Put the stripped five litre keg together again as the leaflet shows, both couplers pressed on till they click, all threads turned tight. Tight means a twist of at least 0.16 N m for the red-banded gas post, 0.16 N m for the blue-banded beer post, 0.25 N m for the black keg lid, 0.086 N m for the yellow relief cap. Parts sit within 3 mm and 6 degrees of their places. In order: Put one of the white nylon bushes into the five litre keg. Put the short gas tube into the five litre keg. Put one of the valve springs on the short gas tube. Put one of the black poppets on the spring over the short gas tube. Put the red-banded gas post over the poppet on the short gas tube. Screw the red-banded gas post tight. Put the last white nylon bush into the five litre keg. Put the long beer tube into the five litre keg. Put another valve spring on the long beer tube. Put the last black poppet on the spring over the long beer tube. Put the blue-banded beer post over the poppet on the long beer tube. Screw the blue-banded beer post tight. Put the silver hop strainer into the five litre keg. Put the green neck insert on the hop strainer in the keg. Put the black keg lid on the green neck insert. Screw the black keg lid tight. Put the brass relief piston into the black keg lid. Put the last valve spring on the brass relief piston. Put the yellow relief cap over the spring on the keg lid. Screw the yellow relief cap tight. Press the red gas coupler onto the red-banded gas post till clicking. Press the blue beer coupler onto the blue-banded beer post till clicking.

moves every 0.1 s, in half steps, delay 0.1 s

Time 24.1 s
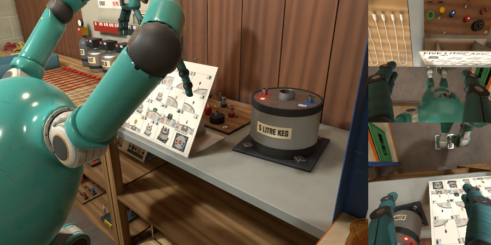C524 R487565460500600501432499573126t500425646i512574647m488574647e485528389 L449544557500600500568500427126t500575645i512426647m488426647e384521557

hold
R500496500 L500496500
R500486500e496486498 L498486499e499488497
R498472499e495470498 L498472499e497472497
R498460499501500498500e491458496 L499458497501500498500e496460494
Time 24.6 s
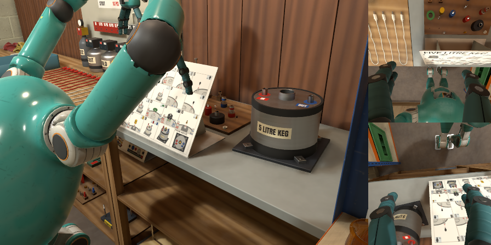C524 R487563460500600501432499573126t500425646i512574647m488574647e485527389 L449542557500600500568500427126t500575645i512426647m488426647e384520557

R498452499e488452497 L499450497e500456489
R501446498e487450499 L498444499e503452484
R500446500e487448499 L500446500e501450483
R498452499e487450499 L500452500e499454488
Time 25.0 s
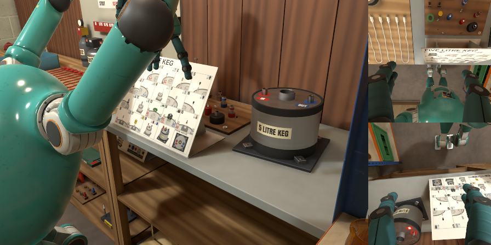C524 R486552460501600501432500573126t500425646i512574647m488574647e483517388 L449530557500600500568500427126t500575645i512426647m488426647e384510554

R498458499e488452497 L498456499e497456492
R500458500e486450496 L499456497e497456492
R500452500503500499500e485446495 L499452497503500499500e499452488
R499452497e485446495 L498452499e499454488
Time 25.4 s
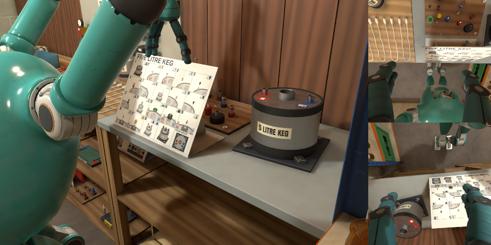C524 R486542460501600501432500573126t500425646i512574647m488574647e480506388 L448521556500600500568500427126t500575645i512426647m488426647e384500552

R499456497e485446495 L498456499e498456490
R500458500e483446499 L500458500e500458489
R500458500e483444499 L500458500e499458487
R500460500e481442498 L500460500e500458485
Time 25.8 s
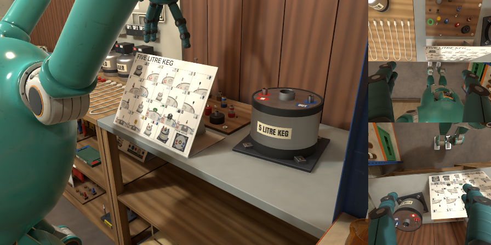C524 R486532460501600502432499573126t500425646i512574647m488574647e476494387 L448511556501600501568500427126t500575645i512426647m488426647e383490549

R500462500e480442500 L502462501e503460484
R502470501e481444503 L504472502e505466485
R503484503497500501500e482450505 L505486504497500501500e504472486
R505500504e494474508 L507504508497500503500
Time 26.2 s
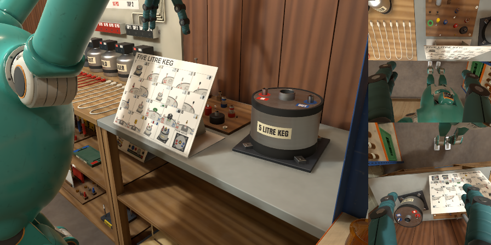C524 R486525460501600502432499573126t500425646i512574647m488574647e472482387 L448503556501600501568500427126t500575645i512426647m488426647e384482546

R505504504499500502500
hold
L499492497
hold
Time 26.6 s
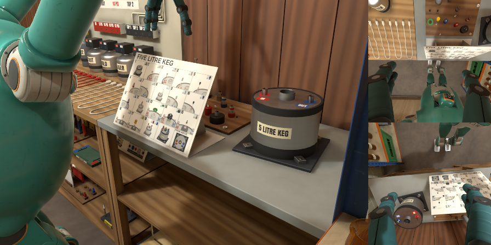C524 R487526461500600500432499573126t500425646i512574647m488574647e472479388 L450505558499600500568500427126t500575645i512426647m488426647e385481545

hold
B501499496
B503498489
B505497479
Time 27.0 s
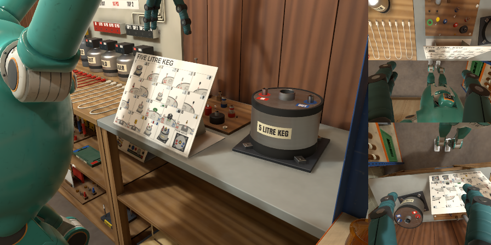C524 R487526460500600501433499574126t500425646i512574647m488574647e472479388 L450504557499600500568500427126t500575645i512426647m488426647e385481545

B507495469
B509493460
B512491452
B513490445
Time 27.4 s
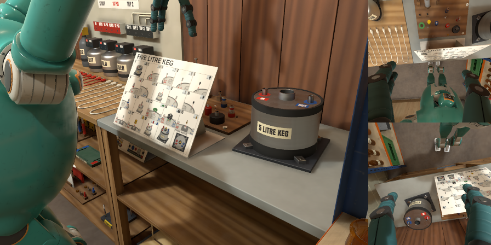C524 R492525449500600501440499580126t500425646i512574647m488574647e470479380 L465504549499600500560500420126t500575645i512426647m488426647e397481544

B515489438
B516488431
B517487427
B518486422
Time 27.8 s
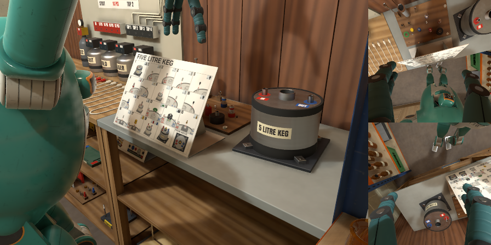C524 R499525428500600501457499590126t500425646i512574647m488574647e464479365 L491504532499600500544500410126t500575645i512426647m488426647e423481539

B519485420
B519485418
B519485418
B519485418
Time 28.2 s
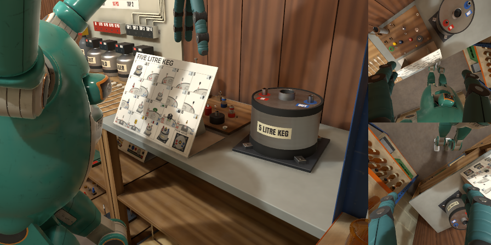C524 R501526400500600501479499598126t500425646i512574647m488574647e453479348 L519504502499600500521500402126t500575645i512426647m488426647e453481527

B518485420
B517486423
B517487428
B516488432
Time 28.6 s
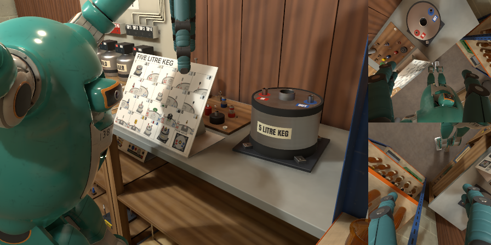C524 R497526372500600501503499600126t500425646i512574647m488574647e437479333 L538504468499600501498500400126t500575645i512426647m488426647e480481507

B514489438
B512490446
B511492454
B509493462
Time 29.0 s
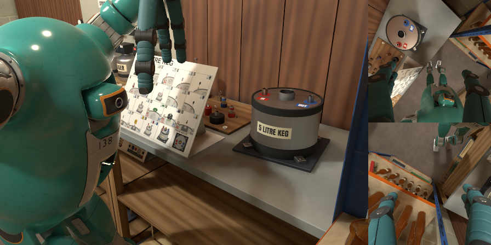C524 R489526353501600501520499598126t500425646i512574647m488574647e423479324 L547504440499600501480500402126t500575645i512426647m488426647e498481487

L499500503 B507495471
B505497480
B503499489
hold
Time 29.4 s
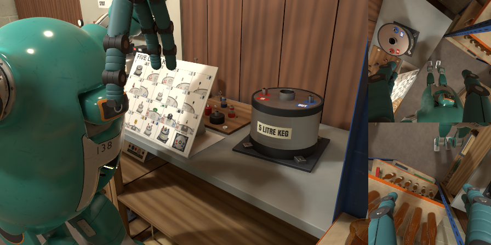C524 R485526345501600501528499596126t500425646i512574647m488574647e415479321 L549504427499600501472501404126t500575645i512426647m488426647e505481476

hold
hold
hold
hold
hold
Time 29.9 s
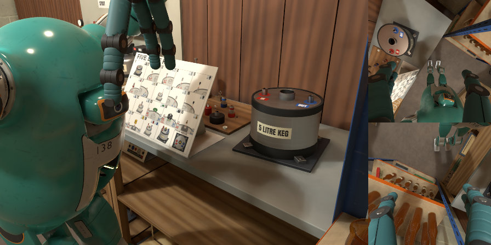C524 R485525345501600501528499596126t500425646i512574647m488574647e415479321 L549504427500600500472500404126t500575645i512426647m488426647e505481476

hold
E503501
E518504
E546510
E579517
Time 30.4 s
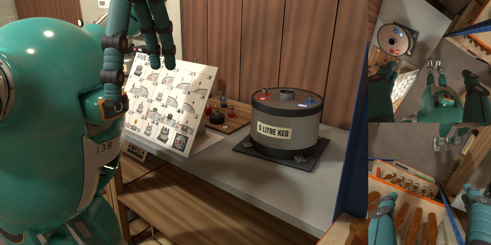C524 R485525345501600501528499596126t500425646i512574647m488574647e415479321 L549504427500600500472500404126t500575645i512426647m488426647e506481476

E611524
E634529
E646532
E643532
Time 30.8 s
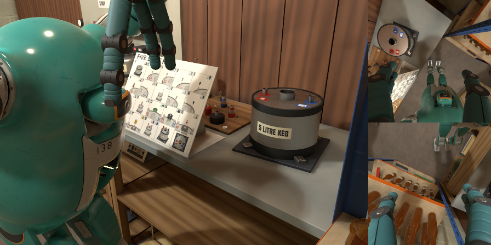C524 R485525345501600501528499596126t500425646i512574647m488574647e415479321 L549504427500600500472500404126t500575645i512426647m488426647e506481476

E628529
E603523
E569515
hold
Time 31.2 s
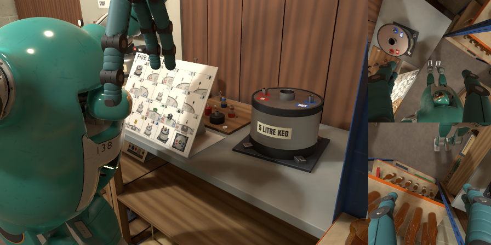C524 R485525345501600501528499596126t500425646i512574647m488574647e415479321 L549504427500600500472500404126t500575645i512426647m488426647e506481476

hold
hold
hold
hold
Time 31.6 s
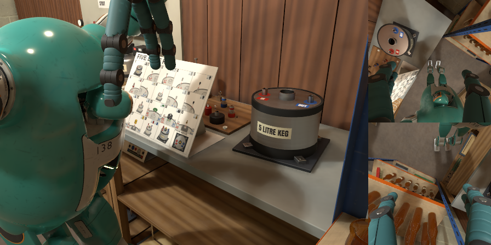C524 R485525345501600501528499596126t500425646i512574647m488574647e415479321 L549504427500600500472500404126t500575645i512426647m488426647e506481476

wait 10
L501502503t500499500i500501500m500501500
L503514515t500491500i500509500m500509500
L506526535t500488500i500512500m500512500
L512542557t500489500i500511500m500511500
L514556574t500491500i500511500m500511500
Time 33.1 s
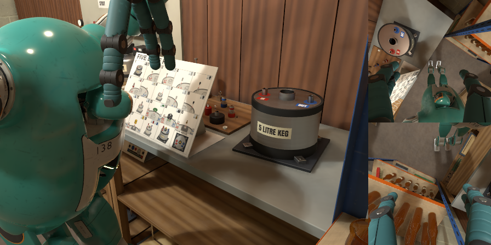C524 R485525345501600501528499596126t500425646i512574647m488574647e415479321 L550507430500600501472501404116t500568646i512434647m488434647e507481481

L515564584t500493500i500511500m500511500
L516566587t500494500i500511500m500511500
L516568587t500494500i500511500m500511500
L516568587500498500500t500494499i500511497m500511497e490530584
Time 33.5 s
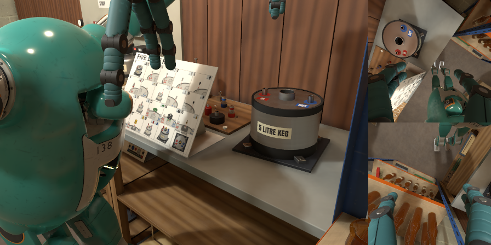C524 R485525345501600501528499596126t500425646i512574647m488574647e415479321 L553520447500600500472500404094t500558646i512447647m488447647e509487501

L515568588t500493499i500511493m500511493e486530579
L515566588t500492500i500512488m500512488e483534575
L517568588t500491498i500512486m500512486e483534566
L517568588t500491495i500511490m500511490
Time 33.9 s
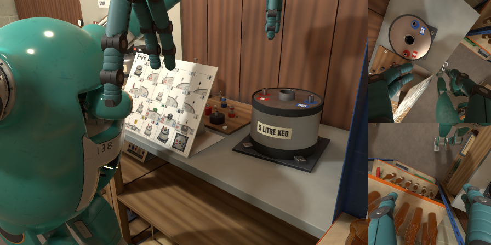C524 R485525345501600501528499596126t500425646i512574647m488574647e415479321 L556535466500600500473500404071t500550645i512461641m488461641e506494519

L516568587t500491491i500511495m500511495
L515568588498500499500t500490488i500510499m500510499
L515568588t500489489i500505500m500505500
L516568589t500491492i500505499m500505499
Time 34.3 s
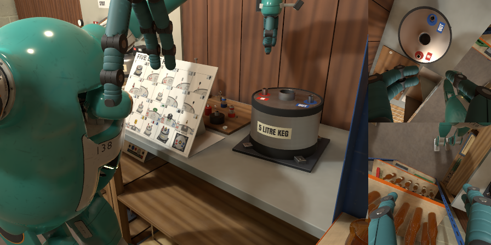C524 R485525345501600501528499596126t500425646i512574647m488574647e415479321 L559550485500600500473499404046t500538637i512475631m488475631e502502532

L516570589t500493496i500505499m500505499
L515568588t500494499
L516568587500498500500t500494500i500503500m500503500
L516568587t500493500e484516521
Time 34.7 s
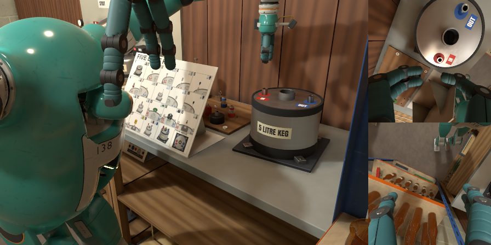C524 R485525345501600501528499596126t500425646i512574647m488574647e415479321 L562565504500600499473499404030t500528629i512480630m488480630e497509540

L516570587t500495500
L515570584t500496500
L513580579t500499499i500502499m500502499
L513584571t500498500i500500501m500500501
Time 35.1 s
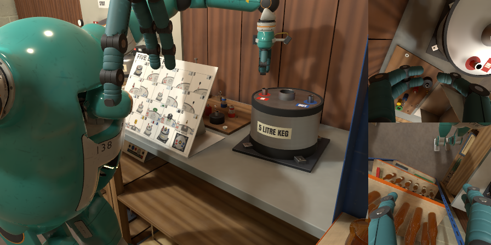C524 R485525345501600501528499596126t500425646i512574647m488574647e415478321 L565580523499600499474499404022t500521629i512481630m488481630e494513544

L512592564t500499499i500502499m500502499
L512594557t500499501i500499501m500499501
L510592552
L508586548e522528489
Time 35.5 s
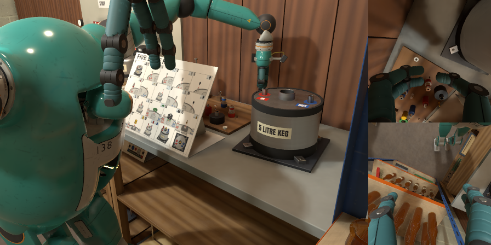C524 R485525345501600501528499596126t500425646i512574647m488574647e415478321 L568599537499600499473499404020t500520629i512483630m488483630e497519544

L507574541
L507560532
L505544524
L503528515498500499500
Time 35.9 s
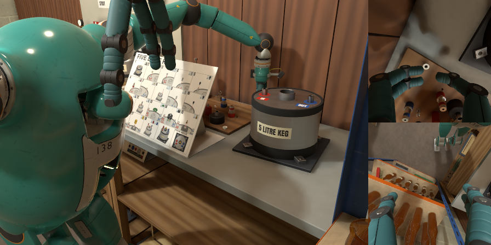C524 R485525345501600501528499596126t500425646i512574647m488574647e415479321 L569615546499600499474499404021t500520630i512482631m488482631e502526542

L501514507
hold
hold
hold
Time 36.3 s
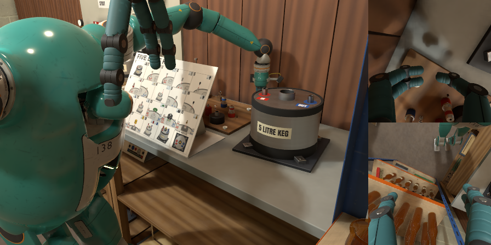C524 R485525345501600501528499596126t500425646i512574647m488574647e415479321 L569619548500600498474498404021t500520630i512482631m488482631e503528541

hold
hold
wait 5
L500482500
L499466502
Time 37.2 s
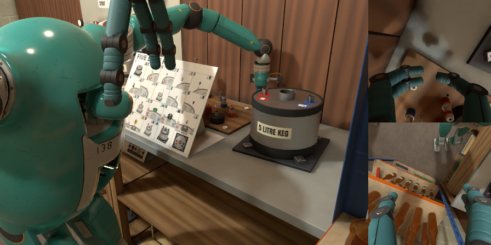C524 R485525345501600501528499596126t500425646i512574647m488574647e415479321 L569619548500600498474498404021t500520630i512482631m488482631e503528542

L495468509
L485482519
L475502532
L468518541
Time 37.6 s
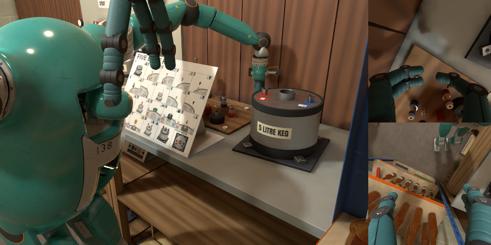C524 R485525345501600501528499596126t500425646i512574647m488574647e415479321 L567613551500600498474498404021t500520630i512482631m488482631e500525544

L467526543502502501500
L470524538
L477520528
L485514519
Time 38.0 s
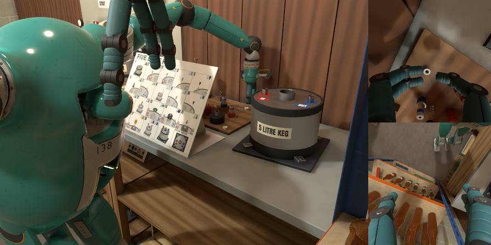C524 R485525345501600501528499596126t500425646i512574647m488574647e415479321 L560618559499600499473499404021t500520630i512482631m488482631e496526547

L491506511
hold
L500500500
hold
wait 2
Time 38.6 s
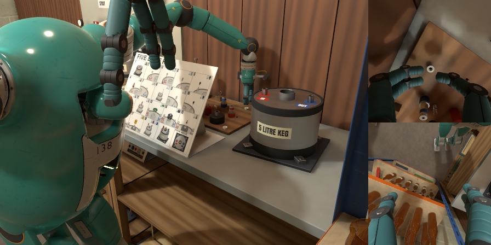C524 R485525345501600501528499596126t500425646i512574647m488574647e415479321 L559620561499600499473499404021t500520630i512482631m488482631e495526548

hold
L499518497
L498534495
L497538496
L499532497
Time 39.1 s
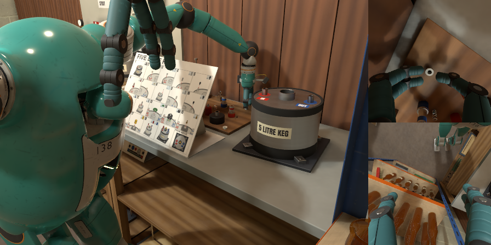C524 R485525345501600501528499596126t500425646i512574647m488574647e415479321 L559624561499600499473499404021t500520630i512482631m488482631e496528548

L498520499
L500506500
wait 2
L500502500
L500500500
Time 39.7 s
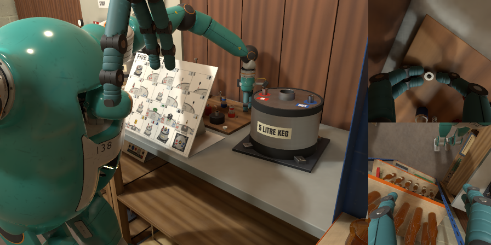C524 R485526345501600501528499596126t500425646i512574647m488574647e415479321 L559627560500600499473499404020t500519630i512482631m488482630e497530547

hold
Lt500501499i500499500
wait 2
Lt500495500i500505500m500505500
hold
Lm500505500
Lt500497500i500505500m500505500
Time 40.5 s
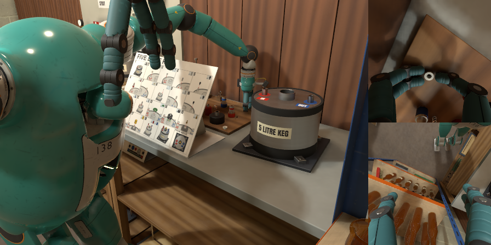C524 R485525345501600501528499596126t500425646i512574647m488574647e415479321 L559627560499600499473499404015t500517629i512484631m488485631e497530547

Lt500497500i500505500m500505500
Li500505500m500505500
Lt500501500i500501500m500501500
hold
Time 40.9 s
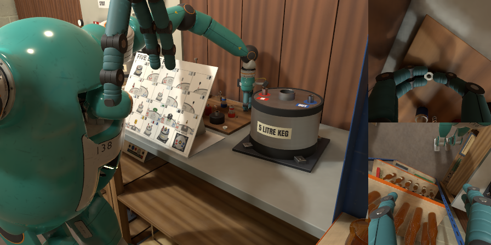C524 R485525345501600501528499596126t500425646i512574647m488574647e415479321 L559627560499600499473499404008t500514630i512489631m488489631e497530547

hold
L500500500
L500498500
L500496500
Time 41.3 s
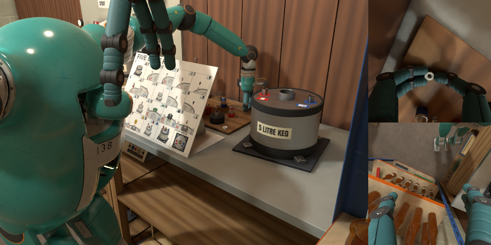C524 R485525345501600501528499596126t500425646i512574647m488574647e415479321 L559627560499600499473499404010t500516630i512489631m488489631e497530547

L500496500
hold
hold
hold
L500490500
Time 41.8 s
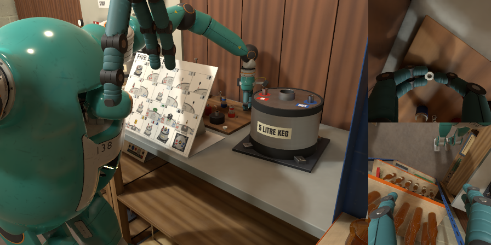C524 R485525345501600501528499596126t500425646i512574647m488574647e415479321 L559626560499600499473499404010t500516630i512489631m488489631e496529547

L500480500
L499470497
L499462493
L500454488
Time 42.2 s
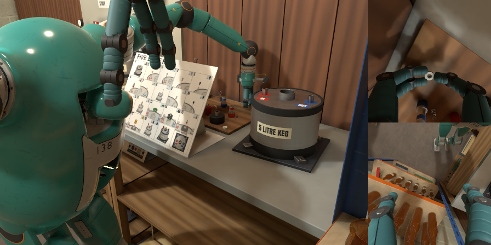C524 R485525345501600501528499596126t500425646i512574647m488574647e415479321 L558622560500600499473499404010t500516630i512489631m488489631e495527548

L498450478
L500448463
L501446450
L500442438497500501500
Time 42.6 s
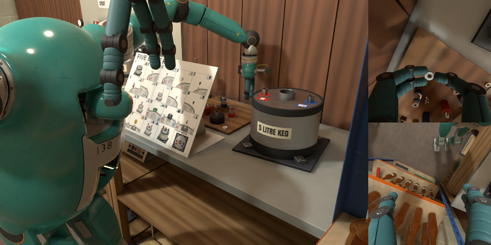C524 R485525345501600501528499596126t500425646i512574647m488574647e415479321 L559611554500600499473499404010t500516630i512489631m488489631e491523550

L499438428e489474499
L499438424
L499434419
L499434419
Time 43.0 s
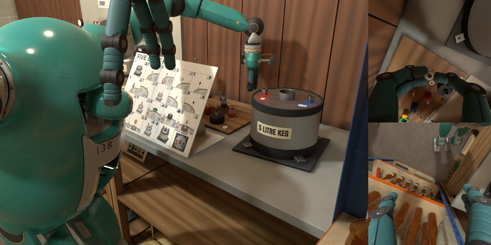C524 R485525345501600501528499596126t500425646i512574647m488574647e415479321 L559597538500600498473498404010t500516630i512489631m488489631e488517550

L499434419
L499438417
L499444417
L500456418497500501500
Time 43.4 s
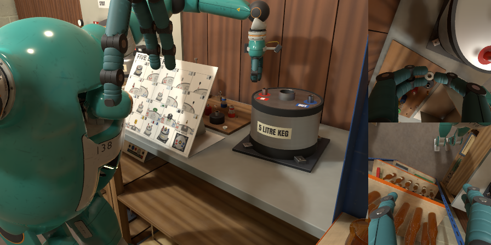C524 R485525345501600500528499596126t500425646i512574647m488574647e415479321 L558584521500600498473498404010t500516630i512489631m488489631e489515549

L499466419
L500480427
L499490436499500502500
L500500447e522490478
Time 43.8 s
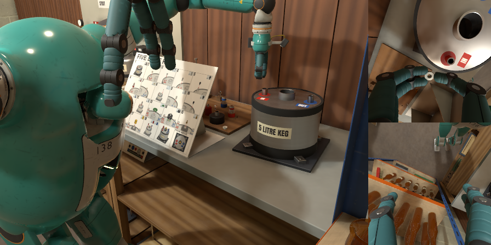C524 R485525345501600500528499596126t500425646i512574647m488574647e415479321 L558577504500600497473497404010t500516630i512489631m488489631e494513545

L499506456
L500506468
L501506478
L501504489i500499500
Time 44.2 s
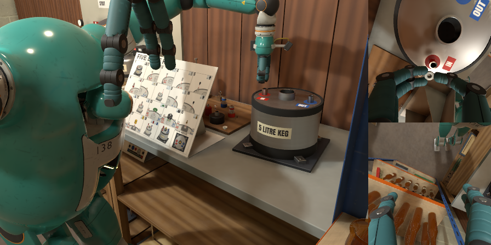C524 R485525345501600501528499596126t500425646i512574647m488574647e415479321 L558578496499600497473497404010t500516630i512489631m488489631e498511540

hold
hold
hold
Lt500498500i500501500
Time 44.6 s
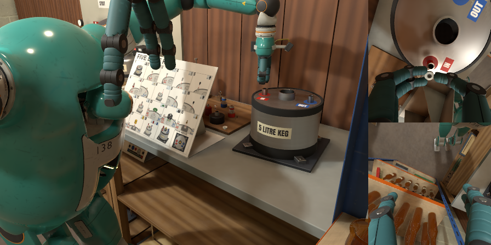C524 R485525345501600501528499596126t500425646i512574647m488574647e415479321 L558579495499600497473497404010t500516630i512488631m488489631e499511540

hold
hold
L504506497t500499499
L507514492
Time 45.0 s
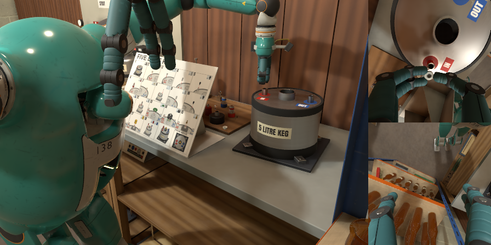C524 R485525345501600501528499596126t500425646i512574647m488574647e415479321 L558579495499600497473497404009t500515630i512488631m488489631e499511540

L508518491
L507516495
L504512497
L501508498
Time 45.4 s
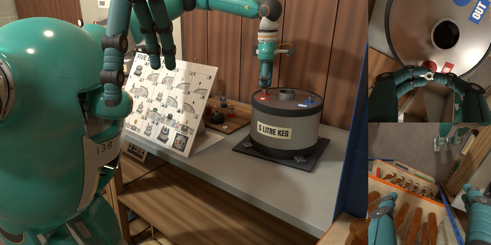C524 R485525345501600501528499596126t500425646i512574647m488574647e415479321 L560582493499600497473497404009t500515629i512488631m488489631e501512539

L500506500
L500506500
hold
hold
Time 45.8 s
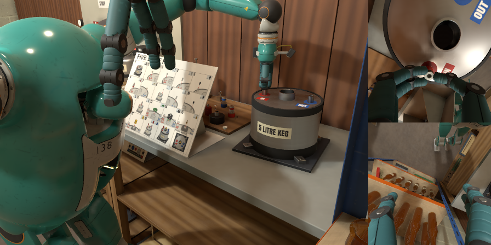C524 R485525345501600501528499596126t500425646i512574647m488574647e415479321 L560583493499600497473497404009t500515629i512489630m488489630e501512538

L500504500
hold
Lt500501500i500499500m500499500
Lt500502500i500497500m500497500
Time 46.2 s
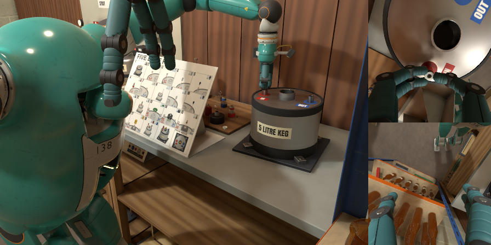C524 R485525345501600501528499596126t500425646i512574647m488574647e415479321 L560583493499600497473497404009t500515629i512489630m488489630e501513538

Lt500504500i500496500m500496500
Lt500504500i500495501m500495501
Lt500502500
Li500495501m500497500
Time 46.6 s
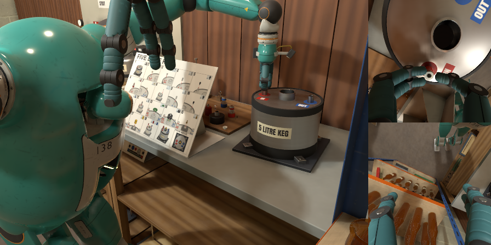C524 R485525345501600501528499596126t500425646i512574647m488574647e415479321 L560583493499600497473497404016t500519629i512486630m488485630e501513538

Lm500498500
Li500499500
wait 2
L500496500
L499478502
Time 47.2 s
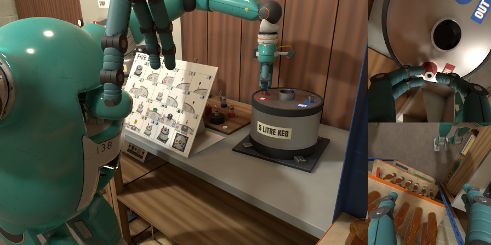C524 R485525345501600501528499596126t500425646i512574647m488574647e415479321 L560584493499600497473497404019t500519629i512483630m488483630e501513538

L499458506
L494448524
L488452546
L480478573500498500500
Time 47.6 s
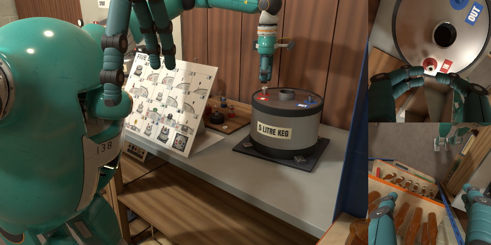C524 R485525345501600501528499596126t500425646i512574647m488574647e415479321 L559576495499600497473497404019t500519629i512483630m488483630e499511540

L475510594503498499500
L473534602
L473544602
L474546600502500501500
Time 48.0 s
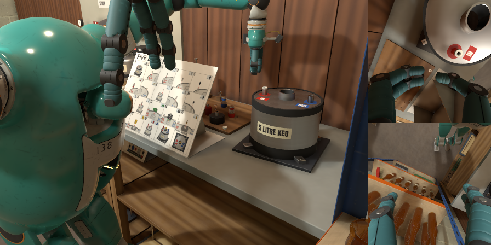C524 R485525345501600501528499596126t500425646i512574647m488574647e415479321 L555576514500600498474498404019t500519629i512483630m488483630e488513549

L474546600503500499500
L474548600503500499500
L473548602503500499500
L474546600503500499500
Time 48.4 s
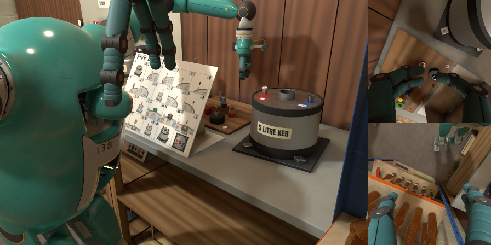C524 R485525345501600501528499596126t500425646i512574647m488574647e415479321 L549586535500600499474499404019t500519629i512483630m488483630e478515555

L475546598503498499500
L474546600503498499500
L474546600503500499500
L472546599503500499500e492510507
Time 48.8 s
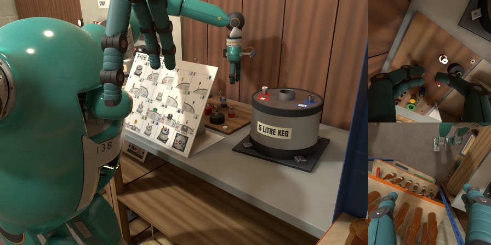C524 R485525345501600501528499596126t500425646i512574647m488574647e415479321 L543596557500600500474500403019t500519629i512483630m488483630e472516558

L473546597e498510503
L477544595503500499500e506510501
L475544589e515508497
L482538573503500499500e521506496
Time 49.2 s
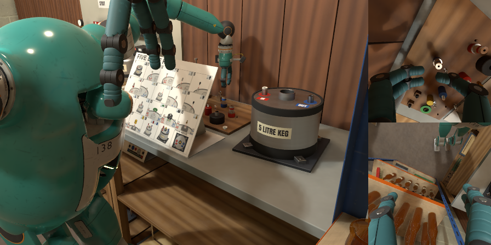C524 R485525345501600501528499596126t500425646i512574647m488574647e415479321 L537606578500600502474502403019t500519629i512483630m488483630e471518558

L485534560503500499500
L490524543
L492516527
L495508513
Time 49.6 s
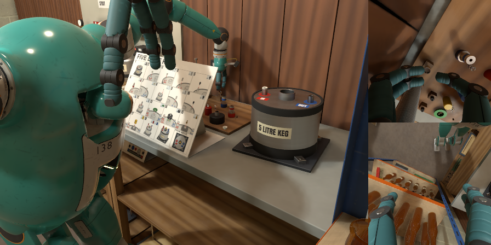C524 R485525345501600501528499596126t500425646i512574647m488574647e415479321 L534613591500600503474503403019t500519629i512483630m488483630e476520557

hold
hold
hold
hold
L504512493
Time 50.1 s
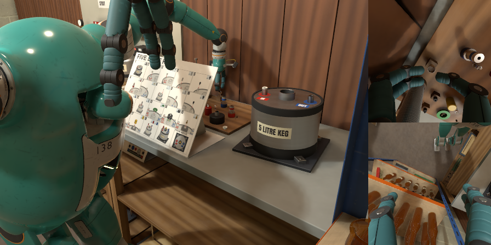C524 R485525345501600501528499596126t500425646i512574647m488574647e415479321 L533614593501600503474503403019t500519629i512483630m488483630e477520557

L506522490
L504526493
L501522498
L500514500
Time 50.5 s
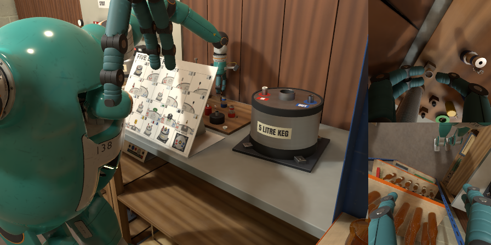C524 R485525345501600501528499596126t500425646i512574647m488574647e415479321 L534618592501600503474503403019t500519629i512483630m488483630e479521556

hold
hold
hold
Lt500494500i500505500m500505500
hold
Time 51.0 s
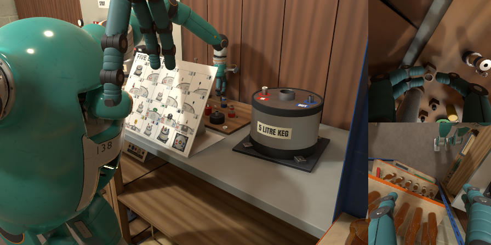C524 R485525345501600501528499596126t500425646i512574647m488574647e415479321 L534619592501600503474503403019t500519629i512483630m488483630e480521556

Li500505500
Lt500497500i500505500m500505500
Lt500502500i500505500m500505500
Lt500501499i500500499m500500499
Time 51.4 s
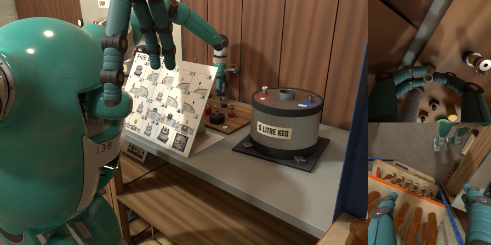C524 R485525345501600501528499596126t500425646i512574647m488574647e415479321 L534619592501600503474503403008t500514630i512488631m488488631e480521556

Lt500500499m500499499
hold
Lt500497499i500501500m500501500
Li500502500
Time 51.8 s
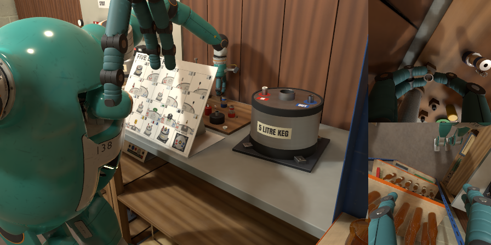C524 R485525345501600501528499596126t500425646i512574647m488574647e415479321 L534619592501600503474503403010t500515629i512488630m488488630e480521556

hold
Lt500499500
hold
L498496499
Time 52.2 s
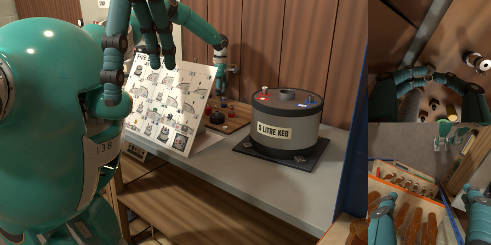C524 R485525345501600501528499596126t500425646i512574647m488574647e415479321 L534619592501600503474503403008t500514629i512489630m488488631e480521556

L498486499
L501472498
L501458498
L502450492
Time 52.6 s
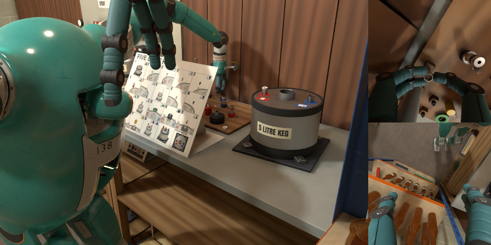C524 R485525345501600501528499596126t500425646i512574647m488574647e415479321 L534615591501600503474503403008t500514630i512489630m488488631e478520556

L503448486
L507450472
L510452457
L515456440e478486502
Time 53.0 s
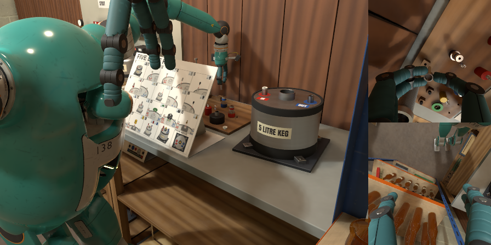C524 R485525345501600501528499596126t500425646i512574647m488574647e415479321 L535605587501600503474503403008t500514630i512489630m488488631e471518558

L520456424
L521456413
L524458404500500500500
L525460397
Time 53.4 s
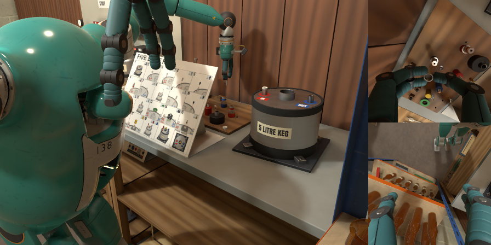C524 R485525345501600501528499596126t500425646i512574647m488574647e415478321 L539595570501600503474504403008t500514630i512489630m488488631e468516559

L526462396
L525462397
L526462396
L526462396
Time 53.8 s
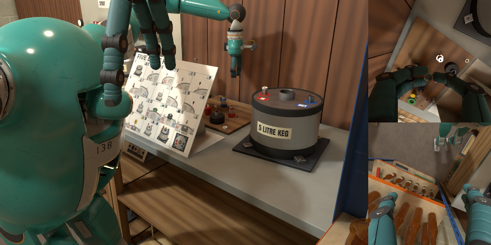C524 R485525345501600500528499596126t500425646i512574647m488574647e415478321 L545587548501600504474504403008t500514630i512489630m488488631e471515558

L527462398
L526460396
L525462397
L526462400
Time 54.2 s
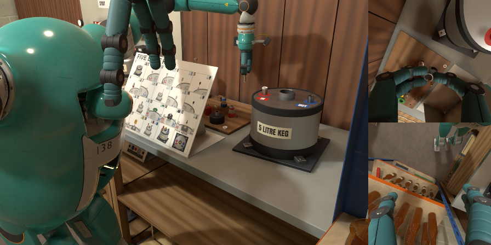C524 R485525345501600500528499596126t500425646i512574647m488574647e415478321 L551578525501600504474504403008t500514630i512489630m488488631e480515554

L523464405e555490462
L522468411e552486460
L520474424
L516484435
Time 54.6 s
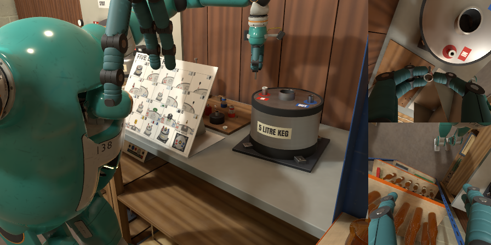C524 R485525345501600500528499596126t500425646i512574647m488574647e415478321 L556571506501600504474504403008t500514630i512489630m488488631e492513546

L514492446
L513498457
L508500470
L504502481
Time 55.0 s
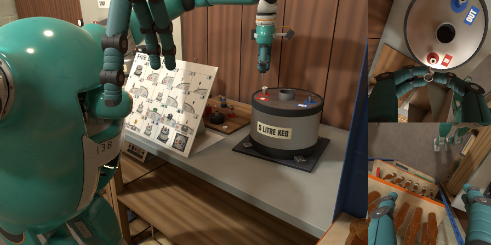C524 R485525345501600500528499596126t500425646i512574647m488574647e415478321 L559569495501600504474504403008t500514630i512489630m488488631e499512540

hold
hold
hold
L500500500
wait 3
L503508499
L504518500
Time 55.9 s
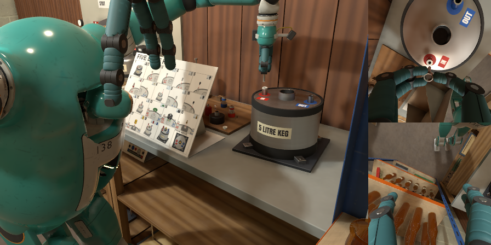C524 R485525345501600501528499596126t500425646i512574647m488574647e415478321 L559570493501600504474504403008t500514630i512489630m488488631e501512538

L504522500
L503518499
L503512499
L500508500
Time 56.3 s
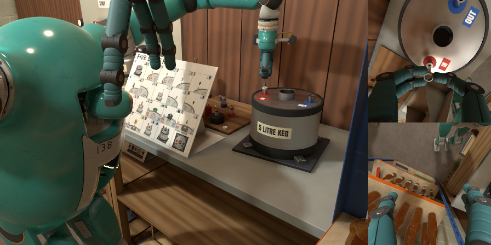C524 R485525345501600501528499596126t500425646i512574647m488574647e415478321 L560573493501600504474504403008t500514630i512489630m488488631e502513538

L500506500
L500506500
L500512500
L500518500
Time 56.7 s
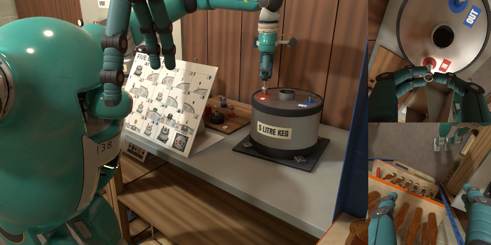C524 R485525345501600501528499596126t500425646i512574647m488574647e415478321 L560575493501600504474504403008t500514630i512489630m488488631e502514538

L500524500
L500528500
L502528501
L502522501
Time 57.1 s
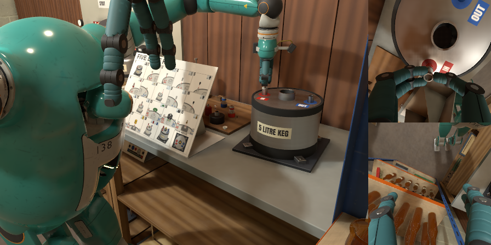C524 R485525345501600501528499596126t500425646i512574647m488574647e415478321 L560580493501600504474504403008t500514630i512489630m488488631e502515538

L500512500
L500506500
hold
hold
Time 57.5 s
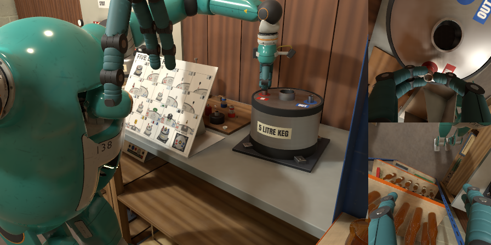C524 R485525345501600501528499596126t500425646i512574647m488574647e415478321 L560583493501600504474504403008t500514629i512489630m488488630e502516538

Lt500499500
Lm500501500
Lt500501500i500499500m500499500
Lt500502500i500497500m500497500
Lt500504500i500496500m500496500
Lt500504500i500496500m500496500
Lt500502500i500496500m500497500
hold
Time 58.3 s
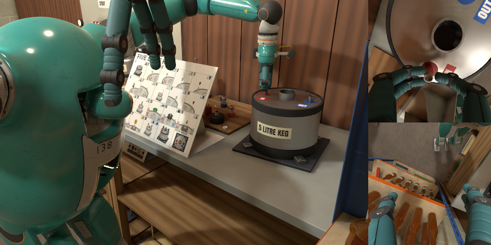C524 R485525345501600501528499596126t500425646i512574647m488574647e415478321 L560583493501600504474504403016t500518630i512485630m488485630e502516538

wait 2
L500496500
L499478502
L497458505e495482502
L490446517500494500500
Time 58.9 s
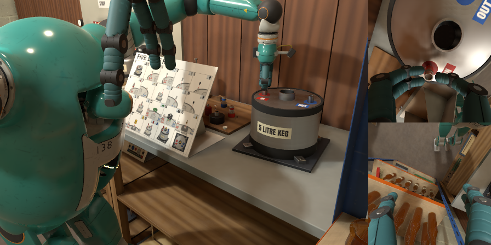C524 R485525345501600501528499596126t500425646i512574647m488574647e415478321 L560581493501600504474504403018t500518630i512483630m488483630e502516539

L482444536500488500500
L471472560500480500500
L464504581500476500500
L460536588502474501500
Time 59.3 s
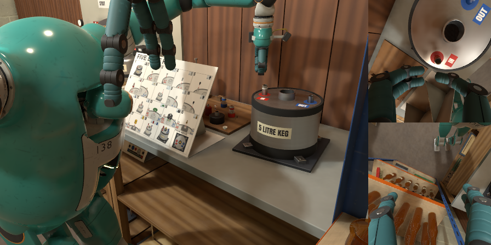C524 R485525345501600501528499596126t500425646i512574647m488574647e415478321 L556572501501600503483504402018t500518630i512483630m488483630e496513543

L461552586500472500500
L462560584499472502500
L462562584499474502500
L462562584500474500500
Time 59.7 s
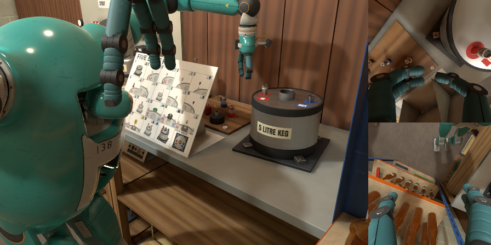C524 R485525345501600501528499596126t500425646i512574647m488574647e415478321 L548581519500600503503503400018t500518630i512483630m488483630e483515553

L462562584500474500500
L462560584500474500500
L462560584500474500500
L462560584502474501500e464506512
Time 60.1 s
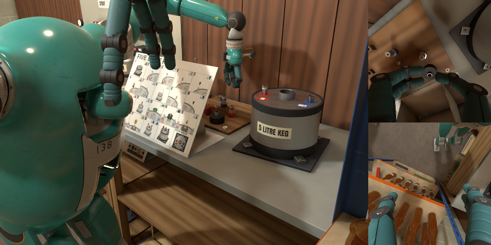C524 R485525345501600501528499596126t500425646i512574647m488574647e415478321 L539595537499600503522503403018t500518630i512483630m488483630e472515557

L463560582502474501500
L464560576501474498500
L467558571501476498500
L474554554500484500500
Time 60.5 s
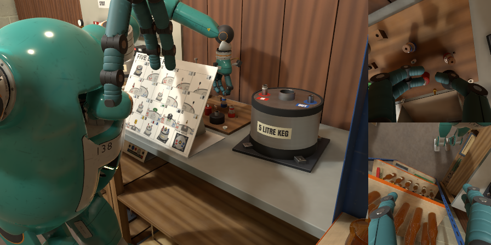C524 R485525345501600501528499596126t500425646i512574647m488574647e415479321 L531608555498600503541504409018t500518630i512483630m488483630e466516559

L484550537500490500500
L492540523500492500500
L495528513
L497514505
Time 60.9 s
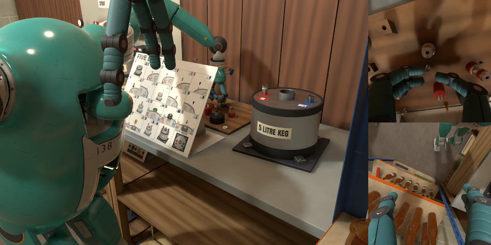C524 R485525345501600501528499596126t500425646i512574647m488574647e415479321 L527618564498600503550504413018t500518630i512483630m488483630e468517559

hold
hold
hold
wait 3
L500510496t500497499i500501500m500501500
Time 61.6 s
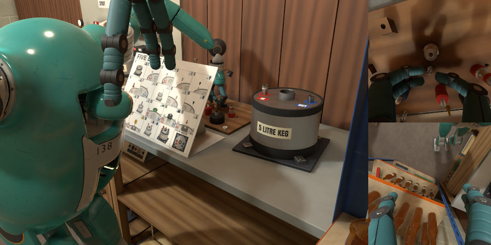C524 R485525345501600501528499596126t500425646i512574647m488574647e415479321 L527620565498600503550504413018t500518630i512483630m488483630e468517559

L502522492t500495498i500502499m500502499
L501526494t500498500i500501500m500501500
L502522497t500498499i500502499m500502499
L500514500t500497499i500503499m500503499
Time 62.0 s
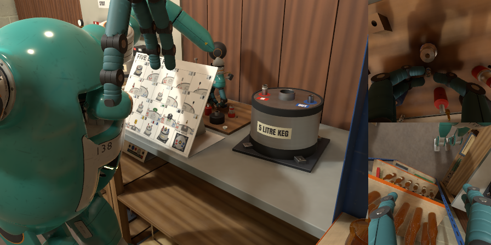C524 R485525345501600501528499596126t500425646i512574647m488574647e415479321 L527623564498600503550504413013t500515628i512484630m488485630e471518558

Lt500501501i500501501m500500501
Li500500501
Lm500499501
Lt500497500i500504500m500504500
Lt500495500i500505500m500505500
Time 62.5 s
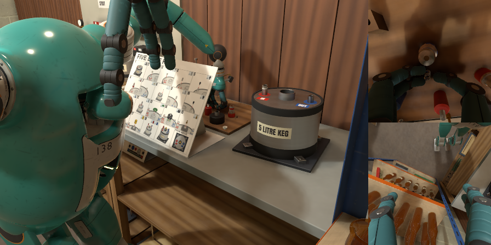C524 R485525345501600501528499596126t500425646i512574647m488574647e415479321 L527625564498600503550504413013t500515629i512485630m488485631e472518558

Lm500505500
Lt500496500i500505500m500505500
Lt500497500i500505500m500505500
Lt500502500i500505500m500505500
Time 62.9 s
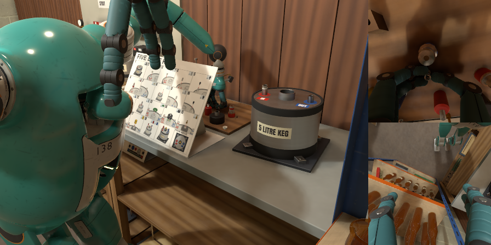C524 R485525345501600501528499596126t500425646i512574647m488574647e415479321 L527625564498600503550504413003t500511629i512490631m488490631e472518558

Lt500501499i500500499m500501499
hold
hold
Lt500498500i500500501
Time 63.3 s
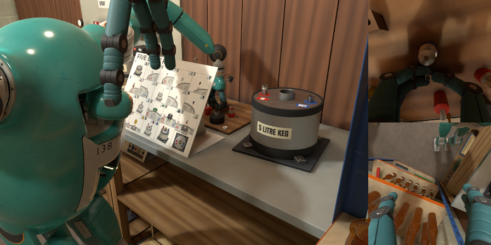C524 R485525345501600501528499596126t500425646i512574647m488574647e415479321 L527625564498600503550504413002t500512629i512492630m488493631e472518558

L500498500i500501500
L500496500t500499500
L500494500
L500492500
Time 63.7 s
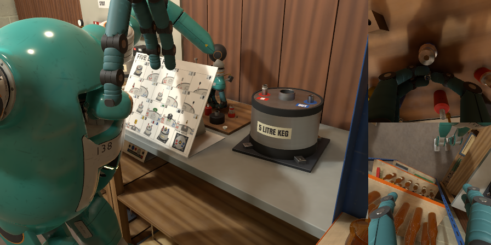C524 R485525345501600501528499596126t500425646i512574647m488574647e415479321 L527625564498600503550504413001t500510629i512492631m488492630e472518558

L500490500
L500488500
L500486500
L500488500
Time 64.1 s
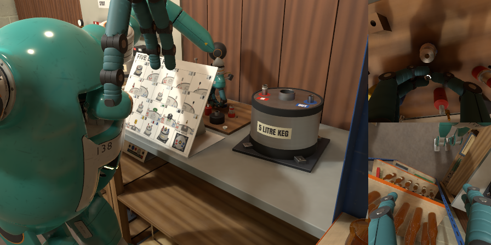C524 R485525345501600501528499596126t500425646i512574647m488574647e415479321 L527623564498600503550504413001t500511629i512492630m488492630e470517558

L500490500
hold
hold
hold
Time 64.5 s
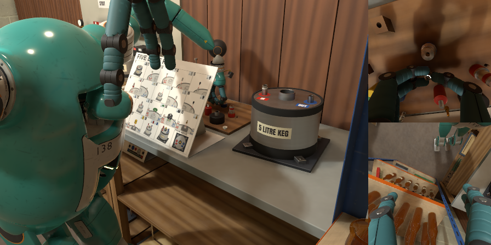C524 R485525345501600501528499596126t500425646i512574647m488574647e415479321 L527621564498600503550504413001t500511629i512492630m488492630e469517559

L501490498
L501480498
L502466497
L501458494
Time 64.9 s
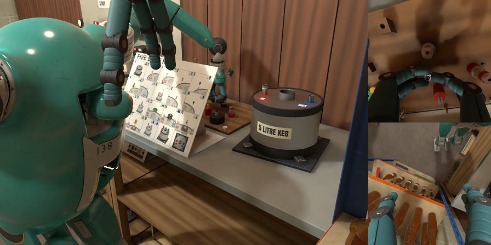C524 R485525345501600501528499596126t500425646i512574647m488574647e415479321 L527618563498600503550504413001t500511629i512492630m488492630e468516559

L506454485
L512454475
L521456459
L526458446
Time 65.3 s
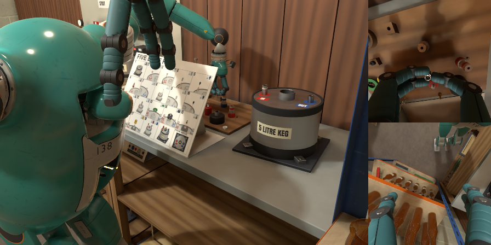C524 R485525345501600501528499596126t500425646i512574647m488574647e415479321 L529608559498600503550504413001t500511629i512492630m488492630e464515559

L532456431
L536452424
L538448416
L539446414
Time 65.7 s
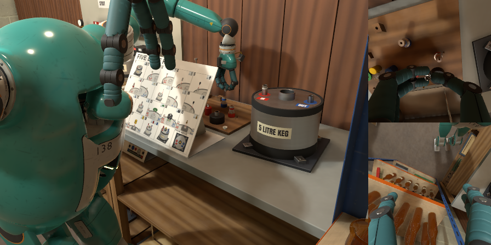C524 R485525345501600500528499596126t500425646i512574647m488574647e415479321 L536598544498600503550504413001t500511629i512492630m488492630e468515558

L540446412
L543446412
L543446412
L542446413e560492467
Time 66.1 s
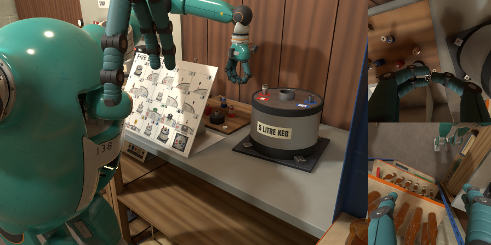C524 R485525345501600500528499596126t500425646i512574647m488574647e415479321 L545586525498600503550504413001t500511629i512492630m488492630e478516555

L537450418
L537454422
L532472431
L531478437
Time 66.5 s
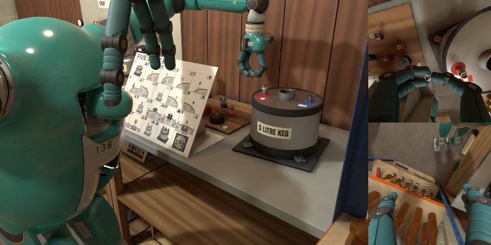C524 R485526345501600501528499596126t500425646i512574647m488574647e415478321 L553576508498600503550504413001t500511629i512492630m488492630e491514548

L525490447
L520498456
L514502467
L510502478
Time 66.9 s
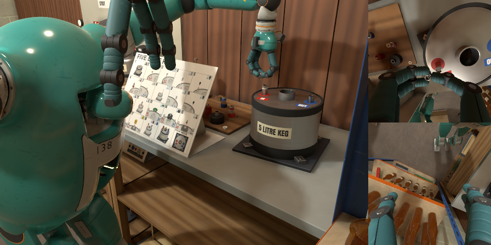C524 R485525345501600500528499596126t500425646i512574647m488574647e415478321 L558574497498600503550504413001t500511629i512492630m488492630e499514541

L506502490
hold
L500500500
hold
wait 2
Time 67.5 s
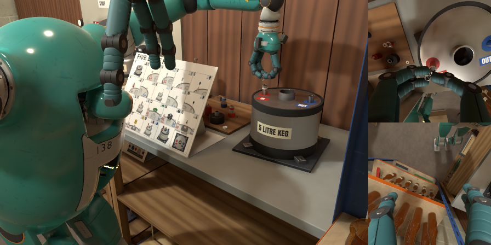C524 R485525345501600501528499596126t500425646i512574647m488574647e415478321 L559575495498600503550504413001t500511629i512492630m488492630e502514538

hold
L503506495
L506514490
L506518490
L505516491
L503512495
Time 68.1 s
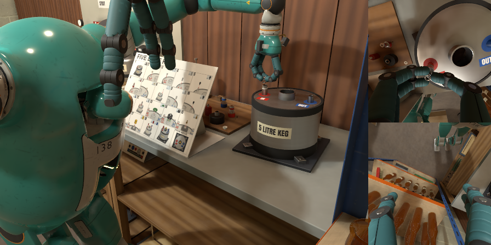C524 R485525345501600501528499596126t500425646i512574647m488574647e415478321 L560577494498600503550504413001t500511629i512492630m488492630e503515537

L501508498
L500506500
L500506500
L500506500
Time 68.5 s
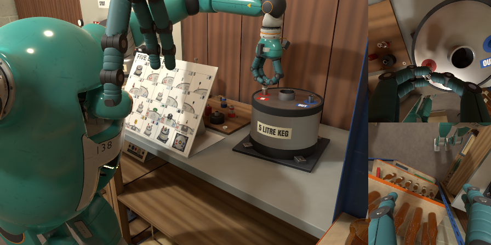C524 R485525345501600501528499596126t500425646i512574647m488574647e415478321 L561579493498600503550504413001t500511629i512492630m488492630e503515537

L500506500
hold
hold
hold
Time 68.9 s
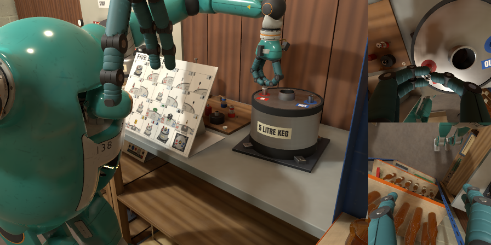C524 R485525345501600501528499596126t500425646i512574647m488574647e415478321 L561580493498600503550504413001t500510629i512492630m488492630e504516537

Li500499500
Lt500502500i500497500m500497500
Lt500504500i500495500m500495500
Lt500505501i500494501m500494501
Li500495501m500495501
Lt500502500
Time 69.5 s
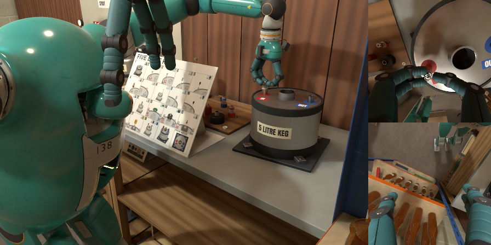C524 R485525345501600501528499596126t500425646i512574647m488574647e415478321 L561580493498600503550504413009t500514629i512487630m488488630e504516537

hold
hold
hold
hold
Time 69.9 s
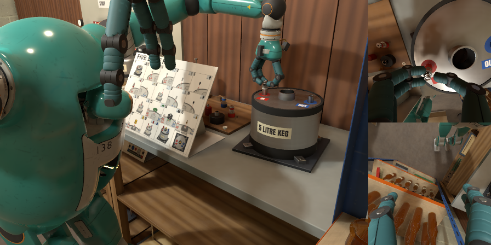C524 R485525345501600501528499596126t500425646i512574647m488574647e415478321 L561580493498600503550504413013t500515629i512485631m488486631e504516537

L500488500500498500500i500501500e498490499
L499468502e497484498
L495450509500492500500
L488442521500482500500
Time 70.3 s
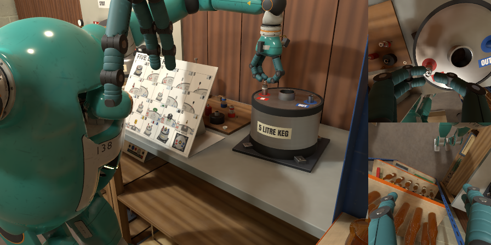C524 R485525345501600501528499596126t500425646i512574647m488574647e415479321 L560576493498600503551504414013t500516629i512486631m488485631e503514537

L482452531500472500500
L480470539500464500500
L478488543500462500500
L477500542500462500500
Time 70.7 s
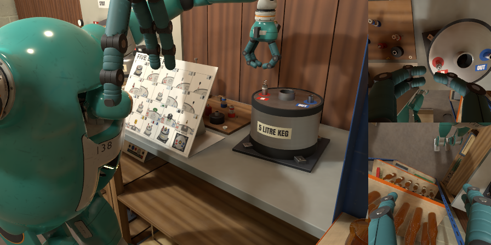C524 R485525345501600501528499596126t500425646i512574647m488574647e415479321 L557567500497600503569504428013t500516629i512486631m488485631e498512541

L482506531500470500500
L491504516500484500500
hold
hold
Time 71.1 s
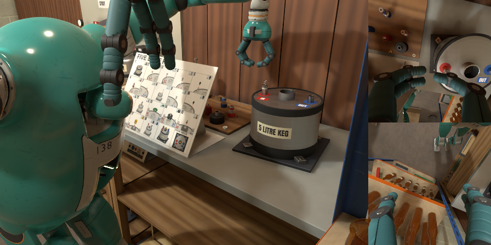C524 R485525345501600501528499596126t500425646i512574647m488574647e415479321 L554568506497600502581503441013t500516629i512486631m488485631e493512545

L493508517500486500500
L482514536500468500500
L477516545500460500500
L477516545500462500500
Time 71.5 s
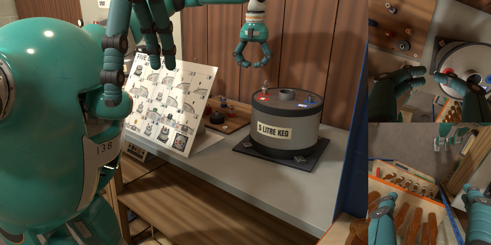C524 R485525345501600501528499596126t500425646i512574647m488574647e415479321 L551569510497600502589503454013t500516629i512486631m488485631e490513547

L478516543500462500500
L477518542500462500500
L477516542500460500500
L478516543500460500500
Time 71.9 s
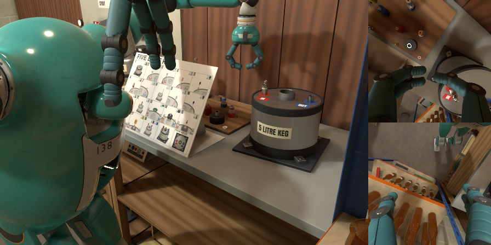C524 R485525345501600501528499596126t500425646i512574647m488574647e415479321 L546573520497600501598503481013t500516629i512486631m488485631e483514552

L478516543501462498500
L478516543501462498500
L477516542500462500500
L478518540500462500500
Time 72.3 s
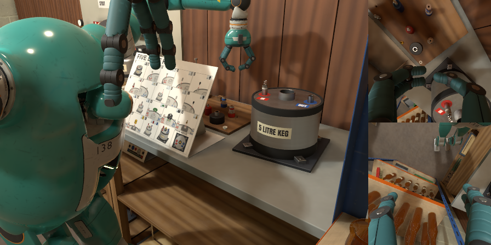C524 R485525345501600501528499596126t500425646i512574647m488574647e415479321 L541576529498600501600502510013t500516629i512486631m488485631e475514556

L479518541500462500500
L478516543500462500500
L477516545500460500500e465508513
L477516542500460500500
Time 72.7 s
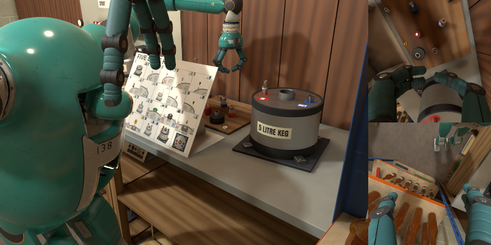C524 R485525345501600501528499596126t500425646i512574647m488574647e415479321 L537580538498600500593502537013t500516629i512486631m488485631e468514558

L479516541501462498500
L477518545500462500500
L478516543500462500500
L477516542500462500500
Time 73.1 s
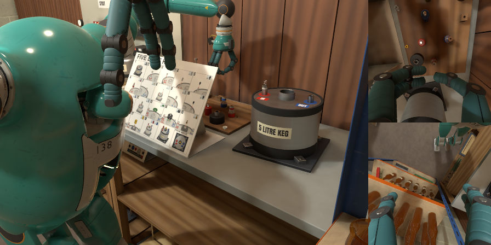C524 R485525345501600501528499596126t500425646i512574647m488574647e415478321 L532584547498600499578502563013t500516629i512486631m488485631e461516560

L477516542501462498500
L478516543501460498500
L478518543500462500500
L479518541500462500500
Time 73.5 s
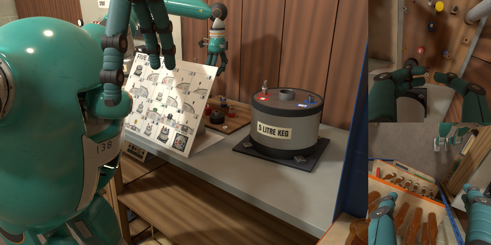C524 R485525345501600501528499596126t500425646i512574647m488574647e415478321 L527587556499600499557501582013t500516629i512486631m488485631e455515561

L478516543500462500500
L477516542500462500500e478504502
L477516542502460501500e478506502
L479516541503462499500
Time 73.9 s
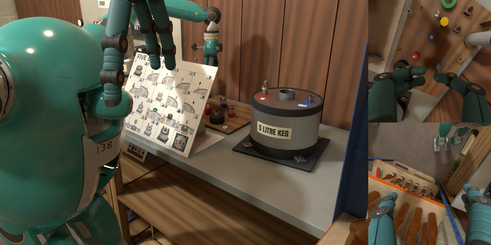C524 R485526345501600501528499596126t500425646i512574647m488574647e415478321 L522591565499600499531501595013t500516629i512486631m488485631e450515561

L479516541501462498500
L477516542500462500500
L477516542500462500500
L478516543500460500500
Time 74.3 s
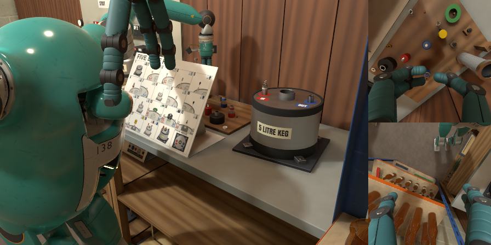C524 R485525345501600501528499596126t500425646i512574647m488574647e415479321 L517594574500600500503500600013t500516629i512486631m488485631e447515561

L478518543500460500500
L478520543500462500500e493506501
L478524543500462500500e495508502
L479532541502462501500
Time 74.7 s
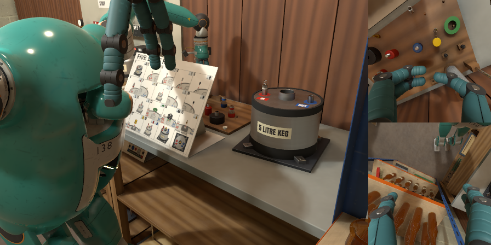C524 R485526345501600501528499596126t500425646i512574647m488574647e415479321 L512598583500600500474500596013t500516629i512486631m488485631e446515561

L480548539502464501500
L479564537500466500500
L484566532501470498500
L488558525501478498500e523514504
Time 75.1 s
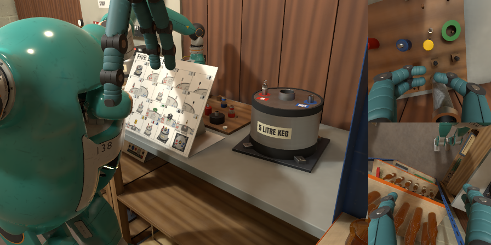C524 R485525345501600501528499596126t500425646i512574647m488574647e415479321 L508609591499600500449500586013t500516629i512486631m488485631e448517562

L491544516500484500500e524510502
L494530510500490500500
L497516505502496501500
hold
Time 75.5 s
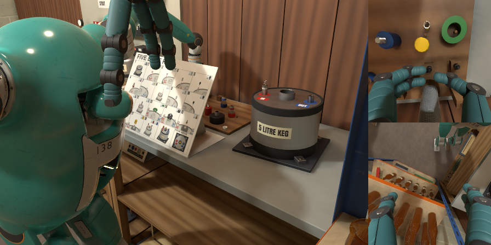C524 R485525345501600501528499596126t500425646i512574647m488574647e415479321 L506618595499600500440500580013t500516629i512486631m488485631e453518562

hold
hold
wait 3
L500514500
L499526502e525496496
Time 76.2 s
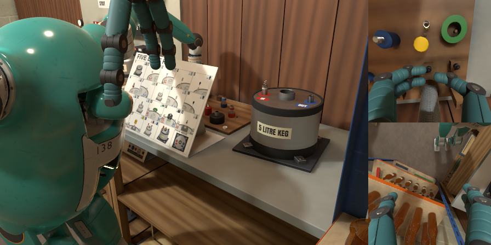C524 R485525345501600501528499596126t500425646i512574647m488574647e415479321 L506618595499600500440499580013t500516629i512486631m488485631e454518562

L500528500e531494494
L500524500e525498496
L500514500
L500504500
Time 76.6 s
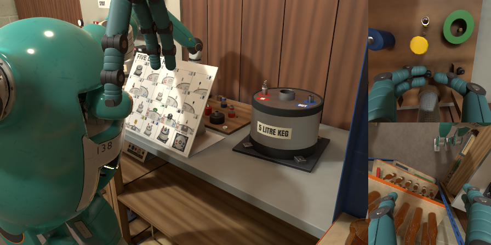C524 R485525345501600500528499596126t500425646i512574647m488574647e415479321 L506624595499600500440499580013t500516629i512486631m488485631e459518561

Li500499500
L500504500
Li500499501
L500502500
L500500500t500500501m500500501
Li500498501e504494497
hold
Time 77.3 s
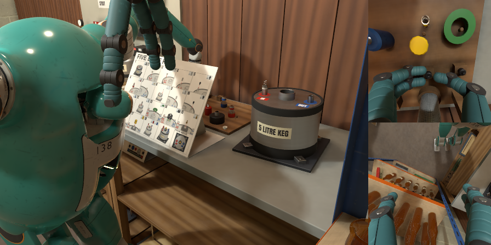C524 R485525345501600501528499596126t500425646i512574647m488574647e415479321 L506624595499600501440499580012t500516629i512486630m488486630e460518561

hold
hold
Lt500495500i500505500m500505500
hold
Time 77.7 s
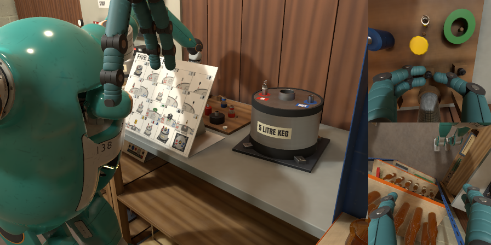C524 R485525345501600501528499596126t500425646i512574647m488574647e415478321 L506624595499600501440499580012t500515630i512485631m488486631e460517561

Lt500495500m500505500
Lt500496500i500505500m500505500
Lt500502500i500501500m500505500
Li500499500m500505500
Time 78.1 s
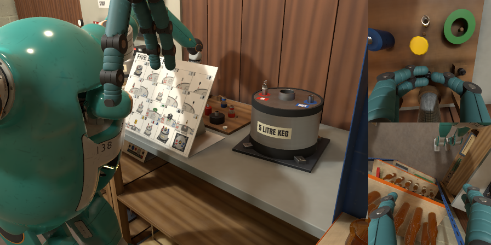C524 R485525345501600501528499596126t500425646i512574647m488574647e415478321 L506624595499600501440499580002t500511630i512490631m488492631e460517561

Lt500499498i500501499m500500499
hold
Lt500497499i500502499m500499499
hold
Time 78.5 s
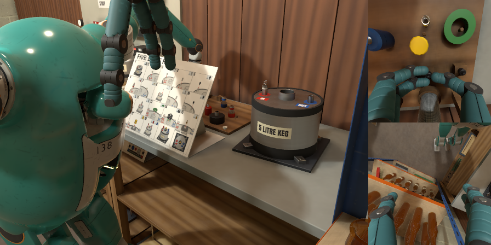C524 R485525345501600501528499596126t500425646i512574647m488574647e415478321 L506624595499600501440499580003t500511629i512490630m488493630e460517561

Lm500501500
hold
hold
hold
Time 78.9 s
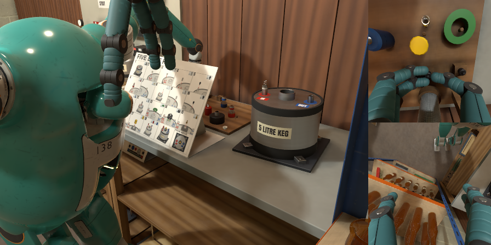C524 R485525345501600501528499596126t500425646i512574647m488574647e415478321 L506624595499600501440499580002t500511629i512490630m488493630e460517561

Lt500499500i500502500
Le506496497
L502498501
L500496500i500501500
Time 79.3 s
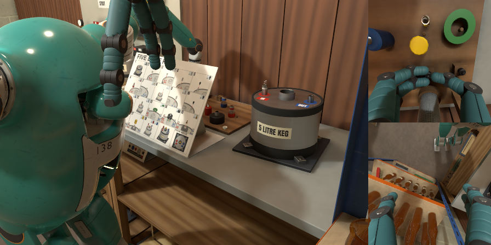C524 R485526345501600501528499596126t500425646i512574647m488574647e415479321 L506624595499600501440499580002t500511629i512490630m488493630e461517561

L500492500
L500490500t500499500e499490497
L500488500m500499500e501490498
L500488500e497492498
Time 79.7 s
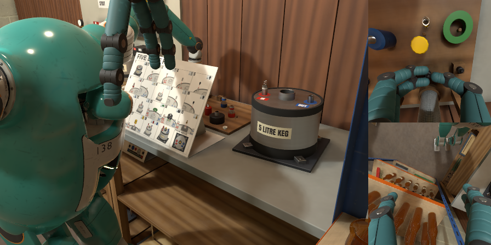C524 R485525345501600501528499596126t500425646i512574647m488574647e415479321 L506622595499600501440499580002t500511630i512490631m488493630e461516560

L500488500e494494499
L499488502
hold
hold
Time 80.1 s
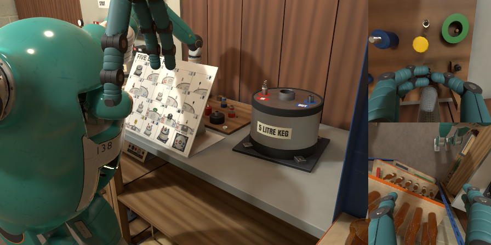C524 R485525345501600500528499596126t500425646i512574647m488574647e415479321 L506619595499600501440499580003t500511630i512490631m488492630e460514560

hold
L500490500
L501478498
L500466496
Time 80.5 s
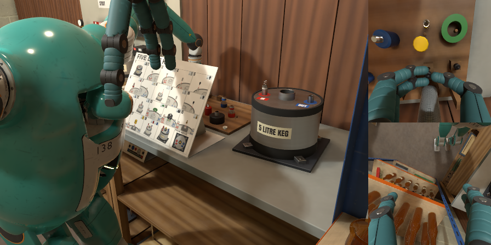C524 R485525345501600501528499596126t500425646i512574647m488574647e415479321 L506618595499600501440499580003t500511630i512490631m488492630e459514560

L502458492
L507456483500502500500
L516460472500504500500
L523466458498504499500
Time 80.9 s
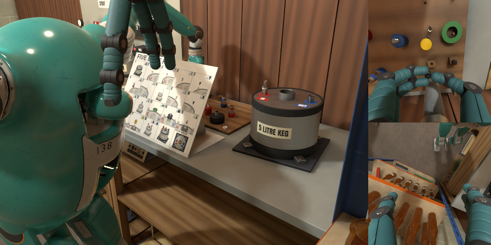C524 R485525345501600501528499596126t500425646i512574647m488574647e415479321 L508609592500600501441499581003t500511630i512490631m488492630e454511560

L530468443498506499500
L536468428500508500500
L543466419500510500500e498496499
L548462410497510501500e504502500
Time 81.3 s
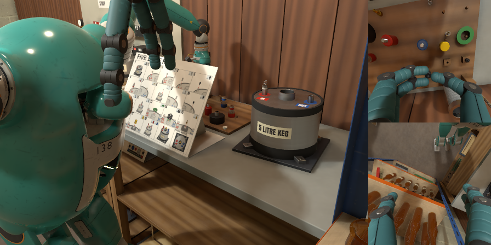C524 R485525345501600500528499596126t500425646i512574647m488574647e415479321 L514602579500600501445499584003t500511630i512490631m488492630e452508559

L550460407497510501500
L548460406500512500500
L548460406498512499500
L548462406498512499500
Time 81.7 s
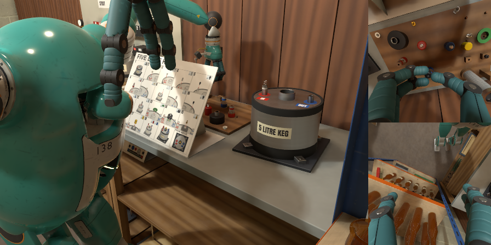C524 R485525345501600500528499596126t500425646i512574647m488574647e415479321 L525593559500600500452500588003t500511630i512490631m488492630e455508559

L550460407498510499500
L550460407498510499500
L549460404497512501500
L548460406499512502500
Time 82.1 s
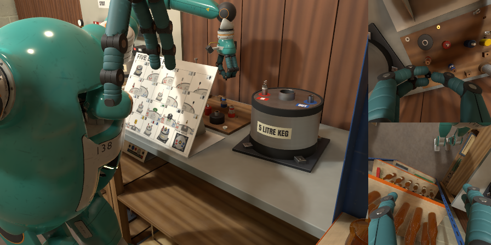C524 R485525345501600500528499596126t500425646i512574647m488574647e415479321 L536585539501600499460501591003t500511630i512490631m488492630e463510558

L550460407500510500500
L550460407498510499500
L548460406498512499500
L545462411500512500500
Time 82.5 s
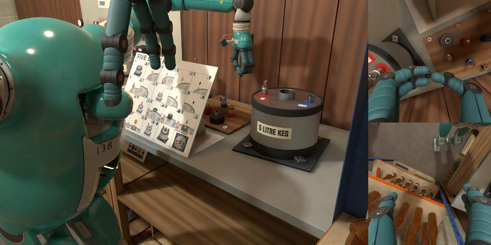C524 R485525345501600500528499596126t500425646i512574647m488574647e415479321 L546576519500600499467501594003t500511630i512490631m488492630e478515555

L542466416500510500500e574510459
L540476424498508499500e565504458
L535484433498508499500
L529496445500506500500
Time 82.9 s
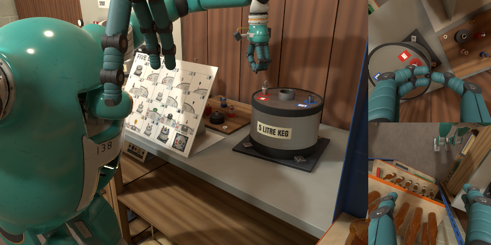C524 R485525345501600500528499596126t500425646i512574647m488574647e415479321 L556570501500600498474502597003t500511630i512490631m488492630e494518547

L523504455500506500500
L518508469
L512506479498502499500
L506504490
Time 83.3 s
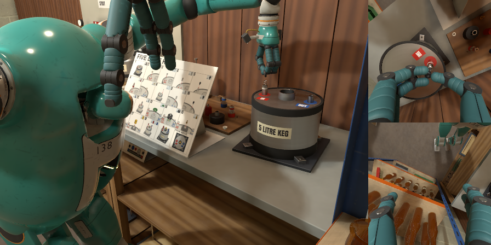C524 R485525345501600500528499596126t500425646i512574647m488574647e415478321 L560570493500600498478502597003t500511630i512490631m488492630e502519540

L502502497
hold
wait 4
L499504506
L498508512
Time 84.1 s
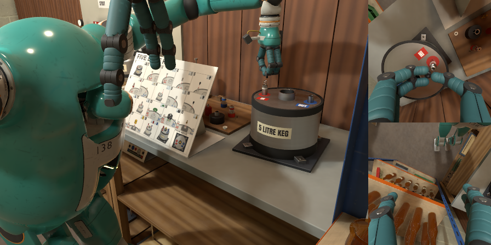C524 R485525345501600501528499596126t500425646i512574647m488574647e415479321 L561571492500600498478502598003t500511630i512490631m488492630e503520539

L498512515
L499512511
L500510504
L499508502
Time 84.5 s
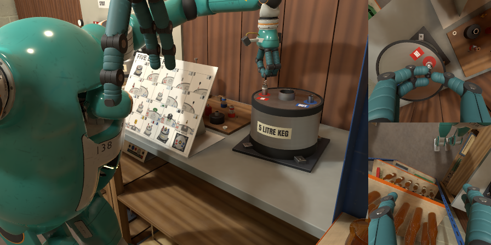C524 R485525345501600501528499596126t500425646i512574647m488574647e415479321 L560573494500600498478502597003t500511630i512490631m488492630e501520541

L500506500
L500506500
L500510500
L500514500
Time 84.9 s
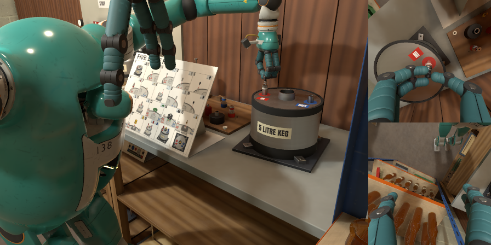C524 R485525345501600501528499596126t500425646i512574647m488574647e415479321 L560574495500600498478502598003t500511630i512490631m488492630e501520541

L500510500
hold
L500502500
hold
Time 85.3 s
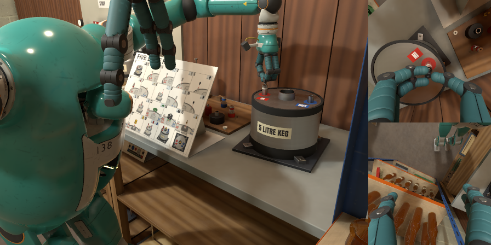C524 R485525345501600501528499596126t500425646i512574647m488574647e415478321 L560576495500600498478502598003t500511630i512490631m488492630e501521541

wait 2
Li500501500
Lt500501500i500499500m500499500
Lt500503500i500498500m500497500
Lt500504500i500496500m500496500
Lt500505500i500495500m500495500
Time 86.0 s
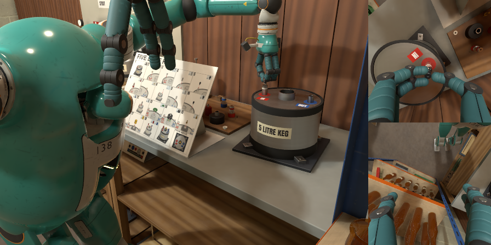C524 R485525345501600501528499596126t500425646i512574647m488574647e415479321 L560577495500600498478502598005t500513630i512489631m488491630e501521541

Lt500512501i500488500m500487500
Lt500511500i500488500m500487500
Li500491500
hold
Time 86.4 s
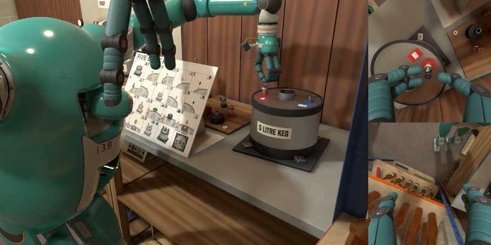C524 R485525345501600501528499596126t500425646i512574647m488574647e415479321 L560577495500600498478502598028t500523630i512478631m488479630e501521541

hold
hold
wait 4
L500496500
L499478502
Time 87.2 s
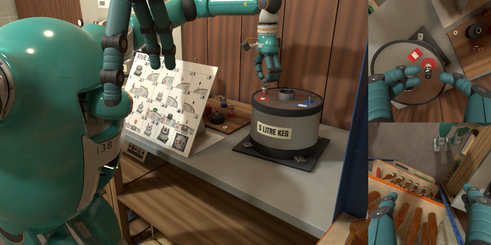C524 R485525345501600501528499596126t500425646i512574647m488574647e415479321 L560577495500600498478502598033t500526630i512476631m488476630e501521541

L497458505500502500500
L493444521500504500500
L484448541500508500500
L473478565500512500500
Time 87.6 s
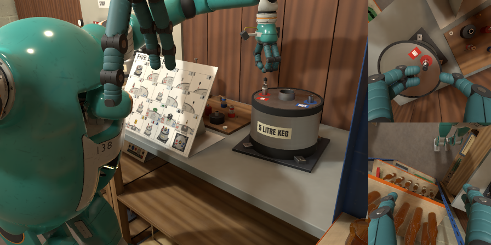C524 R485525345501600501528499596126t500425646i512574647m488574647e415479321 L559567498500600498480502598033t500526630i512476631m488476630e500519542

L466516582500516500500
L467552583500516500500
L471574573500514500500
L474586568500512500500
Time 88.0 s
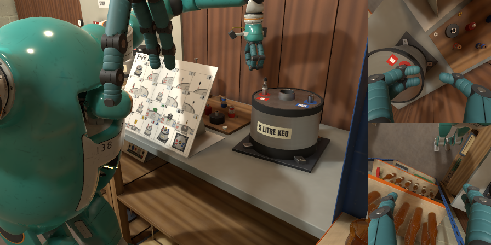C524 R485525345501600501528499596126t500425646i512574647m488574647e415479321 L552573514500600497491503600033t500526630i512476631m488476630e488517550

L475590564500512500500
L476590564500512500500
L476588564500512500500
L475586561500512500500
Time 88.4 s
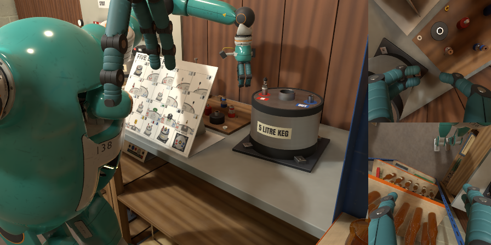C524 R485525345501600501528499596126t500425646i512574647m488574647e415479321 L547592528500600497500503600033t500526630i512476631m488476630e479517555

L478580556500512500500
L480568548500510500500
L485556540500506500500
L489540528500504500500
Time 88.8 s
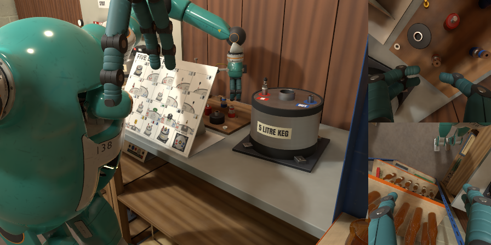C524 R485525345501600501528499596126t500425646i512574647m488574647e415479321 L542608539499600497508503600033t500526630i512476631m488476630e477517556

L492526518500504500500
L495512509
L499504502
hold
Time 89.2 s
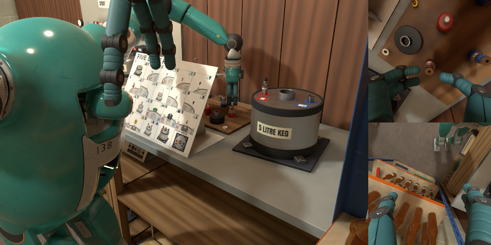C524 R485525345501600501528499596126t500425646i512574647m488574647e415479321 L540613543499600497510503599033t500526630i512476631m488476630e477518556

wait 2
L500516500
L500532500
L500544500
L500546500
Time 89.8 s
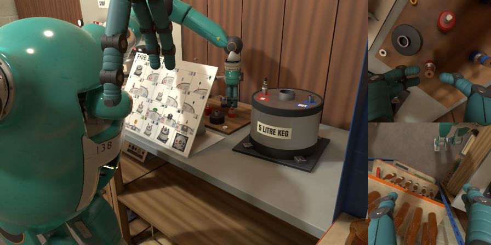C524 R485525345501600501528499596126t500425646i512574647m488574647e415479321 L540616543499600497510503599033t500526630i512476631m488476630e478519556

L500542500
L500530500
L500516500
hold
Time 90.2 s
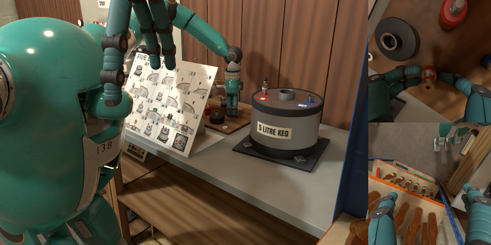C524 R485525345501600501528499596126t500425646i512574647m488574647e415479321 L540625543499600497510503599033t500526630i512476631m488476630e481523556

L500500500
hold
Lt500495500i500505500m500504501
Lt500494500
Li500505500m500505500
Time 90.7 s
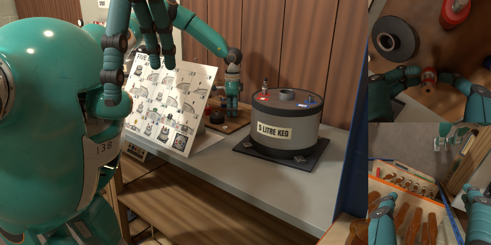C524 R485525345501600501528499596126t500425646i512574647m488574647e415479321 L540625543499600497510503599029t500524630i512477631m488477631e481523556

Lt500497500i500506500m500505500
Lt500498500i500505500m500506500
Lt500498500i500505500m500505500
Lt500501499i500501499m500501499
Lt500499498i500502498m500501498
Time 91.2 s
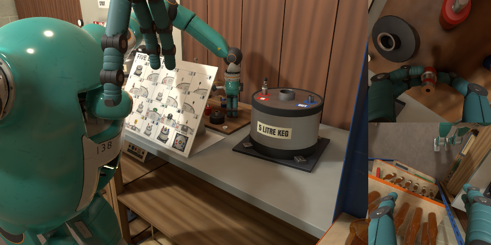C524 R485525345501600501528499596126t500425646i512574647m488574647e415479321 L540625543499600497510503599020t500520630i512483631m488483631e481523556

hold
Lt500496498i500503499m500502499
Lt500497499
hold
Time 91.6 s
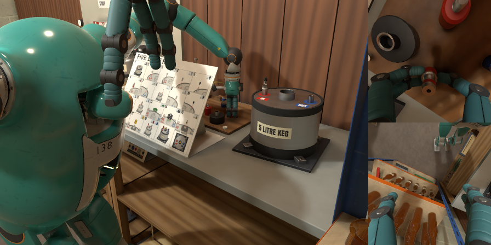C524 R485525345501600501528499596126t500425646i512574647m488574647e415479321 L540625543499600497510503599020t500520629i512483630m488483630e481523556

hold
L500490500t500496499i500504499m500504499
L500480500t500494497i500506497m500506498
L501466498
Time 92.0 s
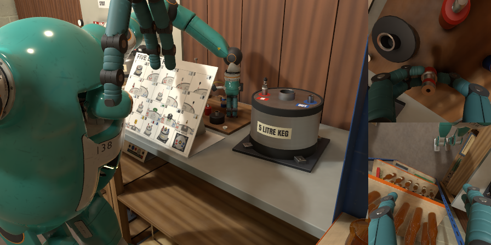C524 R485525345501600501528499596126t500425646i512574647m488574647e415479321 L540625543499600497510503599019t500520629i512484631m488483630e481523556

L501454494500498500500t500493497i500506497
L505442487500496500500
L509436475500494500500
L514430462500490500500
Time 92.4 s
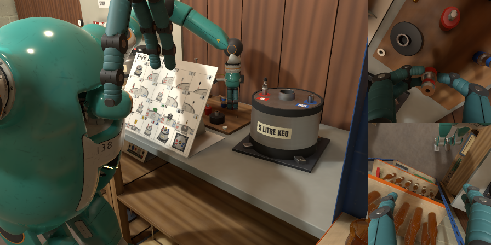C524 R485525345501600501528499596126t500425646i512574647m488574647e415478321 L541615541499600497509503600019t500520629i512484631m488483631e478519556

L520424452500486500500
L522420444500484500500
L525416439500484500500
L524414436499484502500
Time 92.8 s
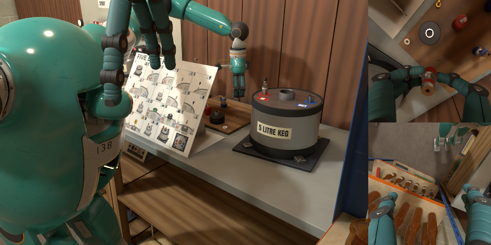C524 R485525345501600500528499596126t500425646i512574647m488574647e415478321 L545599532500600497499503600019t500519629i512484631m488483631e478517556

L525414436499482502500
L524414436500482500500e536500481
L525416439500482500500e540496477
L526426437500482500500e545498473
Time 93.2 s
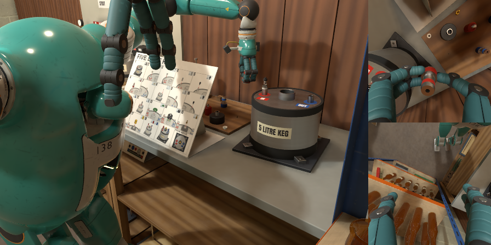C524 R485525345501600500528499596126t500425646i512574647m488574647e415479321 L550581518500600497486503599019t500519629i512484631m488483631e484517553

L524440438499484502500e550500468
L523460439499484502500
L523472442500484500500
L520490447500486500500
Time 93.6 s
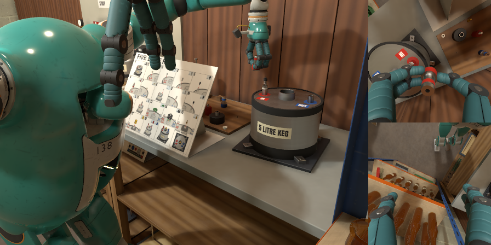C524 R485525345501600500528499596126t500425646i512574647m488574647e415479321 L556568505500600497474503596019t500519629i512484631m488483631e493517547

L517500457500488500500
L513506468500492500500
L509506480500494500500
L504504489
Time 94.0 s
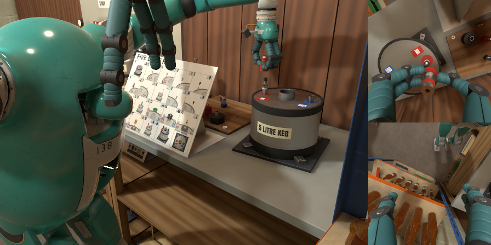C524 R485525345501600500528499596126t500425646i512574647m488574647e415479321 L560567495500600497465503594019t500519629i512484631m488483631e500518541

hold
hold
hold
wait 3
L502506501
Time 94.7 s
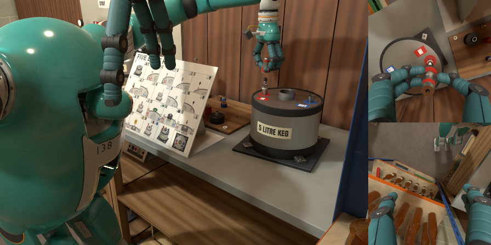C524 R485525345501600501528499596126t500425646i512574647m488574647e415479321 L560568494500600497464503593019t500519629i512484631m488483631e501519540

L503512499
L501514498
L501512498
L500510500
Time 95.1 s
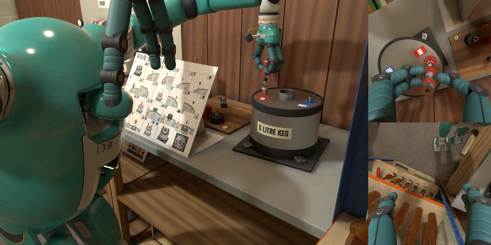C524 R485525345501600501528499596126t500425646i512574647m488574647e415479321 L560570494500600497464503593019t500519629i512484631m488483631e502519540

L500508500
L500506500t500494498i500507497m500506497
L500506500
L500508500
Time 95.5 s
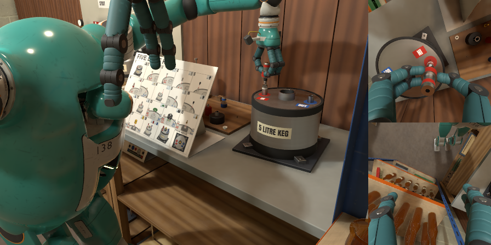C524 R485525345501600501528499596126t500425646i512574647m488574647e415479321 L560572494500600497464503593019t500519629i512484631m488483631e502520541

L500512500
L500518500
L500524500
L500522500
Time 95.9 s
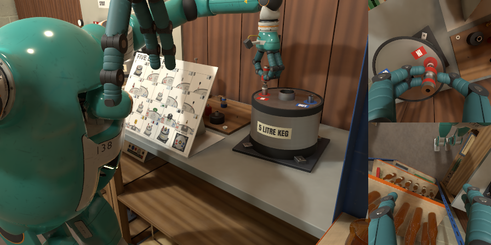C524 R485525345501600501528499596126t500425646i512574647m488574647e415479321 L560575494500600497464503593019t500520629i512484631m488483631e502521541

L500518500
L500514500
L500510500
L500508500
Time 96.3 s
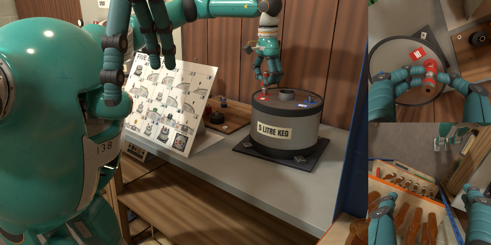C524 R485525345501600501528499596126t500425646i512574647m488574647e415479321 L560579494500600497464503593019t500520629i512484631m488483631e502522541

L500508500
L500510500
L500508500
L500508500
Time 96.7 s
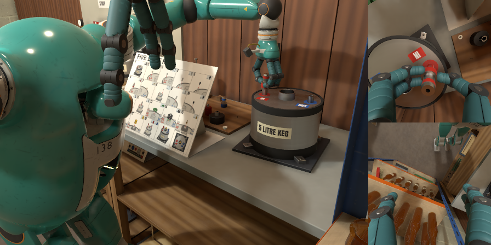C524 R485525345501600501528499596126t500425646i512574647m488574647e415479321 L560581494500600497464503593019t500520629i512484631m488483631e502522541

L500506500
L500506500
L502504501
hold
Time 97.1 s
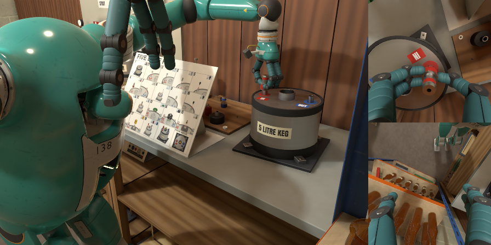C524 R485525345501600501528499596126t500425646i512574647m488574647e415479321 L560582493500600497464503593019t500520630i512484631m488484630e502523541

hold
L502504501500512500500
L502504501500526500500
L502502501500544500500
L502502501500560500500
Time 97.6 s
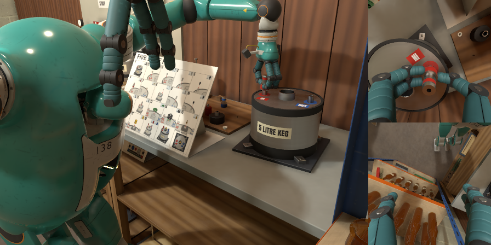C524 R485525345501600501528499596126t500425646i512574647m488574647e415479321 L560582493500600497476503597019t500520630i512484631m488484630e502523541

L502502501500584500500
L502502501501604498500e506496494
L502502501501612498500
L502502501500614500500
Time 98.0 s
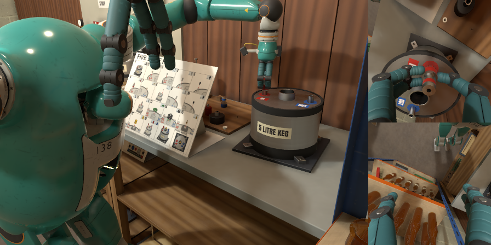C524 R485525345501600501528499596126t500425646i512574647m488574647e415479321 L560582493499600497539503592019t500520630i512484631m488484630e502523541

L502502501502614501500
L503502499501614498500
L503502499501614498500
L503502499500614500500
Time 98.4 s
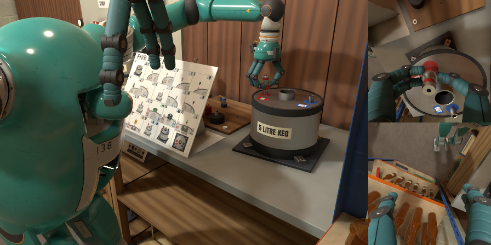C524 R485525345501600501528499596126t500425646i512574647m488574647e415479321 L560582494497600499595504532019t500520630i512484631m488484630e503524540

L503502499500612500500
L503502499500612500500
L501502498501614498500e501498498
L501502498499614497500
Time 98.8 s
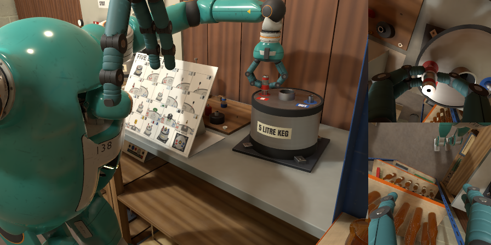C524 R485525345501600501528499596126t500425646i512574647m488574647e415479321 L560582494496600502588504452019t500520630i512484631m488484630e504525539

L501502498498614499500
L501502498500606500500
L501502498500568500500
L501502498500526500500
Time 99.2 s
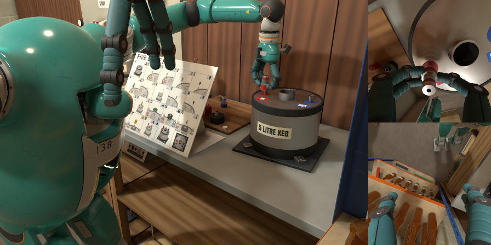C524 R485525345501600501528499596126t500425646i512574647m488574647e415478321 L560582494498600503529504404019t500520630i512484631m488484630e504526540

hold
hold
L501502498498544499500
L501500498498588499500
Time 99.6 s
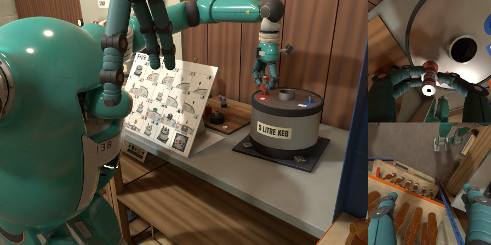C524 R485525345501600501528499596126t500425646i512574647m488574647e415478321 L560582494499600503521504402019t500520630i512484631m488484630e504526540

L500500500500606500500e495496504
L500500500500608500500
L500500500500608500500
L500500500500608500500
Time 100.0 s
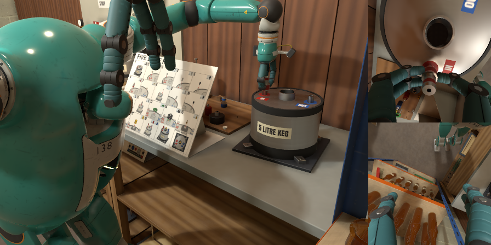C524 R485525345501600501528499596126t500425646i512574647m488574647e415479321 L560582494501600503446503416019t500520630i512484631m488484630e503525540

L500500500500608500500
L500498500500606500500
L500498500500608500500
L499500502499608502500e496496503
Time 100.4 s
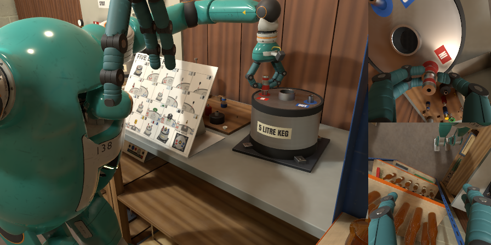C524 R485525345501600501528499596126t500425646i512574647m488574647e415479321 L560582494503600501402503479019t500520630i512484631m488484630e502526541

L499500502499610502500
L500500500500602500500
L500500500500564500500
L500500500500524500500
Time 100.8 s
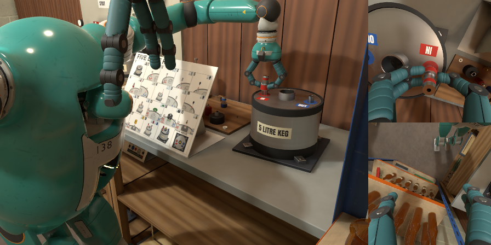C524 R485525345501600501528499596126t500425646i512574647m488574647e415478321 L560582494502600499414502551019t500520630i512484631m488484630e502526542

Li500507495m500505498
hold
Lt500495498i500506497m500504499
L499500502500498500500t500498499i500502499m500501499
L499500502500496500500t500501500i500499500m500499500
L500500500500492500500t500502500i500498500m500498500
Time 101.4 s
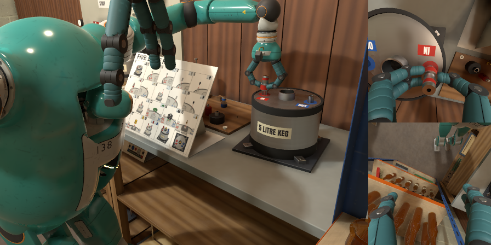C524 R485525345501600501528499596126t500425646i512574647m488574647e415478321 L560582494502600499416502555019t500520630i512484631m488483631e502526542

L500500500500484500500t500504500i500496500m500497500
L500500500500464500500t500504500m500497500
L500500500500442500500
L500500500500418500500t500500499i500497500m500498500
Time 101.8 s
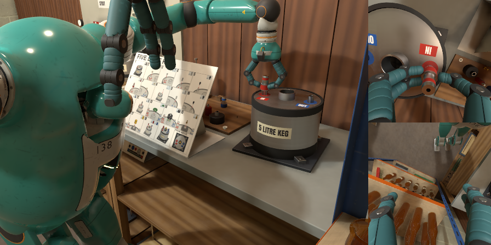C524 R485525345501600501528499596126t500425646i512574647m488574647e415478321 L560582494502600499409503542025t500523630i512481631m488481631e502526542

L500500500500402500500t500499500
L500500500500394500500t500498500i500499500e506494494
L500500500499390502500i500500499
L500500500500390500500
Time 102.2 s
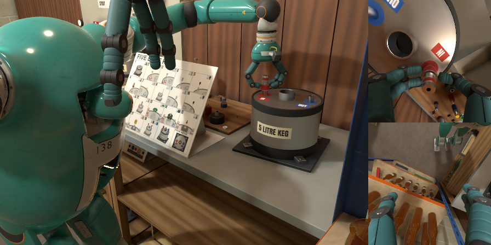C524 R485525345501600500528499596126t500425646i512574647m488574647e415478321 L560582494502600501403503476028t500523630i512478631m488479631e502526541

L500498500500392500500
L500500500500392500500
L500500500500392500500
L501500498500392500500e502494497
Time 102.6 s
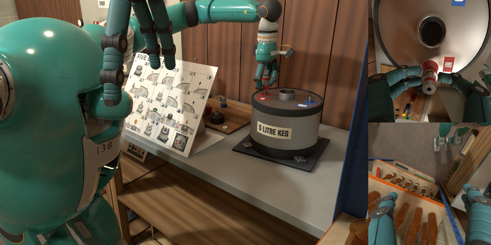C524 R485525345501600501528499596126t500425646i512574647m488574647e415479321 L560582494501600503451503413027t500523630i512479630m488479631e503526541

L501500498500392500500
L500500500500390500500
L500500500500390500500
L500500500500392500500
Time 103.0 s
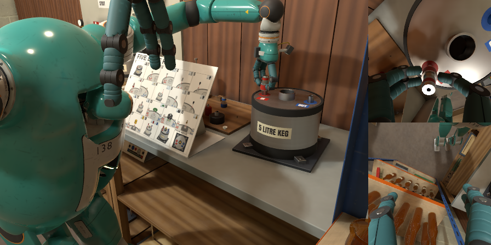C524 R485525345501600501528499596126t500425646i512574647m488574647e415479321 L560582494499600503528503404027t500523630i512479630m488479631e504525540

L500500500499392502500
L500500500499390502500e497494501
L500500500500390500500
L500500500502392501500
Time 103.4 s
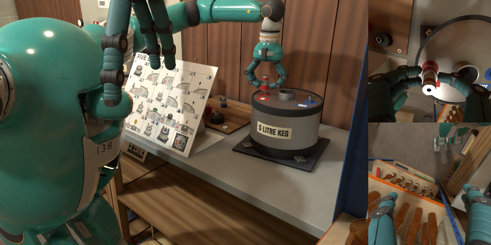C524 R485525345501600501528499596126t500425646i512574647m488574647e415479321 L560582494496600501588504453027t500523630i512479630m488479631e504525540

L499502502502392501500
L502500501500392500500
L500500500500390500500
L500500500500390500500
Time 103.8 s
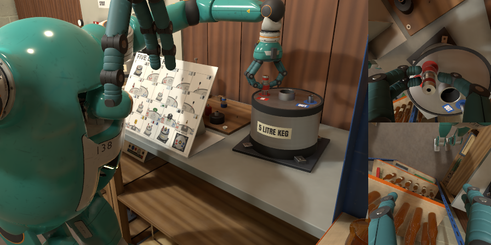C524 R485525345501600501528499596126t500425646i512574647m488574647e415479321 L560582494497600499595503531027t500523630i512479630m488479631e503525540

L500500500500392500500e494488503
L500500500500392500500
L500498500500392500500
L500502500499392502500
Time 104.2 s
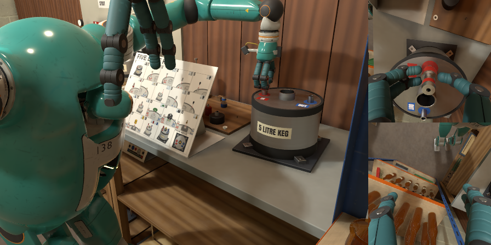C524 R485525345501600501528499596126t500425646i512574647m488574647e415478321 L560582494498600498543503590027t500523630i512479630m488479631e502523541

L500500500499392502500
L499500502500392500500
L500500500500398500500
L500500500500436500500
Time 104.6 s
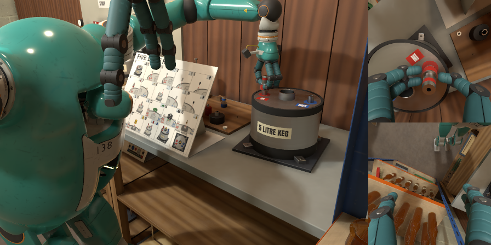C524 R485525345501600501528499596126t500425646i512574647m488574647e415478321 L560582494500600497465503594027t500523630i512479630m488479631e502523541

L500500500500476500500
hold
hold
L500500500500502500500t500496500i500504500m500504500
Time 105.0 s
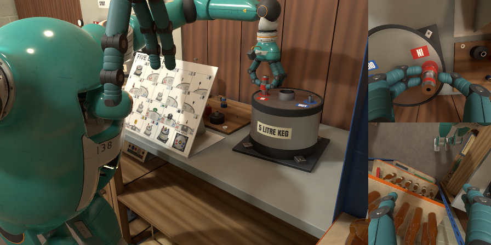C524 R485525345501600501528499596126t500425646i512574647m488574647e415478321 L560582494501600498440503580027t500523630i512479630m488479631e501522542

L500500500500506500500t500495500i500505500m500505500
L500500500500510500500m500505500
L501500498500516500500t500501499i500505500m500505500
L501500498500534500500t500500498i500501499m500501499
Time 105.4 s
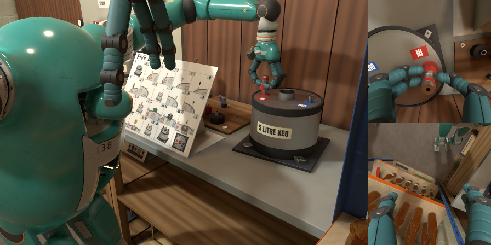C524 R485525345501600501528499596126t500425646i512574647m488574647e415478321 L560582494501600498443503582021t500520630i512482631m488482631e501522542

L500500500500556500500t500497497i500502498m500502498
L500500500500582500500t500493497i500503498m500503498e501496498
L500500500500600500500
L500500500500608500500t500493498i500505499m500505499
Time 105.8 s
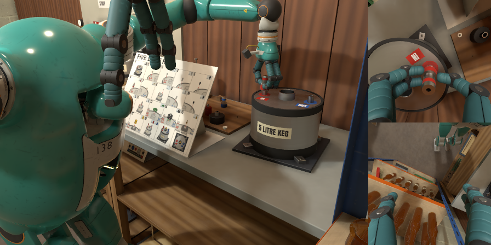C524 R485525345501600501528499596126t500425646i512574647m488574647e415479321 L560582494500600497479503598020t500520629i512483630m488483630e502523541

L500500500500610500500i500505498m500505498
L500500500500610500500
L498500499500610500500m500506497
L498500499500610500500
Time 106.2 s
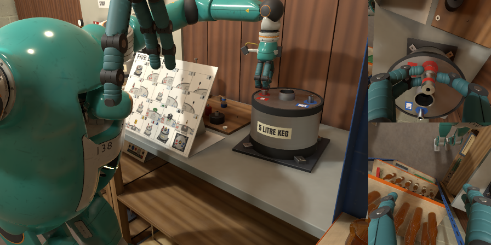C524 R485525345501600501528499596126t500425646i512574647m488574647e415479321 L560582494497600497556504583019t500519629i512483630m488483631e503524541

L498500499500610500500
L500500500499610497500e501498498
L499500502499608497500
L499500502501610498500
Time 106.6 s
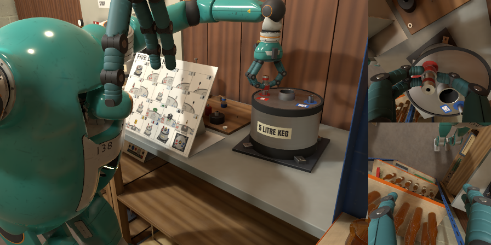C524 R485525345501600501528499596126t500425646i512574647m488574647e415479321 L560582494496600499599504516019t500519629i512483630m488483631e504525540

L499502502500610500500
L499500502500610500500
L499500502500610500500
L499500502500608500500
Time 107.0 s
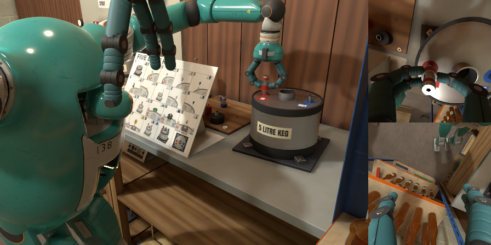C524 R485526345501600501528499596126t500425646i512574647m488574647e415478321 L560582494497600502580504440019t500519629i512483630m488483631e504525539

L499500502500610500500e496496503
L499500502499610497500
L499500502498610499500
L501500503500608500500
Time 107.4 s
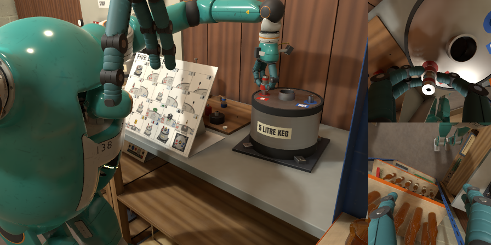C524 R485525345501600501528499596126t500425646i512574647m488574647e415478321 L560582494499600503512503401019t500519629i512483630m488483631e504525540

L502500501500610500500
L502500501500610500500
L502500501498608499500
L502500501498610499500e492494507
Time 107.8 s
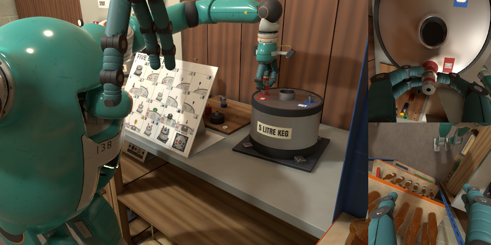C524 R485525345501600501528499596126t500425646i512574647m488574647e415478321 L560582494501600503437503423019t500519630i512483630m488483631e503526541

L502500501500610500500
L502500501500610500500
L502500501500610500500
L500500500498610499500
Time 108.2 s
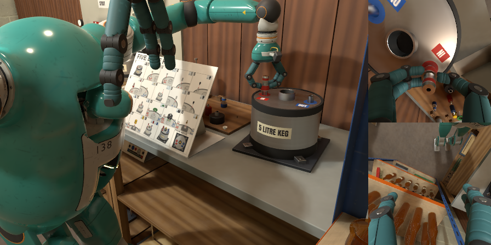C524 R485525345501600501528499596126t500425646i512574647m488574647e415478321 L560582494502600501400502493019t500519630i512483630m488483631e502526542

L500500500500602500500
L500500500500564500500
L500500500500524500500
hold
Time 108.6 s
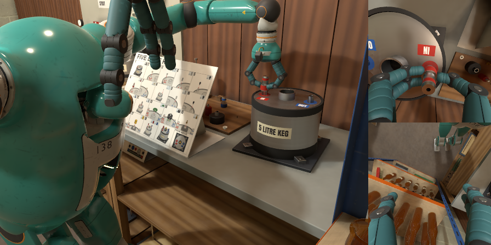C524 R485525345501600501528499596126t500425646i512574647m488574647e415478321 L560582494502600499417502556019t500519629i512483630m488483631e502527542

hold
L500500500500498500500t500496498i500504498m500504498
L500500500500496500500t500499499i500502499m500502499
L500500500500492500500t500501500i500499500m500499500
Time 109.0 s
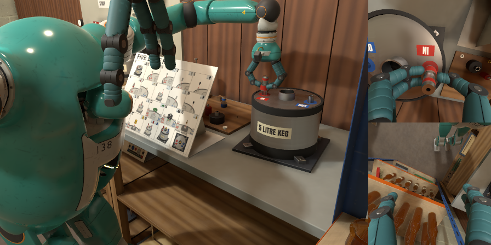C524 R485525345501600501528499596126t500425646i512574647m488574647e415478321 L560582494502600498418503557019t500519629i512483630m488483631e502527542

L500500500500484500500t500502500i500498500m500498500
L500500500500464500500t500503500i500496500m500496500
L500500500500442500500
L500500500499420502500t500502500e502490497
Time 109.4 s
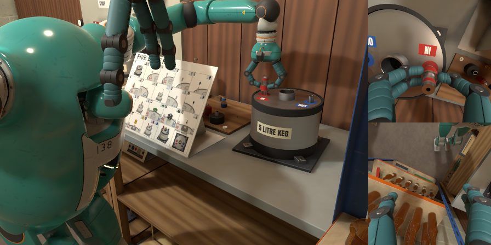C524 R485525345501600501528499596126t500425646i512574647m488574647e415478321 L560582494502600499411503545023t500522630i512481630m488481631e502527542

L501500498499402502500m500498500
L500500500500392500500t500499500
L500500500502390501500t500499500
L500500500502390501500
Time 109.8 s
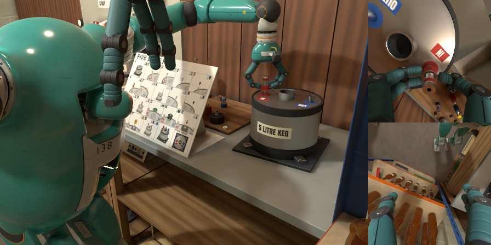C524 R485525345501600501528499596126t500425646i512574647m488574647e415479321 L560582494502600500402502479027t500523630i512479630m488479631e502526542

L500500500500390500500
L500500500500392500500
L500500500500390500500
L500500500500390500500e502494497
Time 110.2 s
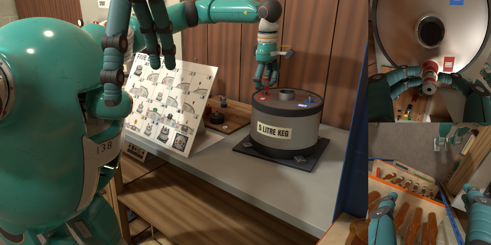C524 R485525345501600501528499596126t500425646i512574647m488574647e415479321 L560582494501600503448503415027t500522630i512479630m488478631e503526541

L500500500500390500500
L502500501500390500500
L500502500500392500500
L500500500500392500500
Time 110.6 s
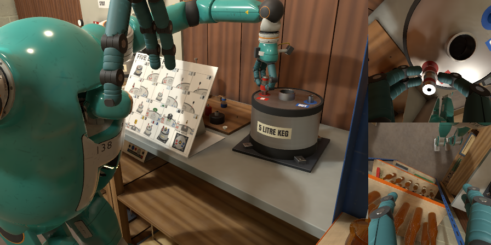C524 R485525345501600501528499596126t500425646i512574647m488574647e415478321 L560582494499600503526503404027t500522630i512479630m488478631e504525540

L500500500500390500500
L500500500500390500500
L500500500500390500500e497492501
L500500500499392502500
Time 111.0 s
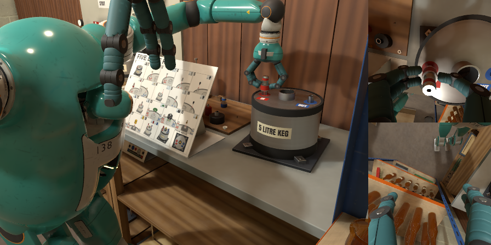C524 R485525345501600501528499596126t500425646i512574647m488574647e415478321 L560582494497600502588503452027t500522630i512479630m488478631e504526540

L500500500499392502500
L500500500500390500500
L500500500500390500500
L500500500500390500500
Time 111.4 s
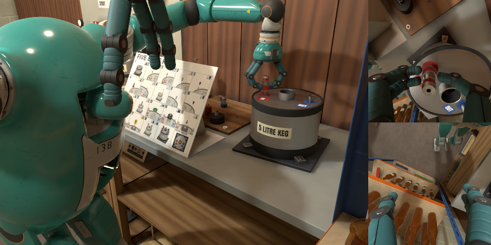C524 R485525345501600501528499596126t500425646i512574647m488574647e415478321 L560582494497600499595504530026t500522630i512479630m488478631e503524540

L500500500502392501500
L500500500502392501500e497492501
L500500500500392500500
L500500500498390499500
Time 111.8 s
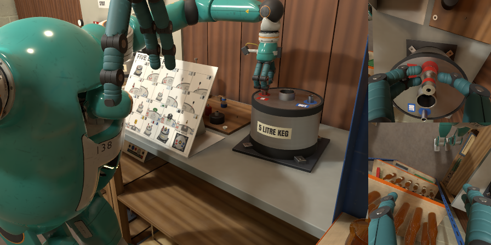C524 R485525345501600501528499596126t500425646i512574647m488574647e415478321 L560582494498600498544503590026t500522630i512479630m488478631e503524541

L500500500500390500500
L500500500499390502500
L500500500500400500500
L500500500500436500500
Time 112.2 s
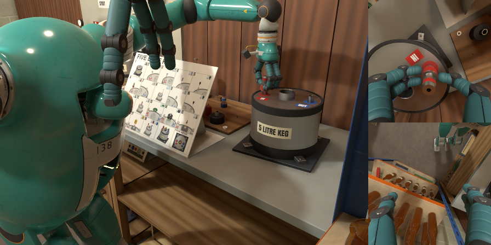C524 R485525345501600501528499596126t500425646i512574647m488574647e415478321 L560582494500600497465503594026t500522630i512479630m488478631e502523541

L500498500500476500500
hold
L500500500
Lt500496500i500504500m500504500
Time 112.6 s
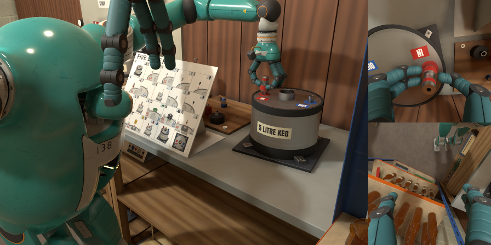C524 R485525345501600501528499596126t500425646i512574647m488574647e415478321 L560582494501600498440502580026t500522630i512479630m488478631e502523541

L500500500500502500500t500495500i500505500m500505500
L500500500500504500500t500498500m500505500
L500500500500508500500t500501500i500505500m500505500
L501500498500516500500t500501499i500501499m500501499e497494501
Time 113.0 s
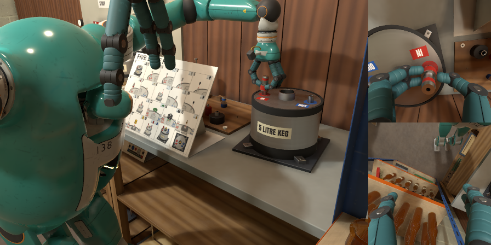C524 R485525345501600501528499596126t500425646i512574647m488574647e415478321 L560582494501600498442502581021t500520630i512482631m488482631e501523542

L500502500500536500500t500497498i500502499m500502499
L500500500500558500500t500494497i500503498m500503498
L500500500500580500500t500493497i500504498m500504498
L500500500500600500500
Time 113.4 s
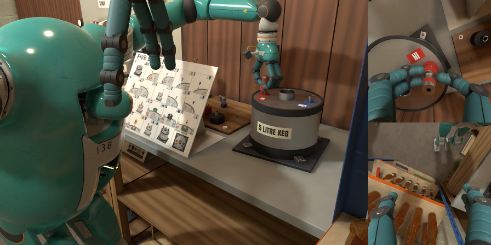C524 R485525345501600501528499596126t500425646i512574647m488574647e415478321 L560582494500600497471503596019t500520629i512483630m488483630e502522541

L500500500500608500500t500493497i500506498m500505498
L500500500500610500500
L500500500500610500500e505500496
L500500500500610500500
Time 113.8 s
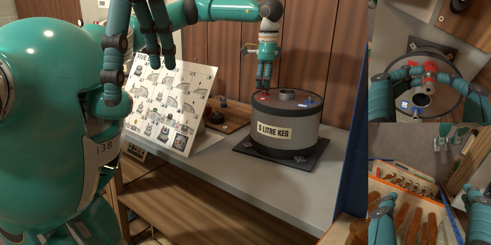C524 R485525345501600501528499596126t500425646i512574647m488574647e415478321 L560582494498600497548503588019t500519629i512483631m488483631e502524541

L500500500500608500500
L500500500500608500500
L500500500501610498500
L500500500499610497500
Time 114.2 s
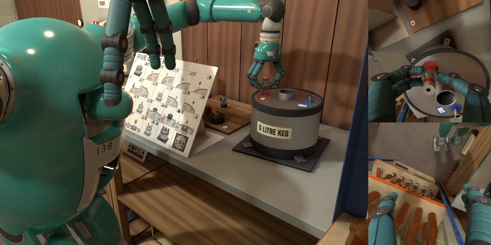C524 R485525345501600501528499596126t500425646i512574647m488574647e415479321 L560582494496600499596504526019t500519629i512483631m488483631e504525540

L499500502498608499500
L499500502500608500500e501498498
L500500500501610498500
L500500500501610498500
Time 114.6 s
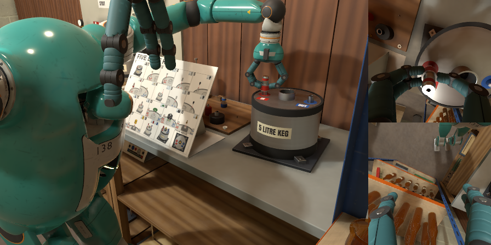C524 R485525345501600501528499596126t500425646i512574647m488574647e415479321 L560582494497600502586504448019t500519629i512483631m488483631e504525539

L499502502500608500500
L499500502500610500500
L499500502498610499500
L501500503498610499500e495496504
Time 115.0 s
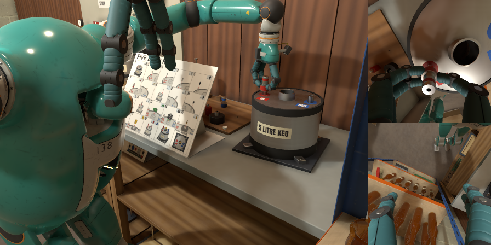C524 R485526345501600501528499596126t500425646i512574647m488574647e415479321 L560582494499600503521504402019t500519629i512483631m488484631e504526540

L502500501500608500500
L502500501500608500500
L502500501500610500500
L502500501500610500500
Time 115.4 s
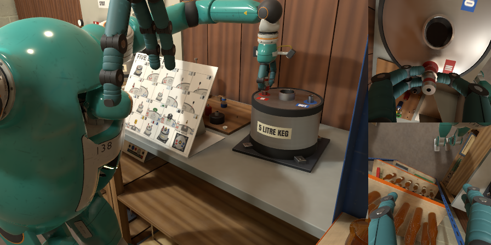C524 R485525345501600501528499596126t500425646i512574647m488574647e415479321 L560582494501600503445503417019t500520629i512483631m488484631e503526540

L502500501500610500500
L502500501497610501500e492496507
L502500501499608502500
L500500500500610500500
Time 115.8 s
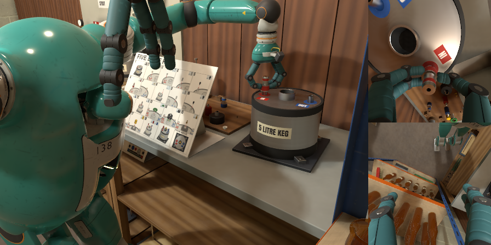C524 R485525345501600501528499596126t500425646i512574647m488574647e415479321 L560582494502600500402502482019t500520629i512483631m488484631e502526542

L500502500500610500500
L500502500500602500500
L500500500500564500500
L500500500500524500500
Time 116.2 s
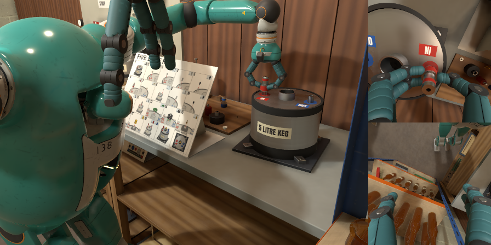C524 R485525345501600501528499596126t500425646i512574647m488574647e415478321 L560582494502600499416503554019t500519629i512483631m488484631e502527542

hold
hold
Lt500496498i500505497m500504498
L500500500499496502500t500499499i500502499m500501499
L500500500499490502500t500501500i500499500m500499500
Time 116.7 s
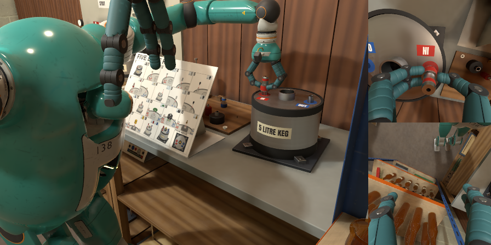C524 R485525345501600501528499596126t500425646i512574647m488574647e415478321 L560582494502600498418503557019t500520629i512483631m488484631e502527542

L500500500500484500500t500502500i500498500m500498500
L500500500500466500500t500503500i500496500m500496500
L500500500500442500500t500503500
L500500500502418501500e502492497
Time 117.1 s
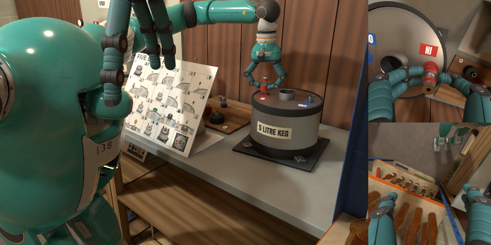C524 R485525345501600501528499596126t500425646i512574647m488574647e415478321 L560582494502600498408503540024t500522629i512481631m488481631e502527542

L500500500502400501500t500501500i500498500m500498500
L500500500500392500500t500499500
L500500500500390500500
L500500500500392500500
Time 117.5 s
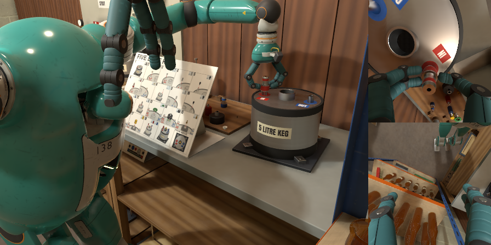C524 R485525345501600501528499596126t500425646i512574647m488574647e415479321 L560583494502600501405502469027t500523629i512479631m488479631e502526542

L501500498500390500500
L501500498500390500500
L500500500500390500500e502494497
L499500502500390500500
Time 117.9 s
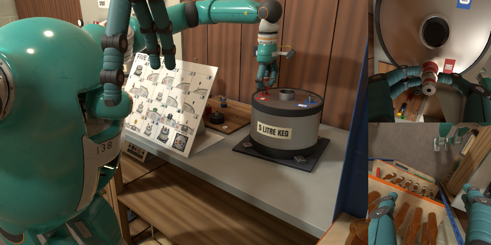C524 R485525345501600501528499596126t500425646i512574647m488574647e415479321 L560583494501600503457503410027t500523629i512478631m488478631e503526541

L499500502500390500500
L500502500500392500500
L502500501500392500500
L502500501499390502500
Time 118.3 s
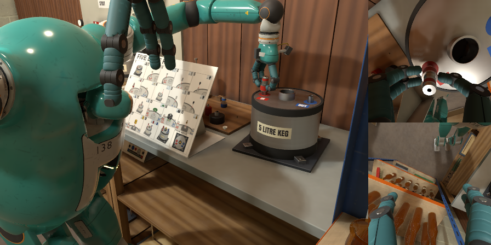C524 R485525345501600501528499596126t500425646i512574647m488574647e415478321 L560583494499600503535503406027t500523629i512478631m488478631e504526540

L500500500499390502500
L498500499502390501500e502492497
L500500500502390501500
L500500500500392500500
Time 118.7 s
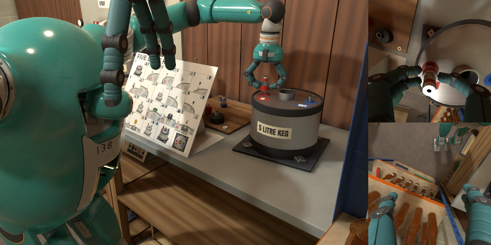C524 R485525345501600500528499596126t500425646i512574647m488574647e415479321 L560583494496600502592504461027t500523629i512478631m488478631e504525540

L500500500500390500500
L500500500500392500500
L500500500500392500500
L500500500500390500500
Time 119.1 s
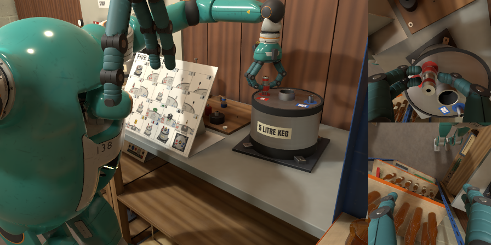C524 R485525345501600501528499596126t500425646i512574647m488574647e415479321 L560583494497600499592504539027t500523629i512478631m488478631e504525540

L500500500500390500500e493492505
L500500500500392500500
L500500500500392500500
L500500500499390502500
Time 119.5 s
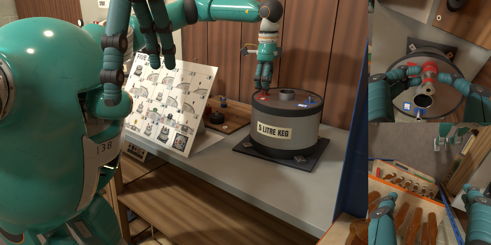C524 R485525345501600501528499596126t500425646i512574647m488574647e415478321 L560583494499600497535503593027t500523629i512478631m488478631e502524541

L500500500499390502500
L500500500500390500500
L500500500500398500500e497492501
L500498500500436500500
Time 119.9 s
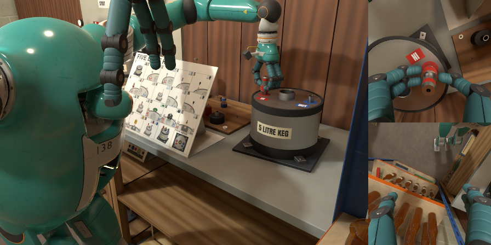C524 R485525345501600501528499596126t500425646i512574647m488574647e415479321 L560583494501600497457503590027t500523629i512478631m488478631e502523541

hold
L500500500500496500500
hold
hold
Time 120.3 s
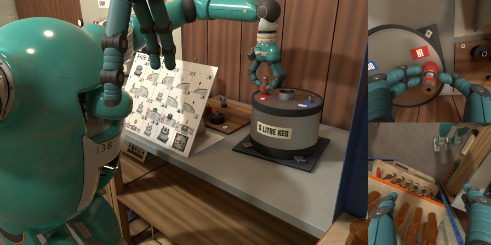C524 R485525345501600501528499596126t500425646i512574647m488574647e415479321 L560582494501600497440503580027t500523629i512478631m488478631e501522542

L500500500500502500500t500496500i500505500m500504500
L500500500500506500500t500495500m500505500
L500500500500510500500t500495500i500505500m500505500
L500500500500516500500t500501500i500505500m500505500
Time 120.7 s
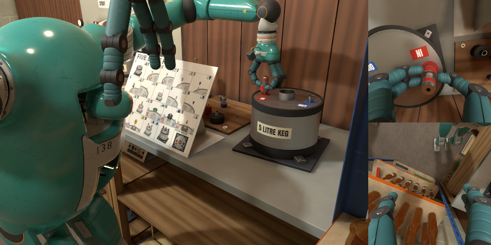C524 R485525345501600501528499596126t500425646i512574647m488574647e415479321 L560582494501600497442503582021t500520630i512482631m488482631e501522542

L501500498500534500500t500500499i500501499m500501499
L501502498500558500500t500498498i500503498m500502498
L500502500500582500500t500494497i500504497m500503498
L500500500500598500500t500493497
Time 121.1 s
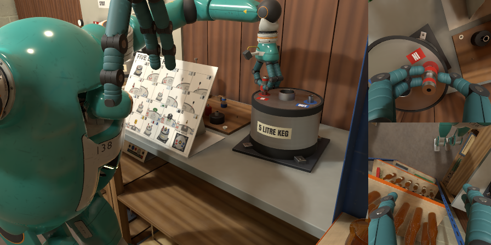C524 R485525345501600501528499596126t500425646i512574647m488574647e415479321 L560583494500600497472503596020t500521629i512483631m488483630e502523541

L500500500500608500500t500493497i500505498m500504499
L500500500500610500500m500505498e505500496
L500500500501608498500i500506498
L500500500501610498500
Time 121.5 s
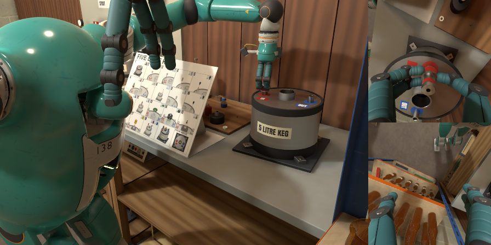C524 R485525345501600501528499596126t500425646i512574647m488574647e415479321 L560583494498600497548503588019t500519629i512483631m488483630e502524541

L500500500500610500500
L500500500500610500500
L500500500500610500500
L500500500500610500500e502496497
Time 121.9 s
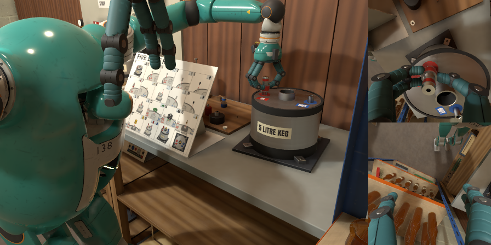C524 R485525345501600501528499596126t500425646i512574647m488574647e415479321 L560583494496600499596504526019t500520629i512483631m488483630e504525540

L500500500501608498500
L500500500499608497500
L499500502498610499500
L499500502500610500500
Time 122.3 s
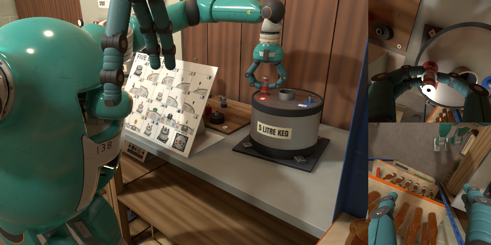C524 R485525345501600501528499596126t500425646i512574647m488574647e415478321 L560583494497600501586503449019t500520629i512483631m488483630e504525539

L500500500500610500500
L500500500500610500500
L500500500498608499500
L502500501498608499500
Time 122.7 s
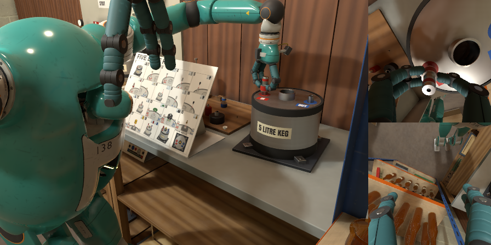C524 R485525345501600501528499596126t500425646i512574647m488574647e415479321 L560583494498600503522504402019t500520629i512484631m488484630e504526540

L502500501500610500500e496494503
L501500503500610500500
L501500503498610499500
L501500503498608499500
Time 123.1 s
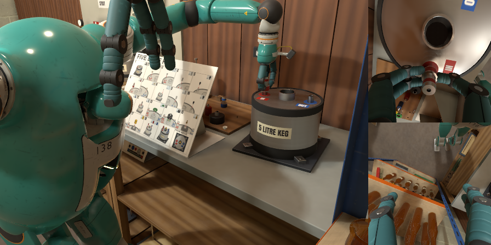C524 R485525345501600501528499596126t500425646i512574647m488574647e415479321 L560583494501600503445503417019t500520629i512484631m488484630e503526540

L500500500500610500500
L500500500500610500500
L502500501500608500500
L502500501500608500500
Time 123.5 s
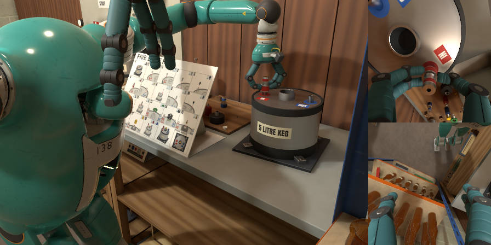C524 R485525345501600501528499596126t500425646i512574647m488574647e415479321 L560583494502600501402503483019t500520629i512484631m488484630e502526541

L502500501500610500500e496496503
L502500501500604500500
L500500500500566500500
hold
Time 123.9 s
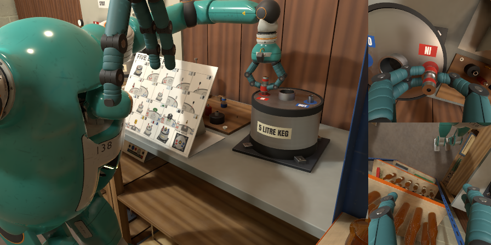C524 R485525345501600501528499596126t500425646i512574647m488574647e415479321 L560583494502600499416503554019t500520629i512484631m488484630e502526542

Lt500494498i500505498m500504499
Lt500495498i500504498m500503499
Lt500497498i500503498m500502499
Lt500499499i500501499m500501499
L502502501500496500500t500501500i500499500m500499500
L502500501500490500500t500502500i500498500m500498500
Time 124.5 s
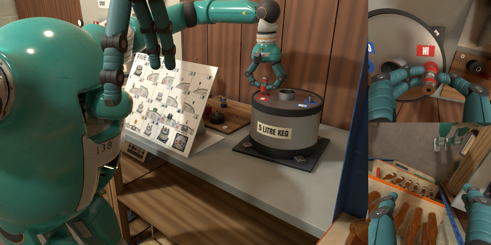C524 R485525345501600501528499596126t500425646i512574647m488574647e415479321 L560583494502600498418503558020t500520629i512483631m488483630e502526542

L500500500500484500500t500503500i500496500m500496500
L500500500499466502500t500503500
L500502500499442502500
L500500500500418500500t500499500i500498500m500498500
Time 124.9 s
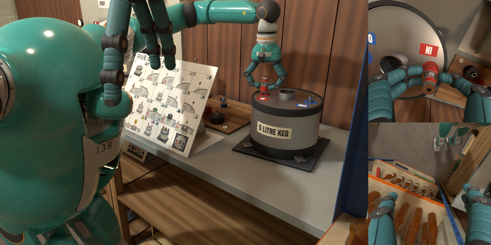C524 R485525345501600501528499596126t500425646i512574647m488574647e415479321 L560583494502600499408502540026t500523629i512480631m488480630e502526542

L500500500500402500500t500499500
L500500500500392500500
L500500500502390501500
L500500500500390500500e506496494
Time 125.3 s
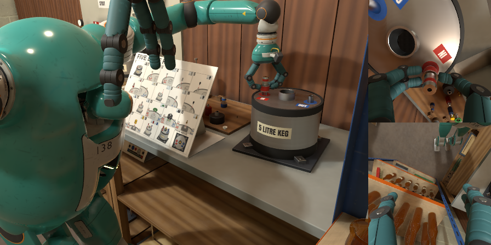C524 R485525345501600501528499596126t500425646i512574647m488574647e415479321 L560583494502600501405503468027t500523629i512478631m488479630e502527542

L500500500500390500500
L500498500500390500500
L500500500500390500500
L500500500500392500500e502494497
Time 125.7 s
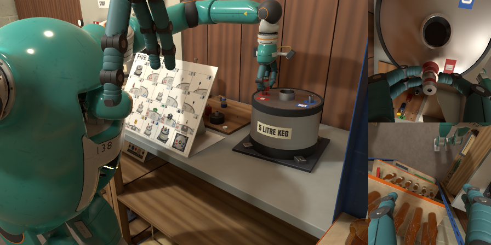C524 R485525345501600501528499596126t500425646i512574647m488574647e415479321 L560583494501600503457503410027t500523629i512478631m488479630e503526541

L500500500500390500500
L500500500500390500500
L500502500499390502500
L500500500500390500500
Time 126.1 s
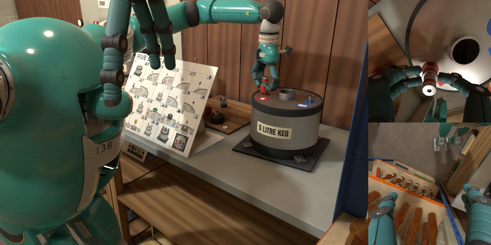C524 R485525345501600501528499596126t500425646i512574647m488574647e415479321 L560583494498600503536503407027t500523629i512478631m488479630e504526540

L500500500500390500500
L500500500500390500500
L500500500500388500500e497492501
L500500500500392500500
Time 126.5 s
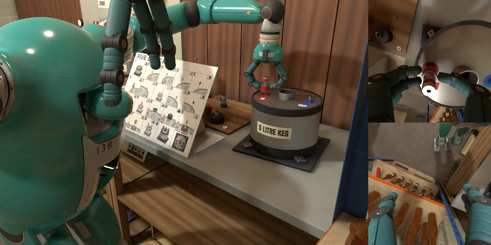C524 R485525345501600501528499596126t500425646i512574647m488574647e415479321 L560583494497600501593503462027t500523629i512478631m488479630e504526540

L500498500500390500500
L500500500499390502500
L500500500499398502500
L500500500500436500500
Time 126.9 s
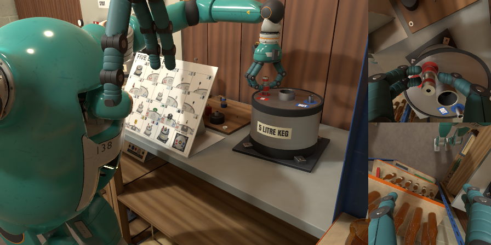C524 R485525345501600501528499596126t500425646i512574647m488574647e415479321 L560583494497600499591504541027t500523629i512478631m488479630e503525540

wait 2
L500500500500500500500
hold
Lt500495500i500505500m500504500
L500500500500502500500m500505500
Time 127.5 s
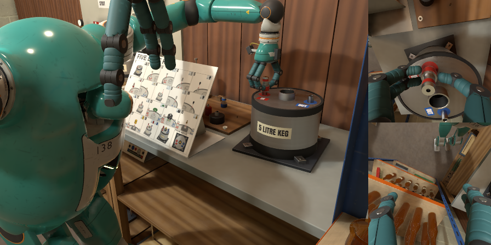C524 R485525345501600501528499596126t500425646i512574647m488574647e415479321 L560583494497600498582503558027t500523629i512478631m488479630e503525540

L500500500500504500500t500495500i500505500
L500500500500510500500t500501500i500505500m500505500
L500500500500516500500t500499499i500502499m500502499
L500502500500536500500t500493495i500507496m500507496
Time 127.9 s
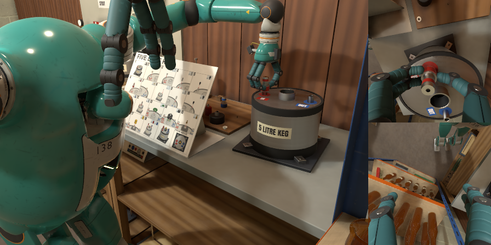C524 R485525345501600501528499596126t500425646i512574647m488574647e415479321 L560583494497600498585503553020t500521630i512483631m488483631e503525540

L500502500500558500500t500486492i500510494m500510494
L500500500500582500500t500485491i500512493m500511494e502494497
L502500501500598500500t500484491i500513493m500512494
L500500500501606498500t500486493i500512494m500511495
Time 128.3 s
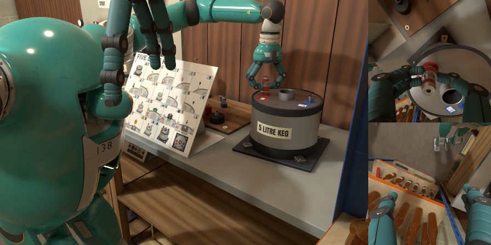C524 R485525345501600501528499596126t500425646i512574647m488574647e415479321 L560583494496600500600504508019t500519629i512484630m488483630e504525540

L500500500501608498500t500485492i500513494m500513494
L500500500500608500500i500513493
L500500500500608500500
L499500502498608499500
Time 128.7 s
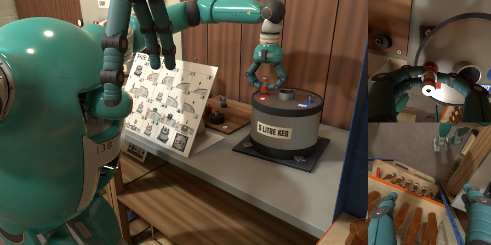C524 R485525345501600501528499596126t500425646i512574647m488574647e415479321 L560583494497600502576504435018t500519629i512484631m488483630e504525539

L499500502498608499500
L499500502500608500500
L500500500500608500500e496496503
L502500501500608500500
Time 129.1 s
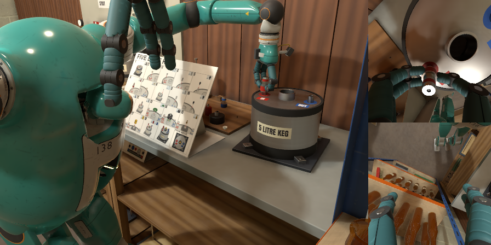C524 R485525345501600501528499596126t500425646i512574647m488574647e415479321 L560583494499600503505504400018t500519629i512484631m488483630e504526540

L501500503498608499500
L501500503498610499500
L501500503500608500500
L501500503500608500500
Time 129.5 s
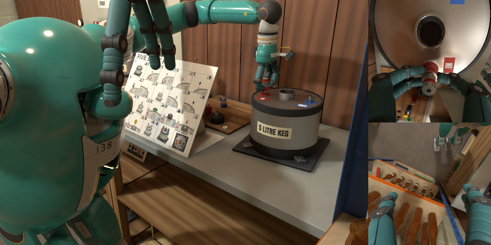C524 R485525345501600501528499596126t500425646i512574647m488574647e415478321 L560583494501600502432503427018t500519629i512484631m488484630e503526541

L501500503500602500500
L501500503498564499500
hold
L501500503499504502500
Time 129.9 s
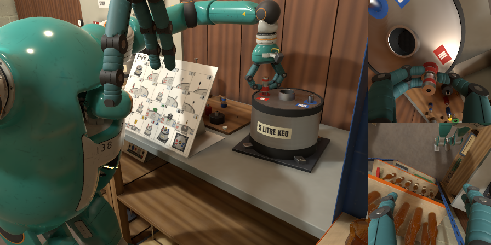C524 R485525345501600501528499596126t500425646i512574647m488574647e415478321 L560583494503600501403503476018t500519629i512484631m488483630e502527542

hold
hold
L501500503500542500500e496494503
L501500503500588500500
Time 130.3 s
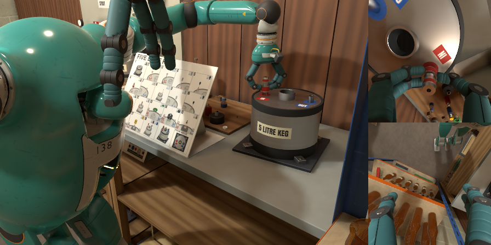C524 R485525345501600501528499596126t500425646i512574647m488574647e415478321 L560583494502600501402502480018t500519629i512484631m488483630e502527542

L501500503500606500500
L501500503500600500500
L502500501500564500500
L502500501500524500500
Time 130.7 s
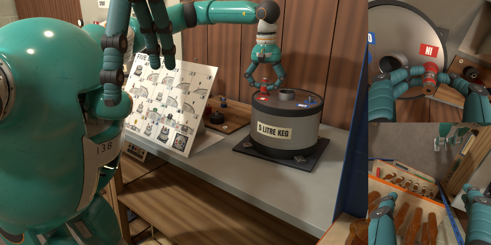C524 R485525345501600501528499596126t500425646i512574647m488574647e415479321 L560583494502600499413503549018t500519629i512484631m488483630e502527542

hold
hold
Lt500488494i500510495m500510495
L502500501500494500500t500496498i500504498m500504498
L502500501500490500500t500501500i500499500m500499500
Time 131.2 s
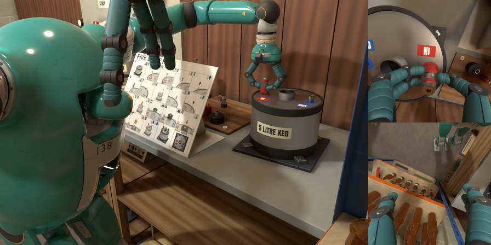C524 R485525345501600501528499596126t500425646i512574647m488574647e415479321 L560583494502600498416503554018t500519629i512484631m488483630e502527542

L502500501499484502500t500502500i500498500m500498500
L502500501499464502500t500503500i500496500m500496500
L502500501500442500500t500503500i500496500
L500500500500418500500m500497500
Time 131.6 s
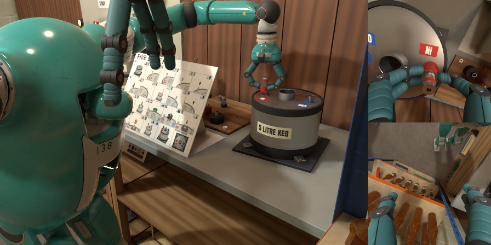C524 R485525345501600501528499596126t500425646i512574647m488574647e415479321 L560583494502600498409502541023t500522629i512482631m488482631e502527542

L498500499500400500500t500502500e502492497
L498500499502394501500t500500499i500499500
L500500500500392500500t500499500
L500502500500392500500
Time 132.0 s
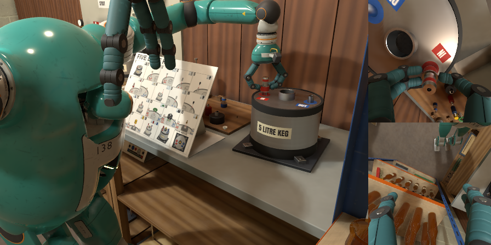C524 R485525345501600501528499596126t500425646i512574647m488574647e415479321 L560583494502600501404503474028t500524629i512479631m488479631e502526542

L500502500499392502500
L501500498499390502500
L500500500500392500500e502494497
L500500500500392500500
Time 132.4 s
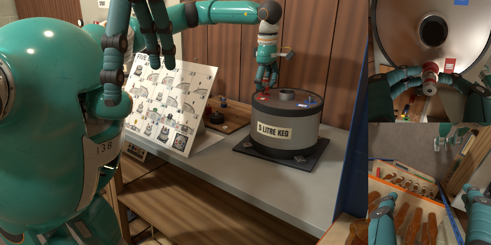C524 R485525345501600501528499596126t500425646i512574647m488574647e415479321 L560583494500600502452502412027t500523629i512479631m488479631e503527541

L500498500500392500500
L500500500502392501500
L500500500502392501500
L500502500500392500500
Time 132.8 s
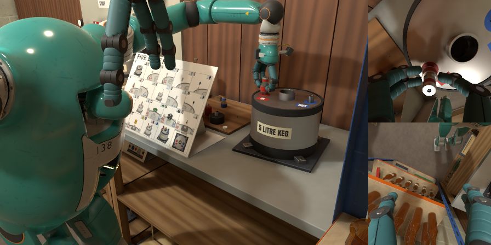C524 R485525345501600501528499596126t500425646i512574647m488574647e415479321 L560583494498600503529503404027t500523629i512479631m488479631e504526540

L500500500500392500500
L500500500500392500500e497492501
L500500500500392500500
L500500500500392500500
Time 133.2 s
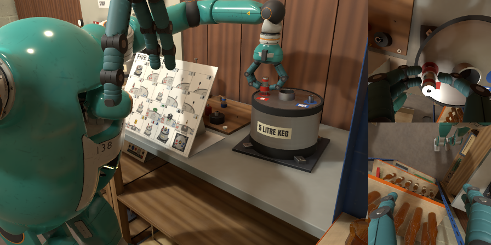C524 R485525345501600501528499596126t500425646i512574647m488574647e415479321 L560583494497600501589504454027t500523629i512479631m488479631e504525540

L500500500500392500500
L500500500500392500500
L500500500500392500500
L500500500500392500500
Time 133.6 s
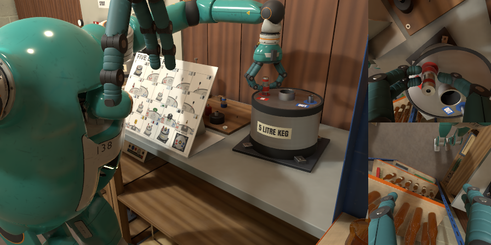C524 R485525345501600501528499596126t500425646i512574647m488574647e415479321 L560583494497600499595503532027t500523629i512479631m488479631e504525540

L500498500499392502500e494488503
L500500500499392502500
L500500500500392500500
L500502500500390500500
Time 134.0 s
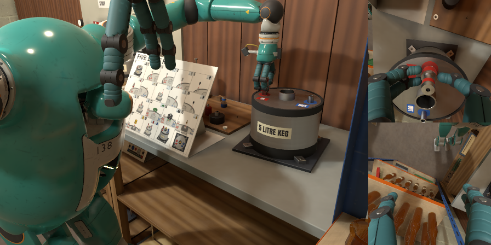C524 R485525345501600501528499596126t500425646i512574647m488574647e415479321 L560583494498600497544503590027t500523629i512479631m488479631e502523541

L502500501500390500500
L500500500500392500500
L500500500500400500500
L500500500500436500500
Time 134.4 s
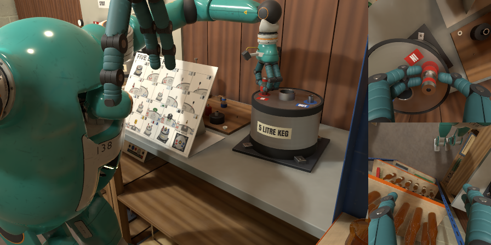C524 R485525345501600501528499596126t500425646i512574647m488574647e415479321 L560583494501600497465503594027t500523629i512479631m488479631e502523541

hold
hold
hold
Lt500495500i500506499m500505500
L500500500500504500500
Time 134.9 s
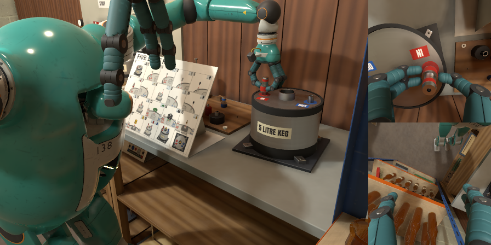C524 R485525345501600501528499596126t500425646i512574647m488574647e415479321 L560583494502600498441503580027t500523629i512479631m488479631e501523542

L500500500500510500500t500498500m500505500
L500500500500516500500t500502500i500501500m500505500
L500500500500534500500t500501500m500501500
L500500500500556500500t500494497i500505498m500504498
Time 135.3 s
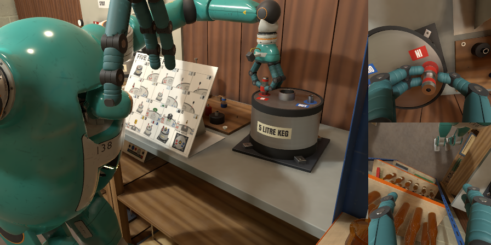C524 R485525345501600501528499596126t500425646i512574647m488574647e415479321 L560583494501600498446503584021t500521630i512482631m488483631e501523542

L500500500500580500500t500487493i500509495m500507495
L500500500500596500500t500486492i500511494m500509494e505500496
L500500500500604500500i500512494m500510494
L500498500500604500500t500486492i500513493m500512494
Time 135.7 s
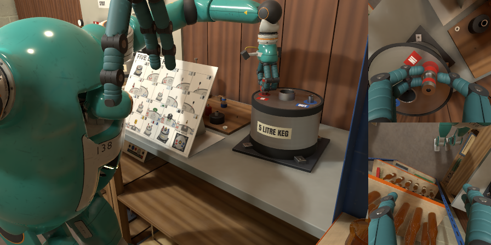C524 R485525345501600501528499596126t500425646i512574647m488574647e415479321 L560583494499600497498503600019t500519629i512483630m488484630e502524541

L499498502500604500500
L499500502501606498500
L499500502501606498500
L499500502501604498500e505500496
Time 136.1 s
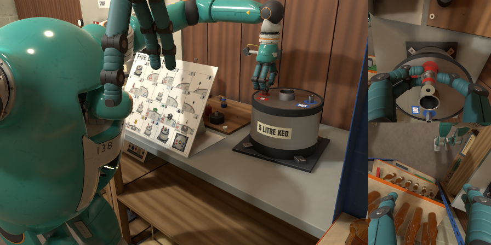C524 R485525345501600501528499596126t500425646i512574647m488574647e415479321 L560583493497600498568504573018t500519629i512483631m488484631e503525541

L499500502500604500500
L501500503500604500500
L501500503501604498500
L501500503501604498500
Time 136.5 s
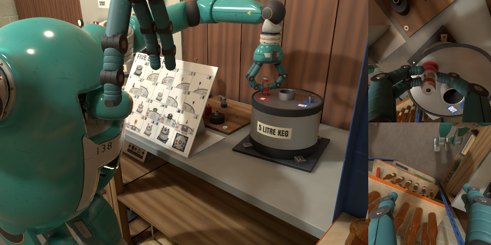C524 R485525345501600501528499596126t500425646i512574647m488574647e415479321 L560583493496600500600504504018t500519629i512483631m488484631e504525540

L501500503501604498500e501496498
L501500503498604499500
L501500503498604499500
L503500504498606499500
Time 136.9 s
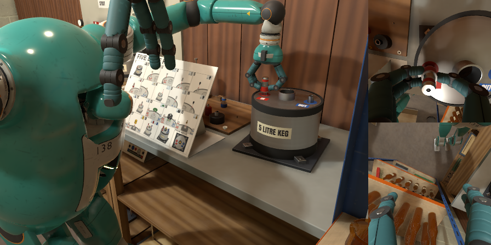C524 R485525345501600501528499596126t500425646i512574647m488574647e415479321 L560583493497600502575504434018t500519629i512483631m488484631e504525539

L503500504501606498500
L503500504499604497500
L503500502498604499500
L503500502498606499500e495498504
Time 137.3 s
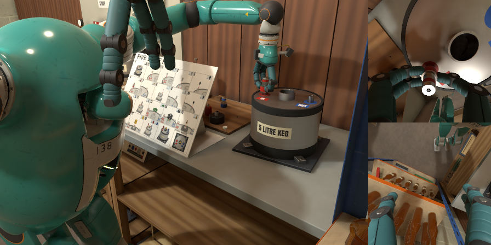C524 R485525345501600501528499596126t500425646i512574647m488574647e415479321 L560584494499600503507503400018t500519629i512483630m488484631e504526540

L503500502498604499500
L503500502500598500500
L502500501500562500500
L503500499498524499500
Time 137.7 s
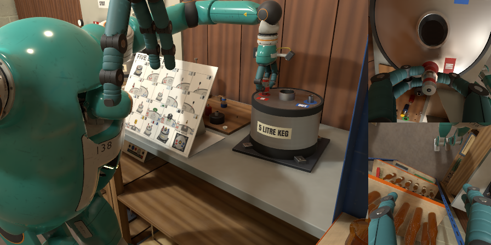C524 R485525345501600501528499596126t500425646i512574647m488574647e415479321 L560584494501600503437503423018t500519629i512483630m488484631e503526541

L503500499498504499500
hold
L503500499500506500500
L503500499500542500500
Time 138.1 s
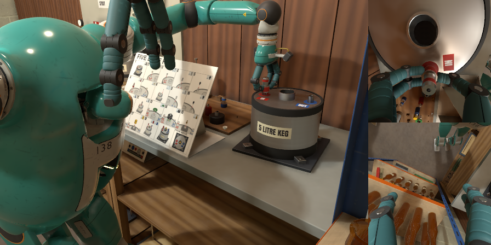C524 R485525345501600501528499596126t500425646i512574647m488574647e415479321 L560584494501600502429503430018t500519629i512483630m488484631e503526541

L503500499498582499500
L503500499498602499500e495498504
L503500499500600500500
L502500497500566500500
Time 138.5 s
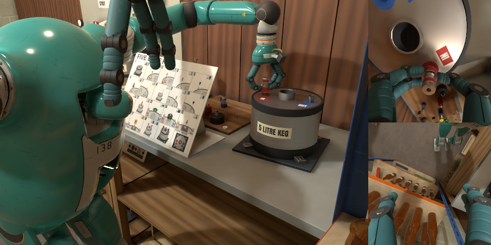C524 R485525345501600501528499596126t500425646i512574647m488574647e415479321 L560584494502600501404503472018t500520629i512483630m488485630e502526542

hold
Li500515493m500507495
hold
Lt500489494i500511494m500505496
Lt500496499i500504499m500502499
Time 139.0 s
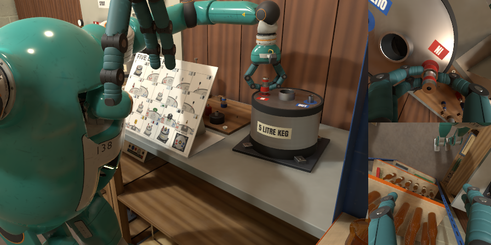C524 R485525345501600500528499596126t500425646i512574647m488574647e415479321 L560584495502600501400502499017t500519629i512482631m488488630e502527542

L501498494497498501500t500501500i500499500m500499500
L502498492497492501500t500502500i500498500m500498500
L501500494500486500500t500504500i500497500m500496500
L501500494500466500500t500503500i500496500m500496500
L500500496500442500500t500503500i500498500
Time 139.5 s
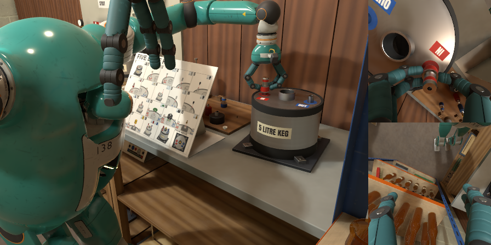C524 R485525345501600500528499596126t500425646i512574647m488574647e415479321 L560584494502600500400502494022t500522630i512480631m488486630e502527542

L499500497500418500500m500497500
L498500499500406500500m500499500e502494497
L500500500500436500500t500499500m500499500
L500500500500476500500t500498500m500496500
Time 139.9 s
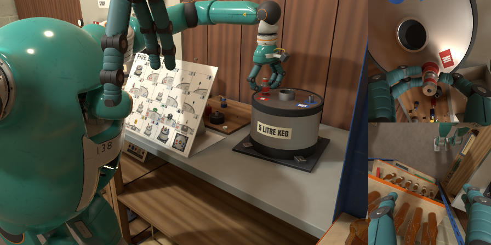C524 R485525345501600501528499596126t500425646i512574647m488574647e415479321 L560584494502600502418502442027t500525629i512478631m488482630e503526541

L500502500
L500500500m500497500
Lt500495500i500504500m500504500
L500500500500502500500t500494500i500505500
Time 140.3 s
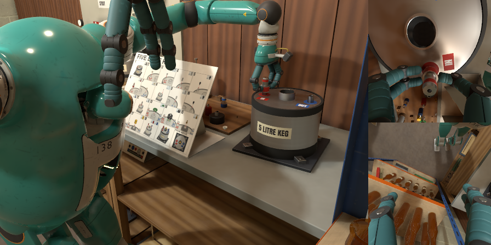C524 R485525345501600501528499596126t500425646i512574647m488574647e415478321 L560584494502600502425502434027t500523630i512478631m488479630e503526541

L500500500500504500500t500499500i500505500
L502500501500508500500i500505500m500505501
L502500501500516500500i500505500m500499500
L500500500500536500500i500505500m500499500
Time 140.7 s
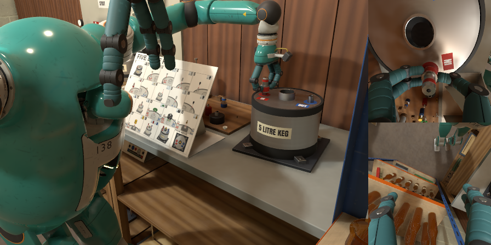C524 R485525345501600501528499596126t500425646i512574647m488574647e415478321 L560583494502600502423502436022t500522630i512483631m488483631e503526541

L500502500500558500500t500498499i500501499m500501499
L499500502500580500500t500493497i500504497m500507498
L499500502500588500500t500490495i500507495m500510496
L500500500500560500500t500491496i500507496m500507497
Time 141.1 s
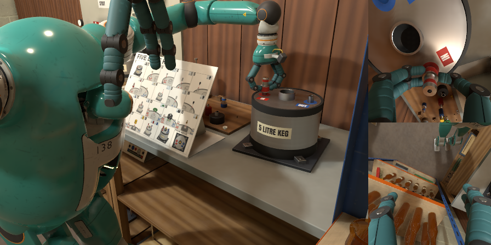C524 R485525345501600501528499596126t500425646i512574647m488574647e415478321 L560584494502600501404502471020t500522630i512484631m488484631e502527541

L499500497500524500500t500491495i500510495m500507496
Lt500489495i500511495m500508496
Lt500488494i500512494m500509495
L499500497500504500500t500485492i500514492m500511494
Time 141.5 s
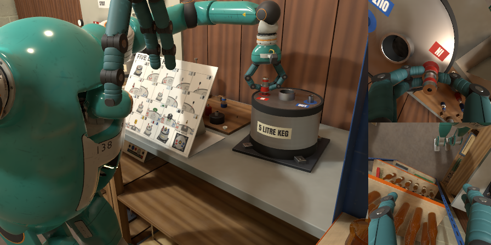C524 R485525345501600501528499596126t500425646i512574647m488574647e415478321 L560584494502600500400502498019t500521629i512483631m488485630e502527542

L499500497500524500500i500515492m500512494
L499500497500546500500
L499500497500556500500
L497500496499556502500e501494498
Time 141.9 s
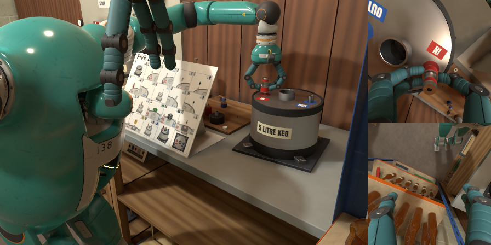C524 R485525345501600501528499596126t500425646i512574647m488574647e415478321 L561584494503600500401503515018t500520629i512483631m488487630e502527542

L498500495499538502500
L497498494t500484491i500518490m500510494
hold
hold
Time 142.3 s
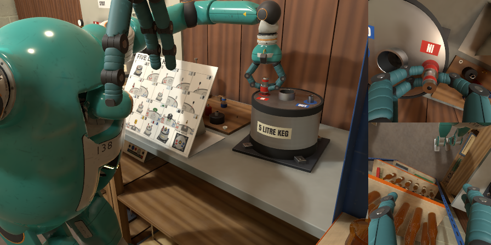C524 R485525345501600500528499596126t500425646i512574647m488574647e415479321 L561584495502600499408502540017t500520629i512482631m488489630e502526542

L497498494500500500500t500491496i500510496m500505497
L497498494500496500500t500501500i500501500m500501500
L497500494500492500500t500502500i500499500m500498500
L497500494500486500500t500503500i500497500m500497500
L497500494500466500500t500504500i500496500m500495500
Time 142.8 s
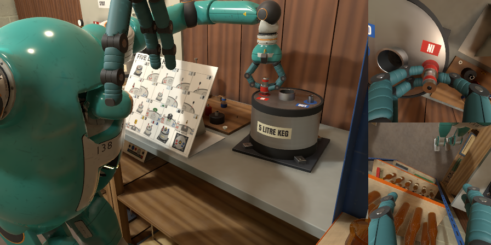C524 R485525345501600500528499596126t500425646i512574647m488574647e415479321 L561584495502600499407502537019t500521630i512482632m488488631e502526542

L498500492500446500500t500504500i500496500
L498498495500432500500t500502500m500496500
L500498496500426500500i500499500m500497500
L501500498501422498500t500499500m500497500
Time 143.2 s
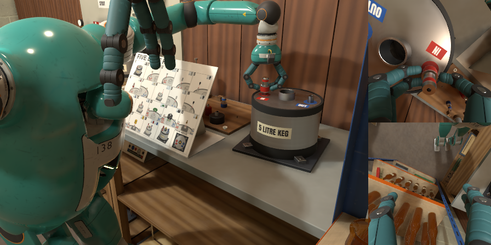C524 R485525345501600501528499596126t500425646i512574647m488574647e415479321 L560584494502600500400502502027t500525630i512478632m488484630e502526542

L500500500501422498500m500499500
L500500500500424500500m500497500
L500500500500430500500t500499500i500501499m500497500
L500500500500456500500t500499500
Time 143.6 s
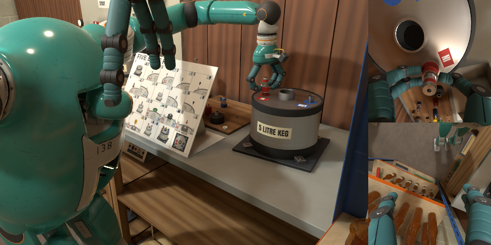C524 R485525345501600501528499596126t500425646i512574647m488574647e415479321 L560584494502600502415503448027t500524630i512477632m488481630e503526541

hold
Lt500499500
L500500500500500500500
hold
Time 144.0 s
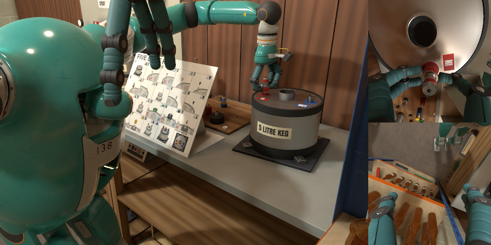C524 R485525345501600501528499596126t500425646i512574647m488574647e415479321 L560584494502600502426503432027t500523630i512478631m488479630e503527541

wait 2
L500500500500502500500t500496500i500505500m500504500
L500500500500504500500t500495500m500505500
L500500500500508500500t500500499i500505500
L502500501500516500500t500501500i500505500m500505500
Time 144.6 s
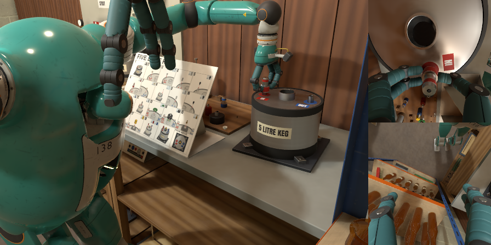C524 R485525345501600501528499596126t500425646i512574647m488574647e415479321 L560584494502600502426503433023t500521630i512481631m488481631e503527541

L502500501500536500500t500501499i500501499m500501500
L500500500500558500500t500493497i500504498m500503498
L500500500500580500500t500487493i500507495m500507496e496494503
L500500500500588500500t500488494i500508496
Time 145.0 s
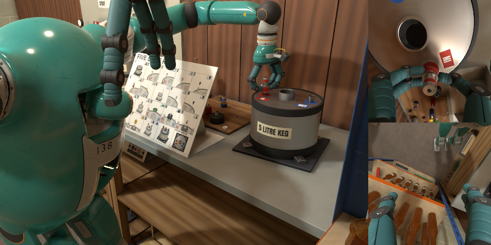C524 R485525345501600501528499596126t500425646i512574647m488574647e415479321 L560584494502600502411503455021t500522629i512484631m488484631e503527541

L500500500500558500500t500489495i500509496m500508496
L500500500500522500500t500487494i500511495m500509496
Lt500486493i500513494m500510495
Lt500484492i500514493m500511494
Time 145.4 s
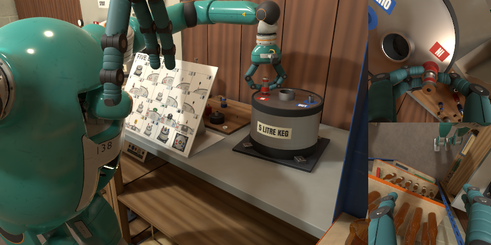C524 R485525345501600500528499596126t500425646i512574647m488574647e415479321 L560584494503600501400503494019t500520629i512483630m488485630e502526542

L501500498499506502500
L501500498499528502500
L501500498500548500500
L500500496500538500500
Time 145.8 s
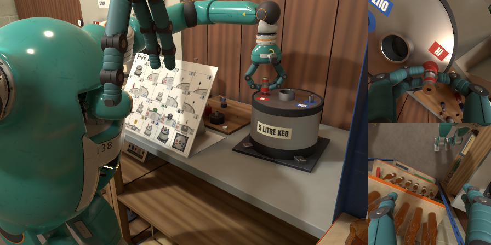C524 R485525345501600501528499596126t500425646i512574647m488574647e415479321 L560584494502600500400502502018t500520629i512482631m488485630e502526542

L500500496500516500500
hold
hold
Lt500489493i500512494m500507496
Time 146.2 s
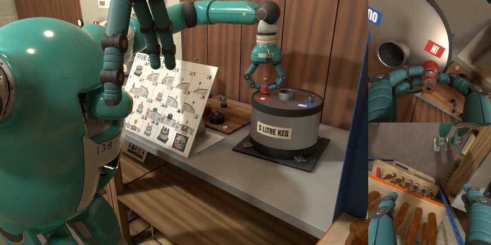C524 R485525345501600500528499596126t500425646i512574647m488574647e415479321 L560584495502600500402502518018t500520629i512482631m488487630e502526542

Lt500496498i500504499m500502499
Lt500501500i500499500m500499500
Lt500502500i500498500m500497500
Lt500504500i500497500m500496500
Li500497500m500496500
Li500498500
hold
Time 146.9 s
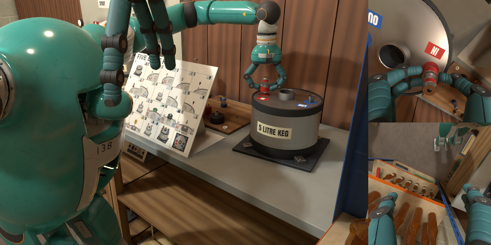C524 R485525345501600501528499596126t500425646i512574647m488574647e415479321 L560584494502600500402502519025t500523629i512479631m488483630e502527542

Lt500499500m500497500
L500500500
L500496500m500497500
L500480500
L499458502
L496436503
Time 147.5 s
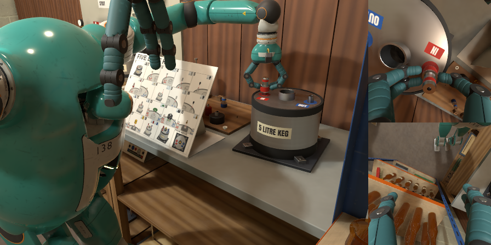C524 R485525345501600501528499596126t500425646i512574647m488574647e415479321 L560582494502600500402502519026t500523629i512478631m488479630e502526542

L489422508
L469430522499496502500
L446454539501492503500
L429486554501488503500
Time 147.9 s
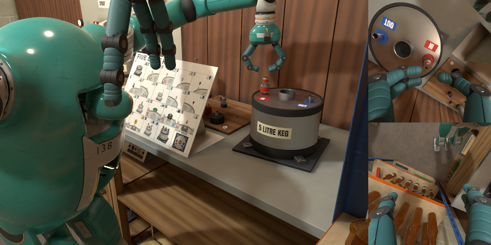C524 R485525345501600501528499596126t500425646i512574647m488574647e415479321 L557567496502600499402502518027t500523629i512478631m488479630e500522543

L419512562500486504500
L418526560500488504500
L427534553500488504500
L449554538501492503500
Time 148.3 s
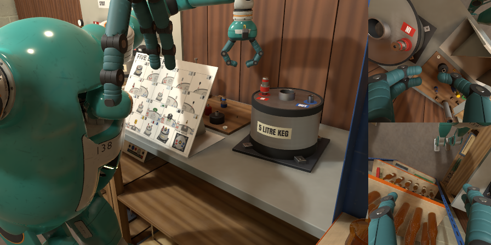C524 R485525345501600501528499596126t500425646i512574647m488574647e415479321 L541568508500600500400500509027t500523629i512478631m488479630e482515553

L471574523501496503500
L487594511
L494604506500498500500
L496610503
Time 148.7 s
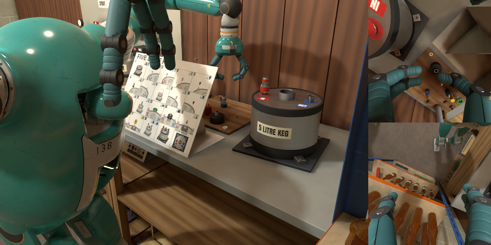C524 R485525345501600501528499596126t500425646i512574647m488574647e415479321 L533583514498600500400498505027t500523629i512478631m488479630e474513556

L497610501
L499604502500500500500
L498596503
L499582502
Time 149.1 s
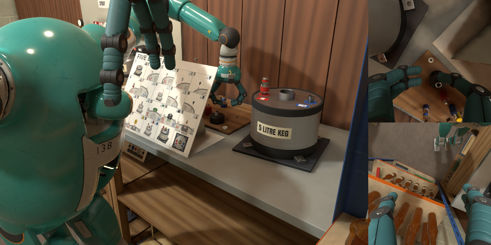C524 R485525345501600501528499596126t500425646i512574647m488574647e415479321 L532606514498600500400498504027t500523629i512478631m488479630e479518555

L497564501
L497546501
L499532502e512506495
L500516500e506498497
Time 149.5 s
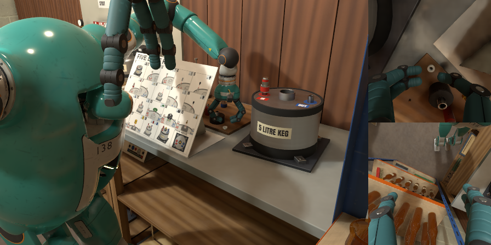C524 R485525345501600501528499596126t500425646i512574647m488574647e415479321 L532621515498600500400498504027t500523629i512478631m488479630e483524555

Le504500497
hold
L500500500
hold
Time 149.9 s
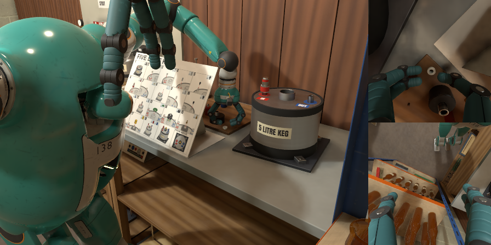C524 R485525345501600501528499596126t500425646i512574647m488574647e415479321 L532623515498600500400498504027t500523629i512478631m488479630e484524554

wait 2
L496510500t500498500i500501499
L493520501t500495498i500504498m500503499
L494522499t500498499i500502499m500501500
L498518499t500496498i500504499m500504499
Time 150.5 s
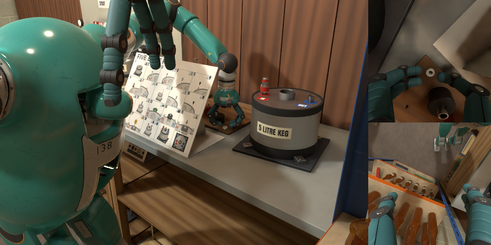C524 R485525345501600501528499596126t500425646i512574647m488574647e415479321 L531625515498600500400498504024t500521629i512479630m488479630e485525554

L498512499t500500501i500501501m500501501
Lt500499500i500502500m500502500
Lt500496499i500504499m500504499
Lt500501501i500500501m500500501
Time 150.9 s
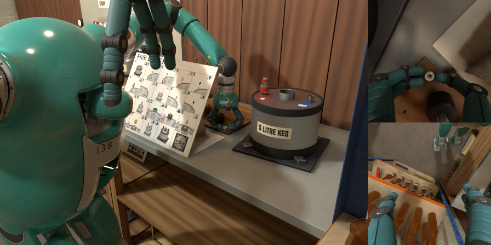C524 R485525345501600501528499596126t500425646i512574647m488574647e415479321 L531627515498600500400498504019t500519628i512482630m488482630e485526554

Li500499501
L502502501i500497502m500497502
L502504501
Li500497502m500497502
Lt500501501m500497502
Lt500502501i500496502
Lm500496502
hold
Li500496502
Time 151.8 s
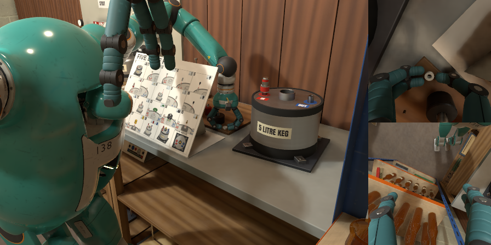C524 R485525345501600501528499596126t500425646i512574647m488574647e415479321 L531627515498600500400498504020t500520629i512482630m488482630e485526554

L501502503m500496502
Li500496503m500496503
Lt500501501
hold
Lt500499500
Lt500495500i500503501m500503501
Lt500494500i500505500m500505500
L500504500i500505500m500505500
Lt500496500i500506500m500506500
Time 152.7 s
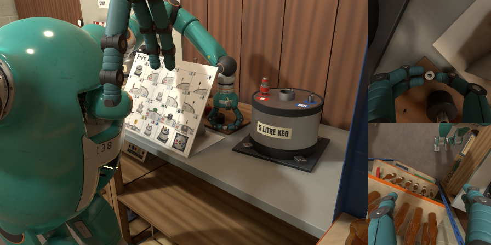C524 R485525345501600501528499596126t500425646i512574647m488574647e415479321 L531627515499600500400499504017t500517630i512483631m488483631e485526554

Li500505500m500505500
Lt500497500i500505500m500505500
Lt500502500i500501500m500501500
Lt500501499
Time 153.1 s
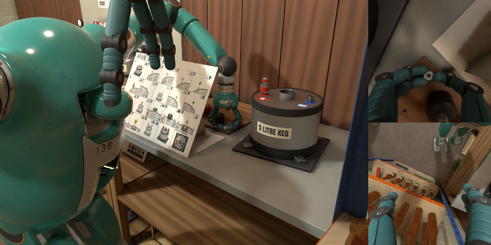C524 R485525345501600501528499596126t500425646i512574647m488574647e415479321 L531627515499600500400499504008t500514630i512488631m488488631e485526554

hold
L500502500
hold
L500500500
L500498500
L500496500
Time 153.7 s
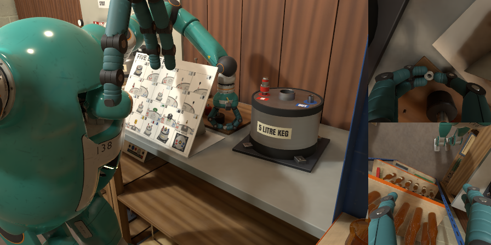C524 R485525345501600501528499596126t500425646i512574647m488574647e415479321 L531627515498600500400498504010t500515629i512488631m488489631e485526554

hold
hold
Li500500499
hold
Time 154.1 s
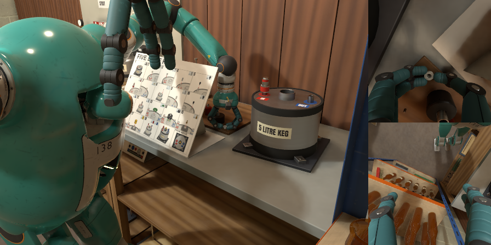C524 R485525345501600501528499596126t500425646i512574647m488574647e415479321 L531626515498600500400498504010t500515629i512488631m488488631e485525554

hold
L500492500
L500480500
L500464500
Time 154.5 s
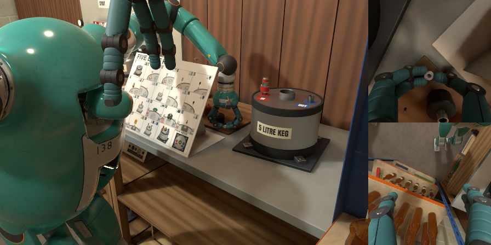C524 R485525345501600501528499596126t500425646i512574647m488574647e415479321 L531625515498600500400498504010t500515629i512488630m488488631e485525554

L499452502m500500499
L499438502
L498426499
L500414500
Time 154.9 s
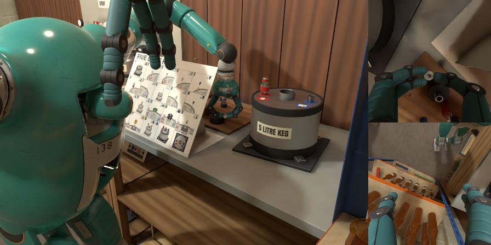C524 R485525345501600501528499596126t500425646i512574647m488574647e415479321 L530614515498600500400498504010t500515629i512488630m488488630e481520555

L500406500
L500406500
L500412500
L505426498
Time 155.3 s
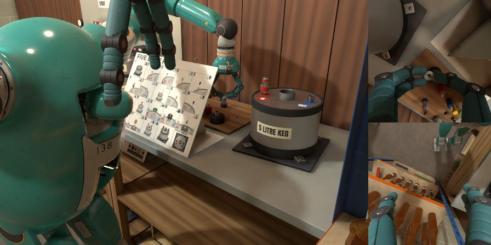C524 R485525345501600501528499596126t500425646i512574647m488574647e415479321 L531594515499600500400499504010t500515629i512488630m488488630e474514556

L514438496
L526450494499498502500
L540456490
L553462486
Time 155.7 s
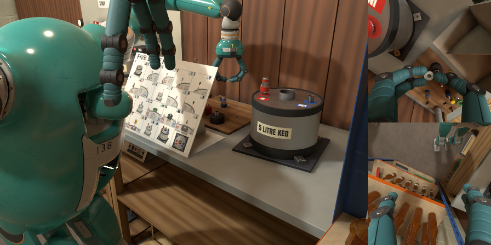C524 R485525345501600501528499596126t500425646i512574647m488574647e415479321 L535581514498600500400498503010t500515629i512488630m488488630e474513556

L567460483502498501500
L579456478502496501500
L585454472e581526458
L583462471500498500500e577518452
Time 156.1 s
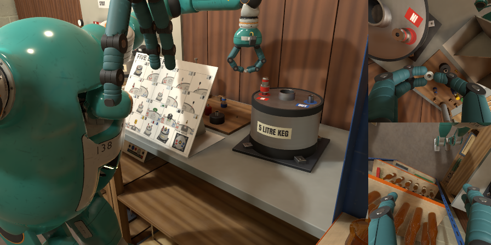C524 R485525345501600500528499596126t500425646i512574647m488574647e415479321 L550572510497600500400497502010t500515629i512488630m488488630e487518551

L583472471500496500500e574514445
L586486466
L591498460500496500500
L594512452500496500500
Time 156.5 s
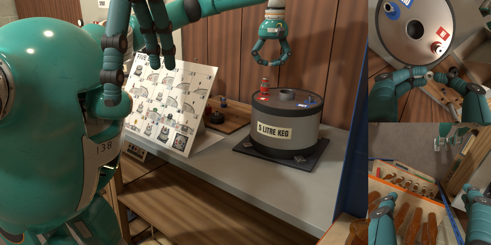C524 R485525345501600500528499596126t500425646i512574647m488574647e415479321 L568567503497600499400497500010t500515629i512488630m488488630e504522539

L589522444503494499500
L577526440503494499500
L562528438501494498500
L544530438501494498500
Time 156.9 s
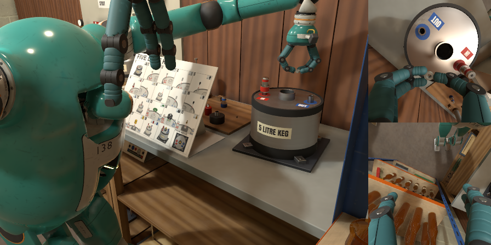C524 R485525345501600500528499596126t500425646i512574647m488574647e415479321 L586571491495600500400495495010t500515629i512488630m488488630e519526519

L528530438501496498500
L511526447500496500500
L502524455500496500500
L500518468
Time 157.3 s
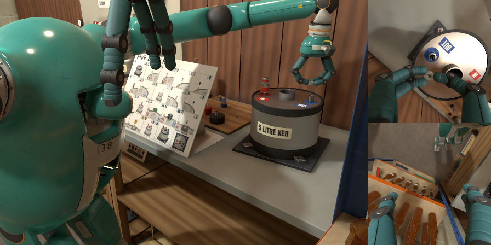C524 R485525345501600500528499596126t500425646i512574647m488574647e415479321 L591577478495600500400495492010t500515629i512488630m488488630e524529505

L498512478499498497500
L498506487
hold
L500500500499500502500
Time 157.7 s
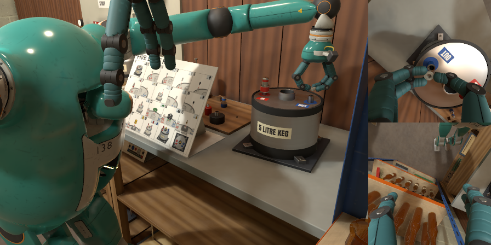C524 R485525345501600501528499596126t500425646i512574647m488574647e415479321 L591579474496600500401496491010t500515629i512488630m488488630e525530504

hold
hold
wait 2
L497506496
L495512493
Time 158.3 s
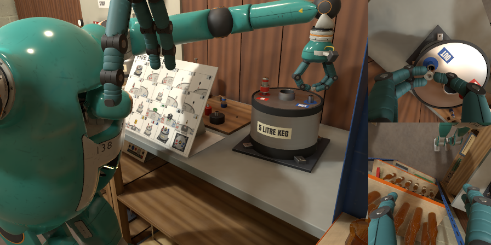C524 R485525345501600501528499596126t500425646i512574647m488574647e415479321 L591579474496600499401496491010t500515629i512488630m488488630e525530503

L495514493
L497512494
L497510496
L498508499
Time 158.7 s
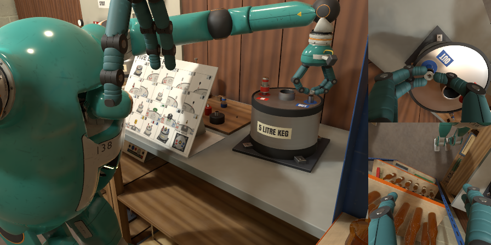C524 R485525345501600501528499596126t500425646i512574647m488574647e415479321 L590582473496600499401496491010t500515629i512488630m488488630e525532504

L500506500
L500506500
hold
Lm500499501
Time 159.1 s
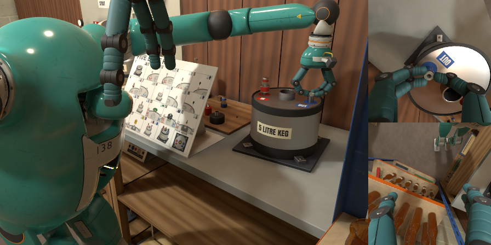C524 R485525345501600501528499596126t500425646i512574647m488574647e415479321 L590583473496600499401496491010t500515629i512488630m488488630e525532504

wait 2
Lm500500501
Lm500501500
Lt500502500i500498500m500498500
Lt500503500i500497500m500497500
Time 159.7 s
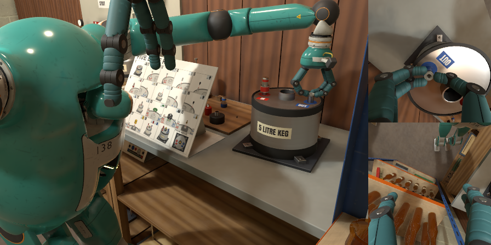C524 R485525345501600501528499596126t500425646i512574647m488574647e415479321 L589583473496600499401496491010t500515629i512488630m488489629e525532504

Lt500505500i500495500m500495500
Lt500503500
Lm500496501
Li500498500m500497501
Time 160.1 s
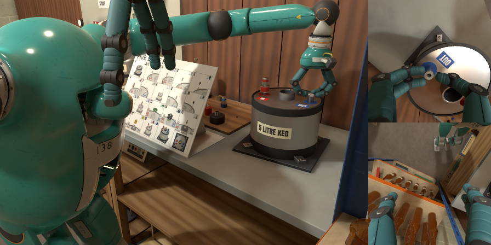C524 R485525345501600501528499596126t500425646i512574647m488574647e415479321 L589583473496600500401496491018t500519629i512484630m488485629e525533505

hold
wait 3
L500488500
L499470502
L497452514500498500500
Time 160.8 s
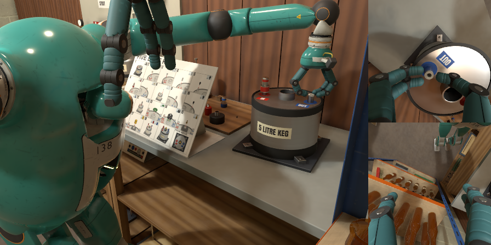C524 R485525345501600501528499596126t500425646i512574647m488574647e415479321 L589583473496600499401496491020t500520629i512482630m488482630e525532504

L490444534501494498500
L482450561501488498500
L473466586500482500500
L467482601500480500500
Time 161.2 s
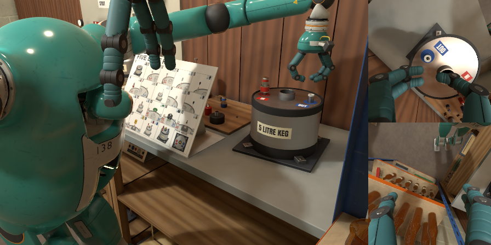C524 R485525345501600501528499596126t500425646i512574647m488574647e415479321 L588572480497600500401497486020t500520629i512482630m488482630e523527510

L465490604500478500500
L464496606501478498500
L462502605501478498500
L458504603500478500500
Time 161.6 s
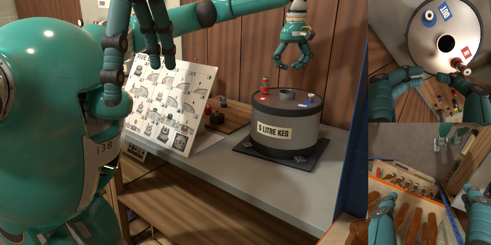C524 R485525345501600501528499596126t500425646i512574647m488574647e415479321 L580569502498600500404498471020t500520629i512482630m488482630e513526528

L457506602500478500500
L456506604500480500500
L455506601500480500500
L453506600501478498500
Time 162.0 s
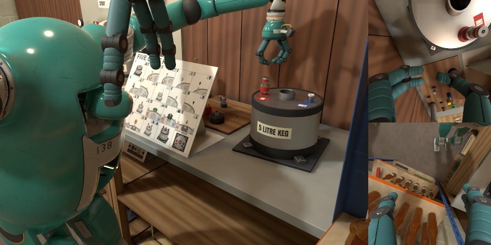C524 R485525345501600501528499596126t500425646i512574647m488574647e415479321 L571570524498600499410498456020t500520629i512482630m488482630e500524543

L451508599501478498500
L450508598501478498500
L448508597500478500500
L446506596500478500500
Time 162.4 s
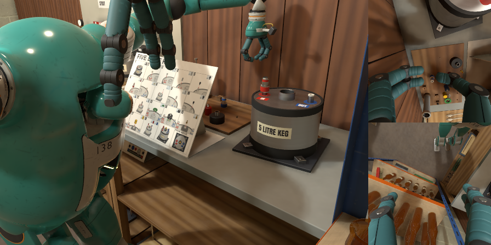C524 R485525345501600501528499596126t500425646i512574647m488574647e415479321 L560572545500600500419500442020t500520629i512482630m488482630e486519552

L444506597503478499500
L442506596503478499500
L443508594501478498500
L441508593501478498500
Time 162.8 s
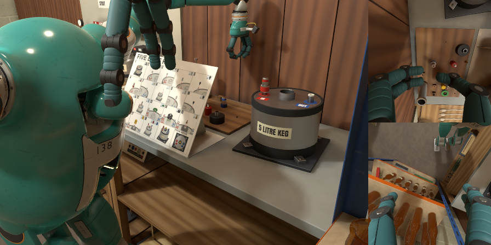C524 R485525345501600501528499596126t500425646i512574647m488574647e415479321 L548573566500600501429501429020t500520629i512482630m488482630e474513556

L439506592503480499500e459486507
L436506590502480501500
L435508587500478500500
L434508589501478498500
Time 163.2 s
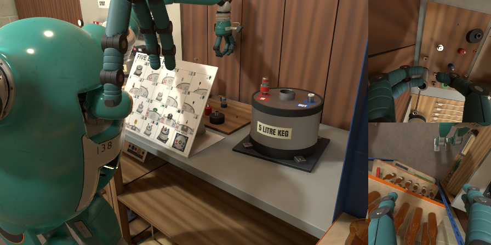C524 R485525345501600501528499596126t500425646i512574647m488574647e415479321 L535575585501600502441502419020t500520629i512482630m488482630e465510557

L432506588503478499500
L433506584503480499500
L435510578502480501500
L444514567502482501500
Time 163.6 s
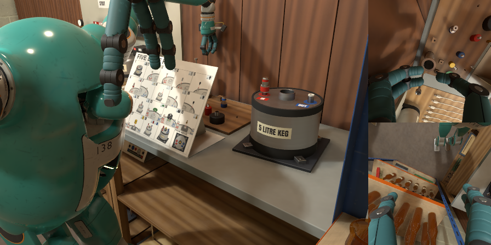C524 R485525345501600501528499596126t500425646i512574647m488574647e415479321 L520576604501600503455503411020t500520629i512482630m488482630e461508557

L454520554502486501500
L464518540501490498500
L475514527501494498500
L487510515502496501500
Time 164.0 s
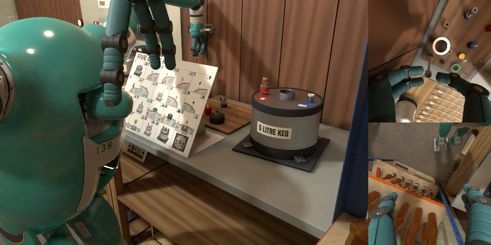C524 R485525345501600501528499596126t500425646i512574647m488574647e415479321 L510579616501600503465504406020t500520629i512482630m488482630e461510558

L496506507
hold
hold
hold
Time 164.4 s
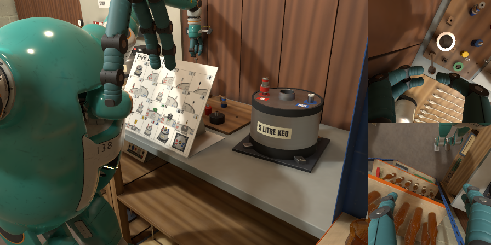C524 R485525345501600501528499596126t500425646i512574647m488574647e415479321 L508581619501600504467504406020t500520629i512482630m488482630e462511558

hold
L499512493
L500522488
L499526493
L499524497
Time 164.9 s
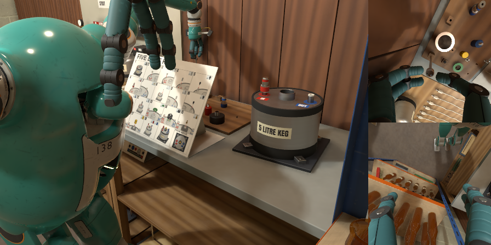C524 R485525345501600501528499596126t500425646i512574647m488574647e415479321 L508583617501600504467504406020t500520629i512482630m488482630e461510558

hold
L500504500
hold
hold
Lt500495500i500504500m500504500
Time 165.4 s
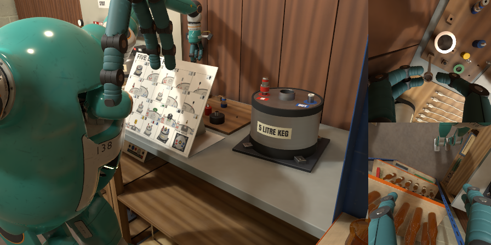C524 R485525345501600501528499596126t500425646i512574647m488574647e415479321 L508586617501600504467504406020t500520629i512482630m488482630e462510558

Lt500494500
Li500504500m500504500
Lt500496500i500505500m500504500
Lt500497500m500504500
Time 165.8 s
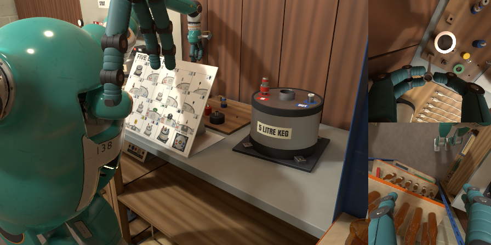C524 R485525345501600501528499596126t500425646i512574647m488574647e415479321 L508586617501600504467504406011t500514629i512485630m488486630e462510558

Li500505500m500504500
Lt500501500i500501500m500500501
Lt500499498i500501499m500500499
Lt500498498i500502499m500501499
hold
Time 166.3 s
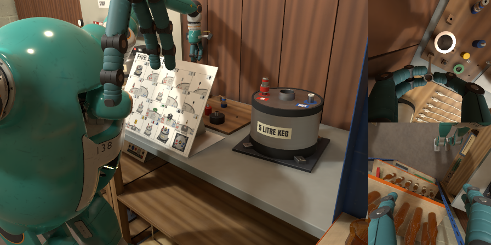C524 R485525345501600501528499596126t500425646i512574647m488574647e415479321 L508586617501600504467504406009t500514629i512488631m488488630e462510558

Lt500497499m500502499
hold
Li500503499
hold
L500492500m500502500
L500480500
L500464500
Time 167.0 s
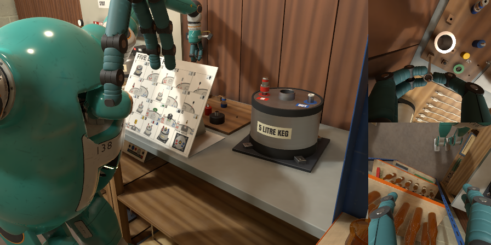C524 R485525345501600501528499596126t500425646i512574647m488574647e415479321 L508586617501600504467504406007t500513629i512488631m488489630e461510558

L500452500
L500438500
L500426500
L501416498
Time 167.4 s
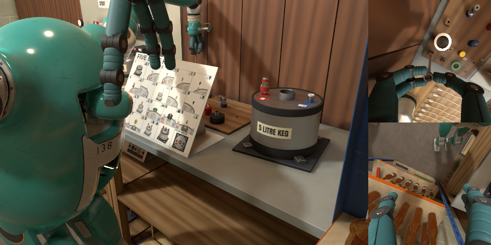C524 R485525345501600501528499596126t500425646i512574647m488574647e415479321 L508576617501600504467504406007t500513629i512488631m488489630e460508558

L501410494
L504414489
L508424486
L512440482e508500498
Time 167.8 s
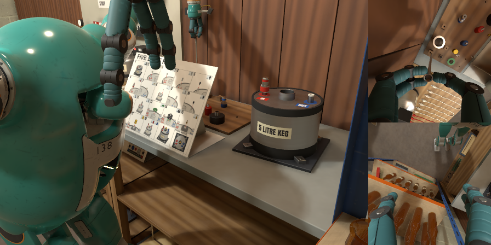C524 R485525345501600500528499596126t500425646i512574647m488574647e415479321 L509557616501600504467504406007t500513629i512488631m488489630e460505556

L516456475498498499500
L522470464498498499500
L528482454
L538494441
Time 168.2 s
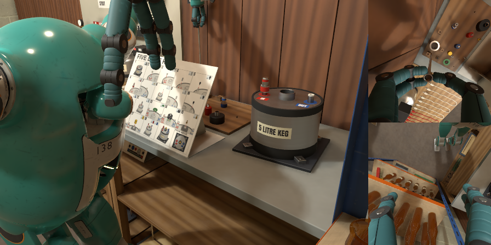C524 R485525345501600500528499596126t500425646i512574647m488574647e415479321 L512547610501600504468504405007t500513629i512488631m488489630e461504556

L545504429500498500500
L549514420
L555522414500496500500
L557530410
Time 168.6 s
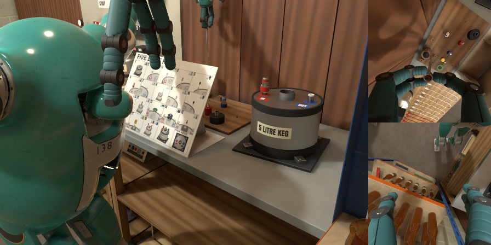C524 R485525345501600500528499596126t500425646i512574647m488574647e415479321 L521547596501600504469505405007t500513629i512488631m488489630e458501554

L559534407498498499500
L554532411498498499500
L551530416498498499500
L546528425498498499500
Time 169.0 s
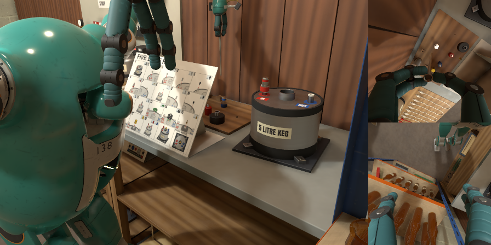C524 R485525345501600500528499596126t500425646i512574647m488574647e415479321 L534554576501600505471505404007t500513629i512488631m488489630e461502554

L542524434498498499500
L535520446
L529518457
L521514466500498500500
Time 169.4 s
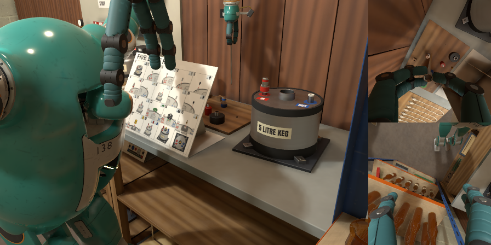C524 R485525345501600500528499596126t500425646i512574647m488574647e415479321 L543559562501600504472504404007t500513629i512488631m488489630e468506555

L514508476
L507504488t500498500i500503498m500502499
L503502495
hold
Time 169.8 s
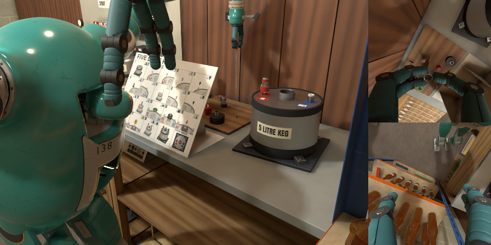C524 R485525345501600501528499596126t500425646i512574647m488574647e415479321 L546561556501600504473504404007t500513629i512488631m488489630e471509555

hold
B500500499
B503499489
B508497474
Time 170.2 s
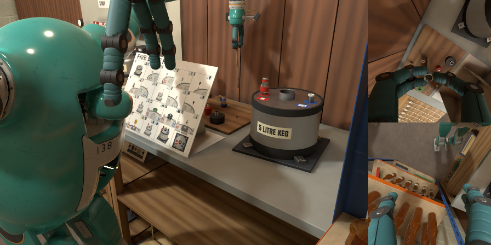C524 R485525345501600501528499596126t500425646i512574647m488574647e415479321 L546561556501600504473504404007t500513630i512489630m488489630e471509555

B511495462
B511495463
B507497477
hold
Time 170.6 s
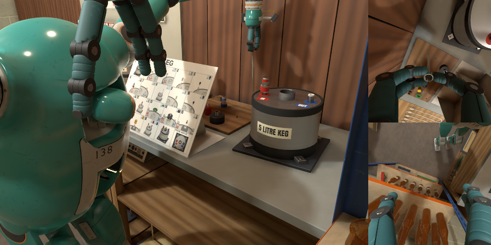C524 R480526336501600501537499593126t500425646i512574647m488574647e408479319 L561562541501600504464504407007t500513630i512489630m488489630e486509547

hold
hold
hold
hold
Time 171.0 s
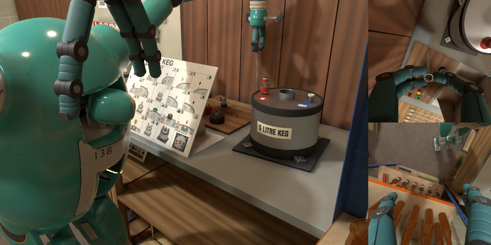C524 R479525336501600500538499592126t500425646i512574647m488574647e407479319 L562561539502600504463504407007t500513630i512489630m488489630e488509545

hold
hold
hold
hold
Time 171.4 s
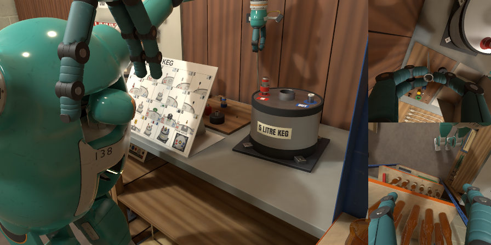C524 R479525335501600500538499592126t500425646i512574647m488574647e407479319 L562561539501600504463504407007t500513630i512489630m488489630e488509545

hold
L506496496
L513490490
L521484481
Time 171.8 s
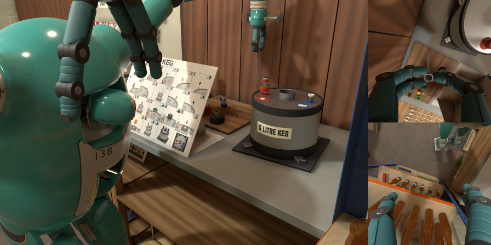C524 R479525335501600500538499592126t500425646i512574647m488574647e407479319 L563561538501600504463504407007t500513630i512489630m488489630e488509545

L528480475
L536472466
L543466460
L549460451t500497498i500502500
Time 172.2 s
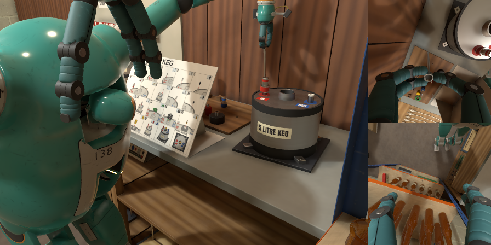C524 R479525335501600500538499592126t500425646i512574647m488574647e407479319 L569557533502600504463504407007t500513630i512489630m488489630e496516544

L552458444e583526444
L547456440e566492441
L542456442500502500500e549466442
L538458442e540460443
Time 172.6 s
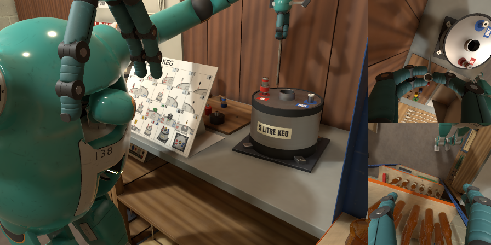C524 R479525335501600500538499592126t500425646i512574647m488574647e407479319 L579548522501600504463504407007t500513630i512488631m488489630e512521533

L538462436e540462437
L540472426e541470430
L539478414e540476426
L533488408e538484427
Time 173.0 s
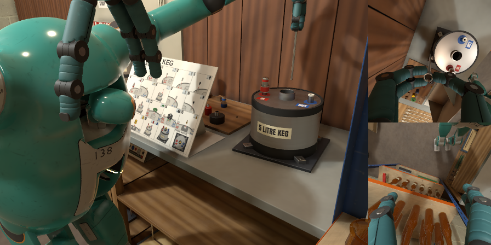C524 R479525335501600500538499592126t500425646i512574647m488574647e407478319 L588540508501600503462503408007t500513630i512488631m488489630e521513519

L524488408e531486433
L517490414i500503498e518484442
L509490423e512476453
L503494436500502500500e505480463
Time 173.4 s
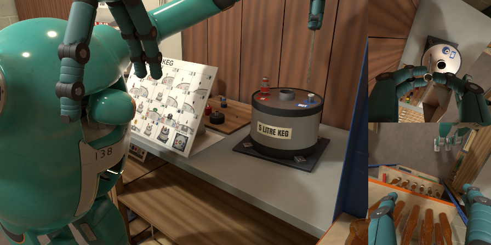C524 R479525335501600500538499592126t500425646i512574647m488574647e407479319 L594537489501600504462504408007t500513630i512488631m488489630e527510504

L501496446
L500498459
L500498470
L500498480
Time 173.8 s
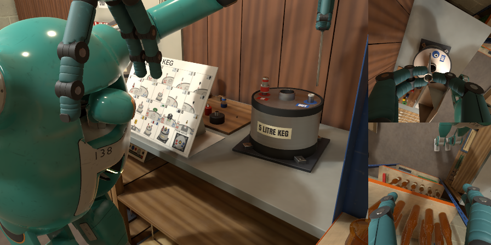C524 R479525335501600500538499592126t500425646i512574647m488574647e407478319 L594537477501600504461504408007t500513630i512488631m488489630e528507497

hold
L499500497
hold
hold
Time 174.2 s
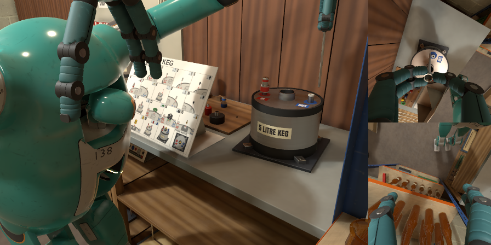C524 R479525335501600500538499592126t500425646i512574647m488574647e407478319 L594536474501600504461504408007t500513630i512488631m488489630e529507496

hold
hold
hold
L494504498
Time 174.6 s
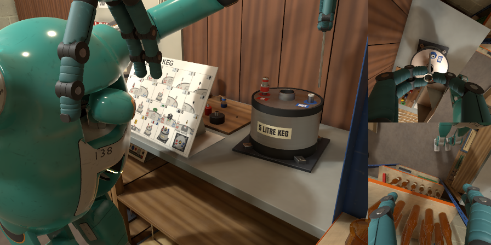C524 R479525335501600500538499592126t500425646i512574647m488574647e407478319 L594536474501600504461504408007t500513630i512488631m488489630e529507496

L489508495
L483510493e494498524
L482512492e491496527
L483512493e492498523
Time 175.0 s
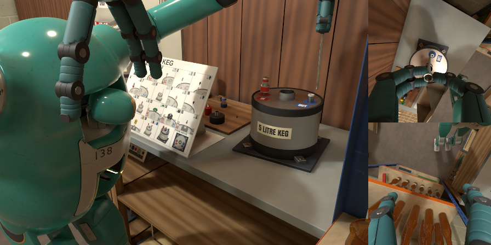C524 R479525335501600500538499592126t500425646i512574647m488574647e407478319 L592538473501600504461504408007t500513630i512488631m488489630e528507499

L489512495
L496508498
hold
hold
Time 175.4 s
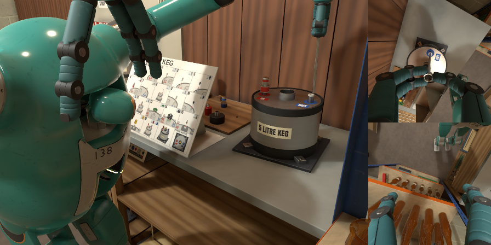C524 R479525335501600501538499592126t500425646i512574647m488574647e407478319 L589540472501600504461504408007t500513630i512488631m488489630e527508503

L498498499
hold
hold
hold
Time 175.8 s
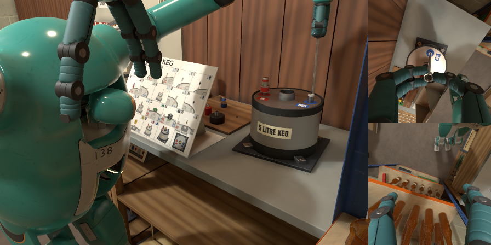C524 R479525335501600500538499592126t500425646i512574647m488574647e407478319 L589540472501600504461504408007t500513630i512488631m488489630e527508503

hold
L497500501
L495500502
L495500502
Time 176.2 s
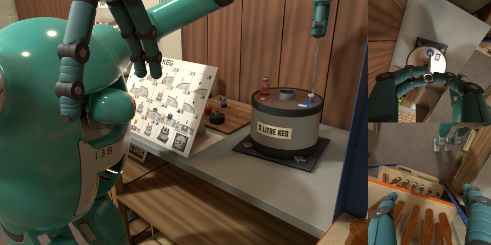C524 R479525335501600500538499592126t500425646i512574647m488574647e407478319 L589540472501600504461504408007t500513630i512488631m488489630e527508503

hold
L497500501
L497502501
L499504502
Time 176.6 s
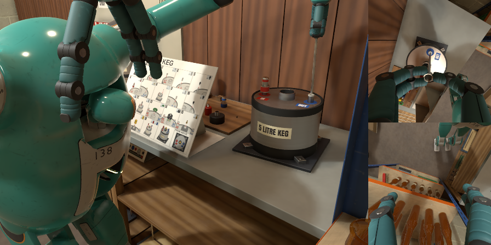C524 R479525335501600500538499592126t500425646i512574647m488574647e407478319 L588540473501600504461504408007t500513630i512488631m488489630e526508504

L500506500
L500506500
L500506500
L500506500
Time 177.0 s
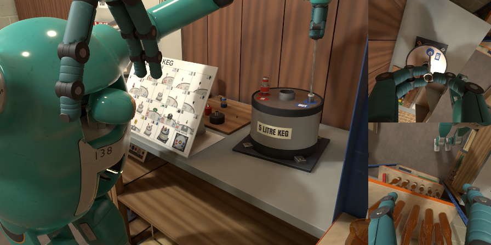C524 R479525335501600500538499592126t500425646i512574647m488574647e407478319 L588541473501600504461504408007t500513630i512488631m488489630e526508505

L500504500
hold
hold
L500504500
L500508500
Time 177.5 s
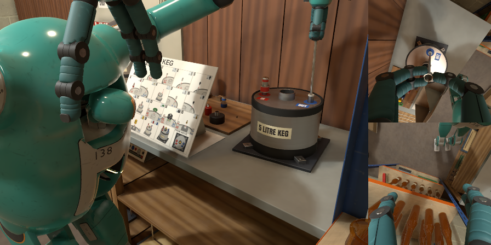C524 R479525335501600500538499592126t500425646i512574647m488574647e407478319 L588542473501600503461504408007t500513630i512488631m488489630e526508505

L500514500
L502520501
L503532499
L503542499
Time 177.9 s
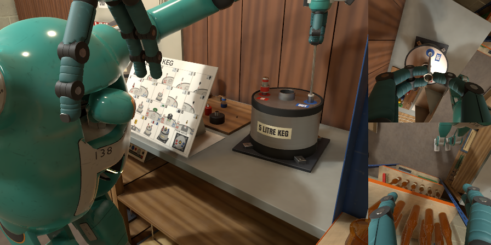C524 R479525335501600500538499592126t500425646i512574647m488574647e407478319 L588546473501600503461504408007t500513630i512488631m488489630e526510506

L503556499
L502566501
L504578502
L504582500
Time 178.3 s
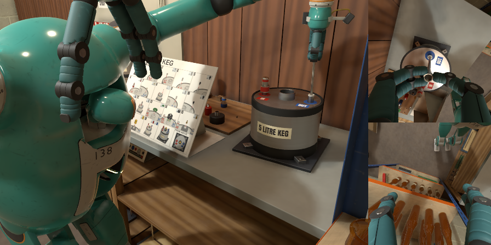C524 R479525335501600500538499592126t500425646i512574647m488574647e407478319 L589559473501600504461504408007t500513630i512488631m488489630e526514509

L504580500
L503572499
L503560499
L503550499
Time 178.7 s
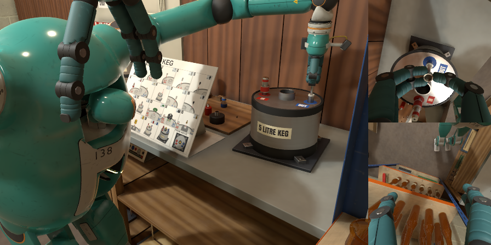C524 R479525335501600500538499592126t500425646i512574647m488574647e407478319 L589575473501600504461504408007t500513630i512488631m488489630e527521512

L502538501
L500528500
L500514500
L500508500
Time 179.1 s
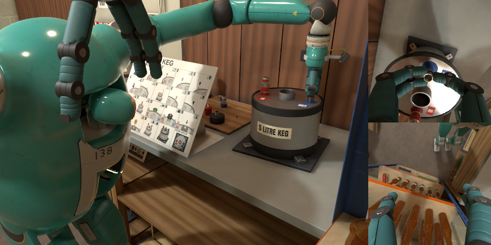C524 R479525335501600500538499592126t500425646i512574647m488574647e407478319 L590582473501600503461504408007t500513629i512489630m488490630e527524512

hold
hold
L500504500t500499500
L500502500i500501500m500501500
Lt500501500i500499500m500499500
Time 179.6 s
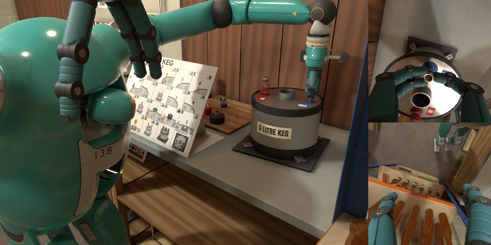C524 R479526335501600501538499592126t500425646i512574647m488574647e407478319 L590582473501600503461504408007t500514630i512489629m488490629e527524513

L500498500t500502499i500498500m500498500
L500484500t500503499i500496500m500496500
L497466501500498500500t500503499m500496500e496478498
L486452507500490500500t500502500
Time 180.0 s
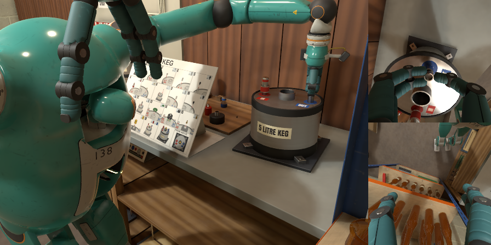C524 R479525335501600500538499592126t500425646i512574647m488574647e407478319 L590580473501600503461504408012t500516629i512486629m488488629e527524512

L470450515500480500500i500498501m500497501
L458458521497472501500
L452466525497468501500m500498501
L449470528497466501500
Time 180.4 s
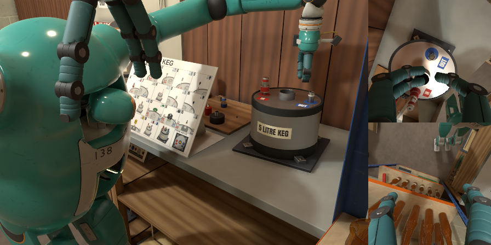C524 R479525335501600501538499592126t500425646i512574647m488574647e407478319 L583571476501600503477503403016t500518629i512484630m488485630e523518517

L450470526497466501500
L450470524497466501500
L458474521497470501500
L475484513497482501500
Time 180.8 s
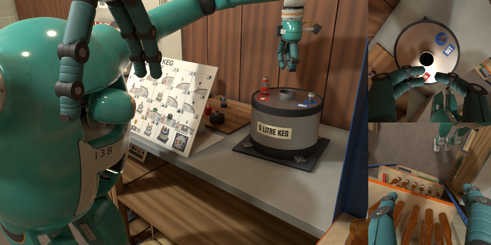C524 R479525335501600501538499592126t500425646i512574647m488574647e407478319 L572564481501600501502501400016t500518629i512484630m488484630e516515527

hold
hold
hold
B499500501
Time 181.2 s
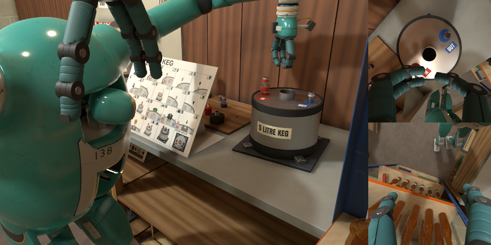C524 R479525335501600500538499592126t500425646i512574647m488574647e407478319 L570563482500600500507500400016t500518629i512484630m488484630e513515529

B496503509
B490507523
B482512540
L497500507 B475516554
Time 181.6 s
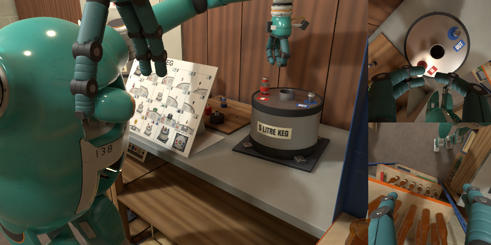C524 R482526340500600501534499594126t500425646i512574647m488574647e409478320 L566563491500600501511501401016t500518629i512484630m488484630e509515534

B470519564
B468520568
B468519568
B471518563
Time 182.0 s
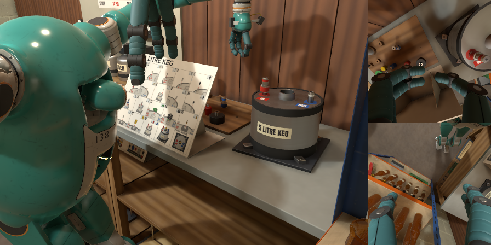C524 R488525366500600500516499599126t500425646i512574647m488574647e420478332 L542563530500600500530500405016t500518629i512484630m488484630e480514559

B475515554
B481512541
B489507525
B496502509
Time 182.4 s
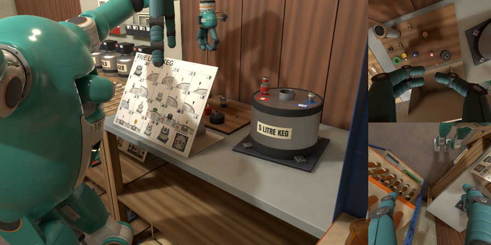C524 R489525386501600500501500600126t500425646i512574647m488574647e428478343 L518563557500600500543500410016t500518629i512484630m488484630e449515578

hold
hold
hold
hold
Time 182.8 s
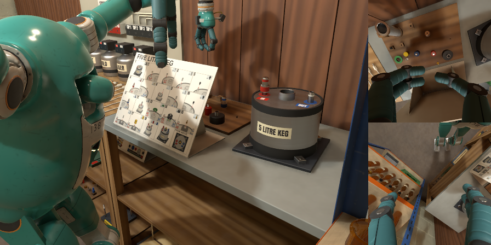C524 R489526386500600501500499600126t500425646i512574647m488574647e428478344 L517563556500600500544500410016t500518629i512484630m488484630e447515579

hold
hold
hold
hold
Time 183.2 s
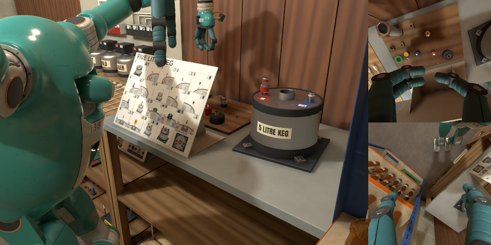C524 R489525386500600501500499600126t500425646i512574647m488574647e428478344 L517563557500600500544500410016t500518629i512484630m488484630e447515579

hold
L490516501500494500500t500499500
L480534503500488500500t500497499i500502499m500502499
L467556504501480501500t500498500i500501500m500501500
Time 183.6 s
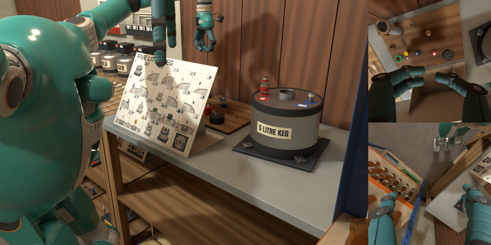C524 R489525386500600501500499600126t500425646i512574647m488574647e428478344 L516565557500600500547500412016t500517629i512484630m488484630e446515579

L459572504501476501500t500497499i500502499m500502499
L452584505501472501500t500496498i500503499m500503499
L449586505500468500500t500501501i500500501m500500501
L448588504500468500500t500502501
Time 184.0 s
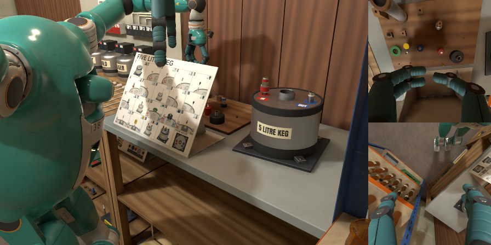C524 R489525386500600501500499600126t500425646i512574647m488574647e428478344 L507581558499600501562502422010t500514628i512486629m488486629e439517583

L448590504501468501500
L449590505501468501500
L449590505501468501500
L450584507500472500500
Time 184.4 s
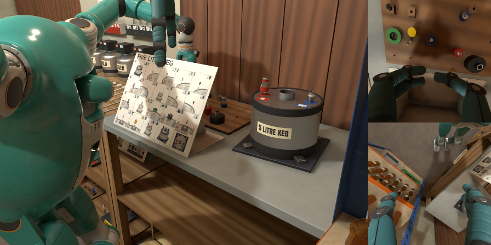C524 R489525386500600501500499600126t500425646i512574647m488574647e428478344 L495600559498600502579503439014t500516629i512485631m488485631e432519585

L455576505499474501500
L463564502499478501500
L470550501501482501500
L479536501501486501500
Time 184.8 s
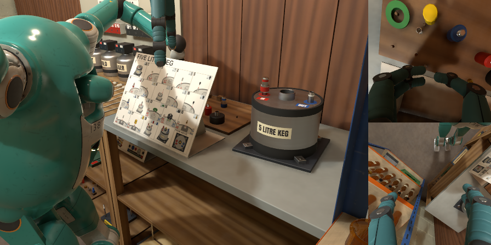C524 R489525386500600501500499600126t500425646i512574647m488574647e428478344 L486615560497600501589504454014t500516629i512485631m488485631e429520586

L484524501500492500500
L492514500500496500500
hold
hold
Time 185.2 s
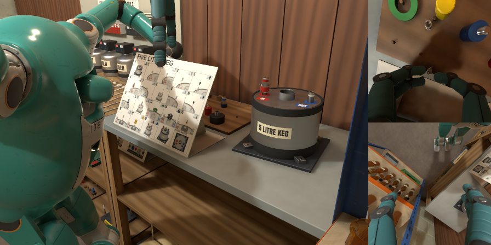C524 R489525386501600501500499600126t500425646i512574647m488574647e428478344 L483620560496600502591504459014t500516629i512485631m488485631e429521586

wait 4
L501510499
L501522496
L499526496
L499522499
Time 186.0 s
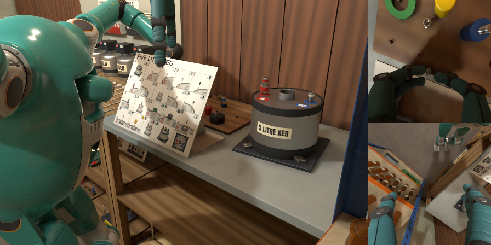C524 R489525386500600501500499600126t500425646i512574647m488574647e428478344 L484622559496600502591504459014t500516629i512485631m488485631e430523586

L500512500
hold
L500500500
hold
Lt500496500i500504500m500504500
Lt500495500i500505500m500505500
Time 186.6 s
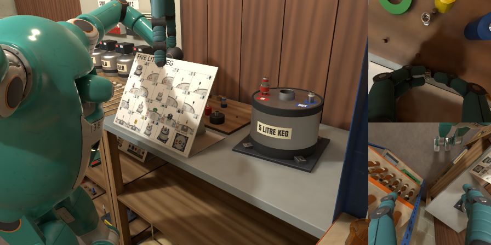C524 R489525386500600501500499600126t500425646i512574647m488574647e428478344 L483625559496600502591504459014t500516629i512485631m488485631e432524586

Lt500495500i500505500m500505500
Lt500496500i500505500m500505500
Lt500497500i500505500m500505500
Lt500499500i500505500m500505500
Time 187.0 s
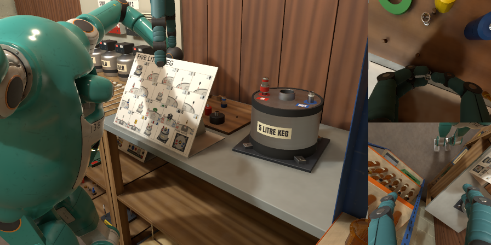C524 R489525386500600501500499600126t500425646i512574647m488574647e428478344 L483625559496600502591504459004t500511629i512490631m488490631e432524586

Lt500501499i500500499m500500499
hold
Li500499499m500499499
Lt500499500i500501500m500501500
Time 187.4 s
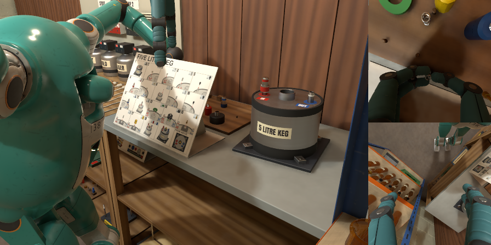C524 R489525386500600501500499600126t500425646i512574647m488574647e428478344 L483625559496600502591504459002t500511629i512492631m488492631e432524586

L500498500
L500496500
L500494500
L500492500
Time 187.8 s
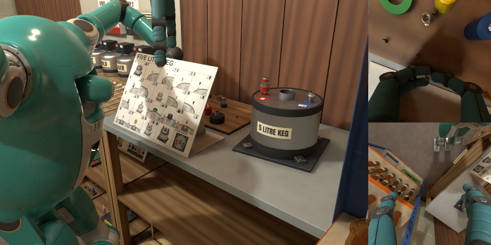C524 R489525386500600501500499600126t500425646i512574647m488574647e428478344 L483625559496600502591504459001t500511629i512493631m488492631e431524586

L501488499
L501486499
L500486500
L499490501
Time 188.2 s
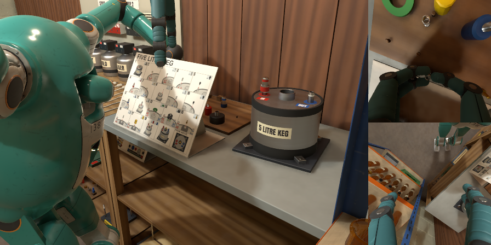C524 R489525386500600501500499600126t500425646i512574647m488574647e428478344 L484622559496600502591504459001t500511629i512493631m488492631e431523586

L499492501
L500494500
hold
hold
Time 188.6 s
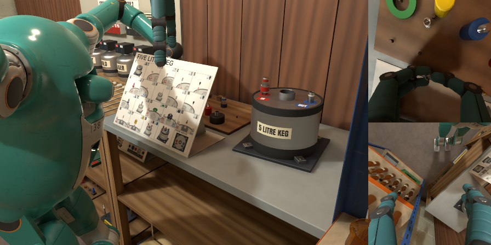C524 R489525386500600501500499600126t500425646i512574647m488574647e428478344 L483620559496600502591504459001t500511629i512493631m488492631e430522586

hold
L500492500
L500480500
L500466500
L500456500
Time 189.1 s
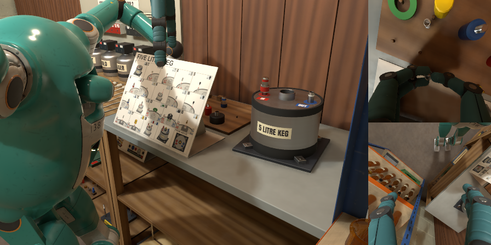C524 R489525386500600501500499600126t500425646i512574647m488574647e428478344 L484618559496600502591504459001t500511629i512493631m488492631e429521586

L501444499
L503432497
L504416499
L504406499
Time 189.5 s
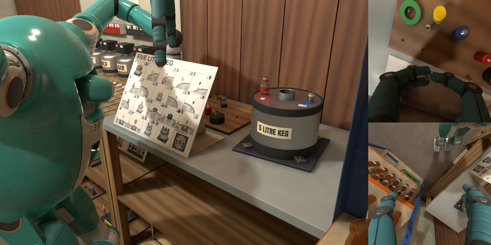C524 R489525386500600501500499600126t500425646i512574647m488574647e428478344 L484607559496600502591504459001t500511629i512493631m488492631e424517586

L506404497
L506406497
L506416497
L504426496
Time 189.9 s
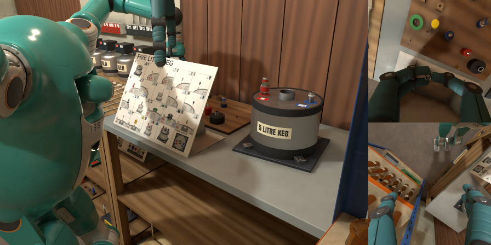C524 R489525386500600501500499600126t500425646i512574647m488574647e428478344 L485586558497600502591504459001t500511629i512493631m488492631e420514586

L504438496
L506450497
L511466494500498500500
L518478490
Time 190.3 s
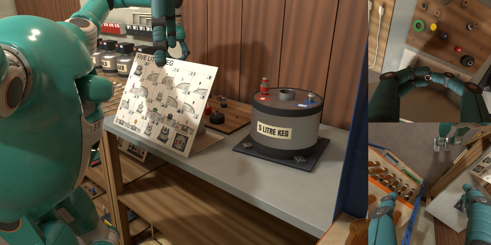C524 R489525386500600501500499600126t500425646i512574647m488574647e428478344 L486572558496600502591504459001t500511629i512493631m488492631e420513585

L527492485
L536502479500498500500
L547510474e554506492
L553512471500498500500e561504488
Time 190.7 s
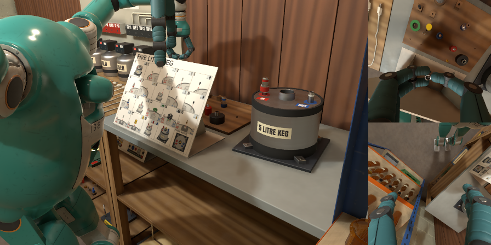C524 R489525386500600501500499600126t500425646i512574647m488574647e428478344 L492570554496600502592504461001t500511629i512493631m488492631e426514585

L551510472500498500500
L543514475500496500500
L533510482
L523506486
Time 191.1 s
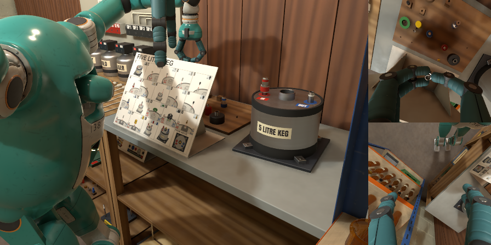C524 R489525386500600501500499600126t500425646i512574647m488574647e428478344 L502573549496600502593504462001t500511629i512493631m488492631e439515582

L513502493
hold
hold
hold
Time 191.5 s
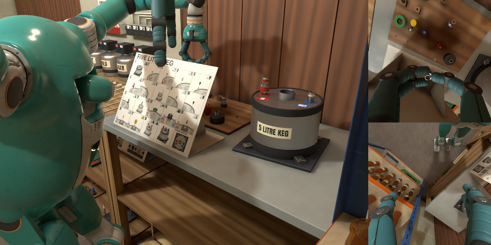C524 R489525386501600501500499600126t500425646i512574647m488574647e428478344 L506573547496600502593504463001t500511629i512493631m488492631e442516581

B502498498
B509492494
B519484488
B527476482
L507502493 B533471478
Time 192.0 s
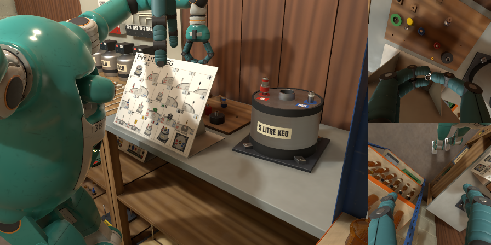C524 R491525382501600500502500600126t500425646i512574647m488574647e430478340 L510573543497600501592503461001t500511629i512493631m488492631e448516577

B536468476
B535468476
B531472478
B525478482
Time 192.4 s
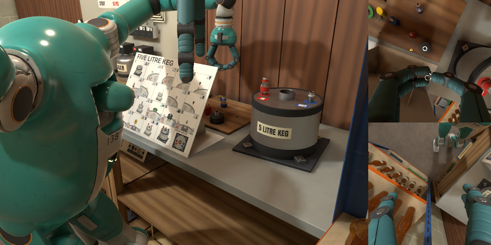C524 R501526362501600501509499600126t500425646i512574647m488574647e437478325 L532574520496600502589504455001t500511629i512493631m488492631e471516560

B517485488
B508493495
hold
hold
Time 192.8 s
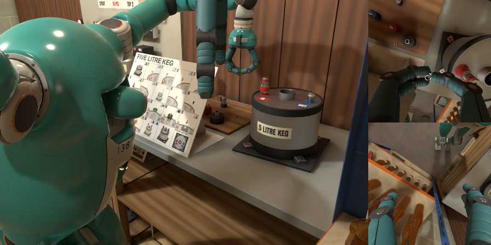C524 R506526350500600501513499599126t500425646i512574647m488574647e440478316 L542573508496600502587504452001t500511629i512493631m488492631e483516550

hold
hold
hold
hold
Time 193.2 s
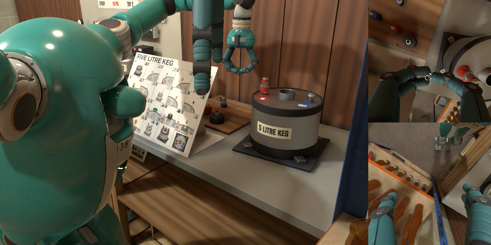C524 R505525351501600501513499599126t500425646i512574647m488574647e440478317 L542573509497600502587504452001t500511629i512493631m488492631e483516551

hold
L500492500
L501482498
L502470497
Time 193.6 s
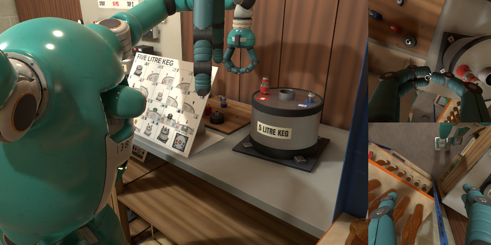C524 R506525351501600501513499599126t500425646i512574647m488574647e440478317 L542573509497600502587504452001t500511629i512493631m488492631e483516550

L505462497
L511464493
L518470486
L529476477
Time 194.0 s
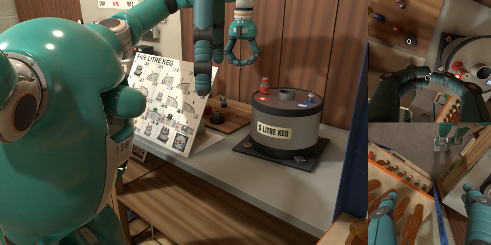C524 R506525351501600501513499599126t500425646i512574647m488574647e440478317 L543566508497600502587504452001t500511629i512493631m488492631e484515549

L539482470
L550488463
L559492458
L568496449
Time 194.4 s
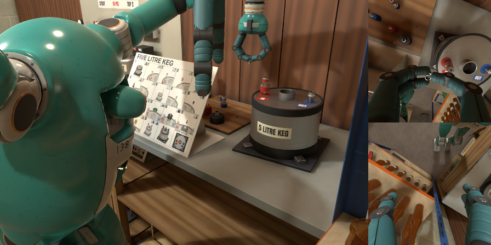C524 R506525351501600501513499599126t500425646i512574647m488574647e440478317 L551562502496600502587504452001t500511629i512493631m488492631e493515543

L573504446
L576516443
L575526444500498500500e557508428
L569532448
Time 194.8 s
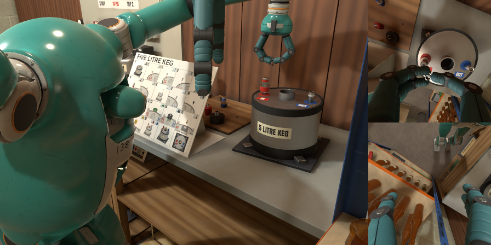C524 R506525351501600501513499599126t500425646i512574647m488574647e440478317 L567563490496600502587505452001t500511629i512493631m488492631e508517530

L563532453
L556532458
L549528464
L539522470
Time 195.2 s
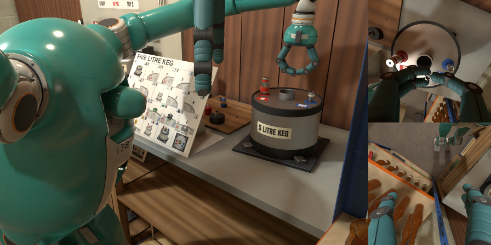C524 R506525351501600501513499599126t500425646i512574647m488574647e440478316 L580569480496600502588505452001t500511629i512493631m488492631e518520514

L531518476
L524514483
L517510488
hold
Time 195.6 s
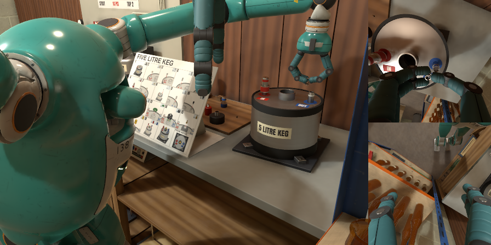C524 R506525351501600501513499599126t500425646i512574647m488574647e440478316 L587573475496600502588505452001t500511629i512493631m488492631e522523504

hold
hold
L500500500
hold
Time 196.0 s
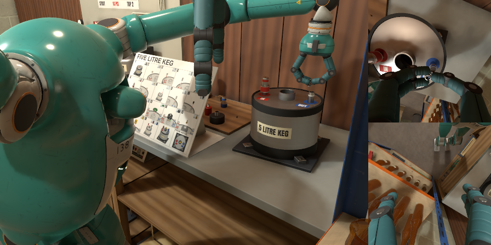C524 R506525351501600501513499599126t500425646i512574647m488574647e440478316 L588574474496600502588504452001t500511629i512493631m488492631e523523503

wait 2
L505508497
L509514492
L509518492
L507518495
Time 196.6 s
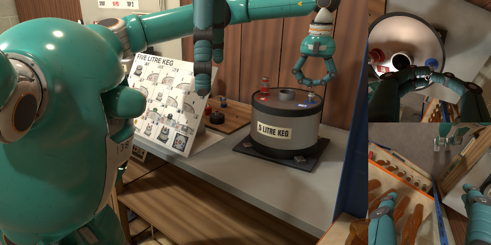C524 R506525351501600501513499599126t500425646i512574647m488574647e440478316 L589576473496600502588504452001t500511629i512493631m488492631e523524501

L502514497
L501508498
L501504498
L500506500
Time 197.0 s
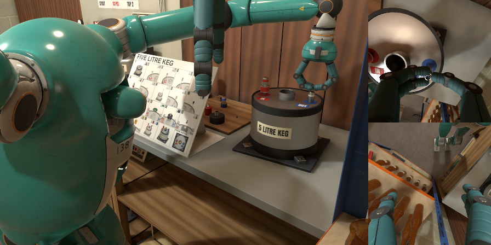C524 R506525351501600501513499599126t500425646i512574647m488574647e440478316 L590578473496600502588504452001t500511629i512493631m488492631e524525500

L500506500
L500506500
hold
L500502500
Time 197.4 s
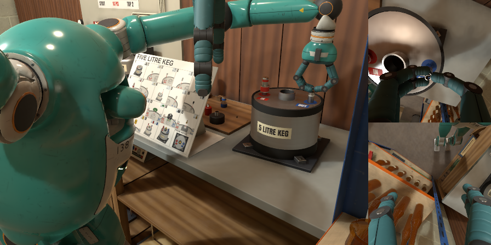C524 R506525351501600501513499599126t500425646i512574647m488574647e440478316 L590580473496600502588504452001t500511629i512493631m488492631e524526500

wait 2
Li500500499m500500499
Lt500502500i500497500m500497500
Lt500504500i500494500m500494500
Lt500504500i500493500m500494500
Li500494500m500494500
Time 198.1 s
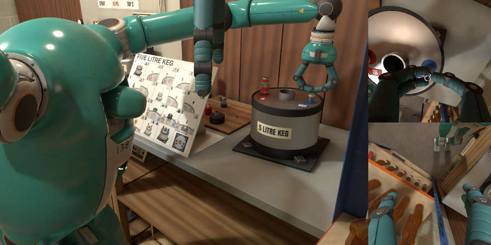C524 R506525351501600501513499599126t500425646i512574647m488574647e440478316 L590580473496600502588504452005t500512629i512491630m488490630e524526500

Li500497500m500497500
Lm500499500
hold
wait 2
L500488500
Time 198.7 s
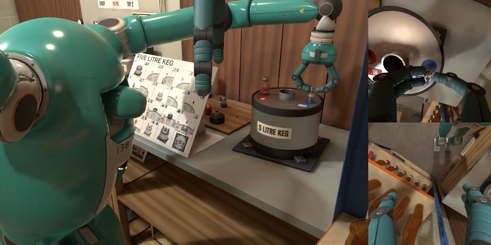C524 R506525351501600501513499599126t500425646i512574647m488574647e440478316 L590580473496600502588504452012t500515629i512486630m488485630e524526500

L499468502
L496450512
L486440530500502500500
L477452555
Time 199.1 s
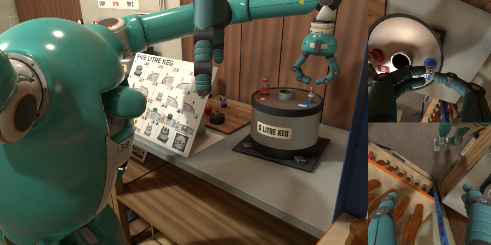C524 R506525351501600501513499599126t500425646i512574647m488574647e440478316 L590572474496600502588504452012t500515629i512486630m488485630e523523500

L467478581500504500500
L460502596498506499500
L456514600498506499500
L453520598500506500500
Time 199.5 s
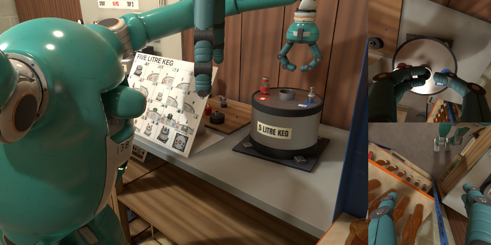C524 R506525351501600501513499599126t500425646i512574647m488574647e440479316 L582568492498600502586503449012t500515629i512486630m488486630e517520516

L451522597500506500500
L449520597500506500500
L447520599499506502500
L446522597499506502500
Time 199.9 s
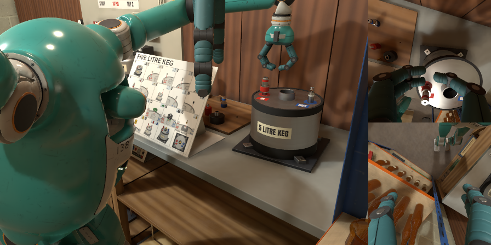C524 R506525351501600501513499599126t500425646i512574647m488574647e440479316 L571573513498600502584503445012t500515629i512486630m488486630e505521535

L444522593500506500500
L442522592500506500500
L442522592500504500500
L440522592500504500500
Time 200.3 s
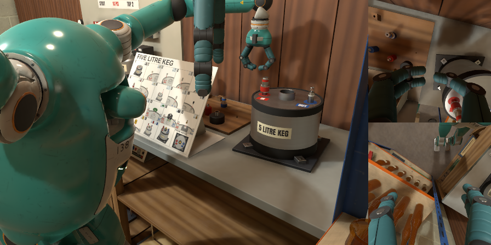C524 R506525351501600501513499599126t500425646i512574647m488574647e440479316 L559578533498600502581502442012t500515629i512486630m488486630e490521548

L438522591500506500500
L435522589500506500500
L435522586500506500500
L435520586498506499500
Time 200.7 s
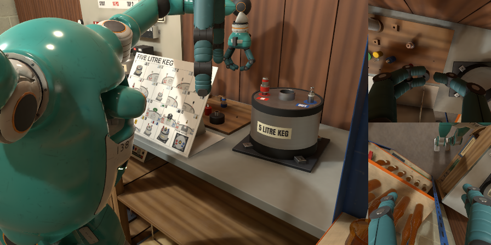C524 R506525351501600501513499599126t500425646i512574647m488574647e440479316 L545582552498600502579502439012t500515629i512486630m488486630e474519555

L433520585498506499500
L430522585500506500500
L429522584500506500500
L428522581500504500500
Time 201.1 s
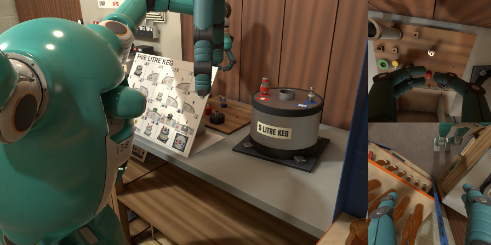C524 R506525351501600501513499599126t500425646i512574647m488574647e440478316 L531587570499600501576501435012t500515629i512486630m488486630e460514558

L425520581500504500500e455490502
L425522578500506500500
L426524577500506500500
L425534576500506500500
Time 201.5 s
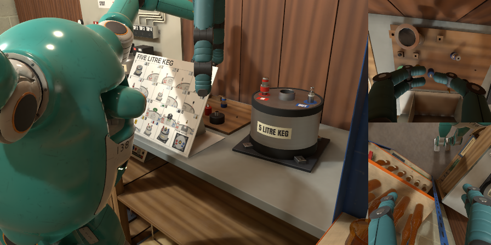C524 R506525351501600501513499599126t500425646i512574647m488574647e440479316 L515591587499600500573501432012t500515629i512486630m488486630e451512558

L431548568
L440564557500504500500
L454578542
L468580531
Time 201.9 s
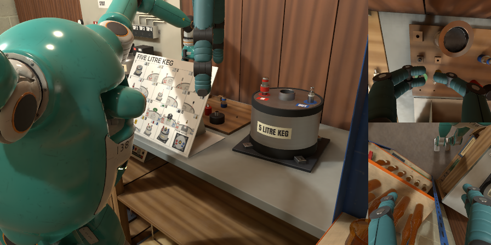C524 R506525351501600501513499599126t500425646i512574647m488574647e440479316 L500603601500600500571500430012t500515629i512486630m488486630e448511558

L479570519501502498500
L486554512
L491538508
L493522505
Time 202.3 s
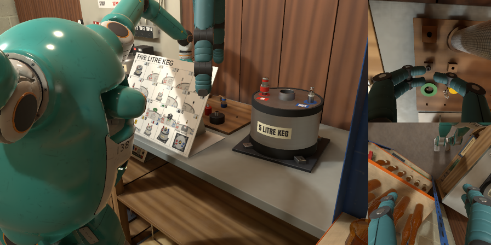C524 R506525351501600501513499599126t500425646i512574647m488574647e440479316 L496616605500600500571500429012t500515629i512486630m488486630e454516559

hold
hold
hold
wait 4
L502514497
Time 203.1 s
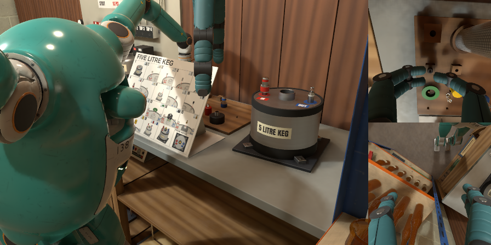C524 R506525351501600501513499599126t500425646i512574647m488574647e440478316 L495618605500600500571500429012t500515629i512486630m488486630e455517560

L503526492
L502530494
L501524498
L500514500
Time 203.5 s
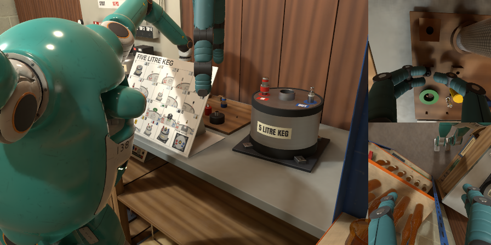C524 R506525351501600501513499599126t500425646i512574647m488574647e440478316 L496622604500600500571500429012t500515629i512486630m488486630e457518560

hold
hold
hold
L500502500t500495500i500504501m500504501
L502500501
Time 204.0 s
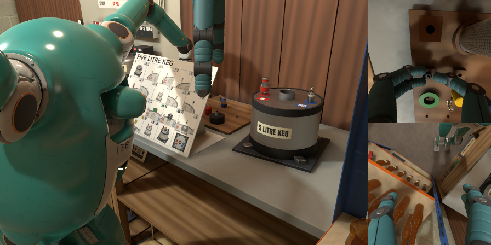C524 R506525351501600501513499599126t500425646i512574647m488574647e440478316 L496624604500600501571500429012t500515629i512486630m488486629e458519560

Lt500499500
Lt500501499i500505500m500504500
Li500505500m500504500
L500502500m500504501
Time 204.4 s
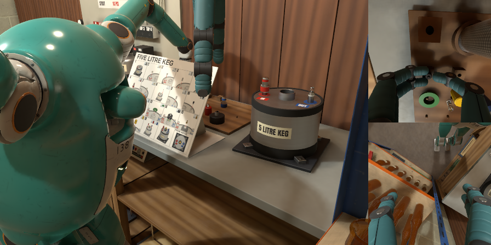C524 R506525351501600501513499599126t500425646i512574647m488574647e440479316 L496624605500600500571500429006t500514630i512491630m488491630e458519560

Li500504501m500504501
Lt500498499i500499500m500499500
Lt500497499i500500499m500499500
Lt500496499i500501499m500500499
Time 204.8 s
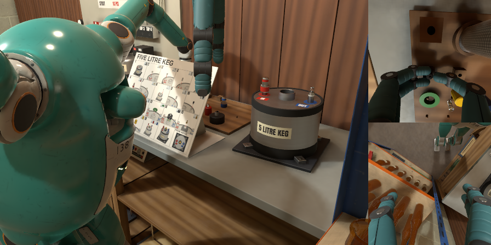C524 R506525351501600501513499599126t500425646i512574647m488574647e440478316 L496624605500600500571500429004t500515629i512494630m488493630e458519560

Lm500501500
L500500500i500501500
hold
L499498502m500501500
L499496502t500498499
L499492502
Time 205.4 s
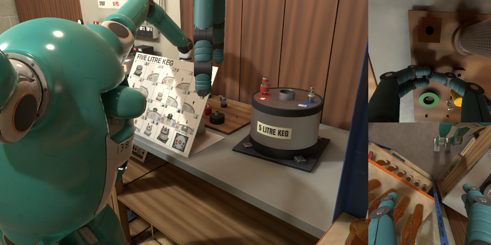C524 R506525351501600501513499599126t500425646i512574647m488574647e440479316 L496623604500600500571500429003t500514630i512494630m488492630e458519560

L500488500
L500486500
L500486500
L500486500
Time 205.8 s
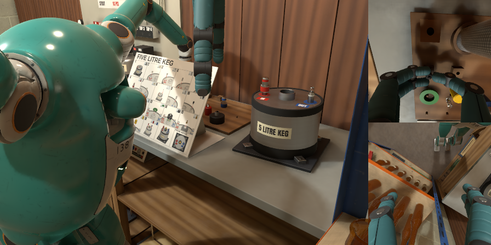C524 R506525351501600501513499599126t500425646i512574647m488574647e440478316 L496621605500600500571500429003t500513629i512494630m488492630e457518560

L500488500
hold
hold
hold
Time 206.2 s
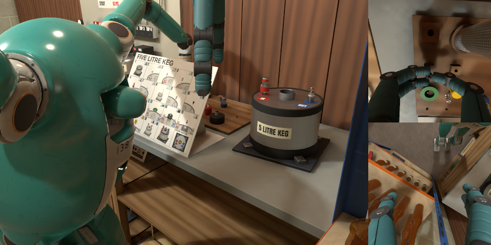C524 R506525351501600501513499599126t500425646i512574647m488574647e440478316 L496619605500600500571500429003t500513629i512494630m488492630e456517560

L500490500
L501480498
L502466497
L502458494e473488499
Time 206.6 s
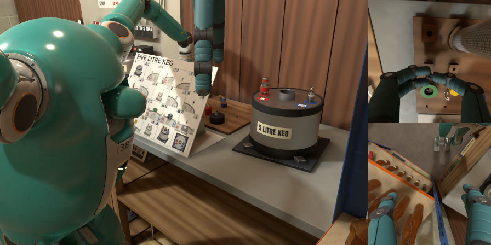C524 R506525351501600501513499599126t500425646i512574647m488574647e440478316 L496616604500600500571500429003t500513629i512494630m488492630e454516559

L510458485e473488499
L517462475e478488498
L526468464e484490498
L536472452
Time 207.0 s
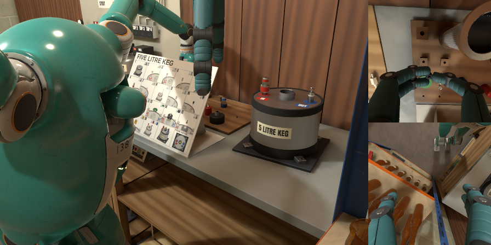C524 R506525351501600501513499599126t500425646i512574647m488574647e440478317 L499607601500600500571500429002t500513629i512494630m488492630e449513559

L544472438
L549470429500502503500
L555470421
L560468415
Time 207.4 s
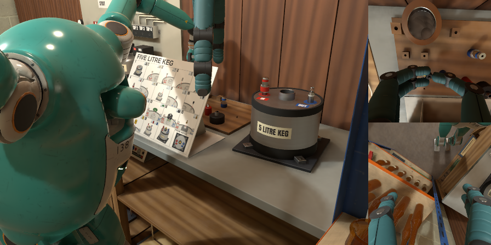C524 R506525351501600501513499599126t500425646i512574647m488574647e440478316 L509601587499600501570501429002t500513629i512494630m488492630e448511558

L561466413
L561466413
L562466412
L562466412
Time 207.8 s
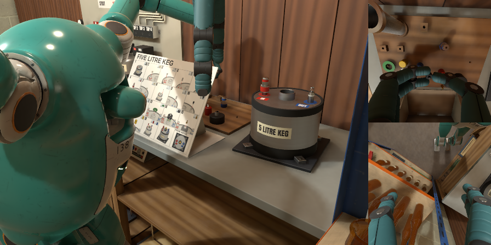C524 R506525351501600501513499599126t500425646i512574647m488574647e440478317 L522594568499600501570501428002t500513629i512494630m488492630e452511558

L561466413
L560466415
L561466413
L561466413
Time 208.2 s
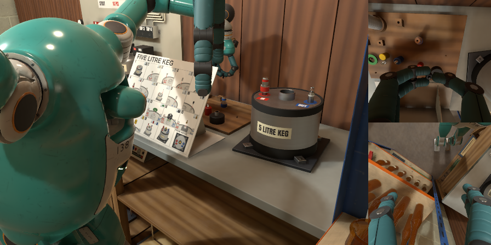C524 R506525351501600501513499599126t500425646i512574647m488574647e440478316 L535587550499600501570501428002t500513629i512494630m488492630e461514558

L561466413
L561466413502502501500e574510474
L561466413
L561466413
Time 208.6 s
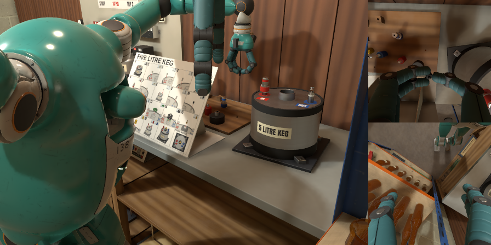C524 R506525351501600501513499599126t500425646i512574647m488574647e440478317 L548579531498600501569502428002t500513629i512494630m488492630e476518554

L561468413
L561466413
L560468415
L558470414
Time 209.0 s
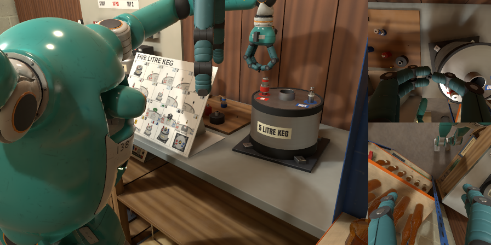C524 R506525351501600501513499599126t500425646i512574647m488574647e440478317 L562572512498600502569502428002t500513629i512494630m488492630e494520545

L559478416
L557488418
L556500419500500500500
L554506423
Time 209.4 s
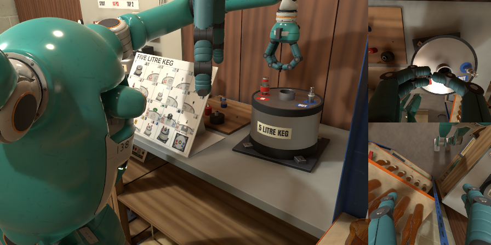C524 R506525351501600501513499599126t500425646i512574647m488574647e440478317 L574568494498600502569502428002t500513629i512494630m488492630e509520530

L547510430
L543508440
L536506452500502500500
L528506461
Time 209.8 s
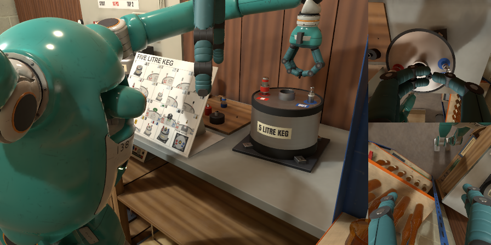C524 R506525351501600501513499599126t500425646i512574647m488574647e440478317 L585570480498600502569503428002t500513629i512494630m488492630e519522513

L521504471
L515504478
hold
L502500497501500498500
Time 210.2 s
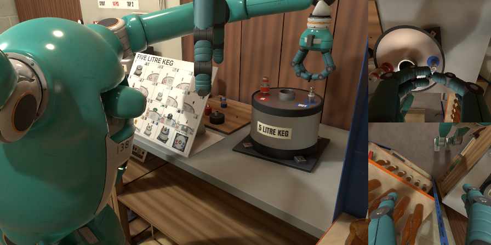C524 R506525351501600501513499599126t500425646i512574647m488574647e440478317 L589571474498600502568503427002t500513629i512494630m488492630e522523504

hold
hold
hold
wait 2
L501504498495500496500
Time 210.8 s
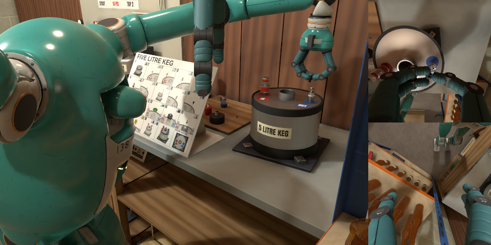C524 R506525351501600501513499599126t500425646i512574647m488574647e440478317 L589571474498600502569503427002t500513629i512494630m488492630e522522503

L504506495489500491500
L505508497486500489500
L504508495489500488500
L502508494490500490500
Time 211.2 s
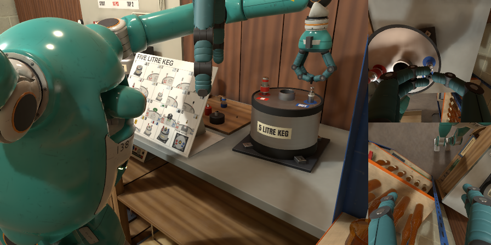C524 R506525351501600501513499599126t500425646i512574647m488574647e440478316 L590572473504600495568493427002t500513629i512494630m488492630e521524508

L504508495492500494500
L501508498495500496500
L500508500
L500506500
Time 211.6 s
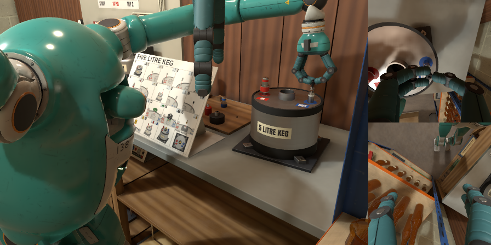C524 R506525351501600501513499599126t500425646i512574647m488574647e440478316 L590574472509599491568487428002t500513629i512494630m488492630e520525512

L501506498
L500510500
L500514500
L500510500
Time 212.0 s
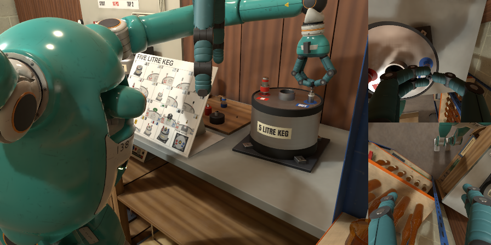C524 R506525351501600501513499599126t500425646i512574647m488574647e440478317 L590576472509599491568487428002t500513629i512494630m488492630e520526513

L500506500
L500502500
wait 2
Lt500501500i500499500m500499500
Lt500505501i500492501m500493501
Lt500511501i500488500m500488500
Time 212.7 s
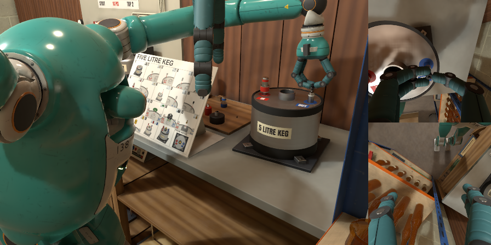C524 R506525351501600501513499599126t500425646i512574647m488574647e440478317 L590577472509599491568487428003t500513629i512493630m488492630e520527513

Lt500512500i500484500m500484500
hold
Li500492500
Lt500501500
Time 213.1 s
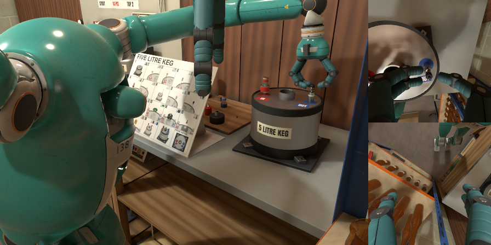C524 R506525351501600501513499599126t500425646i512574647m488574647e440478317 L590577472509599491568487428028t500524630i512479630m488478630e520527513

hold
hold
hold
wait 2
L500488500
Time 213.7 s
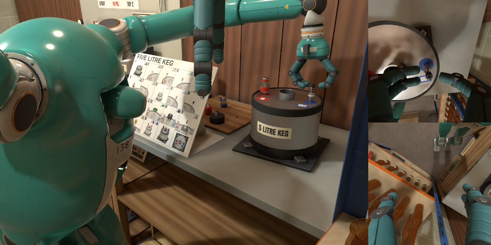C524 R506525351501600501513499599126t500425646i512574647m488574647e440478317 L590577472509599491568487428033t500525630i512476630m488475631e520527513

L499468502
L493448512500496500500
L484440530502492501500
L469450555502488501500
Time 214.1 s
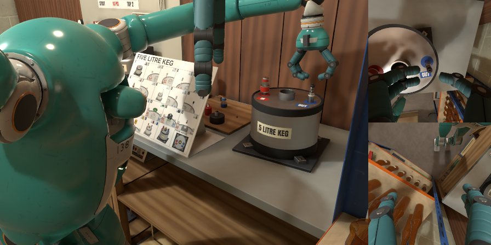C524 R506525351501600501513499599126t500425646i512574647m488574647e440478317 L589569474509599491569487429033t500525630i512476630m488475631e519524513

L455474579502482504500e459478567
L449500597503478505500
L449516597502478504500
L448530594502478504500
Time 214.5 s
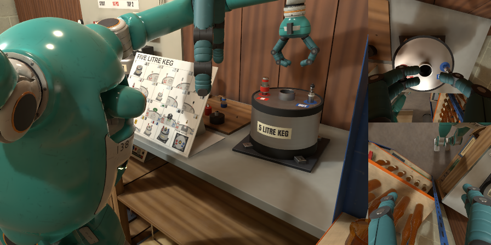C524 R506525351501600501513499599126t500425646i512574647m488574647e440478316 L580565492508599494579490439033t500525630i512476630m488475631e511519526

L449540590503478505500
L452550587503480505500
L454554586502480504500
L454556586502480504500
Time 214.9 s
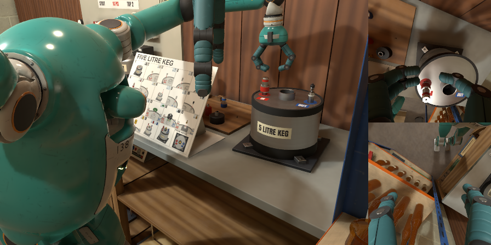C524 R506525351501600501513499599126t500425646i512574647m488574647e440478316 L569574511506600497588493452033t500525630i512476630m488475631e499521541

L452556587502480504500
L453556585502480504500
L455556586502480504500
L454556586502480504500
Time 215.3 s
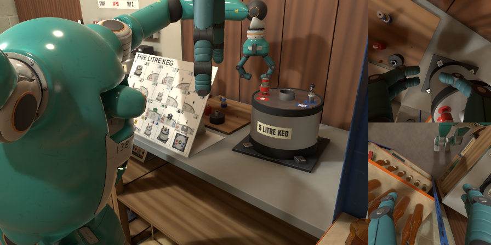C524 R506525351501600501513499599126t500425646i512574647m488574647e440478316 L559586529503600499594496466033t500525630i512476630m488475631e487522550

L453556585501480506500
L453556585501480506500
L454556586502480504500
L456554585500480503500
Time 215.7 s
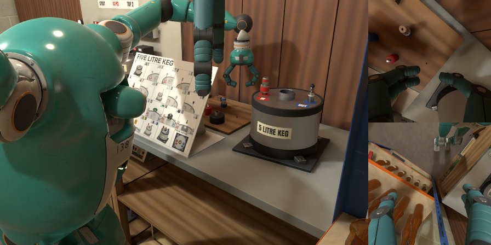C524 R506525351501600501513499599126t500425646i512574647m488574647e440478316 L548598548500600500598500480033t500525630i512476630m488475631e477522555

L458552579500482503500
L461546571500484503500
L467540558500486503500
L476530543500490503500
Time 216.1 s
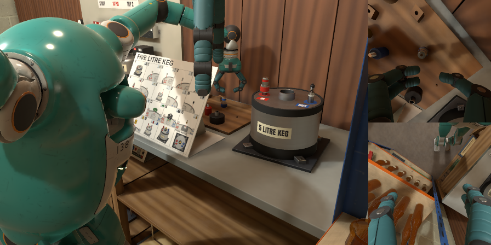C524 R506525351501600501513499599126t500425646i512574647m488574647e440478316 L539609564498600500600502493033t500525630i512476630m488475631e472523557

L485522529502492501500
L491514518
hold
hold
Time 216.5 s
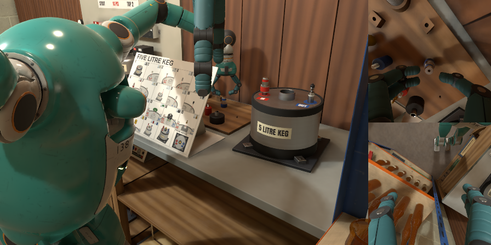C524 R506525351501600501513499599126t500425646i512574647m488574647e440478317 L536613570497600500600503498033t500525630i512476630m488475631e471524558

hold
hold
L500500500
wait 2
L500516500
L502534501
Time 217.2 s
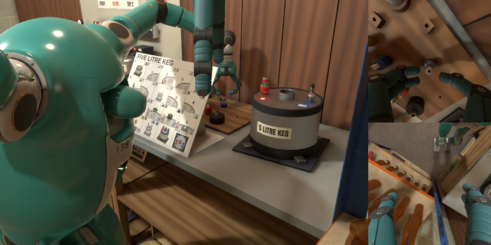C524 R506525351501600501513499599126t500425646i512574647m488574647e440478317 L536613570497600501600503498033t500525630i512476630m488475631e471524558

L500546500
L500546500e519516495
L500540500
L501530498
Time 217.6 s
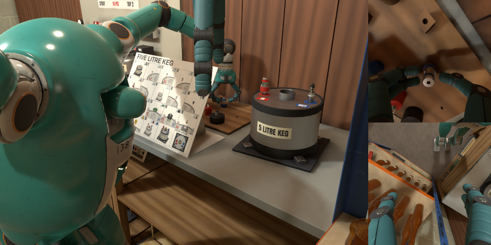C524 R506526351500600501513499599126t500425646i512574647m488574647e440478316 L536622570496600500600504498033t500525630i512476630m488475631e474527557

L499516502
hold
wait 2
Lt500493500i500505500m500505500
hold
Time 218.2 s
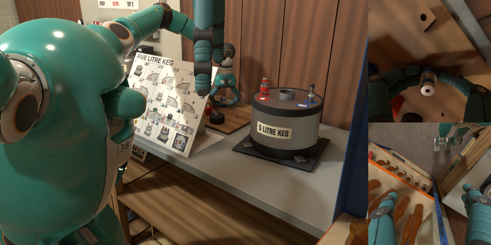C524 R506525351501600501513499599126t500425646i512574647m488574647e440479316 L536625570497600500600503498033t500525630i512476630m488475631e476528557

Li500505500m500505500
Li500505500m500505500
Lt500503500i500505500m500505500
Li500501500m500501500
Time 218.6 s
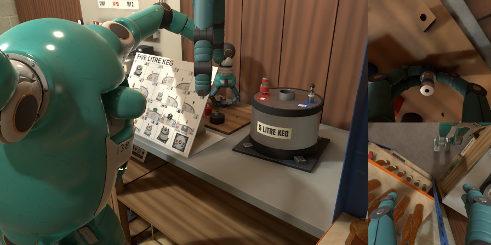C524 R506525351501600501513499599126t500425646i512574647m488574647e440479316 L536625570497600501600503498022t500519630i512480631m488480631e476528557

Lt500500498i500500499m500500499
Lt500498498
Lt500496499i500502499m500502499
hold
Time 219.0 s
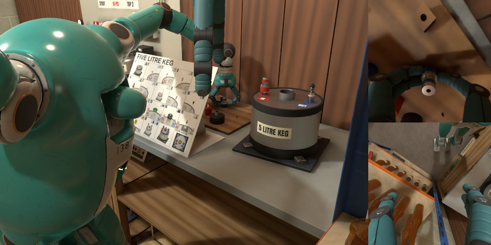C524 R506525351501600501513499599126t500425646i512574647m488574647e440479316 L536625570497600501600503498022t500521629i512482630m488481630e475528557

hold
L500490500t500497499i500504499m500504499
L501480498t500495497i500505498m500505498
L502466497500498500500t500494497
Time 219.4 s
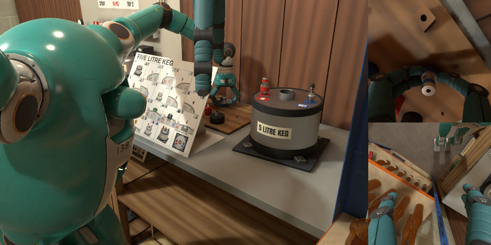C524 R506525351501600501513499599126t500425646i512574647m488574647e440479316 L536624570497600501600503498020t500520629i512483630m488482630e475528557

L502456494500496500500i500505498m500506498
L507452485500490500500
L513450474499484502500
L520452462499476502500
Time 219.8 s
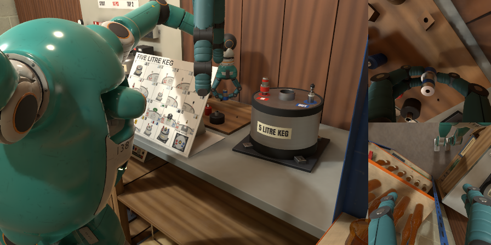C524 R506525351501600501513499599126t500425646i512574647m488574647e440479316 L537615568497600500600503503019t500519629i512483630m488483631e473525557

L527452453500468500500
L531454445500464500500
L533454442500464500500
L532454441500462500500
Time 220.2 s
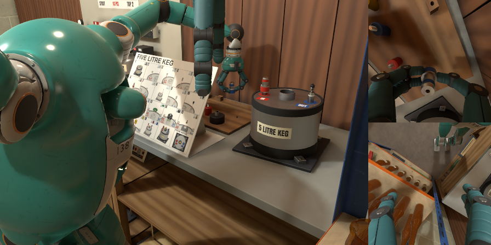C524 R506525351501600501513499599126t500425646i512574647m488574647e440479316 L543605557497600500596503527019t500519629i512483630m488483631e474523556

L532454441500462500500
L532454441499462502500
L532456441499462502500
L532454444500462500500
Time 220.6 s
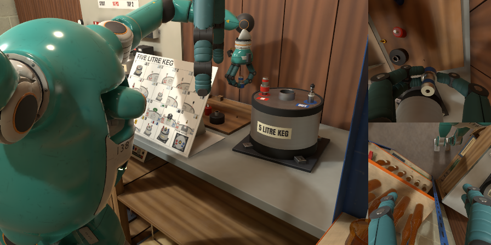C524 R506525351501600501513499599126t500425646i512574647m488574647e440479316 L550595545497600499585503552019t500519629i512483630m488483631e479523554

L530454442500462500500e528490484
L532454441498462499500
L533454442500462500500
L530458442500462500500
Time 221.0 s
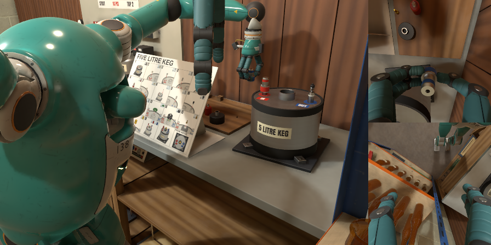C524 R506525351501600501513499599126t500425646i512574647m488574647e440478317 L557585532498600498567503574019t500519629i512483630m488483631e485521551

L532454441500462500500
L532454441500462500500
L532454441500462500500
L533458442500464500500
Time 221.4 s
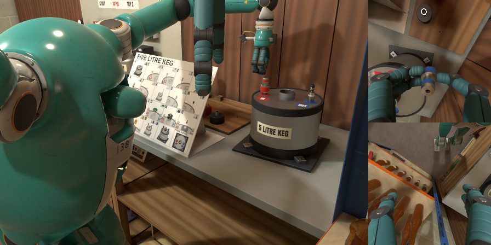C524 R506525351501600501513499599126t500425646i512574647m488574647e440478317 L564576519499600498544503590019t500519629i512483630m488483631e493520545

L533462442500464500500
L532472441500462500500
L532480441498462499500
L532488441498462499500
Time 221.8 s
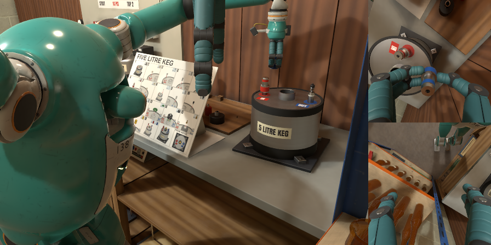C524 R506525351501600501513499599126t500425646i512574647m488574647e440478317 L571569507499600498517502599019t500519629i512483630m488483631e502519537

L530490442500462500500
L532494441500462500500
L533494442500462500500
L532494441500462500500
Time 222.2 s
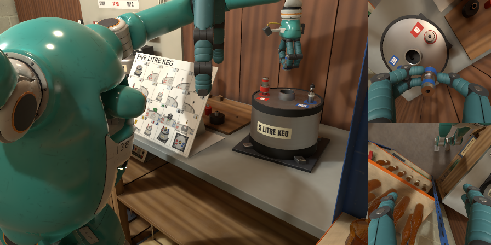C524 R506525351501600501513499599126t500425646i512574647m488574647e440478317 L578567494500600497489503599019t500519629i512483630m488483631e510519528

L530494442501462498500
L530498442500464497500
L532500444498464499500
L527504450500468500500
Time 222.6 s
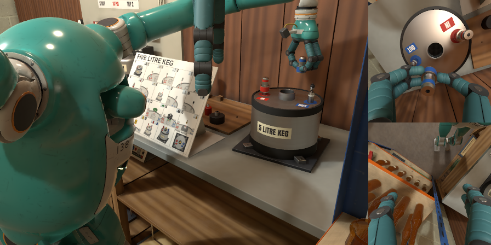C524 R506525351501600501513499599126t500425646i512574647m488574647e440478317 L585566482501600498462503592019t500519629i512483630m488483631e517518516

L522506459500474500500
L515508471500482500500t500495498m500506496
L511506480500488500500
hold
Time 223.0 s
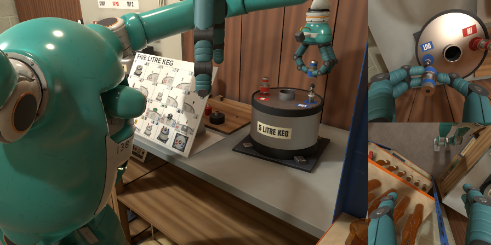C524 R506525351501600501513499599126t500425646i512574647m488574647e440478317 L589567474501600498446502584019t500519629i512483630m488483630e521519506

L502500497500498497500
hold
L500500500500500500500
hold
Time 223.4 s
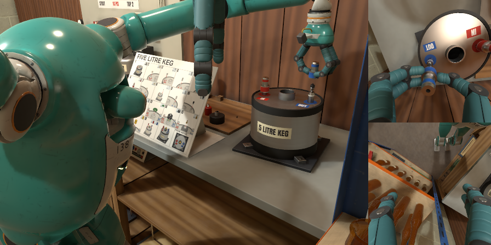C524 R506525351501600501513499599126t500425646i512574647m488574647e440478317 L590568473502600498445503583019t500519629i512483630m488483630e521519505

hold
hold
hold
L500504500
L500512500
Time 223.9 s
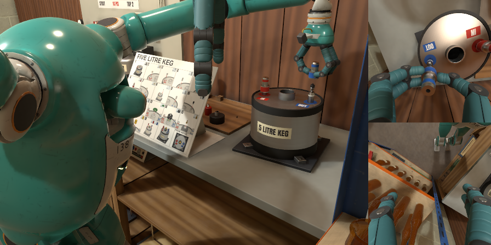C524 R506525351501600501513499599126t500425646i512574647m488574647e440478317 L590568473502600498445503583019t500519629i512483630m488483630e521520504

L501516498
L500514500
L500510500
L500506500
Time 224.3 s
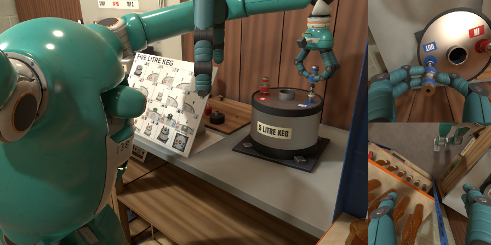C524 R506525351501600501513499599126t500425646i512574647m488574647e440478317 L590571473502600498445503583019t500519629i512483630m488483630e522521505

L500506500
L500506500
L500508500
L500512500
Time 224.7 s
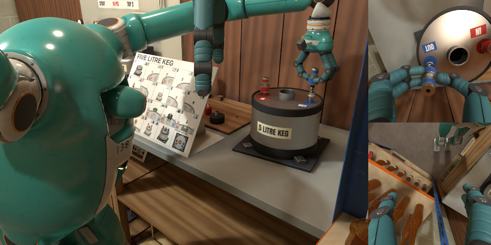C524 R506525351501600501513499599126t500425646i512574647m488574647e440478317 L590572473502600498445503583019t500519629i512483630m488483630e522522505

L500520500
L500524500
L500522500e500502503
L500518500
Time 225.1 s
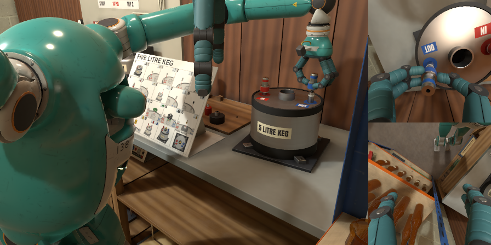C524 R506525351501600501513499599126t500425646i512574647m488574647e440478317 L590577473502600498445502583019t500519629i512483630m488483630e522523506

L500512500
L500510500
L500508500
L500510500
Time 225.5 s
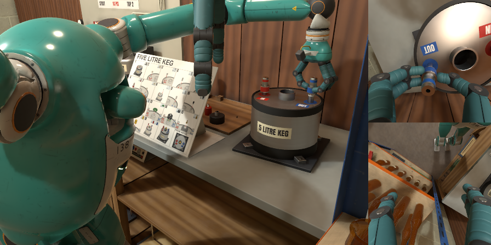C524 R506525351501600501513499599126t500425646i512574647m488574647e440478316 L590579473502600498445503583019t500519629i512483630m488483630e522524506

L500510500
L500508500
L500506500
L500506500
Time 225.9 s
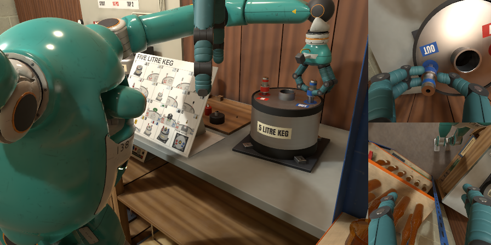C524 R506525351501600501513499599126t500425646i512574647m488574647e440478316 L590581473502600498445503583019t500519629i512483630m488483630e522525506

L500506500
hold
hold
hold
L500502500500510500500
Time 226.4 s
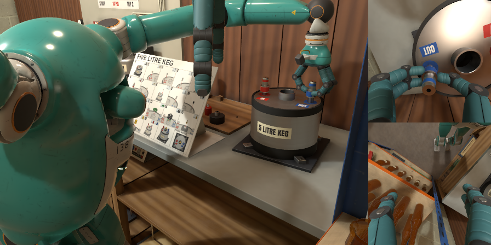C524 R505525351501600501513499599126t500425646i512574647m488574647e440478316 L590582473502600498445503583019t500520629i512483630m488484629e522525507

L500502500500526500500
L500502500500544500500
L502502501500560500500
L502502501502584501500
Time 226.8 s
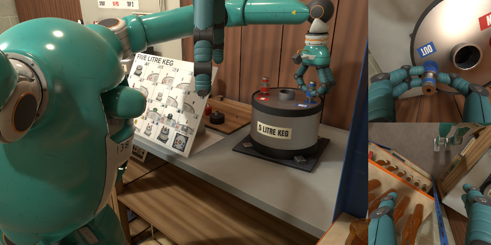C524 R506525351501600501513499599126t500425646i512574647m488574647e440478316 L590582473502600497460503592019t500520629i512483630m488484629e522525507

L502502501502602501500
L502502501500612500500
L502502501500612500500
L502500501500612500500
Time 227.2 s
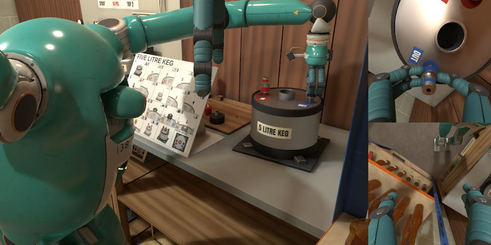C524 R506525351501600501513499599126t500425646i512574647m488574647e440478316 L590582473499600497529503596019t500520629i512483630m488484629e522527505

L502502501500614500500t500494498i500506498m500505499
L502502501501614498500
L502502501501614498500
L502502501500612500500
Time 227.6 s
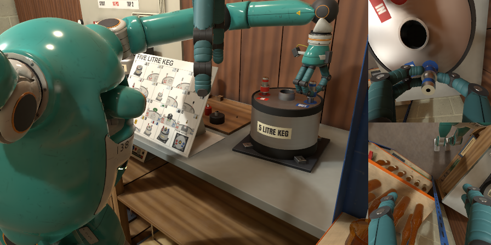C524 R505525351501600501513499599126t500425646i512574647m488574647e440478316 L590582473497600498590503543019t500519629i512483630m488483630e523527503

L502502501500612500500
L502502501500612500500
L502502501501612498500
L502502501501612498500
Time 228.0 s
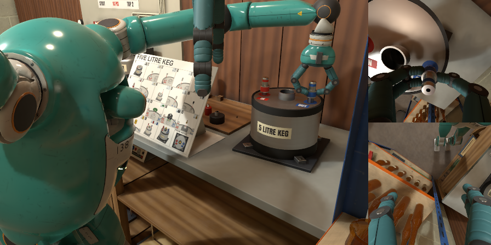C524 R505525351501600501513499599126t500425646i512574647m488574647e440478316 L590582473496600501592504462019t500519630i512483631m488483630e524528501

L502502501500606500500
L502502501500566500500
L502502501500526500500
hold
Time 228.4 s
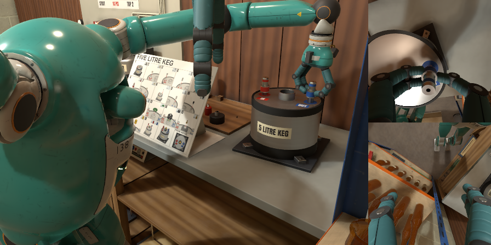C524 R505525351501600501513499599126t500425646i512574647m488574647e440478316 L590582473497600503547504412019t500519630i512483631m488483630e524528502

hold
L502502501498542499500
L502502501498586499500
L502502501500604500500
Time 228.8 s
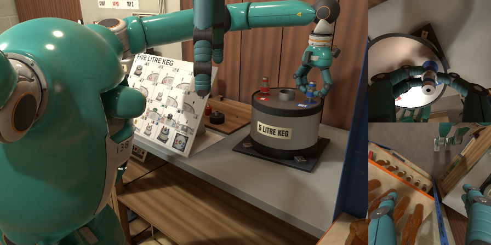C524 R505525351501600501513499599126t500425646i512574647m488574647e440478316 L590582473498600503534504406019t500520630i512483631m488483630e524528502

L502500501500606500500
L502500501500606500500
L502500501498606499500
L500500500498606499500
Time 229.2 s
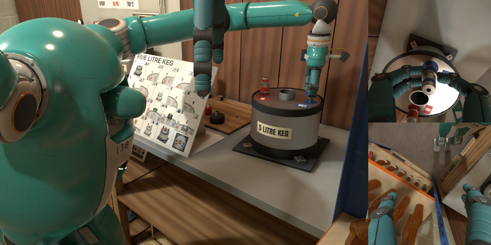C524 R506525351501600501513499599126t500425646i512574647m488574647e440478316 L590582473500600504459504409019t500520630i512483631m488484630e523528504

L500500500500606500500
L500500500500606500500i500506496
L500500500499606502500
L500500500499608502500
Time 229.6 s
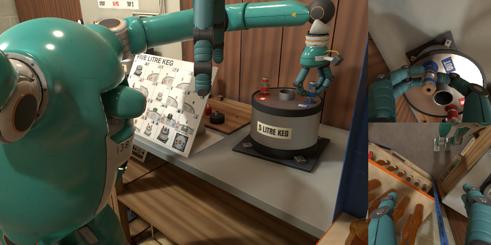C524 R506525351501600501513499599126t500425646i512574647m488574647e440478316 L590582473503600502407504464019t500520630i512483631m488484630e522529506

L500500500500598500500
L500500500500562500500
hold
hold
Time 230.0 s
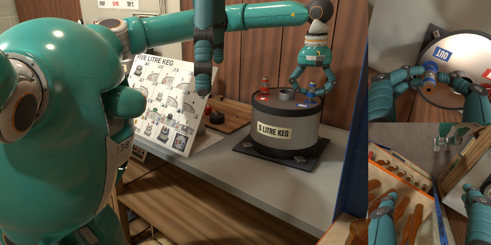C524 R506525351501600501513499599126t500425646i512574647m488574647e440478316 L590582473503600500404503529019t500520630i512483631m488484630e522529507

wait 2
Lt500497498i500503498m500502499
L500500500500496500500t500501500i500501500m500501500
L500500500500492500500t500502500i500498500m500499500
L500500500500484500500t500503500i500497500m500497500
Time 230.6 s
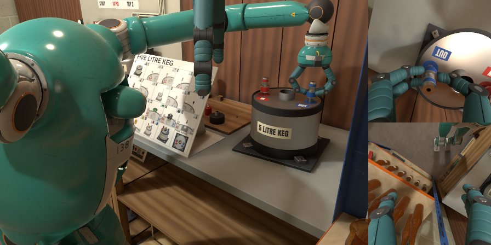C524 R506525351501600501513499599126t500425646i512574647m488574647e440478316 L590582473503600500404503529020t500520630i512483631m488483630e522529507

L500500500500464500500t500504500i500495500m500495500
L500500500500442500500
L500500500500420500500t500501500i500497500m500497500
L500500500500402500500m500498500
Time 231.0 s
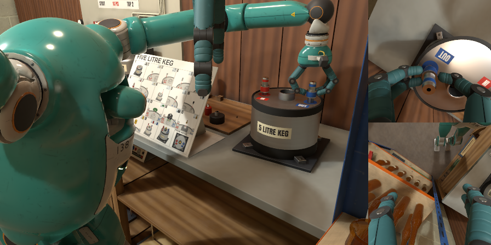C524 R506525351501600501513499599126t500425646i512574647m488574647e440478316 L590582473503600501400503504027t500524630i512479631m488480630e522529507

L500500500500396500500e502492491
L500500500500392500500
L500500500500392500500
L500502500500392500500
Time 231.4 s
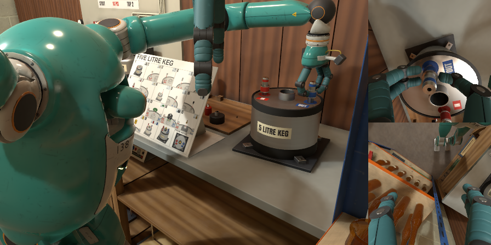C524 R506525351501600501513499599126t500425646i512574647m488574647e440478317 L590582473502600503424503435029t500524630i512478631m488478630e523528505

L500500500500392500500
L500500500500392500500
L500500500500392500500
L498500499500392500500
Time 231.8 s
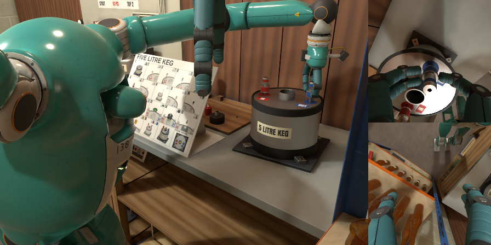C524 R506525351501600501513499599126t500425646i512574647m488574647e440478317 L590582473499600504493504400029t500524630i512478631m488478630e523528503

L500500500500394500500
L500500500500394500500
L500500500500392500500
L500500500500392500500
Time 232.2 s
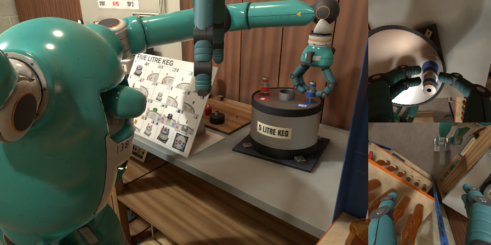C524 R506525351501600501513499599126t500425646i512574647m488574647e440478317 L590582473497600502567504426029t500524630i512478631m488478630e523528502

L500500500500392500500
L499500502500394500500
L499500502500394500500
L502500501500392500500
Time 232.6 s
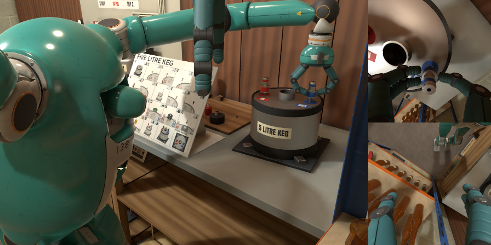C524 R506525351501600501513499599126t500425646i512574647m488574647e440478317 L590582473497600500600503495029t500524630i512478631m488478630e523528503

L500502500500392500500
L500502500499392502500
L500500500499394502500e498490506
L500498500500392500500
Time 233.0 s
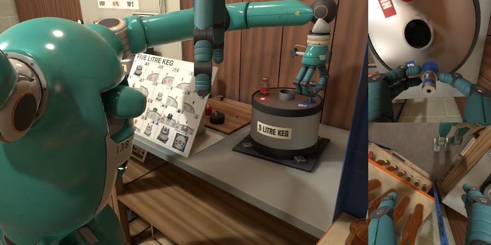C524 R506525351501600501513499599126t500425646i512574647m488574647e440478317 L590582473498600498573503568029t500524630i512478631m488478630e523528504

L500498500500392500500
L500500500500392500500
L500500500500394500500
L500500500500392500500
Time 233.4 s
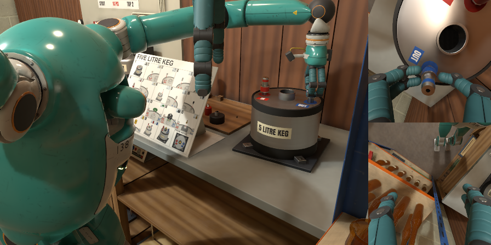C524 R506525351501600501513499599126t500425646i512574647m488574647e440478317 L590582473500600497503503600029t500524630i512478631m488478630e522526506

L500500500500392500500
L500498500500400500500
L500500500500436500500
L500500500500476500500
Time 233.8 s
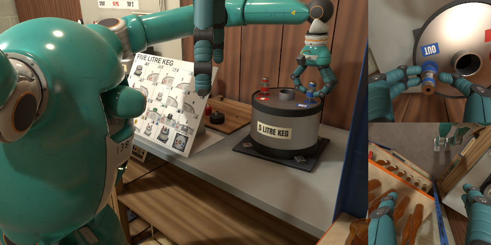C524 R506525351501600501513499599126t500425646i512574647m488574647e440478317 L590582473502600499432503574029t500524630i512478631m488478630e522525507

hold
hold
L500500500500504500500t500495500i500504500m500504501
L500500500500506500500t500494500i500505500
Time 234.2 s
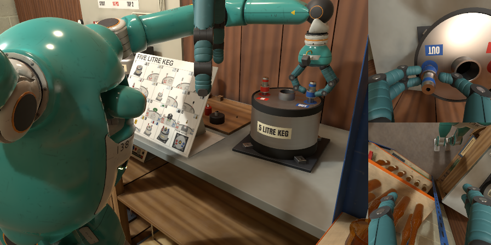C524 R506525351501600501513499599126t500425646i512574647m488574647e440478317 L590582473502600499425503566029t500524630i512478631m488478630e522525507

L500502500500508500500i500505500m500505500
L500502500500516500500t500499500i500505500m500506500
L501500498500536500500t500502500i500501500m500506500
L501500498500556500500t500501499i500501499m500501499
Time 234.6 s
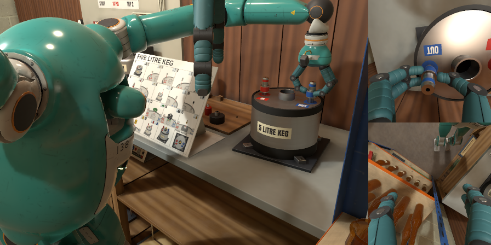C524 R506525351501600501513499599126t500425646i512574647m488574647e440478317 L590582473502600499430503571020t500520630i512482631m488482631e522525507

L500502500500580500500t500497497i500503498m500501498
L499502502499600502500t500495497m500501498
L499500502500608500500
L500500500500610500500t500495498i500504498m500503498
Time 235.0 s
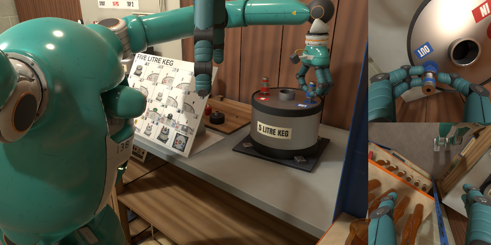C524 R506525351501600501513499599126t500425646i512574647m488574647e440478317 L590582473501600497478503598020t500520629i512483630m488483630e522526506

L500500500500610500500i500505498m500504498
L498498499500610500500t500495498
L500498500500610500500t500494498i500506498m500505498
L499500502500610500500
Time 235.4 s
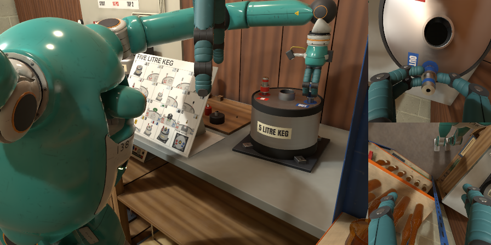C524 R506525351501600501513499599126t500425646i512574647m488574647e440478317 L590582473498600497555503583019t500520629i512483630m488483630e523527504

L499500502501610498500
L499500502501610498500
L499500502500610500500
L499500502500610500500
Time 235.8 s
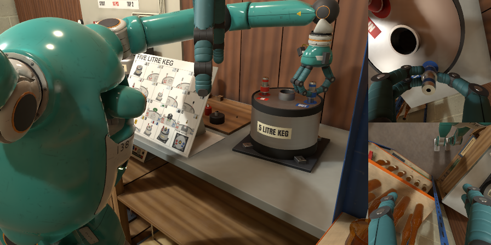C524 R506525351501600501513499599126t500425646i512574647m488574647e440478317 L590582473497600500598503517019t500520629i512483631m488483630e523528502

L499500502500610500500
L499500502500610500500
L499500502500608500500
L499500502500610500500
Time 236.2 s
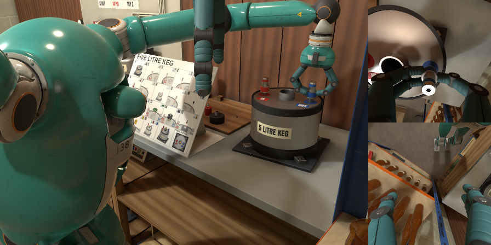C524 R506525351501600501513499599126t500425646i512574647m488574647e440478317 L590582473497600502580504441019t500520629i512483631m488484630e524528502

L499500502500610500500
L499500502498610499500
L499500502499610502500
L500500503499610502500
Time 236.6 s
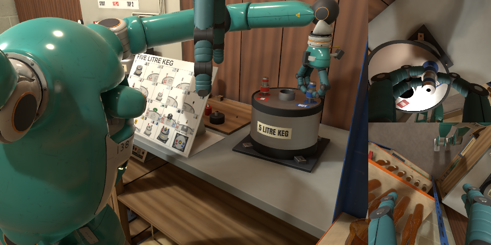C524 R506525351501600501513499599126t500425646i512574647m488574647e440478317 L590582473499600504512504401019t500520629i512483631m488484630e523528503

L500500500500610500500
L500500500498608499500
L500500500500608500500
L499500502500610500500
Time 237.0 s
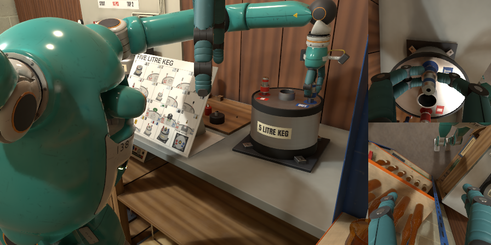C524 R506525351501600501513499599126t500425646i512574647m488574647e440478317 L590582473501600503437503423019t500520629i512483631m488484630e523529505

L499500502500610500500
L500500500499608502500
L500500500499610502500
L500500500500602500500
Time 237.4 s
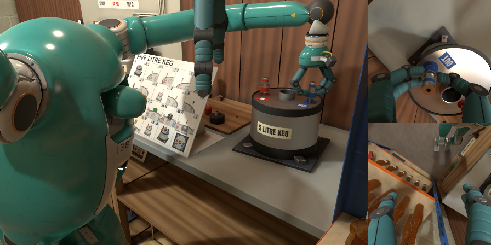C524 R506525351501600501513499599126t500425646i512574647m488574647e440478317 L590582473503600501400503492019t500520629i512483631m488484630e522529507

L500500500500566500500
hold
hold
hold
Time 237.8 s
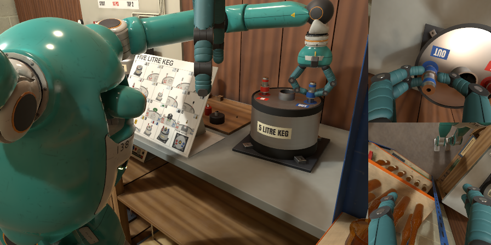C524 R506525351501600501513499599126t500425646i512574647m488574647e440478317 L590582473503600499408503540019t500520629i512483631m488484630e522530507

L500500500500498500500t500497499i500503499m500503499
L500500500500496500500t500499500i500501500m500501500
L500500500500492500500t500502500i500498500m500498500
L500500500500484500500t500503500i500497500m500497500
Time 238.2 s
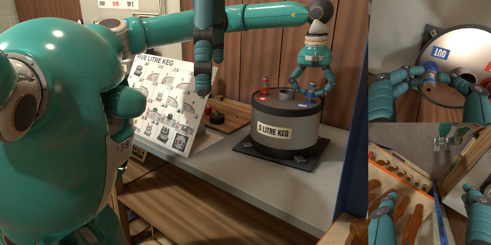C524 R506525351501600501513499599126t500425646i512574647m488574647e440478317 L590582473503600499408503538020t500520630i512483631m488483631e522530507

L500500500500464500500t500504500i500496500m500495500
L500500500500442500500i500496500
L500500500500418500500t500501500m500497500
L500500500500402500500m500498500e502490494
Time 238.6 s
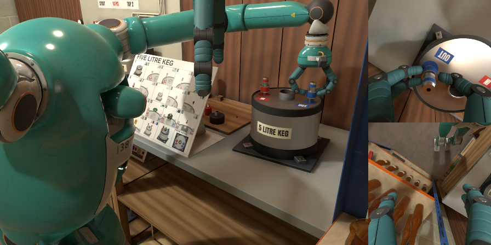C524 R506525351501600501513499599126t500425646i512574647m488574647e440478317 L590582473503600500400503506028t500524630i512479631m488479631e522529507

L500500500500392500500
L500500500500392500500
L500500500500390500500
L500500500500390500500
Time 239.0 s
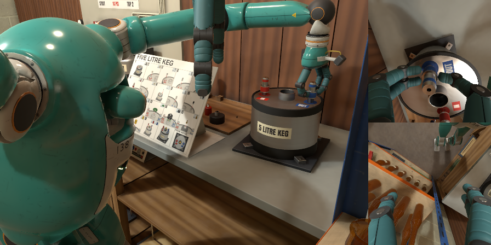C524 R506525351501600501513499599126t500425646i512574647m488574647e440478317 L590582473502600503425503434029t500524630i512478631m488478631e522528506

L500500500500390500500
L500500500502392501500
L500500500502390501500
L500500500500390500500
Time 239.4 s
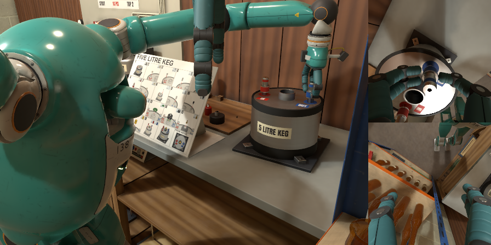C524 R506525351501600501513499599126t500425646i512574647m488574647e440478317 L590582473499600504496504400029t500524630i512478631m488478631e523528504

L500500500500390500500
L500500500500390500500
L500500500500392500500
L500500500500392500500
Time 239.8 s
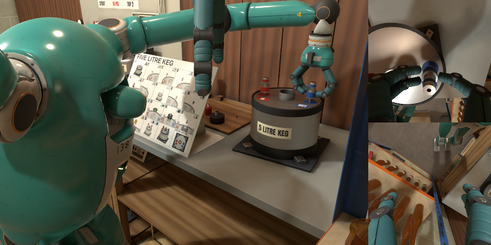C524 R506525351501600501513499599126t500425646i512574647m488574647e440478317 L590582473497600502570504429029t500524630i512478631m488478631e524528502

L500500500500390500500
L499500502500390500500
L499502502502390501500
L500502500502392501500
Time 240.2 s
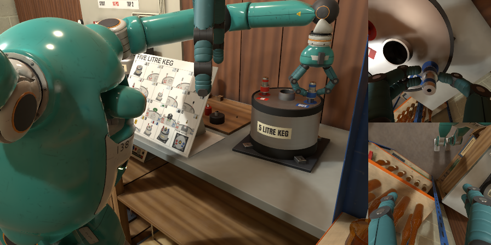C524 R506525351501600501513499599126t500425646i512574647m488574647e440478317 L590582473497600500600503502029t500524630i512478631m488478631e523528503

L501500498500392500500
L500498500500390500500
L500500500500390500500
L500500500500390500500
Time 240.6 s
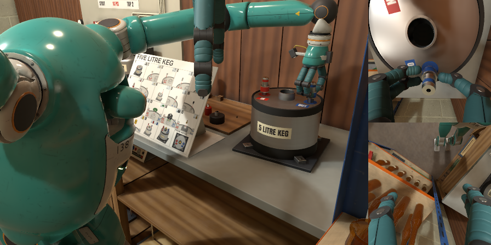C524 R506525351501600501513499599126t500425646i512574647m488574647e440478316 L590582473497600498568503573029t500524630i512478631m488478631e523528504

L500500500500390500500
L500500500500390500500e495488509
L500500500500392500500
L500498500500392500500
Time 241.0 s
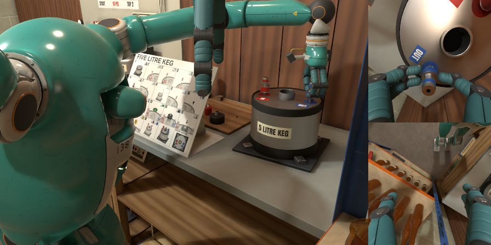C524 R506525351501600501513499599126t500425646i512574647m488574647e440478316 L590582473500600497493503600029t500524630i512478631m488478631e522527506

L500498500500390500500
L500500500500398500500
L500502500500434500500
L500500500
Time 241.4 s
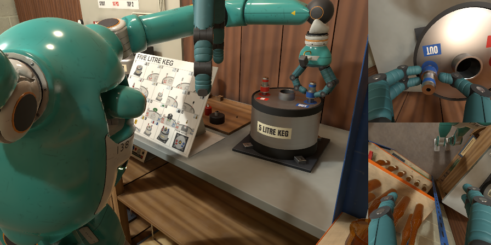C524 R506525351501600501513499599126t500425646i512574647m488574647e440478317 L590582473502600499427502569029t500524630i512478631m488478631e522525507

L500500500500496500500
hold
hold
L500500500500502500500t500495500i500505500m500505500
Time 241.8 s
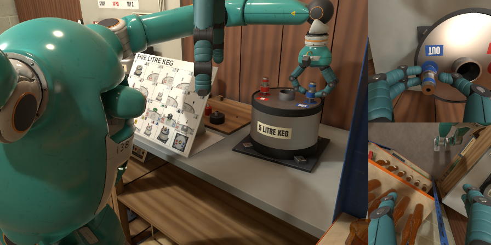C524 R506525351501600501513499599126t500425646i512574647m488574647e440478317 L590582473502600499424502565029t500524630i512478631m488478631e522525507

L500500500500506500500t500494500
L500500500500510500500i500506500m500505500
L500500500500516500500t500501500i500506500m500505500
L500500500500534500500i500501499m500503499
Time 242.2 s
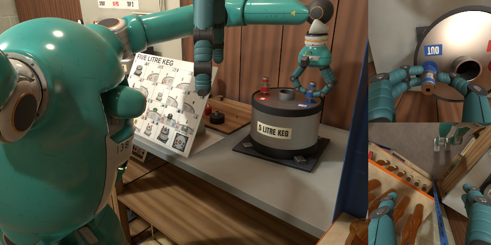C524 R506525351501600501513499599126t500425646i512574647m488574647e440478317 L590582473502600499428502569020t500520630i512482631m488482631e522525507

L500500500500558500500t500499498i500502498m500502499
L500500500500582500500t500495497i500503497m500502498
L500500500500600500500t500493496i500505497m500503498
L500500500500608500500t500494497
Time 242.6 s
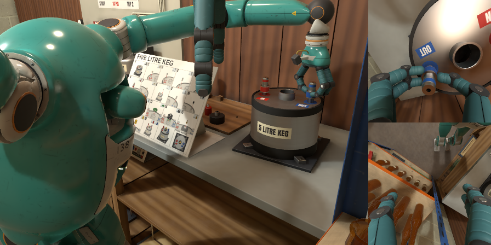C524 R506525351501600501513499599126t500425646i512574647m488574647e440478316 L590582473501600498468503595020t500520629i512483630m488483630e522526507

L500500500500610500500t500494498i500506498m500505498
L500500500500608500500
L499500502500610500500
L499500502500610500500
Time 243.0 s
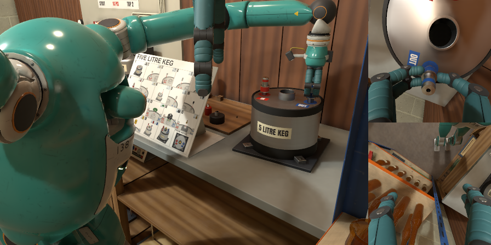C524 R506525351501600501513499599126t500425646i512574647m488574647e440478316 L590582473498600497546503589019t500520629i512483631m488483630e523527505

L499500502500610500500
L499500502500610500500
L499500502500610500500
L499500502500608500500
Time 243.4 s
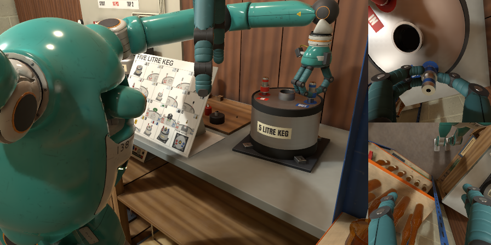C524 R506525351501600501513499599126t500425646i512574647m488574647e440478316 L590582473496600499596504528019t500520629i512483631m488484631e523528503

L499500502501610498500
L499500502498610499500
L499500502498610499500
L499500502500608500500
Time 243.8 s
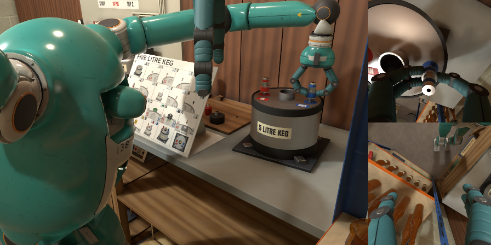C524 R506525351501600501513499599126t500425646i512574647m488574647e440478317 L590582473496600501586504449019t500520629i512483631m488484631e524528502

L499500502500610500500
L499500502500610500500
L499500502500608500500
L500500500500608500500
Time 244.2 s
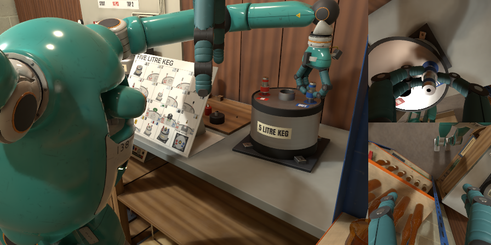C524 R506525351501600501513499599126t500425646i512574647m488574647e440478317 L590583473498600504523504403019t500520629i512483631m488484630e523528503

L500500500498610499500
L500500500498610499500
L500500500500610500500
L500500500500610500500
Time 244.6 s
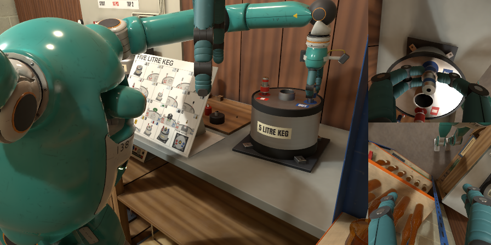C524 R506525351501600501513499599126t500425646i512574647m488574647e440478317 L590583473501600503445504416019t500520629i512483631m488484631e523529505

L500500500500610500500
L500500500500610500500
L500500500499608502500
L500500500499608502500
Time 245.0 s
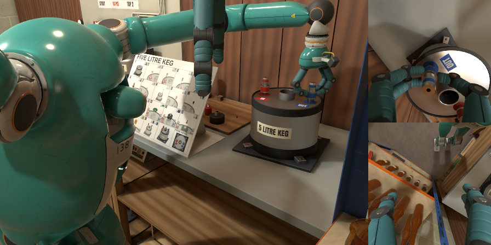C524 R506525351501600501513499599126t500425646i512574647m488574647e440478316 L590583473503600502402503482019t500520629i512483631m488484631e522529507

L500500500500602500500
L500500500500566500500
hold
L500500500500504500500
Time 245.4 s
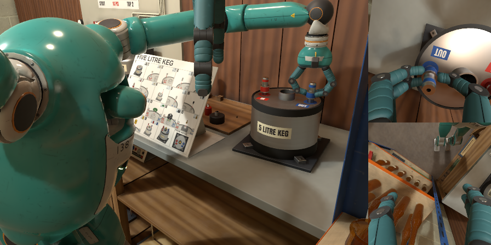C524 R506525351501600501513499599126t500425646i512574647m488574647e440478316 L590583473503600499408503540019t500520629i512483631m488484631e522530507

hold
Lt500495498i500504498m500504498
L500500500500498500500t500498499i500502499m500501499
L500500500500496500500t500501500i500499500m500499500
L500500500500492500500t500502500i500498500m500498500
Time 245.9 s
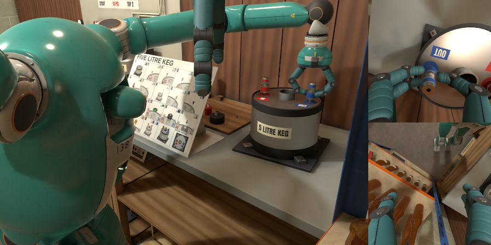C524 R506525351501600501513499599126t500425646i512574647m488574647e440478317 L590583473503600499408503540019t500520629i512483631m488484631e522530507

L500500500500484500500t500504500i500496500m500496500
L500500500500464500500t500504500i500496500m500496500
L500500500500442500500i500496500m500496500
L500500500502418501500t500501500m500497500
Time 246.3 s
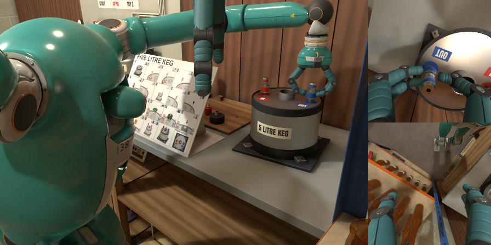C524 R506525351501600501513499599126t500425646i512574647m488574647e440478316 L590583473503600500403503526026t500523630i512480631m488480631e522530507

L500500500502400501500t500499500e502490491
L500500500500392500500t500499500
L500500500500392500500
L500498500500390500500
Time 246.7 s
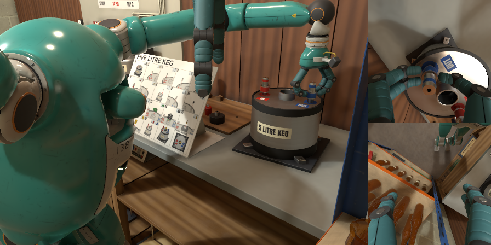C524 R506526351500600501513499599126t500425646i512574647m488574647e440479316 L590583473502600502409503459029t500524629i512478631m488478631e522528506

L498500499500390500500
L500500500500390500500
L500500500500392500500
L500500500500390500500
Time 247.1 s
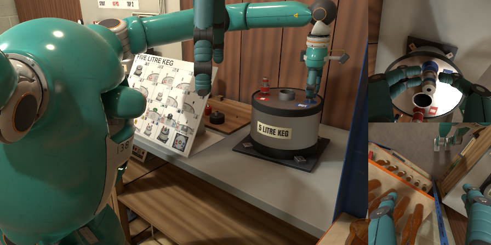C524 R506525351501600501513499599126t500425646i512574647m488574647e440479316 L590583473500600503467503406029t500524629i512477631m488478631e523528504

L500502500500390500500
L500502500502392501500
L500500500502390501500
L500500500500390500500
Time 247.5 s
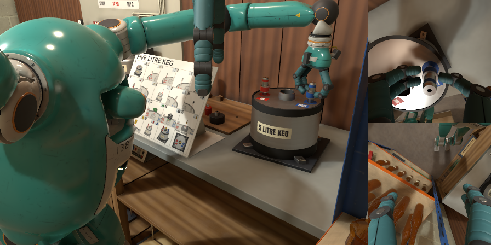C524 R506525351501600501513499599126t500425646i512574647m488574647e440479316 L590583473497600503545504411029t500524629i512477631m488478631e524528503

L500500500500392500500
L499500502500390500500
L500500500500390500500
L500500500500390500500
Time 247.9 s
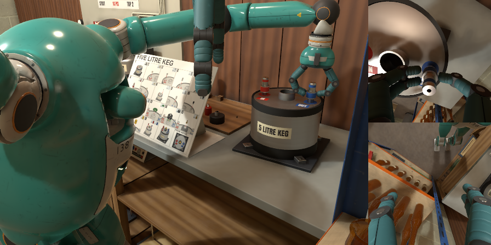C524 R506525351501600501513499599126t500425646i512574647m488574647e440479316 L590583473496600501596504471029t500524629i512477631m488478631e524528502

L500500500500390500500
L500500500502390501500
L500500500502390501500
L500500500500390500500
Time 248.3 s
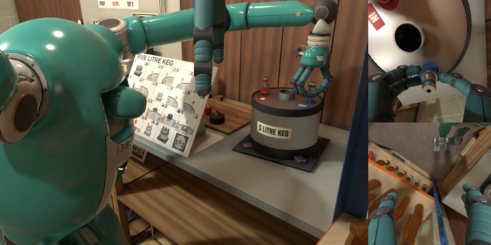C524 R506525351501600501513499599126t500425646i512574647m488574647e440479316 L590583473497600498587503550029t500524629i512477631m488478631e523528504

L500500500500390500500
L500500500500392500500
L500500500500392500500e494488508
L500500500500390500500
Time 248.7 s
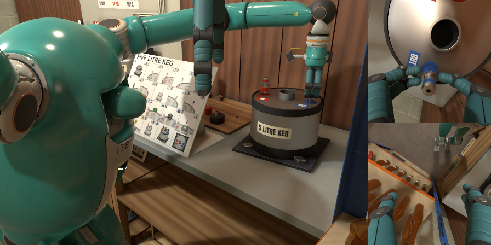C524 R506525351501600501513499599126t500425646i512574647m488574647e440479316 L590583473499600497524503597029t500524629i512477631m488478631e523528506

L500498500500390500500
L500500500500392500500
L500498500500398500500
L500500500500436500500
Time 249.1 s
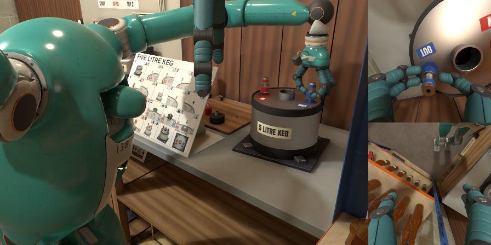C524 R506525351501600501513499599126t500425646i512574647m488574647e440478317 L590583473502600498446502584029t500524629i512477631m488478631e522526507

L500500500500476500500
L500500500
hold
Lt500496500i500505500m500504500
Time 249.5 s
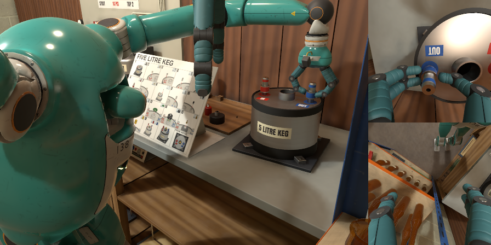C524 R506525351501600501513499599126t500425646i512574647m488574647e440478317 L590583473502600499424502565029t500524629i512477631m488478631e522525507

L500500500500502500500t500495500m500505500
L500500500500506500500t500495500i500506500m500505500
L500500500500510500500t500501500i500506500m500505500
L500500500500516500500i500506500m500505500
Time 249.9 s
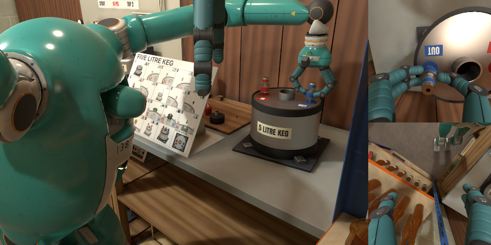C524 R506525351501600501513499599126t500425646i512574647m488574647e440478317 L590583473502600499426502567021t500520630i512482631m488482631e522525507

L500502500500534500500t500499499i500502499m500501499
L500502500500556500500t500495497i500502497m500502498
L499502502500582500500t500493497i500503497m500503498
L499500502500600500500
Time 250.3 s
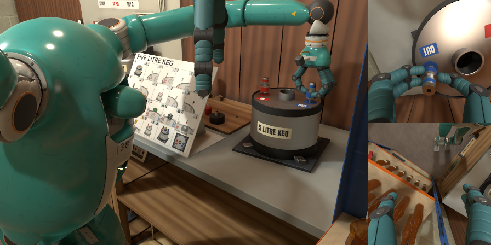C524 R506525351501600501513499599126t500425646i512574647m488574647e440478317 L590583473501600498451503587020t500520629i512483631m488483630e522526507

L500500500500608500500t500494498i500506498m500505498
L500500500500610500500
L500500500500610500500
L500500500500610500500
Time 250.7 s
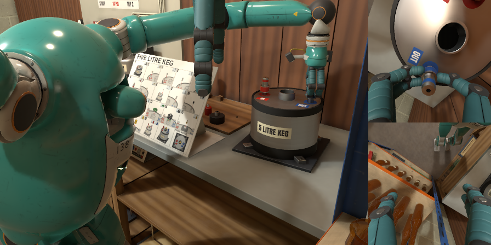C524 R506525351501600501513499599126t500425646i512574647m488574647e440478317 L590583473499600497528503596019t500519629i512483631m488483630e522527506

L500500500500610500500
L500500500500610500500
L500500500500610500500
L500500500500610500500
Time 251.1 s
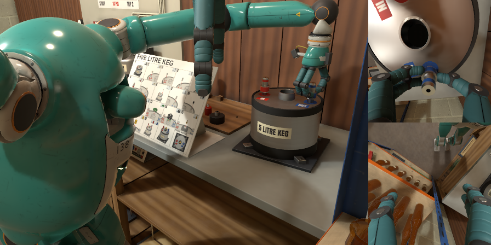C524 R506525351501600501513499599126t500425646i512574647m488574647e440478317 L590583473496600498589504546019t500520629i512484631m488483630e523528503

L499500502498610499500
L499500502498610499500
L499500502501610498500
L500500500501608498500
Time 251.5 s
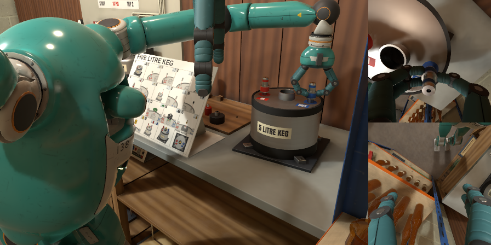C524 R506525351501600501513499599126t500425646i512574647m488574647e440478317 L590583473496600501594504467019t500520629i512484631m488484630e524528502

L500500500500608500500
L499500502500610500500
L499500502500610500500
L499500502500608500500
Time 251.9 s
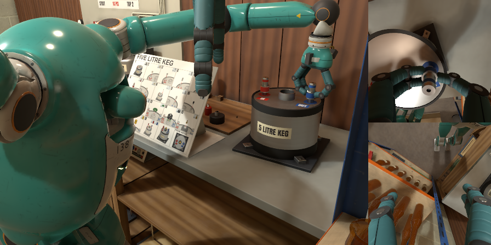C524 R506525351501600501513499599126t500425646i512574647m488574647e440478317 L590583473498600504542504409019t500520629i512484631m488484630e523528502

L499500502499610502500
L500500500499610502500
L500500500498610499500
L499500502498608499500
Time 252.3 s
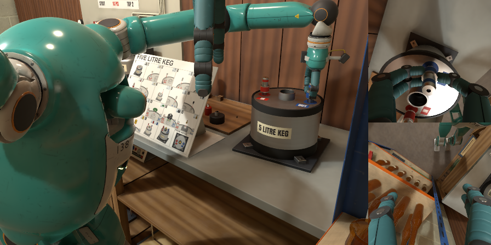C524 R506525351501600501513499599126t500425646i512574647m488574647e440478317 L590583473500600504463504407019t500520629i512484631m488484630e523529503

L499500502500610500500
L499500502500610500500
L499500502500610500500
L499500502500610500500
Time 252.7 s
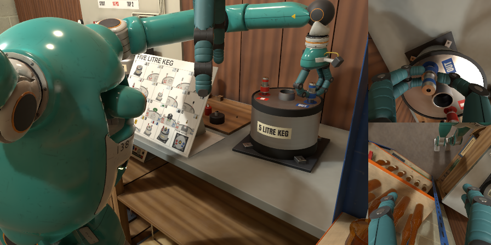C524 R506525351501600501513499599126t500425646i512574647m488574647e440478317 L590583473503600502407504463019t500520629i512484631m488484630e522529506

L500500500499608502500
L500500500499602502500
L500500500500564500500
L499500502500524500500
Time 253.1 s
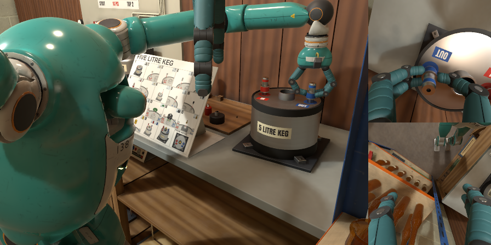C524 R506525351501600501513499599126t500425646i512574647m488574647e440478317 L590583473503600499407503536019t500520629i512484631m488483630e522530507

hold
hold
L500500500500496500500t500496498i500505497m500504498
L500500500500494500500t500499499i500502499m500501499
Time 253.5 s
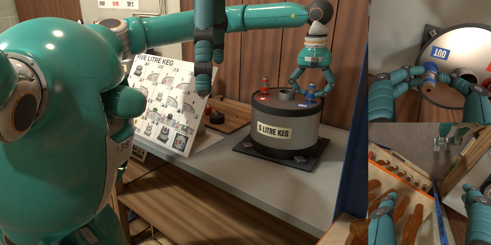C524 R506525351501600501513499599126t500425646i512574647m488574647e440478317 L590583473503600499408503540019t500520629i512483631m488483630e522530508

L500500500500492500500t500501500i500499500m500499500
L500500500500484500500t500502500i500498500m500498500
L500500500500464500500t500503500i500496500m500496500
L500500500502442501500t500504500i500496500m500496500
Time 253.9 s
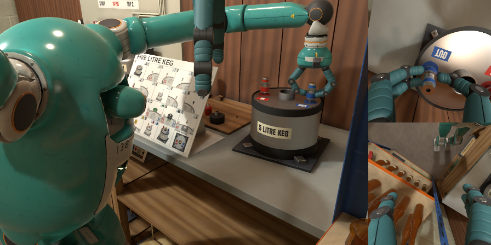C524 R506525351501600501513499599126t500425646i512574647m488574647e440478317 L590583473503600499405503530022t500521629i512482631m488482631e522530507

L500500500502418501500
L500500500500400500500t500501500i500497500m500498500
L500500500500392500500
L500500500500390500500m500499500e502490491
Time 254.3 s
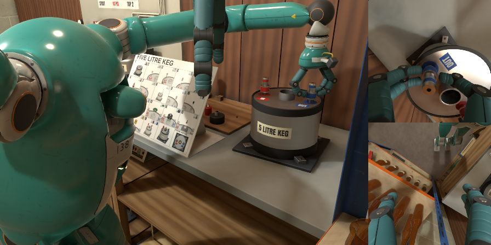C524 R506525351501600501513499599126t500425646i512574647m488574647e440478317 L590583473502600502405503468029t500524629i512478631m488478631e522530506

L500500500500390500500
L500500500500390500500
L498500499500390500500
L500500500500388500500i500500499
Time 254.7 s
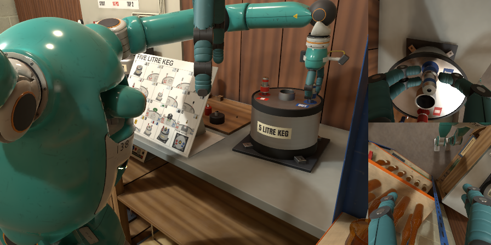C524 R506525351501600501513499599126t500425646i512574647m488574647e440478317 L590583473500600503458503409029t500524629i512477631m488478631e523528505

L500500500500388500500
L500500500502390501500
L500500500502390501500
L500500500500388500500
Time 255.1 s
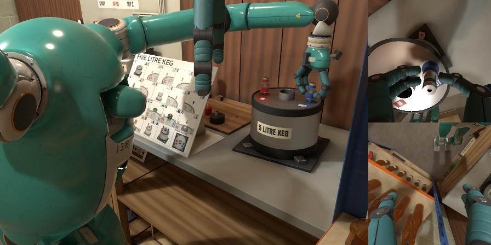C524 R506525351501600501513499599126t500425646i512574647m488574647e440478317 L590583473498600503538504408029t500524629i512477630m488478631e523528503

L500500500500390500500
L502500501500390500500
L500500500500390500500
L500500500500388500500
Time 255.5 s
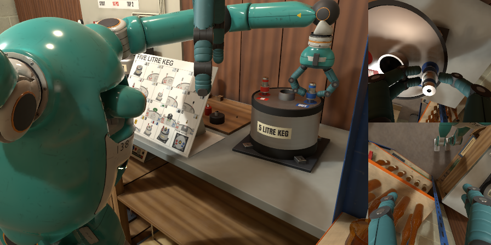C524 R506525351501600501513499599126t500425646i512574647m488574647e440478317 L590583473496600501594504465029t500524629i512477630m488478631e523528502

L500500500502390501500
L500500500502390501500
L500500500500388500500
L500500500500396500500
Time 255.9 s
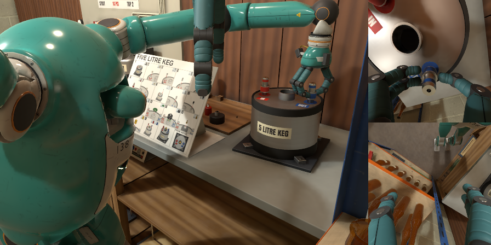C524 R506525351501600501513499599126t500425646i512574647m488574647e440478317 L590583473497600499590504544029t500524629i512477630m488478631e523528503

L500500500500434500500
L500500500
L500500500500496500500
hold
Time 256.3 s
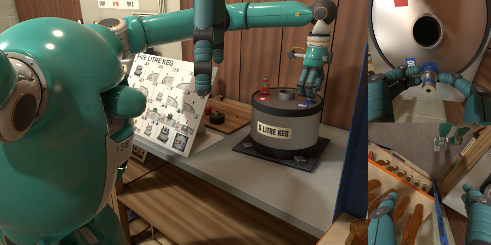C524 R506525351501600501513499599126t500425646i512574647m488574647e440478317 L590583473498600498566503575029t500524629i512477630m488478631e523528504

hold
L500500500500502500500t500496500i500504500m500504500
L500500500500504500500t500495500i500505500m500505500
L500500500500510500500m500505500
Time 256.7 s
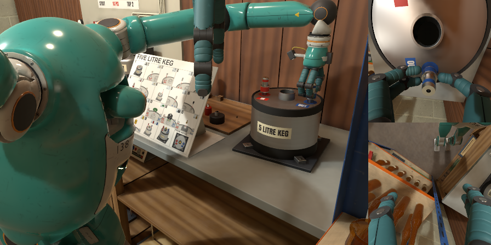C524 R506525351501600501513499599126t500425646i512574647m488574647e440478317 L590583473498600498566503575026t500522629i512479630m488479631e523528504

L500500500500516500500t500501500i500505500m500505500
L498500499500536500500i500505500m500501500
L498500499500558500500t500502500i500505500
L500500500500582500500t500499500i500499500m500501500
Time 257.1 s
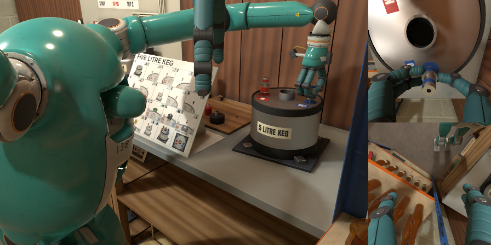C524 R506525351501600501513499599126t500425646i512574647m488574647e440478317 L589583473497600498580503560022t500522629i512484631m488483631e523528504

L502500501500598500500t500493497i500503498m500505498
L502502501500606500500t500489495i500506496m500509496
L500500500500608500500t500486492i500510494m500511494
L500500500500610500500t500486493i500511494m500512494
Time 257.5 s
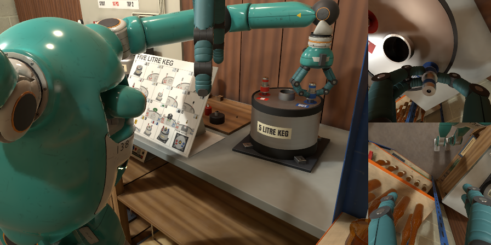C524 R506525351501600501513499599126t500425646i512574647m488574647e440478317 L590583473496600500600504493019t500520629i512484630m488484630e523529502

L500500500500610500500t500486492i500512494
L498500499498610499500t500485492i500513494m500514493
L498500499498610499500
L498500499500610500500
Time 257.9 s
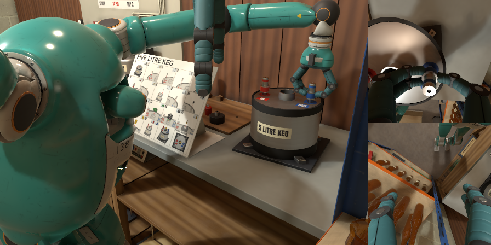C524 R506525351501600501513499599126t500425646i512574647m488574647e440478317 L590583473497600503563504423018t500520629i512484630m488484631e524529502

L498500499500610500500
L498500499500610500500
L497500500500608500500
L497500500499608502500
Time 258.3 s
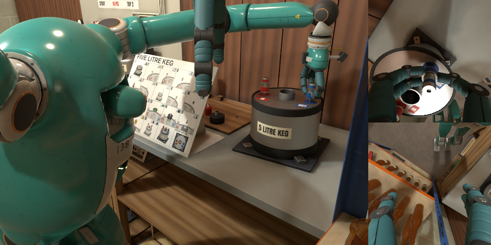C524 R506525351501600501513499599126t500425646i512574647m488574647e440478317 L590583473500600504488504401018t500520629i512484630m488484631e523529503

L497500500499610502500
L497500500498610499500
L497500500498602499500
L499500502499564502500
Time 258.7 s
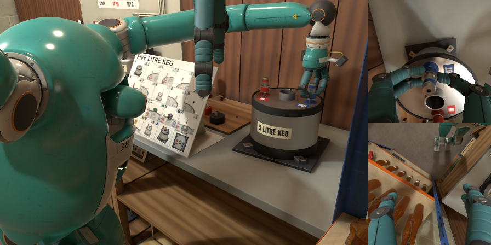C524 R506525351501600501513499599126t500425646i512574647m488574647e440478317 L590583473503600503420504440018t500520629i512484631m488484631e523529505

L499500502499524502500
hold
Lt500486492i500512493m500513493
L499500502500506500500t500485492i500513493m500514493
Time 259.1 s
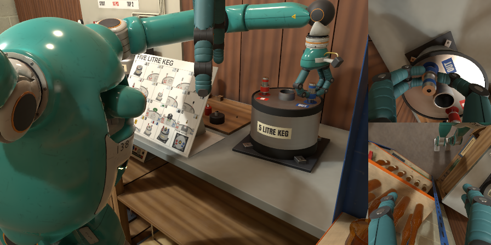C524 R506525351501600501513499599126t500425646i512574647m488574647e440478317 L590583473503600502410503456018t500520629i512484631m488484631e522529506

L499500502502544501500
L499502502502584501500
L498502503499604502500m500514492
L498502503499600502500
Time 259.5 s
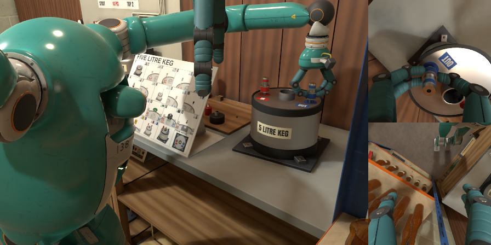C524 R506525351501600501513499599126t500425646i512574647m488574647e440478317 L590583473503600501400503496018t500520629i512484631m488484631e522530506

L499502502500564500500
L499500502500524500500
hold
hold
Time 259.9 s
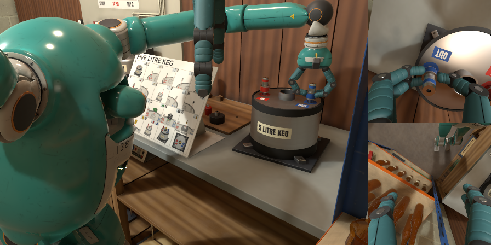C524 R506525351501600501513499599126t500425646i512574647m488574647e440478317 L590583473503600500406503534018t500520629i512484631m488484631e522530508

Lt500488494i500510494m500511494
L499500502500496500500t500496498i500504498m500504498
L499502502500490500500t500501500i500499500m500499500
L500502503502482501500t500502500i500498500m500498500
L500500503502464501500t500504500i500496500m500497500
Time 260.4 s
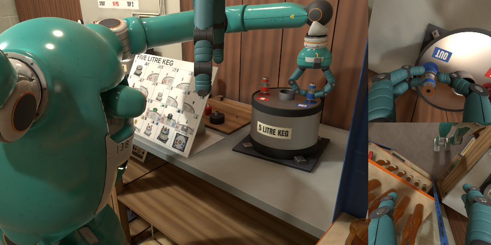C524 R506525351501600501513499599126t500425646i512574647m488574647e440478317 L590583473503600500405503530020t500520629i512483631m488483631e522530508

L500500500500442500500t500505500i500496500m500496500
L500500500500418500500i500494500m500495500
L500500500500402500500t500501500e502490494
L501500498500394500500t500499500i500498499m500498499
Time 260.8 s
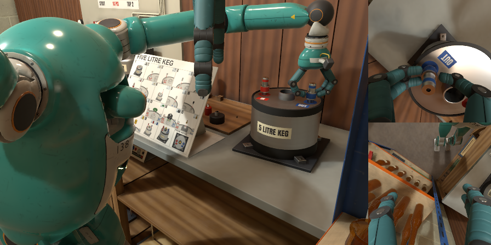C524 R506525351501600501513499599126t500425646i512574647m488574647e440478317 L590583473503600502402503481029t500525629i512478631m488478631e522530507

L500500500500392500500
L500498497498392499500i500501500
L500500500500392500500
L500500500500392500500
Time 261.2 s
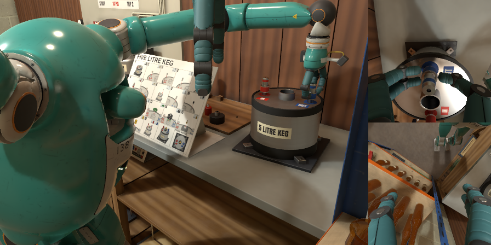C524 R506525351501600501513499599126t500425646i512574647m488574647e440478316 L590583473501600503445503417029t500524629i512477630m488477630e523529505

L500500500500392500500
L500500500500392500500
L500500500500394500500
L500500500500392500500
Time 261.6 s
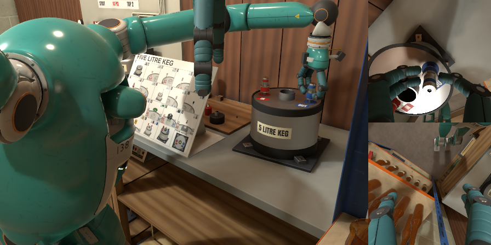C524 R506525351501600501513499599126t500425646i512574647m488574647e440478316 L590583473498600503521503402029t500524629i512478631m488477630e523529503

L500500500502392501500
L500500500502392501500
L500500500500392500500
L499500502500392500500
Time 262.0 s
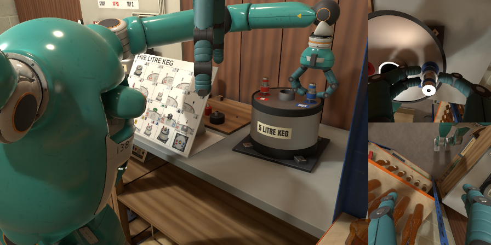C524 R506525351501600501513499599126t500425646i512574647m488574647e440478316 L590583473496600502585504447029t500524629i512478631m488477630e524529502

L499502502500392500500
L500502500500394500500
L500500500500394500500
L500500500500392500500
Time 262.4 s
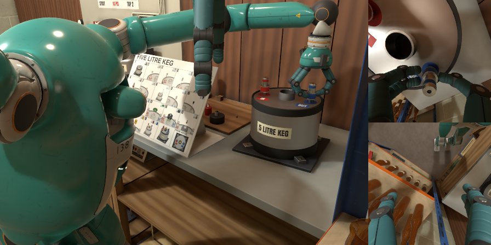C524 R506525351501600501513499599126t500425646i512574647m488574647e440478316 L590583473497600499597504523029t500524629i512478631m488477630e523529503

L500500500500392500500
L500500500500392500500
L500498500500392500500
L500500500500392500500
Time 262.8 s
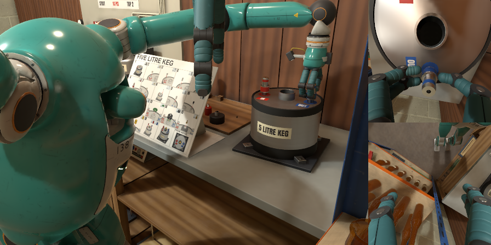C524 R506525351501600501513499599126t500425646i512574647m488574647e440478316 L590583473499600497551503586029t500524629i512478631m488477630e523528505

L500500500500390500500
L500500500500390500500e498488503
L500498500500392500500
L500498500499392502500
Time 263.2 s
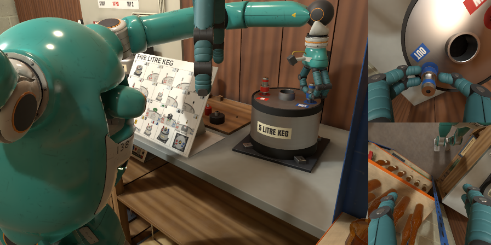C524 R506525351501600501513499599126t500425646i512574647m488574647e440478316 L590583473501600498474502597029t500524629i512478631m488477630e522527507

L500502500499400502500
L501500498500436500500
hold
L500500500500496500500
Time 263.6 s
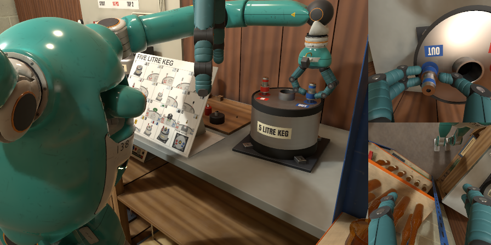C524 R506525351501600501513499599126t500425646i512574647m488574647e440478317 L590583473502600499425502566029t500524629i512478631m488477630e522526507

hold
Lt500496500i500504500m500504500
L500500500500502500500t500495500i500505500m500505500
L500500500500506500500i500505500
L500500500500510500500t500502500i500505500m500505500
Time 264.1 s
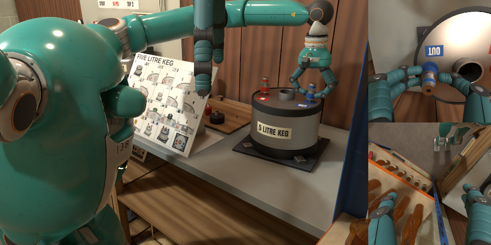C524 R506525351501600501513499599126t500425646i512574647m488574647e440478317 L590583473502600499425502566024t500521629i512480631m488480630e522526507

L500500500500516500500i500505500m500505500
L500500500500534500500t500499499i500502499m500502499
L499502502500556500500t500491496i500506496m500505497
L499502502500580500500t500485493i500510494m500509495
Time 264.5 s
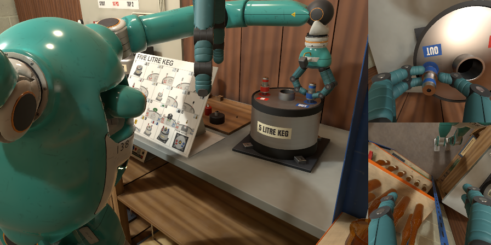C524 R506525351501600501513499599126t500425646i512574647m488574647e440478317 L590583473502600498436503577021t500522629i512484631m488484631e522526507

L499500502500596500500t500486492i500512493m500511494
L500500500500604500500t500485492i500514493m500513494
L500500500500606500500
L500500500500606500500
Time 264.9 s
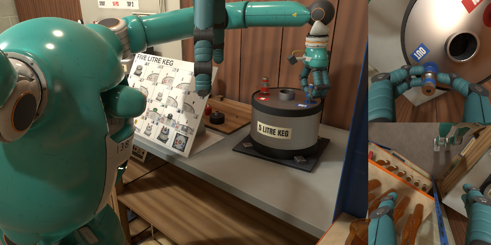C524 R506525351501600501513499599126t500425646i512574647m488574647e440478317 L590583473500600497496503600019t500519629i512483631m488483630e522527506

L499500502500604500500
L499500502500604500500
L499500502500604500500
L500500500500604500500
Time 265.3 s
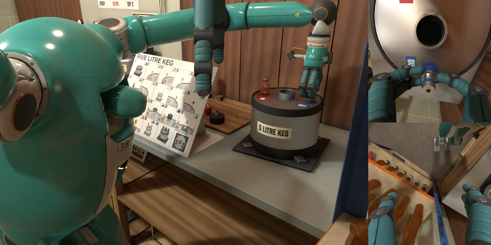C524 R506525351501600501513499599126t500425646i512574647m488574647e440478317 L590583473497600497567504574018t500519629i512484631m488483630e523528504

L499500502500606500500
L499500502501606498500
L499502502500604497500
L499502502498604499500
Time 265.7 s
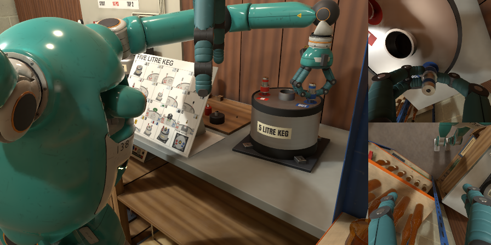C524 R506525351501600501513499599126t500425646i512574647m488574647e440478317 L590583473496600500600504506018t500519629i512484631m488484630e523528502

L499502502500606500500
L499502502500606500500
L499502502500606500500
L499502502500604500500
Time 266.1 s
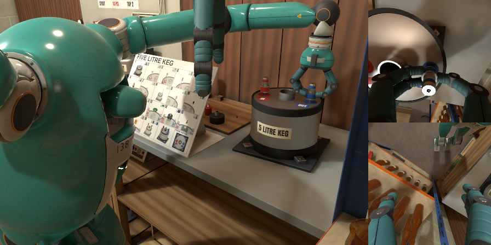C524 R506525351501600501513499599126t500425646i512574647m488574647e440478317 L590583473497600502575504434018t500519629i512484631m488484630e524529502

L499502502500604500500
L499502502500606500500
L499502502498606499500
L499502502498604499500
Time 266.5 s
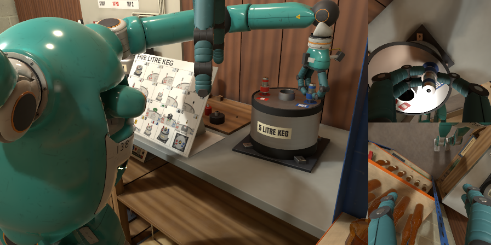C524 R506525351501600501513499599126t500425646i512574647m488574647e440478317 L590583473499600504508504400018t500519629i512484631m488484630e523529503

L499502502500596500500
L499500502500562500500
L499500502500524500500
hold
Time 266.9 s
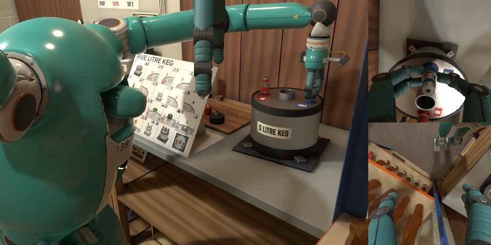C524 R506525351501600501513499599126t500425646i512574647m488574647e440478317 L590583473501600504447504416018t500519629i512484631m488484631e523529505

hold
L499502502499544502500
L499502502499588502500
L499502502500604500500
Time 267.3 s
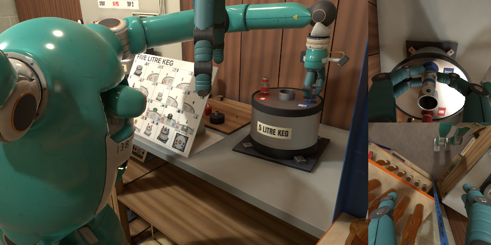C524 R506525351501600501513499599126t500425646i512574647m488574647e440478317 L590583473501600503435504424018t500519629i512484631m488484631e523529505

L499502502500598500500
L499502502500564500500
hold
L500500500499506502500
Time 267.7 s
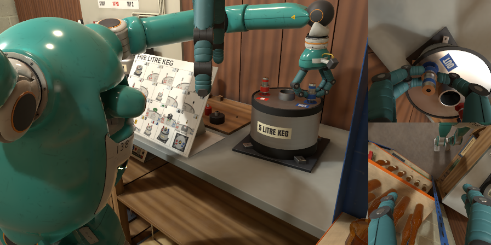C524 R506525351501600501513499599126t500425646i512574647m488574647e440478317 L590584473503600502403503478018t500519629i512483631m488484630e522530507

hold
hold
L500502500500528500500
L500502500500552500500
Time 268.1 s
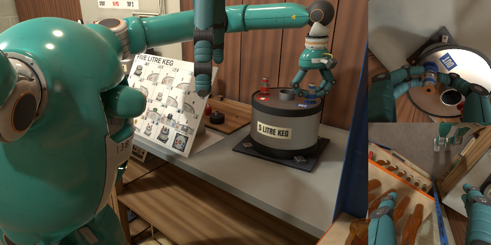C524 R506525351501600501513499599126t500425646i512574647m488574647e440478317 L590584473503600502402503479018t500519629i512483631m488484630e522530506

L500502500500540500500
hold
hold
Lt500489494i500512494m500510495
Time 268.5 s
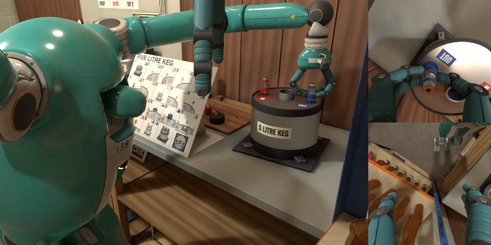C524 R506525351501600501513499599126t500425646i512574647m488574647e440478317 L590584473503600501400503503018t500519629i512483631m488484630e522530507

L500502500499498502500t500496498i500504498m500503498
L500502500499494502500t500501500i500499500m500499500
L498502499500486500500t500502500i500498500m500498500
L500500500500466500500t500504500i500496500m500496500
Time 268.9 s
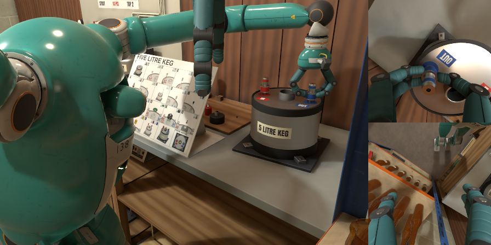C524 R506525351501600501513499599126t500425646i512574647m488574647e440478317 L590584473503600501400503499020t500520629i512482631m488484630e522530507

L500500500500446500500t500505500i500496500m500495500
L500500500500428500500i500496500
L500500500500416500500t500501500m500497500
L500500500500412500500
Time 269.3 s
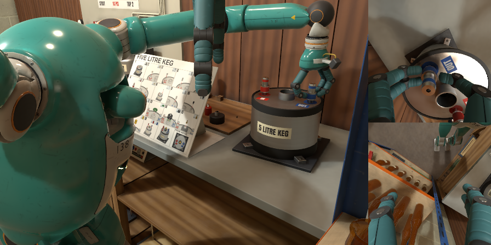C524 R506525351501600501513499599126t500425646i512574647m488574647e440478317 L590584473502600502410503456029t500525629i512478631m488479630e522530506

L500500500500418500500m500499500
L500500500500448500500t500499500
hold
hold
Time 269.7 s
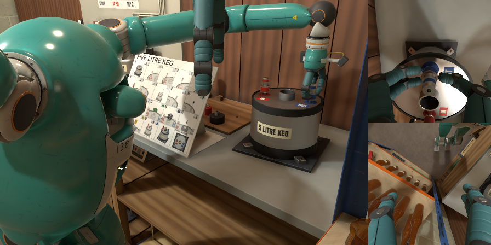C524 R506525351501600501513499599126t500425646i512574647m488574647e440478317 L590584473501600503440503420029t500524629i512477631m488478630e523530505

hold
L500500500500502500500t500495500i500506499m500505500
L500500500500504500500
L500500500500508500500m500505500
L502500501500516500500t500502500i500505500m500505500
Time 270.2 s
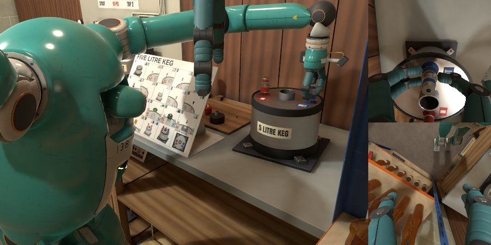C524 R506525351501600501513499599126t500425646i512574647m488574647e440478317 L590584473501600503439503421023t500521629i512481631m488481631e523530505

L502500501500536500500i500500499m500505500
L500500500500558500500t500498499i500502499m500502499
L498500499500580500500t500491496i500506497m500505497
L498500499500588500500t500486493i500511495m500509494
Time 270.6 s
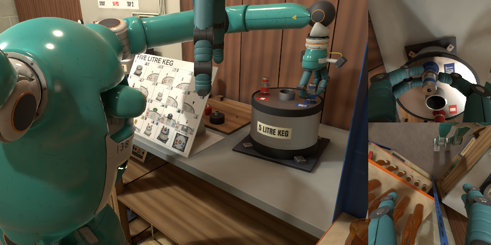C524 R506525351501600501513499599126t500425646i512574647m488574647e440478317 L590584473502600503421503439021t500522629i512482630m488485631e523530506

L501500498500558500500t500490495i500509496m500507496
L501500496500524500500t500490495i500511495m500507496
Lt500488494i500512494m500507496
Lt500487493i500514493m500508495
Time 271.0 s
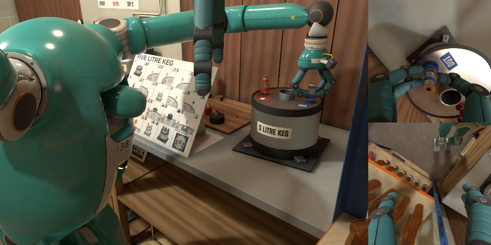C524 R506525351501600501513499599126t500425646i512574647m488574647e440478317 L590584474503600502403503477018t500520629i512482630m488487630e522530507

L501500496500504500500
L501500496500526500500
L499500494500548500500
L501500493500538500500
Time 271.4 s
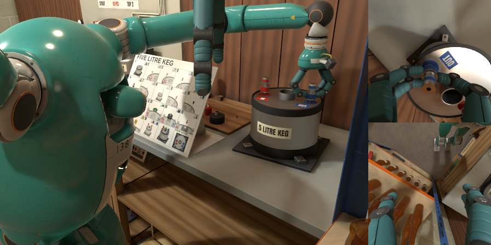C524 R506525351501600501513499599126t500425646i512574647m488574647e440478317 L590584474503600502401503484017t500519629i512482630m488487630e522530507

Lt500485492i500518492m500509496
hold
hold
L499500492t500488494i500514494m500506497
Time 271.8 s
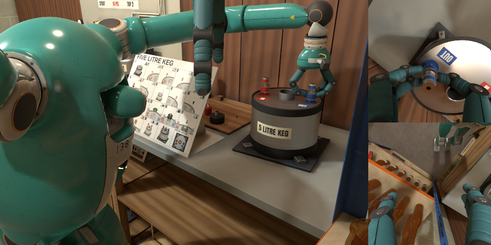C524 R506525351501600501513499599126t500425646i512574647m488574647e440478317 L590584474503600502400503500017t500519629i512481631m488489630e522530507

Lt500496498i500505498m500502499
Lt500501500i500499500m500499500
Lt500502500i500498500m500497500
Lt500504500i500496500m500496500
Lt500505500i500496500m500495500
Lt500511500i500488499m500482500
Lt500514504i500486504m500477504
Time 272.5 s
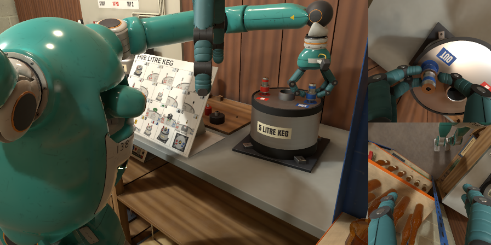C524 R506525351501600501513499599126t500425646i512574647m488574647e440478317 L590584474503600501400503501025t500524629i512477631m488485630e522530507

L500498497500500500500t500511504i500489503m500477504
L500500500m500489504
Lm500498502
hold
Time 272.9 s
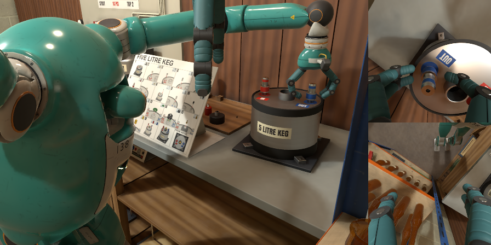C524 R506525351501600501513499599126t500425646i512574647m488574647e440478317 L590584473503600501400503501055t500536633i512465634m488463634e522530507

L500496500m500502500
L500480500
L499458502
L498434506
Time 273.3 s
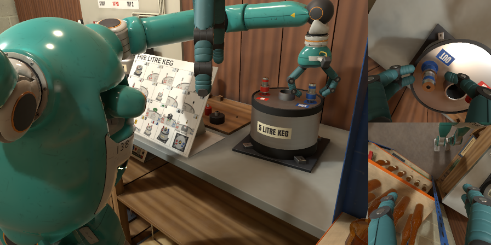C524 R506525351501600501513499599126t500425646i512574647m488574647e440478317 L590581473503600501400503501054t500536633i512465634m488465635e522529507

L492420514500496500500
L482422532500492500500
L473436553500488500500e473462547
L462464574500484500500
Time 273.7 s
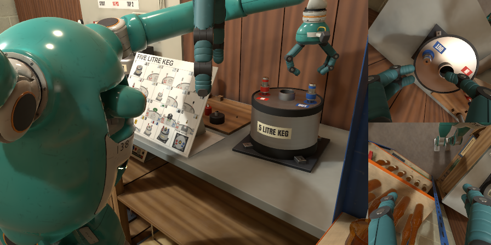C524 R506525351501600501513499599126t500425646i512574647m488574647e440478317 L587565478503600501400503497054t500536633i512465634m488465635e520522509

L453486588500480500500
L450502596499478502500
L450508596499478502500
L450514593500478500500
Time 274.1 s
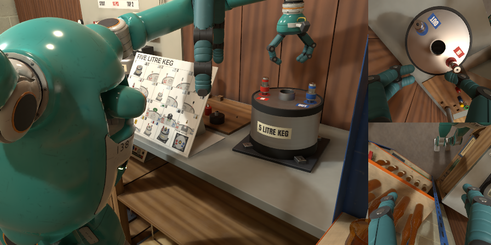C524 R506525351501600501513499599126t500425646i512574647m488574647e440478316 L577562497503600501402503482054t500536633i512465634m488465635e511519526

L451520591500478500500
L452526592500478503500
L451526594499478502500
L451526591500480500500
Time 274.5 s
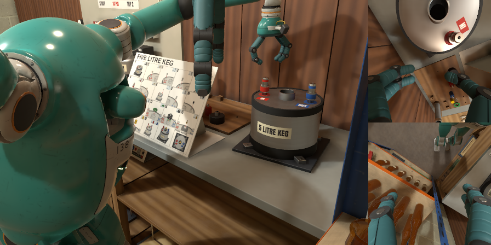C524 R506525351501600501513499599126t500425646i512574647m488574647e440478316 L566567516503600502406503467054t500536633i512465634m488465635e498520541

L451526591500480500500
L452526592500478500500
L452526592500478500500
L451526594502478501500
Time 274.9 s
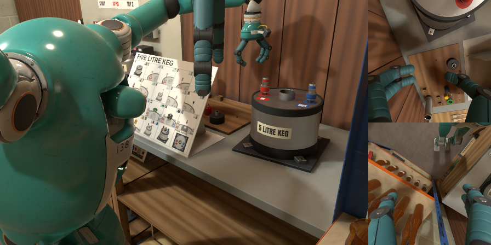C524 R506525351501600501513499599126t500425646i512574647m488574647e440478316 L556572536503600502412504452054t500536633i512465634m488465635e483519551

L451526591502480501500
L450528593500478500500
L451526591500478500500
L452526592500478500500
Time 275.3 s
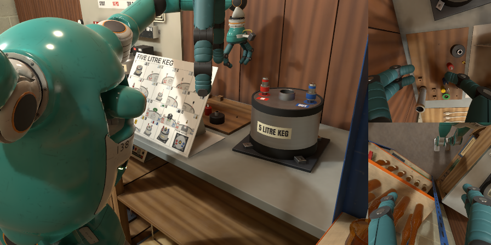C524 R506525351501600501513499599126t500425646i512574647m488574647e440478316 L545578556502600503421504438054t500536633i512465634m488465635e471517556

L452526592500480500500
L451526591500480500500
L451526591500478500500
L450526593501478498500
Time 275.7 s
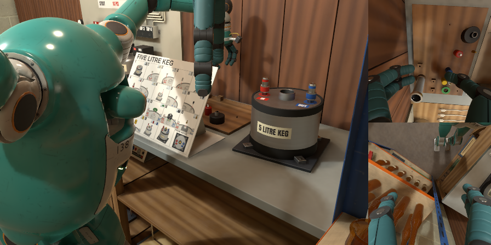C524 R506525351501600501513499599126t500425646i512574647m488574647e440478316 L534584576502600503432503427054t500536633i512465634m488465635e462515558

L452526592501480498500
L454528586500480500500
L459528577502482501500
L466528562502486501500
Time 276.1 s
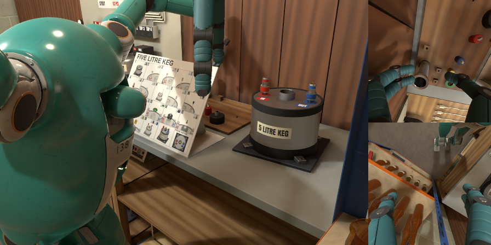C524 R506525351501600501513499599126t500425646i512574647m488574647e440478316 L524589595502600503444504417054t500536633i512465634m488465635e459514558

L474528549500488500500
L483522535501492498500
L490516523501494498500
L494508511
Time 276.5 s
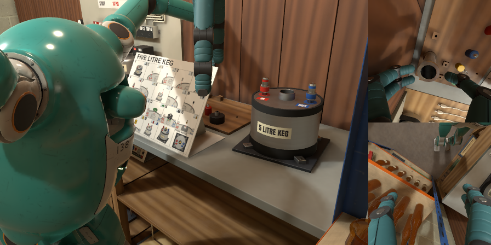C524 R506525351501600501513499599126t500425646i512574647m488574647e440478316 L519594604502600504450504413054t500536633i512465634m488465635e461516559

L498504503
hold
hold
hold
L503510500
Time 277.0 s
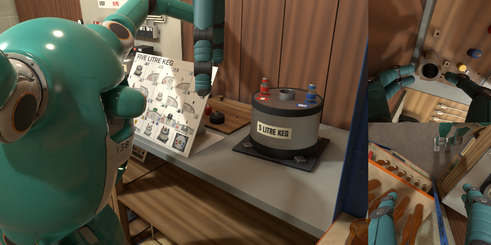C524 R506525351501600501513499599126t500425646i512574647m488574647e440478317 L518595605502600504451504413054t500536633i512465634m488465635e461517559

L503522500
L501526498
L500522500
L500514500
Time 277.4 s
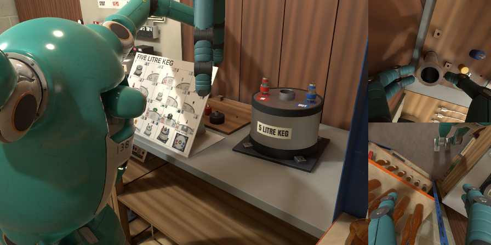C524 R506525351501600501513499599126t500425646i512574647m488574647e440478317 L519599605502600504451504413054t500536633i512465634m488465635e462518559

hold
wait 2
Lt500495496i500505496m500505496
hold
Li500505497m500505497
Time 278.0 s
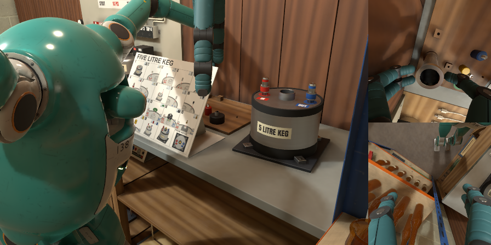C524 R506525351501600501513499599126t500425646i512574647m488574647e440478317 L519600605502600504451504413050t500534631i512467632m488467633e463518559

Lt500498499i500504499m500504499
Li500505500m500505500
Lt500498500i500505500m500505500
Lt500503502i500499500m500505500
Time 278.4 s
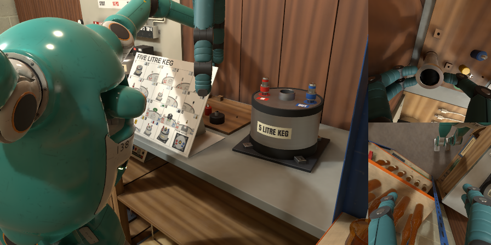C524 R506525351501600501513499599126t500425646i512574647m488574647e440478317 L519600605502600504451504413043t500532630i512472631m488472631e463518559

Lt500500501i500500499m500501499
Lt500497500i500502499m500501499
Lt500496499
Lt500496498
Lm500502499
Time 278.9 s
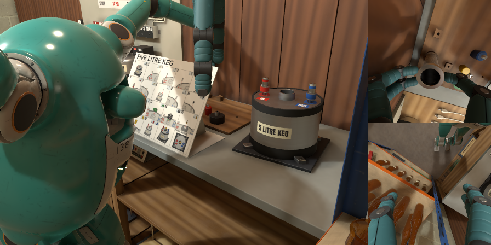C524 R506525351501600501513499599126t500425646i512574647m488574647e440478317 L519600605502600504451504413042t500532631i512473630m488473631e463518559

hold
Lt500496498i500504499m500504499
hold
L500494500t500494498i500506499m500506499
L500486500t500493497i500507498m500506498
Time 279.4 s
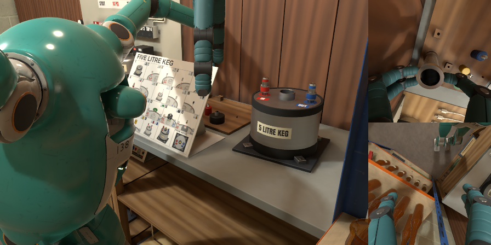C524 R506525351501600501513499599126t500425646i512574647m488574647e440478317 L519600605502600504451504413041t500531629i512473630m488473631e463518559

L501472498
L502460497t500492497m500506498
L507452495
L513452490
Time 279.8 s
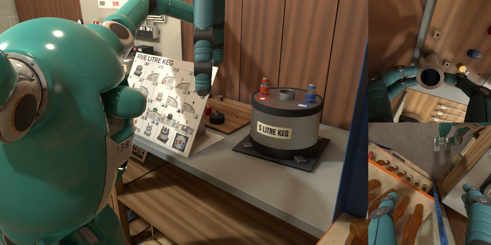C524 R506525351501600501513499599126t500425646i512574647m488574647e440478317 L519594605502600504451504413040t500531629i512474630m488474631e461517559

L526456483
L540462473
L552466460
L564464451
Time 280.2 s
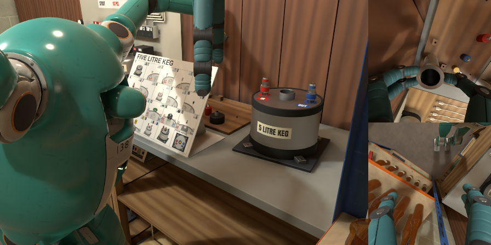C524 R505525351501600501513499599126t500425646i512574647m488574647e440478317 L525585600502600504452504413039t500531629i512474630m488474631e462516558

L577464441
L583462433
L586462427
L584462423
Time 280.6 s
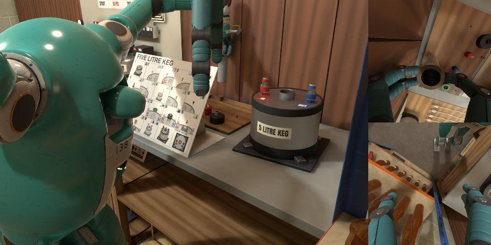C524 R505525351501600501513499599126t500425646i512574647m488574647e440478317 L539577587503600505452505412039t500532629i512476631m488475631e468518557

L579462420
L571462416
L562462412e562500473
L553460407
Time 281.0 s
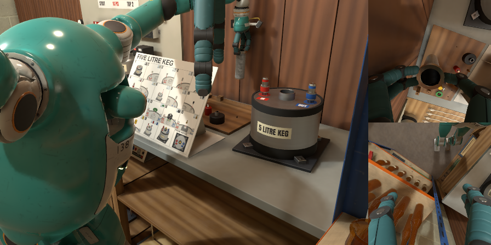C524 R506525351500600501513499599126t500425646i512574647m488574647e440478317 L555569570502600504451505413040t500532629i512474630m488475631e479520554

L547458405
L543464404
L540462401499500502500
L534462399
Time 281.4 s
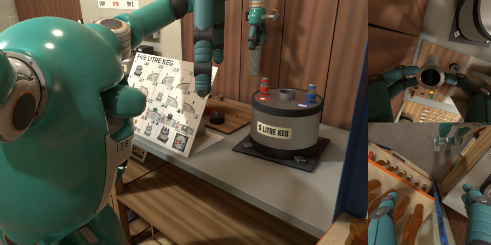C524 R506525351500600501513499599126t500425646i512574647m488574647e440478317 L565560549502600504451505413040t500531629i512474630m488475631e490519547

L527462399
L522462398
L518462397
L516464396e534480458
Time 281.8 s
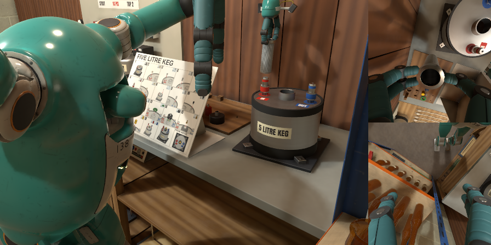C524 R506525351501600501513499599126t500425646i512574647m488574647e440478317 L571552528502600504451504413040t500531629i512474630m488475631e499518539

L511466396e529470457
L507466398e526464454
L503468406e522468456
L501478414e519474459
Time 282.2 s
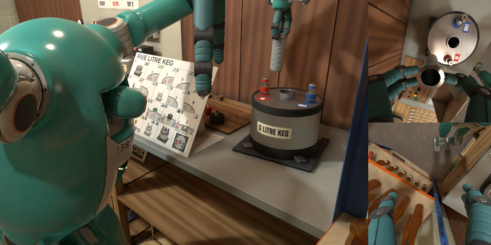C524 R506525351501600501513499599126t500425646i512574647m488574647e440478317 L573545506501600504451504413040t500531629i512474630m488474631e506512530

L500492426e512480469
L498504438e513486474
L496516451
L497524462
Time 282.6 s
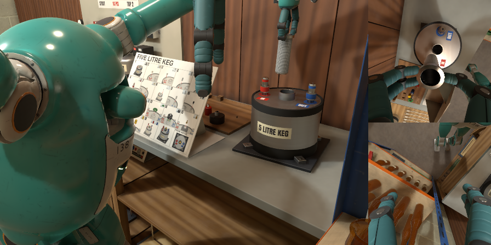C524 R506525351500600501513499599126t500425646i512574647m488574647e440478317 L573544490501600504451504413040t500531629i512474630m488474631e509508522

L498530473
L499524482
L500514490
L500506497t500492498m500507498
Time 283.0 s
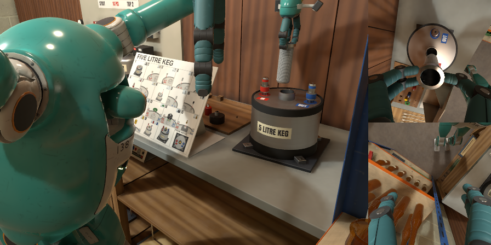C524 R506525351501600501513499599126t500425646i512574647m488574647e440478317 L573549485501600504451504413040t500531629i512474630m488474631e511509521

hold
hold
hold
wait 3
L504506498
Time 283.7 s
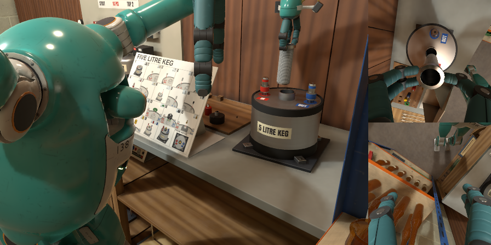C524 R506525351501600501513499599126t500425646i512574647m488574647e440478317 L573550485501600504451504413040t500531629i512474630m488475631e511510521

L508512496
L514518496
L515522497
L511522496
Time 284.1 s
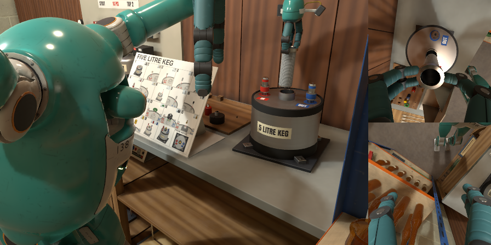C524 R506525351501600501513499599126t500425646i512574647m488574647e440478317 L575553484501600504451504413040t500531629i512474630m488475631e512511520

L507516498
L504510498
L501506498
L500506500
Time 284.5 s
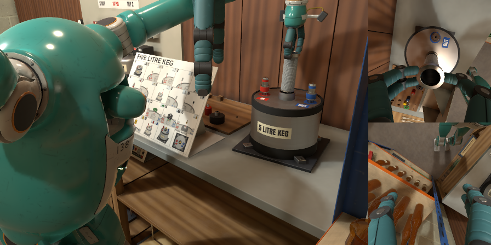C524 R506525351501600501513499599126t500425646i512574647m488574647e440478317 L576556484501600504451504413040t500531629i512474630m488475631e513512519

L500506500
L500510500
L500516500
L499526502
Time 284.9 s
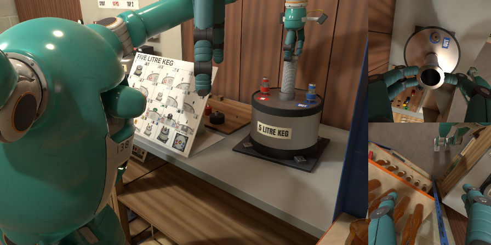C524 R506525351501600501513499599126t500425646i512574647m488574647e440478317 L576558484501600504451504413040t500531629i512474630m488475631e513513520

L499536502
L500548500
L500556500
L500558500i500506499m500507497
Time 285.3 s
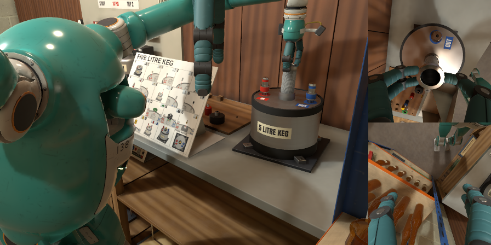C524 R506525351501600501513499599126t500425646i512574647m488574647e440478317 L576567484501600504451504413040t500531629i512474630m488475631e513516522

L498556499
L497552500
L499544502
L500532500
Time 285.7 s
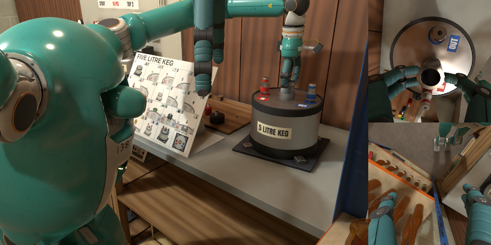C524 R506525351501600501513499599126t500425646i512574647m488574647e440478317 L576578484501600504451504413040t500531630i512474631m488475630e513521523

L500522500e500502500
L500514500
hold
L500504500
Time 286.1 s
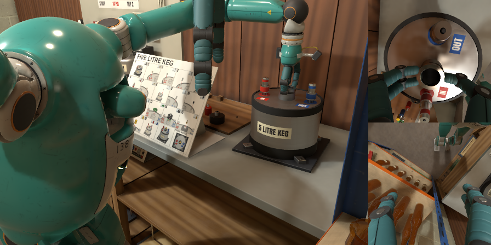C524 R506525351501600501513499599126t500425646i512574647m488574647e440478317 L576582484502600504451504413039t500531629i512474631m488475630e513522524

hold
hold
Lt500496499i500503499m500503499
Lt500500501i500501500m500501500
Lt500502500i500499500m500499500
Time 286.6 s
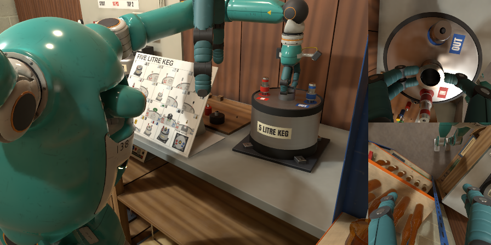C524 R506525351501600501513499599126t500425646i512574647m488574647e440478317 L576582484501600503451504413040t500531629i512474631m488474630e513523524

Lt500503500i500497500m500498500
Lt500504502i500496500m500496500
Lt500505504i500493501m500493501
Lt500505505i500495501
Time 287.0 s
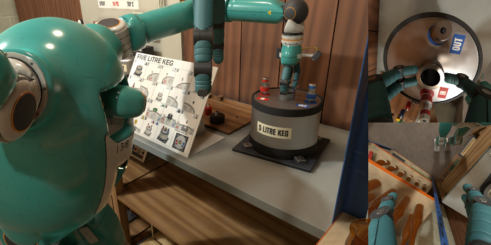C524 R506525351501600501513499599126t500425646i512574647m488574647e440478317 L576582484501600503451504413044t500533628i512471631m488472631e513523524

Lt500504505m500496501
Lt500499500
Lt500497498
L500488500t500497498
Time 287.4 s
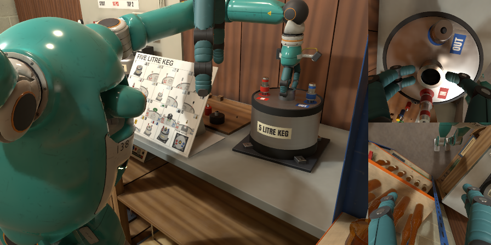C524 R506525351501600501513499599126t500425646i512574647m488574647e440478317 L576583484501600504451504413053t500537633i512467632m488467632e513523524

L499468502
L491446508
L479428524500498500500
L464424543500494500500
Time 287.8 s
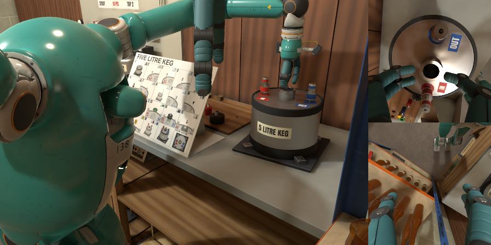C524 R506525351501600501513499599126t500425646i512574647m488574647e440478317 L575577484501600504451504413050t500534631i512467632m488466632e512520524

L449432561502492501500
L439456574500490503500
L433482582499488502500
L430512582499488502500
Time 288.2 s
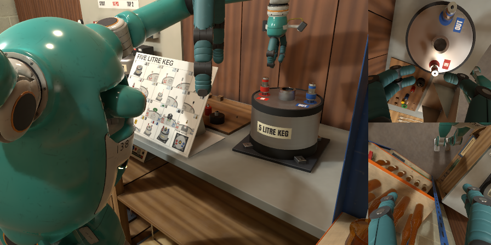C524 R506525351501600501513499599126t500425646i512574647m488574647e440478317 L565563496501600504456504410050t500534631i512467632m488466632e503514535

L432532579500490500500
L435544579500490500500
L436548577499490502500
L436550577499490502500
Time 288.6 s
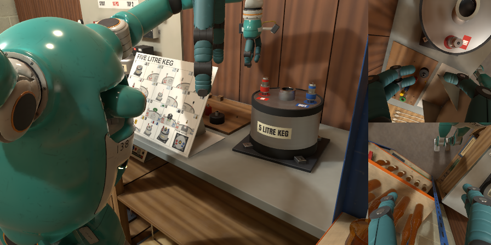C524 R506525351501600501513499599126t500425646i512574647m488574647e440478317 L550568514501600504464504407050t500534631i512467632m488466632e485515549

L436550577499490502500
L434550577499490502500
L435550576499490502500
L436550577500490500500
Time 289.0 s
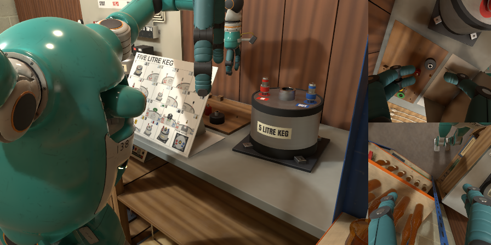C524 R506525351501600501513499599126t500425646i512574647m488574647e440478317 L536579530500600503471503404050t500534631i512467632m488466632e467515557

L436550577500490500500e426494510
L434548577500490500500
L435548576500490500500
L436550577500490500500
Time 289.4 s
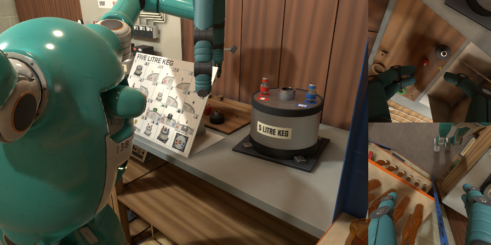C524 R506526351500600501513499599126t500425646i512574647m488574647e440478317 L522589546500600502478502402050t500534631i512467632m488466632e451513559

L436550577499490502500
L435550579499490502500
L436548577500490500500e462498496
L434548577500490500500e468502498
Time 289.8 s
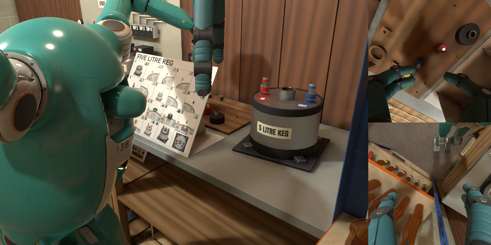C524 R506525351501600501513499599126t500425646i512574647m488574647e440478317 L508600563499600501485501401050t500534631i512467632m488466632e441511558

L435548576500490500500e476502499
L436550574500490500500
L443550569500490500500
L451546558500492500500
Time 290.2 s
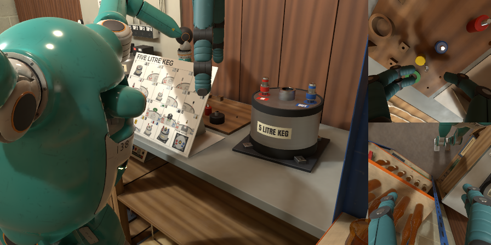C524 R506525351501600501513499599126t500425646i512574647m488574647e440478317 L494611579499600501493501400050t500534631i512467632m488466632e436511558

L461544546500494500500
L474538533
L484528520501498498500
L491518511
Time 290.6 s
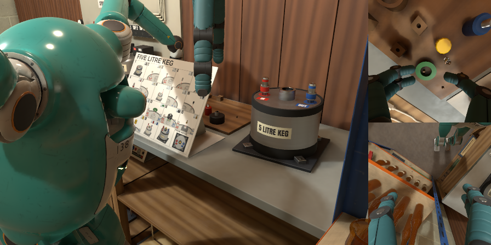C524 R506525351501600501513499599126t500425646i512574647m488574647e440478317 L485620590499600500497500400050t500534631i512467632m488466632e438513559

hold
L499502502
hold
hold
hold
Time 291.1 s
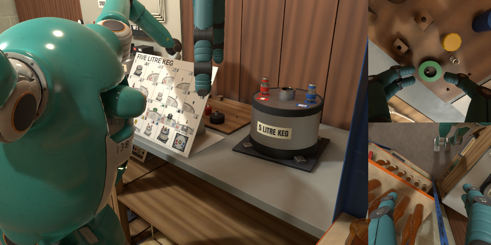C524 R506525351501600501513499599126t500425646i512574647m488574647e440478317 L484622591500600501498501400050t500534631i512467632m488466632e439514559

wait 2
L498510499
L498520499
L501522498
L501520498
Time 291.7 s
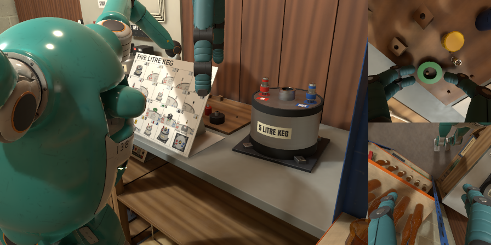C524 R506525351501600501513499599126t500425646i512574647m488574647e440478317 L483625591500600501498501400050t500534631i512467632m488466632e440514559

hold
hold
Lm500500501
hold
hold
Lt500500501
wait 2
Lt500495499i500505499m500506499
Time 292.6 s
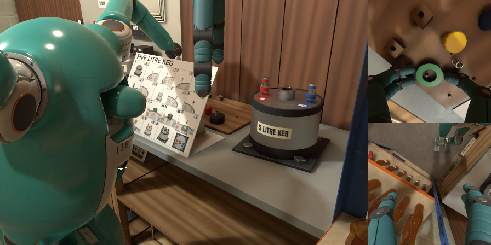C524 R506525351501600501513499599126t500425646i512574647m488574647e440478317 L483626591500600501498501400050t500534631i512467632m488466632e442515560

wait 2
Li500504499m500504499
Li500501499m500501499
Lt500495499i500501499m500501499
hold
L500500500
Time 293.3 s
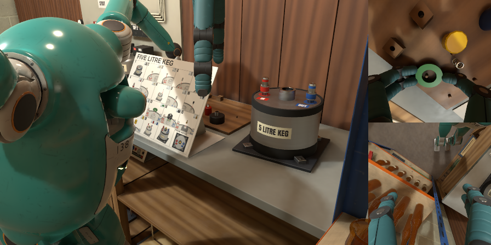C524 R506525351501600501513499599126t500425646i512574647m488574647e440478317 L483627591500600501498501400042t500530630i512471630m488471630e442515560

L500498500i500502500
L500496500
L500492500
L500490500
L500488500
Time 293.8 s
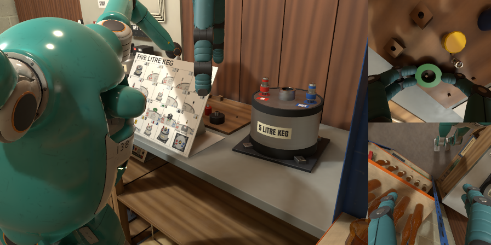C524 R506525351501600501513499599126t500425646i512574647m488574647e440478317 L483626591500600501498501400041t500529630i512470631m488470630e441514559

L499488502
L499488502
L500488500
L501492498
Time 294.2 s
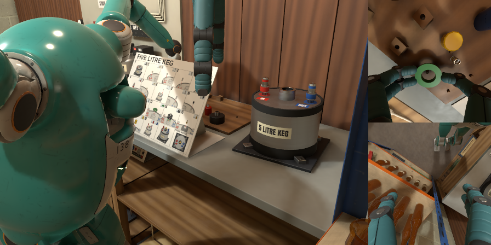C524 R506525351501600501513499599126t500425646i512574647m488574647e440478317 L483623591500600501498501400041t500529630i512470631m488470630e440514559

hold
hold
hold
L500490500
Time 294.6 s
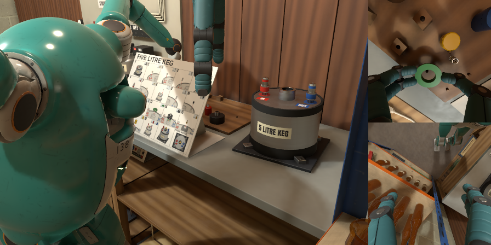C524 R506525351501600501513499599126t500425646i512574647m488574647e440478317 L483622591500600501498501400041t500529630i512470631m488470630e439513559

L500480500
L501466498
L505458494
L508456486
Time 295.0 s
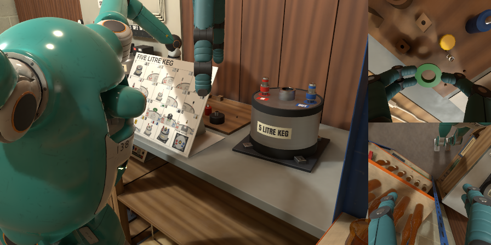C524 R506525351501600501513499599126t500425646i512574647m488574647e440478317 L484617591500600501498501400041t500529630i512470631m488470630e436512558

L517460478
L527464466
L536466455
L548466443
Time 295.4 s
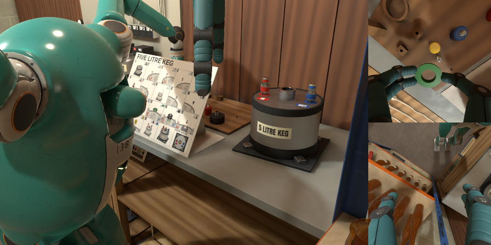C524 R506525351501600501513499599126t500425646i512574647m488574647e440478317 L488609585500600501498501400041t500529630i512470631m488470630e433509557

L556464432
L561462426
L564460423
L565458421
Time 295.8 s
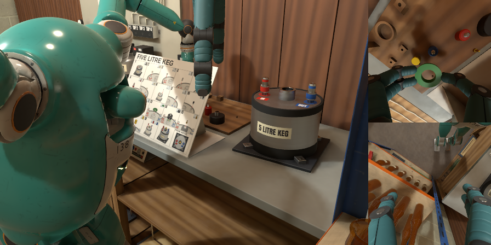C524 R506525351501600501513499599126t500425646i512574647m488574647e440478317 L501600570500600501498501400041t500529630i512470631m488470630e435507556

L565460421
L565460421500500500500
L565458421
L566458423
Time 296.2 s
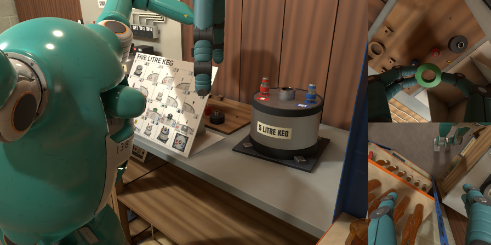C524 R506525351501600501513499599126t500425646i512574647m488574647e440478317 L515592553500600502498501400041t500529630i512470631m488470630e443508557

L566458420
L565460421
L564460423
L565458421500502500500
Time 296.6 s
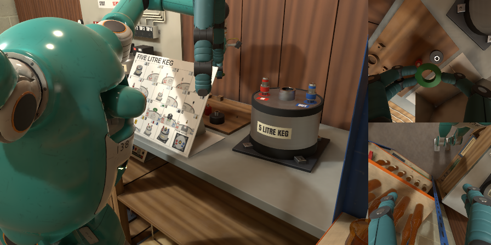C524 R506525351501600501513499599126t500425646i512574647m488574647e440478317 L529583537500600501498501400041t500529630i512470631m488470630e457512558

L566458420
L565460421e588514473
L564460423
L565458421500500500500
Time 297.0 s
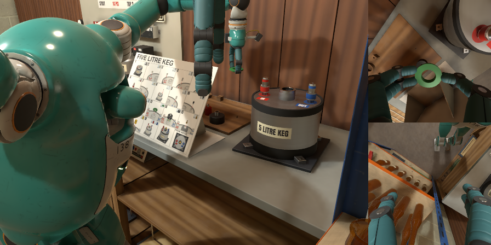C524 R506526351500600500513499599126t500425646i512574647m488574647e440478317 L543574520499600502497502400041t500529630i512470631m488470630e475516554

L564460423
L564470423
L562478424
L560492428
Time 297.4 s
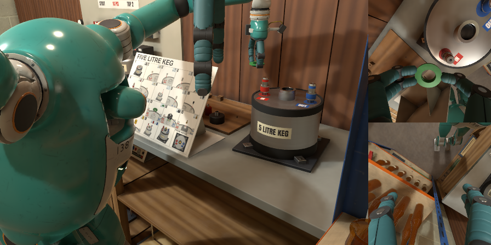C524 R506525351501600501513499599126t500425646i512574647m488574647e440479316 L557566503499600502497502400041t500529630i512470631m488470630e494518544

L557502431
L548514439
L540522450
L533528462
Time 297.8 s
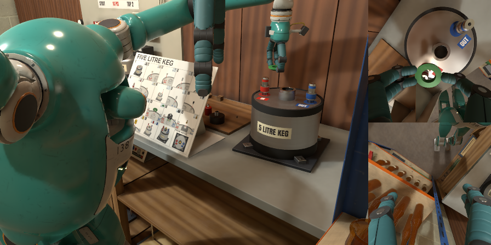C524 R506525351501600501513499599126t500425646i512574647m488574647e440479316 L568568489499600502497502400041t500529630i512470631m488470630e507520531

L524530473
L515526481
L509520489
L504510495
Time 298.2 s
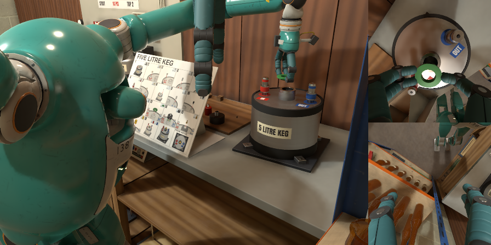C524 R506525351501600501513499599126t500425646i512574647m488574647e440479316 L573573483499600502497502400041t500529630i512470631m488470630e513523525

hold
L500500500
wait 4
L503506500
L506512499
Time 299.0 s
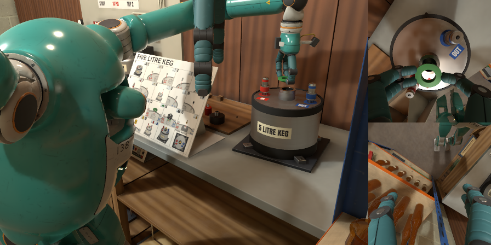C524 R506525351501600501513499599126t500425646i512574647m488574647e440479316 L573574483499600502497502400041t500529630i512470631m488470630e513523525

L508518499502500501500
L508522499
L506520499
L503514500
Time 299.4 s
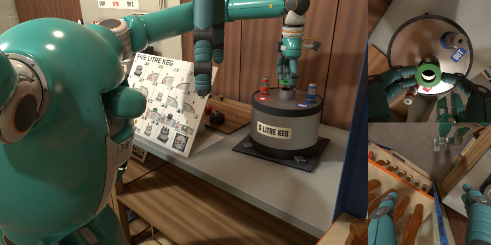C524 R506525351501600501513499599126t500425646i512574647m488574647e440479316 L575578483499600502497502400041t500529630i512470631m488470630e514525523

L501508498
L501508498
L500506500
L500506500
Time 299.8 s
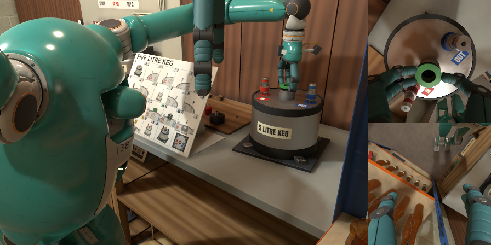C524 R506525351501600501513499599126t500425646i512574647m488574647e440479316 L575580483499600503497502400041t500529630i512470631m488470630e514526523

L500506500
L500506500
hold
hold
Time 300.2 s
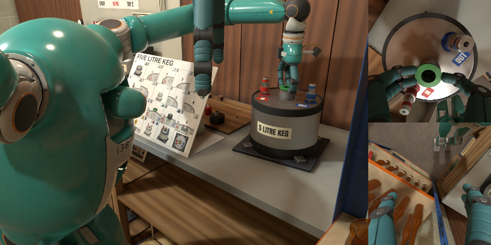C524 R506525351501600501513499599126t500425646i512574647m488574647e440479316 L575581483499600502497502400041t500529630i512470631m488470630e514526523

hold
Lt500499499i500501499m500501500
Lt500501500i500501500m500501500
Lt500502500i500498500m500498500
Lt500503500i500497501m500497501
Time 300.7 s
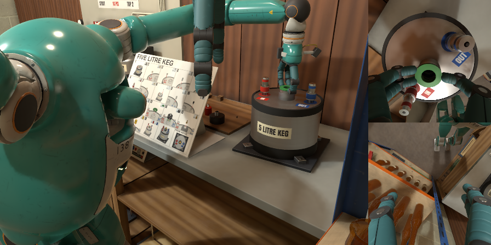C524 R506525351501600501513499599126t500425646i512574647m488574647e440479316 L575581483499600502497502400042t500530630i512470631m488470631e514527523

Lt500503502i500495504m500495504
Lt500505505i500495506m500495506
Li500497504m500497504
hold
Lt500501500
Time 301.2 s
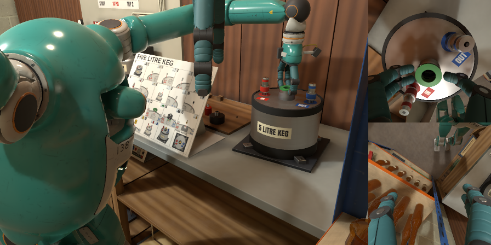C524 R506525351501600501513499599126t500425646i512574647m488574647e440479316 L575581483499600502497502400054t500535634i512464636m488464636e514527523

hold
Lt500501500
Lt500502501
L500490500
L500470500t500501500
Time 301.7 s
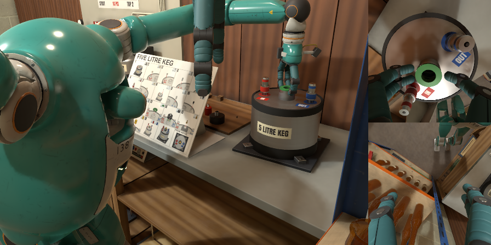C524 R506525351501600501513499599126t500425646i512574647m488574647e440479316 L575581483499600502497502400055t500536635i512464636m488464636e514526523

L500456500e497474495
L498452499
L500464500
L500486500
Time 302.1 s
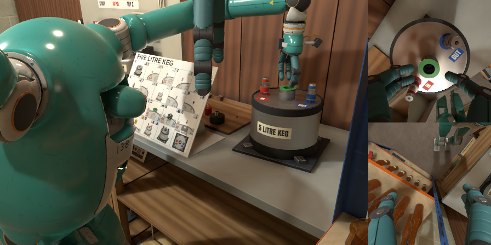C524 R506525351501600501513499599126t500425646i512574647m488574647e440478317 L575573483499600502497502400056t500537635i512464636m488464636e514522523

hold
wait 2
Lt500502502i500498502m500498502
Lt500510508i500490507m500490507
Lt500523511i500476511m500476511
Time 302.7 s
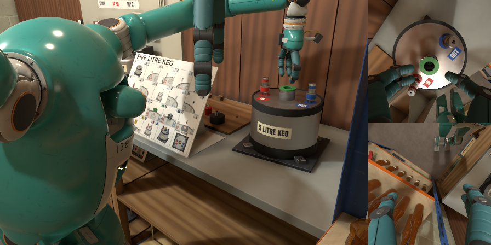C524 R506525351501600501513499599126t500425646i512574647m488574647e440478317 L575571483499600502497502400056t500538635i512464636m488464636e514521522

Lt500531509i500472509m500472509
Lt500527504i500476505m500476505
Li500487501
Lt500507499i500492499m500491499
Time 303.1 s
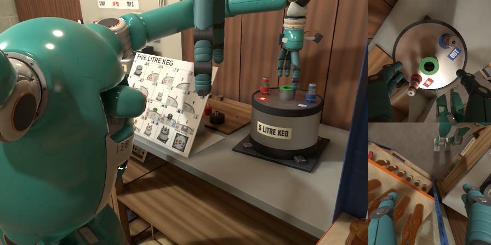C524 R506525351501600501513499599126t500425646i512574647m488574647e440478317 L575571483499600502497502400116t500568646i512434647m488435647e514521522

hold
Li500497499
L499490502t500491500i500508500m500508500
L500470503t500488500i500512500m500512500
L497454513500492500500t500488500i500511500m500512500
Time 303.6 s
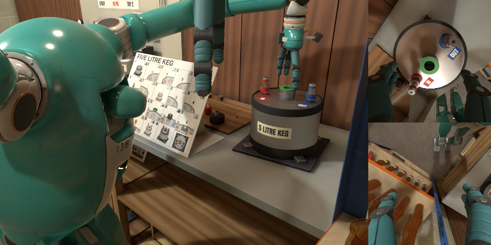C524 R506525351501600501513499599126t500425646i512574647m488574647e440478317 L575570483499600503497503400122t500570646i512431647m488431647e514521522

L492454527500480500500t500491499i500510499m500511499
L486468540500470500500t500493500i500511500m500511500
L483484548500464500500t500494500i500511500m500512500
L480496551500462500500t500494500i500512500m500512500
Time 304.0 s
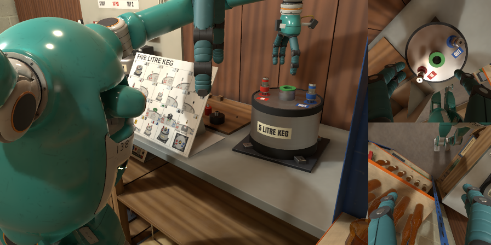C524 R506525351501600501513499599126t500425646i512574647m488574647e440478317 L573562489499600502513502401095t500558646i512445647m488445647e512518524

L476502550500462500500t500494500i500511500m500512500
L474504549500462500500t500493500i500504500m500505500
L470506548500462500500t500492500i500505500m500505500
L466508547500462500500t500491500
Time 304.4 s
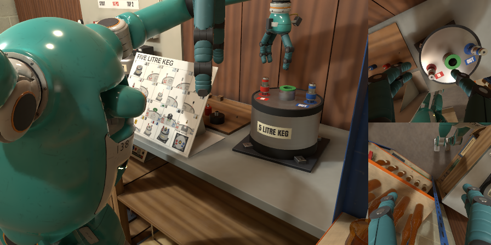C524 R506525351501600501513499599126t500425646i512574647m488574647e440478317 L568562500499600502541502409078t500551646i512456647m488457647e505517533

L463512547500462500500t500501500
L460522547500462500500t500492499i500510499m500510499
L457534545500462500500t500497500i500501500m500501500
L452548544500462500500m500499500
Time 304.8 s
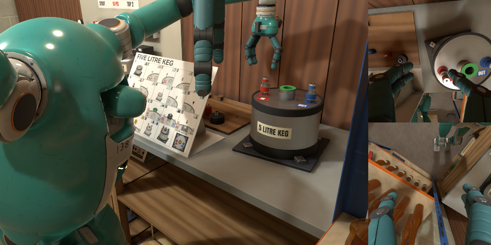C524 R506525351501600501513499599126t500425646i512574647m488574647e440478317 L559566510499600502565502424065t500545646i512462646m488462646e496517542

L450560544500462500500t500499500
L448570543499462502500
L445578541499462502500
L443584539500464500500
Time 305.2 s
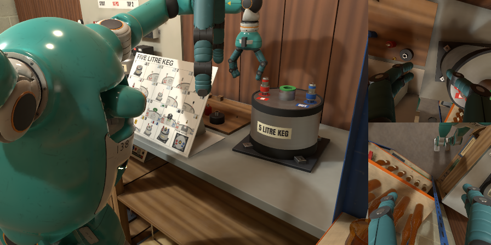C524 R506525351501600501513499599126t500425646i512574647m488574647e440478317 L548579519498600501584502445065t500542645i512459647m488460646e484519551

L440586537500464500500
L440584534500466500500
L443578534500470500500
L449568529500472500500
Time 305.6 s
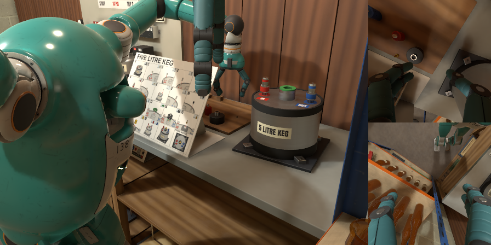C524 R506525351501600501513499599126t500425646i512574647m488574647e440478317 L535597527498600501595502469065t500542645i512459647m488459646e473519556

L455556521500478500500
L465542515500484500500
L476528511500488500500
L487518507500492500500
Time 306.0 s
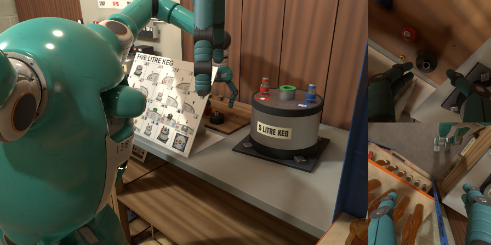C524 R506525351501600501513499599126t500425646i512574647m488574647e440478317 L526608531498600500599502484065t500542645i512459647m488459646e466518558

hold
hold
L500498500
hold
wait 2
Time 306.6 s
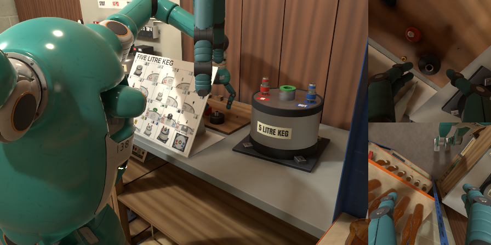C524 R506525351501600501513499599126t500425646i512574647m488574647e440478317 L525610532498600501599502486065t500542645i512459647m488459646e465518558

L500512500
L498526499
L498536499
L500536500
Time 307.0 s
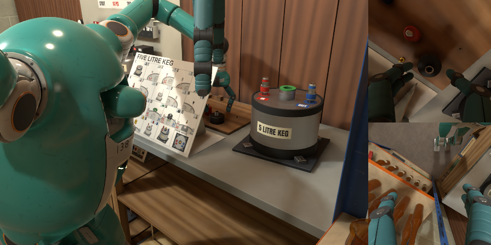C524 R506525351501600501513499599126t500425646i512574647m488574647e440478317 L525613532498600501599502486065t500542645i512459647m488459646e466518558

L500532500
L500522500
L500512500
L500504500
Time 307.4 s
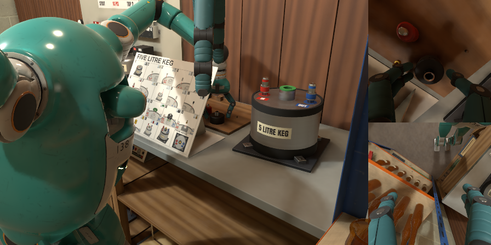C524 R506525351501600501513499599126t500425646i512574647m488574647e440478317 L525619532498600500599502486065t500542645i512459647m488459646e469521558

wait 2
Lt500495500i500505500m500505500
hold
Lt500495500i500505500m500505500
Lt500495500i500505500m500505500
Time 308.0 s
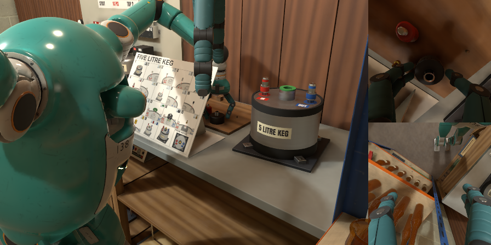C524 R506525351501600501513499599126t500425646i512574647m488574647e440478317 L525619532498600501599502486060t500539645i512462647m488462646e469521558

Lt500495500i500505500m500505500
Lt500499500i500505500m500505500
Lt500498500i500502500m500501500
Lt500494499i500504499m500503499
Lt500490498i500506499m500505499
Lt500490498m500506499
Lt500490498i500507499m500507499
hold
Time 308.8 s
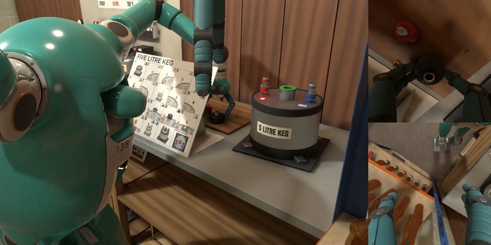C524 R506525351501600501513499599126t500425646i512574647m488574647e440478317 L525619532498600501599502486052t500535645i512466647m488466646e469521558

hold
L500490500t500489498i500509498m500508499
L500480500t500488498
L503466500m500509499
L504458498500498500500
L514450496500492500500
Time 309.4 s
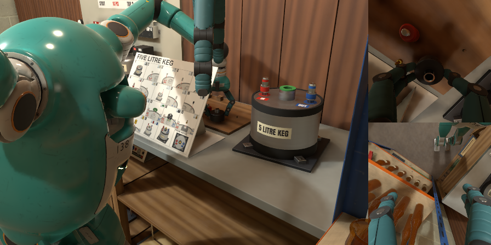C524 R506525351501600501513499599126t500425646i512574647m488574647e440478317 L525615532498600501599502486052t500535645i512466646m488466646e468520558

L525446494500486500500
L539442490499480502500
L552440485499474502500
L561436482500468500500
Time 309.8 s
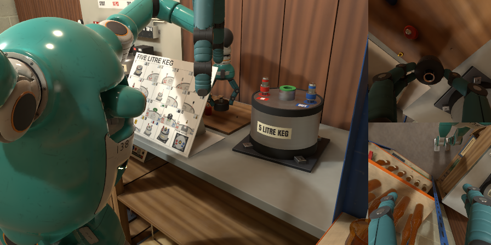C524 R506525351501600501513499599126t500425646i512574647m488574647e440478317 L530604530498600500600502496052t500535645i512466646m488466647e468518557

L563434478500464500500e544502484
L562434480500462500500e546498480
L560430479500462500500e547498479
L556432478500462500500e547498476
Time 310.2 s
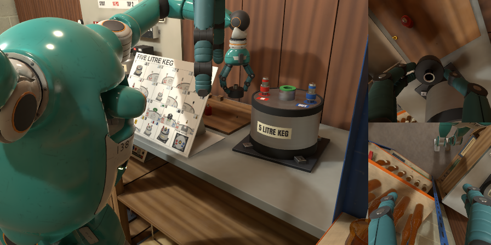C524 R506526351500600501513499599126t500425646i512574647m488574647e440478317 L544590526498600499598502521052t500535645i512466646m488467647e477519554

L554434477501462498500
L550442476500464500500
L547446476500464500500
L543460475500464500500
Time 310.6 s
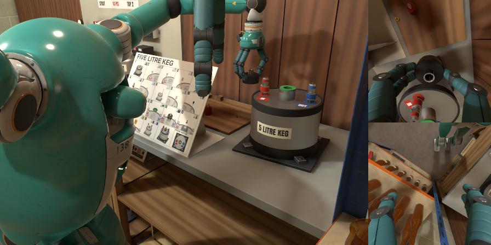C524 R506525351501600501513499599126t500425646i512574647m488574647e440478317 L556576521498600499588502548052t500535645i512466646m488467647e487518549

L541470474501462498500
L540478473501462498500
L535482472500464500500
L532484472500464500500
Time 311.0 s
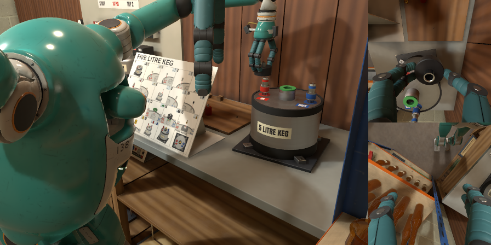C524 R506525351501600501513499599126t500425646i512574647m488574647e440478317 L565569516499600499571501570052t500535645i512466646m488467647e496518542

L530486472500464500500
L526486470501464498500
L524488470501462498500
L522490469500462500500
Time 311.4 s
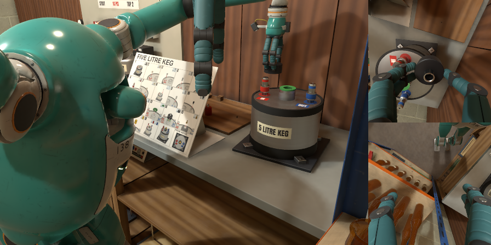C524 R506525351501600501513499599126t500425646i512574647m488574647e440478317 L571566510499600499550501587052t500535645i512466646m488467647e502518536

L518492468500464500500
L515492468500464500500
L513492467500462500500
L509494466500462500500
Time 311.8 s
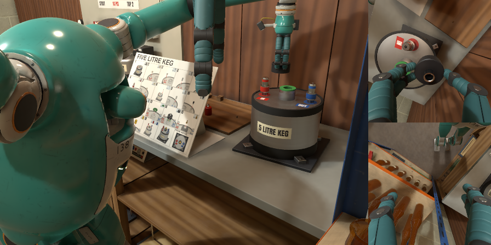C524 R506525351501600501513499599126t500425646i512574647m488574647e440478317 L575564503499600499524501597052t500535645i512466646m488467647e507517531

L506498467500464500500
L505500465500464500500
L501502463500464500500
L499504463498464499500e507492488
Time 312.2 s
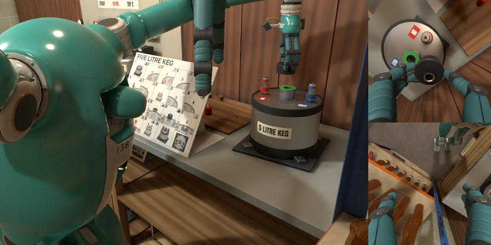C524 R506525351501600501513499599126t500425646i512574647m488574647e440478317 L577563496500600499496501600052t500535645i512466646m488467647e510517526

L496508463498462499500
L493510464500464500500
L492514465500466500500
L494510472500472500500
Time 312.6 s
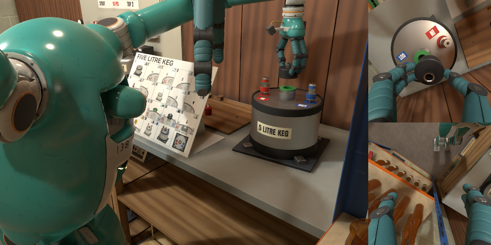C524 R506525351501600501513499599126t500425646i512574647m488574647e440478317 L576565488500600499469501595052t500535645i512466646m488467647e511516524

L495508481500480500500
L496504489500490500500
hold
hold
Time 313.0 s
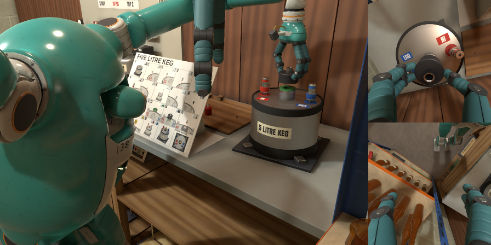C524 R506525351501600501513499599126t500425646i512574647m488574647e440478317 L575567483501600500455501589052t500535645i512466646m488467647e512516523

hold
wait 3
L500508500
L503518500
L503522500
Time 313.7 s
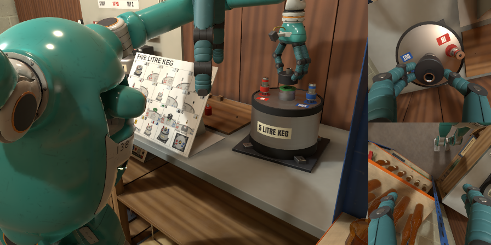C524 R506525351501600501513499599126t500425646i512574647m488574647e440478317 L575568483501600499455501589052t500535645i512466646m488467647e512516523

L500520500
L500512500
L500508500
L500506500
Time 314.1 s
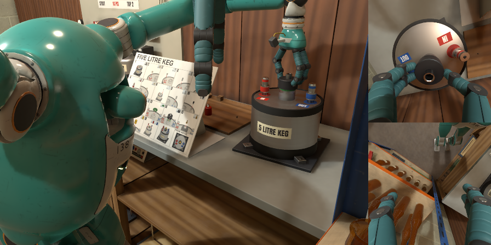C524 R506525351501600501513499599126t500425646i512574647m488574647e440478317 L575572483501600500455501589052t500535645i512466646m488467647e512518524

L500506500
L500506500
L500508500
L500510500
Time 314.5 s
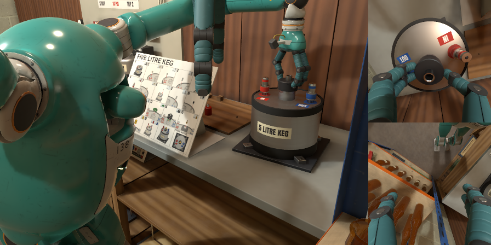C524 R506525351501600501513499599126t500425646i512574647m488574647e440478317 L575573483501600499455501589052t500535645i512466646m488467647e512519524

L500512500
L500510500
L500508500
hold
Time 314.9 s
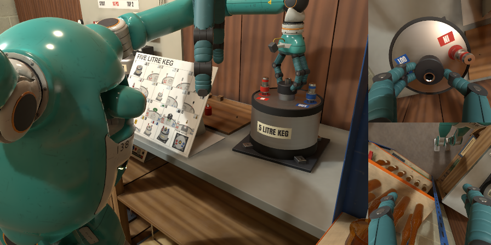C524 R506525351501600501513499599126t500425646i512574647m488574647e440478317 L575575483500600500455501589051t500535645i512466646m488467647e512520524

L500506500
hold
hold
L502504501500510500500
L502504501500526500500
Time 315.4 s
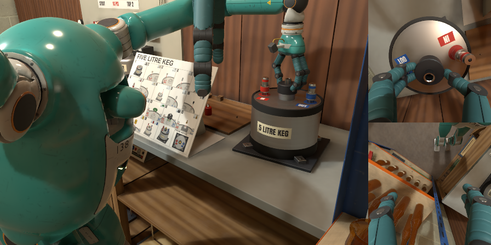C524 R505525351501600501513499599126t500425646i512574647m488574647e440478317 L575575483501600499456501590051t500535645i512466646m488467647e512520524

L502504501500544500500
L501504498500560500500
L501504498502584501500
L503504500502604501500
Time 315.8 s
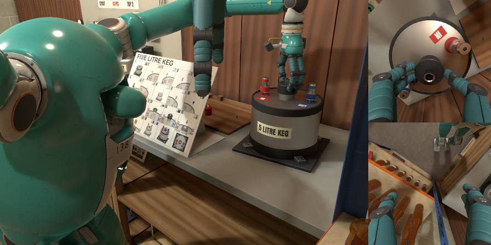C524 R505525351501600501513499599126t500425646i512574647m488574647e440478317 L575575483501600499490501600051t500535645i512466646m488467647e512520524

L502502501500612500500
L500502500500614500500
L500502500500614500500e502500497
L501502498500612500500
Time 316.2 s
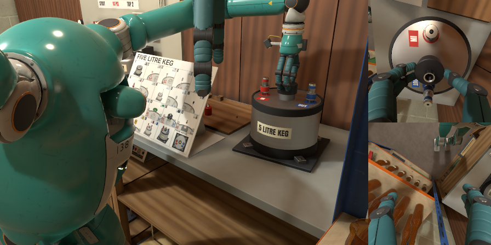C524 R506525351501600501513499599126t500425646i512574647m488574647e440478317 L575576483499600499567501575051t500535645i512466646m488467647e513522524

L501502498500612500500
L500502500500612500500
L500504500501614498500
L500502500501614498500
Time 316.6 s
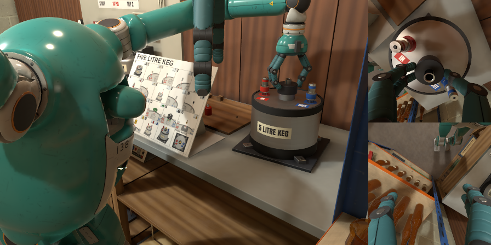C524 R506525351501600501513499599126t500425646i512574647m488574647e440478317 L575576483498600500600502501051t500535645i512466646m488467647e514523523

L500502500500612500500
L500504500500614500500
L500502500500614500500
L500502500500606500500e500498500
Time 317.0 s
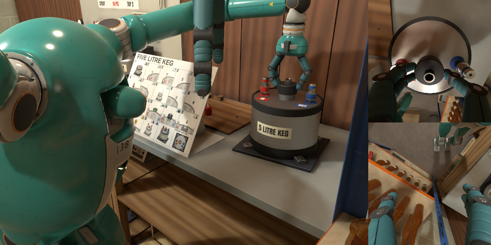C524 R506525351501600501513499599126t500425646i512574647m488574647e440478317 L575576483499600501568501427051t500535645i512466646m488467647e514524523

L500502500500568500500
hold
hold
hold
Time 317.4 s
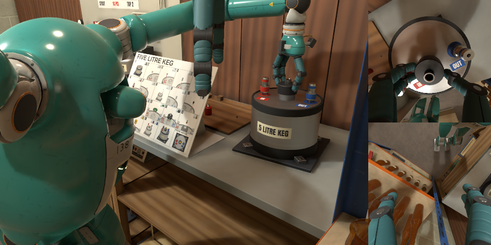C524 R506525351501600501513499599126t500425646i512574647m488574647e440478317 L575576483499600501534502406051t500535645i512466646m488467647e514524523

L500502500500544500500
L500502500501588498500
L500502500501608498500
L502502501500608500500
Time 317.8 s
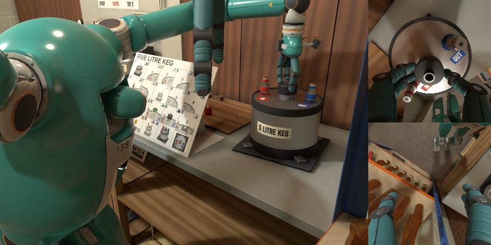C524 R506525351501600501513499599126t500425646i512574647m488574647e440478317 L575576483500600502494502400051t500535645i512466646m488467647e514524524

L502500501500608500500
L500500500500608500500
L500500500500608500500
L502500501500608500500
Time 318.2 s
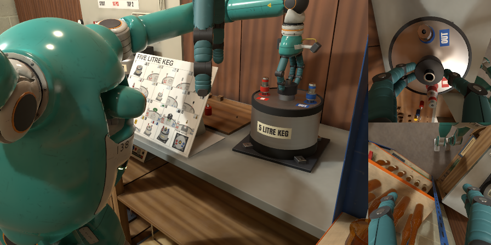C524 R506525351501600501513499599126t500425646i512574647m488574647e440478317 L575576483501600501424501435051t500535645i512466646m488467647e514525524

L500500500500608500500
L500500500500608500500e499496502
L500500500500608500500
L500500500500600500500
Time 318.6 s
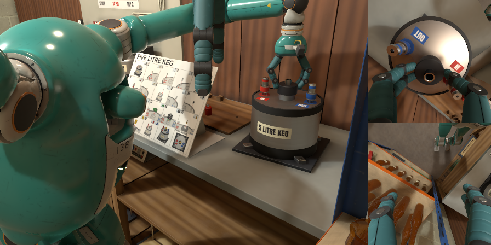C524 R506525351501600501513499599126t500425646i512574647m488574647e440478316 L575576483501600500400501509051t500535645i512466646m488467647e513526525

L500500500500564500500
hold
L501500498500504500500
hold
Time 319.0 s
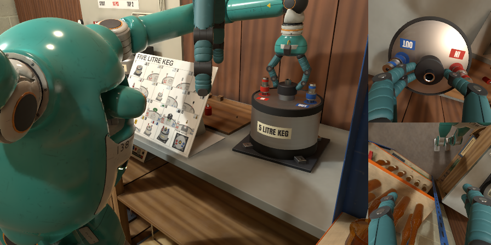C524 R506525351501600501513499599126t500425646i512574647m488574647e440478316 L575576483501600500411501546051t500535645i512466646m488467647e513526525

hold
L500500500500498500500t500491499i500506500m500507499
L500500500500496500500t500497500i500502500m500502500
L500500500500492500500t500501500i500499500m500499500
L500500500500484500500t500502500i500498500m500498500
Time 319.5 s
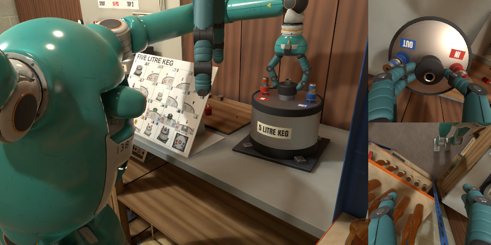C524 R506525351501600501513499599126t500425646i512574647m488574647e440478316 L575576483501600500410501544053t500536646i512466647m488466647e513526525

L500502500500464500500t500503500i500497500m500497500
L500502500500442500500t500503500i500497500m500497500
L500500500500418500500
L500500500500402500500m500497500
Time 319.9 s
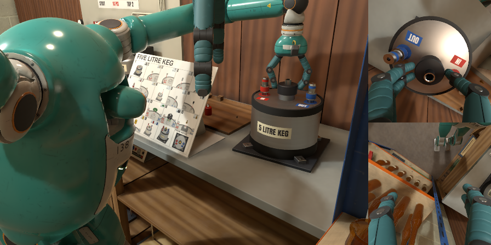C524 R506525351501600501513499599126t500425646i512574647m488574647e440478316 L575576483501600500401501513059t500539646i512463647m488463647e513526525

L500500500500394500500m500498500
L500500500500392500500
L501500498500392500500e500490497
L501500498500392500500
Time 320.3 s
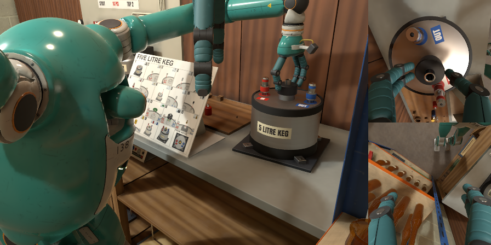C524 R506525351501600501513499599126t500425646i512574647m488574647e440478317 L575576483500600501421501439061t500540646i512462647m488462647e514526524

L500500500500390500500
L498500499500392500500
L500500500500394500500
L500500500500392500500
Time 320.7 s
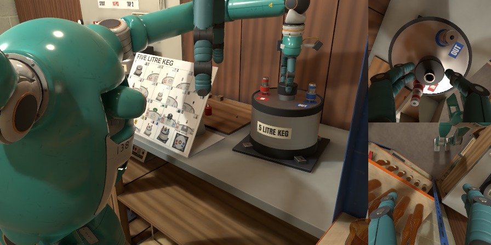C524 R506525351501600501513499599126t500425646i512574647m488574647e440479316 L575576483499600502488502401061t500540646i512462647m488462647e514525524

L500500500500390500500
L500500500500390500500
L500500500500392500500
L500500500500392500500e497490500
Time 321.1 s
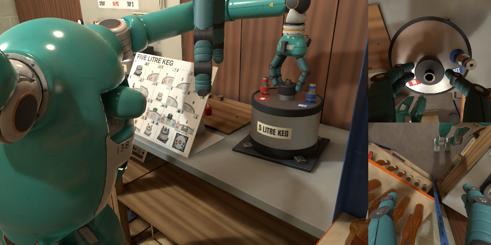C524 R506525351501600501513499599126t500425646i512574647m488574647e440479316 L575576483499600501564502423061t500540646i512462647m488462647e514524523

L500500500500392500500
L500500500500392500500
L500500500500392500500
L502500501500392500500
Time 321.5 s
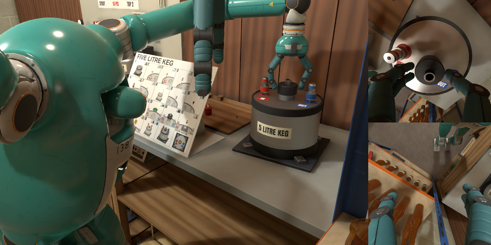C524 R506525351501600501513499599126t500425646i512574647m488574647e440479316 L575576483498600500600502492061t500540646i512462647m488462647e514523523

L499500502500392500500
L499500502500392500500
L500500500500392500500
L500500500500392500500
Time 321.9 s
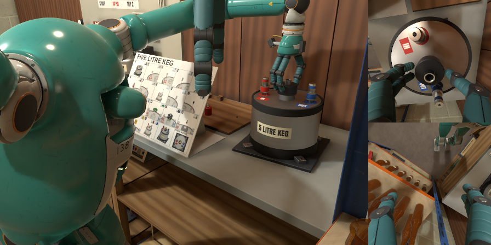C524 R506525351501600501513499599126t500425646i512574647m488574647e440479316 L575576483499600499575501566061t500540646i512462647m488462647e513522524

L500500500500392500500e496490502
L500500500500392500500
L500500500500390500500
L500500500500392500500
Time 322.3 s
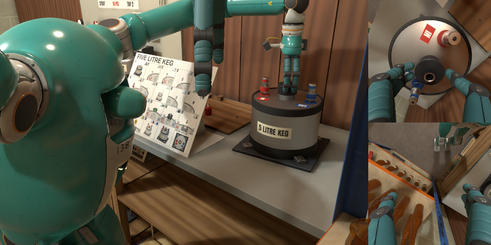C524 R506525351501600501513499599126t500425646i512574647m488574647e440479316 L575576483500600499505501600061t500540646i512462647m488462647e513521524

L500500500500392500500
L500500500498400499500
L500500500498436499500
L500500500500476500500
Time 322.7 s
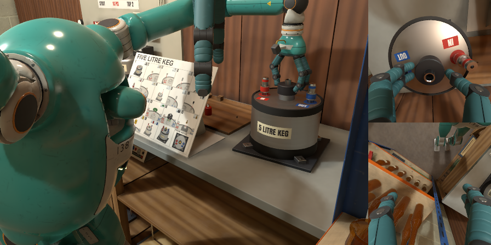C524 R506525351501600501513499599126t500425646i512574647m488574647e440479316 L575576483501600500437501577061t500540646i512462647m488462647e512520524

hold
hold
L500500500500502500500t500496500i500504500m500504500
L500500500500504500500t500495500i500505500m500505500
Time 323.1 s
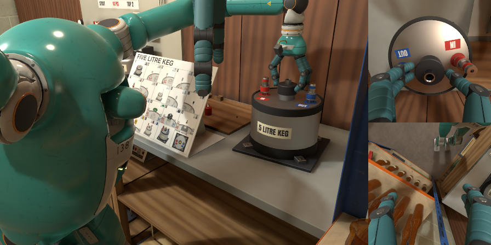C524 R506525351501600501513499599126t500425646i512574647m488574647e440479316 L575576483501600500433501574061t500540646i512462647m488462647e512520524

L500500500500508500500t500495500i500505500m500505500
L500500500500516500500t500499500i500505500m500505500
L500500500500536500500i500501500m500501500
L500500500500558500500t500495499i500503499m500503499
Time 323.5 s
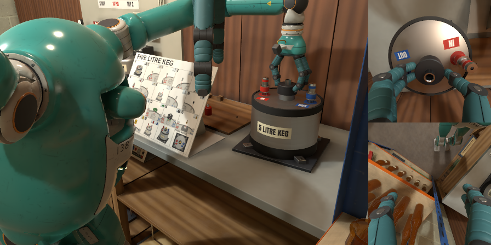C524 R506525351501600501513499599126t500425646i512574647m488574647e440479316 L575576483501600500441501581054t500537646i512466647m488466647e512520524

L500500500500582500500t500490498i500506499m500506499e498496499
L500500500500600500500t500487497i500509498m500508498
L500500500500606500500t500488498m500508499
L500500500500610500500t500488498i500509499m500509499
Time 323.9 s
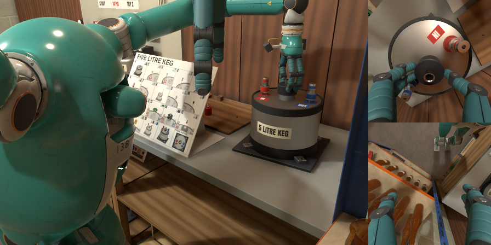C524 R506525351501600501513499599126t500425646i512574647m488574647e440478317 L575576483500600499500501600052t500535645i512466646m488466646e512520524

L500498500500610500500
L500500500500610500500
L500500500500608500500
L500500500501610498500
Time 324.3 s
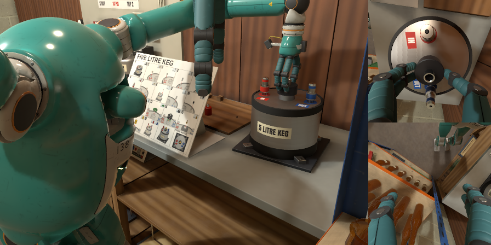C524 R506525351501600501513499599126t500425646i512574647m488574647e440478317 L575576483499600499572502569051t500535645i512466647m488466647e513522524

L500500500501610498500
L498500499500610500500
L500500500500610500500
L500500500500608500500
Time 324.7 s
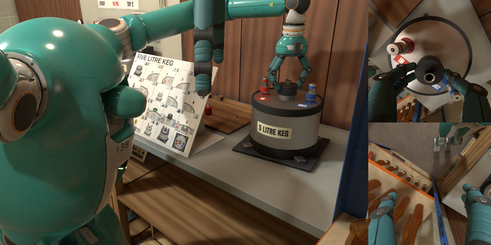C524 R506525351501600501513499599126t500425646i512574647m488574647e440478317 L575576483498600500600502495051t500535645i512467647m488467647e513523524

L500500500501610498500e501498498
L500500500500610500500
L500500500500610500500
L500500500500608500500
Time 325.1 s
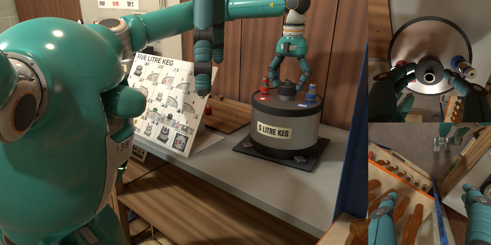C524 R506525351501600501513499599126t500425646i512574647m488574647e440478317 L575577483498600501565502424051t500535645i512466647m488467647e514524523

L500500500500608500500
L500500500500610500500
L500500500500610500500
L500500500500610500500
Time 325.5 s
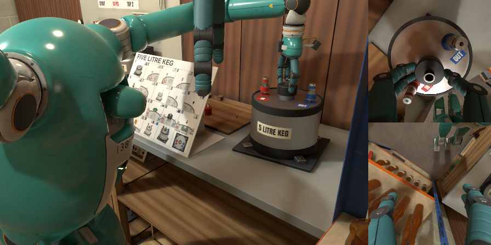C524 R506525351501600501513499599126t500425646i512574647m488574647e440478317 L575577483499600502491502400051t500535645i512467647m488467647e514525523

L500500500498610499500
L500500500498610499500e495496506
L500500500500610500500
L500500500500610500500
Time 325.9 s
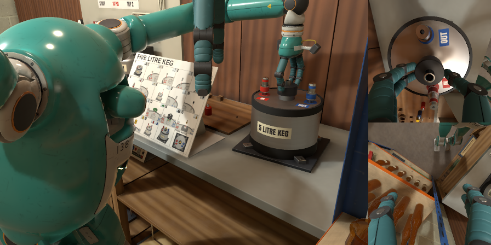C524 R506525351501600501513499599126t500425646i512574647m488574647e440478317 L575577483501600501422501438051t500535645i512467647m488467647e513525524

L500500500500610500500
L500500500500608500500
L500500500500610500500
L500500500500602500500
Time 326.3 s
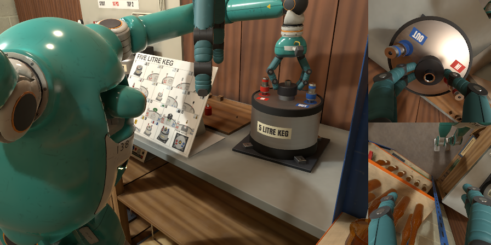C524 R506525351501600501513499599126t500425646i512574647m488574647e440478317 L575577483501600500401501513051t500535645i512467647m488467647e513526525

L500500500500566500500
hold
hold
hold
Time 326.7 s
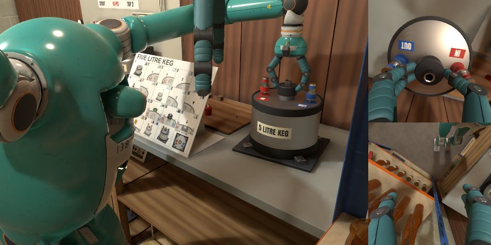C524 R506525351501600501513499599126t500425646i512574647m488574647e440478317 L575577483501600500413501550051t500535645i512466647m488467647e513527525

Lt500494499i500504499m500504499
L500500500500496500500t500501500i500501500m500501500
L500500500500492500500t500502500i500498500m500498500
L500500500500484500500t500503500i500497500m500497500
L500500500500464500500t500503500i500496500m500496500
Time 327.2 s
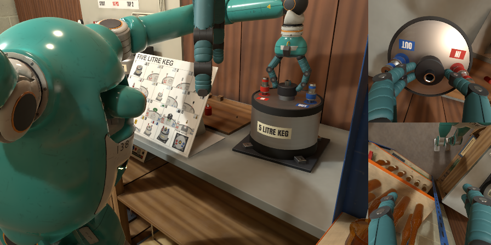C524 R506525351501600501513499599126t500425646i512574647m488574647e440478317 L575577483501600500411501546055t500537645i512465647m488465647e513527525

L500500500500442500500
L500500500500418500500t500501500m500497500
L500500500500402500500
L500500500500392500500m500499500e504490495
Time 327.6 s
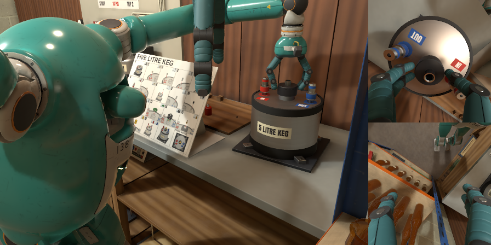C524 R506525351501600501513499599126t500425646i512574647m488574647e440478317 L575577483501600500400501499060t500540645i512462647m488462647e513527525

L500500500500390500500
L500498500500390500500
L500498500500392500500
L500500500500392500500
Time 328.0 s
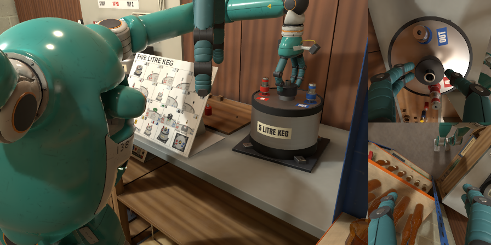C524 R506525351501600501513499599126t500425646i512574647m488574647e440478317 L575577483501600501431501428060t500539645i512462647m488461647e513525524

L500502500500390500500
L500500500500390500500
L500500500500390500500
L500500500500390500500e500490497
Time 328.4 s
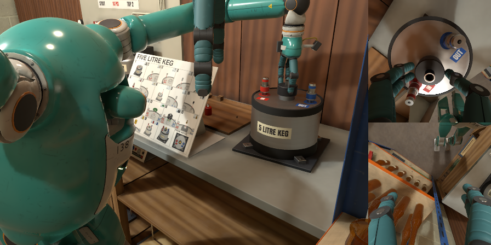C524 R506525351501600501513499599126t500425646i512574647m488574647e440478317 L575577483500600502505502400060t500539645i512462647m488461647e514525524

L500500500500392500500
L500498500500392500500
L500502500500390500500
L500500500500390500500
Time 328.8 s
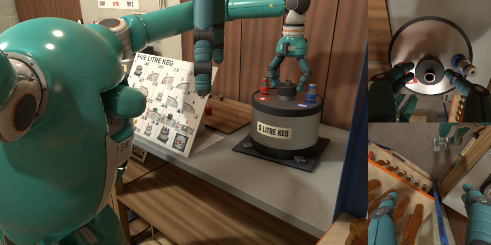C524 R506525351501600501513499599126t500425646i512574647m488574647e440478317 L575577483499600501576502435060t500539645i512462647m488461647e514524523

L500500500500390500500
L500500500498390499500
L500500500498392499500
L500500500500392500500e497490500
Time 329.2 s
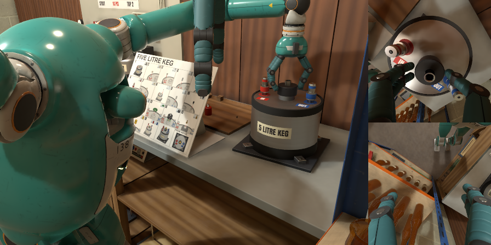C524 R506525351501600501513499599126t500425646i512574647m488574647e440478317 L575577483499600500599501510060t500539645i512462647m488461647e514524524

L500500500499392502500
L500498500500390500500
L500500500500390500500
L500500500500390500500
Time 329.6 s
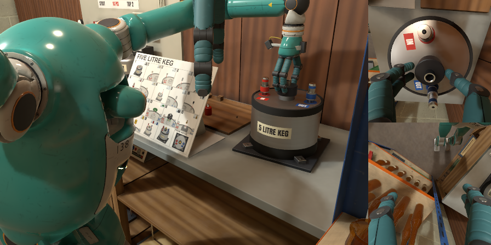C524 R506525351501600501513499599126t500425646i512574647m488574647e440478317 L575577483499600500562501579060t500539645i512462647m488461647e513522524

L500500500500390500500
L500500500500392500500
L500500500500392500500
L499500502500390500500e497488500
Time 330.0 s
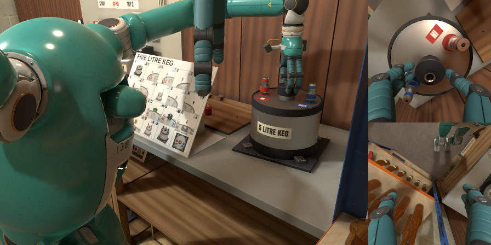C524 R506525351501600501513499599126t500425646i512574647m488574647e440478317 L575577483500600500486500599060t500539645i512462647m488461647e513521524

L500500500498398499500
L500498500498436499500
L500500500499476502500
hold
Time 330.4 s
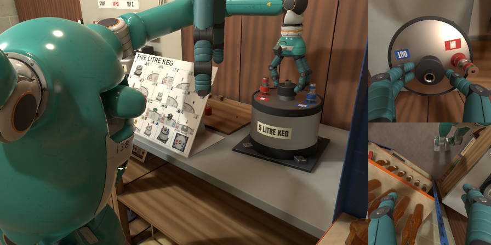C524 R506525351501600501513499599126t500425646i512574647m488574647e440478317 L575577483501600500433501575060t500539645i512462647m488461647e512520524

L500502500500500500500
L500500500
Lt500496500i500504500m500504500
L500500500500502500500t500495500i500505500m500505500
L500500500500506500500t500495500i500505500m500505500
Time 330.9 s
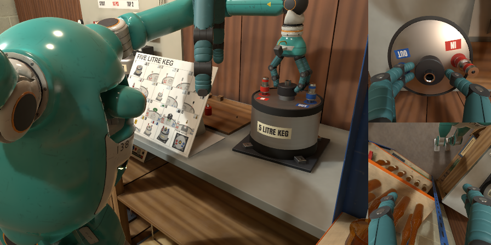C524 R506525351501600501513499599126t500425646i512574647m488574647e440478317 L575577483501600500433501574060t500539645i512462647m488462647e512520524

L500500500500510500500t500501500i500505500m500505500
L500500500500516500500t500501500i500501500m500505500
L500500500500534500500t500497500i500502500m500502500
L500500500500556500500t500491499i500504499m500504499
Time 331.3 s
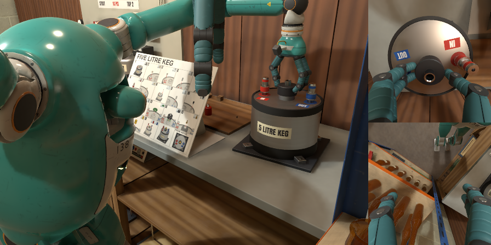C524 R506525351501600501513499599126t500425646i512574647m488574647e440478317 L575577483501600499439501579055t500538646i512466647m488466647e512520524

L500500500500582500500t500487498i500508499m500506499
L500500500500600500500i500509498m500508498
L500500500500608500500t500487497i500510498m500509498
L500500500501610498500t500488498
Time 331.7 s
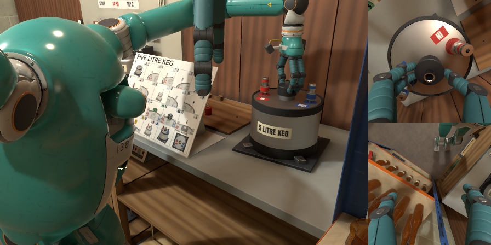C524 R506525351501600501513499599126t500425646i512574647m488574647e440478317 L575577483500600499490501599052t500535645i512466647m488467647e513521524

L500500500501610498500
L500500500500610500500
L500500500500608500500e502498497
L500500500500610500500
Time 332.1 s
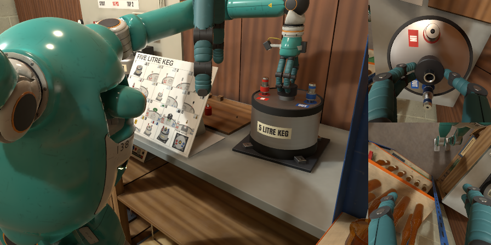C524 R506525351501600501513499599126t500425646i512574647m488574647e440478317 L575577483499600499565501576051t500535645i512467646m488467647e513523524

L500500500500610500500
L500500500500608500500
L500500500500610500500
L500500500501610498500
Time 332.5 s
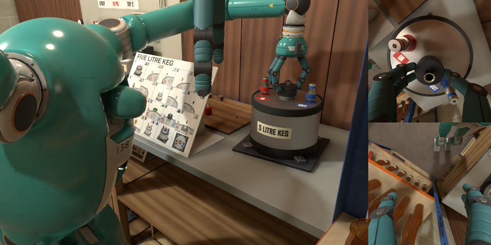C524 R506525351501600501513499599126t500425646i512574647m488574647e440478317 L575577483498600500600502506051t500535645i512467646m488467647e514523524

L500500500501608498500
L500500500500610500500
L500500500500610500500
L500500500500608500500
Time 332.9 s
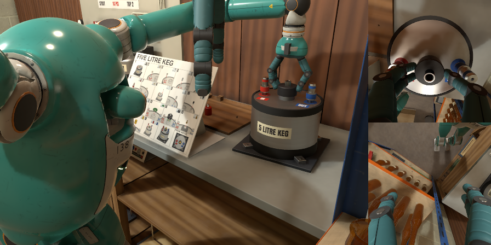C524 R506525351501600501513499599126t500425646i512574647m488574647e440478317 L575577483499600501573502432051t500535645i512467646m488467647e514525524

L500500500500610500500e499498502
L500500500500610500500
L500500500500610500500
L500500500500610500500
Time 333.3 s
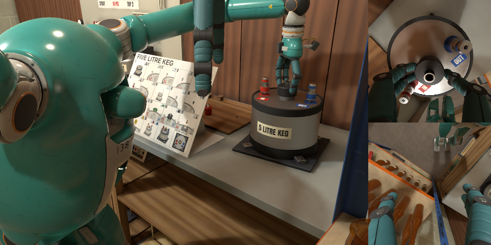C524 R506525351501600501513499599126t500425646i512574647m488574647e440478316 L575577483500600502501502400051t500535645i512467646m488467647e514525524

L500500500500608500500
L500500500500608500500
L500500500500610500500
L500500500500610500500
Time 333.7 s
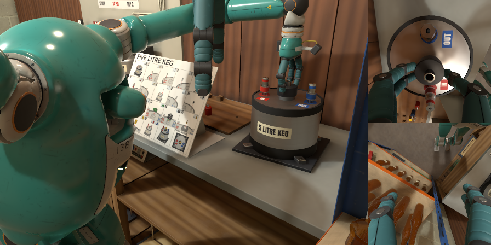C524 R506525351501600501513499599126t500425646i512574647m488574647e440478316 L575577483500600501429501430051t500535645i512467646m488467647e514526525

L500500500500610500500e499498502
L500500500500610500500
L500500500500608500500
L500500500500602500500
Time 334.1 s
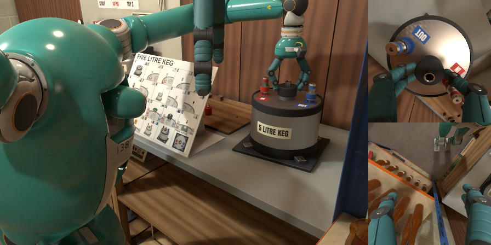C524 R506525351501600501513499599126t500425646i512574647m488574647e440478316 L575577483501600500400501503051t500535645i512467646m488467647e513526525

L500500500500566500500
hold
hold
hold
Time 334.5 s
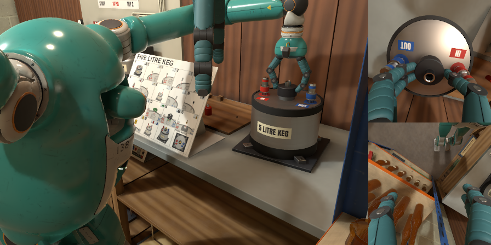C524 R506525351501600501513499599126t500425646i512574647m488574647e440478316 L575578483501600500413501550051t500535645i512467646m488467647e513527525

L500500500501498498500t500494499i500505499m500504499
L500500500501496498500t500501500i500501500m500501500
L500500500500492500500t500502500i500498500m500498500
L500500500500484500500t500503500i500497500m500497500
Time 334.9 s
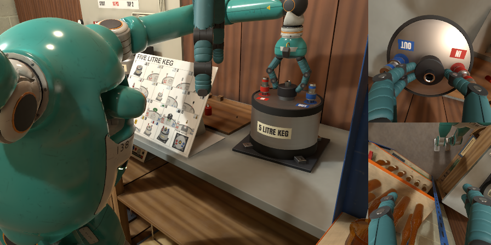C524 R506525351501600501513499599126t500425646i512574647m488574647e440478316 L575578483501600500412501548053t500537645i512466647m488466647e513527525

L500500500500464500500t500503500i500496500m500496500
L500500500500442500500
L500500500500418500500m500497500
L500500500500402500500
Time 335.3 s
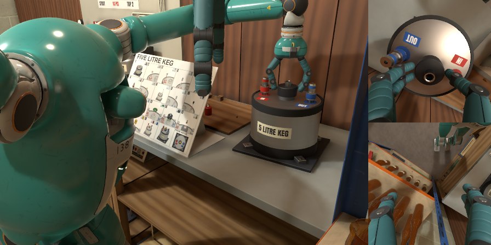C524 R506525351501600501513499599126t500425646i512574647m488574647e440478316 L575578483501600501402501517060t500540645i512462647m488463647e513527525

L500500500500394500500e500490497
L500500500500392500500
L500498500498392499500
L500500500500392500500
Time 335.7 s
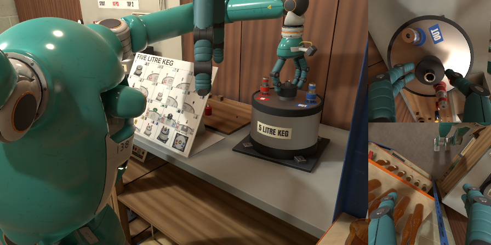C524 R506525351501600501513499599126t500425646i512574647m488574647e440478317 L575577483501600501418501443061t500540646i512462647m488462647e513526524

L500500500500392500500
L501500498500392500500
L500500500500392500500
L500500500500394500500
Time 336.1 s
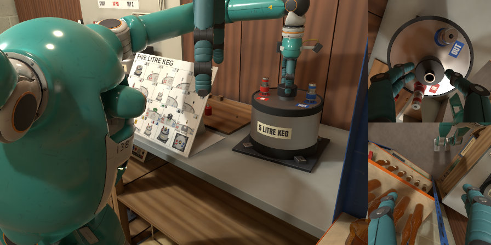C524 R506525351501600501513499599126t500425646i512574647m488574647e440478317 L575577483500600502483502401061t500540646i512462647m488462647e514526524

L500500500500392500500
L500500500500392500500e498490499
L500500500500392500500
L500500500500398500500
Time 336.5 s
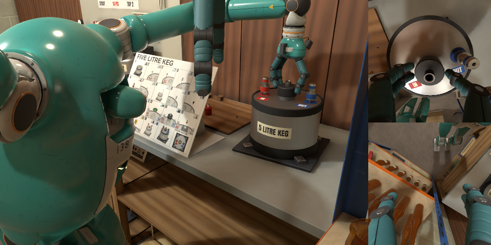C524 R506525351501600501513499599126t500425646i512574647m488574647e440478317 L575578483498600501558502419061t500540646i512462647m488462647e514525523

L500500500500436500500
L500500500500476500500
hold
hold
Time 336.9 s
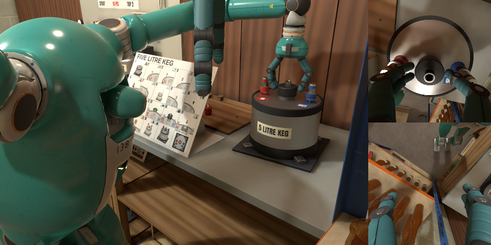C524 R506525351501600501513499599126t500425646i512574647m488574647e440478317 L575577483498600501585502448061t500540646i512462647m488462647e514524523

L500500500500504500500t500496500i500504500m500504500
L500500500500506500500t500495500i500505500m500505500
L500500500500508500500t500495500m500505500
L500500500500516500500t500500499i500505500m500505500
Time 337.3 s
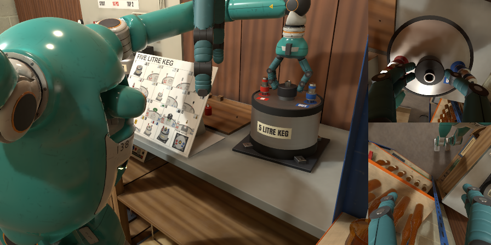C524 R506525351501600501513499599126t500425646i512574647m488574647e440478317 L575577483498600501584502445055t500537646i512465647m488465647e514524523

L500500500500536500500t500501500i500501500m500501500
L500500500500558500500t500490498i500507499m500507499
L500500500500580500500t500478495i500514497m500513497
L500500500500596500500t500471492i500520495m500520495
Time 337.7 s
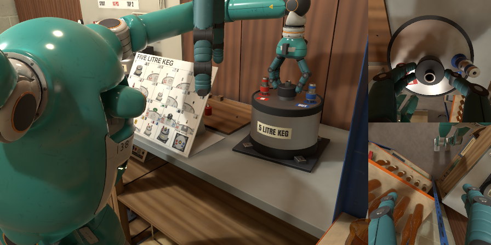C524 R506525351501600501513499599126t500425646i512574647m488574647e440478317 L575578483498600501562502421052t500536645i512466647m488467647e514524523

L500500500500604500500i500520495
L500498500498604499500t500473492i500522495m500521495
L502498501498604499500
L502498501500604500500
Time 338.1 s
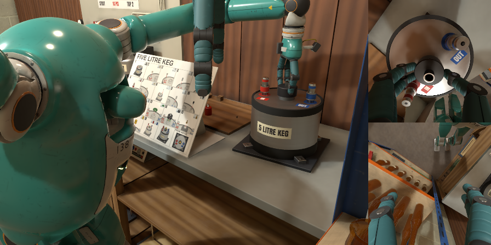C524 R506525351501600501513499599126t500425646i512574647m488574647e440478317 L575578483499600501491501400050t500534645i512467646m488467646e514526524

L502498501500606500500e499496502
L502498501500604500500
L500498500500604500500
L500498500500598500500
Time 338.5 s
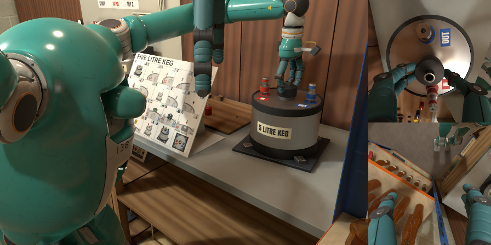C524 R506525351501600501513499599126t500425646i512574647m488574647e440478316 L575578483500600502424501435050t500534645i512467646m488468646e514526524

L500498500498564499500
hold
L500498500500508500500
hold
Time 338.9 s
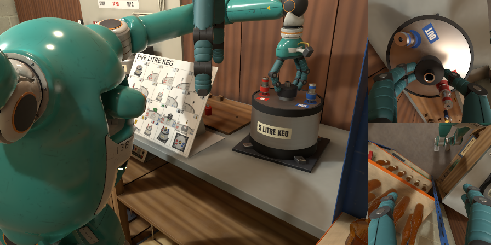C524 R506525351501600501513499599126t500425646i512574647m488574647e440478316 L575578483501600501406501465050t500534645i512467647m488468646e513526525

hold
Lt500479495i500516496m500515497
Lt500493499i500506499m500505499
Lt500501500i500499500m500499500
Lt500502500i500498500m500498500
Lt500503500i500497500m500497500
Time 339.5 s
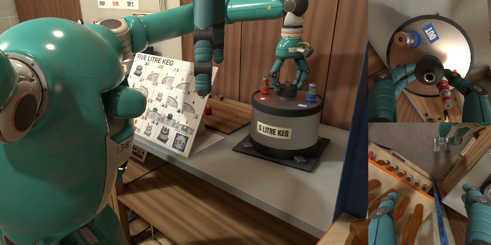C524 R506525351501600501513499599126t500425646i512574647m488574647e440478316 L575578483501600501406501465052t500536645i512466647m488467646e513526525

L501500498i500497500m500497500
Lt500502500
hold
Lt500501500m500498500
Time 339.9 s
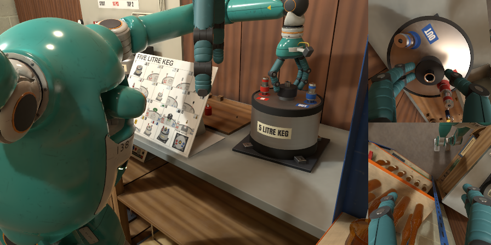C524 R506525351501600501513499599126t500425646i512574647m488574647e440478316 L575578483501600501405501467059t500539645i512463647m488463646e514526525

hold
L499496502
L499478502
L498456503500498500500
L492432514500492500500
L482422532500486500500
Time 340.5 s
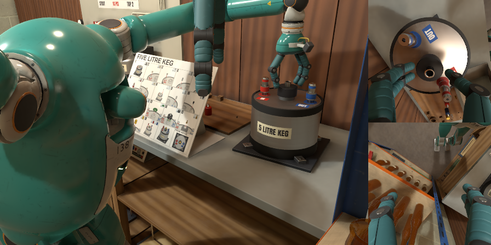C524 R506525351501600501513499599126t500425646i512574647m488574647e440478317 L575573483501600501406501467060t500540645i512463647m488462646e513524524

L468428554500476500500
L453446572500468500500
L441470581500464500500
L433490582500462500500
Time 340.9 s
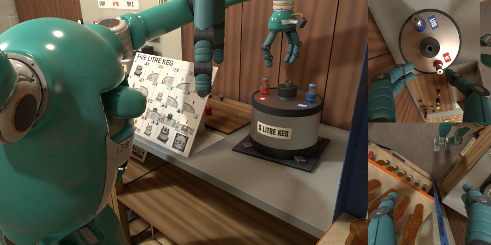C524 R506525351501600501513499599126t500425646i512574647m488574647e440478316 L568558494501600501412502452060t500540645i512463647m488462646e507518532

L425502578502460501500
L420504575500462500500
L416506571499462502500
L411504567499464502500
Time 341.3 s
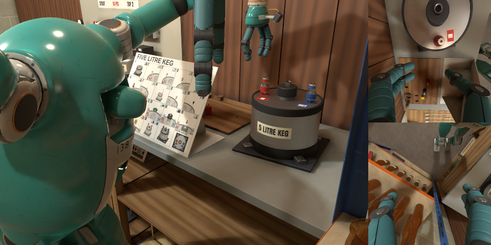C524 R506525351500600501513499599126t500425646i512574647m488574647e440478316 L553558511502600502430502429060t500540645i512463647m488462646e490516547

L406504564500466500500
L404504559502466501500
L402504555500468503500
L402506553499468502500e385484516
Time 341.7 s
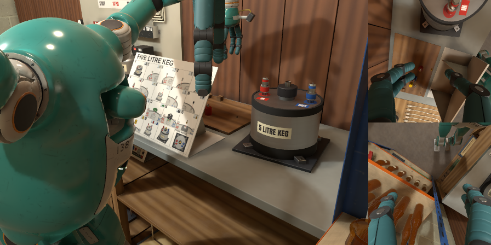C524 R506525351501600501513499599126t500425646i512574647m488574647e440478316 L533558524501600502450503413060t500540645i512463647m488462646e467513556

L403512548500470500500
L410524543500474500500
L428548533500480503500
L455572521499486502500
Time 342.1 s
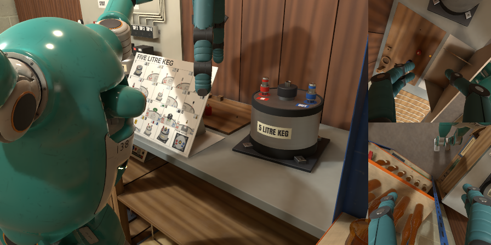C524 R506525351501600501513499599126t500425646i512574647m488574647e440478317 L512561535501600502471502404060t500540645i512463647m488462646e442510558

L480594509
L495606503e504502501
L500610500e522506505
L502610501e532506505
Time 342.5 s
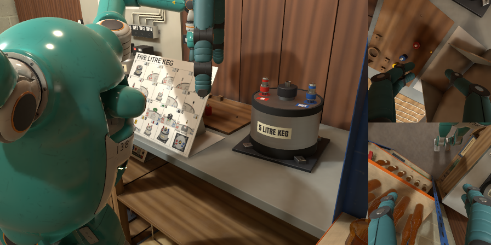C524 R506525351501600501513499599126t500425646i512574647m488574647e440478317 L506580537500600502477502403060t500540645i512463647m488462646e435509557

L500606500e538506504
L500600500501500498500e542510505
L500586500
L502566501
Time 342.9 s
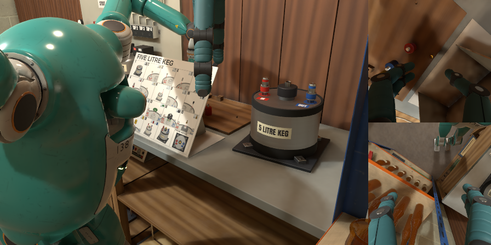C524 R506525351501600501513499599126t500425646i512574647m488574647e440478317 L506603537499600502477502403060t500540645i512463647m488462646e443511558

L500548500
L500532500
L500516500
hold
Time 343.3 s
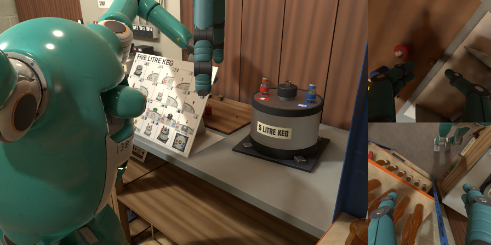C524 R506525351501600501513499599126t500425646i512574647m488574647e440478317 L506614537500600502477502403060t500540645i512463647m488462646e450512559

hold
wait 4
L501510496t500492500i500508500m500508500
L500522490t500488500i500512500m500512500
L501526493t500488500i500512500m500512500
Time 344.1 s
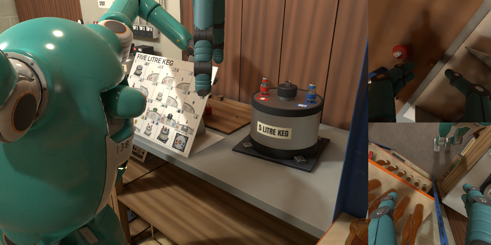C524 R506525351501600501513499599126t500425646i512574647m488574647e440478317 L506616537500600502477502403058t500539645i512463647m488463646e450513559

L501520498t500488500i500512500m500512500
L500512500t500488500i500513500m500512500
Lt500488500i500511500m500512500
Lt500493498i500506498m500505499
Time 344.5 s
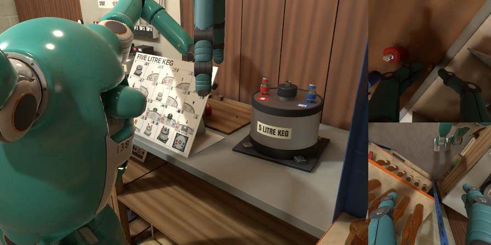C524 R506525351501600501513499599126t500425646i512574647m488574647e440478317 L506620536500600502477502403028t500523645i512478647m488478647e454514559

Lt500498500i500503500m500502500
Lt500499500i500501500m500501500
Lt500499501i500502501m500502501
Lt500496500i500505500m500504500
Lt500496500i500505500m500505500
Lt500495500i500505500m500506500
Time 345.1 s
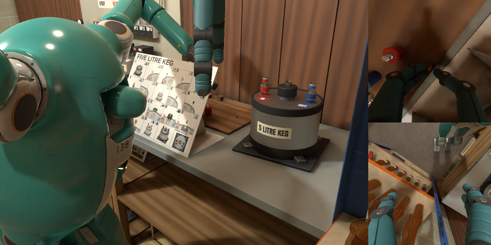C524 R506525351501600501513499599126t500425646i512574647m488574647e440478317 L506620536500600502477502403013t500516645i512486647m488485647e454514559

Lt500496500i500505500m500505500
Lt500496500i500505500m500505500
Lt500496500i500505500m500506500
Lt500500501i500501500m500503500
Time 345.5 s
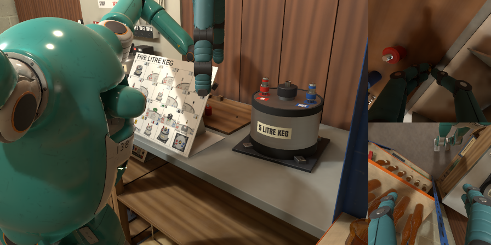C524 R506525351501600501513499599126t500425646i512574647m488574647e440478317 L506620536500600502477502403002t500510645i512491647m488491647e454514559

Lt500500499i500501499m500500499
Lt500500499
L500498500
L500494500t500498499i500503499m500501500
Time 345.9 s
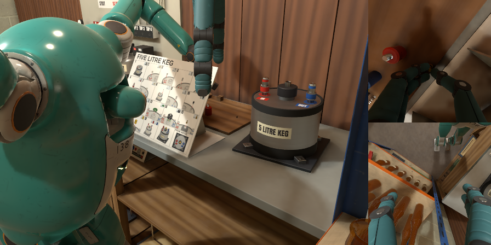C524 R506525351501600501513499599126t500425646i512574647m488574647e440478317 L506620536500600502477502403001t500510645i512492647m488493646e454514559

L500490500t500498500
L500488500
L500488500i500502500
L500488500
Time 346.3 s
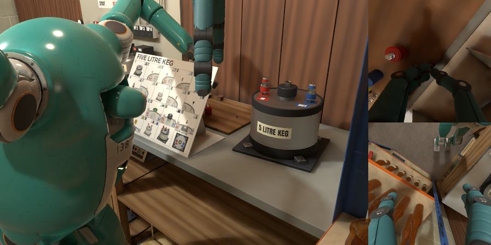C524 R506525351501600501513499599126t500425646i512574647m488574647e440478317 L506618536500600502477502403000t500510645i512493647m488494646e452513559

L500488500
L500490500
hold
hold
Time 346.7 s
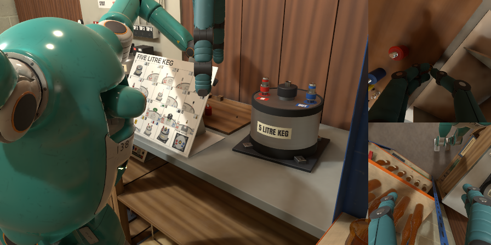C524 R506525351501600501513499599126t500425646i512574647m488574647e440478317 L506616536500600502477502403000t500510646i512492647m488494646e451513559

hold
L500490500
L499478502
L499466502
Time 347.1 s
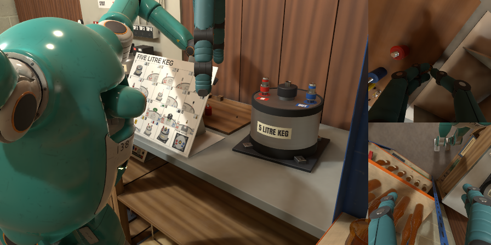C524 R506525351501600501513499599126t500425646i512574647m488574647e440478317 L506614536500600502477502403000t500510646i512492647m488494646e450512559

L500456500
L500442500
L500430500e464496497
L500416500e461498497
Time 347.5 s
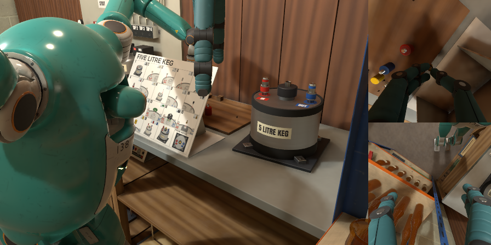C524 R506525351501600501513499599126t500425646i512574647m488574647e440478317 L506604536500600502477502403000t500510646i512492647m488494646e445510558

L498406499e462498496
L497400500
L500400500
L501408498
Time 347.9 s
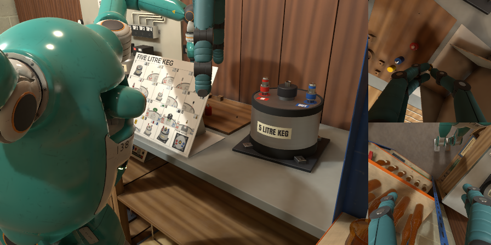C524 R506525351500600501513499599126t500425646i512574647m488574647e440478317 L506583536501600502477502403000t500510646i512492647m488494646e436509557

L502418497
L509432495
L517444488
L525460481
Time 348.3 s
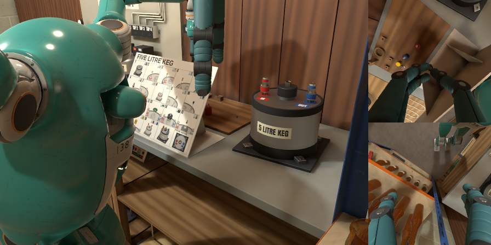C524 R506525351501600501513499599126t500425646i512574647m488574647e440478317 L507566535501600502477502403000t500510646i512492647m488494646e435509557

L533470475
L546480465
L556488458
L568494449
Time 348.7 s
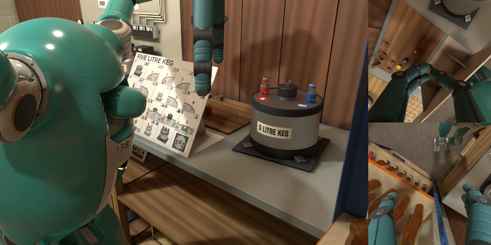C524 R505525351501600501513499599126t500425646i512574647m488574647e440478317 L515560529500600502477502403000t500510646i512492647m488494646e445509558

L576494443
L582496438
L586494433
L586494433e611514460
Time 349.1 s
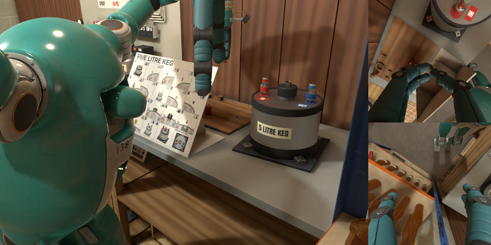C524 R506525351501600501513499599126t500425646i512574647m488574647e440478317 L532559517500600502477502403000t500510646i512492647m488494646e467513556

L586496433e605508451
L588494434e598508445
L587496436e592508438
L581500437
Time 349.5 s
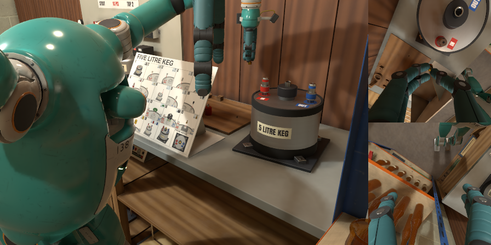C524 R506525351501600501513499599126t500425646i512574647m488574647e440478317 L551558503500600502477502403000t500510646i512492647m488494646e490516546

L574506442
L565512450
L556516458
L545516466
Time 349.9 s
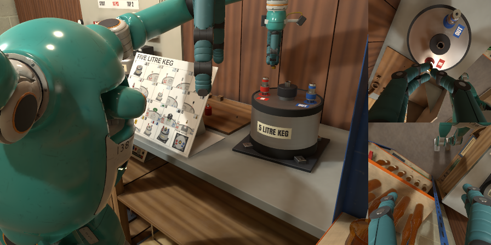C524 R506525351501600501513499599126t500425646i512574647m488574647e440479316 L566560491500600503477503403000t500510646i512492647m488494646e506518533

L537516473
L526512480
L518508486500502500500
L508504493
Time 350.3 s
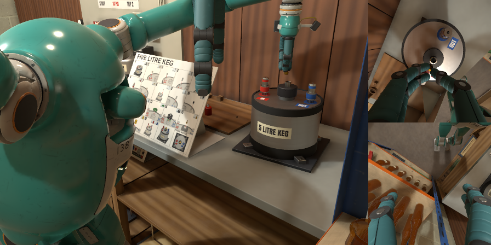C524 R506525351501600501513499599126t500425646i512574647m488574647e440479316 L573563486500600503477503403000t500510646i512492647m488494646e512520525

L501502498
hold
hold
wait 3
L501508496
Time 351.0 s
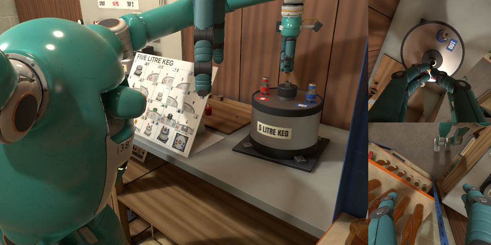C524 R506525351501600501513499599126t500425646i512574647m488574647e440479316 L574563485500600503476503403000t500510646i512492647m488494646e513520523

L502514494
L501518493
L501516493
L501514496
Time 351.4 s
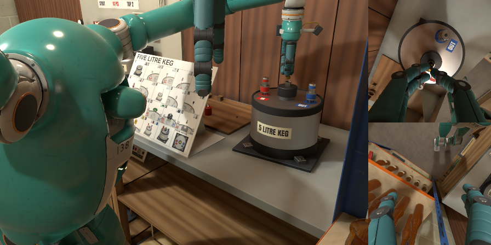C524 R506525351501600501513499599126t500425646i512574647m488574647e440479316 L574566484500600503476503403000t500510646i512492647m488494646e513521523

L500508500
L500506500
L500506500
L500508500
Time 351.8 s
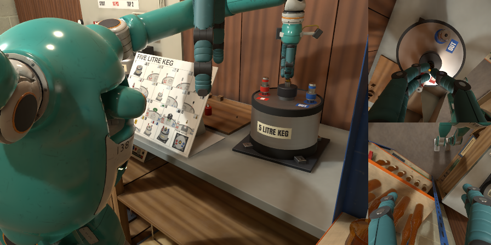C524 R506525351501600501513499599126t500425646i512574647m488574647e440479316 L574568484500600503476503403000t500510646i512492647m488494646e513522523

L500508500
L500508500
L500508500
L500506500
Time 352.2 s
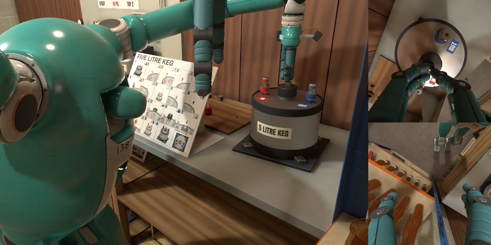C524 R506525351501600501513499599126t500425646i512574647m488574647e440479316 L574570484500600503476503403000t500510646i512492647m488494646e514523524

L500504500
hold
hold
Lt500499500i500501499
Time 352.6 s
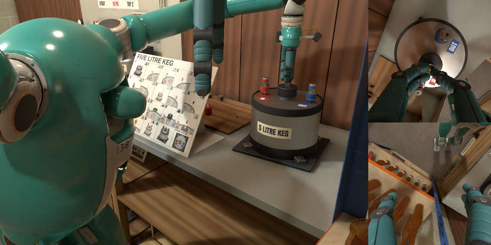C524 R506525351501600501513499599126t500425646i512574647m488574647e440479316 L574570484500600503476503403000t500510646i512492647m488494646e513523524

Lt500499500i500500501
Lt500502500i500498500m500498500
Lt500503500i500497500m500497500
Lt500505500i500495500m500495500
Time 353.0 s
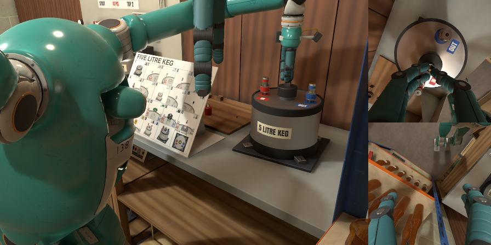C524 R506525351501600501513499599126t500425646i512574647m488574647e440479316 L574570484500600503476503403001t500511646i512492647m488494646e513523524

Lt500506500i500491500m500493500
Lt500504500i500490501
Li500493500m500495501
Li500499500
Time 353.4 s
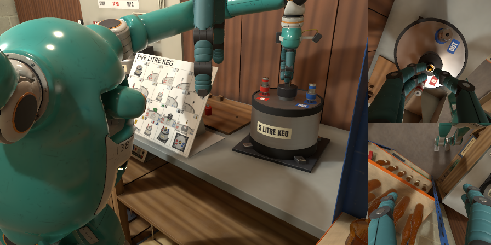C524 R506525351501600501513499599126t500425646i512574647m488574647e440479316 L574570484500600503476503403013t500516646i512484647m488487646e513523524

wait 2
Li500501500
L500488500
L499470502
L490454510500496500500
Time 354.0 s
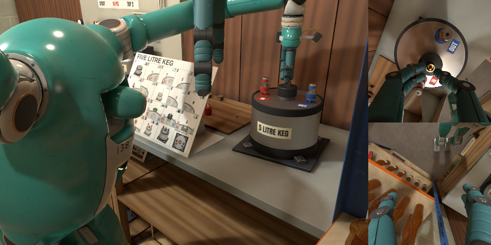C524 R506525351501600501513499599126t500425646i512574647m488574647e440479316 L574570484500600503476503403014t500516646i512484647m488485647e513523524

L477446525500492500500
L461454546500486500500
L445470566500482500500
L434492577502478501500
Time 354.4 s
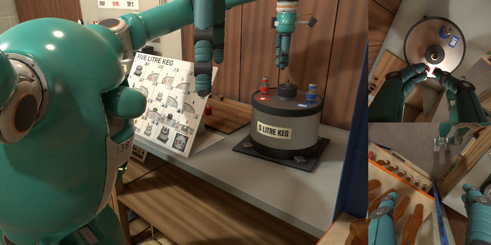C524 R506525351501600501513499599126t500425646i512574647m488574647e440479316 L570559489500600503482503402014t500516646i512485647m488485647e510518528

L430512582502476501500
L431530581500476500500
L435540576500478500500
L436548574502478501500
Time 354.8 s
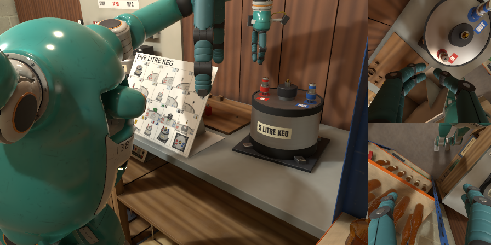C524 R506525351501600501513499599126t500425646i512574647m488574647e440479316 L555561506500600503498503400014t500516646i512485647m488485647e494518544

L437550573502478501500
L437550573499478502500
L437550573499480502500
L437550573500480500500
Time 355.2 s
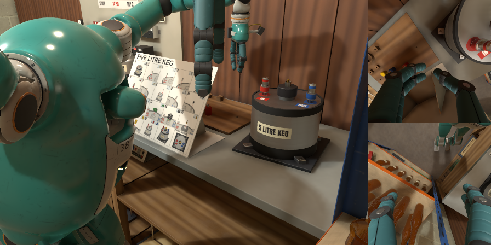C524 R506525351501600501513499599126t500425646i512574647m488574647e440479316 L541571521499600504515504401014t500516646i512485647m488485647e476517554

L437550573500478500500
L436550574500478500500
L436550574500478500500
L437550573500478500500e435484502
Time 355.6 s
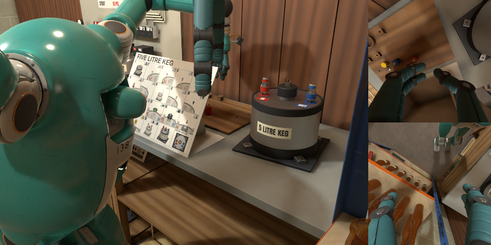C524 R506525351501600501513499599126t500425646i512574647m488574647e440479316 L527582537499600503530504405014t500516646i512485647m488485647e458512558

L437550573502480501500
L437550573502480501500
L436552574500478500500
L436550574500478500500
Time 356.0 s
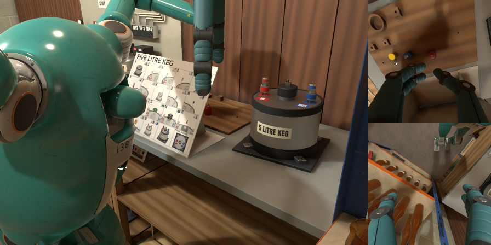C524 R506525351501600501513499599126t500425646i512574647m488574647e440478317 L513593553497600503545504411014t500516646i512485647m488485647e445509557

L437550573500478500500
L440550570501480498500
L445552566503482500500e486502499
L455550554502484501500e496508505
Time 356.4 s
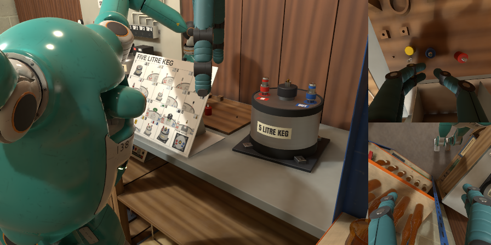C524 R506525351501600501513499599126t500425646i512574647m488574647e440478316 L500604568498600503559504419014t500516646i512485647m488485647e439506556

L465546541500488500500
L474536530500492500500
L481528521502494501500
L490516513
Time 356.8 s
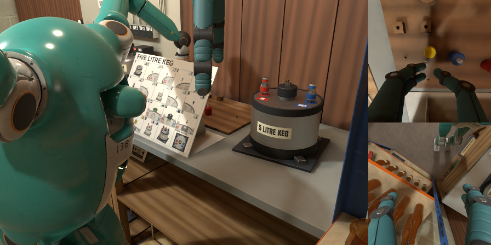C524 R506525351501600501513499599126t500425646i512574647m488574647e440478317 L491614578497600503566504425014t500516646i512485647m488485647e439508557

hold
hold
hold
hold
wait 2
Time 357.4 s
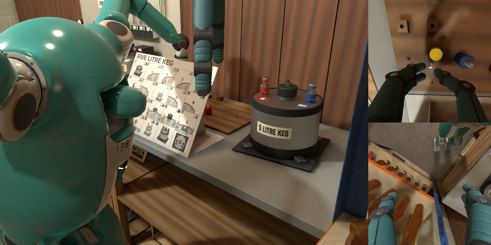C524 R506525351501600501513499599126t500425646i512574647m488574647e440478317 L490616579497600504567505426014t500516646i512485647m488485647e440508557

hold
L501512498
L505524497
L505526497
L501520498
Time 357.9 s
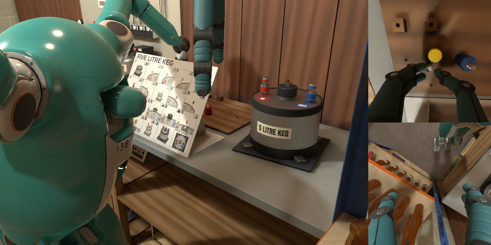C524 R506525351501600501513499599126t500425646i512574647m488574647e440478317 L491619579496600504567505426014t500516646i512485647m488485647e442509558

L500512500
L500504500
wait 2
Lt500495500i500505500m500505500
Lt500494500
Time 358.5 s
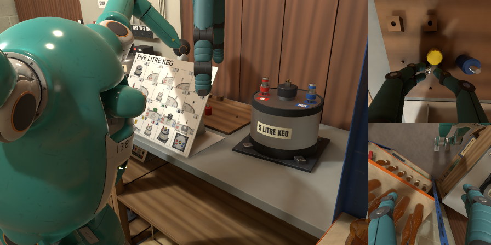C524 R506525351501600501513499599126t500425646i512574647m488574647e440478317 L491621579497600504567505426014t500516646i512485647m488485647e444510558

Lt500494500i500506500m500506500
Lt500494500i500506500m500506500
Lt500494500i500506500m500506500
Lt500499499i500503499m500503499
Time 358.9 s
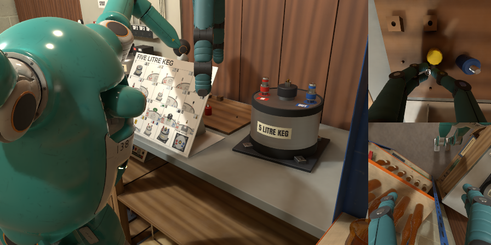C524 R506525351501600501513499599126t500425646i512574647m488574647e440478317 L491621579497600504567505426003t500510646i512490647m488491647e444510558

Lt500499499i500501499m500501499
hold
hold
L500498500
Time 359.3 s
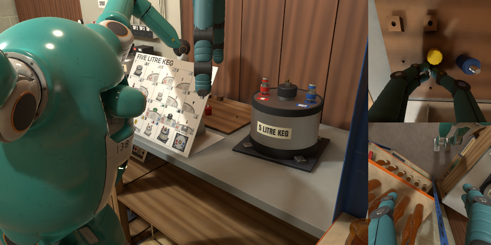C524 R506525351501600501513499599126t500425646i512574647m488574647e440478317 L491621579497600504567505426001t500510646i512491647m488492647e444510558

L500494500
L500490500
L500488500
L500488500
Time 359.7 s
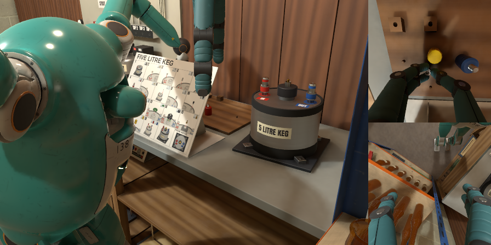C524 R506525351501600501513499599126t500425646i512574647m488574647e440478317 L491620579497600504567505426001t500510646i512491647m488492647e443509558

L500488500
L500488500
L500490500
L500494500
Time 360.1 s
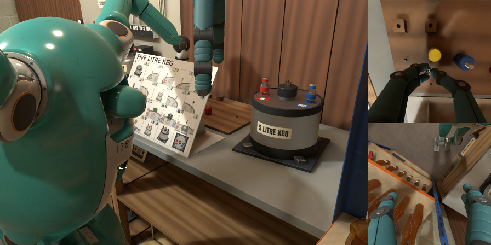C524 R506525351501600501513499599126t500425646i512574647m488574647e440478317 L491617579497600504567505426001t500510646i512491647m488492647e442508557

hold
hold
L500490500
L501478498
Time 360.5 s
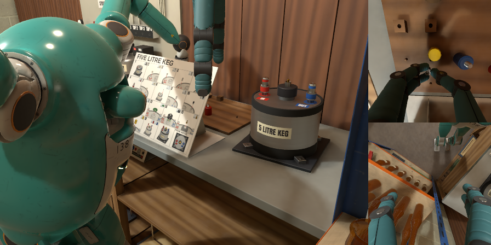C524 R506525351501600501513499599126t500425646i512574647m488574647e440478317 L491616579497600504567505426001t500510646i512491647m488492647e441508557

L502466497
L505458494
L511454486e477494494
L521456476
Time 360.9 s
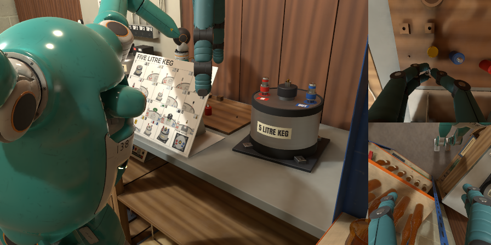C524 R506525351501600501513499599126t500425646i512574647m488574647e440478317 L492609578497600504567505426001t500510646i512491647m488492647e438506556

L533458462
L543460450
L553460440
L562458429498498499500
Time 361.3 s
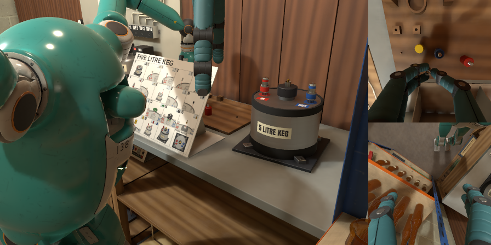C524 R506525351501600501513499599126t500425646i512574647m488574647e440478317 L499600569497600504567505426001t500510646i512491647m488492647e437505555

L565456424
L568456424
L569456422
L571456421
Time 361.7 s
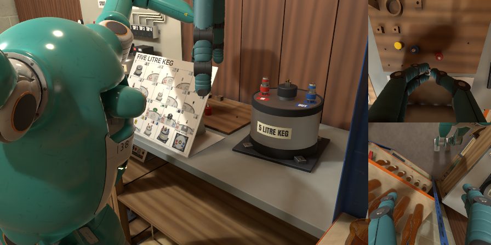C524 R506525351501600501513499599126t500425646i512574647m488574647e440478317 L514590553497600503568504427001t500510646i512491647m488492647e444507557

L568456421
L568456421
L569456419499498502500
L571456421
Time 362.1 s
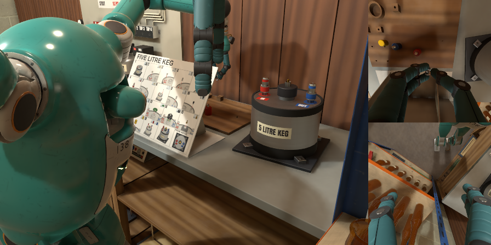C524 R506525351501600501513499599126t500425646i512574647m488574647e440478317 L529581536497600503568505427001t500510646i512491647m488492647e458512558

L569456422
L568456421e590518470
L568456421
L568454421
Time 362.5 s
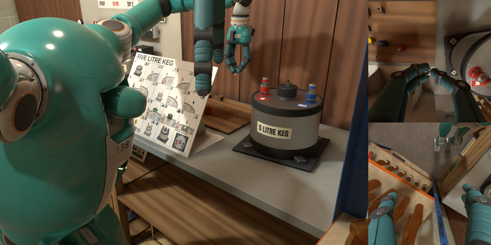C524 R506526351500600500513499599126t500425646i512574647m488574647e440478317 L544571519496600503568505427001t500510646i512491647m488492647e478518554

L566456423
L566460423
L564470426
L559482432
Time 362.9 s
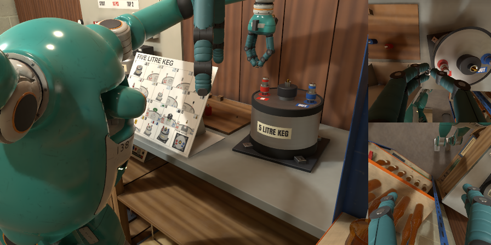C524 R506525351501600501513499599126t500425646i512574647m488574647e440478317 L558562502496600503568505427001t500510646i512491647m488492647e497519542

L553494440
L549504444498498499500
L540512453
L533512462
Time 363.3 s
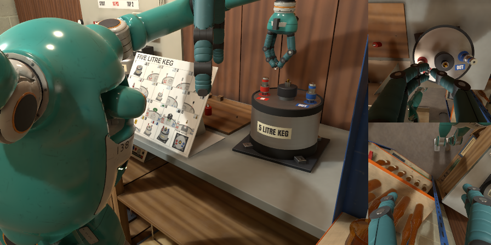C524 R506525351501600501513499599126t500425646i512574647m488574647e440478317 L569561490496600503569505428001t500510646i512491647m488492647e510520528

L524510473501500498500
L518506481
hold
L502502497
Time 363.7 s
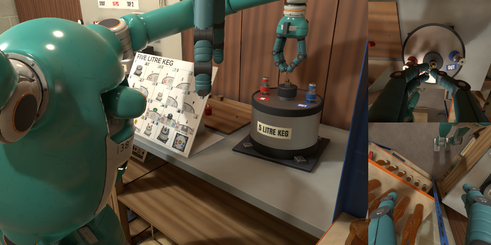C524 R506525351501600501513499599126t500425646i512574647m488574647e440478317 L574563484497600503569505428001t500510646i512491647m488492647e515521521

hold
hold
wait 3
L502504497
L508510493
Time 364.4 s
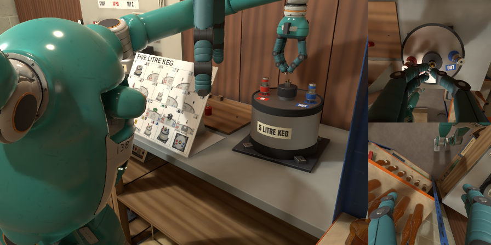C524 R506525351501600501513499599126t500425646i512574647m488574647e440478316 L574563484497600503569504428001t500510646i512491647m488492647e515521521

L509514492
L506514492
L502510497
L501508498
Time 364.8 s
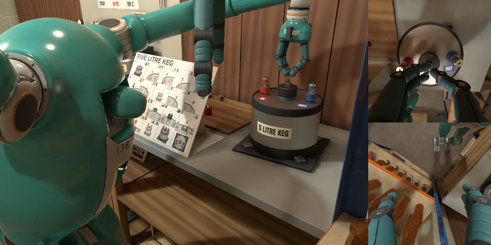C524 R506525351501600501513499599126t500425646i512574647m488574647e440479316 L576566482497600503569505428001t500510646i512491647m488492647e516522519

L500506500
L500506500
L500506500
L500510500
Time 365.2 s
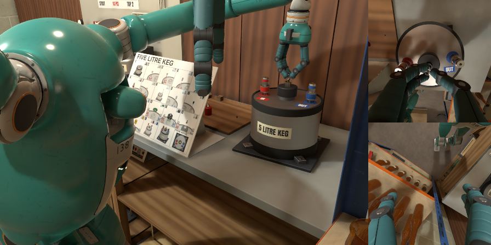C524 R506525351501600501513499599126t500425646i512574647m488574647e440478316 L576567482497600503569505428001t500510646i512491647m488492647e516523520

L500512500
L500512500
L500508500
L500504500
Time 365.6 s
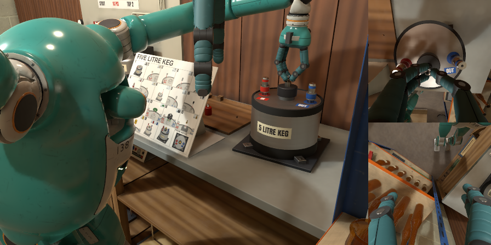C524 R506525351501600501513499599126t500425646i512574647m488574647e440478316 L576570482497600503569504428001t500510646i512491647m488492647e516524520

L500502500
hold
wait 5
Lt500500499i500500499m500499500
Lt500506500i500494500m500493500
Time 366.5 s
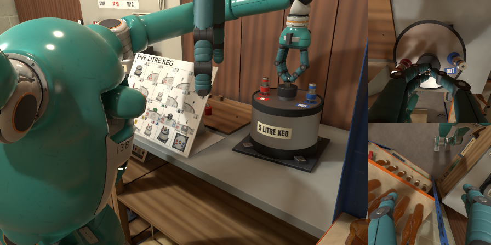C524 R506525351501600501513499599126t500425646i512574647m488574647e440478316 L576570482497600503569504428001t500510646i512491647m488492647e516524520

Lt500513500i500487500m500486500
Lt500514500i500486500m500485500
Li500487500m500486500
Li500494500m500493500
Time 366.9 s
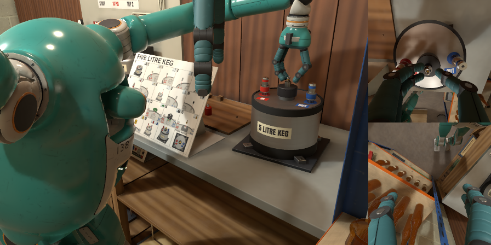C524 R506525351501600501513499599126t500425646i512574647m488574647e440478316 L576570482497600503569504428025t500522646i512480647m488480647e516524520

Lt500502500i500498500m500498500
hold
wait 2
L500488500
L499470502
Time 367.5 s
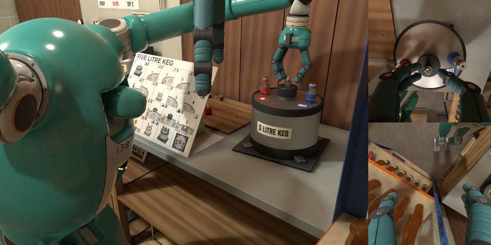C524 R506525351501600501513499599126t500425646i512574647m488574647e440478316 L576570482497600503569504428032t500525646i512476647m488476647e516524520

L491450511500502500500
L480436525500504500500e482464516
L466446547500508500500e463456540
L449470567500512500500
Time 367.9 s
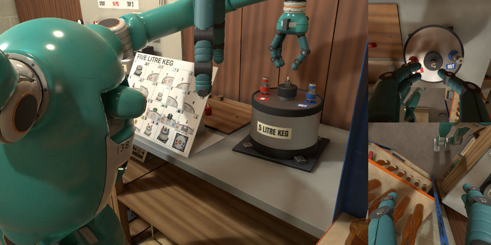C524 R506525351501600501513499599126t500425646i512574647m488574647e440478316 L573559486497600503567504426032t500525646i512476647m488476647e514520521

L438496581500514500500
L434514586500516500500
L436526584500514500500
L437536583499514502500
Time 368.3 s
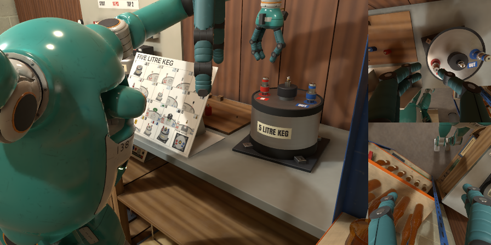C524 R506525351501600501513499599126t500425646i512574647m488574647e440478316 L560559503498600504559504419032t500525646i512476647m488476647e501516537

L439544580499514502500
L441548578502514501500
L441550578502514501500
L441548578500514500500
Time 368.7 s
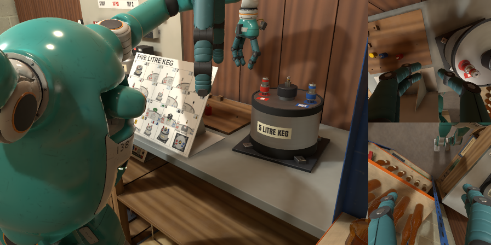C524 R506525351501600501513499599126t500425646i512574647m488574647e440478316 L547568520498600504550504414032t500525646i512476647m488476647e484517550

L441548578500514500500
L441548578499514502500
L444548578499512502500
L442548579500512500500
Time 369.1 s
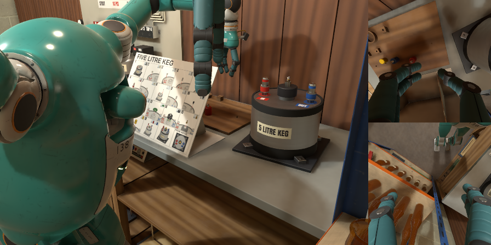C524 R506525351501600501513499599126t500425646i512574647m488574647e440478316 L534579537498600503541504409032t500525646i512476647m488476647e466515557

L441548578500514500500
L439548577500514500500
L441548578500514500500
L441550578500514500500
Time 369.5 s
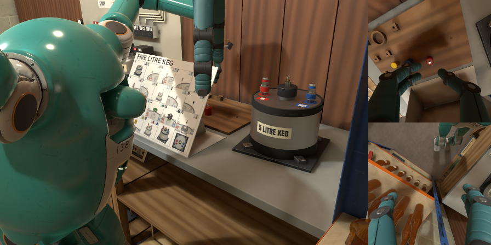C524 R506525351501600501513499599126t500425646i512574647m488574647e440478316 L521589553498600503532504405032t500525646i512476647m488476647e452510558

L441550581500514500500e461492497
L441548578500514500500e467496500
L444548573501512498500e476498499
L448550569503512500500
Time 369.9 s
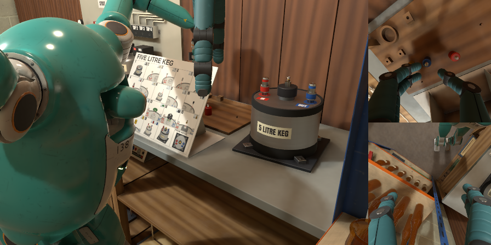C524 R506525351501600501513499599126t500425646i512574647m488574647e440478316 L508600570499600503522503403032t500525646i512476647m488476647e444508557

L457552558502510501500
L469546542500506500500
L479542527500504500500
L486534517500504500500
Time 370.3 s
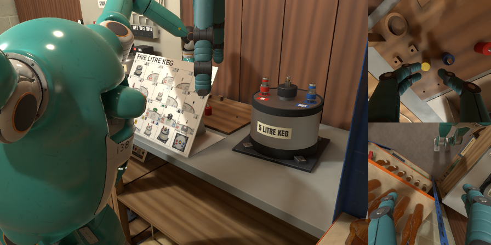C524 R506525351501600501513499599126t500425646i512574647m488574647e440478316 L500610581499600503516503401032t500525646i512476647m488476647e443509557

L494520508
L498508503
hold
hold
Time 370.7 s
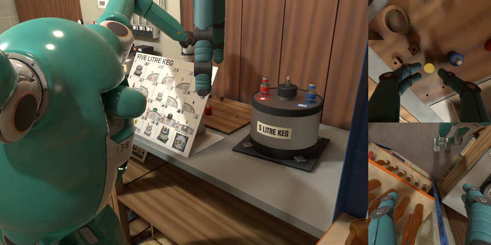C524 R506525351501600501513499599126t500425646i512574647m488574647e440478316 L498614583499600503515503401032t500525646i512476647m488476647e445510558

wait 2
L500514500
L500528500
L501532498
L500526500
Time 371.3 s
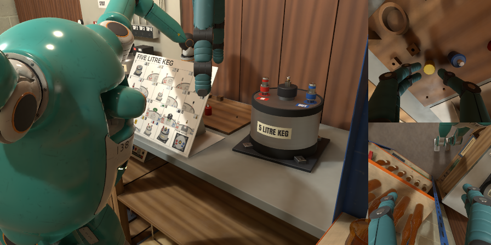C524 R506525351501600501513499599126t500425646i512574647m488574647e440478316 L498617583499600503515503401032t500525646i512476647m488476647e446511558

L500514500
hold
hold
Lt500495500i500504500m500504500
Li500505500m500505500
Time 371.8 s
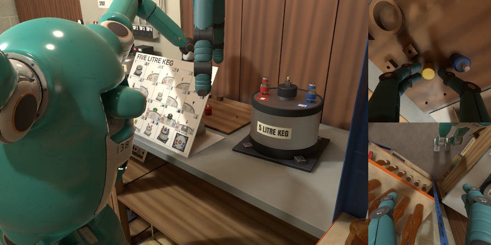C524 R506525351501600501513499599126t500425646i512574647m488574647e440478317 L498620583499600503515503401032t500525646i512476647m488476647e448512559

Lt500495500i500505500m500505500
Lt500495500i500505500m500505500
Lt500495500i500505500m500505500
Lt500499500i500505500m500505500
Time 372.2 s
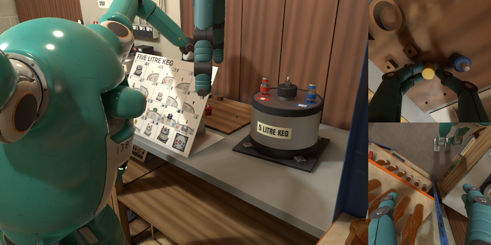C524 R506525351501600501513499599126t500425646i512574647m488574647e440478317 L498620583499600503515504401021t500519646i512481647m488481647e448512559

Lt500497499i500502499m500502499
Lt500495497i500503498m500503498
hold
Lt500493498i500504499m500504499
Lt500494499
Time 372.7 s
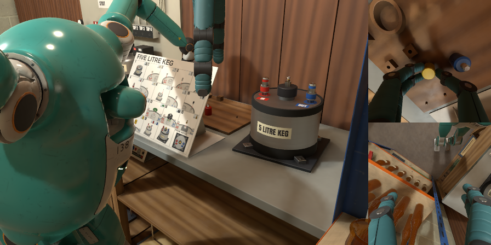C524 R506525351501600501513499599126t500425646i512574647m488574647e440478316 L498620583499600503515504401019t500519645i512482646m488482646e448512559

hold
hold
L500492500t500493498i500506498m500506498
L500480500t500490496i500509497m500509497
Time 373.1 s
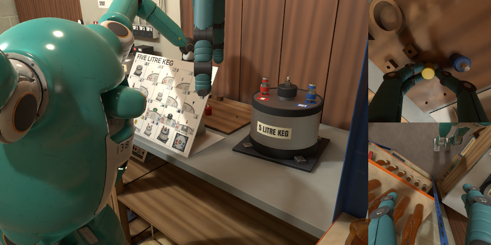C524 R506525351501600501513499599126t500425646i512574647m488574647e440478316 L498620583499600503515504401019t500518646i512481647m488482647e448512559

L501466498t500488496i500510497m500510497
L502456497500498500500t500490496i500509497m500508497
L506444492500494500500t500492497i500507498m500506498
L510436485500490500500e471488495
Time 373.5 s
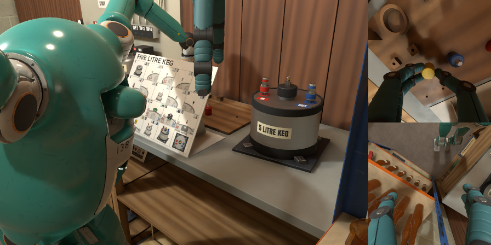C524 R506525351501600501513499599126t500425646i512574647m488574647e440478317 L499614583499600504515504401018t500517646i512482647m488483646e445509558

L518434474500484500500e475490496
L527436466500478500500e485492496
L535446456500472500500
L540456450500468500500
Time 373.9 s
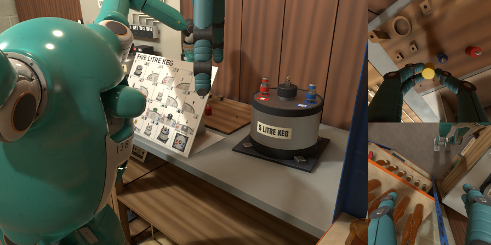C524 R505525351501600501513499599126t500425646i512574647m488574647e440478317 L502600578499600504526504404018t500518646i512482647m488483646e440507557

L542464444499466502500
L544468441499464502500
L546470439500462500500
L544470441500462500500
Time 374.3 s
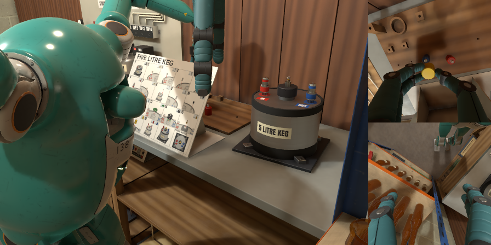C524 R506525351501600501513499599126t500425646i512574647m488574647e440478317 L511591566498600503550504413018t500518646i512482647m488483646e443507557

L547470440498462499500
L547470440498462499500
L546470442500462500500
L544470441500462500500
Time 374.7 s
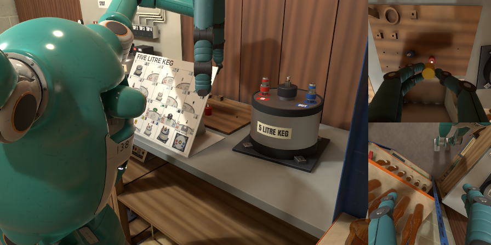C524 R506525351501600501513499599126t500425646i512574647m488574647e440478317 L521585553497600503572504430018t500518646i512482647m488483646e451509557

L546470439500462500500
L547468440500462500500
L546470442498462499500
L544470441498462499500
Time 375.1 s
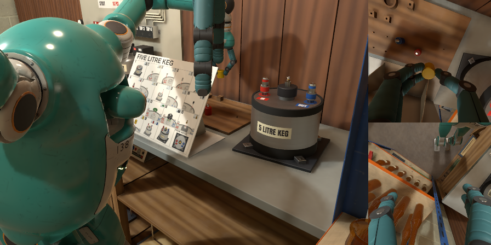C524 R506525351501600501513499599126t500425646i512574647m488574647e440478317 L531578540496600503588504453018t500518646i512482647m488483646e462513557

L544470441500462500500
L547470440500464500500
L547470440500464500500
L544470441500462500500e562510473
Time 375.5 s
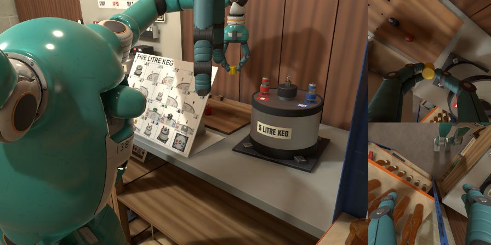C524 R506525351501600501513499599126t500425646i512574647m488574647e440478317 L541572528496600501598504479018t500518646i512482647m488483646e474518555

L544470441500462500500e562504470
L544470441500462500500e560504466
L546470439500462500500e561504462
L544470441500464500500e559500458
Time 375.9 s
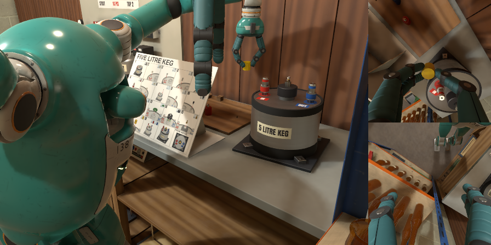C524 R506525351501600501513499599126t500425646i512574647m488574647e440478317 L551565515496600500600504507018t500518646i512482647m488483646e488519548

L546474439500464500500
L546476442498462499500
L546484442500462500500
L544490441500464500500
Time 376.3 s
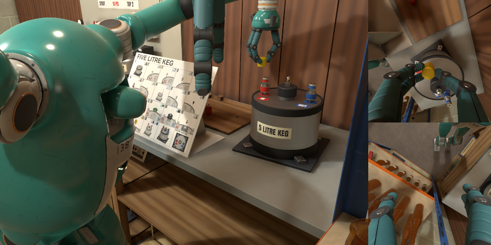C524 R506525351501600501513499599126t500425646i512574647m488574647e440478317 L561559502496600499594504534018t500518646i512482647m488483646e501519538

L543496442501466498500
L539502447501466498500
L533506455500470500500
L529510464498476499500
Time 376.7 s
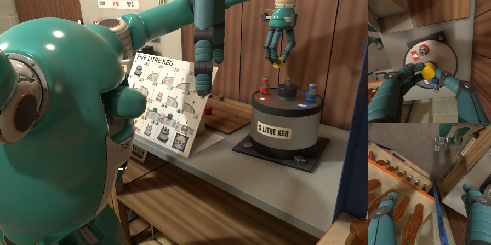C524 R506525351501600501513499599126t500425646i512574647m488574647e440478317 L570558490497600499582503558018t500518646i512482647m488483646e510519527

L521508473498484499500
L514508483500490500500
L507504491501494498500
hold
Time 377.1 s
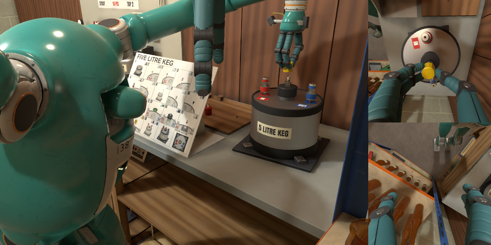C524 R506525351501600501513499599126t500425646i512574647m488574647e440478317 L575560484497600498573504568018t500518646i512482647m488483646e515520521

hold
hold
hold
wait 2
L502506501
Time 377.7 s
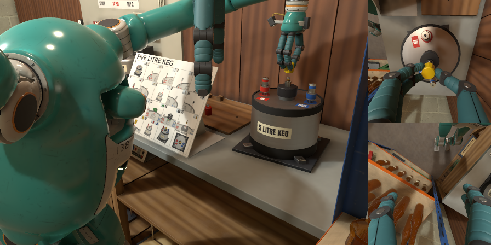C524 R506525351501600501513499599126t500425646i512574647m488574647e440479316 L575560483498600499572503569018t500518646i512482647m488483646e515520521

L502514501
L502516501
L502514501
L500510500
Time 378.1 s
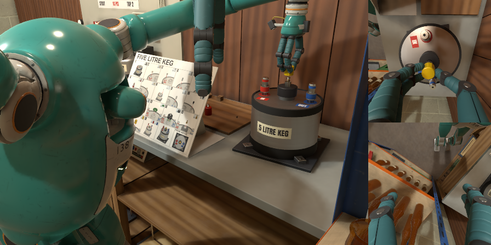C524 R506525351501600501513499599126t500425646i512574647m488574647e440479316 L576563484497600499572503569018t500518646i512482647m488483646e515521521

L500508500
L500506500
L500506500
L500508500
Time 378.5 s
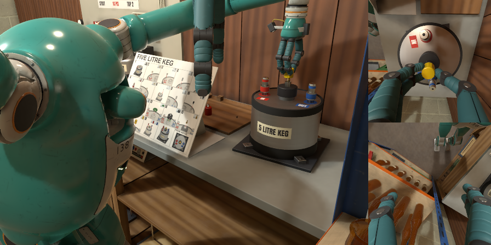C524 R506525351501600501513499599126t500425646i512574647m488574647e440479316 L576564484498600499572503569018t500518646i512482647m488483646e515522521

L500512500
L500516500
L500516500
L500512500
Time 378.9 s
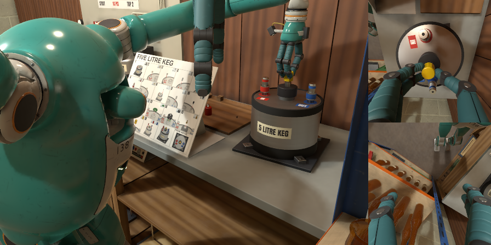C524 R506525351501600501513499599126t500425646i512574647m488574647e440479316 L576567484497600499572503569018t500518646i512482647m488483646e515523522

L500508500
L500506500
L500504500
L502502501
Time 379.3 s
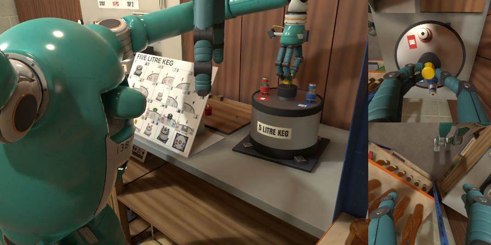C524 R506525351501600501513499599126t500425646i512574647m488574647e440479316 L576569483498600499572503569018t500518646i512482647m488483646e515524522

L502504501
hold
Lt500491496i500508497m500507498
Lt500489496i500509497m500508498
Li500510497
Lt500489496
L500504500m500509497
hold
L500506500
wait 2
L502504501499512502500
L503504500499526502500
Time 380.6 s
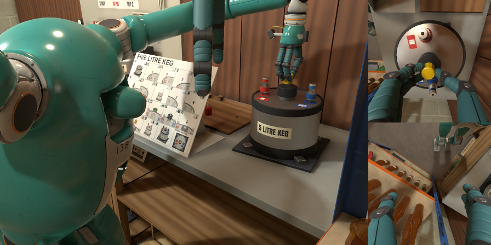C524 R505525351501600501513499599126t500425646i512574647m488574647e440478316 L576569484498600498572503569017t500517645i512482646m488483646e515524522

L501504498500544500500
L501504498501562498500
L501504498500584500500
L501504498500604500500
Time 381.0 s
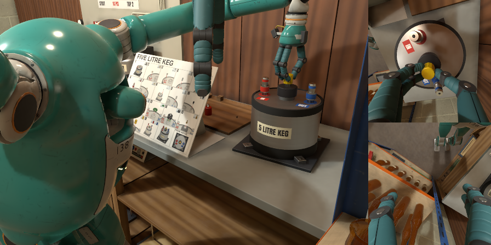C524 R505525351501600501513499599126t500425646i512574647m488574647e440479316 L576569483497600499590503544017t500517645i512482647m488483646e515524522

L501504498500612500500
L501504498500614500500
L501504498500614500500
L500504497501614498500
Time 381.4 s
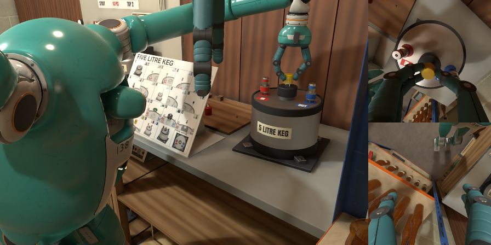C524 R505525351501600501513499599126t500425646i512574647m488574647e440479316 L576569483496600501595504468017t500517645i512482647m488483646e516525520

L498504499501614498500
L500504500500614500500
L500504500500614500500e496496505
L500504500500614500500
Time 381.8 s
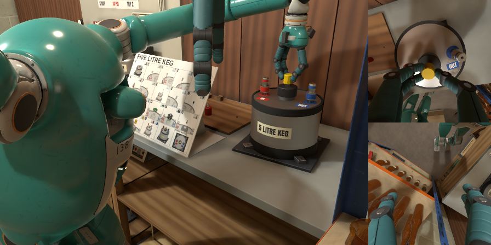C524 R505525351501600501513499599126t500425646i512574647m488574647e440479316 L575569483498600504540504409017t500517645i512482647m488483646e516526521

L500504500500614500500
L502504501499614502500
L502504501499614502500
L502504501500606500500
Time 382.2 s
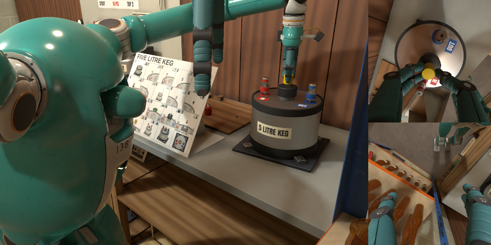C524 R505525351501600501513499599126t500425646i512574647m488574647e440478317 L575569483501600504459504409017t500517645i512483646m488483646e515525522

L502502501500568500500
L503502500500528500500
hold
hold
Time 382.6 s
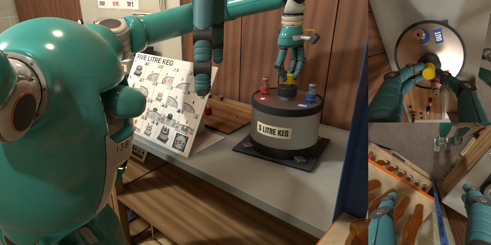C524 R505525351501600501513499599126t500425646i512574647m488574647e440478317 L575569483502600503420503440017t500518645i512483646m488483646e514526523

L503502500498540499500
L503502500498582499500
L503502500500600500500
L504502501500602500500
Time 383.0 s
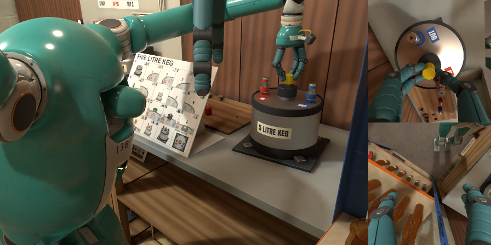C524 R505525351501600501513499599126t500425646i512574647m488574647e440478317 L575569483503600502406503465017t500518645i512483646m488483646e514526524

L504502501500602500500
L504502498500596500500m500507498
L504502498500562500500
hold
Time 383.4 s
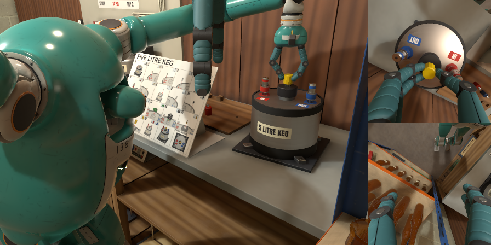C524 R505525351501600501513499599126t500425646i512574647m488574647e440478317 L575569483502600500407502537017t500518645i512483646m488484646e514527525

hold
hold
Lt500494498i500504499m500503499
L502502497500498500500t500501500i500501500m500501500
L502502497500492500500t500501500i500498500m500498500
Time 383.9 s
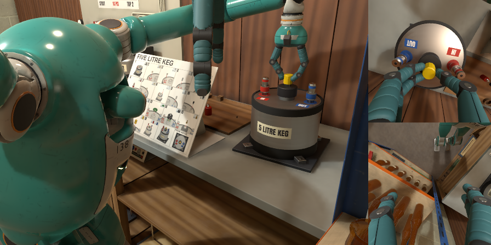C524 R505525351501600501513499599126t500425646i512574647m488574647e440478317 L575569483502600499411502545018t500519646i512483646m488484646e514527525

L501502498500484500500t500502500i500497500m500497500
L501500498498464499500t500503500i500495500m500496500
L501500498498442499500
L501500498500420500500i500498500
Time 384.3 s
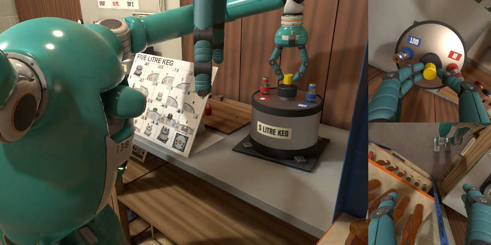C524 R506525351501600501513499599126t500425646i512574647m488574647e440478317 L575569483503600499404503527025t500523646i512480647m488481646e514527525

L500500500500402500500m500498500e504490495
L500500500500394500500
L500500500500392500500
L500500500500392500500
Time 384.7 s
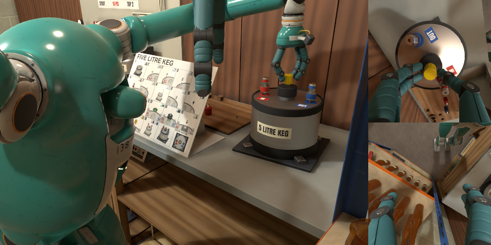C524 R506525351501600501513499599126t500425646i512574647m488574647e440478317 L575570483502600502410503457027t500523646i512479647m488479646e514526524

L500500500500392500500
L501500498500392500500
L501500498500390500500i500499500
L500500500500390500500
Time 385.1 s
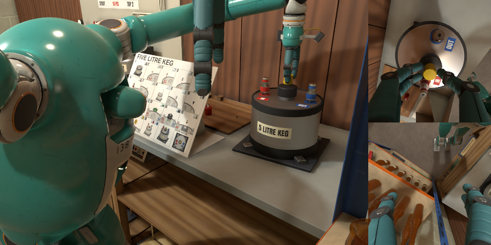C524 R506525351501600501513499599126t500425646i512574647m488574647e440478317 L575569483501600503468503405028t500523646i512479647m488478646e515526523

L500502500500392500500
L500502500500392500500
L500500500500392500500
L500500500500392500500
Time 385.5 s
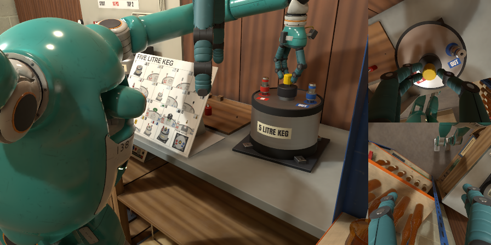C524 R506525351501600501513499599126t500425646i512574647m488574647e440478316 L575570483498600503546504411028t500523646i512478647m488478646e515526522

L500500500500392500500
L500500500500390500500e497490500
L502500501500390500500
L502500501500392500500
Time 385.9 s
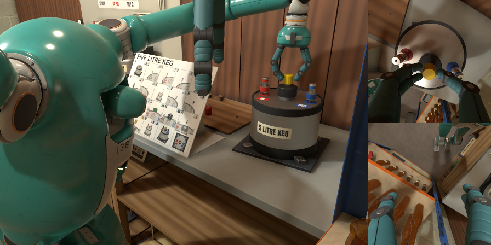C524 R506525351501600501513499599126t500425646i512574647m488574647e440478317 L575569483497600501596503471028t500523646i512478647m488478646e515525521

L500502500500392500500
L500500500500392500500
L499500502500392500500
L499500502500392500500
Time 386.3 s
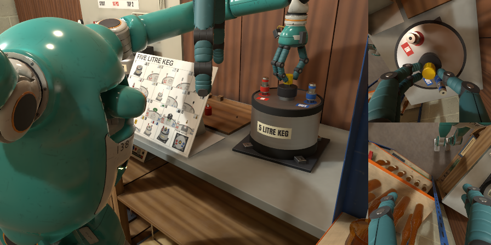C524 R506525351501600501513499599126t500425646i512574647m488574647e440478317 L575570483497600499587503549028t500523646i512478647m488478646e515524522

L500500500500392500500
L500500500500390500500
L500500500500392500500
L500500500500392500500
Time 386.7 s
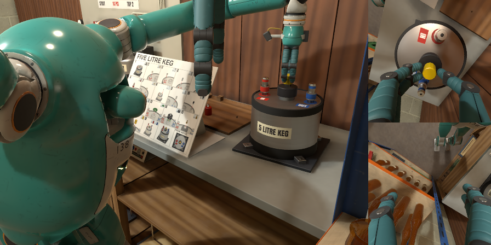C524 R506525351501600501513499599126t500425646i512574647m488574647e440478317 L575570483499600498526502597028t500523646i512478647m488478646e514524523

L500500500500392500500
L500500500500392500500
L498500499498398499500
L500500500498436499500
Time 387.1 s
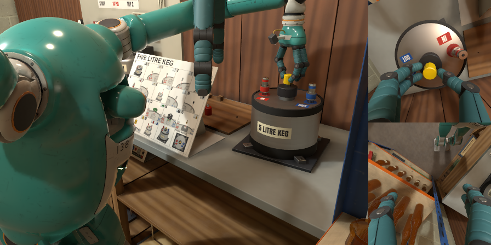C524 R506525351501600501513499599126t500425646i512574647m488574647e440478317 L575570483501600498449502586028t500523646i512478647m488478646e513523524

L499500502500476500500
hold
L500500500
Lt500495500i500504500m500504500
L500500500500502500500t500494500i500505500
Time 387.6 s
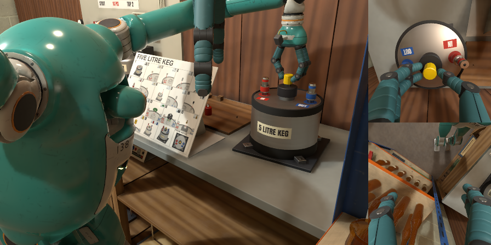C524 R506525351501600501513499599126t500425646i512574647m488574647e440478317 L575570483502600498434503575028t500524646i512478647m488478646e513523525

L500500500500504500500t500494500i500505500m500505500
L500500500500508500500t500500499i500505500m500505500
L501500498500516500500i500505500m500505500
L501500498500536500500i500501500m500502500
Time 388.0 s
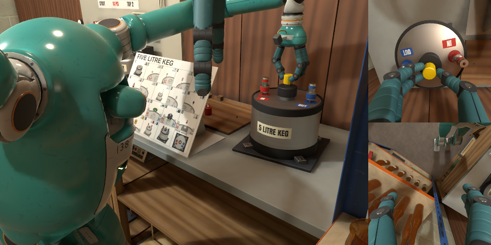C524 R506525351501600501513499599126t500425646i512574647m488574647e440478317 L575569483502600498437503578021t500521646i512482647m488483647e513523525

L500500500500558500500t500492498i500502499m500501499
L500500500500582500500t500487497i500504498m500503499e502496497
L500500500500600500500t500486496i500506497m500505498
L501500498500608500500t500490497i500506498m500505498
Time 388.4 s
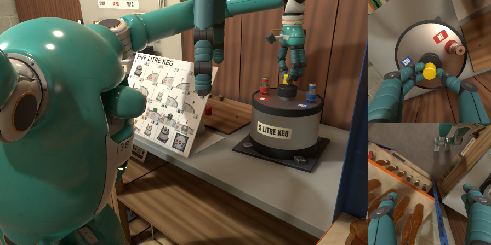C524 R506525351500600501513499599126t500425646i512574647m488574647e440478317 L575570483500600498481502598019t500519646i512483647m488484646e513523524

L501500498500610500500t500490497i500508498m500506498
L500500497500610500500t500489496i500509497m500507497
L500500497500610500500t500488496
L498500499500610500500
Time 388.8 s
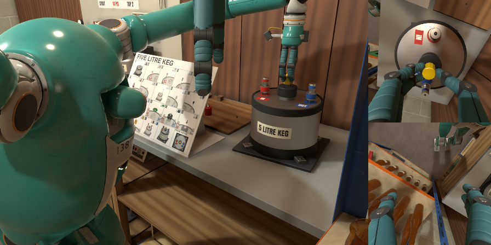C524 R506525351501600501513499599126t500425646i512574647m488574647e440478316 L575570483498600498558503582018t500519646i512483647m488485646e514524523

L498500499500610500500
L500500500502610501500
L500500500502608501500
L500500500500608500500
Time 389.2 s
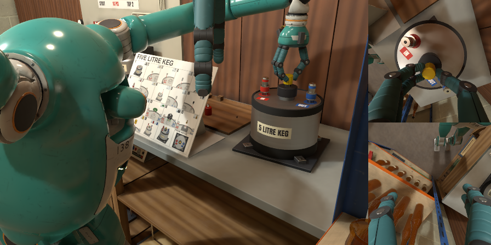C524 R506525351501600501513499599126t500425646i512574647m488574647e440478316 L575570483496600500599504514018t500519646i512483647m488484646e515525522

L499500502500610500500
L499500502500610500500
L499500502500608500500
L499500502500608500500
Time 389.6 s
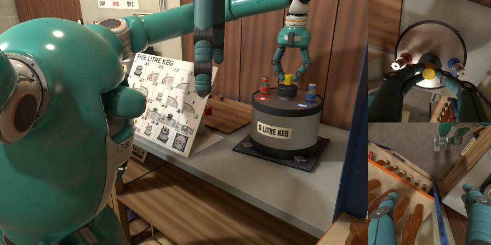C524 R506525351501600501513499599126t500425646i512574647m488574647e440478316 L575570483497600503579504438018t500519646i512483647m488484646e516525521

L499500502500608500500
L500500503500610500500
L500500503500610500500e495494506
L502500501500610500500
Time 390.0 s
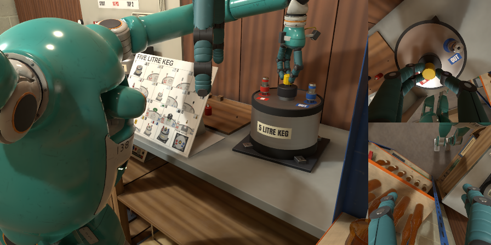C524 R506525351501600501513499599126t500425646i512574647m488574647e440478316 L575570483499600504510504401018t500519646i512483647m488484646e515526522

L502500501500608500500
L502500501500608500500
L503500502500608500500
L503500502500610500500
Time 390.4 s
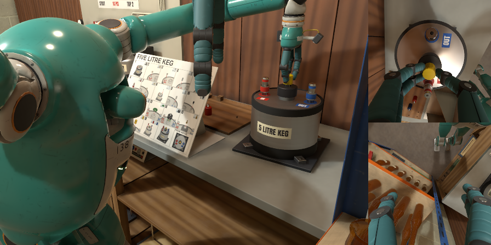C524 R505525351501600501513499599126t500425646i512574647m488574647e440478317 L575570483501600503435503424018t500519646i512483647m488484646e514526523

L502500501498610499500
L503500500498610499500
L503500500500608500500
L503500500500608500500
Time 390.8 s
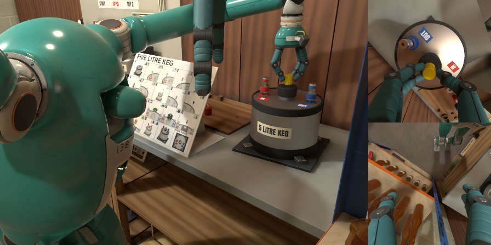C524 R506525351501600501513499599126t500425646i512574647m488574647e440478317 L575570483503600501400503494018t500519646i512483646m488484646e514526525

L503500500500602500500
L503500500500566500500
hold
hold
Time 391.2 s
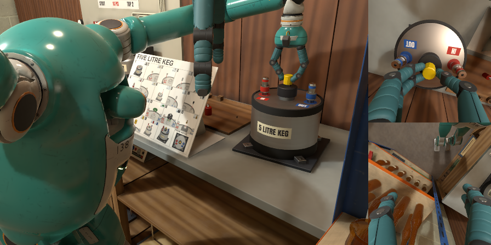C524 R506525351501600501513499599126t500425646i512574647m488574647e440478317 L575570484502600499414502551018t500519646i512483646m488485646e514527525

hold
Lt500494498i500504498m500503499
L502500497500496500500t500499500i500501500m500501500
L502500497500490500500t500502500i500499500m500498500
L501500498500484500500t500502500i500497500m500497500
L501500498500464500500t500503500i500496500m500496500
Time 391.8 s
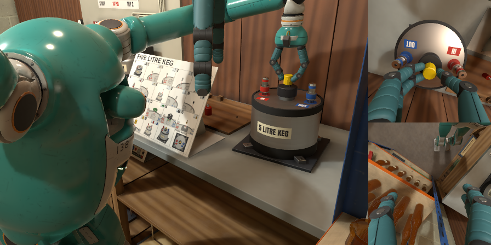C524 R506525351501600501513499599126t500425646i512574647m488574647e440478317 L575570483502600499412502548020t500521646i512483647m488484646e514527525

L500500500500442500500
L500500500498418499500t500502499
L500500500500400500500t500500499
L500500500500392500500i500499500m500498500e501490496
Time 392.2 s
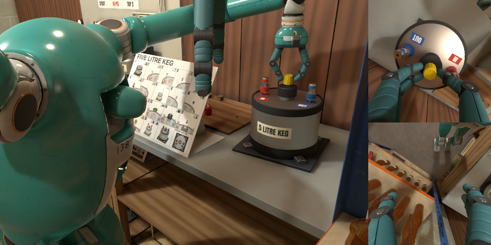C524 R506525351501600501513499599126t500425646i512574647m488574647e440478317 L575570483503600500401503510027t500524646i512479647m488480646e514527524

L501500498500390500500
L500500500500390500500
L498502499500390500500
L500500500500390500500
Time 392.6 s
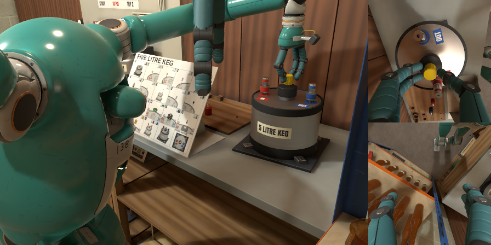C524 R506525351501600501513499599126t500425646i512574647m488574647e440478317 L575570483502600502424503435028t500523645i512478647m488479646e514526523

L501500498500392500500
L501500498500390500500
L500500500500390500500
L500500500500390500500
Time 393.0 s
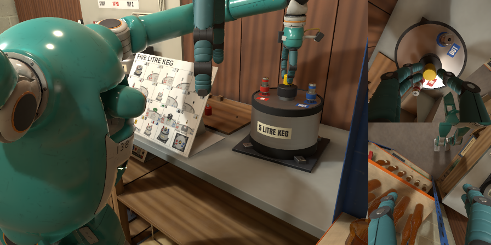C524 R506525351501600501513499599126t500425646i512574647m488574647e440478317 L575570483500600503494503400028t500523645i512478647m488479646e515526522

L500500500500390500500
L500500500502390501500
L500500500502390501500
L500500500500390500500
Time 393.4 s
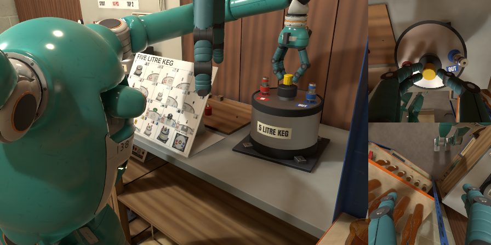C524 R506525351501600501513499599126t500425646i512574647m488574647e440478317 L575570483497600503569504427028t500523645i512478647m488479646e515526521

L502500501501390498500
L500500503500390500500e496492505
L500500500500392500500
L500500500500392500500
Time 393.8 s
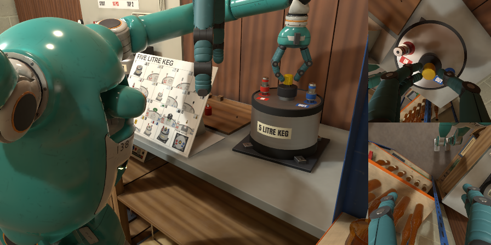C524 R506525351501600501513499599126t500425646i512574647m488574647e440478317 L575570483496600500600504500028t500523645i512478647m488478646e515525521

L500500500500390500500
L499500502500390500500
L499500502500390500500
L500500500500390500500
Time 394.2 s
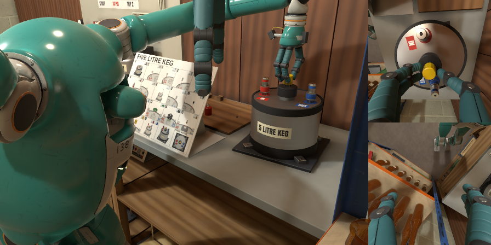C524 R506525351501600501513499599126t500425646i512574647m488574647e440478317 L575570483497600498570503572028t500523645i512478647m488478646e514524523

L500500500500392500500
L500498500500390500500
L500498500500390500500
L500500500500390500500
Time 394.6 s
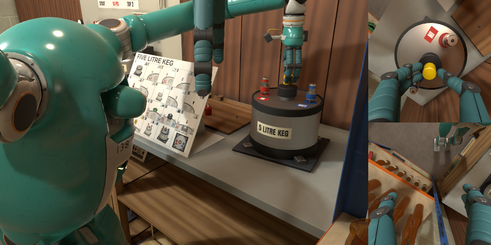C524 R506525351501600501513499599126t500425646i512574647m488574647e440478317 L575570483500600497496503600028t500523645i512478647m488478646e513524524

L500500500500398500500
L500500500500436500500e496490502
L500500500500476500500
hold
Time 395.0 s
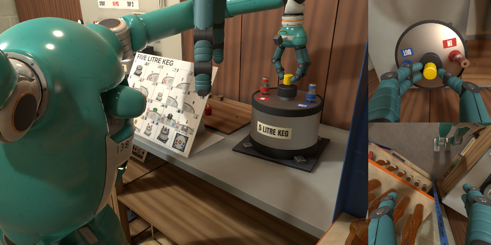C524 R506525351501600501513499599126t500425646i512574647m488574647e440478317 L575570483502600498434502575028t500523645i512478647m488478646e513523525

hold
L500500500500502500500t500496500i500504500m500503500
L500500500500506500500t500495500i500505500m500504500
L500500500500510500500i500505500
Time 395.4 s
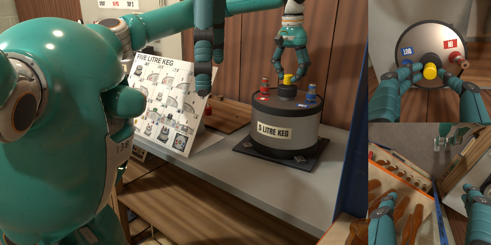C524 R506525351501600501513499599126t500425646i512574647m488574647e440478317 L575570483502600498433502574027t500523645i512478647m488479646e513522525

L500500500500516500500t500501500i500505500m500504500
L500500500500534500500i500505500m500504501
L501500498500558500500i500501500
L500502500500582500500m500504500
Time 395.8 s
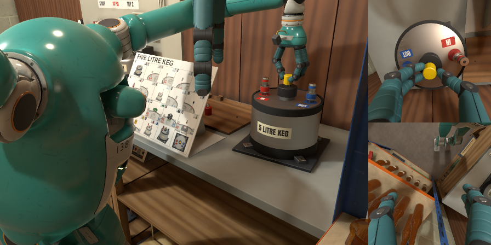C524 R506525351501600501513499599126t500425646i512574647m488574647e440478317 L575570483501600498445502583022t500522646i512483647m488483646e513522525

L499502502500600500500m500506500
L500500500500608500500t500498499i500502499m500502499
L500500500500610500500t500494498i500506498m500504498
L499502502500608500500t500490497i500509497m500507497
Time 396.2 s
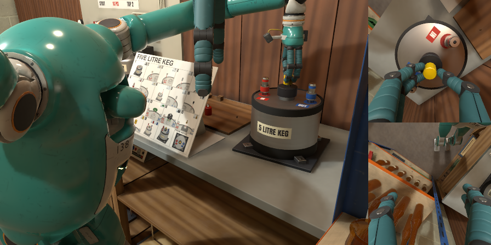C524 R506525351501600501513499599126t500425646i512574647m488574647e440478317 L575570483500600497510503599021t500523646i512483647m488486647e513524524

L500500503500608500500t500489497i500510497m500509497
L500500503502610501500
L502500501500610500500m500509497
L502500501500610500500
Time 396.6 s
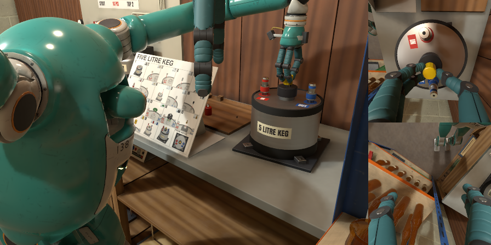C524 R506525351501600501513499599126t500425646i512574647m488574647e440478317 L575570483497600498579504561017t500520645i512484647m488486647e515525522

L500500503501608498500
L500500503501608498500
L502500501500610500500
L502500501500610500500
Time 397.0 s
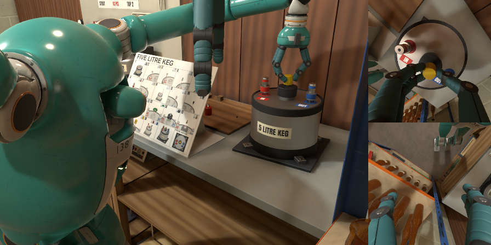C524 R506525351501600501513499599126t500425646i512574647m488574647e440478317 L575570483496600501599504486017t500520645i512484647m488486647e515525521

L502500501500610500500
L503500502500610500500
L502500501498610499500
L503500500498610499500
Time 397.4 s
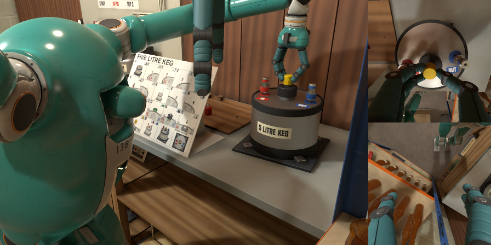C524 R505525351501600501513499599126t500425646i512574647m488574647e440478317 L575570483497600503558505418017t500520645i512484647m488486647e516526521

L503500500498610499500e495494506
L503500500500610500500
L503500500500608500500
L503500500498608499500
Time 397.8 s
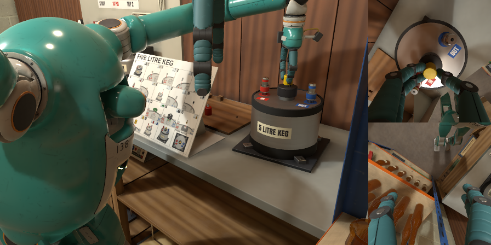C524 R505525351501600501513499599126t500425646i512574647m488574647e440478317 L575570483500600504480504402017t500520645i512485647m488487647e515525522

L503500500498610499500
L502500497498612499500
L502500497500610500500
L501500498500610500500
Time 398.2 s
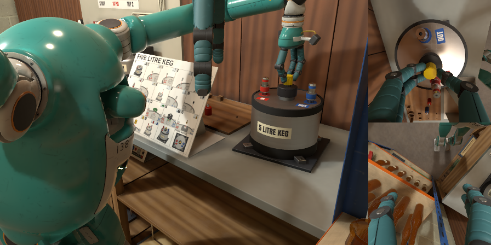C524 R506525351501600501513499599126t500425646i512574647m488574647e440478317 L575570484502600502416503446017t500520645i512485647m488487647e514526524

L500500497500610500500
L500500497500610500500
L500500497500602500500
L500500497500566500500
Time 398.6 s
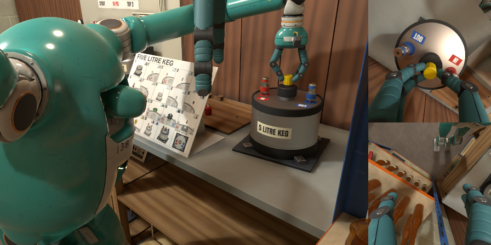C524 R506525351501600501513499599126t500425646i512574647m488574647e440478317 L575570483503600500403503524017t500520645i512485647m488487647e514527525

hold
L498500499
hold
Lt500493498i500507498m500505498
L498500499499498502500t500498499i500502499m500502499
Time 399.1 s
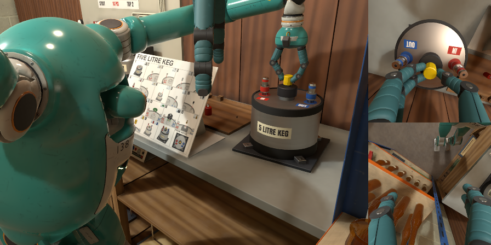C524 R506525351501600501513499599126t500425646i512574647m488574647e440478317 L575570483503600499414503551017t500520645i512485647m488487647e514527525

L498500499499496502500t500501500i500499500m500499500
L498500499500490500500t500502500i500498500m500498500
L498500499500484500500t500503500i500497500m500497500
L498500499500464500500t500504500i500497500m500497500
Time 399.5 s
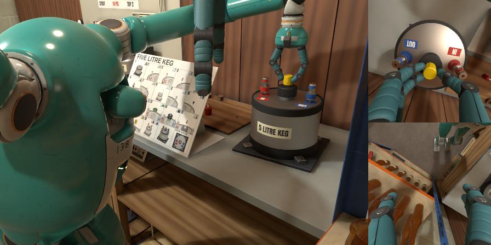C524 R506525351501600501513499599126t500425646i512574647m488574647e440478317 L575570483502600499411502546021t500522645i512483647m488485647e514527525

L500500500500442500500i500497500m500497500
L500500500500422500500t500499500
L500500500500406500500i500497500m500496500
L501500498501398498500m500496500
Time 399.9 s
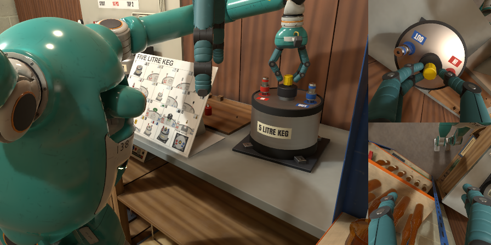C524 R506525351501600501513499599126t500425646i512574647m488574647e440478317 L575570483502600500400502501026t500525645i512480647m488482647e514527524

L501500498501396498500e501490496
L500500500500396500500
L502498501500396500500
L500500500500398500500
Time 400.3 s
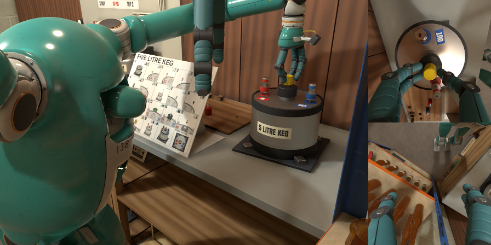C524 R506525351501600501513499599126t500425646i512574647m488574647e440478317 L575570483502600503427503432028t500523645i512478647m488478647e514526523

L501500498500396500500
L501500498500396500500
L500500500500396500500
L500500500500398500500
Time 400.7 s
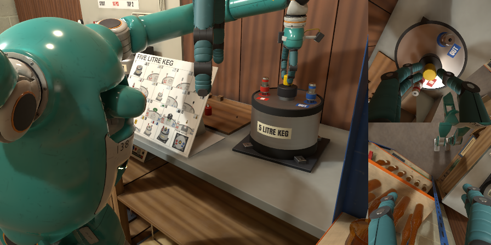C524 R506525351501600501513499599126t500425646i512574647m488574647e440478317 L575570483499600504495504400028t500523645i512478647m488478647e515526522

L500500500500396500500
L500500500500396500500
L500500500500396500500
L500500500500396500500
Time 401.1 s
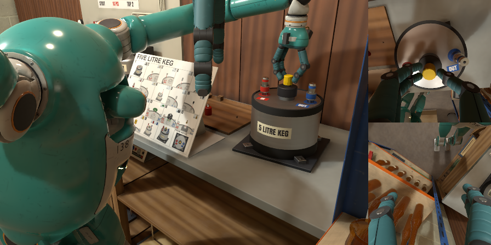C524 R506525351501600501513499599126t500425646i512574647m488574647e440478317 L575570483497600503566504425028t500523645i512478647m488478647e515526521

L502500501501398498500
L502500501500396500500
L499500502500396500500e498492503
L499500502500396500500
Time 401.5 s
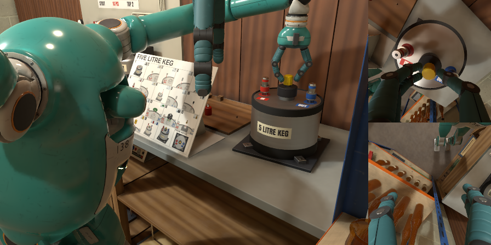C524 R506525351501600501513499599126t500425646i512574647m488574647e440478317 L575570483496600500600504491028t500523645i512478647m488478647e515526521

L500500500500398500500
L500502500500398500500
L500502500500396500500
L500500500500396500500
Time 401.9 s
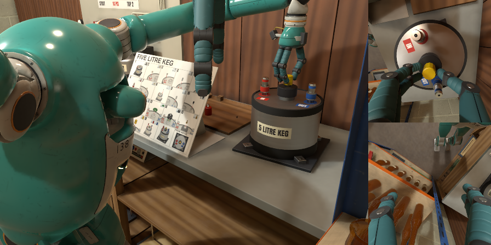C524 R506525351501600501513499599126t500425646i512574647m488574647e440478317 L575570483498600499578503562028t500523645i512478647m488478647e514525522

L499500502500404500500
L500500500500440500500
L500500500499476502500
hold
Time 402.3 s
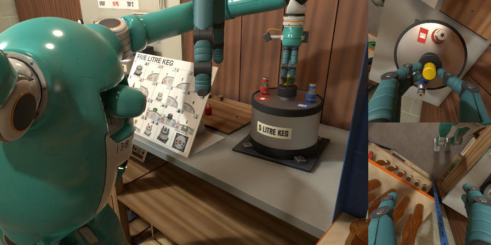C524 R506525351501600501513499599126t500425646i512574647m488574647e440478317 L575570483499600498534503594028t500523645i512478647m488478647e514524524

L500500500500500500500
Lt500496500i500505500m500505500
L500500500500504500500t500495500i500506500m500506500
L500500500500506500500t500495500i500506500
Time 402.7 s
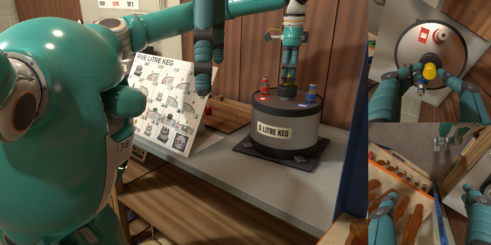C524 R506525351501600501513499599126t500425646i512574647m488574647e440478317 L575570483499600497533503594025t500522646i512479647m488480647e514524523

L500500500500508500500t500501500i500506500m500506500
L500500500500516500500i500502500m500506500
L500500500500536500500t500494498i500505498m500504498
L500500500500558500500t500483494i500511495m500509496
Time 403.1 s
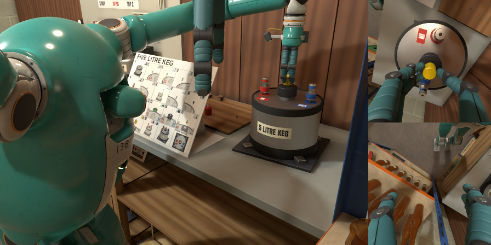C524 R506525351501600501513499599126t500425646i512574647m488574647e440478317 L575570483498600497543503590021t500522646i512483648m488485648e514524523

L502500501500582500500t500475489i500518492m500515493
L500500500500600500500t500480492i500515494m500512495
L500500500500610500500t500481492i500516494m500514494
L500500500500612500500t500479491i500518493m500516494
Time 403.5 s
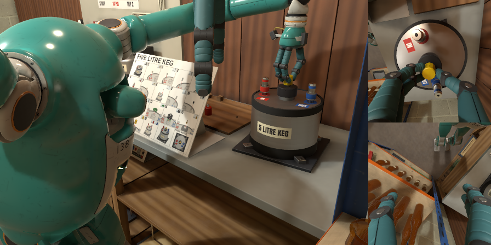C524 R506525351501600501513499599126t500425646i512574647m488574647e440478317 L575570483497600499588504547017t500518645i512484647m488485646e515525522

L499500502500612500500t500477489i500520491m500517492
L499500502500612500500t500476488i500521491m500518492
L499500502500612500500
L500498503500612500500
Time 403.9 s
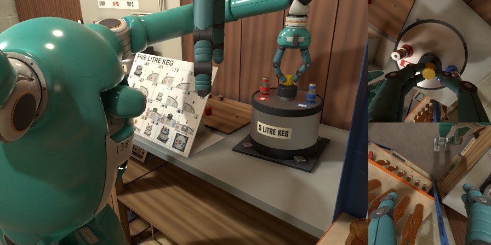C524 R506525351501600501513499599126t500425646i512574647m488574647e440478317 L575571483496600501594504467016t500518645i512484647m488486646e515526521

L500498503500612500500e498494503
L500500503498610499500
L500498503498612499500
L502498504501612498500
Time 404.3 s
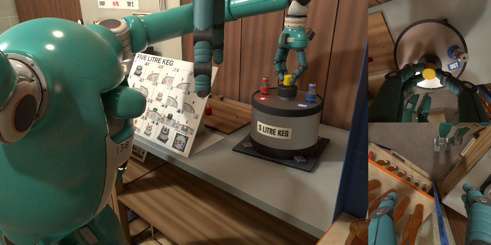C524 R505525351500600501513499599126t500425646i512574647m488574647e440479316 L575571483498600503539504408016t500518645i512484647m488486646e515526521

L503500502501612498500
L503498502500612500500
L503498502500612500500
L503498502498612499500
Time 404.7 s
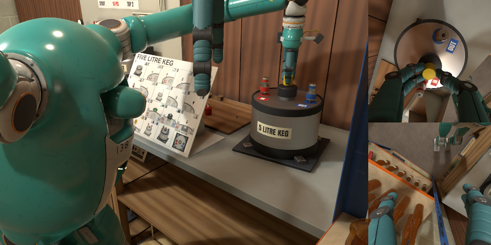C524 R505525351501600501513499599126t500425646i512574647m488574647e440478316 L575571483500600504459504409016t500518645i512484647m488486646e515526522

L503498502498612499500
L504498501500604500500
L503498500500566500500
hold
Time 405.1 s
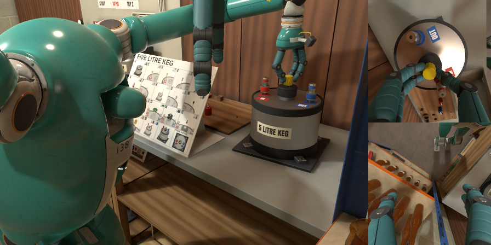C524 R505525351501600501513499599126t500425646i512574647m488574647e440478316 L575571483502600502407503462016t500518645i512484647m488486646e514527524

hold
hold
L504498498498526499500
L504498498498550499500
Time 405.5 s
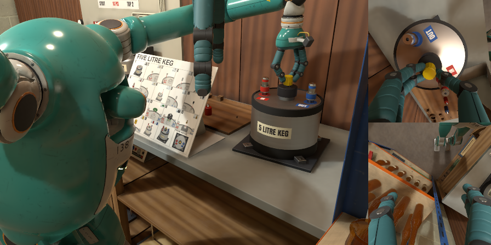C524 R506525351501600501513499599126t500425646i512574647m488574647e440478316 L575571483502600502405503468016t500518645i512484647m488486646e514527524

L503498500500558500500
L504498498500556500500
L502498497500536500500
L502498497498514499500
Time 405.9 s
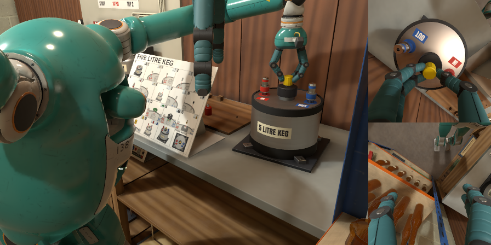C524 R506525351501600501513499599126t500425646i512574647m488574647e440478316 L575571484502600501400502507015t500518645i512484647m488488646e514527525

hold
Lt500476489m500514494
L501498496500506500500
L501498496500530500500
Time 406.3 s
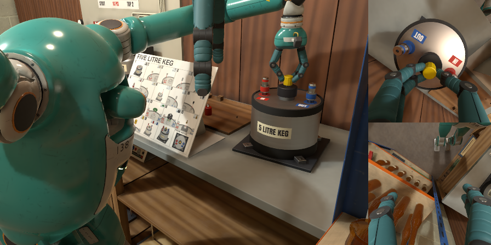C524 R506525351501600501513499599126t500425646i512574647m488574647e440478316 L575571484503600500400503509015t500518645i512484647m488488646e514527525

L501498496500550500500
L501498496498538499500
hold
L501498496500506500500
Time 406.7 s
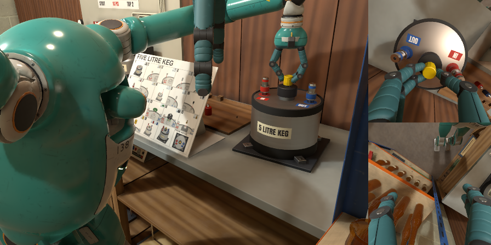C524 R506525351501600501513499599126t500425646i512574647m488574647e440478317 L575571484503600500405503532015t500518645i512483647m488488646e514528525

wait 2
Lt500481492i500517493m500510495
Lt500493498i500506498m500504499
Lt500501500i500499500m500499500
Lt500502500i500498500m500498500
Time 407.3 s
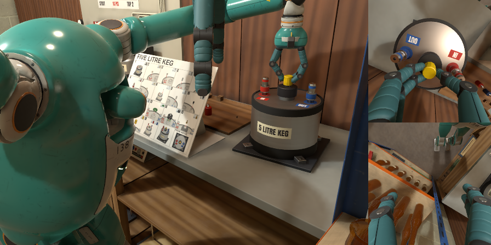C524 R506525351501600501513499599126t500425646i512574647m488574647e440478316 L575571484502600500406502533016t500519645i512483647m488488646e514528525

Lt500503500i500497500m500497500
Lt500503500i500496500m500495500
Lt500507500i500494500m500488500
L500500497m500487500
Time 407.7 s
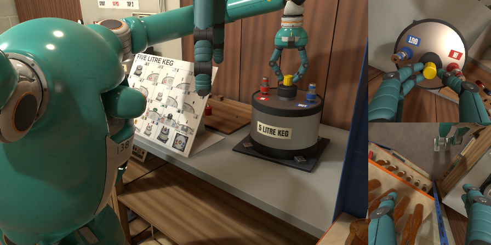C524 R506525351501600501513499599126t500425646i512574647m488574647e440478316 L575571484502600500406502534023t500522645i512479647m488485646e514528525

Lt500503500m500492501
hold
Lt500499500m500501500
Lt500499500m500501500
L500496500
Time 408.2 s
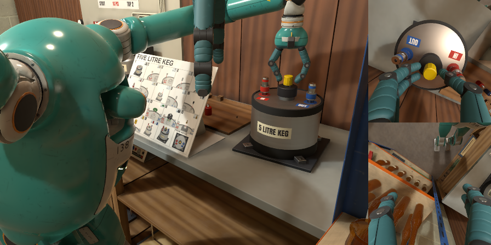C524 R506525351501600501513499599126t500425646i512574647m488574647e440478316 L575571483502600500406502534035t500527645i512475647m488474647e514528525

L499478502
L498458503
L489440514500496500500
L475436529500492500500
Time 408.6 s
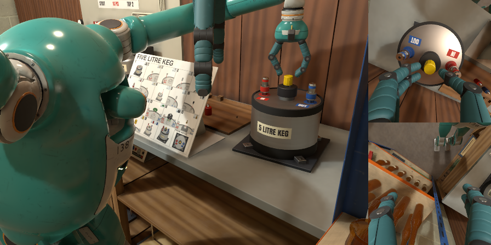C524 R506525351501600501513499599126t500425646i512574647m488574647e440478316 L575565484502600500406502534034t500526645i512475647m488475647e514526524

L456454549500488500500e461472546
L441482571500484500500
L434510580500480500500
L432532579500480500500
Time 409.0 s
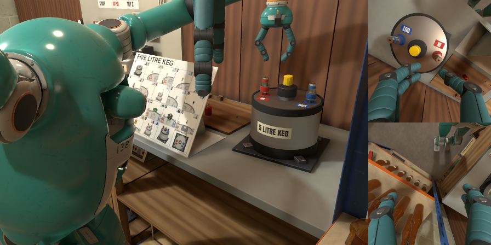C524 R506525351501600501513499599126t500425646i512574647m488574647e440478317 L565557496503600500403503524034t500526645i512475647m488475647e506520533

L437548573500482500500
L443556569500484500500
L444564568499484502500
L445568566499484502500
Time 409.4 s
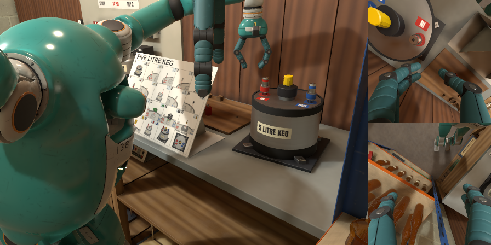C524 R506525351501600501513499599126t500425646i512574647m488574647e440478316 L551567511504600501401504511034t500526645i512475647m488475647e489521548

L445570566500484500500
L445568566500484500500
L445568566500484500500
L446570565500484500500
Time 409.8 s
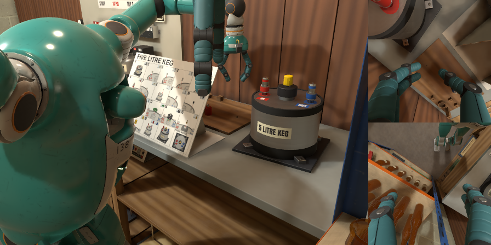C524 R506525351501600501513499599126t500425646i512574647m488574647e440478316 L539582525503600501400503499034t500526645i512475647m488475647e472518556

L446570565500484500500
L446568565500486500500
L449564561500486500500
L451560556500486500500
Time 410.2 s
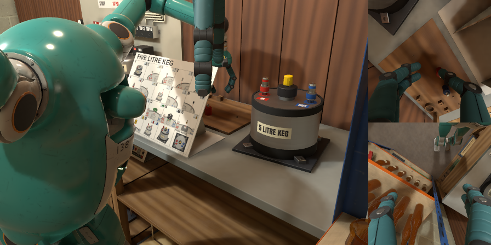C524 R506525351501600501513499599126t500425646i512574647m488574647e440478317 L527597539503600501401503487034t500526645i512475647m488475647e460513558

L459552549500488500500
L466542540500490500500
L478528528
L485520519500496500500
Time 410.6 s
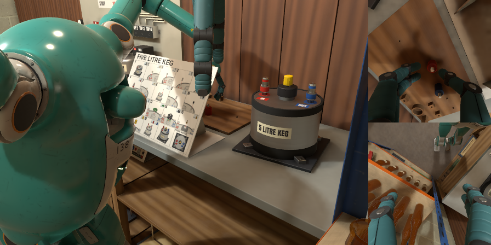C524 R506525351501600501513499599126t500425646i512574647m488574647e440478317 L519607549503600501402503479034t500526645i512475647m488475647e455510557

L493510509
hold
hold
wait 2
L500512500
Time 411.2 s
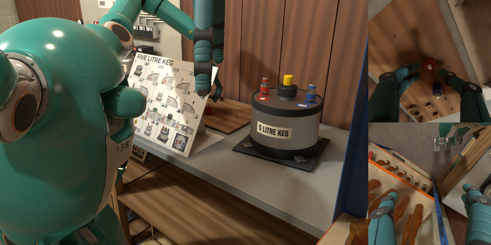C524 R506525351501600501513499599126t500425646i512574647m488574647e440478317 L518609551503600501403503478034t500526645i512475647m488475647e454509557

L498524499
L500534500
L501536498
L500532500
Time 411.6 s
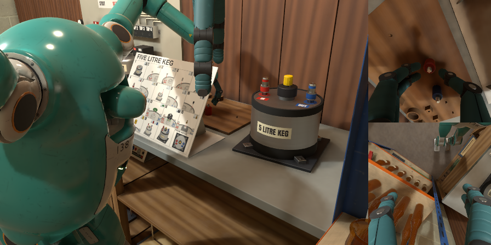C524 R506525351501600501513499599126t500425646i512574647m488574647e440478317 L517613550503600501403503478034t500526645i512475647m488475647e456511558

L500524500
L500512500
hold
hold
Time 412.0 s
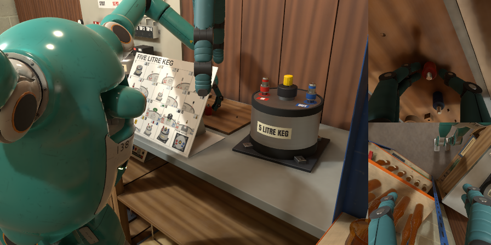C524 R506525351501600501513499599126t500425646i512574647m488574647e440478317 L518619550503600501403503478034t500526645i512475647m488475647e458513558

hold
Lt500495500i500506500m500505500
hold
Lt500495500i500506500m500505500
Lt500495500i500506500m500505500
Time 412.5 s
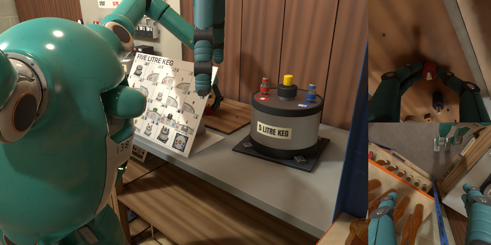C524 R506525351501600501513499599126t500425646i512574647m488574647e440478317 L517619550503600501403503478026t500522645i512479647m488478647e458513558

Lt500495500i500506500m500505500
Lt500501500i500502499m500505500
Lt500497499i500503499m500502499
Lt500493497i500505497m500504498
Lt500491497i500505498
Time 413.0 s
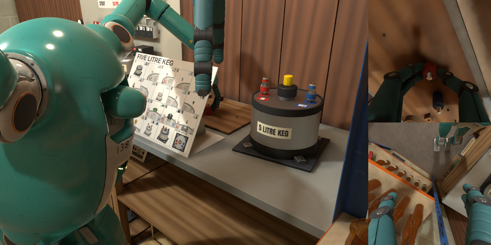C524 R506525351501600501513499599126t500425646i512574647m488574647e440478317 L517619550503600501403503478022t500522646i512482647m488482647e458513558

Lt500493498
hold
Lm500504499
hold
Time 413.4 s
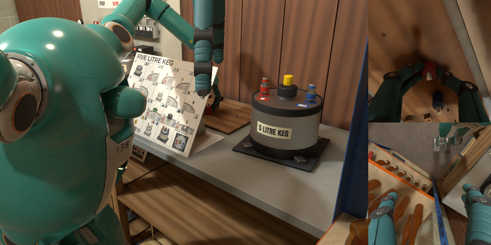C524 R506525351501600501513499599126t500425646i512574647m488574647e440478317 L517619550503600501403503478021t500520645i512482647m488481646e458513558

L500494500t500490497i500508498m500507498
L500486500m500508498
L501472498t500489496i500509497
L502460497
L507452491t500489496m500508497e480490499
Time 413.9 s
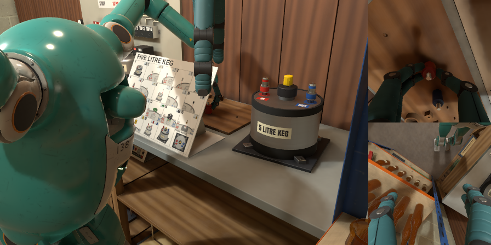C524 R506525351501600501513499599126t500425646i512574647m488574647e440478317 L518616550503600501403503478020t500520645i512482647m488482647e457512558

L514448483
L524444470
L532444456
L541442445
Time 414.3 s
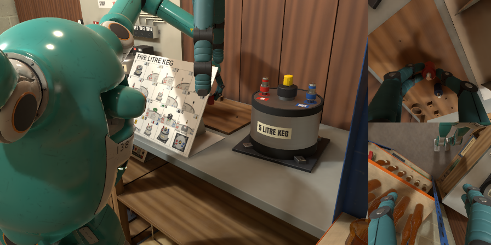C524 R506525351501600501513499599126t500425646i512574647m488574647e440478317 L521605547503600501403504478020t500520645i512482647m488482646e454510558

L547436438
L551430433
L552430431
L552430431500502500500
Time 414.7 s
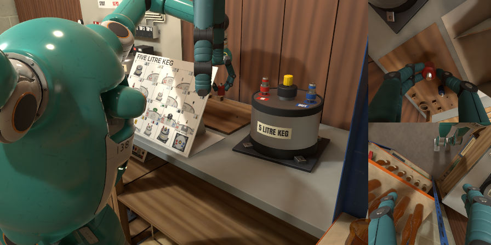C524 R506525351501600501513499599126t500425646i512574647m488574647e440478317 L530591534503600501402504478020t500520645i512482647m488482646e461513558

L552430431
L552430431
L553430430
L551432433
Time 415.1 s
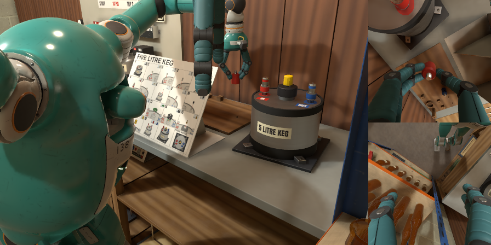C524 R506525351501600501513499599126t500425646i512574647m488574647e440478317 L542576519503600502402504479020t500520645i512482647m488482646e475519555

L545438436e571504462
L542446441
L538458449
L534476453500502500500
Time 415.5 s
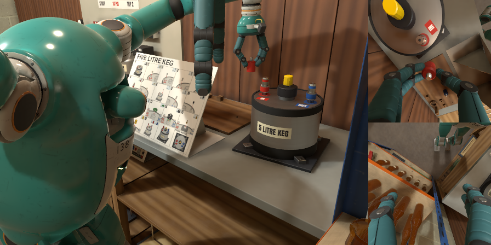C524 R506525351501600501513499599126t500425646i512574647m488574647e440478317 L552562505503600501402504479020t500520645i512482647m488482646e491520547

L532490459
L526498467
L519502476
L510502485
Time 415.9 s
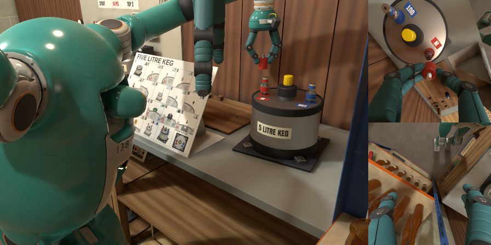C524 R506525351500600501513499599126t500425646i512574647m488574647e440478317 L559559496503600502402503480020t500520645i512482647m488482646e500521539

L505502494
hold
hold
hold
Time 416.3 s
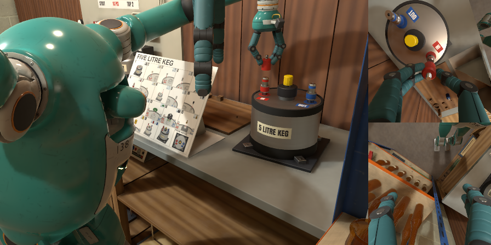C524 R506525351501600501513499599126t500425646i512574647m488574647e440478317 L560559494504600502402504480020t500520645i512482647m488482646e502522538

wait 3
L498506499
L500512497
L501516496
L501518496
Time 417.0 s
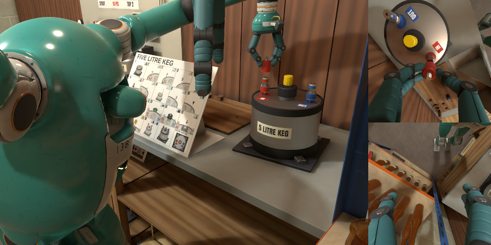C524 R506525351501600501513499599126t500425646i512574647m488574647e440478317 L560561494504600502402504480020t500520645i512482647m488482646e502522538

L500518497
L500514497
L500510500
L500506500
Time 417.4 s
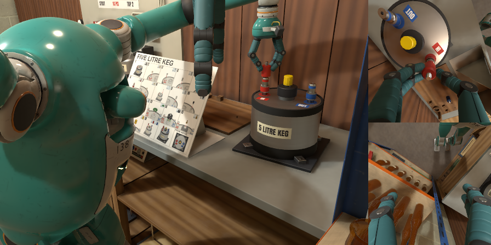C524 R506525351501600501513499599126t500425646i512574647m488574647e440478317 L560564493504600502402504480020t500520645i512482647m488482646e502524538

L500506500
L500506500
L500510500
L500514500
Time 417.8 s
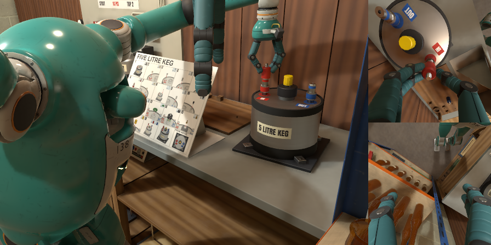C524 R506525351501600501513499599126t500425646i512574647m488574647e440478317 L560566494504600502402504480020t500520645i512482647m488482646e502524538

L500518500
L500518500
L500512500
hold
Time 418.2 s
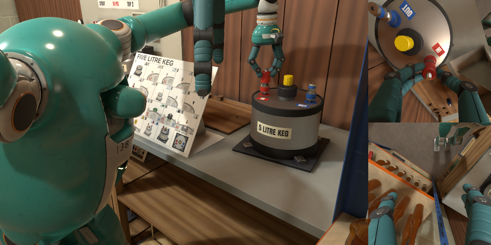C524 R506525351501600501513499599126t500425646i512574647m488574647e440478317 L560569493503600502402504480020t500520645i512482647m488482646e502525539

L500502500
hold
hold
hold
Lt500482492i500514495m500513495
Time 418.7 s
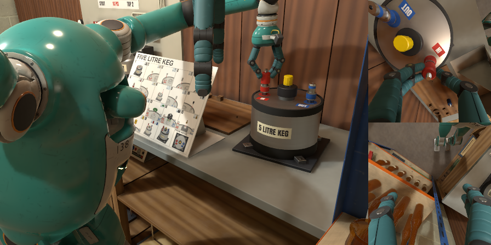C524 R506525351501600501513499599126t500425646i512574647m488574647e440478317 L560570493503600501402504480020t500520645i512482647m488482646e502526539

Lt500474487i500520492m500519492
hold
L502502501i500521492
L502506501m500520492
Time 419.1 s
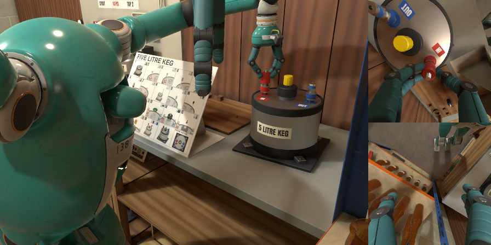C524 R506525351501600501513499599126t500425646i512574647m488574647e440478317 L560570493503600501402504480019t500518645i512483647m488482646e502526539

L502510501
L502514501
L502516501
L502520501
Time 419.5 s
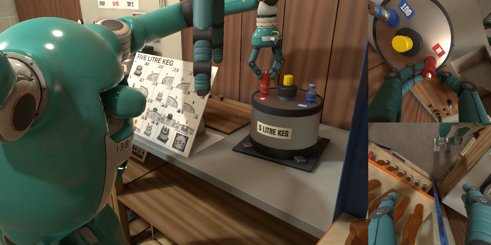C524 R505525351501600501513499599126t500425646i512574647m488574647e440478317 L560571493504600501402504480018t500518644i512483647m488482646e502526539

L502524501
L502524501
L502524501
hold
hold
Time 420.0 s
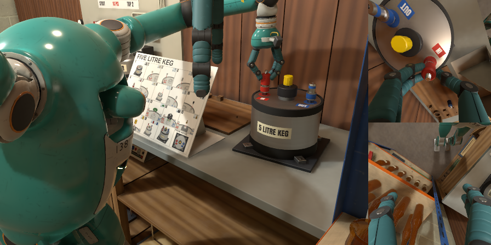C524 R505526351501600501513499599126t500425646i512574647m488574647e440478317 L560571493505600501402505480018t500518644i512483646m488483646e501526540

L503526502
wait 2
L502520501
L502512501
L502506501
L502500501
L502496501
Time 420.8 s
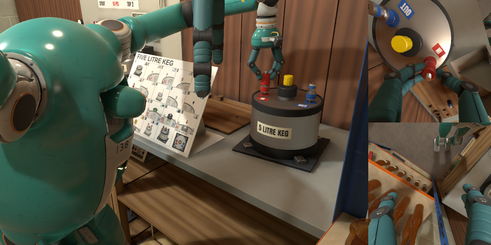C524 R505526351500600501513499599126t500425646i512574647m488574647e440478317 L560571493504600501402504480018t500519644i512483646m488483646e502526539

L502494501
hold
hold
L502498501t500480492i500516494m500514495
L502500501t500493498i500505499m500505499
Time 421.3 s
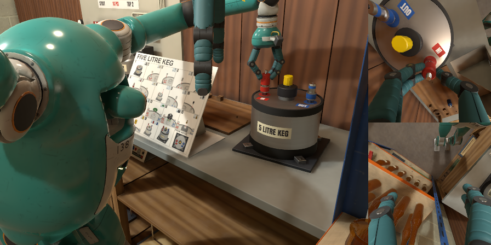C524 R506525351501600501513499599126t500425646i512574647m488574647e440478317 L560571493503600501402504480018t500519644i512483647m488483646e502526539

Lt500501500i500499500m500499500
L502498501t500502500i500498500m500498500
L499482502t500502500i500497500m500497500
L498462503t500503500i500496500m500496500
L496442512t500505500i500493500m500495500
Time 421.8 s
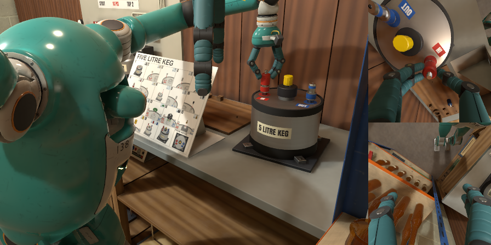C524 R506525351501600501513499599126t500425646i512574647m488574647e440478317 L560569494504600502402504480024t500522645i512481647m488481646e502526539

L493436525500498500500t500503500i500495500
L488456547500494500500m500497500
L482486568500492500500
L477520581499492502500e446490542
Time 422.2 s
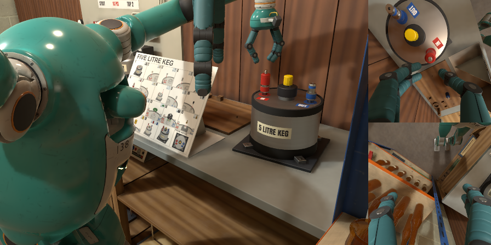C524 R506525351501600501513499599126t500425646i512574647m488574647e440478317 L559558499504600502403504478033t500526645i512475647m488476646e499521541

L471544584500492500500
L469556585500492500500
L465558582500492500500
L461558581502490501500
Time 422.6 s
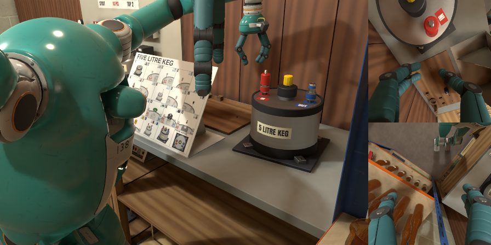C524 R506525351501600501513499599126t500425646i512574647m488574647e440478317 L553565517504600501404504472033t500526645i512475647m488475646e486520550

L458558579502490501500
L454558578500492500500
L450556576500492500500
L446558572500492500500
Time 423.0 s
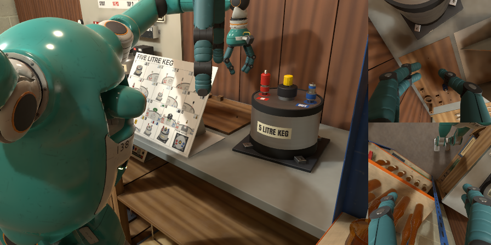C524 R506525351501600501513499599126t500425646i512574647m488574647e440478316 L544577534503600502406504466033t500526645i512475647m488475646e471518556

L444558568500492500500
L441556568500490500500
L439554567500490500500
L436556564500492500500
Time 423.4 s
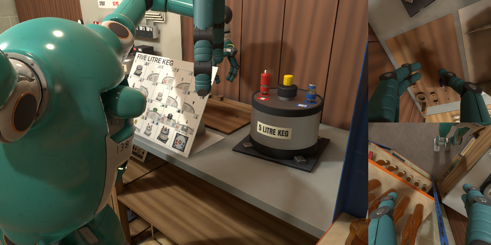C524 R506525351501600501513499599126t500425646i512574647m488574647e440478317 L531590549503600502409504459033t500526645i512475647m488475646e458512557

L433556559500492500500
L434552555500492500500e464486497
L439546548500494500500
L448538540500494500500
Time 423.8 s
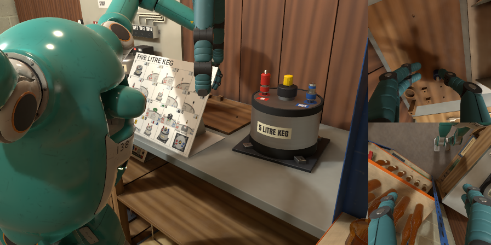C524 R506525351501600501513499599126t500425646i512574647m488574647e440478317 L517601562503600502411504454033t500526645i512475647m488475646e450507557

L457530532
L467522522500496500500
L478516515
L489508507
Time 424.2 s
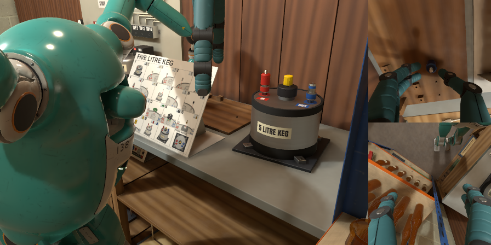C524 R506525351501600501513499599126t500425646i512574647m488574647e440478317 L508608569503600502413504451033t500526645i512475647m488475646e447506556

hold
hold
L500500500
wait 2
L500512500
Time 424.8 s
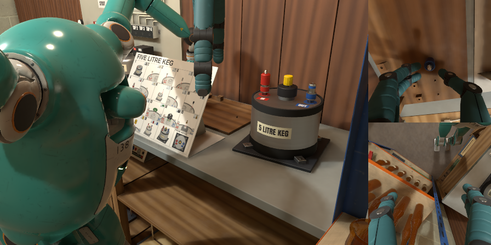C524 R506525351501600501513499599126t500425646i512574647m488574647e440478317 L506609570503600502413504450033t500526645i512475647m488475646e446505556

L500526500
L502534501
L502536501
L500530500
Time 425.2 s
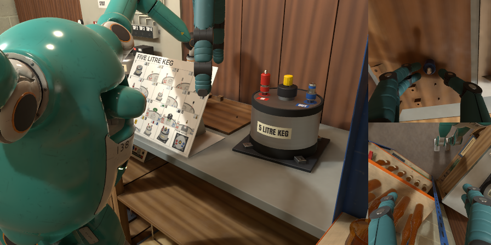C524 R506525351501600501513499599126t500425646i512574647m488574647e440478317 L506615570503600502413504450033t500526645i512475647m488475646e449507557

L498522499
L500512500
L500504500
hold
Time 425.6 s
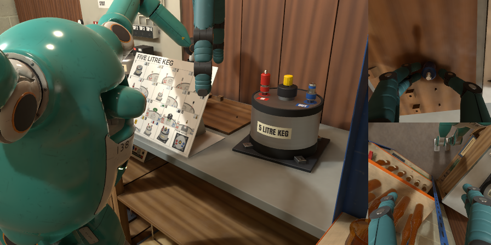C524 R506525351501600501513499599126t500425646i512574647m488574647e440478317 L506619570503600502413504450033t500526645i512475647m488475646e451509557

hold
Lt500496500i500505499m500504500
Li500506499m500505500
Lt500496500
Lt500496500i500505500m500505500
Lt500496500i500504500m500505500
Lt500501500i500504500
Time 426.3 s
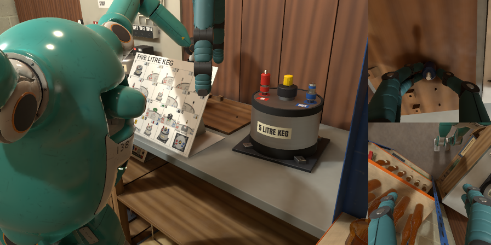C524 R506525351501600501513499599126t500425646i512574647m488574647e440478317 L506619570503600502413504450023t500521645i512481646m488480647e451509557

Lt500498499i500501499m500501499
Lt500495498i500503499m500503499
Lt500492498
Li500503499m500504499
Li500504499
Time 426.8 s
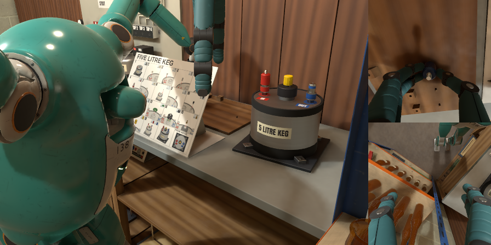C524 R506525351501600501513499599126t500425646i512574647m488574647e440478317 L506619570503600502413504450022t500521645i512482646m488481647e451509557

Lm500506498
Li500505498
Lt500493498i500506498
L500492500t500490497i500508498m500508498
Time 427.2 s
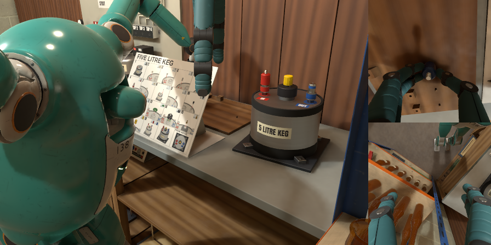C524 R506525351501600501513499599126t500425646i512574647m488574647e440478317 L506619570503600502413504450021t500520645i512482646m488481646e451509557

L501480498
L504466498m500509497
L508458496t500490496i500508497
L516456492
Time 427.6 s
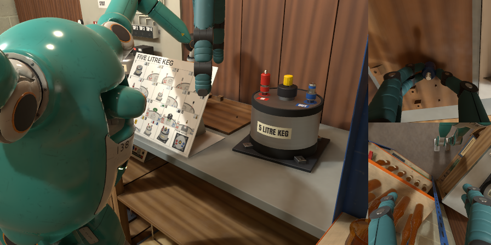C524 R506525351501600501513499599126t500425646i512574647m488574647e440478317 L507613570503600502413504450020t500520645i512482647m488482647e449508557

L527460488
L542466482
L555470475
L569468465
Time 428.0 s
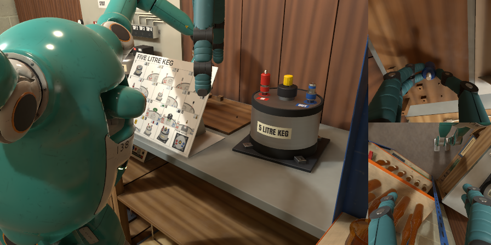C524 R506525351501600501513499599126t500425646i512574647m488574647e440478317 L514605567503600502413504450020t500520645i512483646m488482646e449507556

L579466458
L584462452
L587460449
L589458446
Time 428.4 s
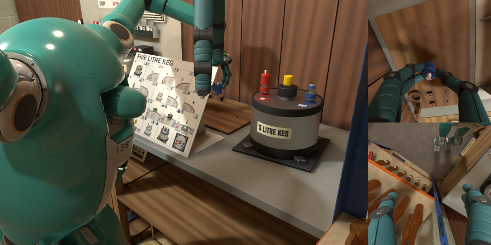C524 R506525351501600501513499599126t500425646i512574647m488574647e440478317 L531598558503600502413504450020t500520645i512483646m488482646e458512558

L587458441
L584456439
L581456437e574528477
L578454434500502500500
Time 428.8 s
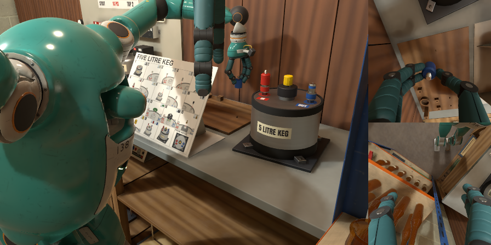C524 R506525351501600501513499599126t500425646i512574647m488574647e440478317 L549588545503600502413504450020t500520645i512483646m488482646e473521556

L575452432
L570456428
L568452424
L562454422
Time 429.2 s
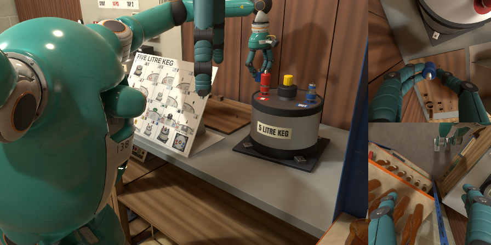C524 R506525351501600501513499599126t500425646i512574647m488574647e440478317 L565578530503600502413503451020t500520645i512483646m488482646e490525549

L557454418
L554454413
L551454410
L545454408
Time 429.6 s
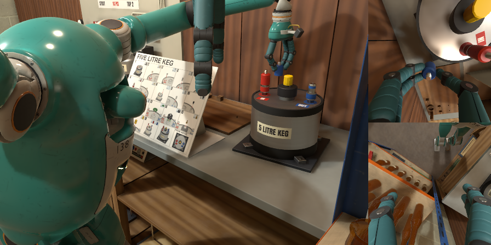C524 R506525351501600500513499599126t500425646i512574647m488574647e440478317 L578568512503600502413503451020t500520645i512483646m488482646e505525535

L539456406500502500500
L532460408
L527468411
L521480419
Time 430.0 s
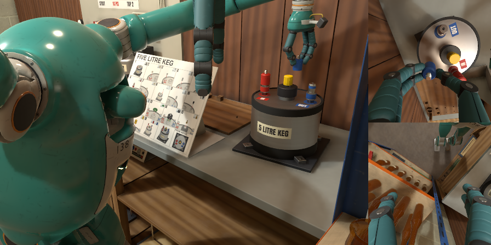C524 R506525351501600501513499599126t500425646i512574647m488574647e440478317 L586559492502600502412503452020t500520645i512483646m488482646e516522518

L514492427
L509500441
L507506452
L505508465
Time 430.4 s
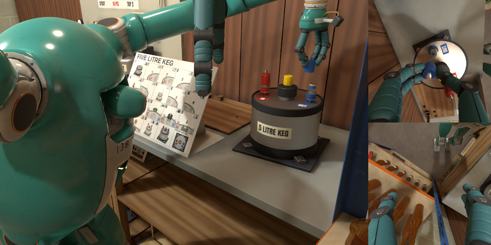C524 R506525351501600501513499599126t500425646i512574647m488574647e440478317 L589558478503600503412504452020t500520645i512483646m488482646e521520506

L501506476
L500502487
L501500496
hold
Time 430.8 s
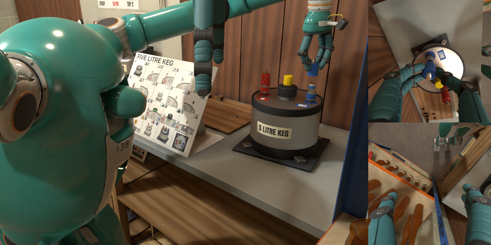C524 R506525351501600501513499599126t500425646i512574647m488574647e440478317 L589559473503600502412504452020t500520645i512483646m488482646e522520502

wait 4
L500506500
L501512498
L502518497
L502520497
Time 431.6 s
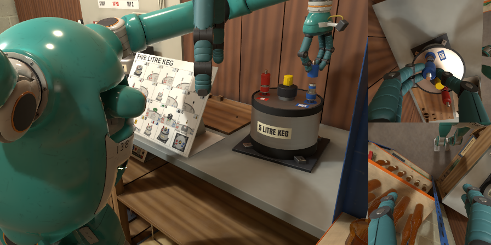C524 R506525351501600501513499599126t500425646i512574647m488574647e440478317 L589560473503600502412504452020t500520645i512483646m488482646e522521502

L503520500
L503514500
L501510498
L500506500
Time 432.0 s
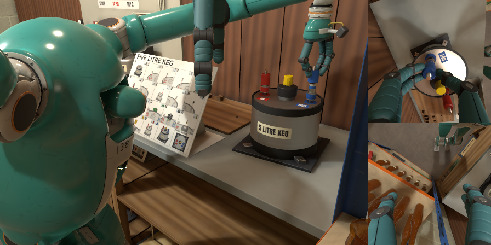C524 R506525351501600501513499599126t500425646i512574647m488574647e440478317 L590564473503600502412504452020t500520645i512483646m488482646e523523502

L500506500
L500506500
L500510500
L500514500
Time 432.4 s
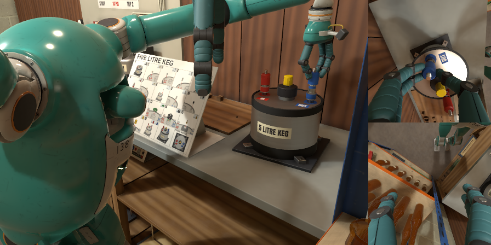C524 R506525351501600501513499599126t500425646i512574647m488574647e440478317 L590566473503600502412504452020t500520645i512483646m488482646e523524503

L500518500
L500518500
L502512501
hold
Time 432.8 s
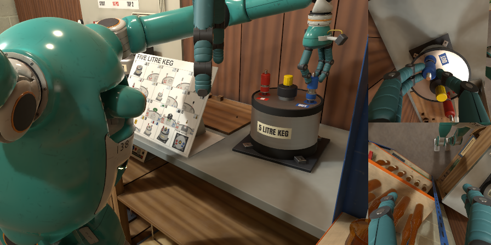C524 R506525351501600501513499599126t500425646i512574647m488574647e440478317 L590569473503600502412504452020t500520645i512483646m488482646e523525503

L500502500
hold
hold
hold
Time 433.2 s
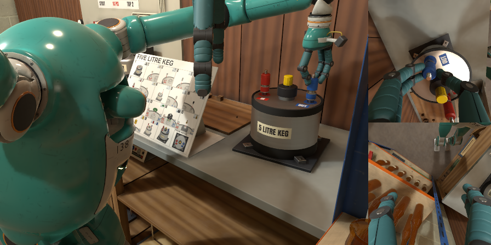C524 R506525351501600501513499599126t500425646i512574647m488574647e440478317 L590570473503600502412504452020t500520645i512483646m488482646e523526504

Lt500487495i500509497m500510496
Lt500479491i500515494m500516494
L502502501t500474488i500519492m500519492
Lm500519492
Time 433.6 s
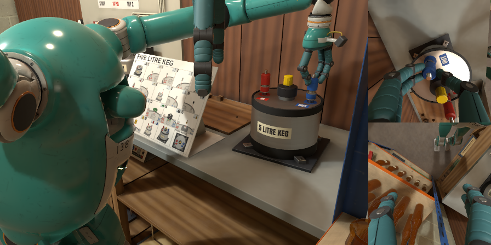C524 R506525351501600501513499599126t500425646i512574647m488574647e440478317 L590570473503600502412504452020t500520645i512483646m488482646e523526504

L502506501i500518493m500519492
L502512501
L502516501
L500516503
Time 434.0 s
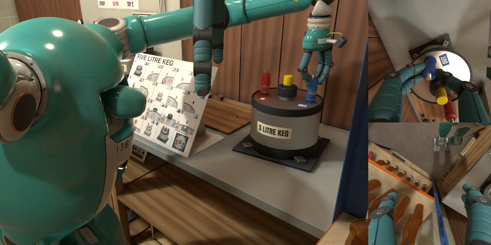C524 R505525351501600501513499599126t500425646i512574647m488574647e440478317 L590571473503600502412504452019t500519645i512484646m488483646e523526504

L500522503
L502524501
L502526501
hold
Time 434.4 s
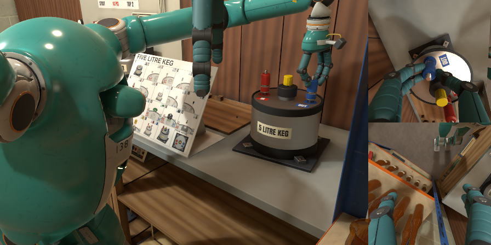C524 R505525351501600501513499599126t500425646i512574647m488574647e440478317 L590571472504600502412504452018t500519644i512484646m488483645e523527504

hold
L503518502
L503512502
L503504502
L502498504
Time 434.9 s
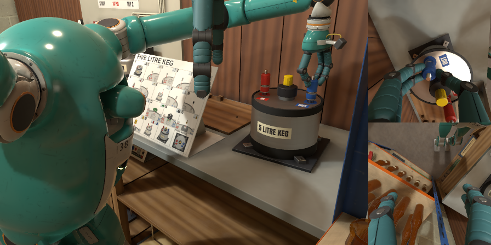C524 R505526351500600501513499599126t500425646i512574647m488574647e440478317 L590571472503600502412504452018t500519644i512484646m488483645e523527504

L502496504
L502494501
hold
hold
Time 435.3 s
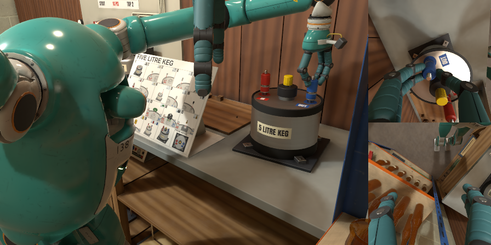C524 R506525351501600501513499599126t500425646i512574647m488574647e440478317 L590571473503600502412504452019t500519645i512484646m488483646e523526504

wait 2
L500498503t500487495i500509497m500510497
Lt500501500i500501500m500501500
L502500501t500502500i500499500m500499500
L502496501t500502500i500497500m500497500
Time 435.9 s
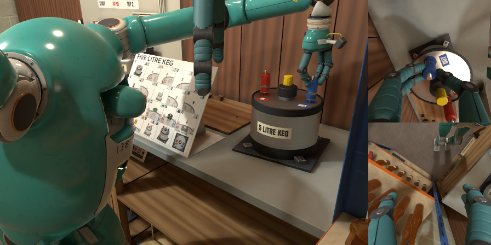C524 R506525351501600501513499599126t500425646i512574647m488574647e440478317 L590571473503600502412504452021t500521645i512483646m488482646e523526504

L499482502t500502500i500496500m500496500
L499464502t500504500i500492500m500494500
L500442500t500505500m500494500
L500428497t500503500
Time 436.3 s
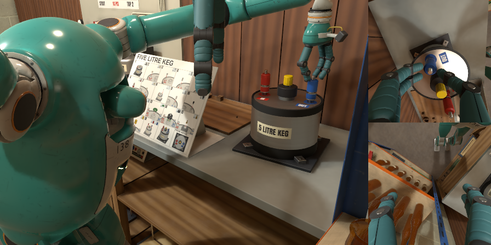C524 R506525351501600501513499599126t500425646i512574647m488574647e440478317 L590565473503600502413504452030t500525645i512478646m488478646e523524503

L500426497
L498434499
L499444502
L500458500
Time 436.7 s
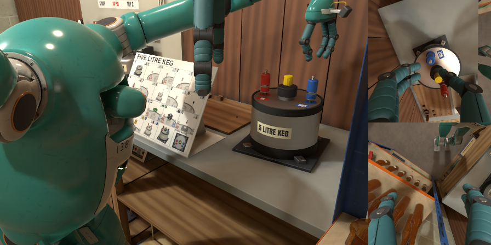C524 R506525351501600501513499599126t500425646i512574647m488574647e440478317 L590550473503600502412504452035t500527645i512474646m488474646e522516498

L500478500
hold
hold
hold
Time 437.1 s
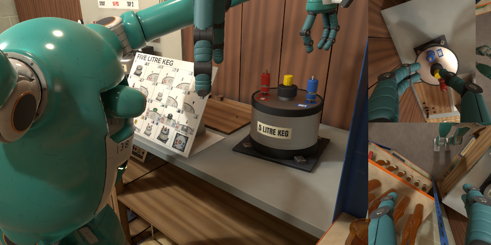C524 R506525351501600501513499599126t500425646i512574647m488574647e440478317 L590546473503600502412504452035t500527645i512474646m488474646e522513495

hold
hold
hold
hold
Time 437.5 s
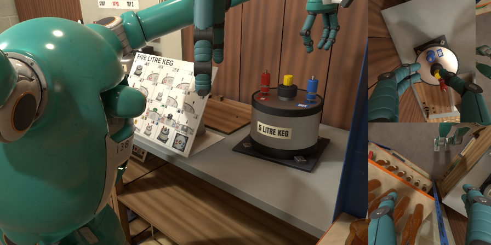C524 R506525351501600501513499599126t500425646i512574647m488574647e440478317 L590546473503600502412504452035t500527645i512474646m488474646e522513495

hold
hold
hold
hold
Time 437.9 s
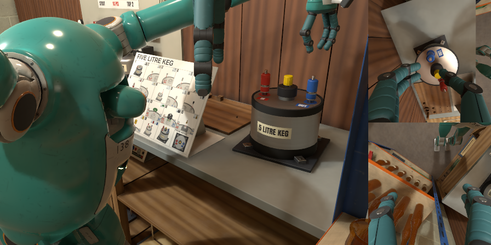C524 R506525351501600501513499599126t500425646i512574647m488574647e440478317 L590546473503600502412504452035t500527645i512474646m488474646e522513495

done
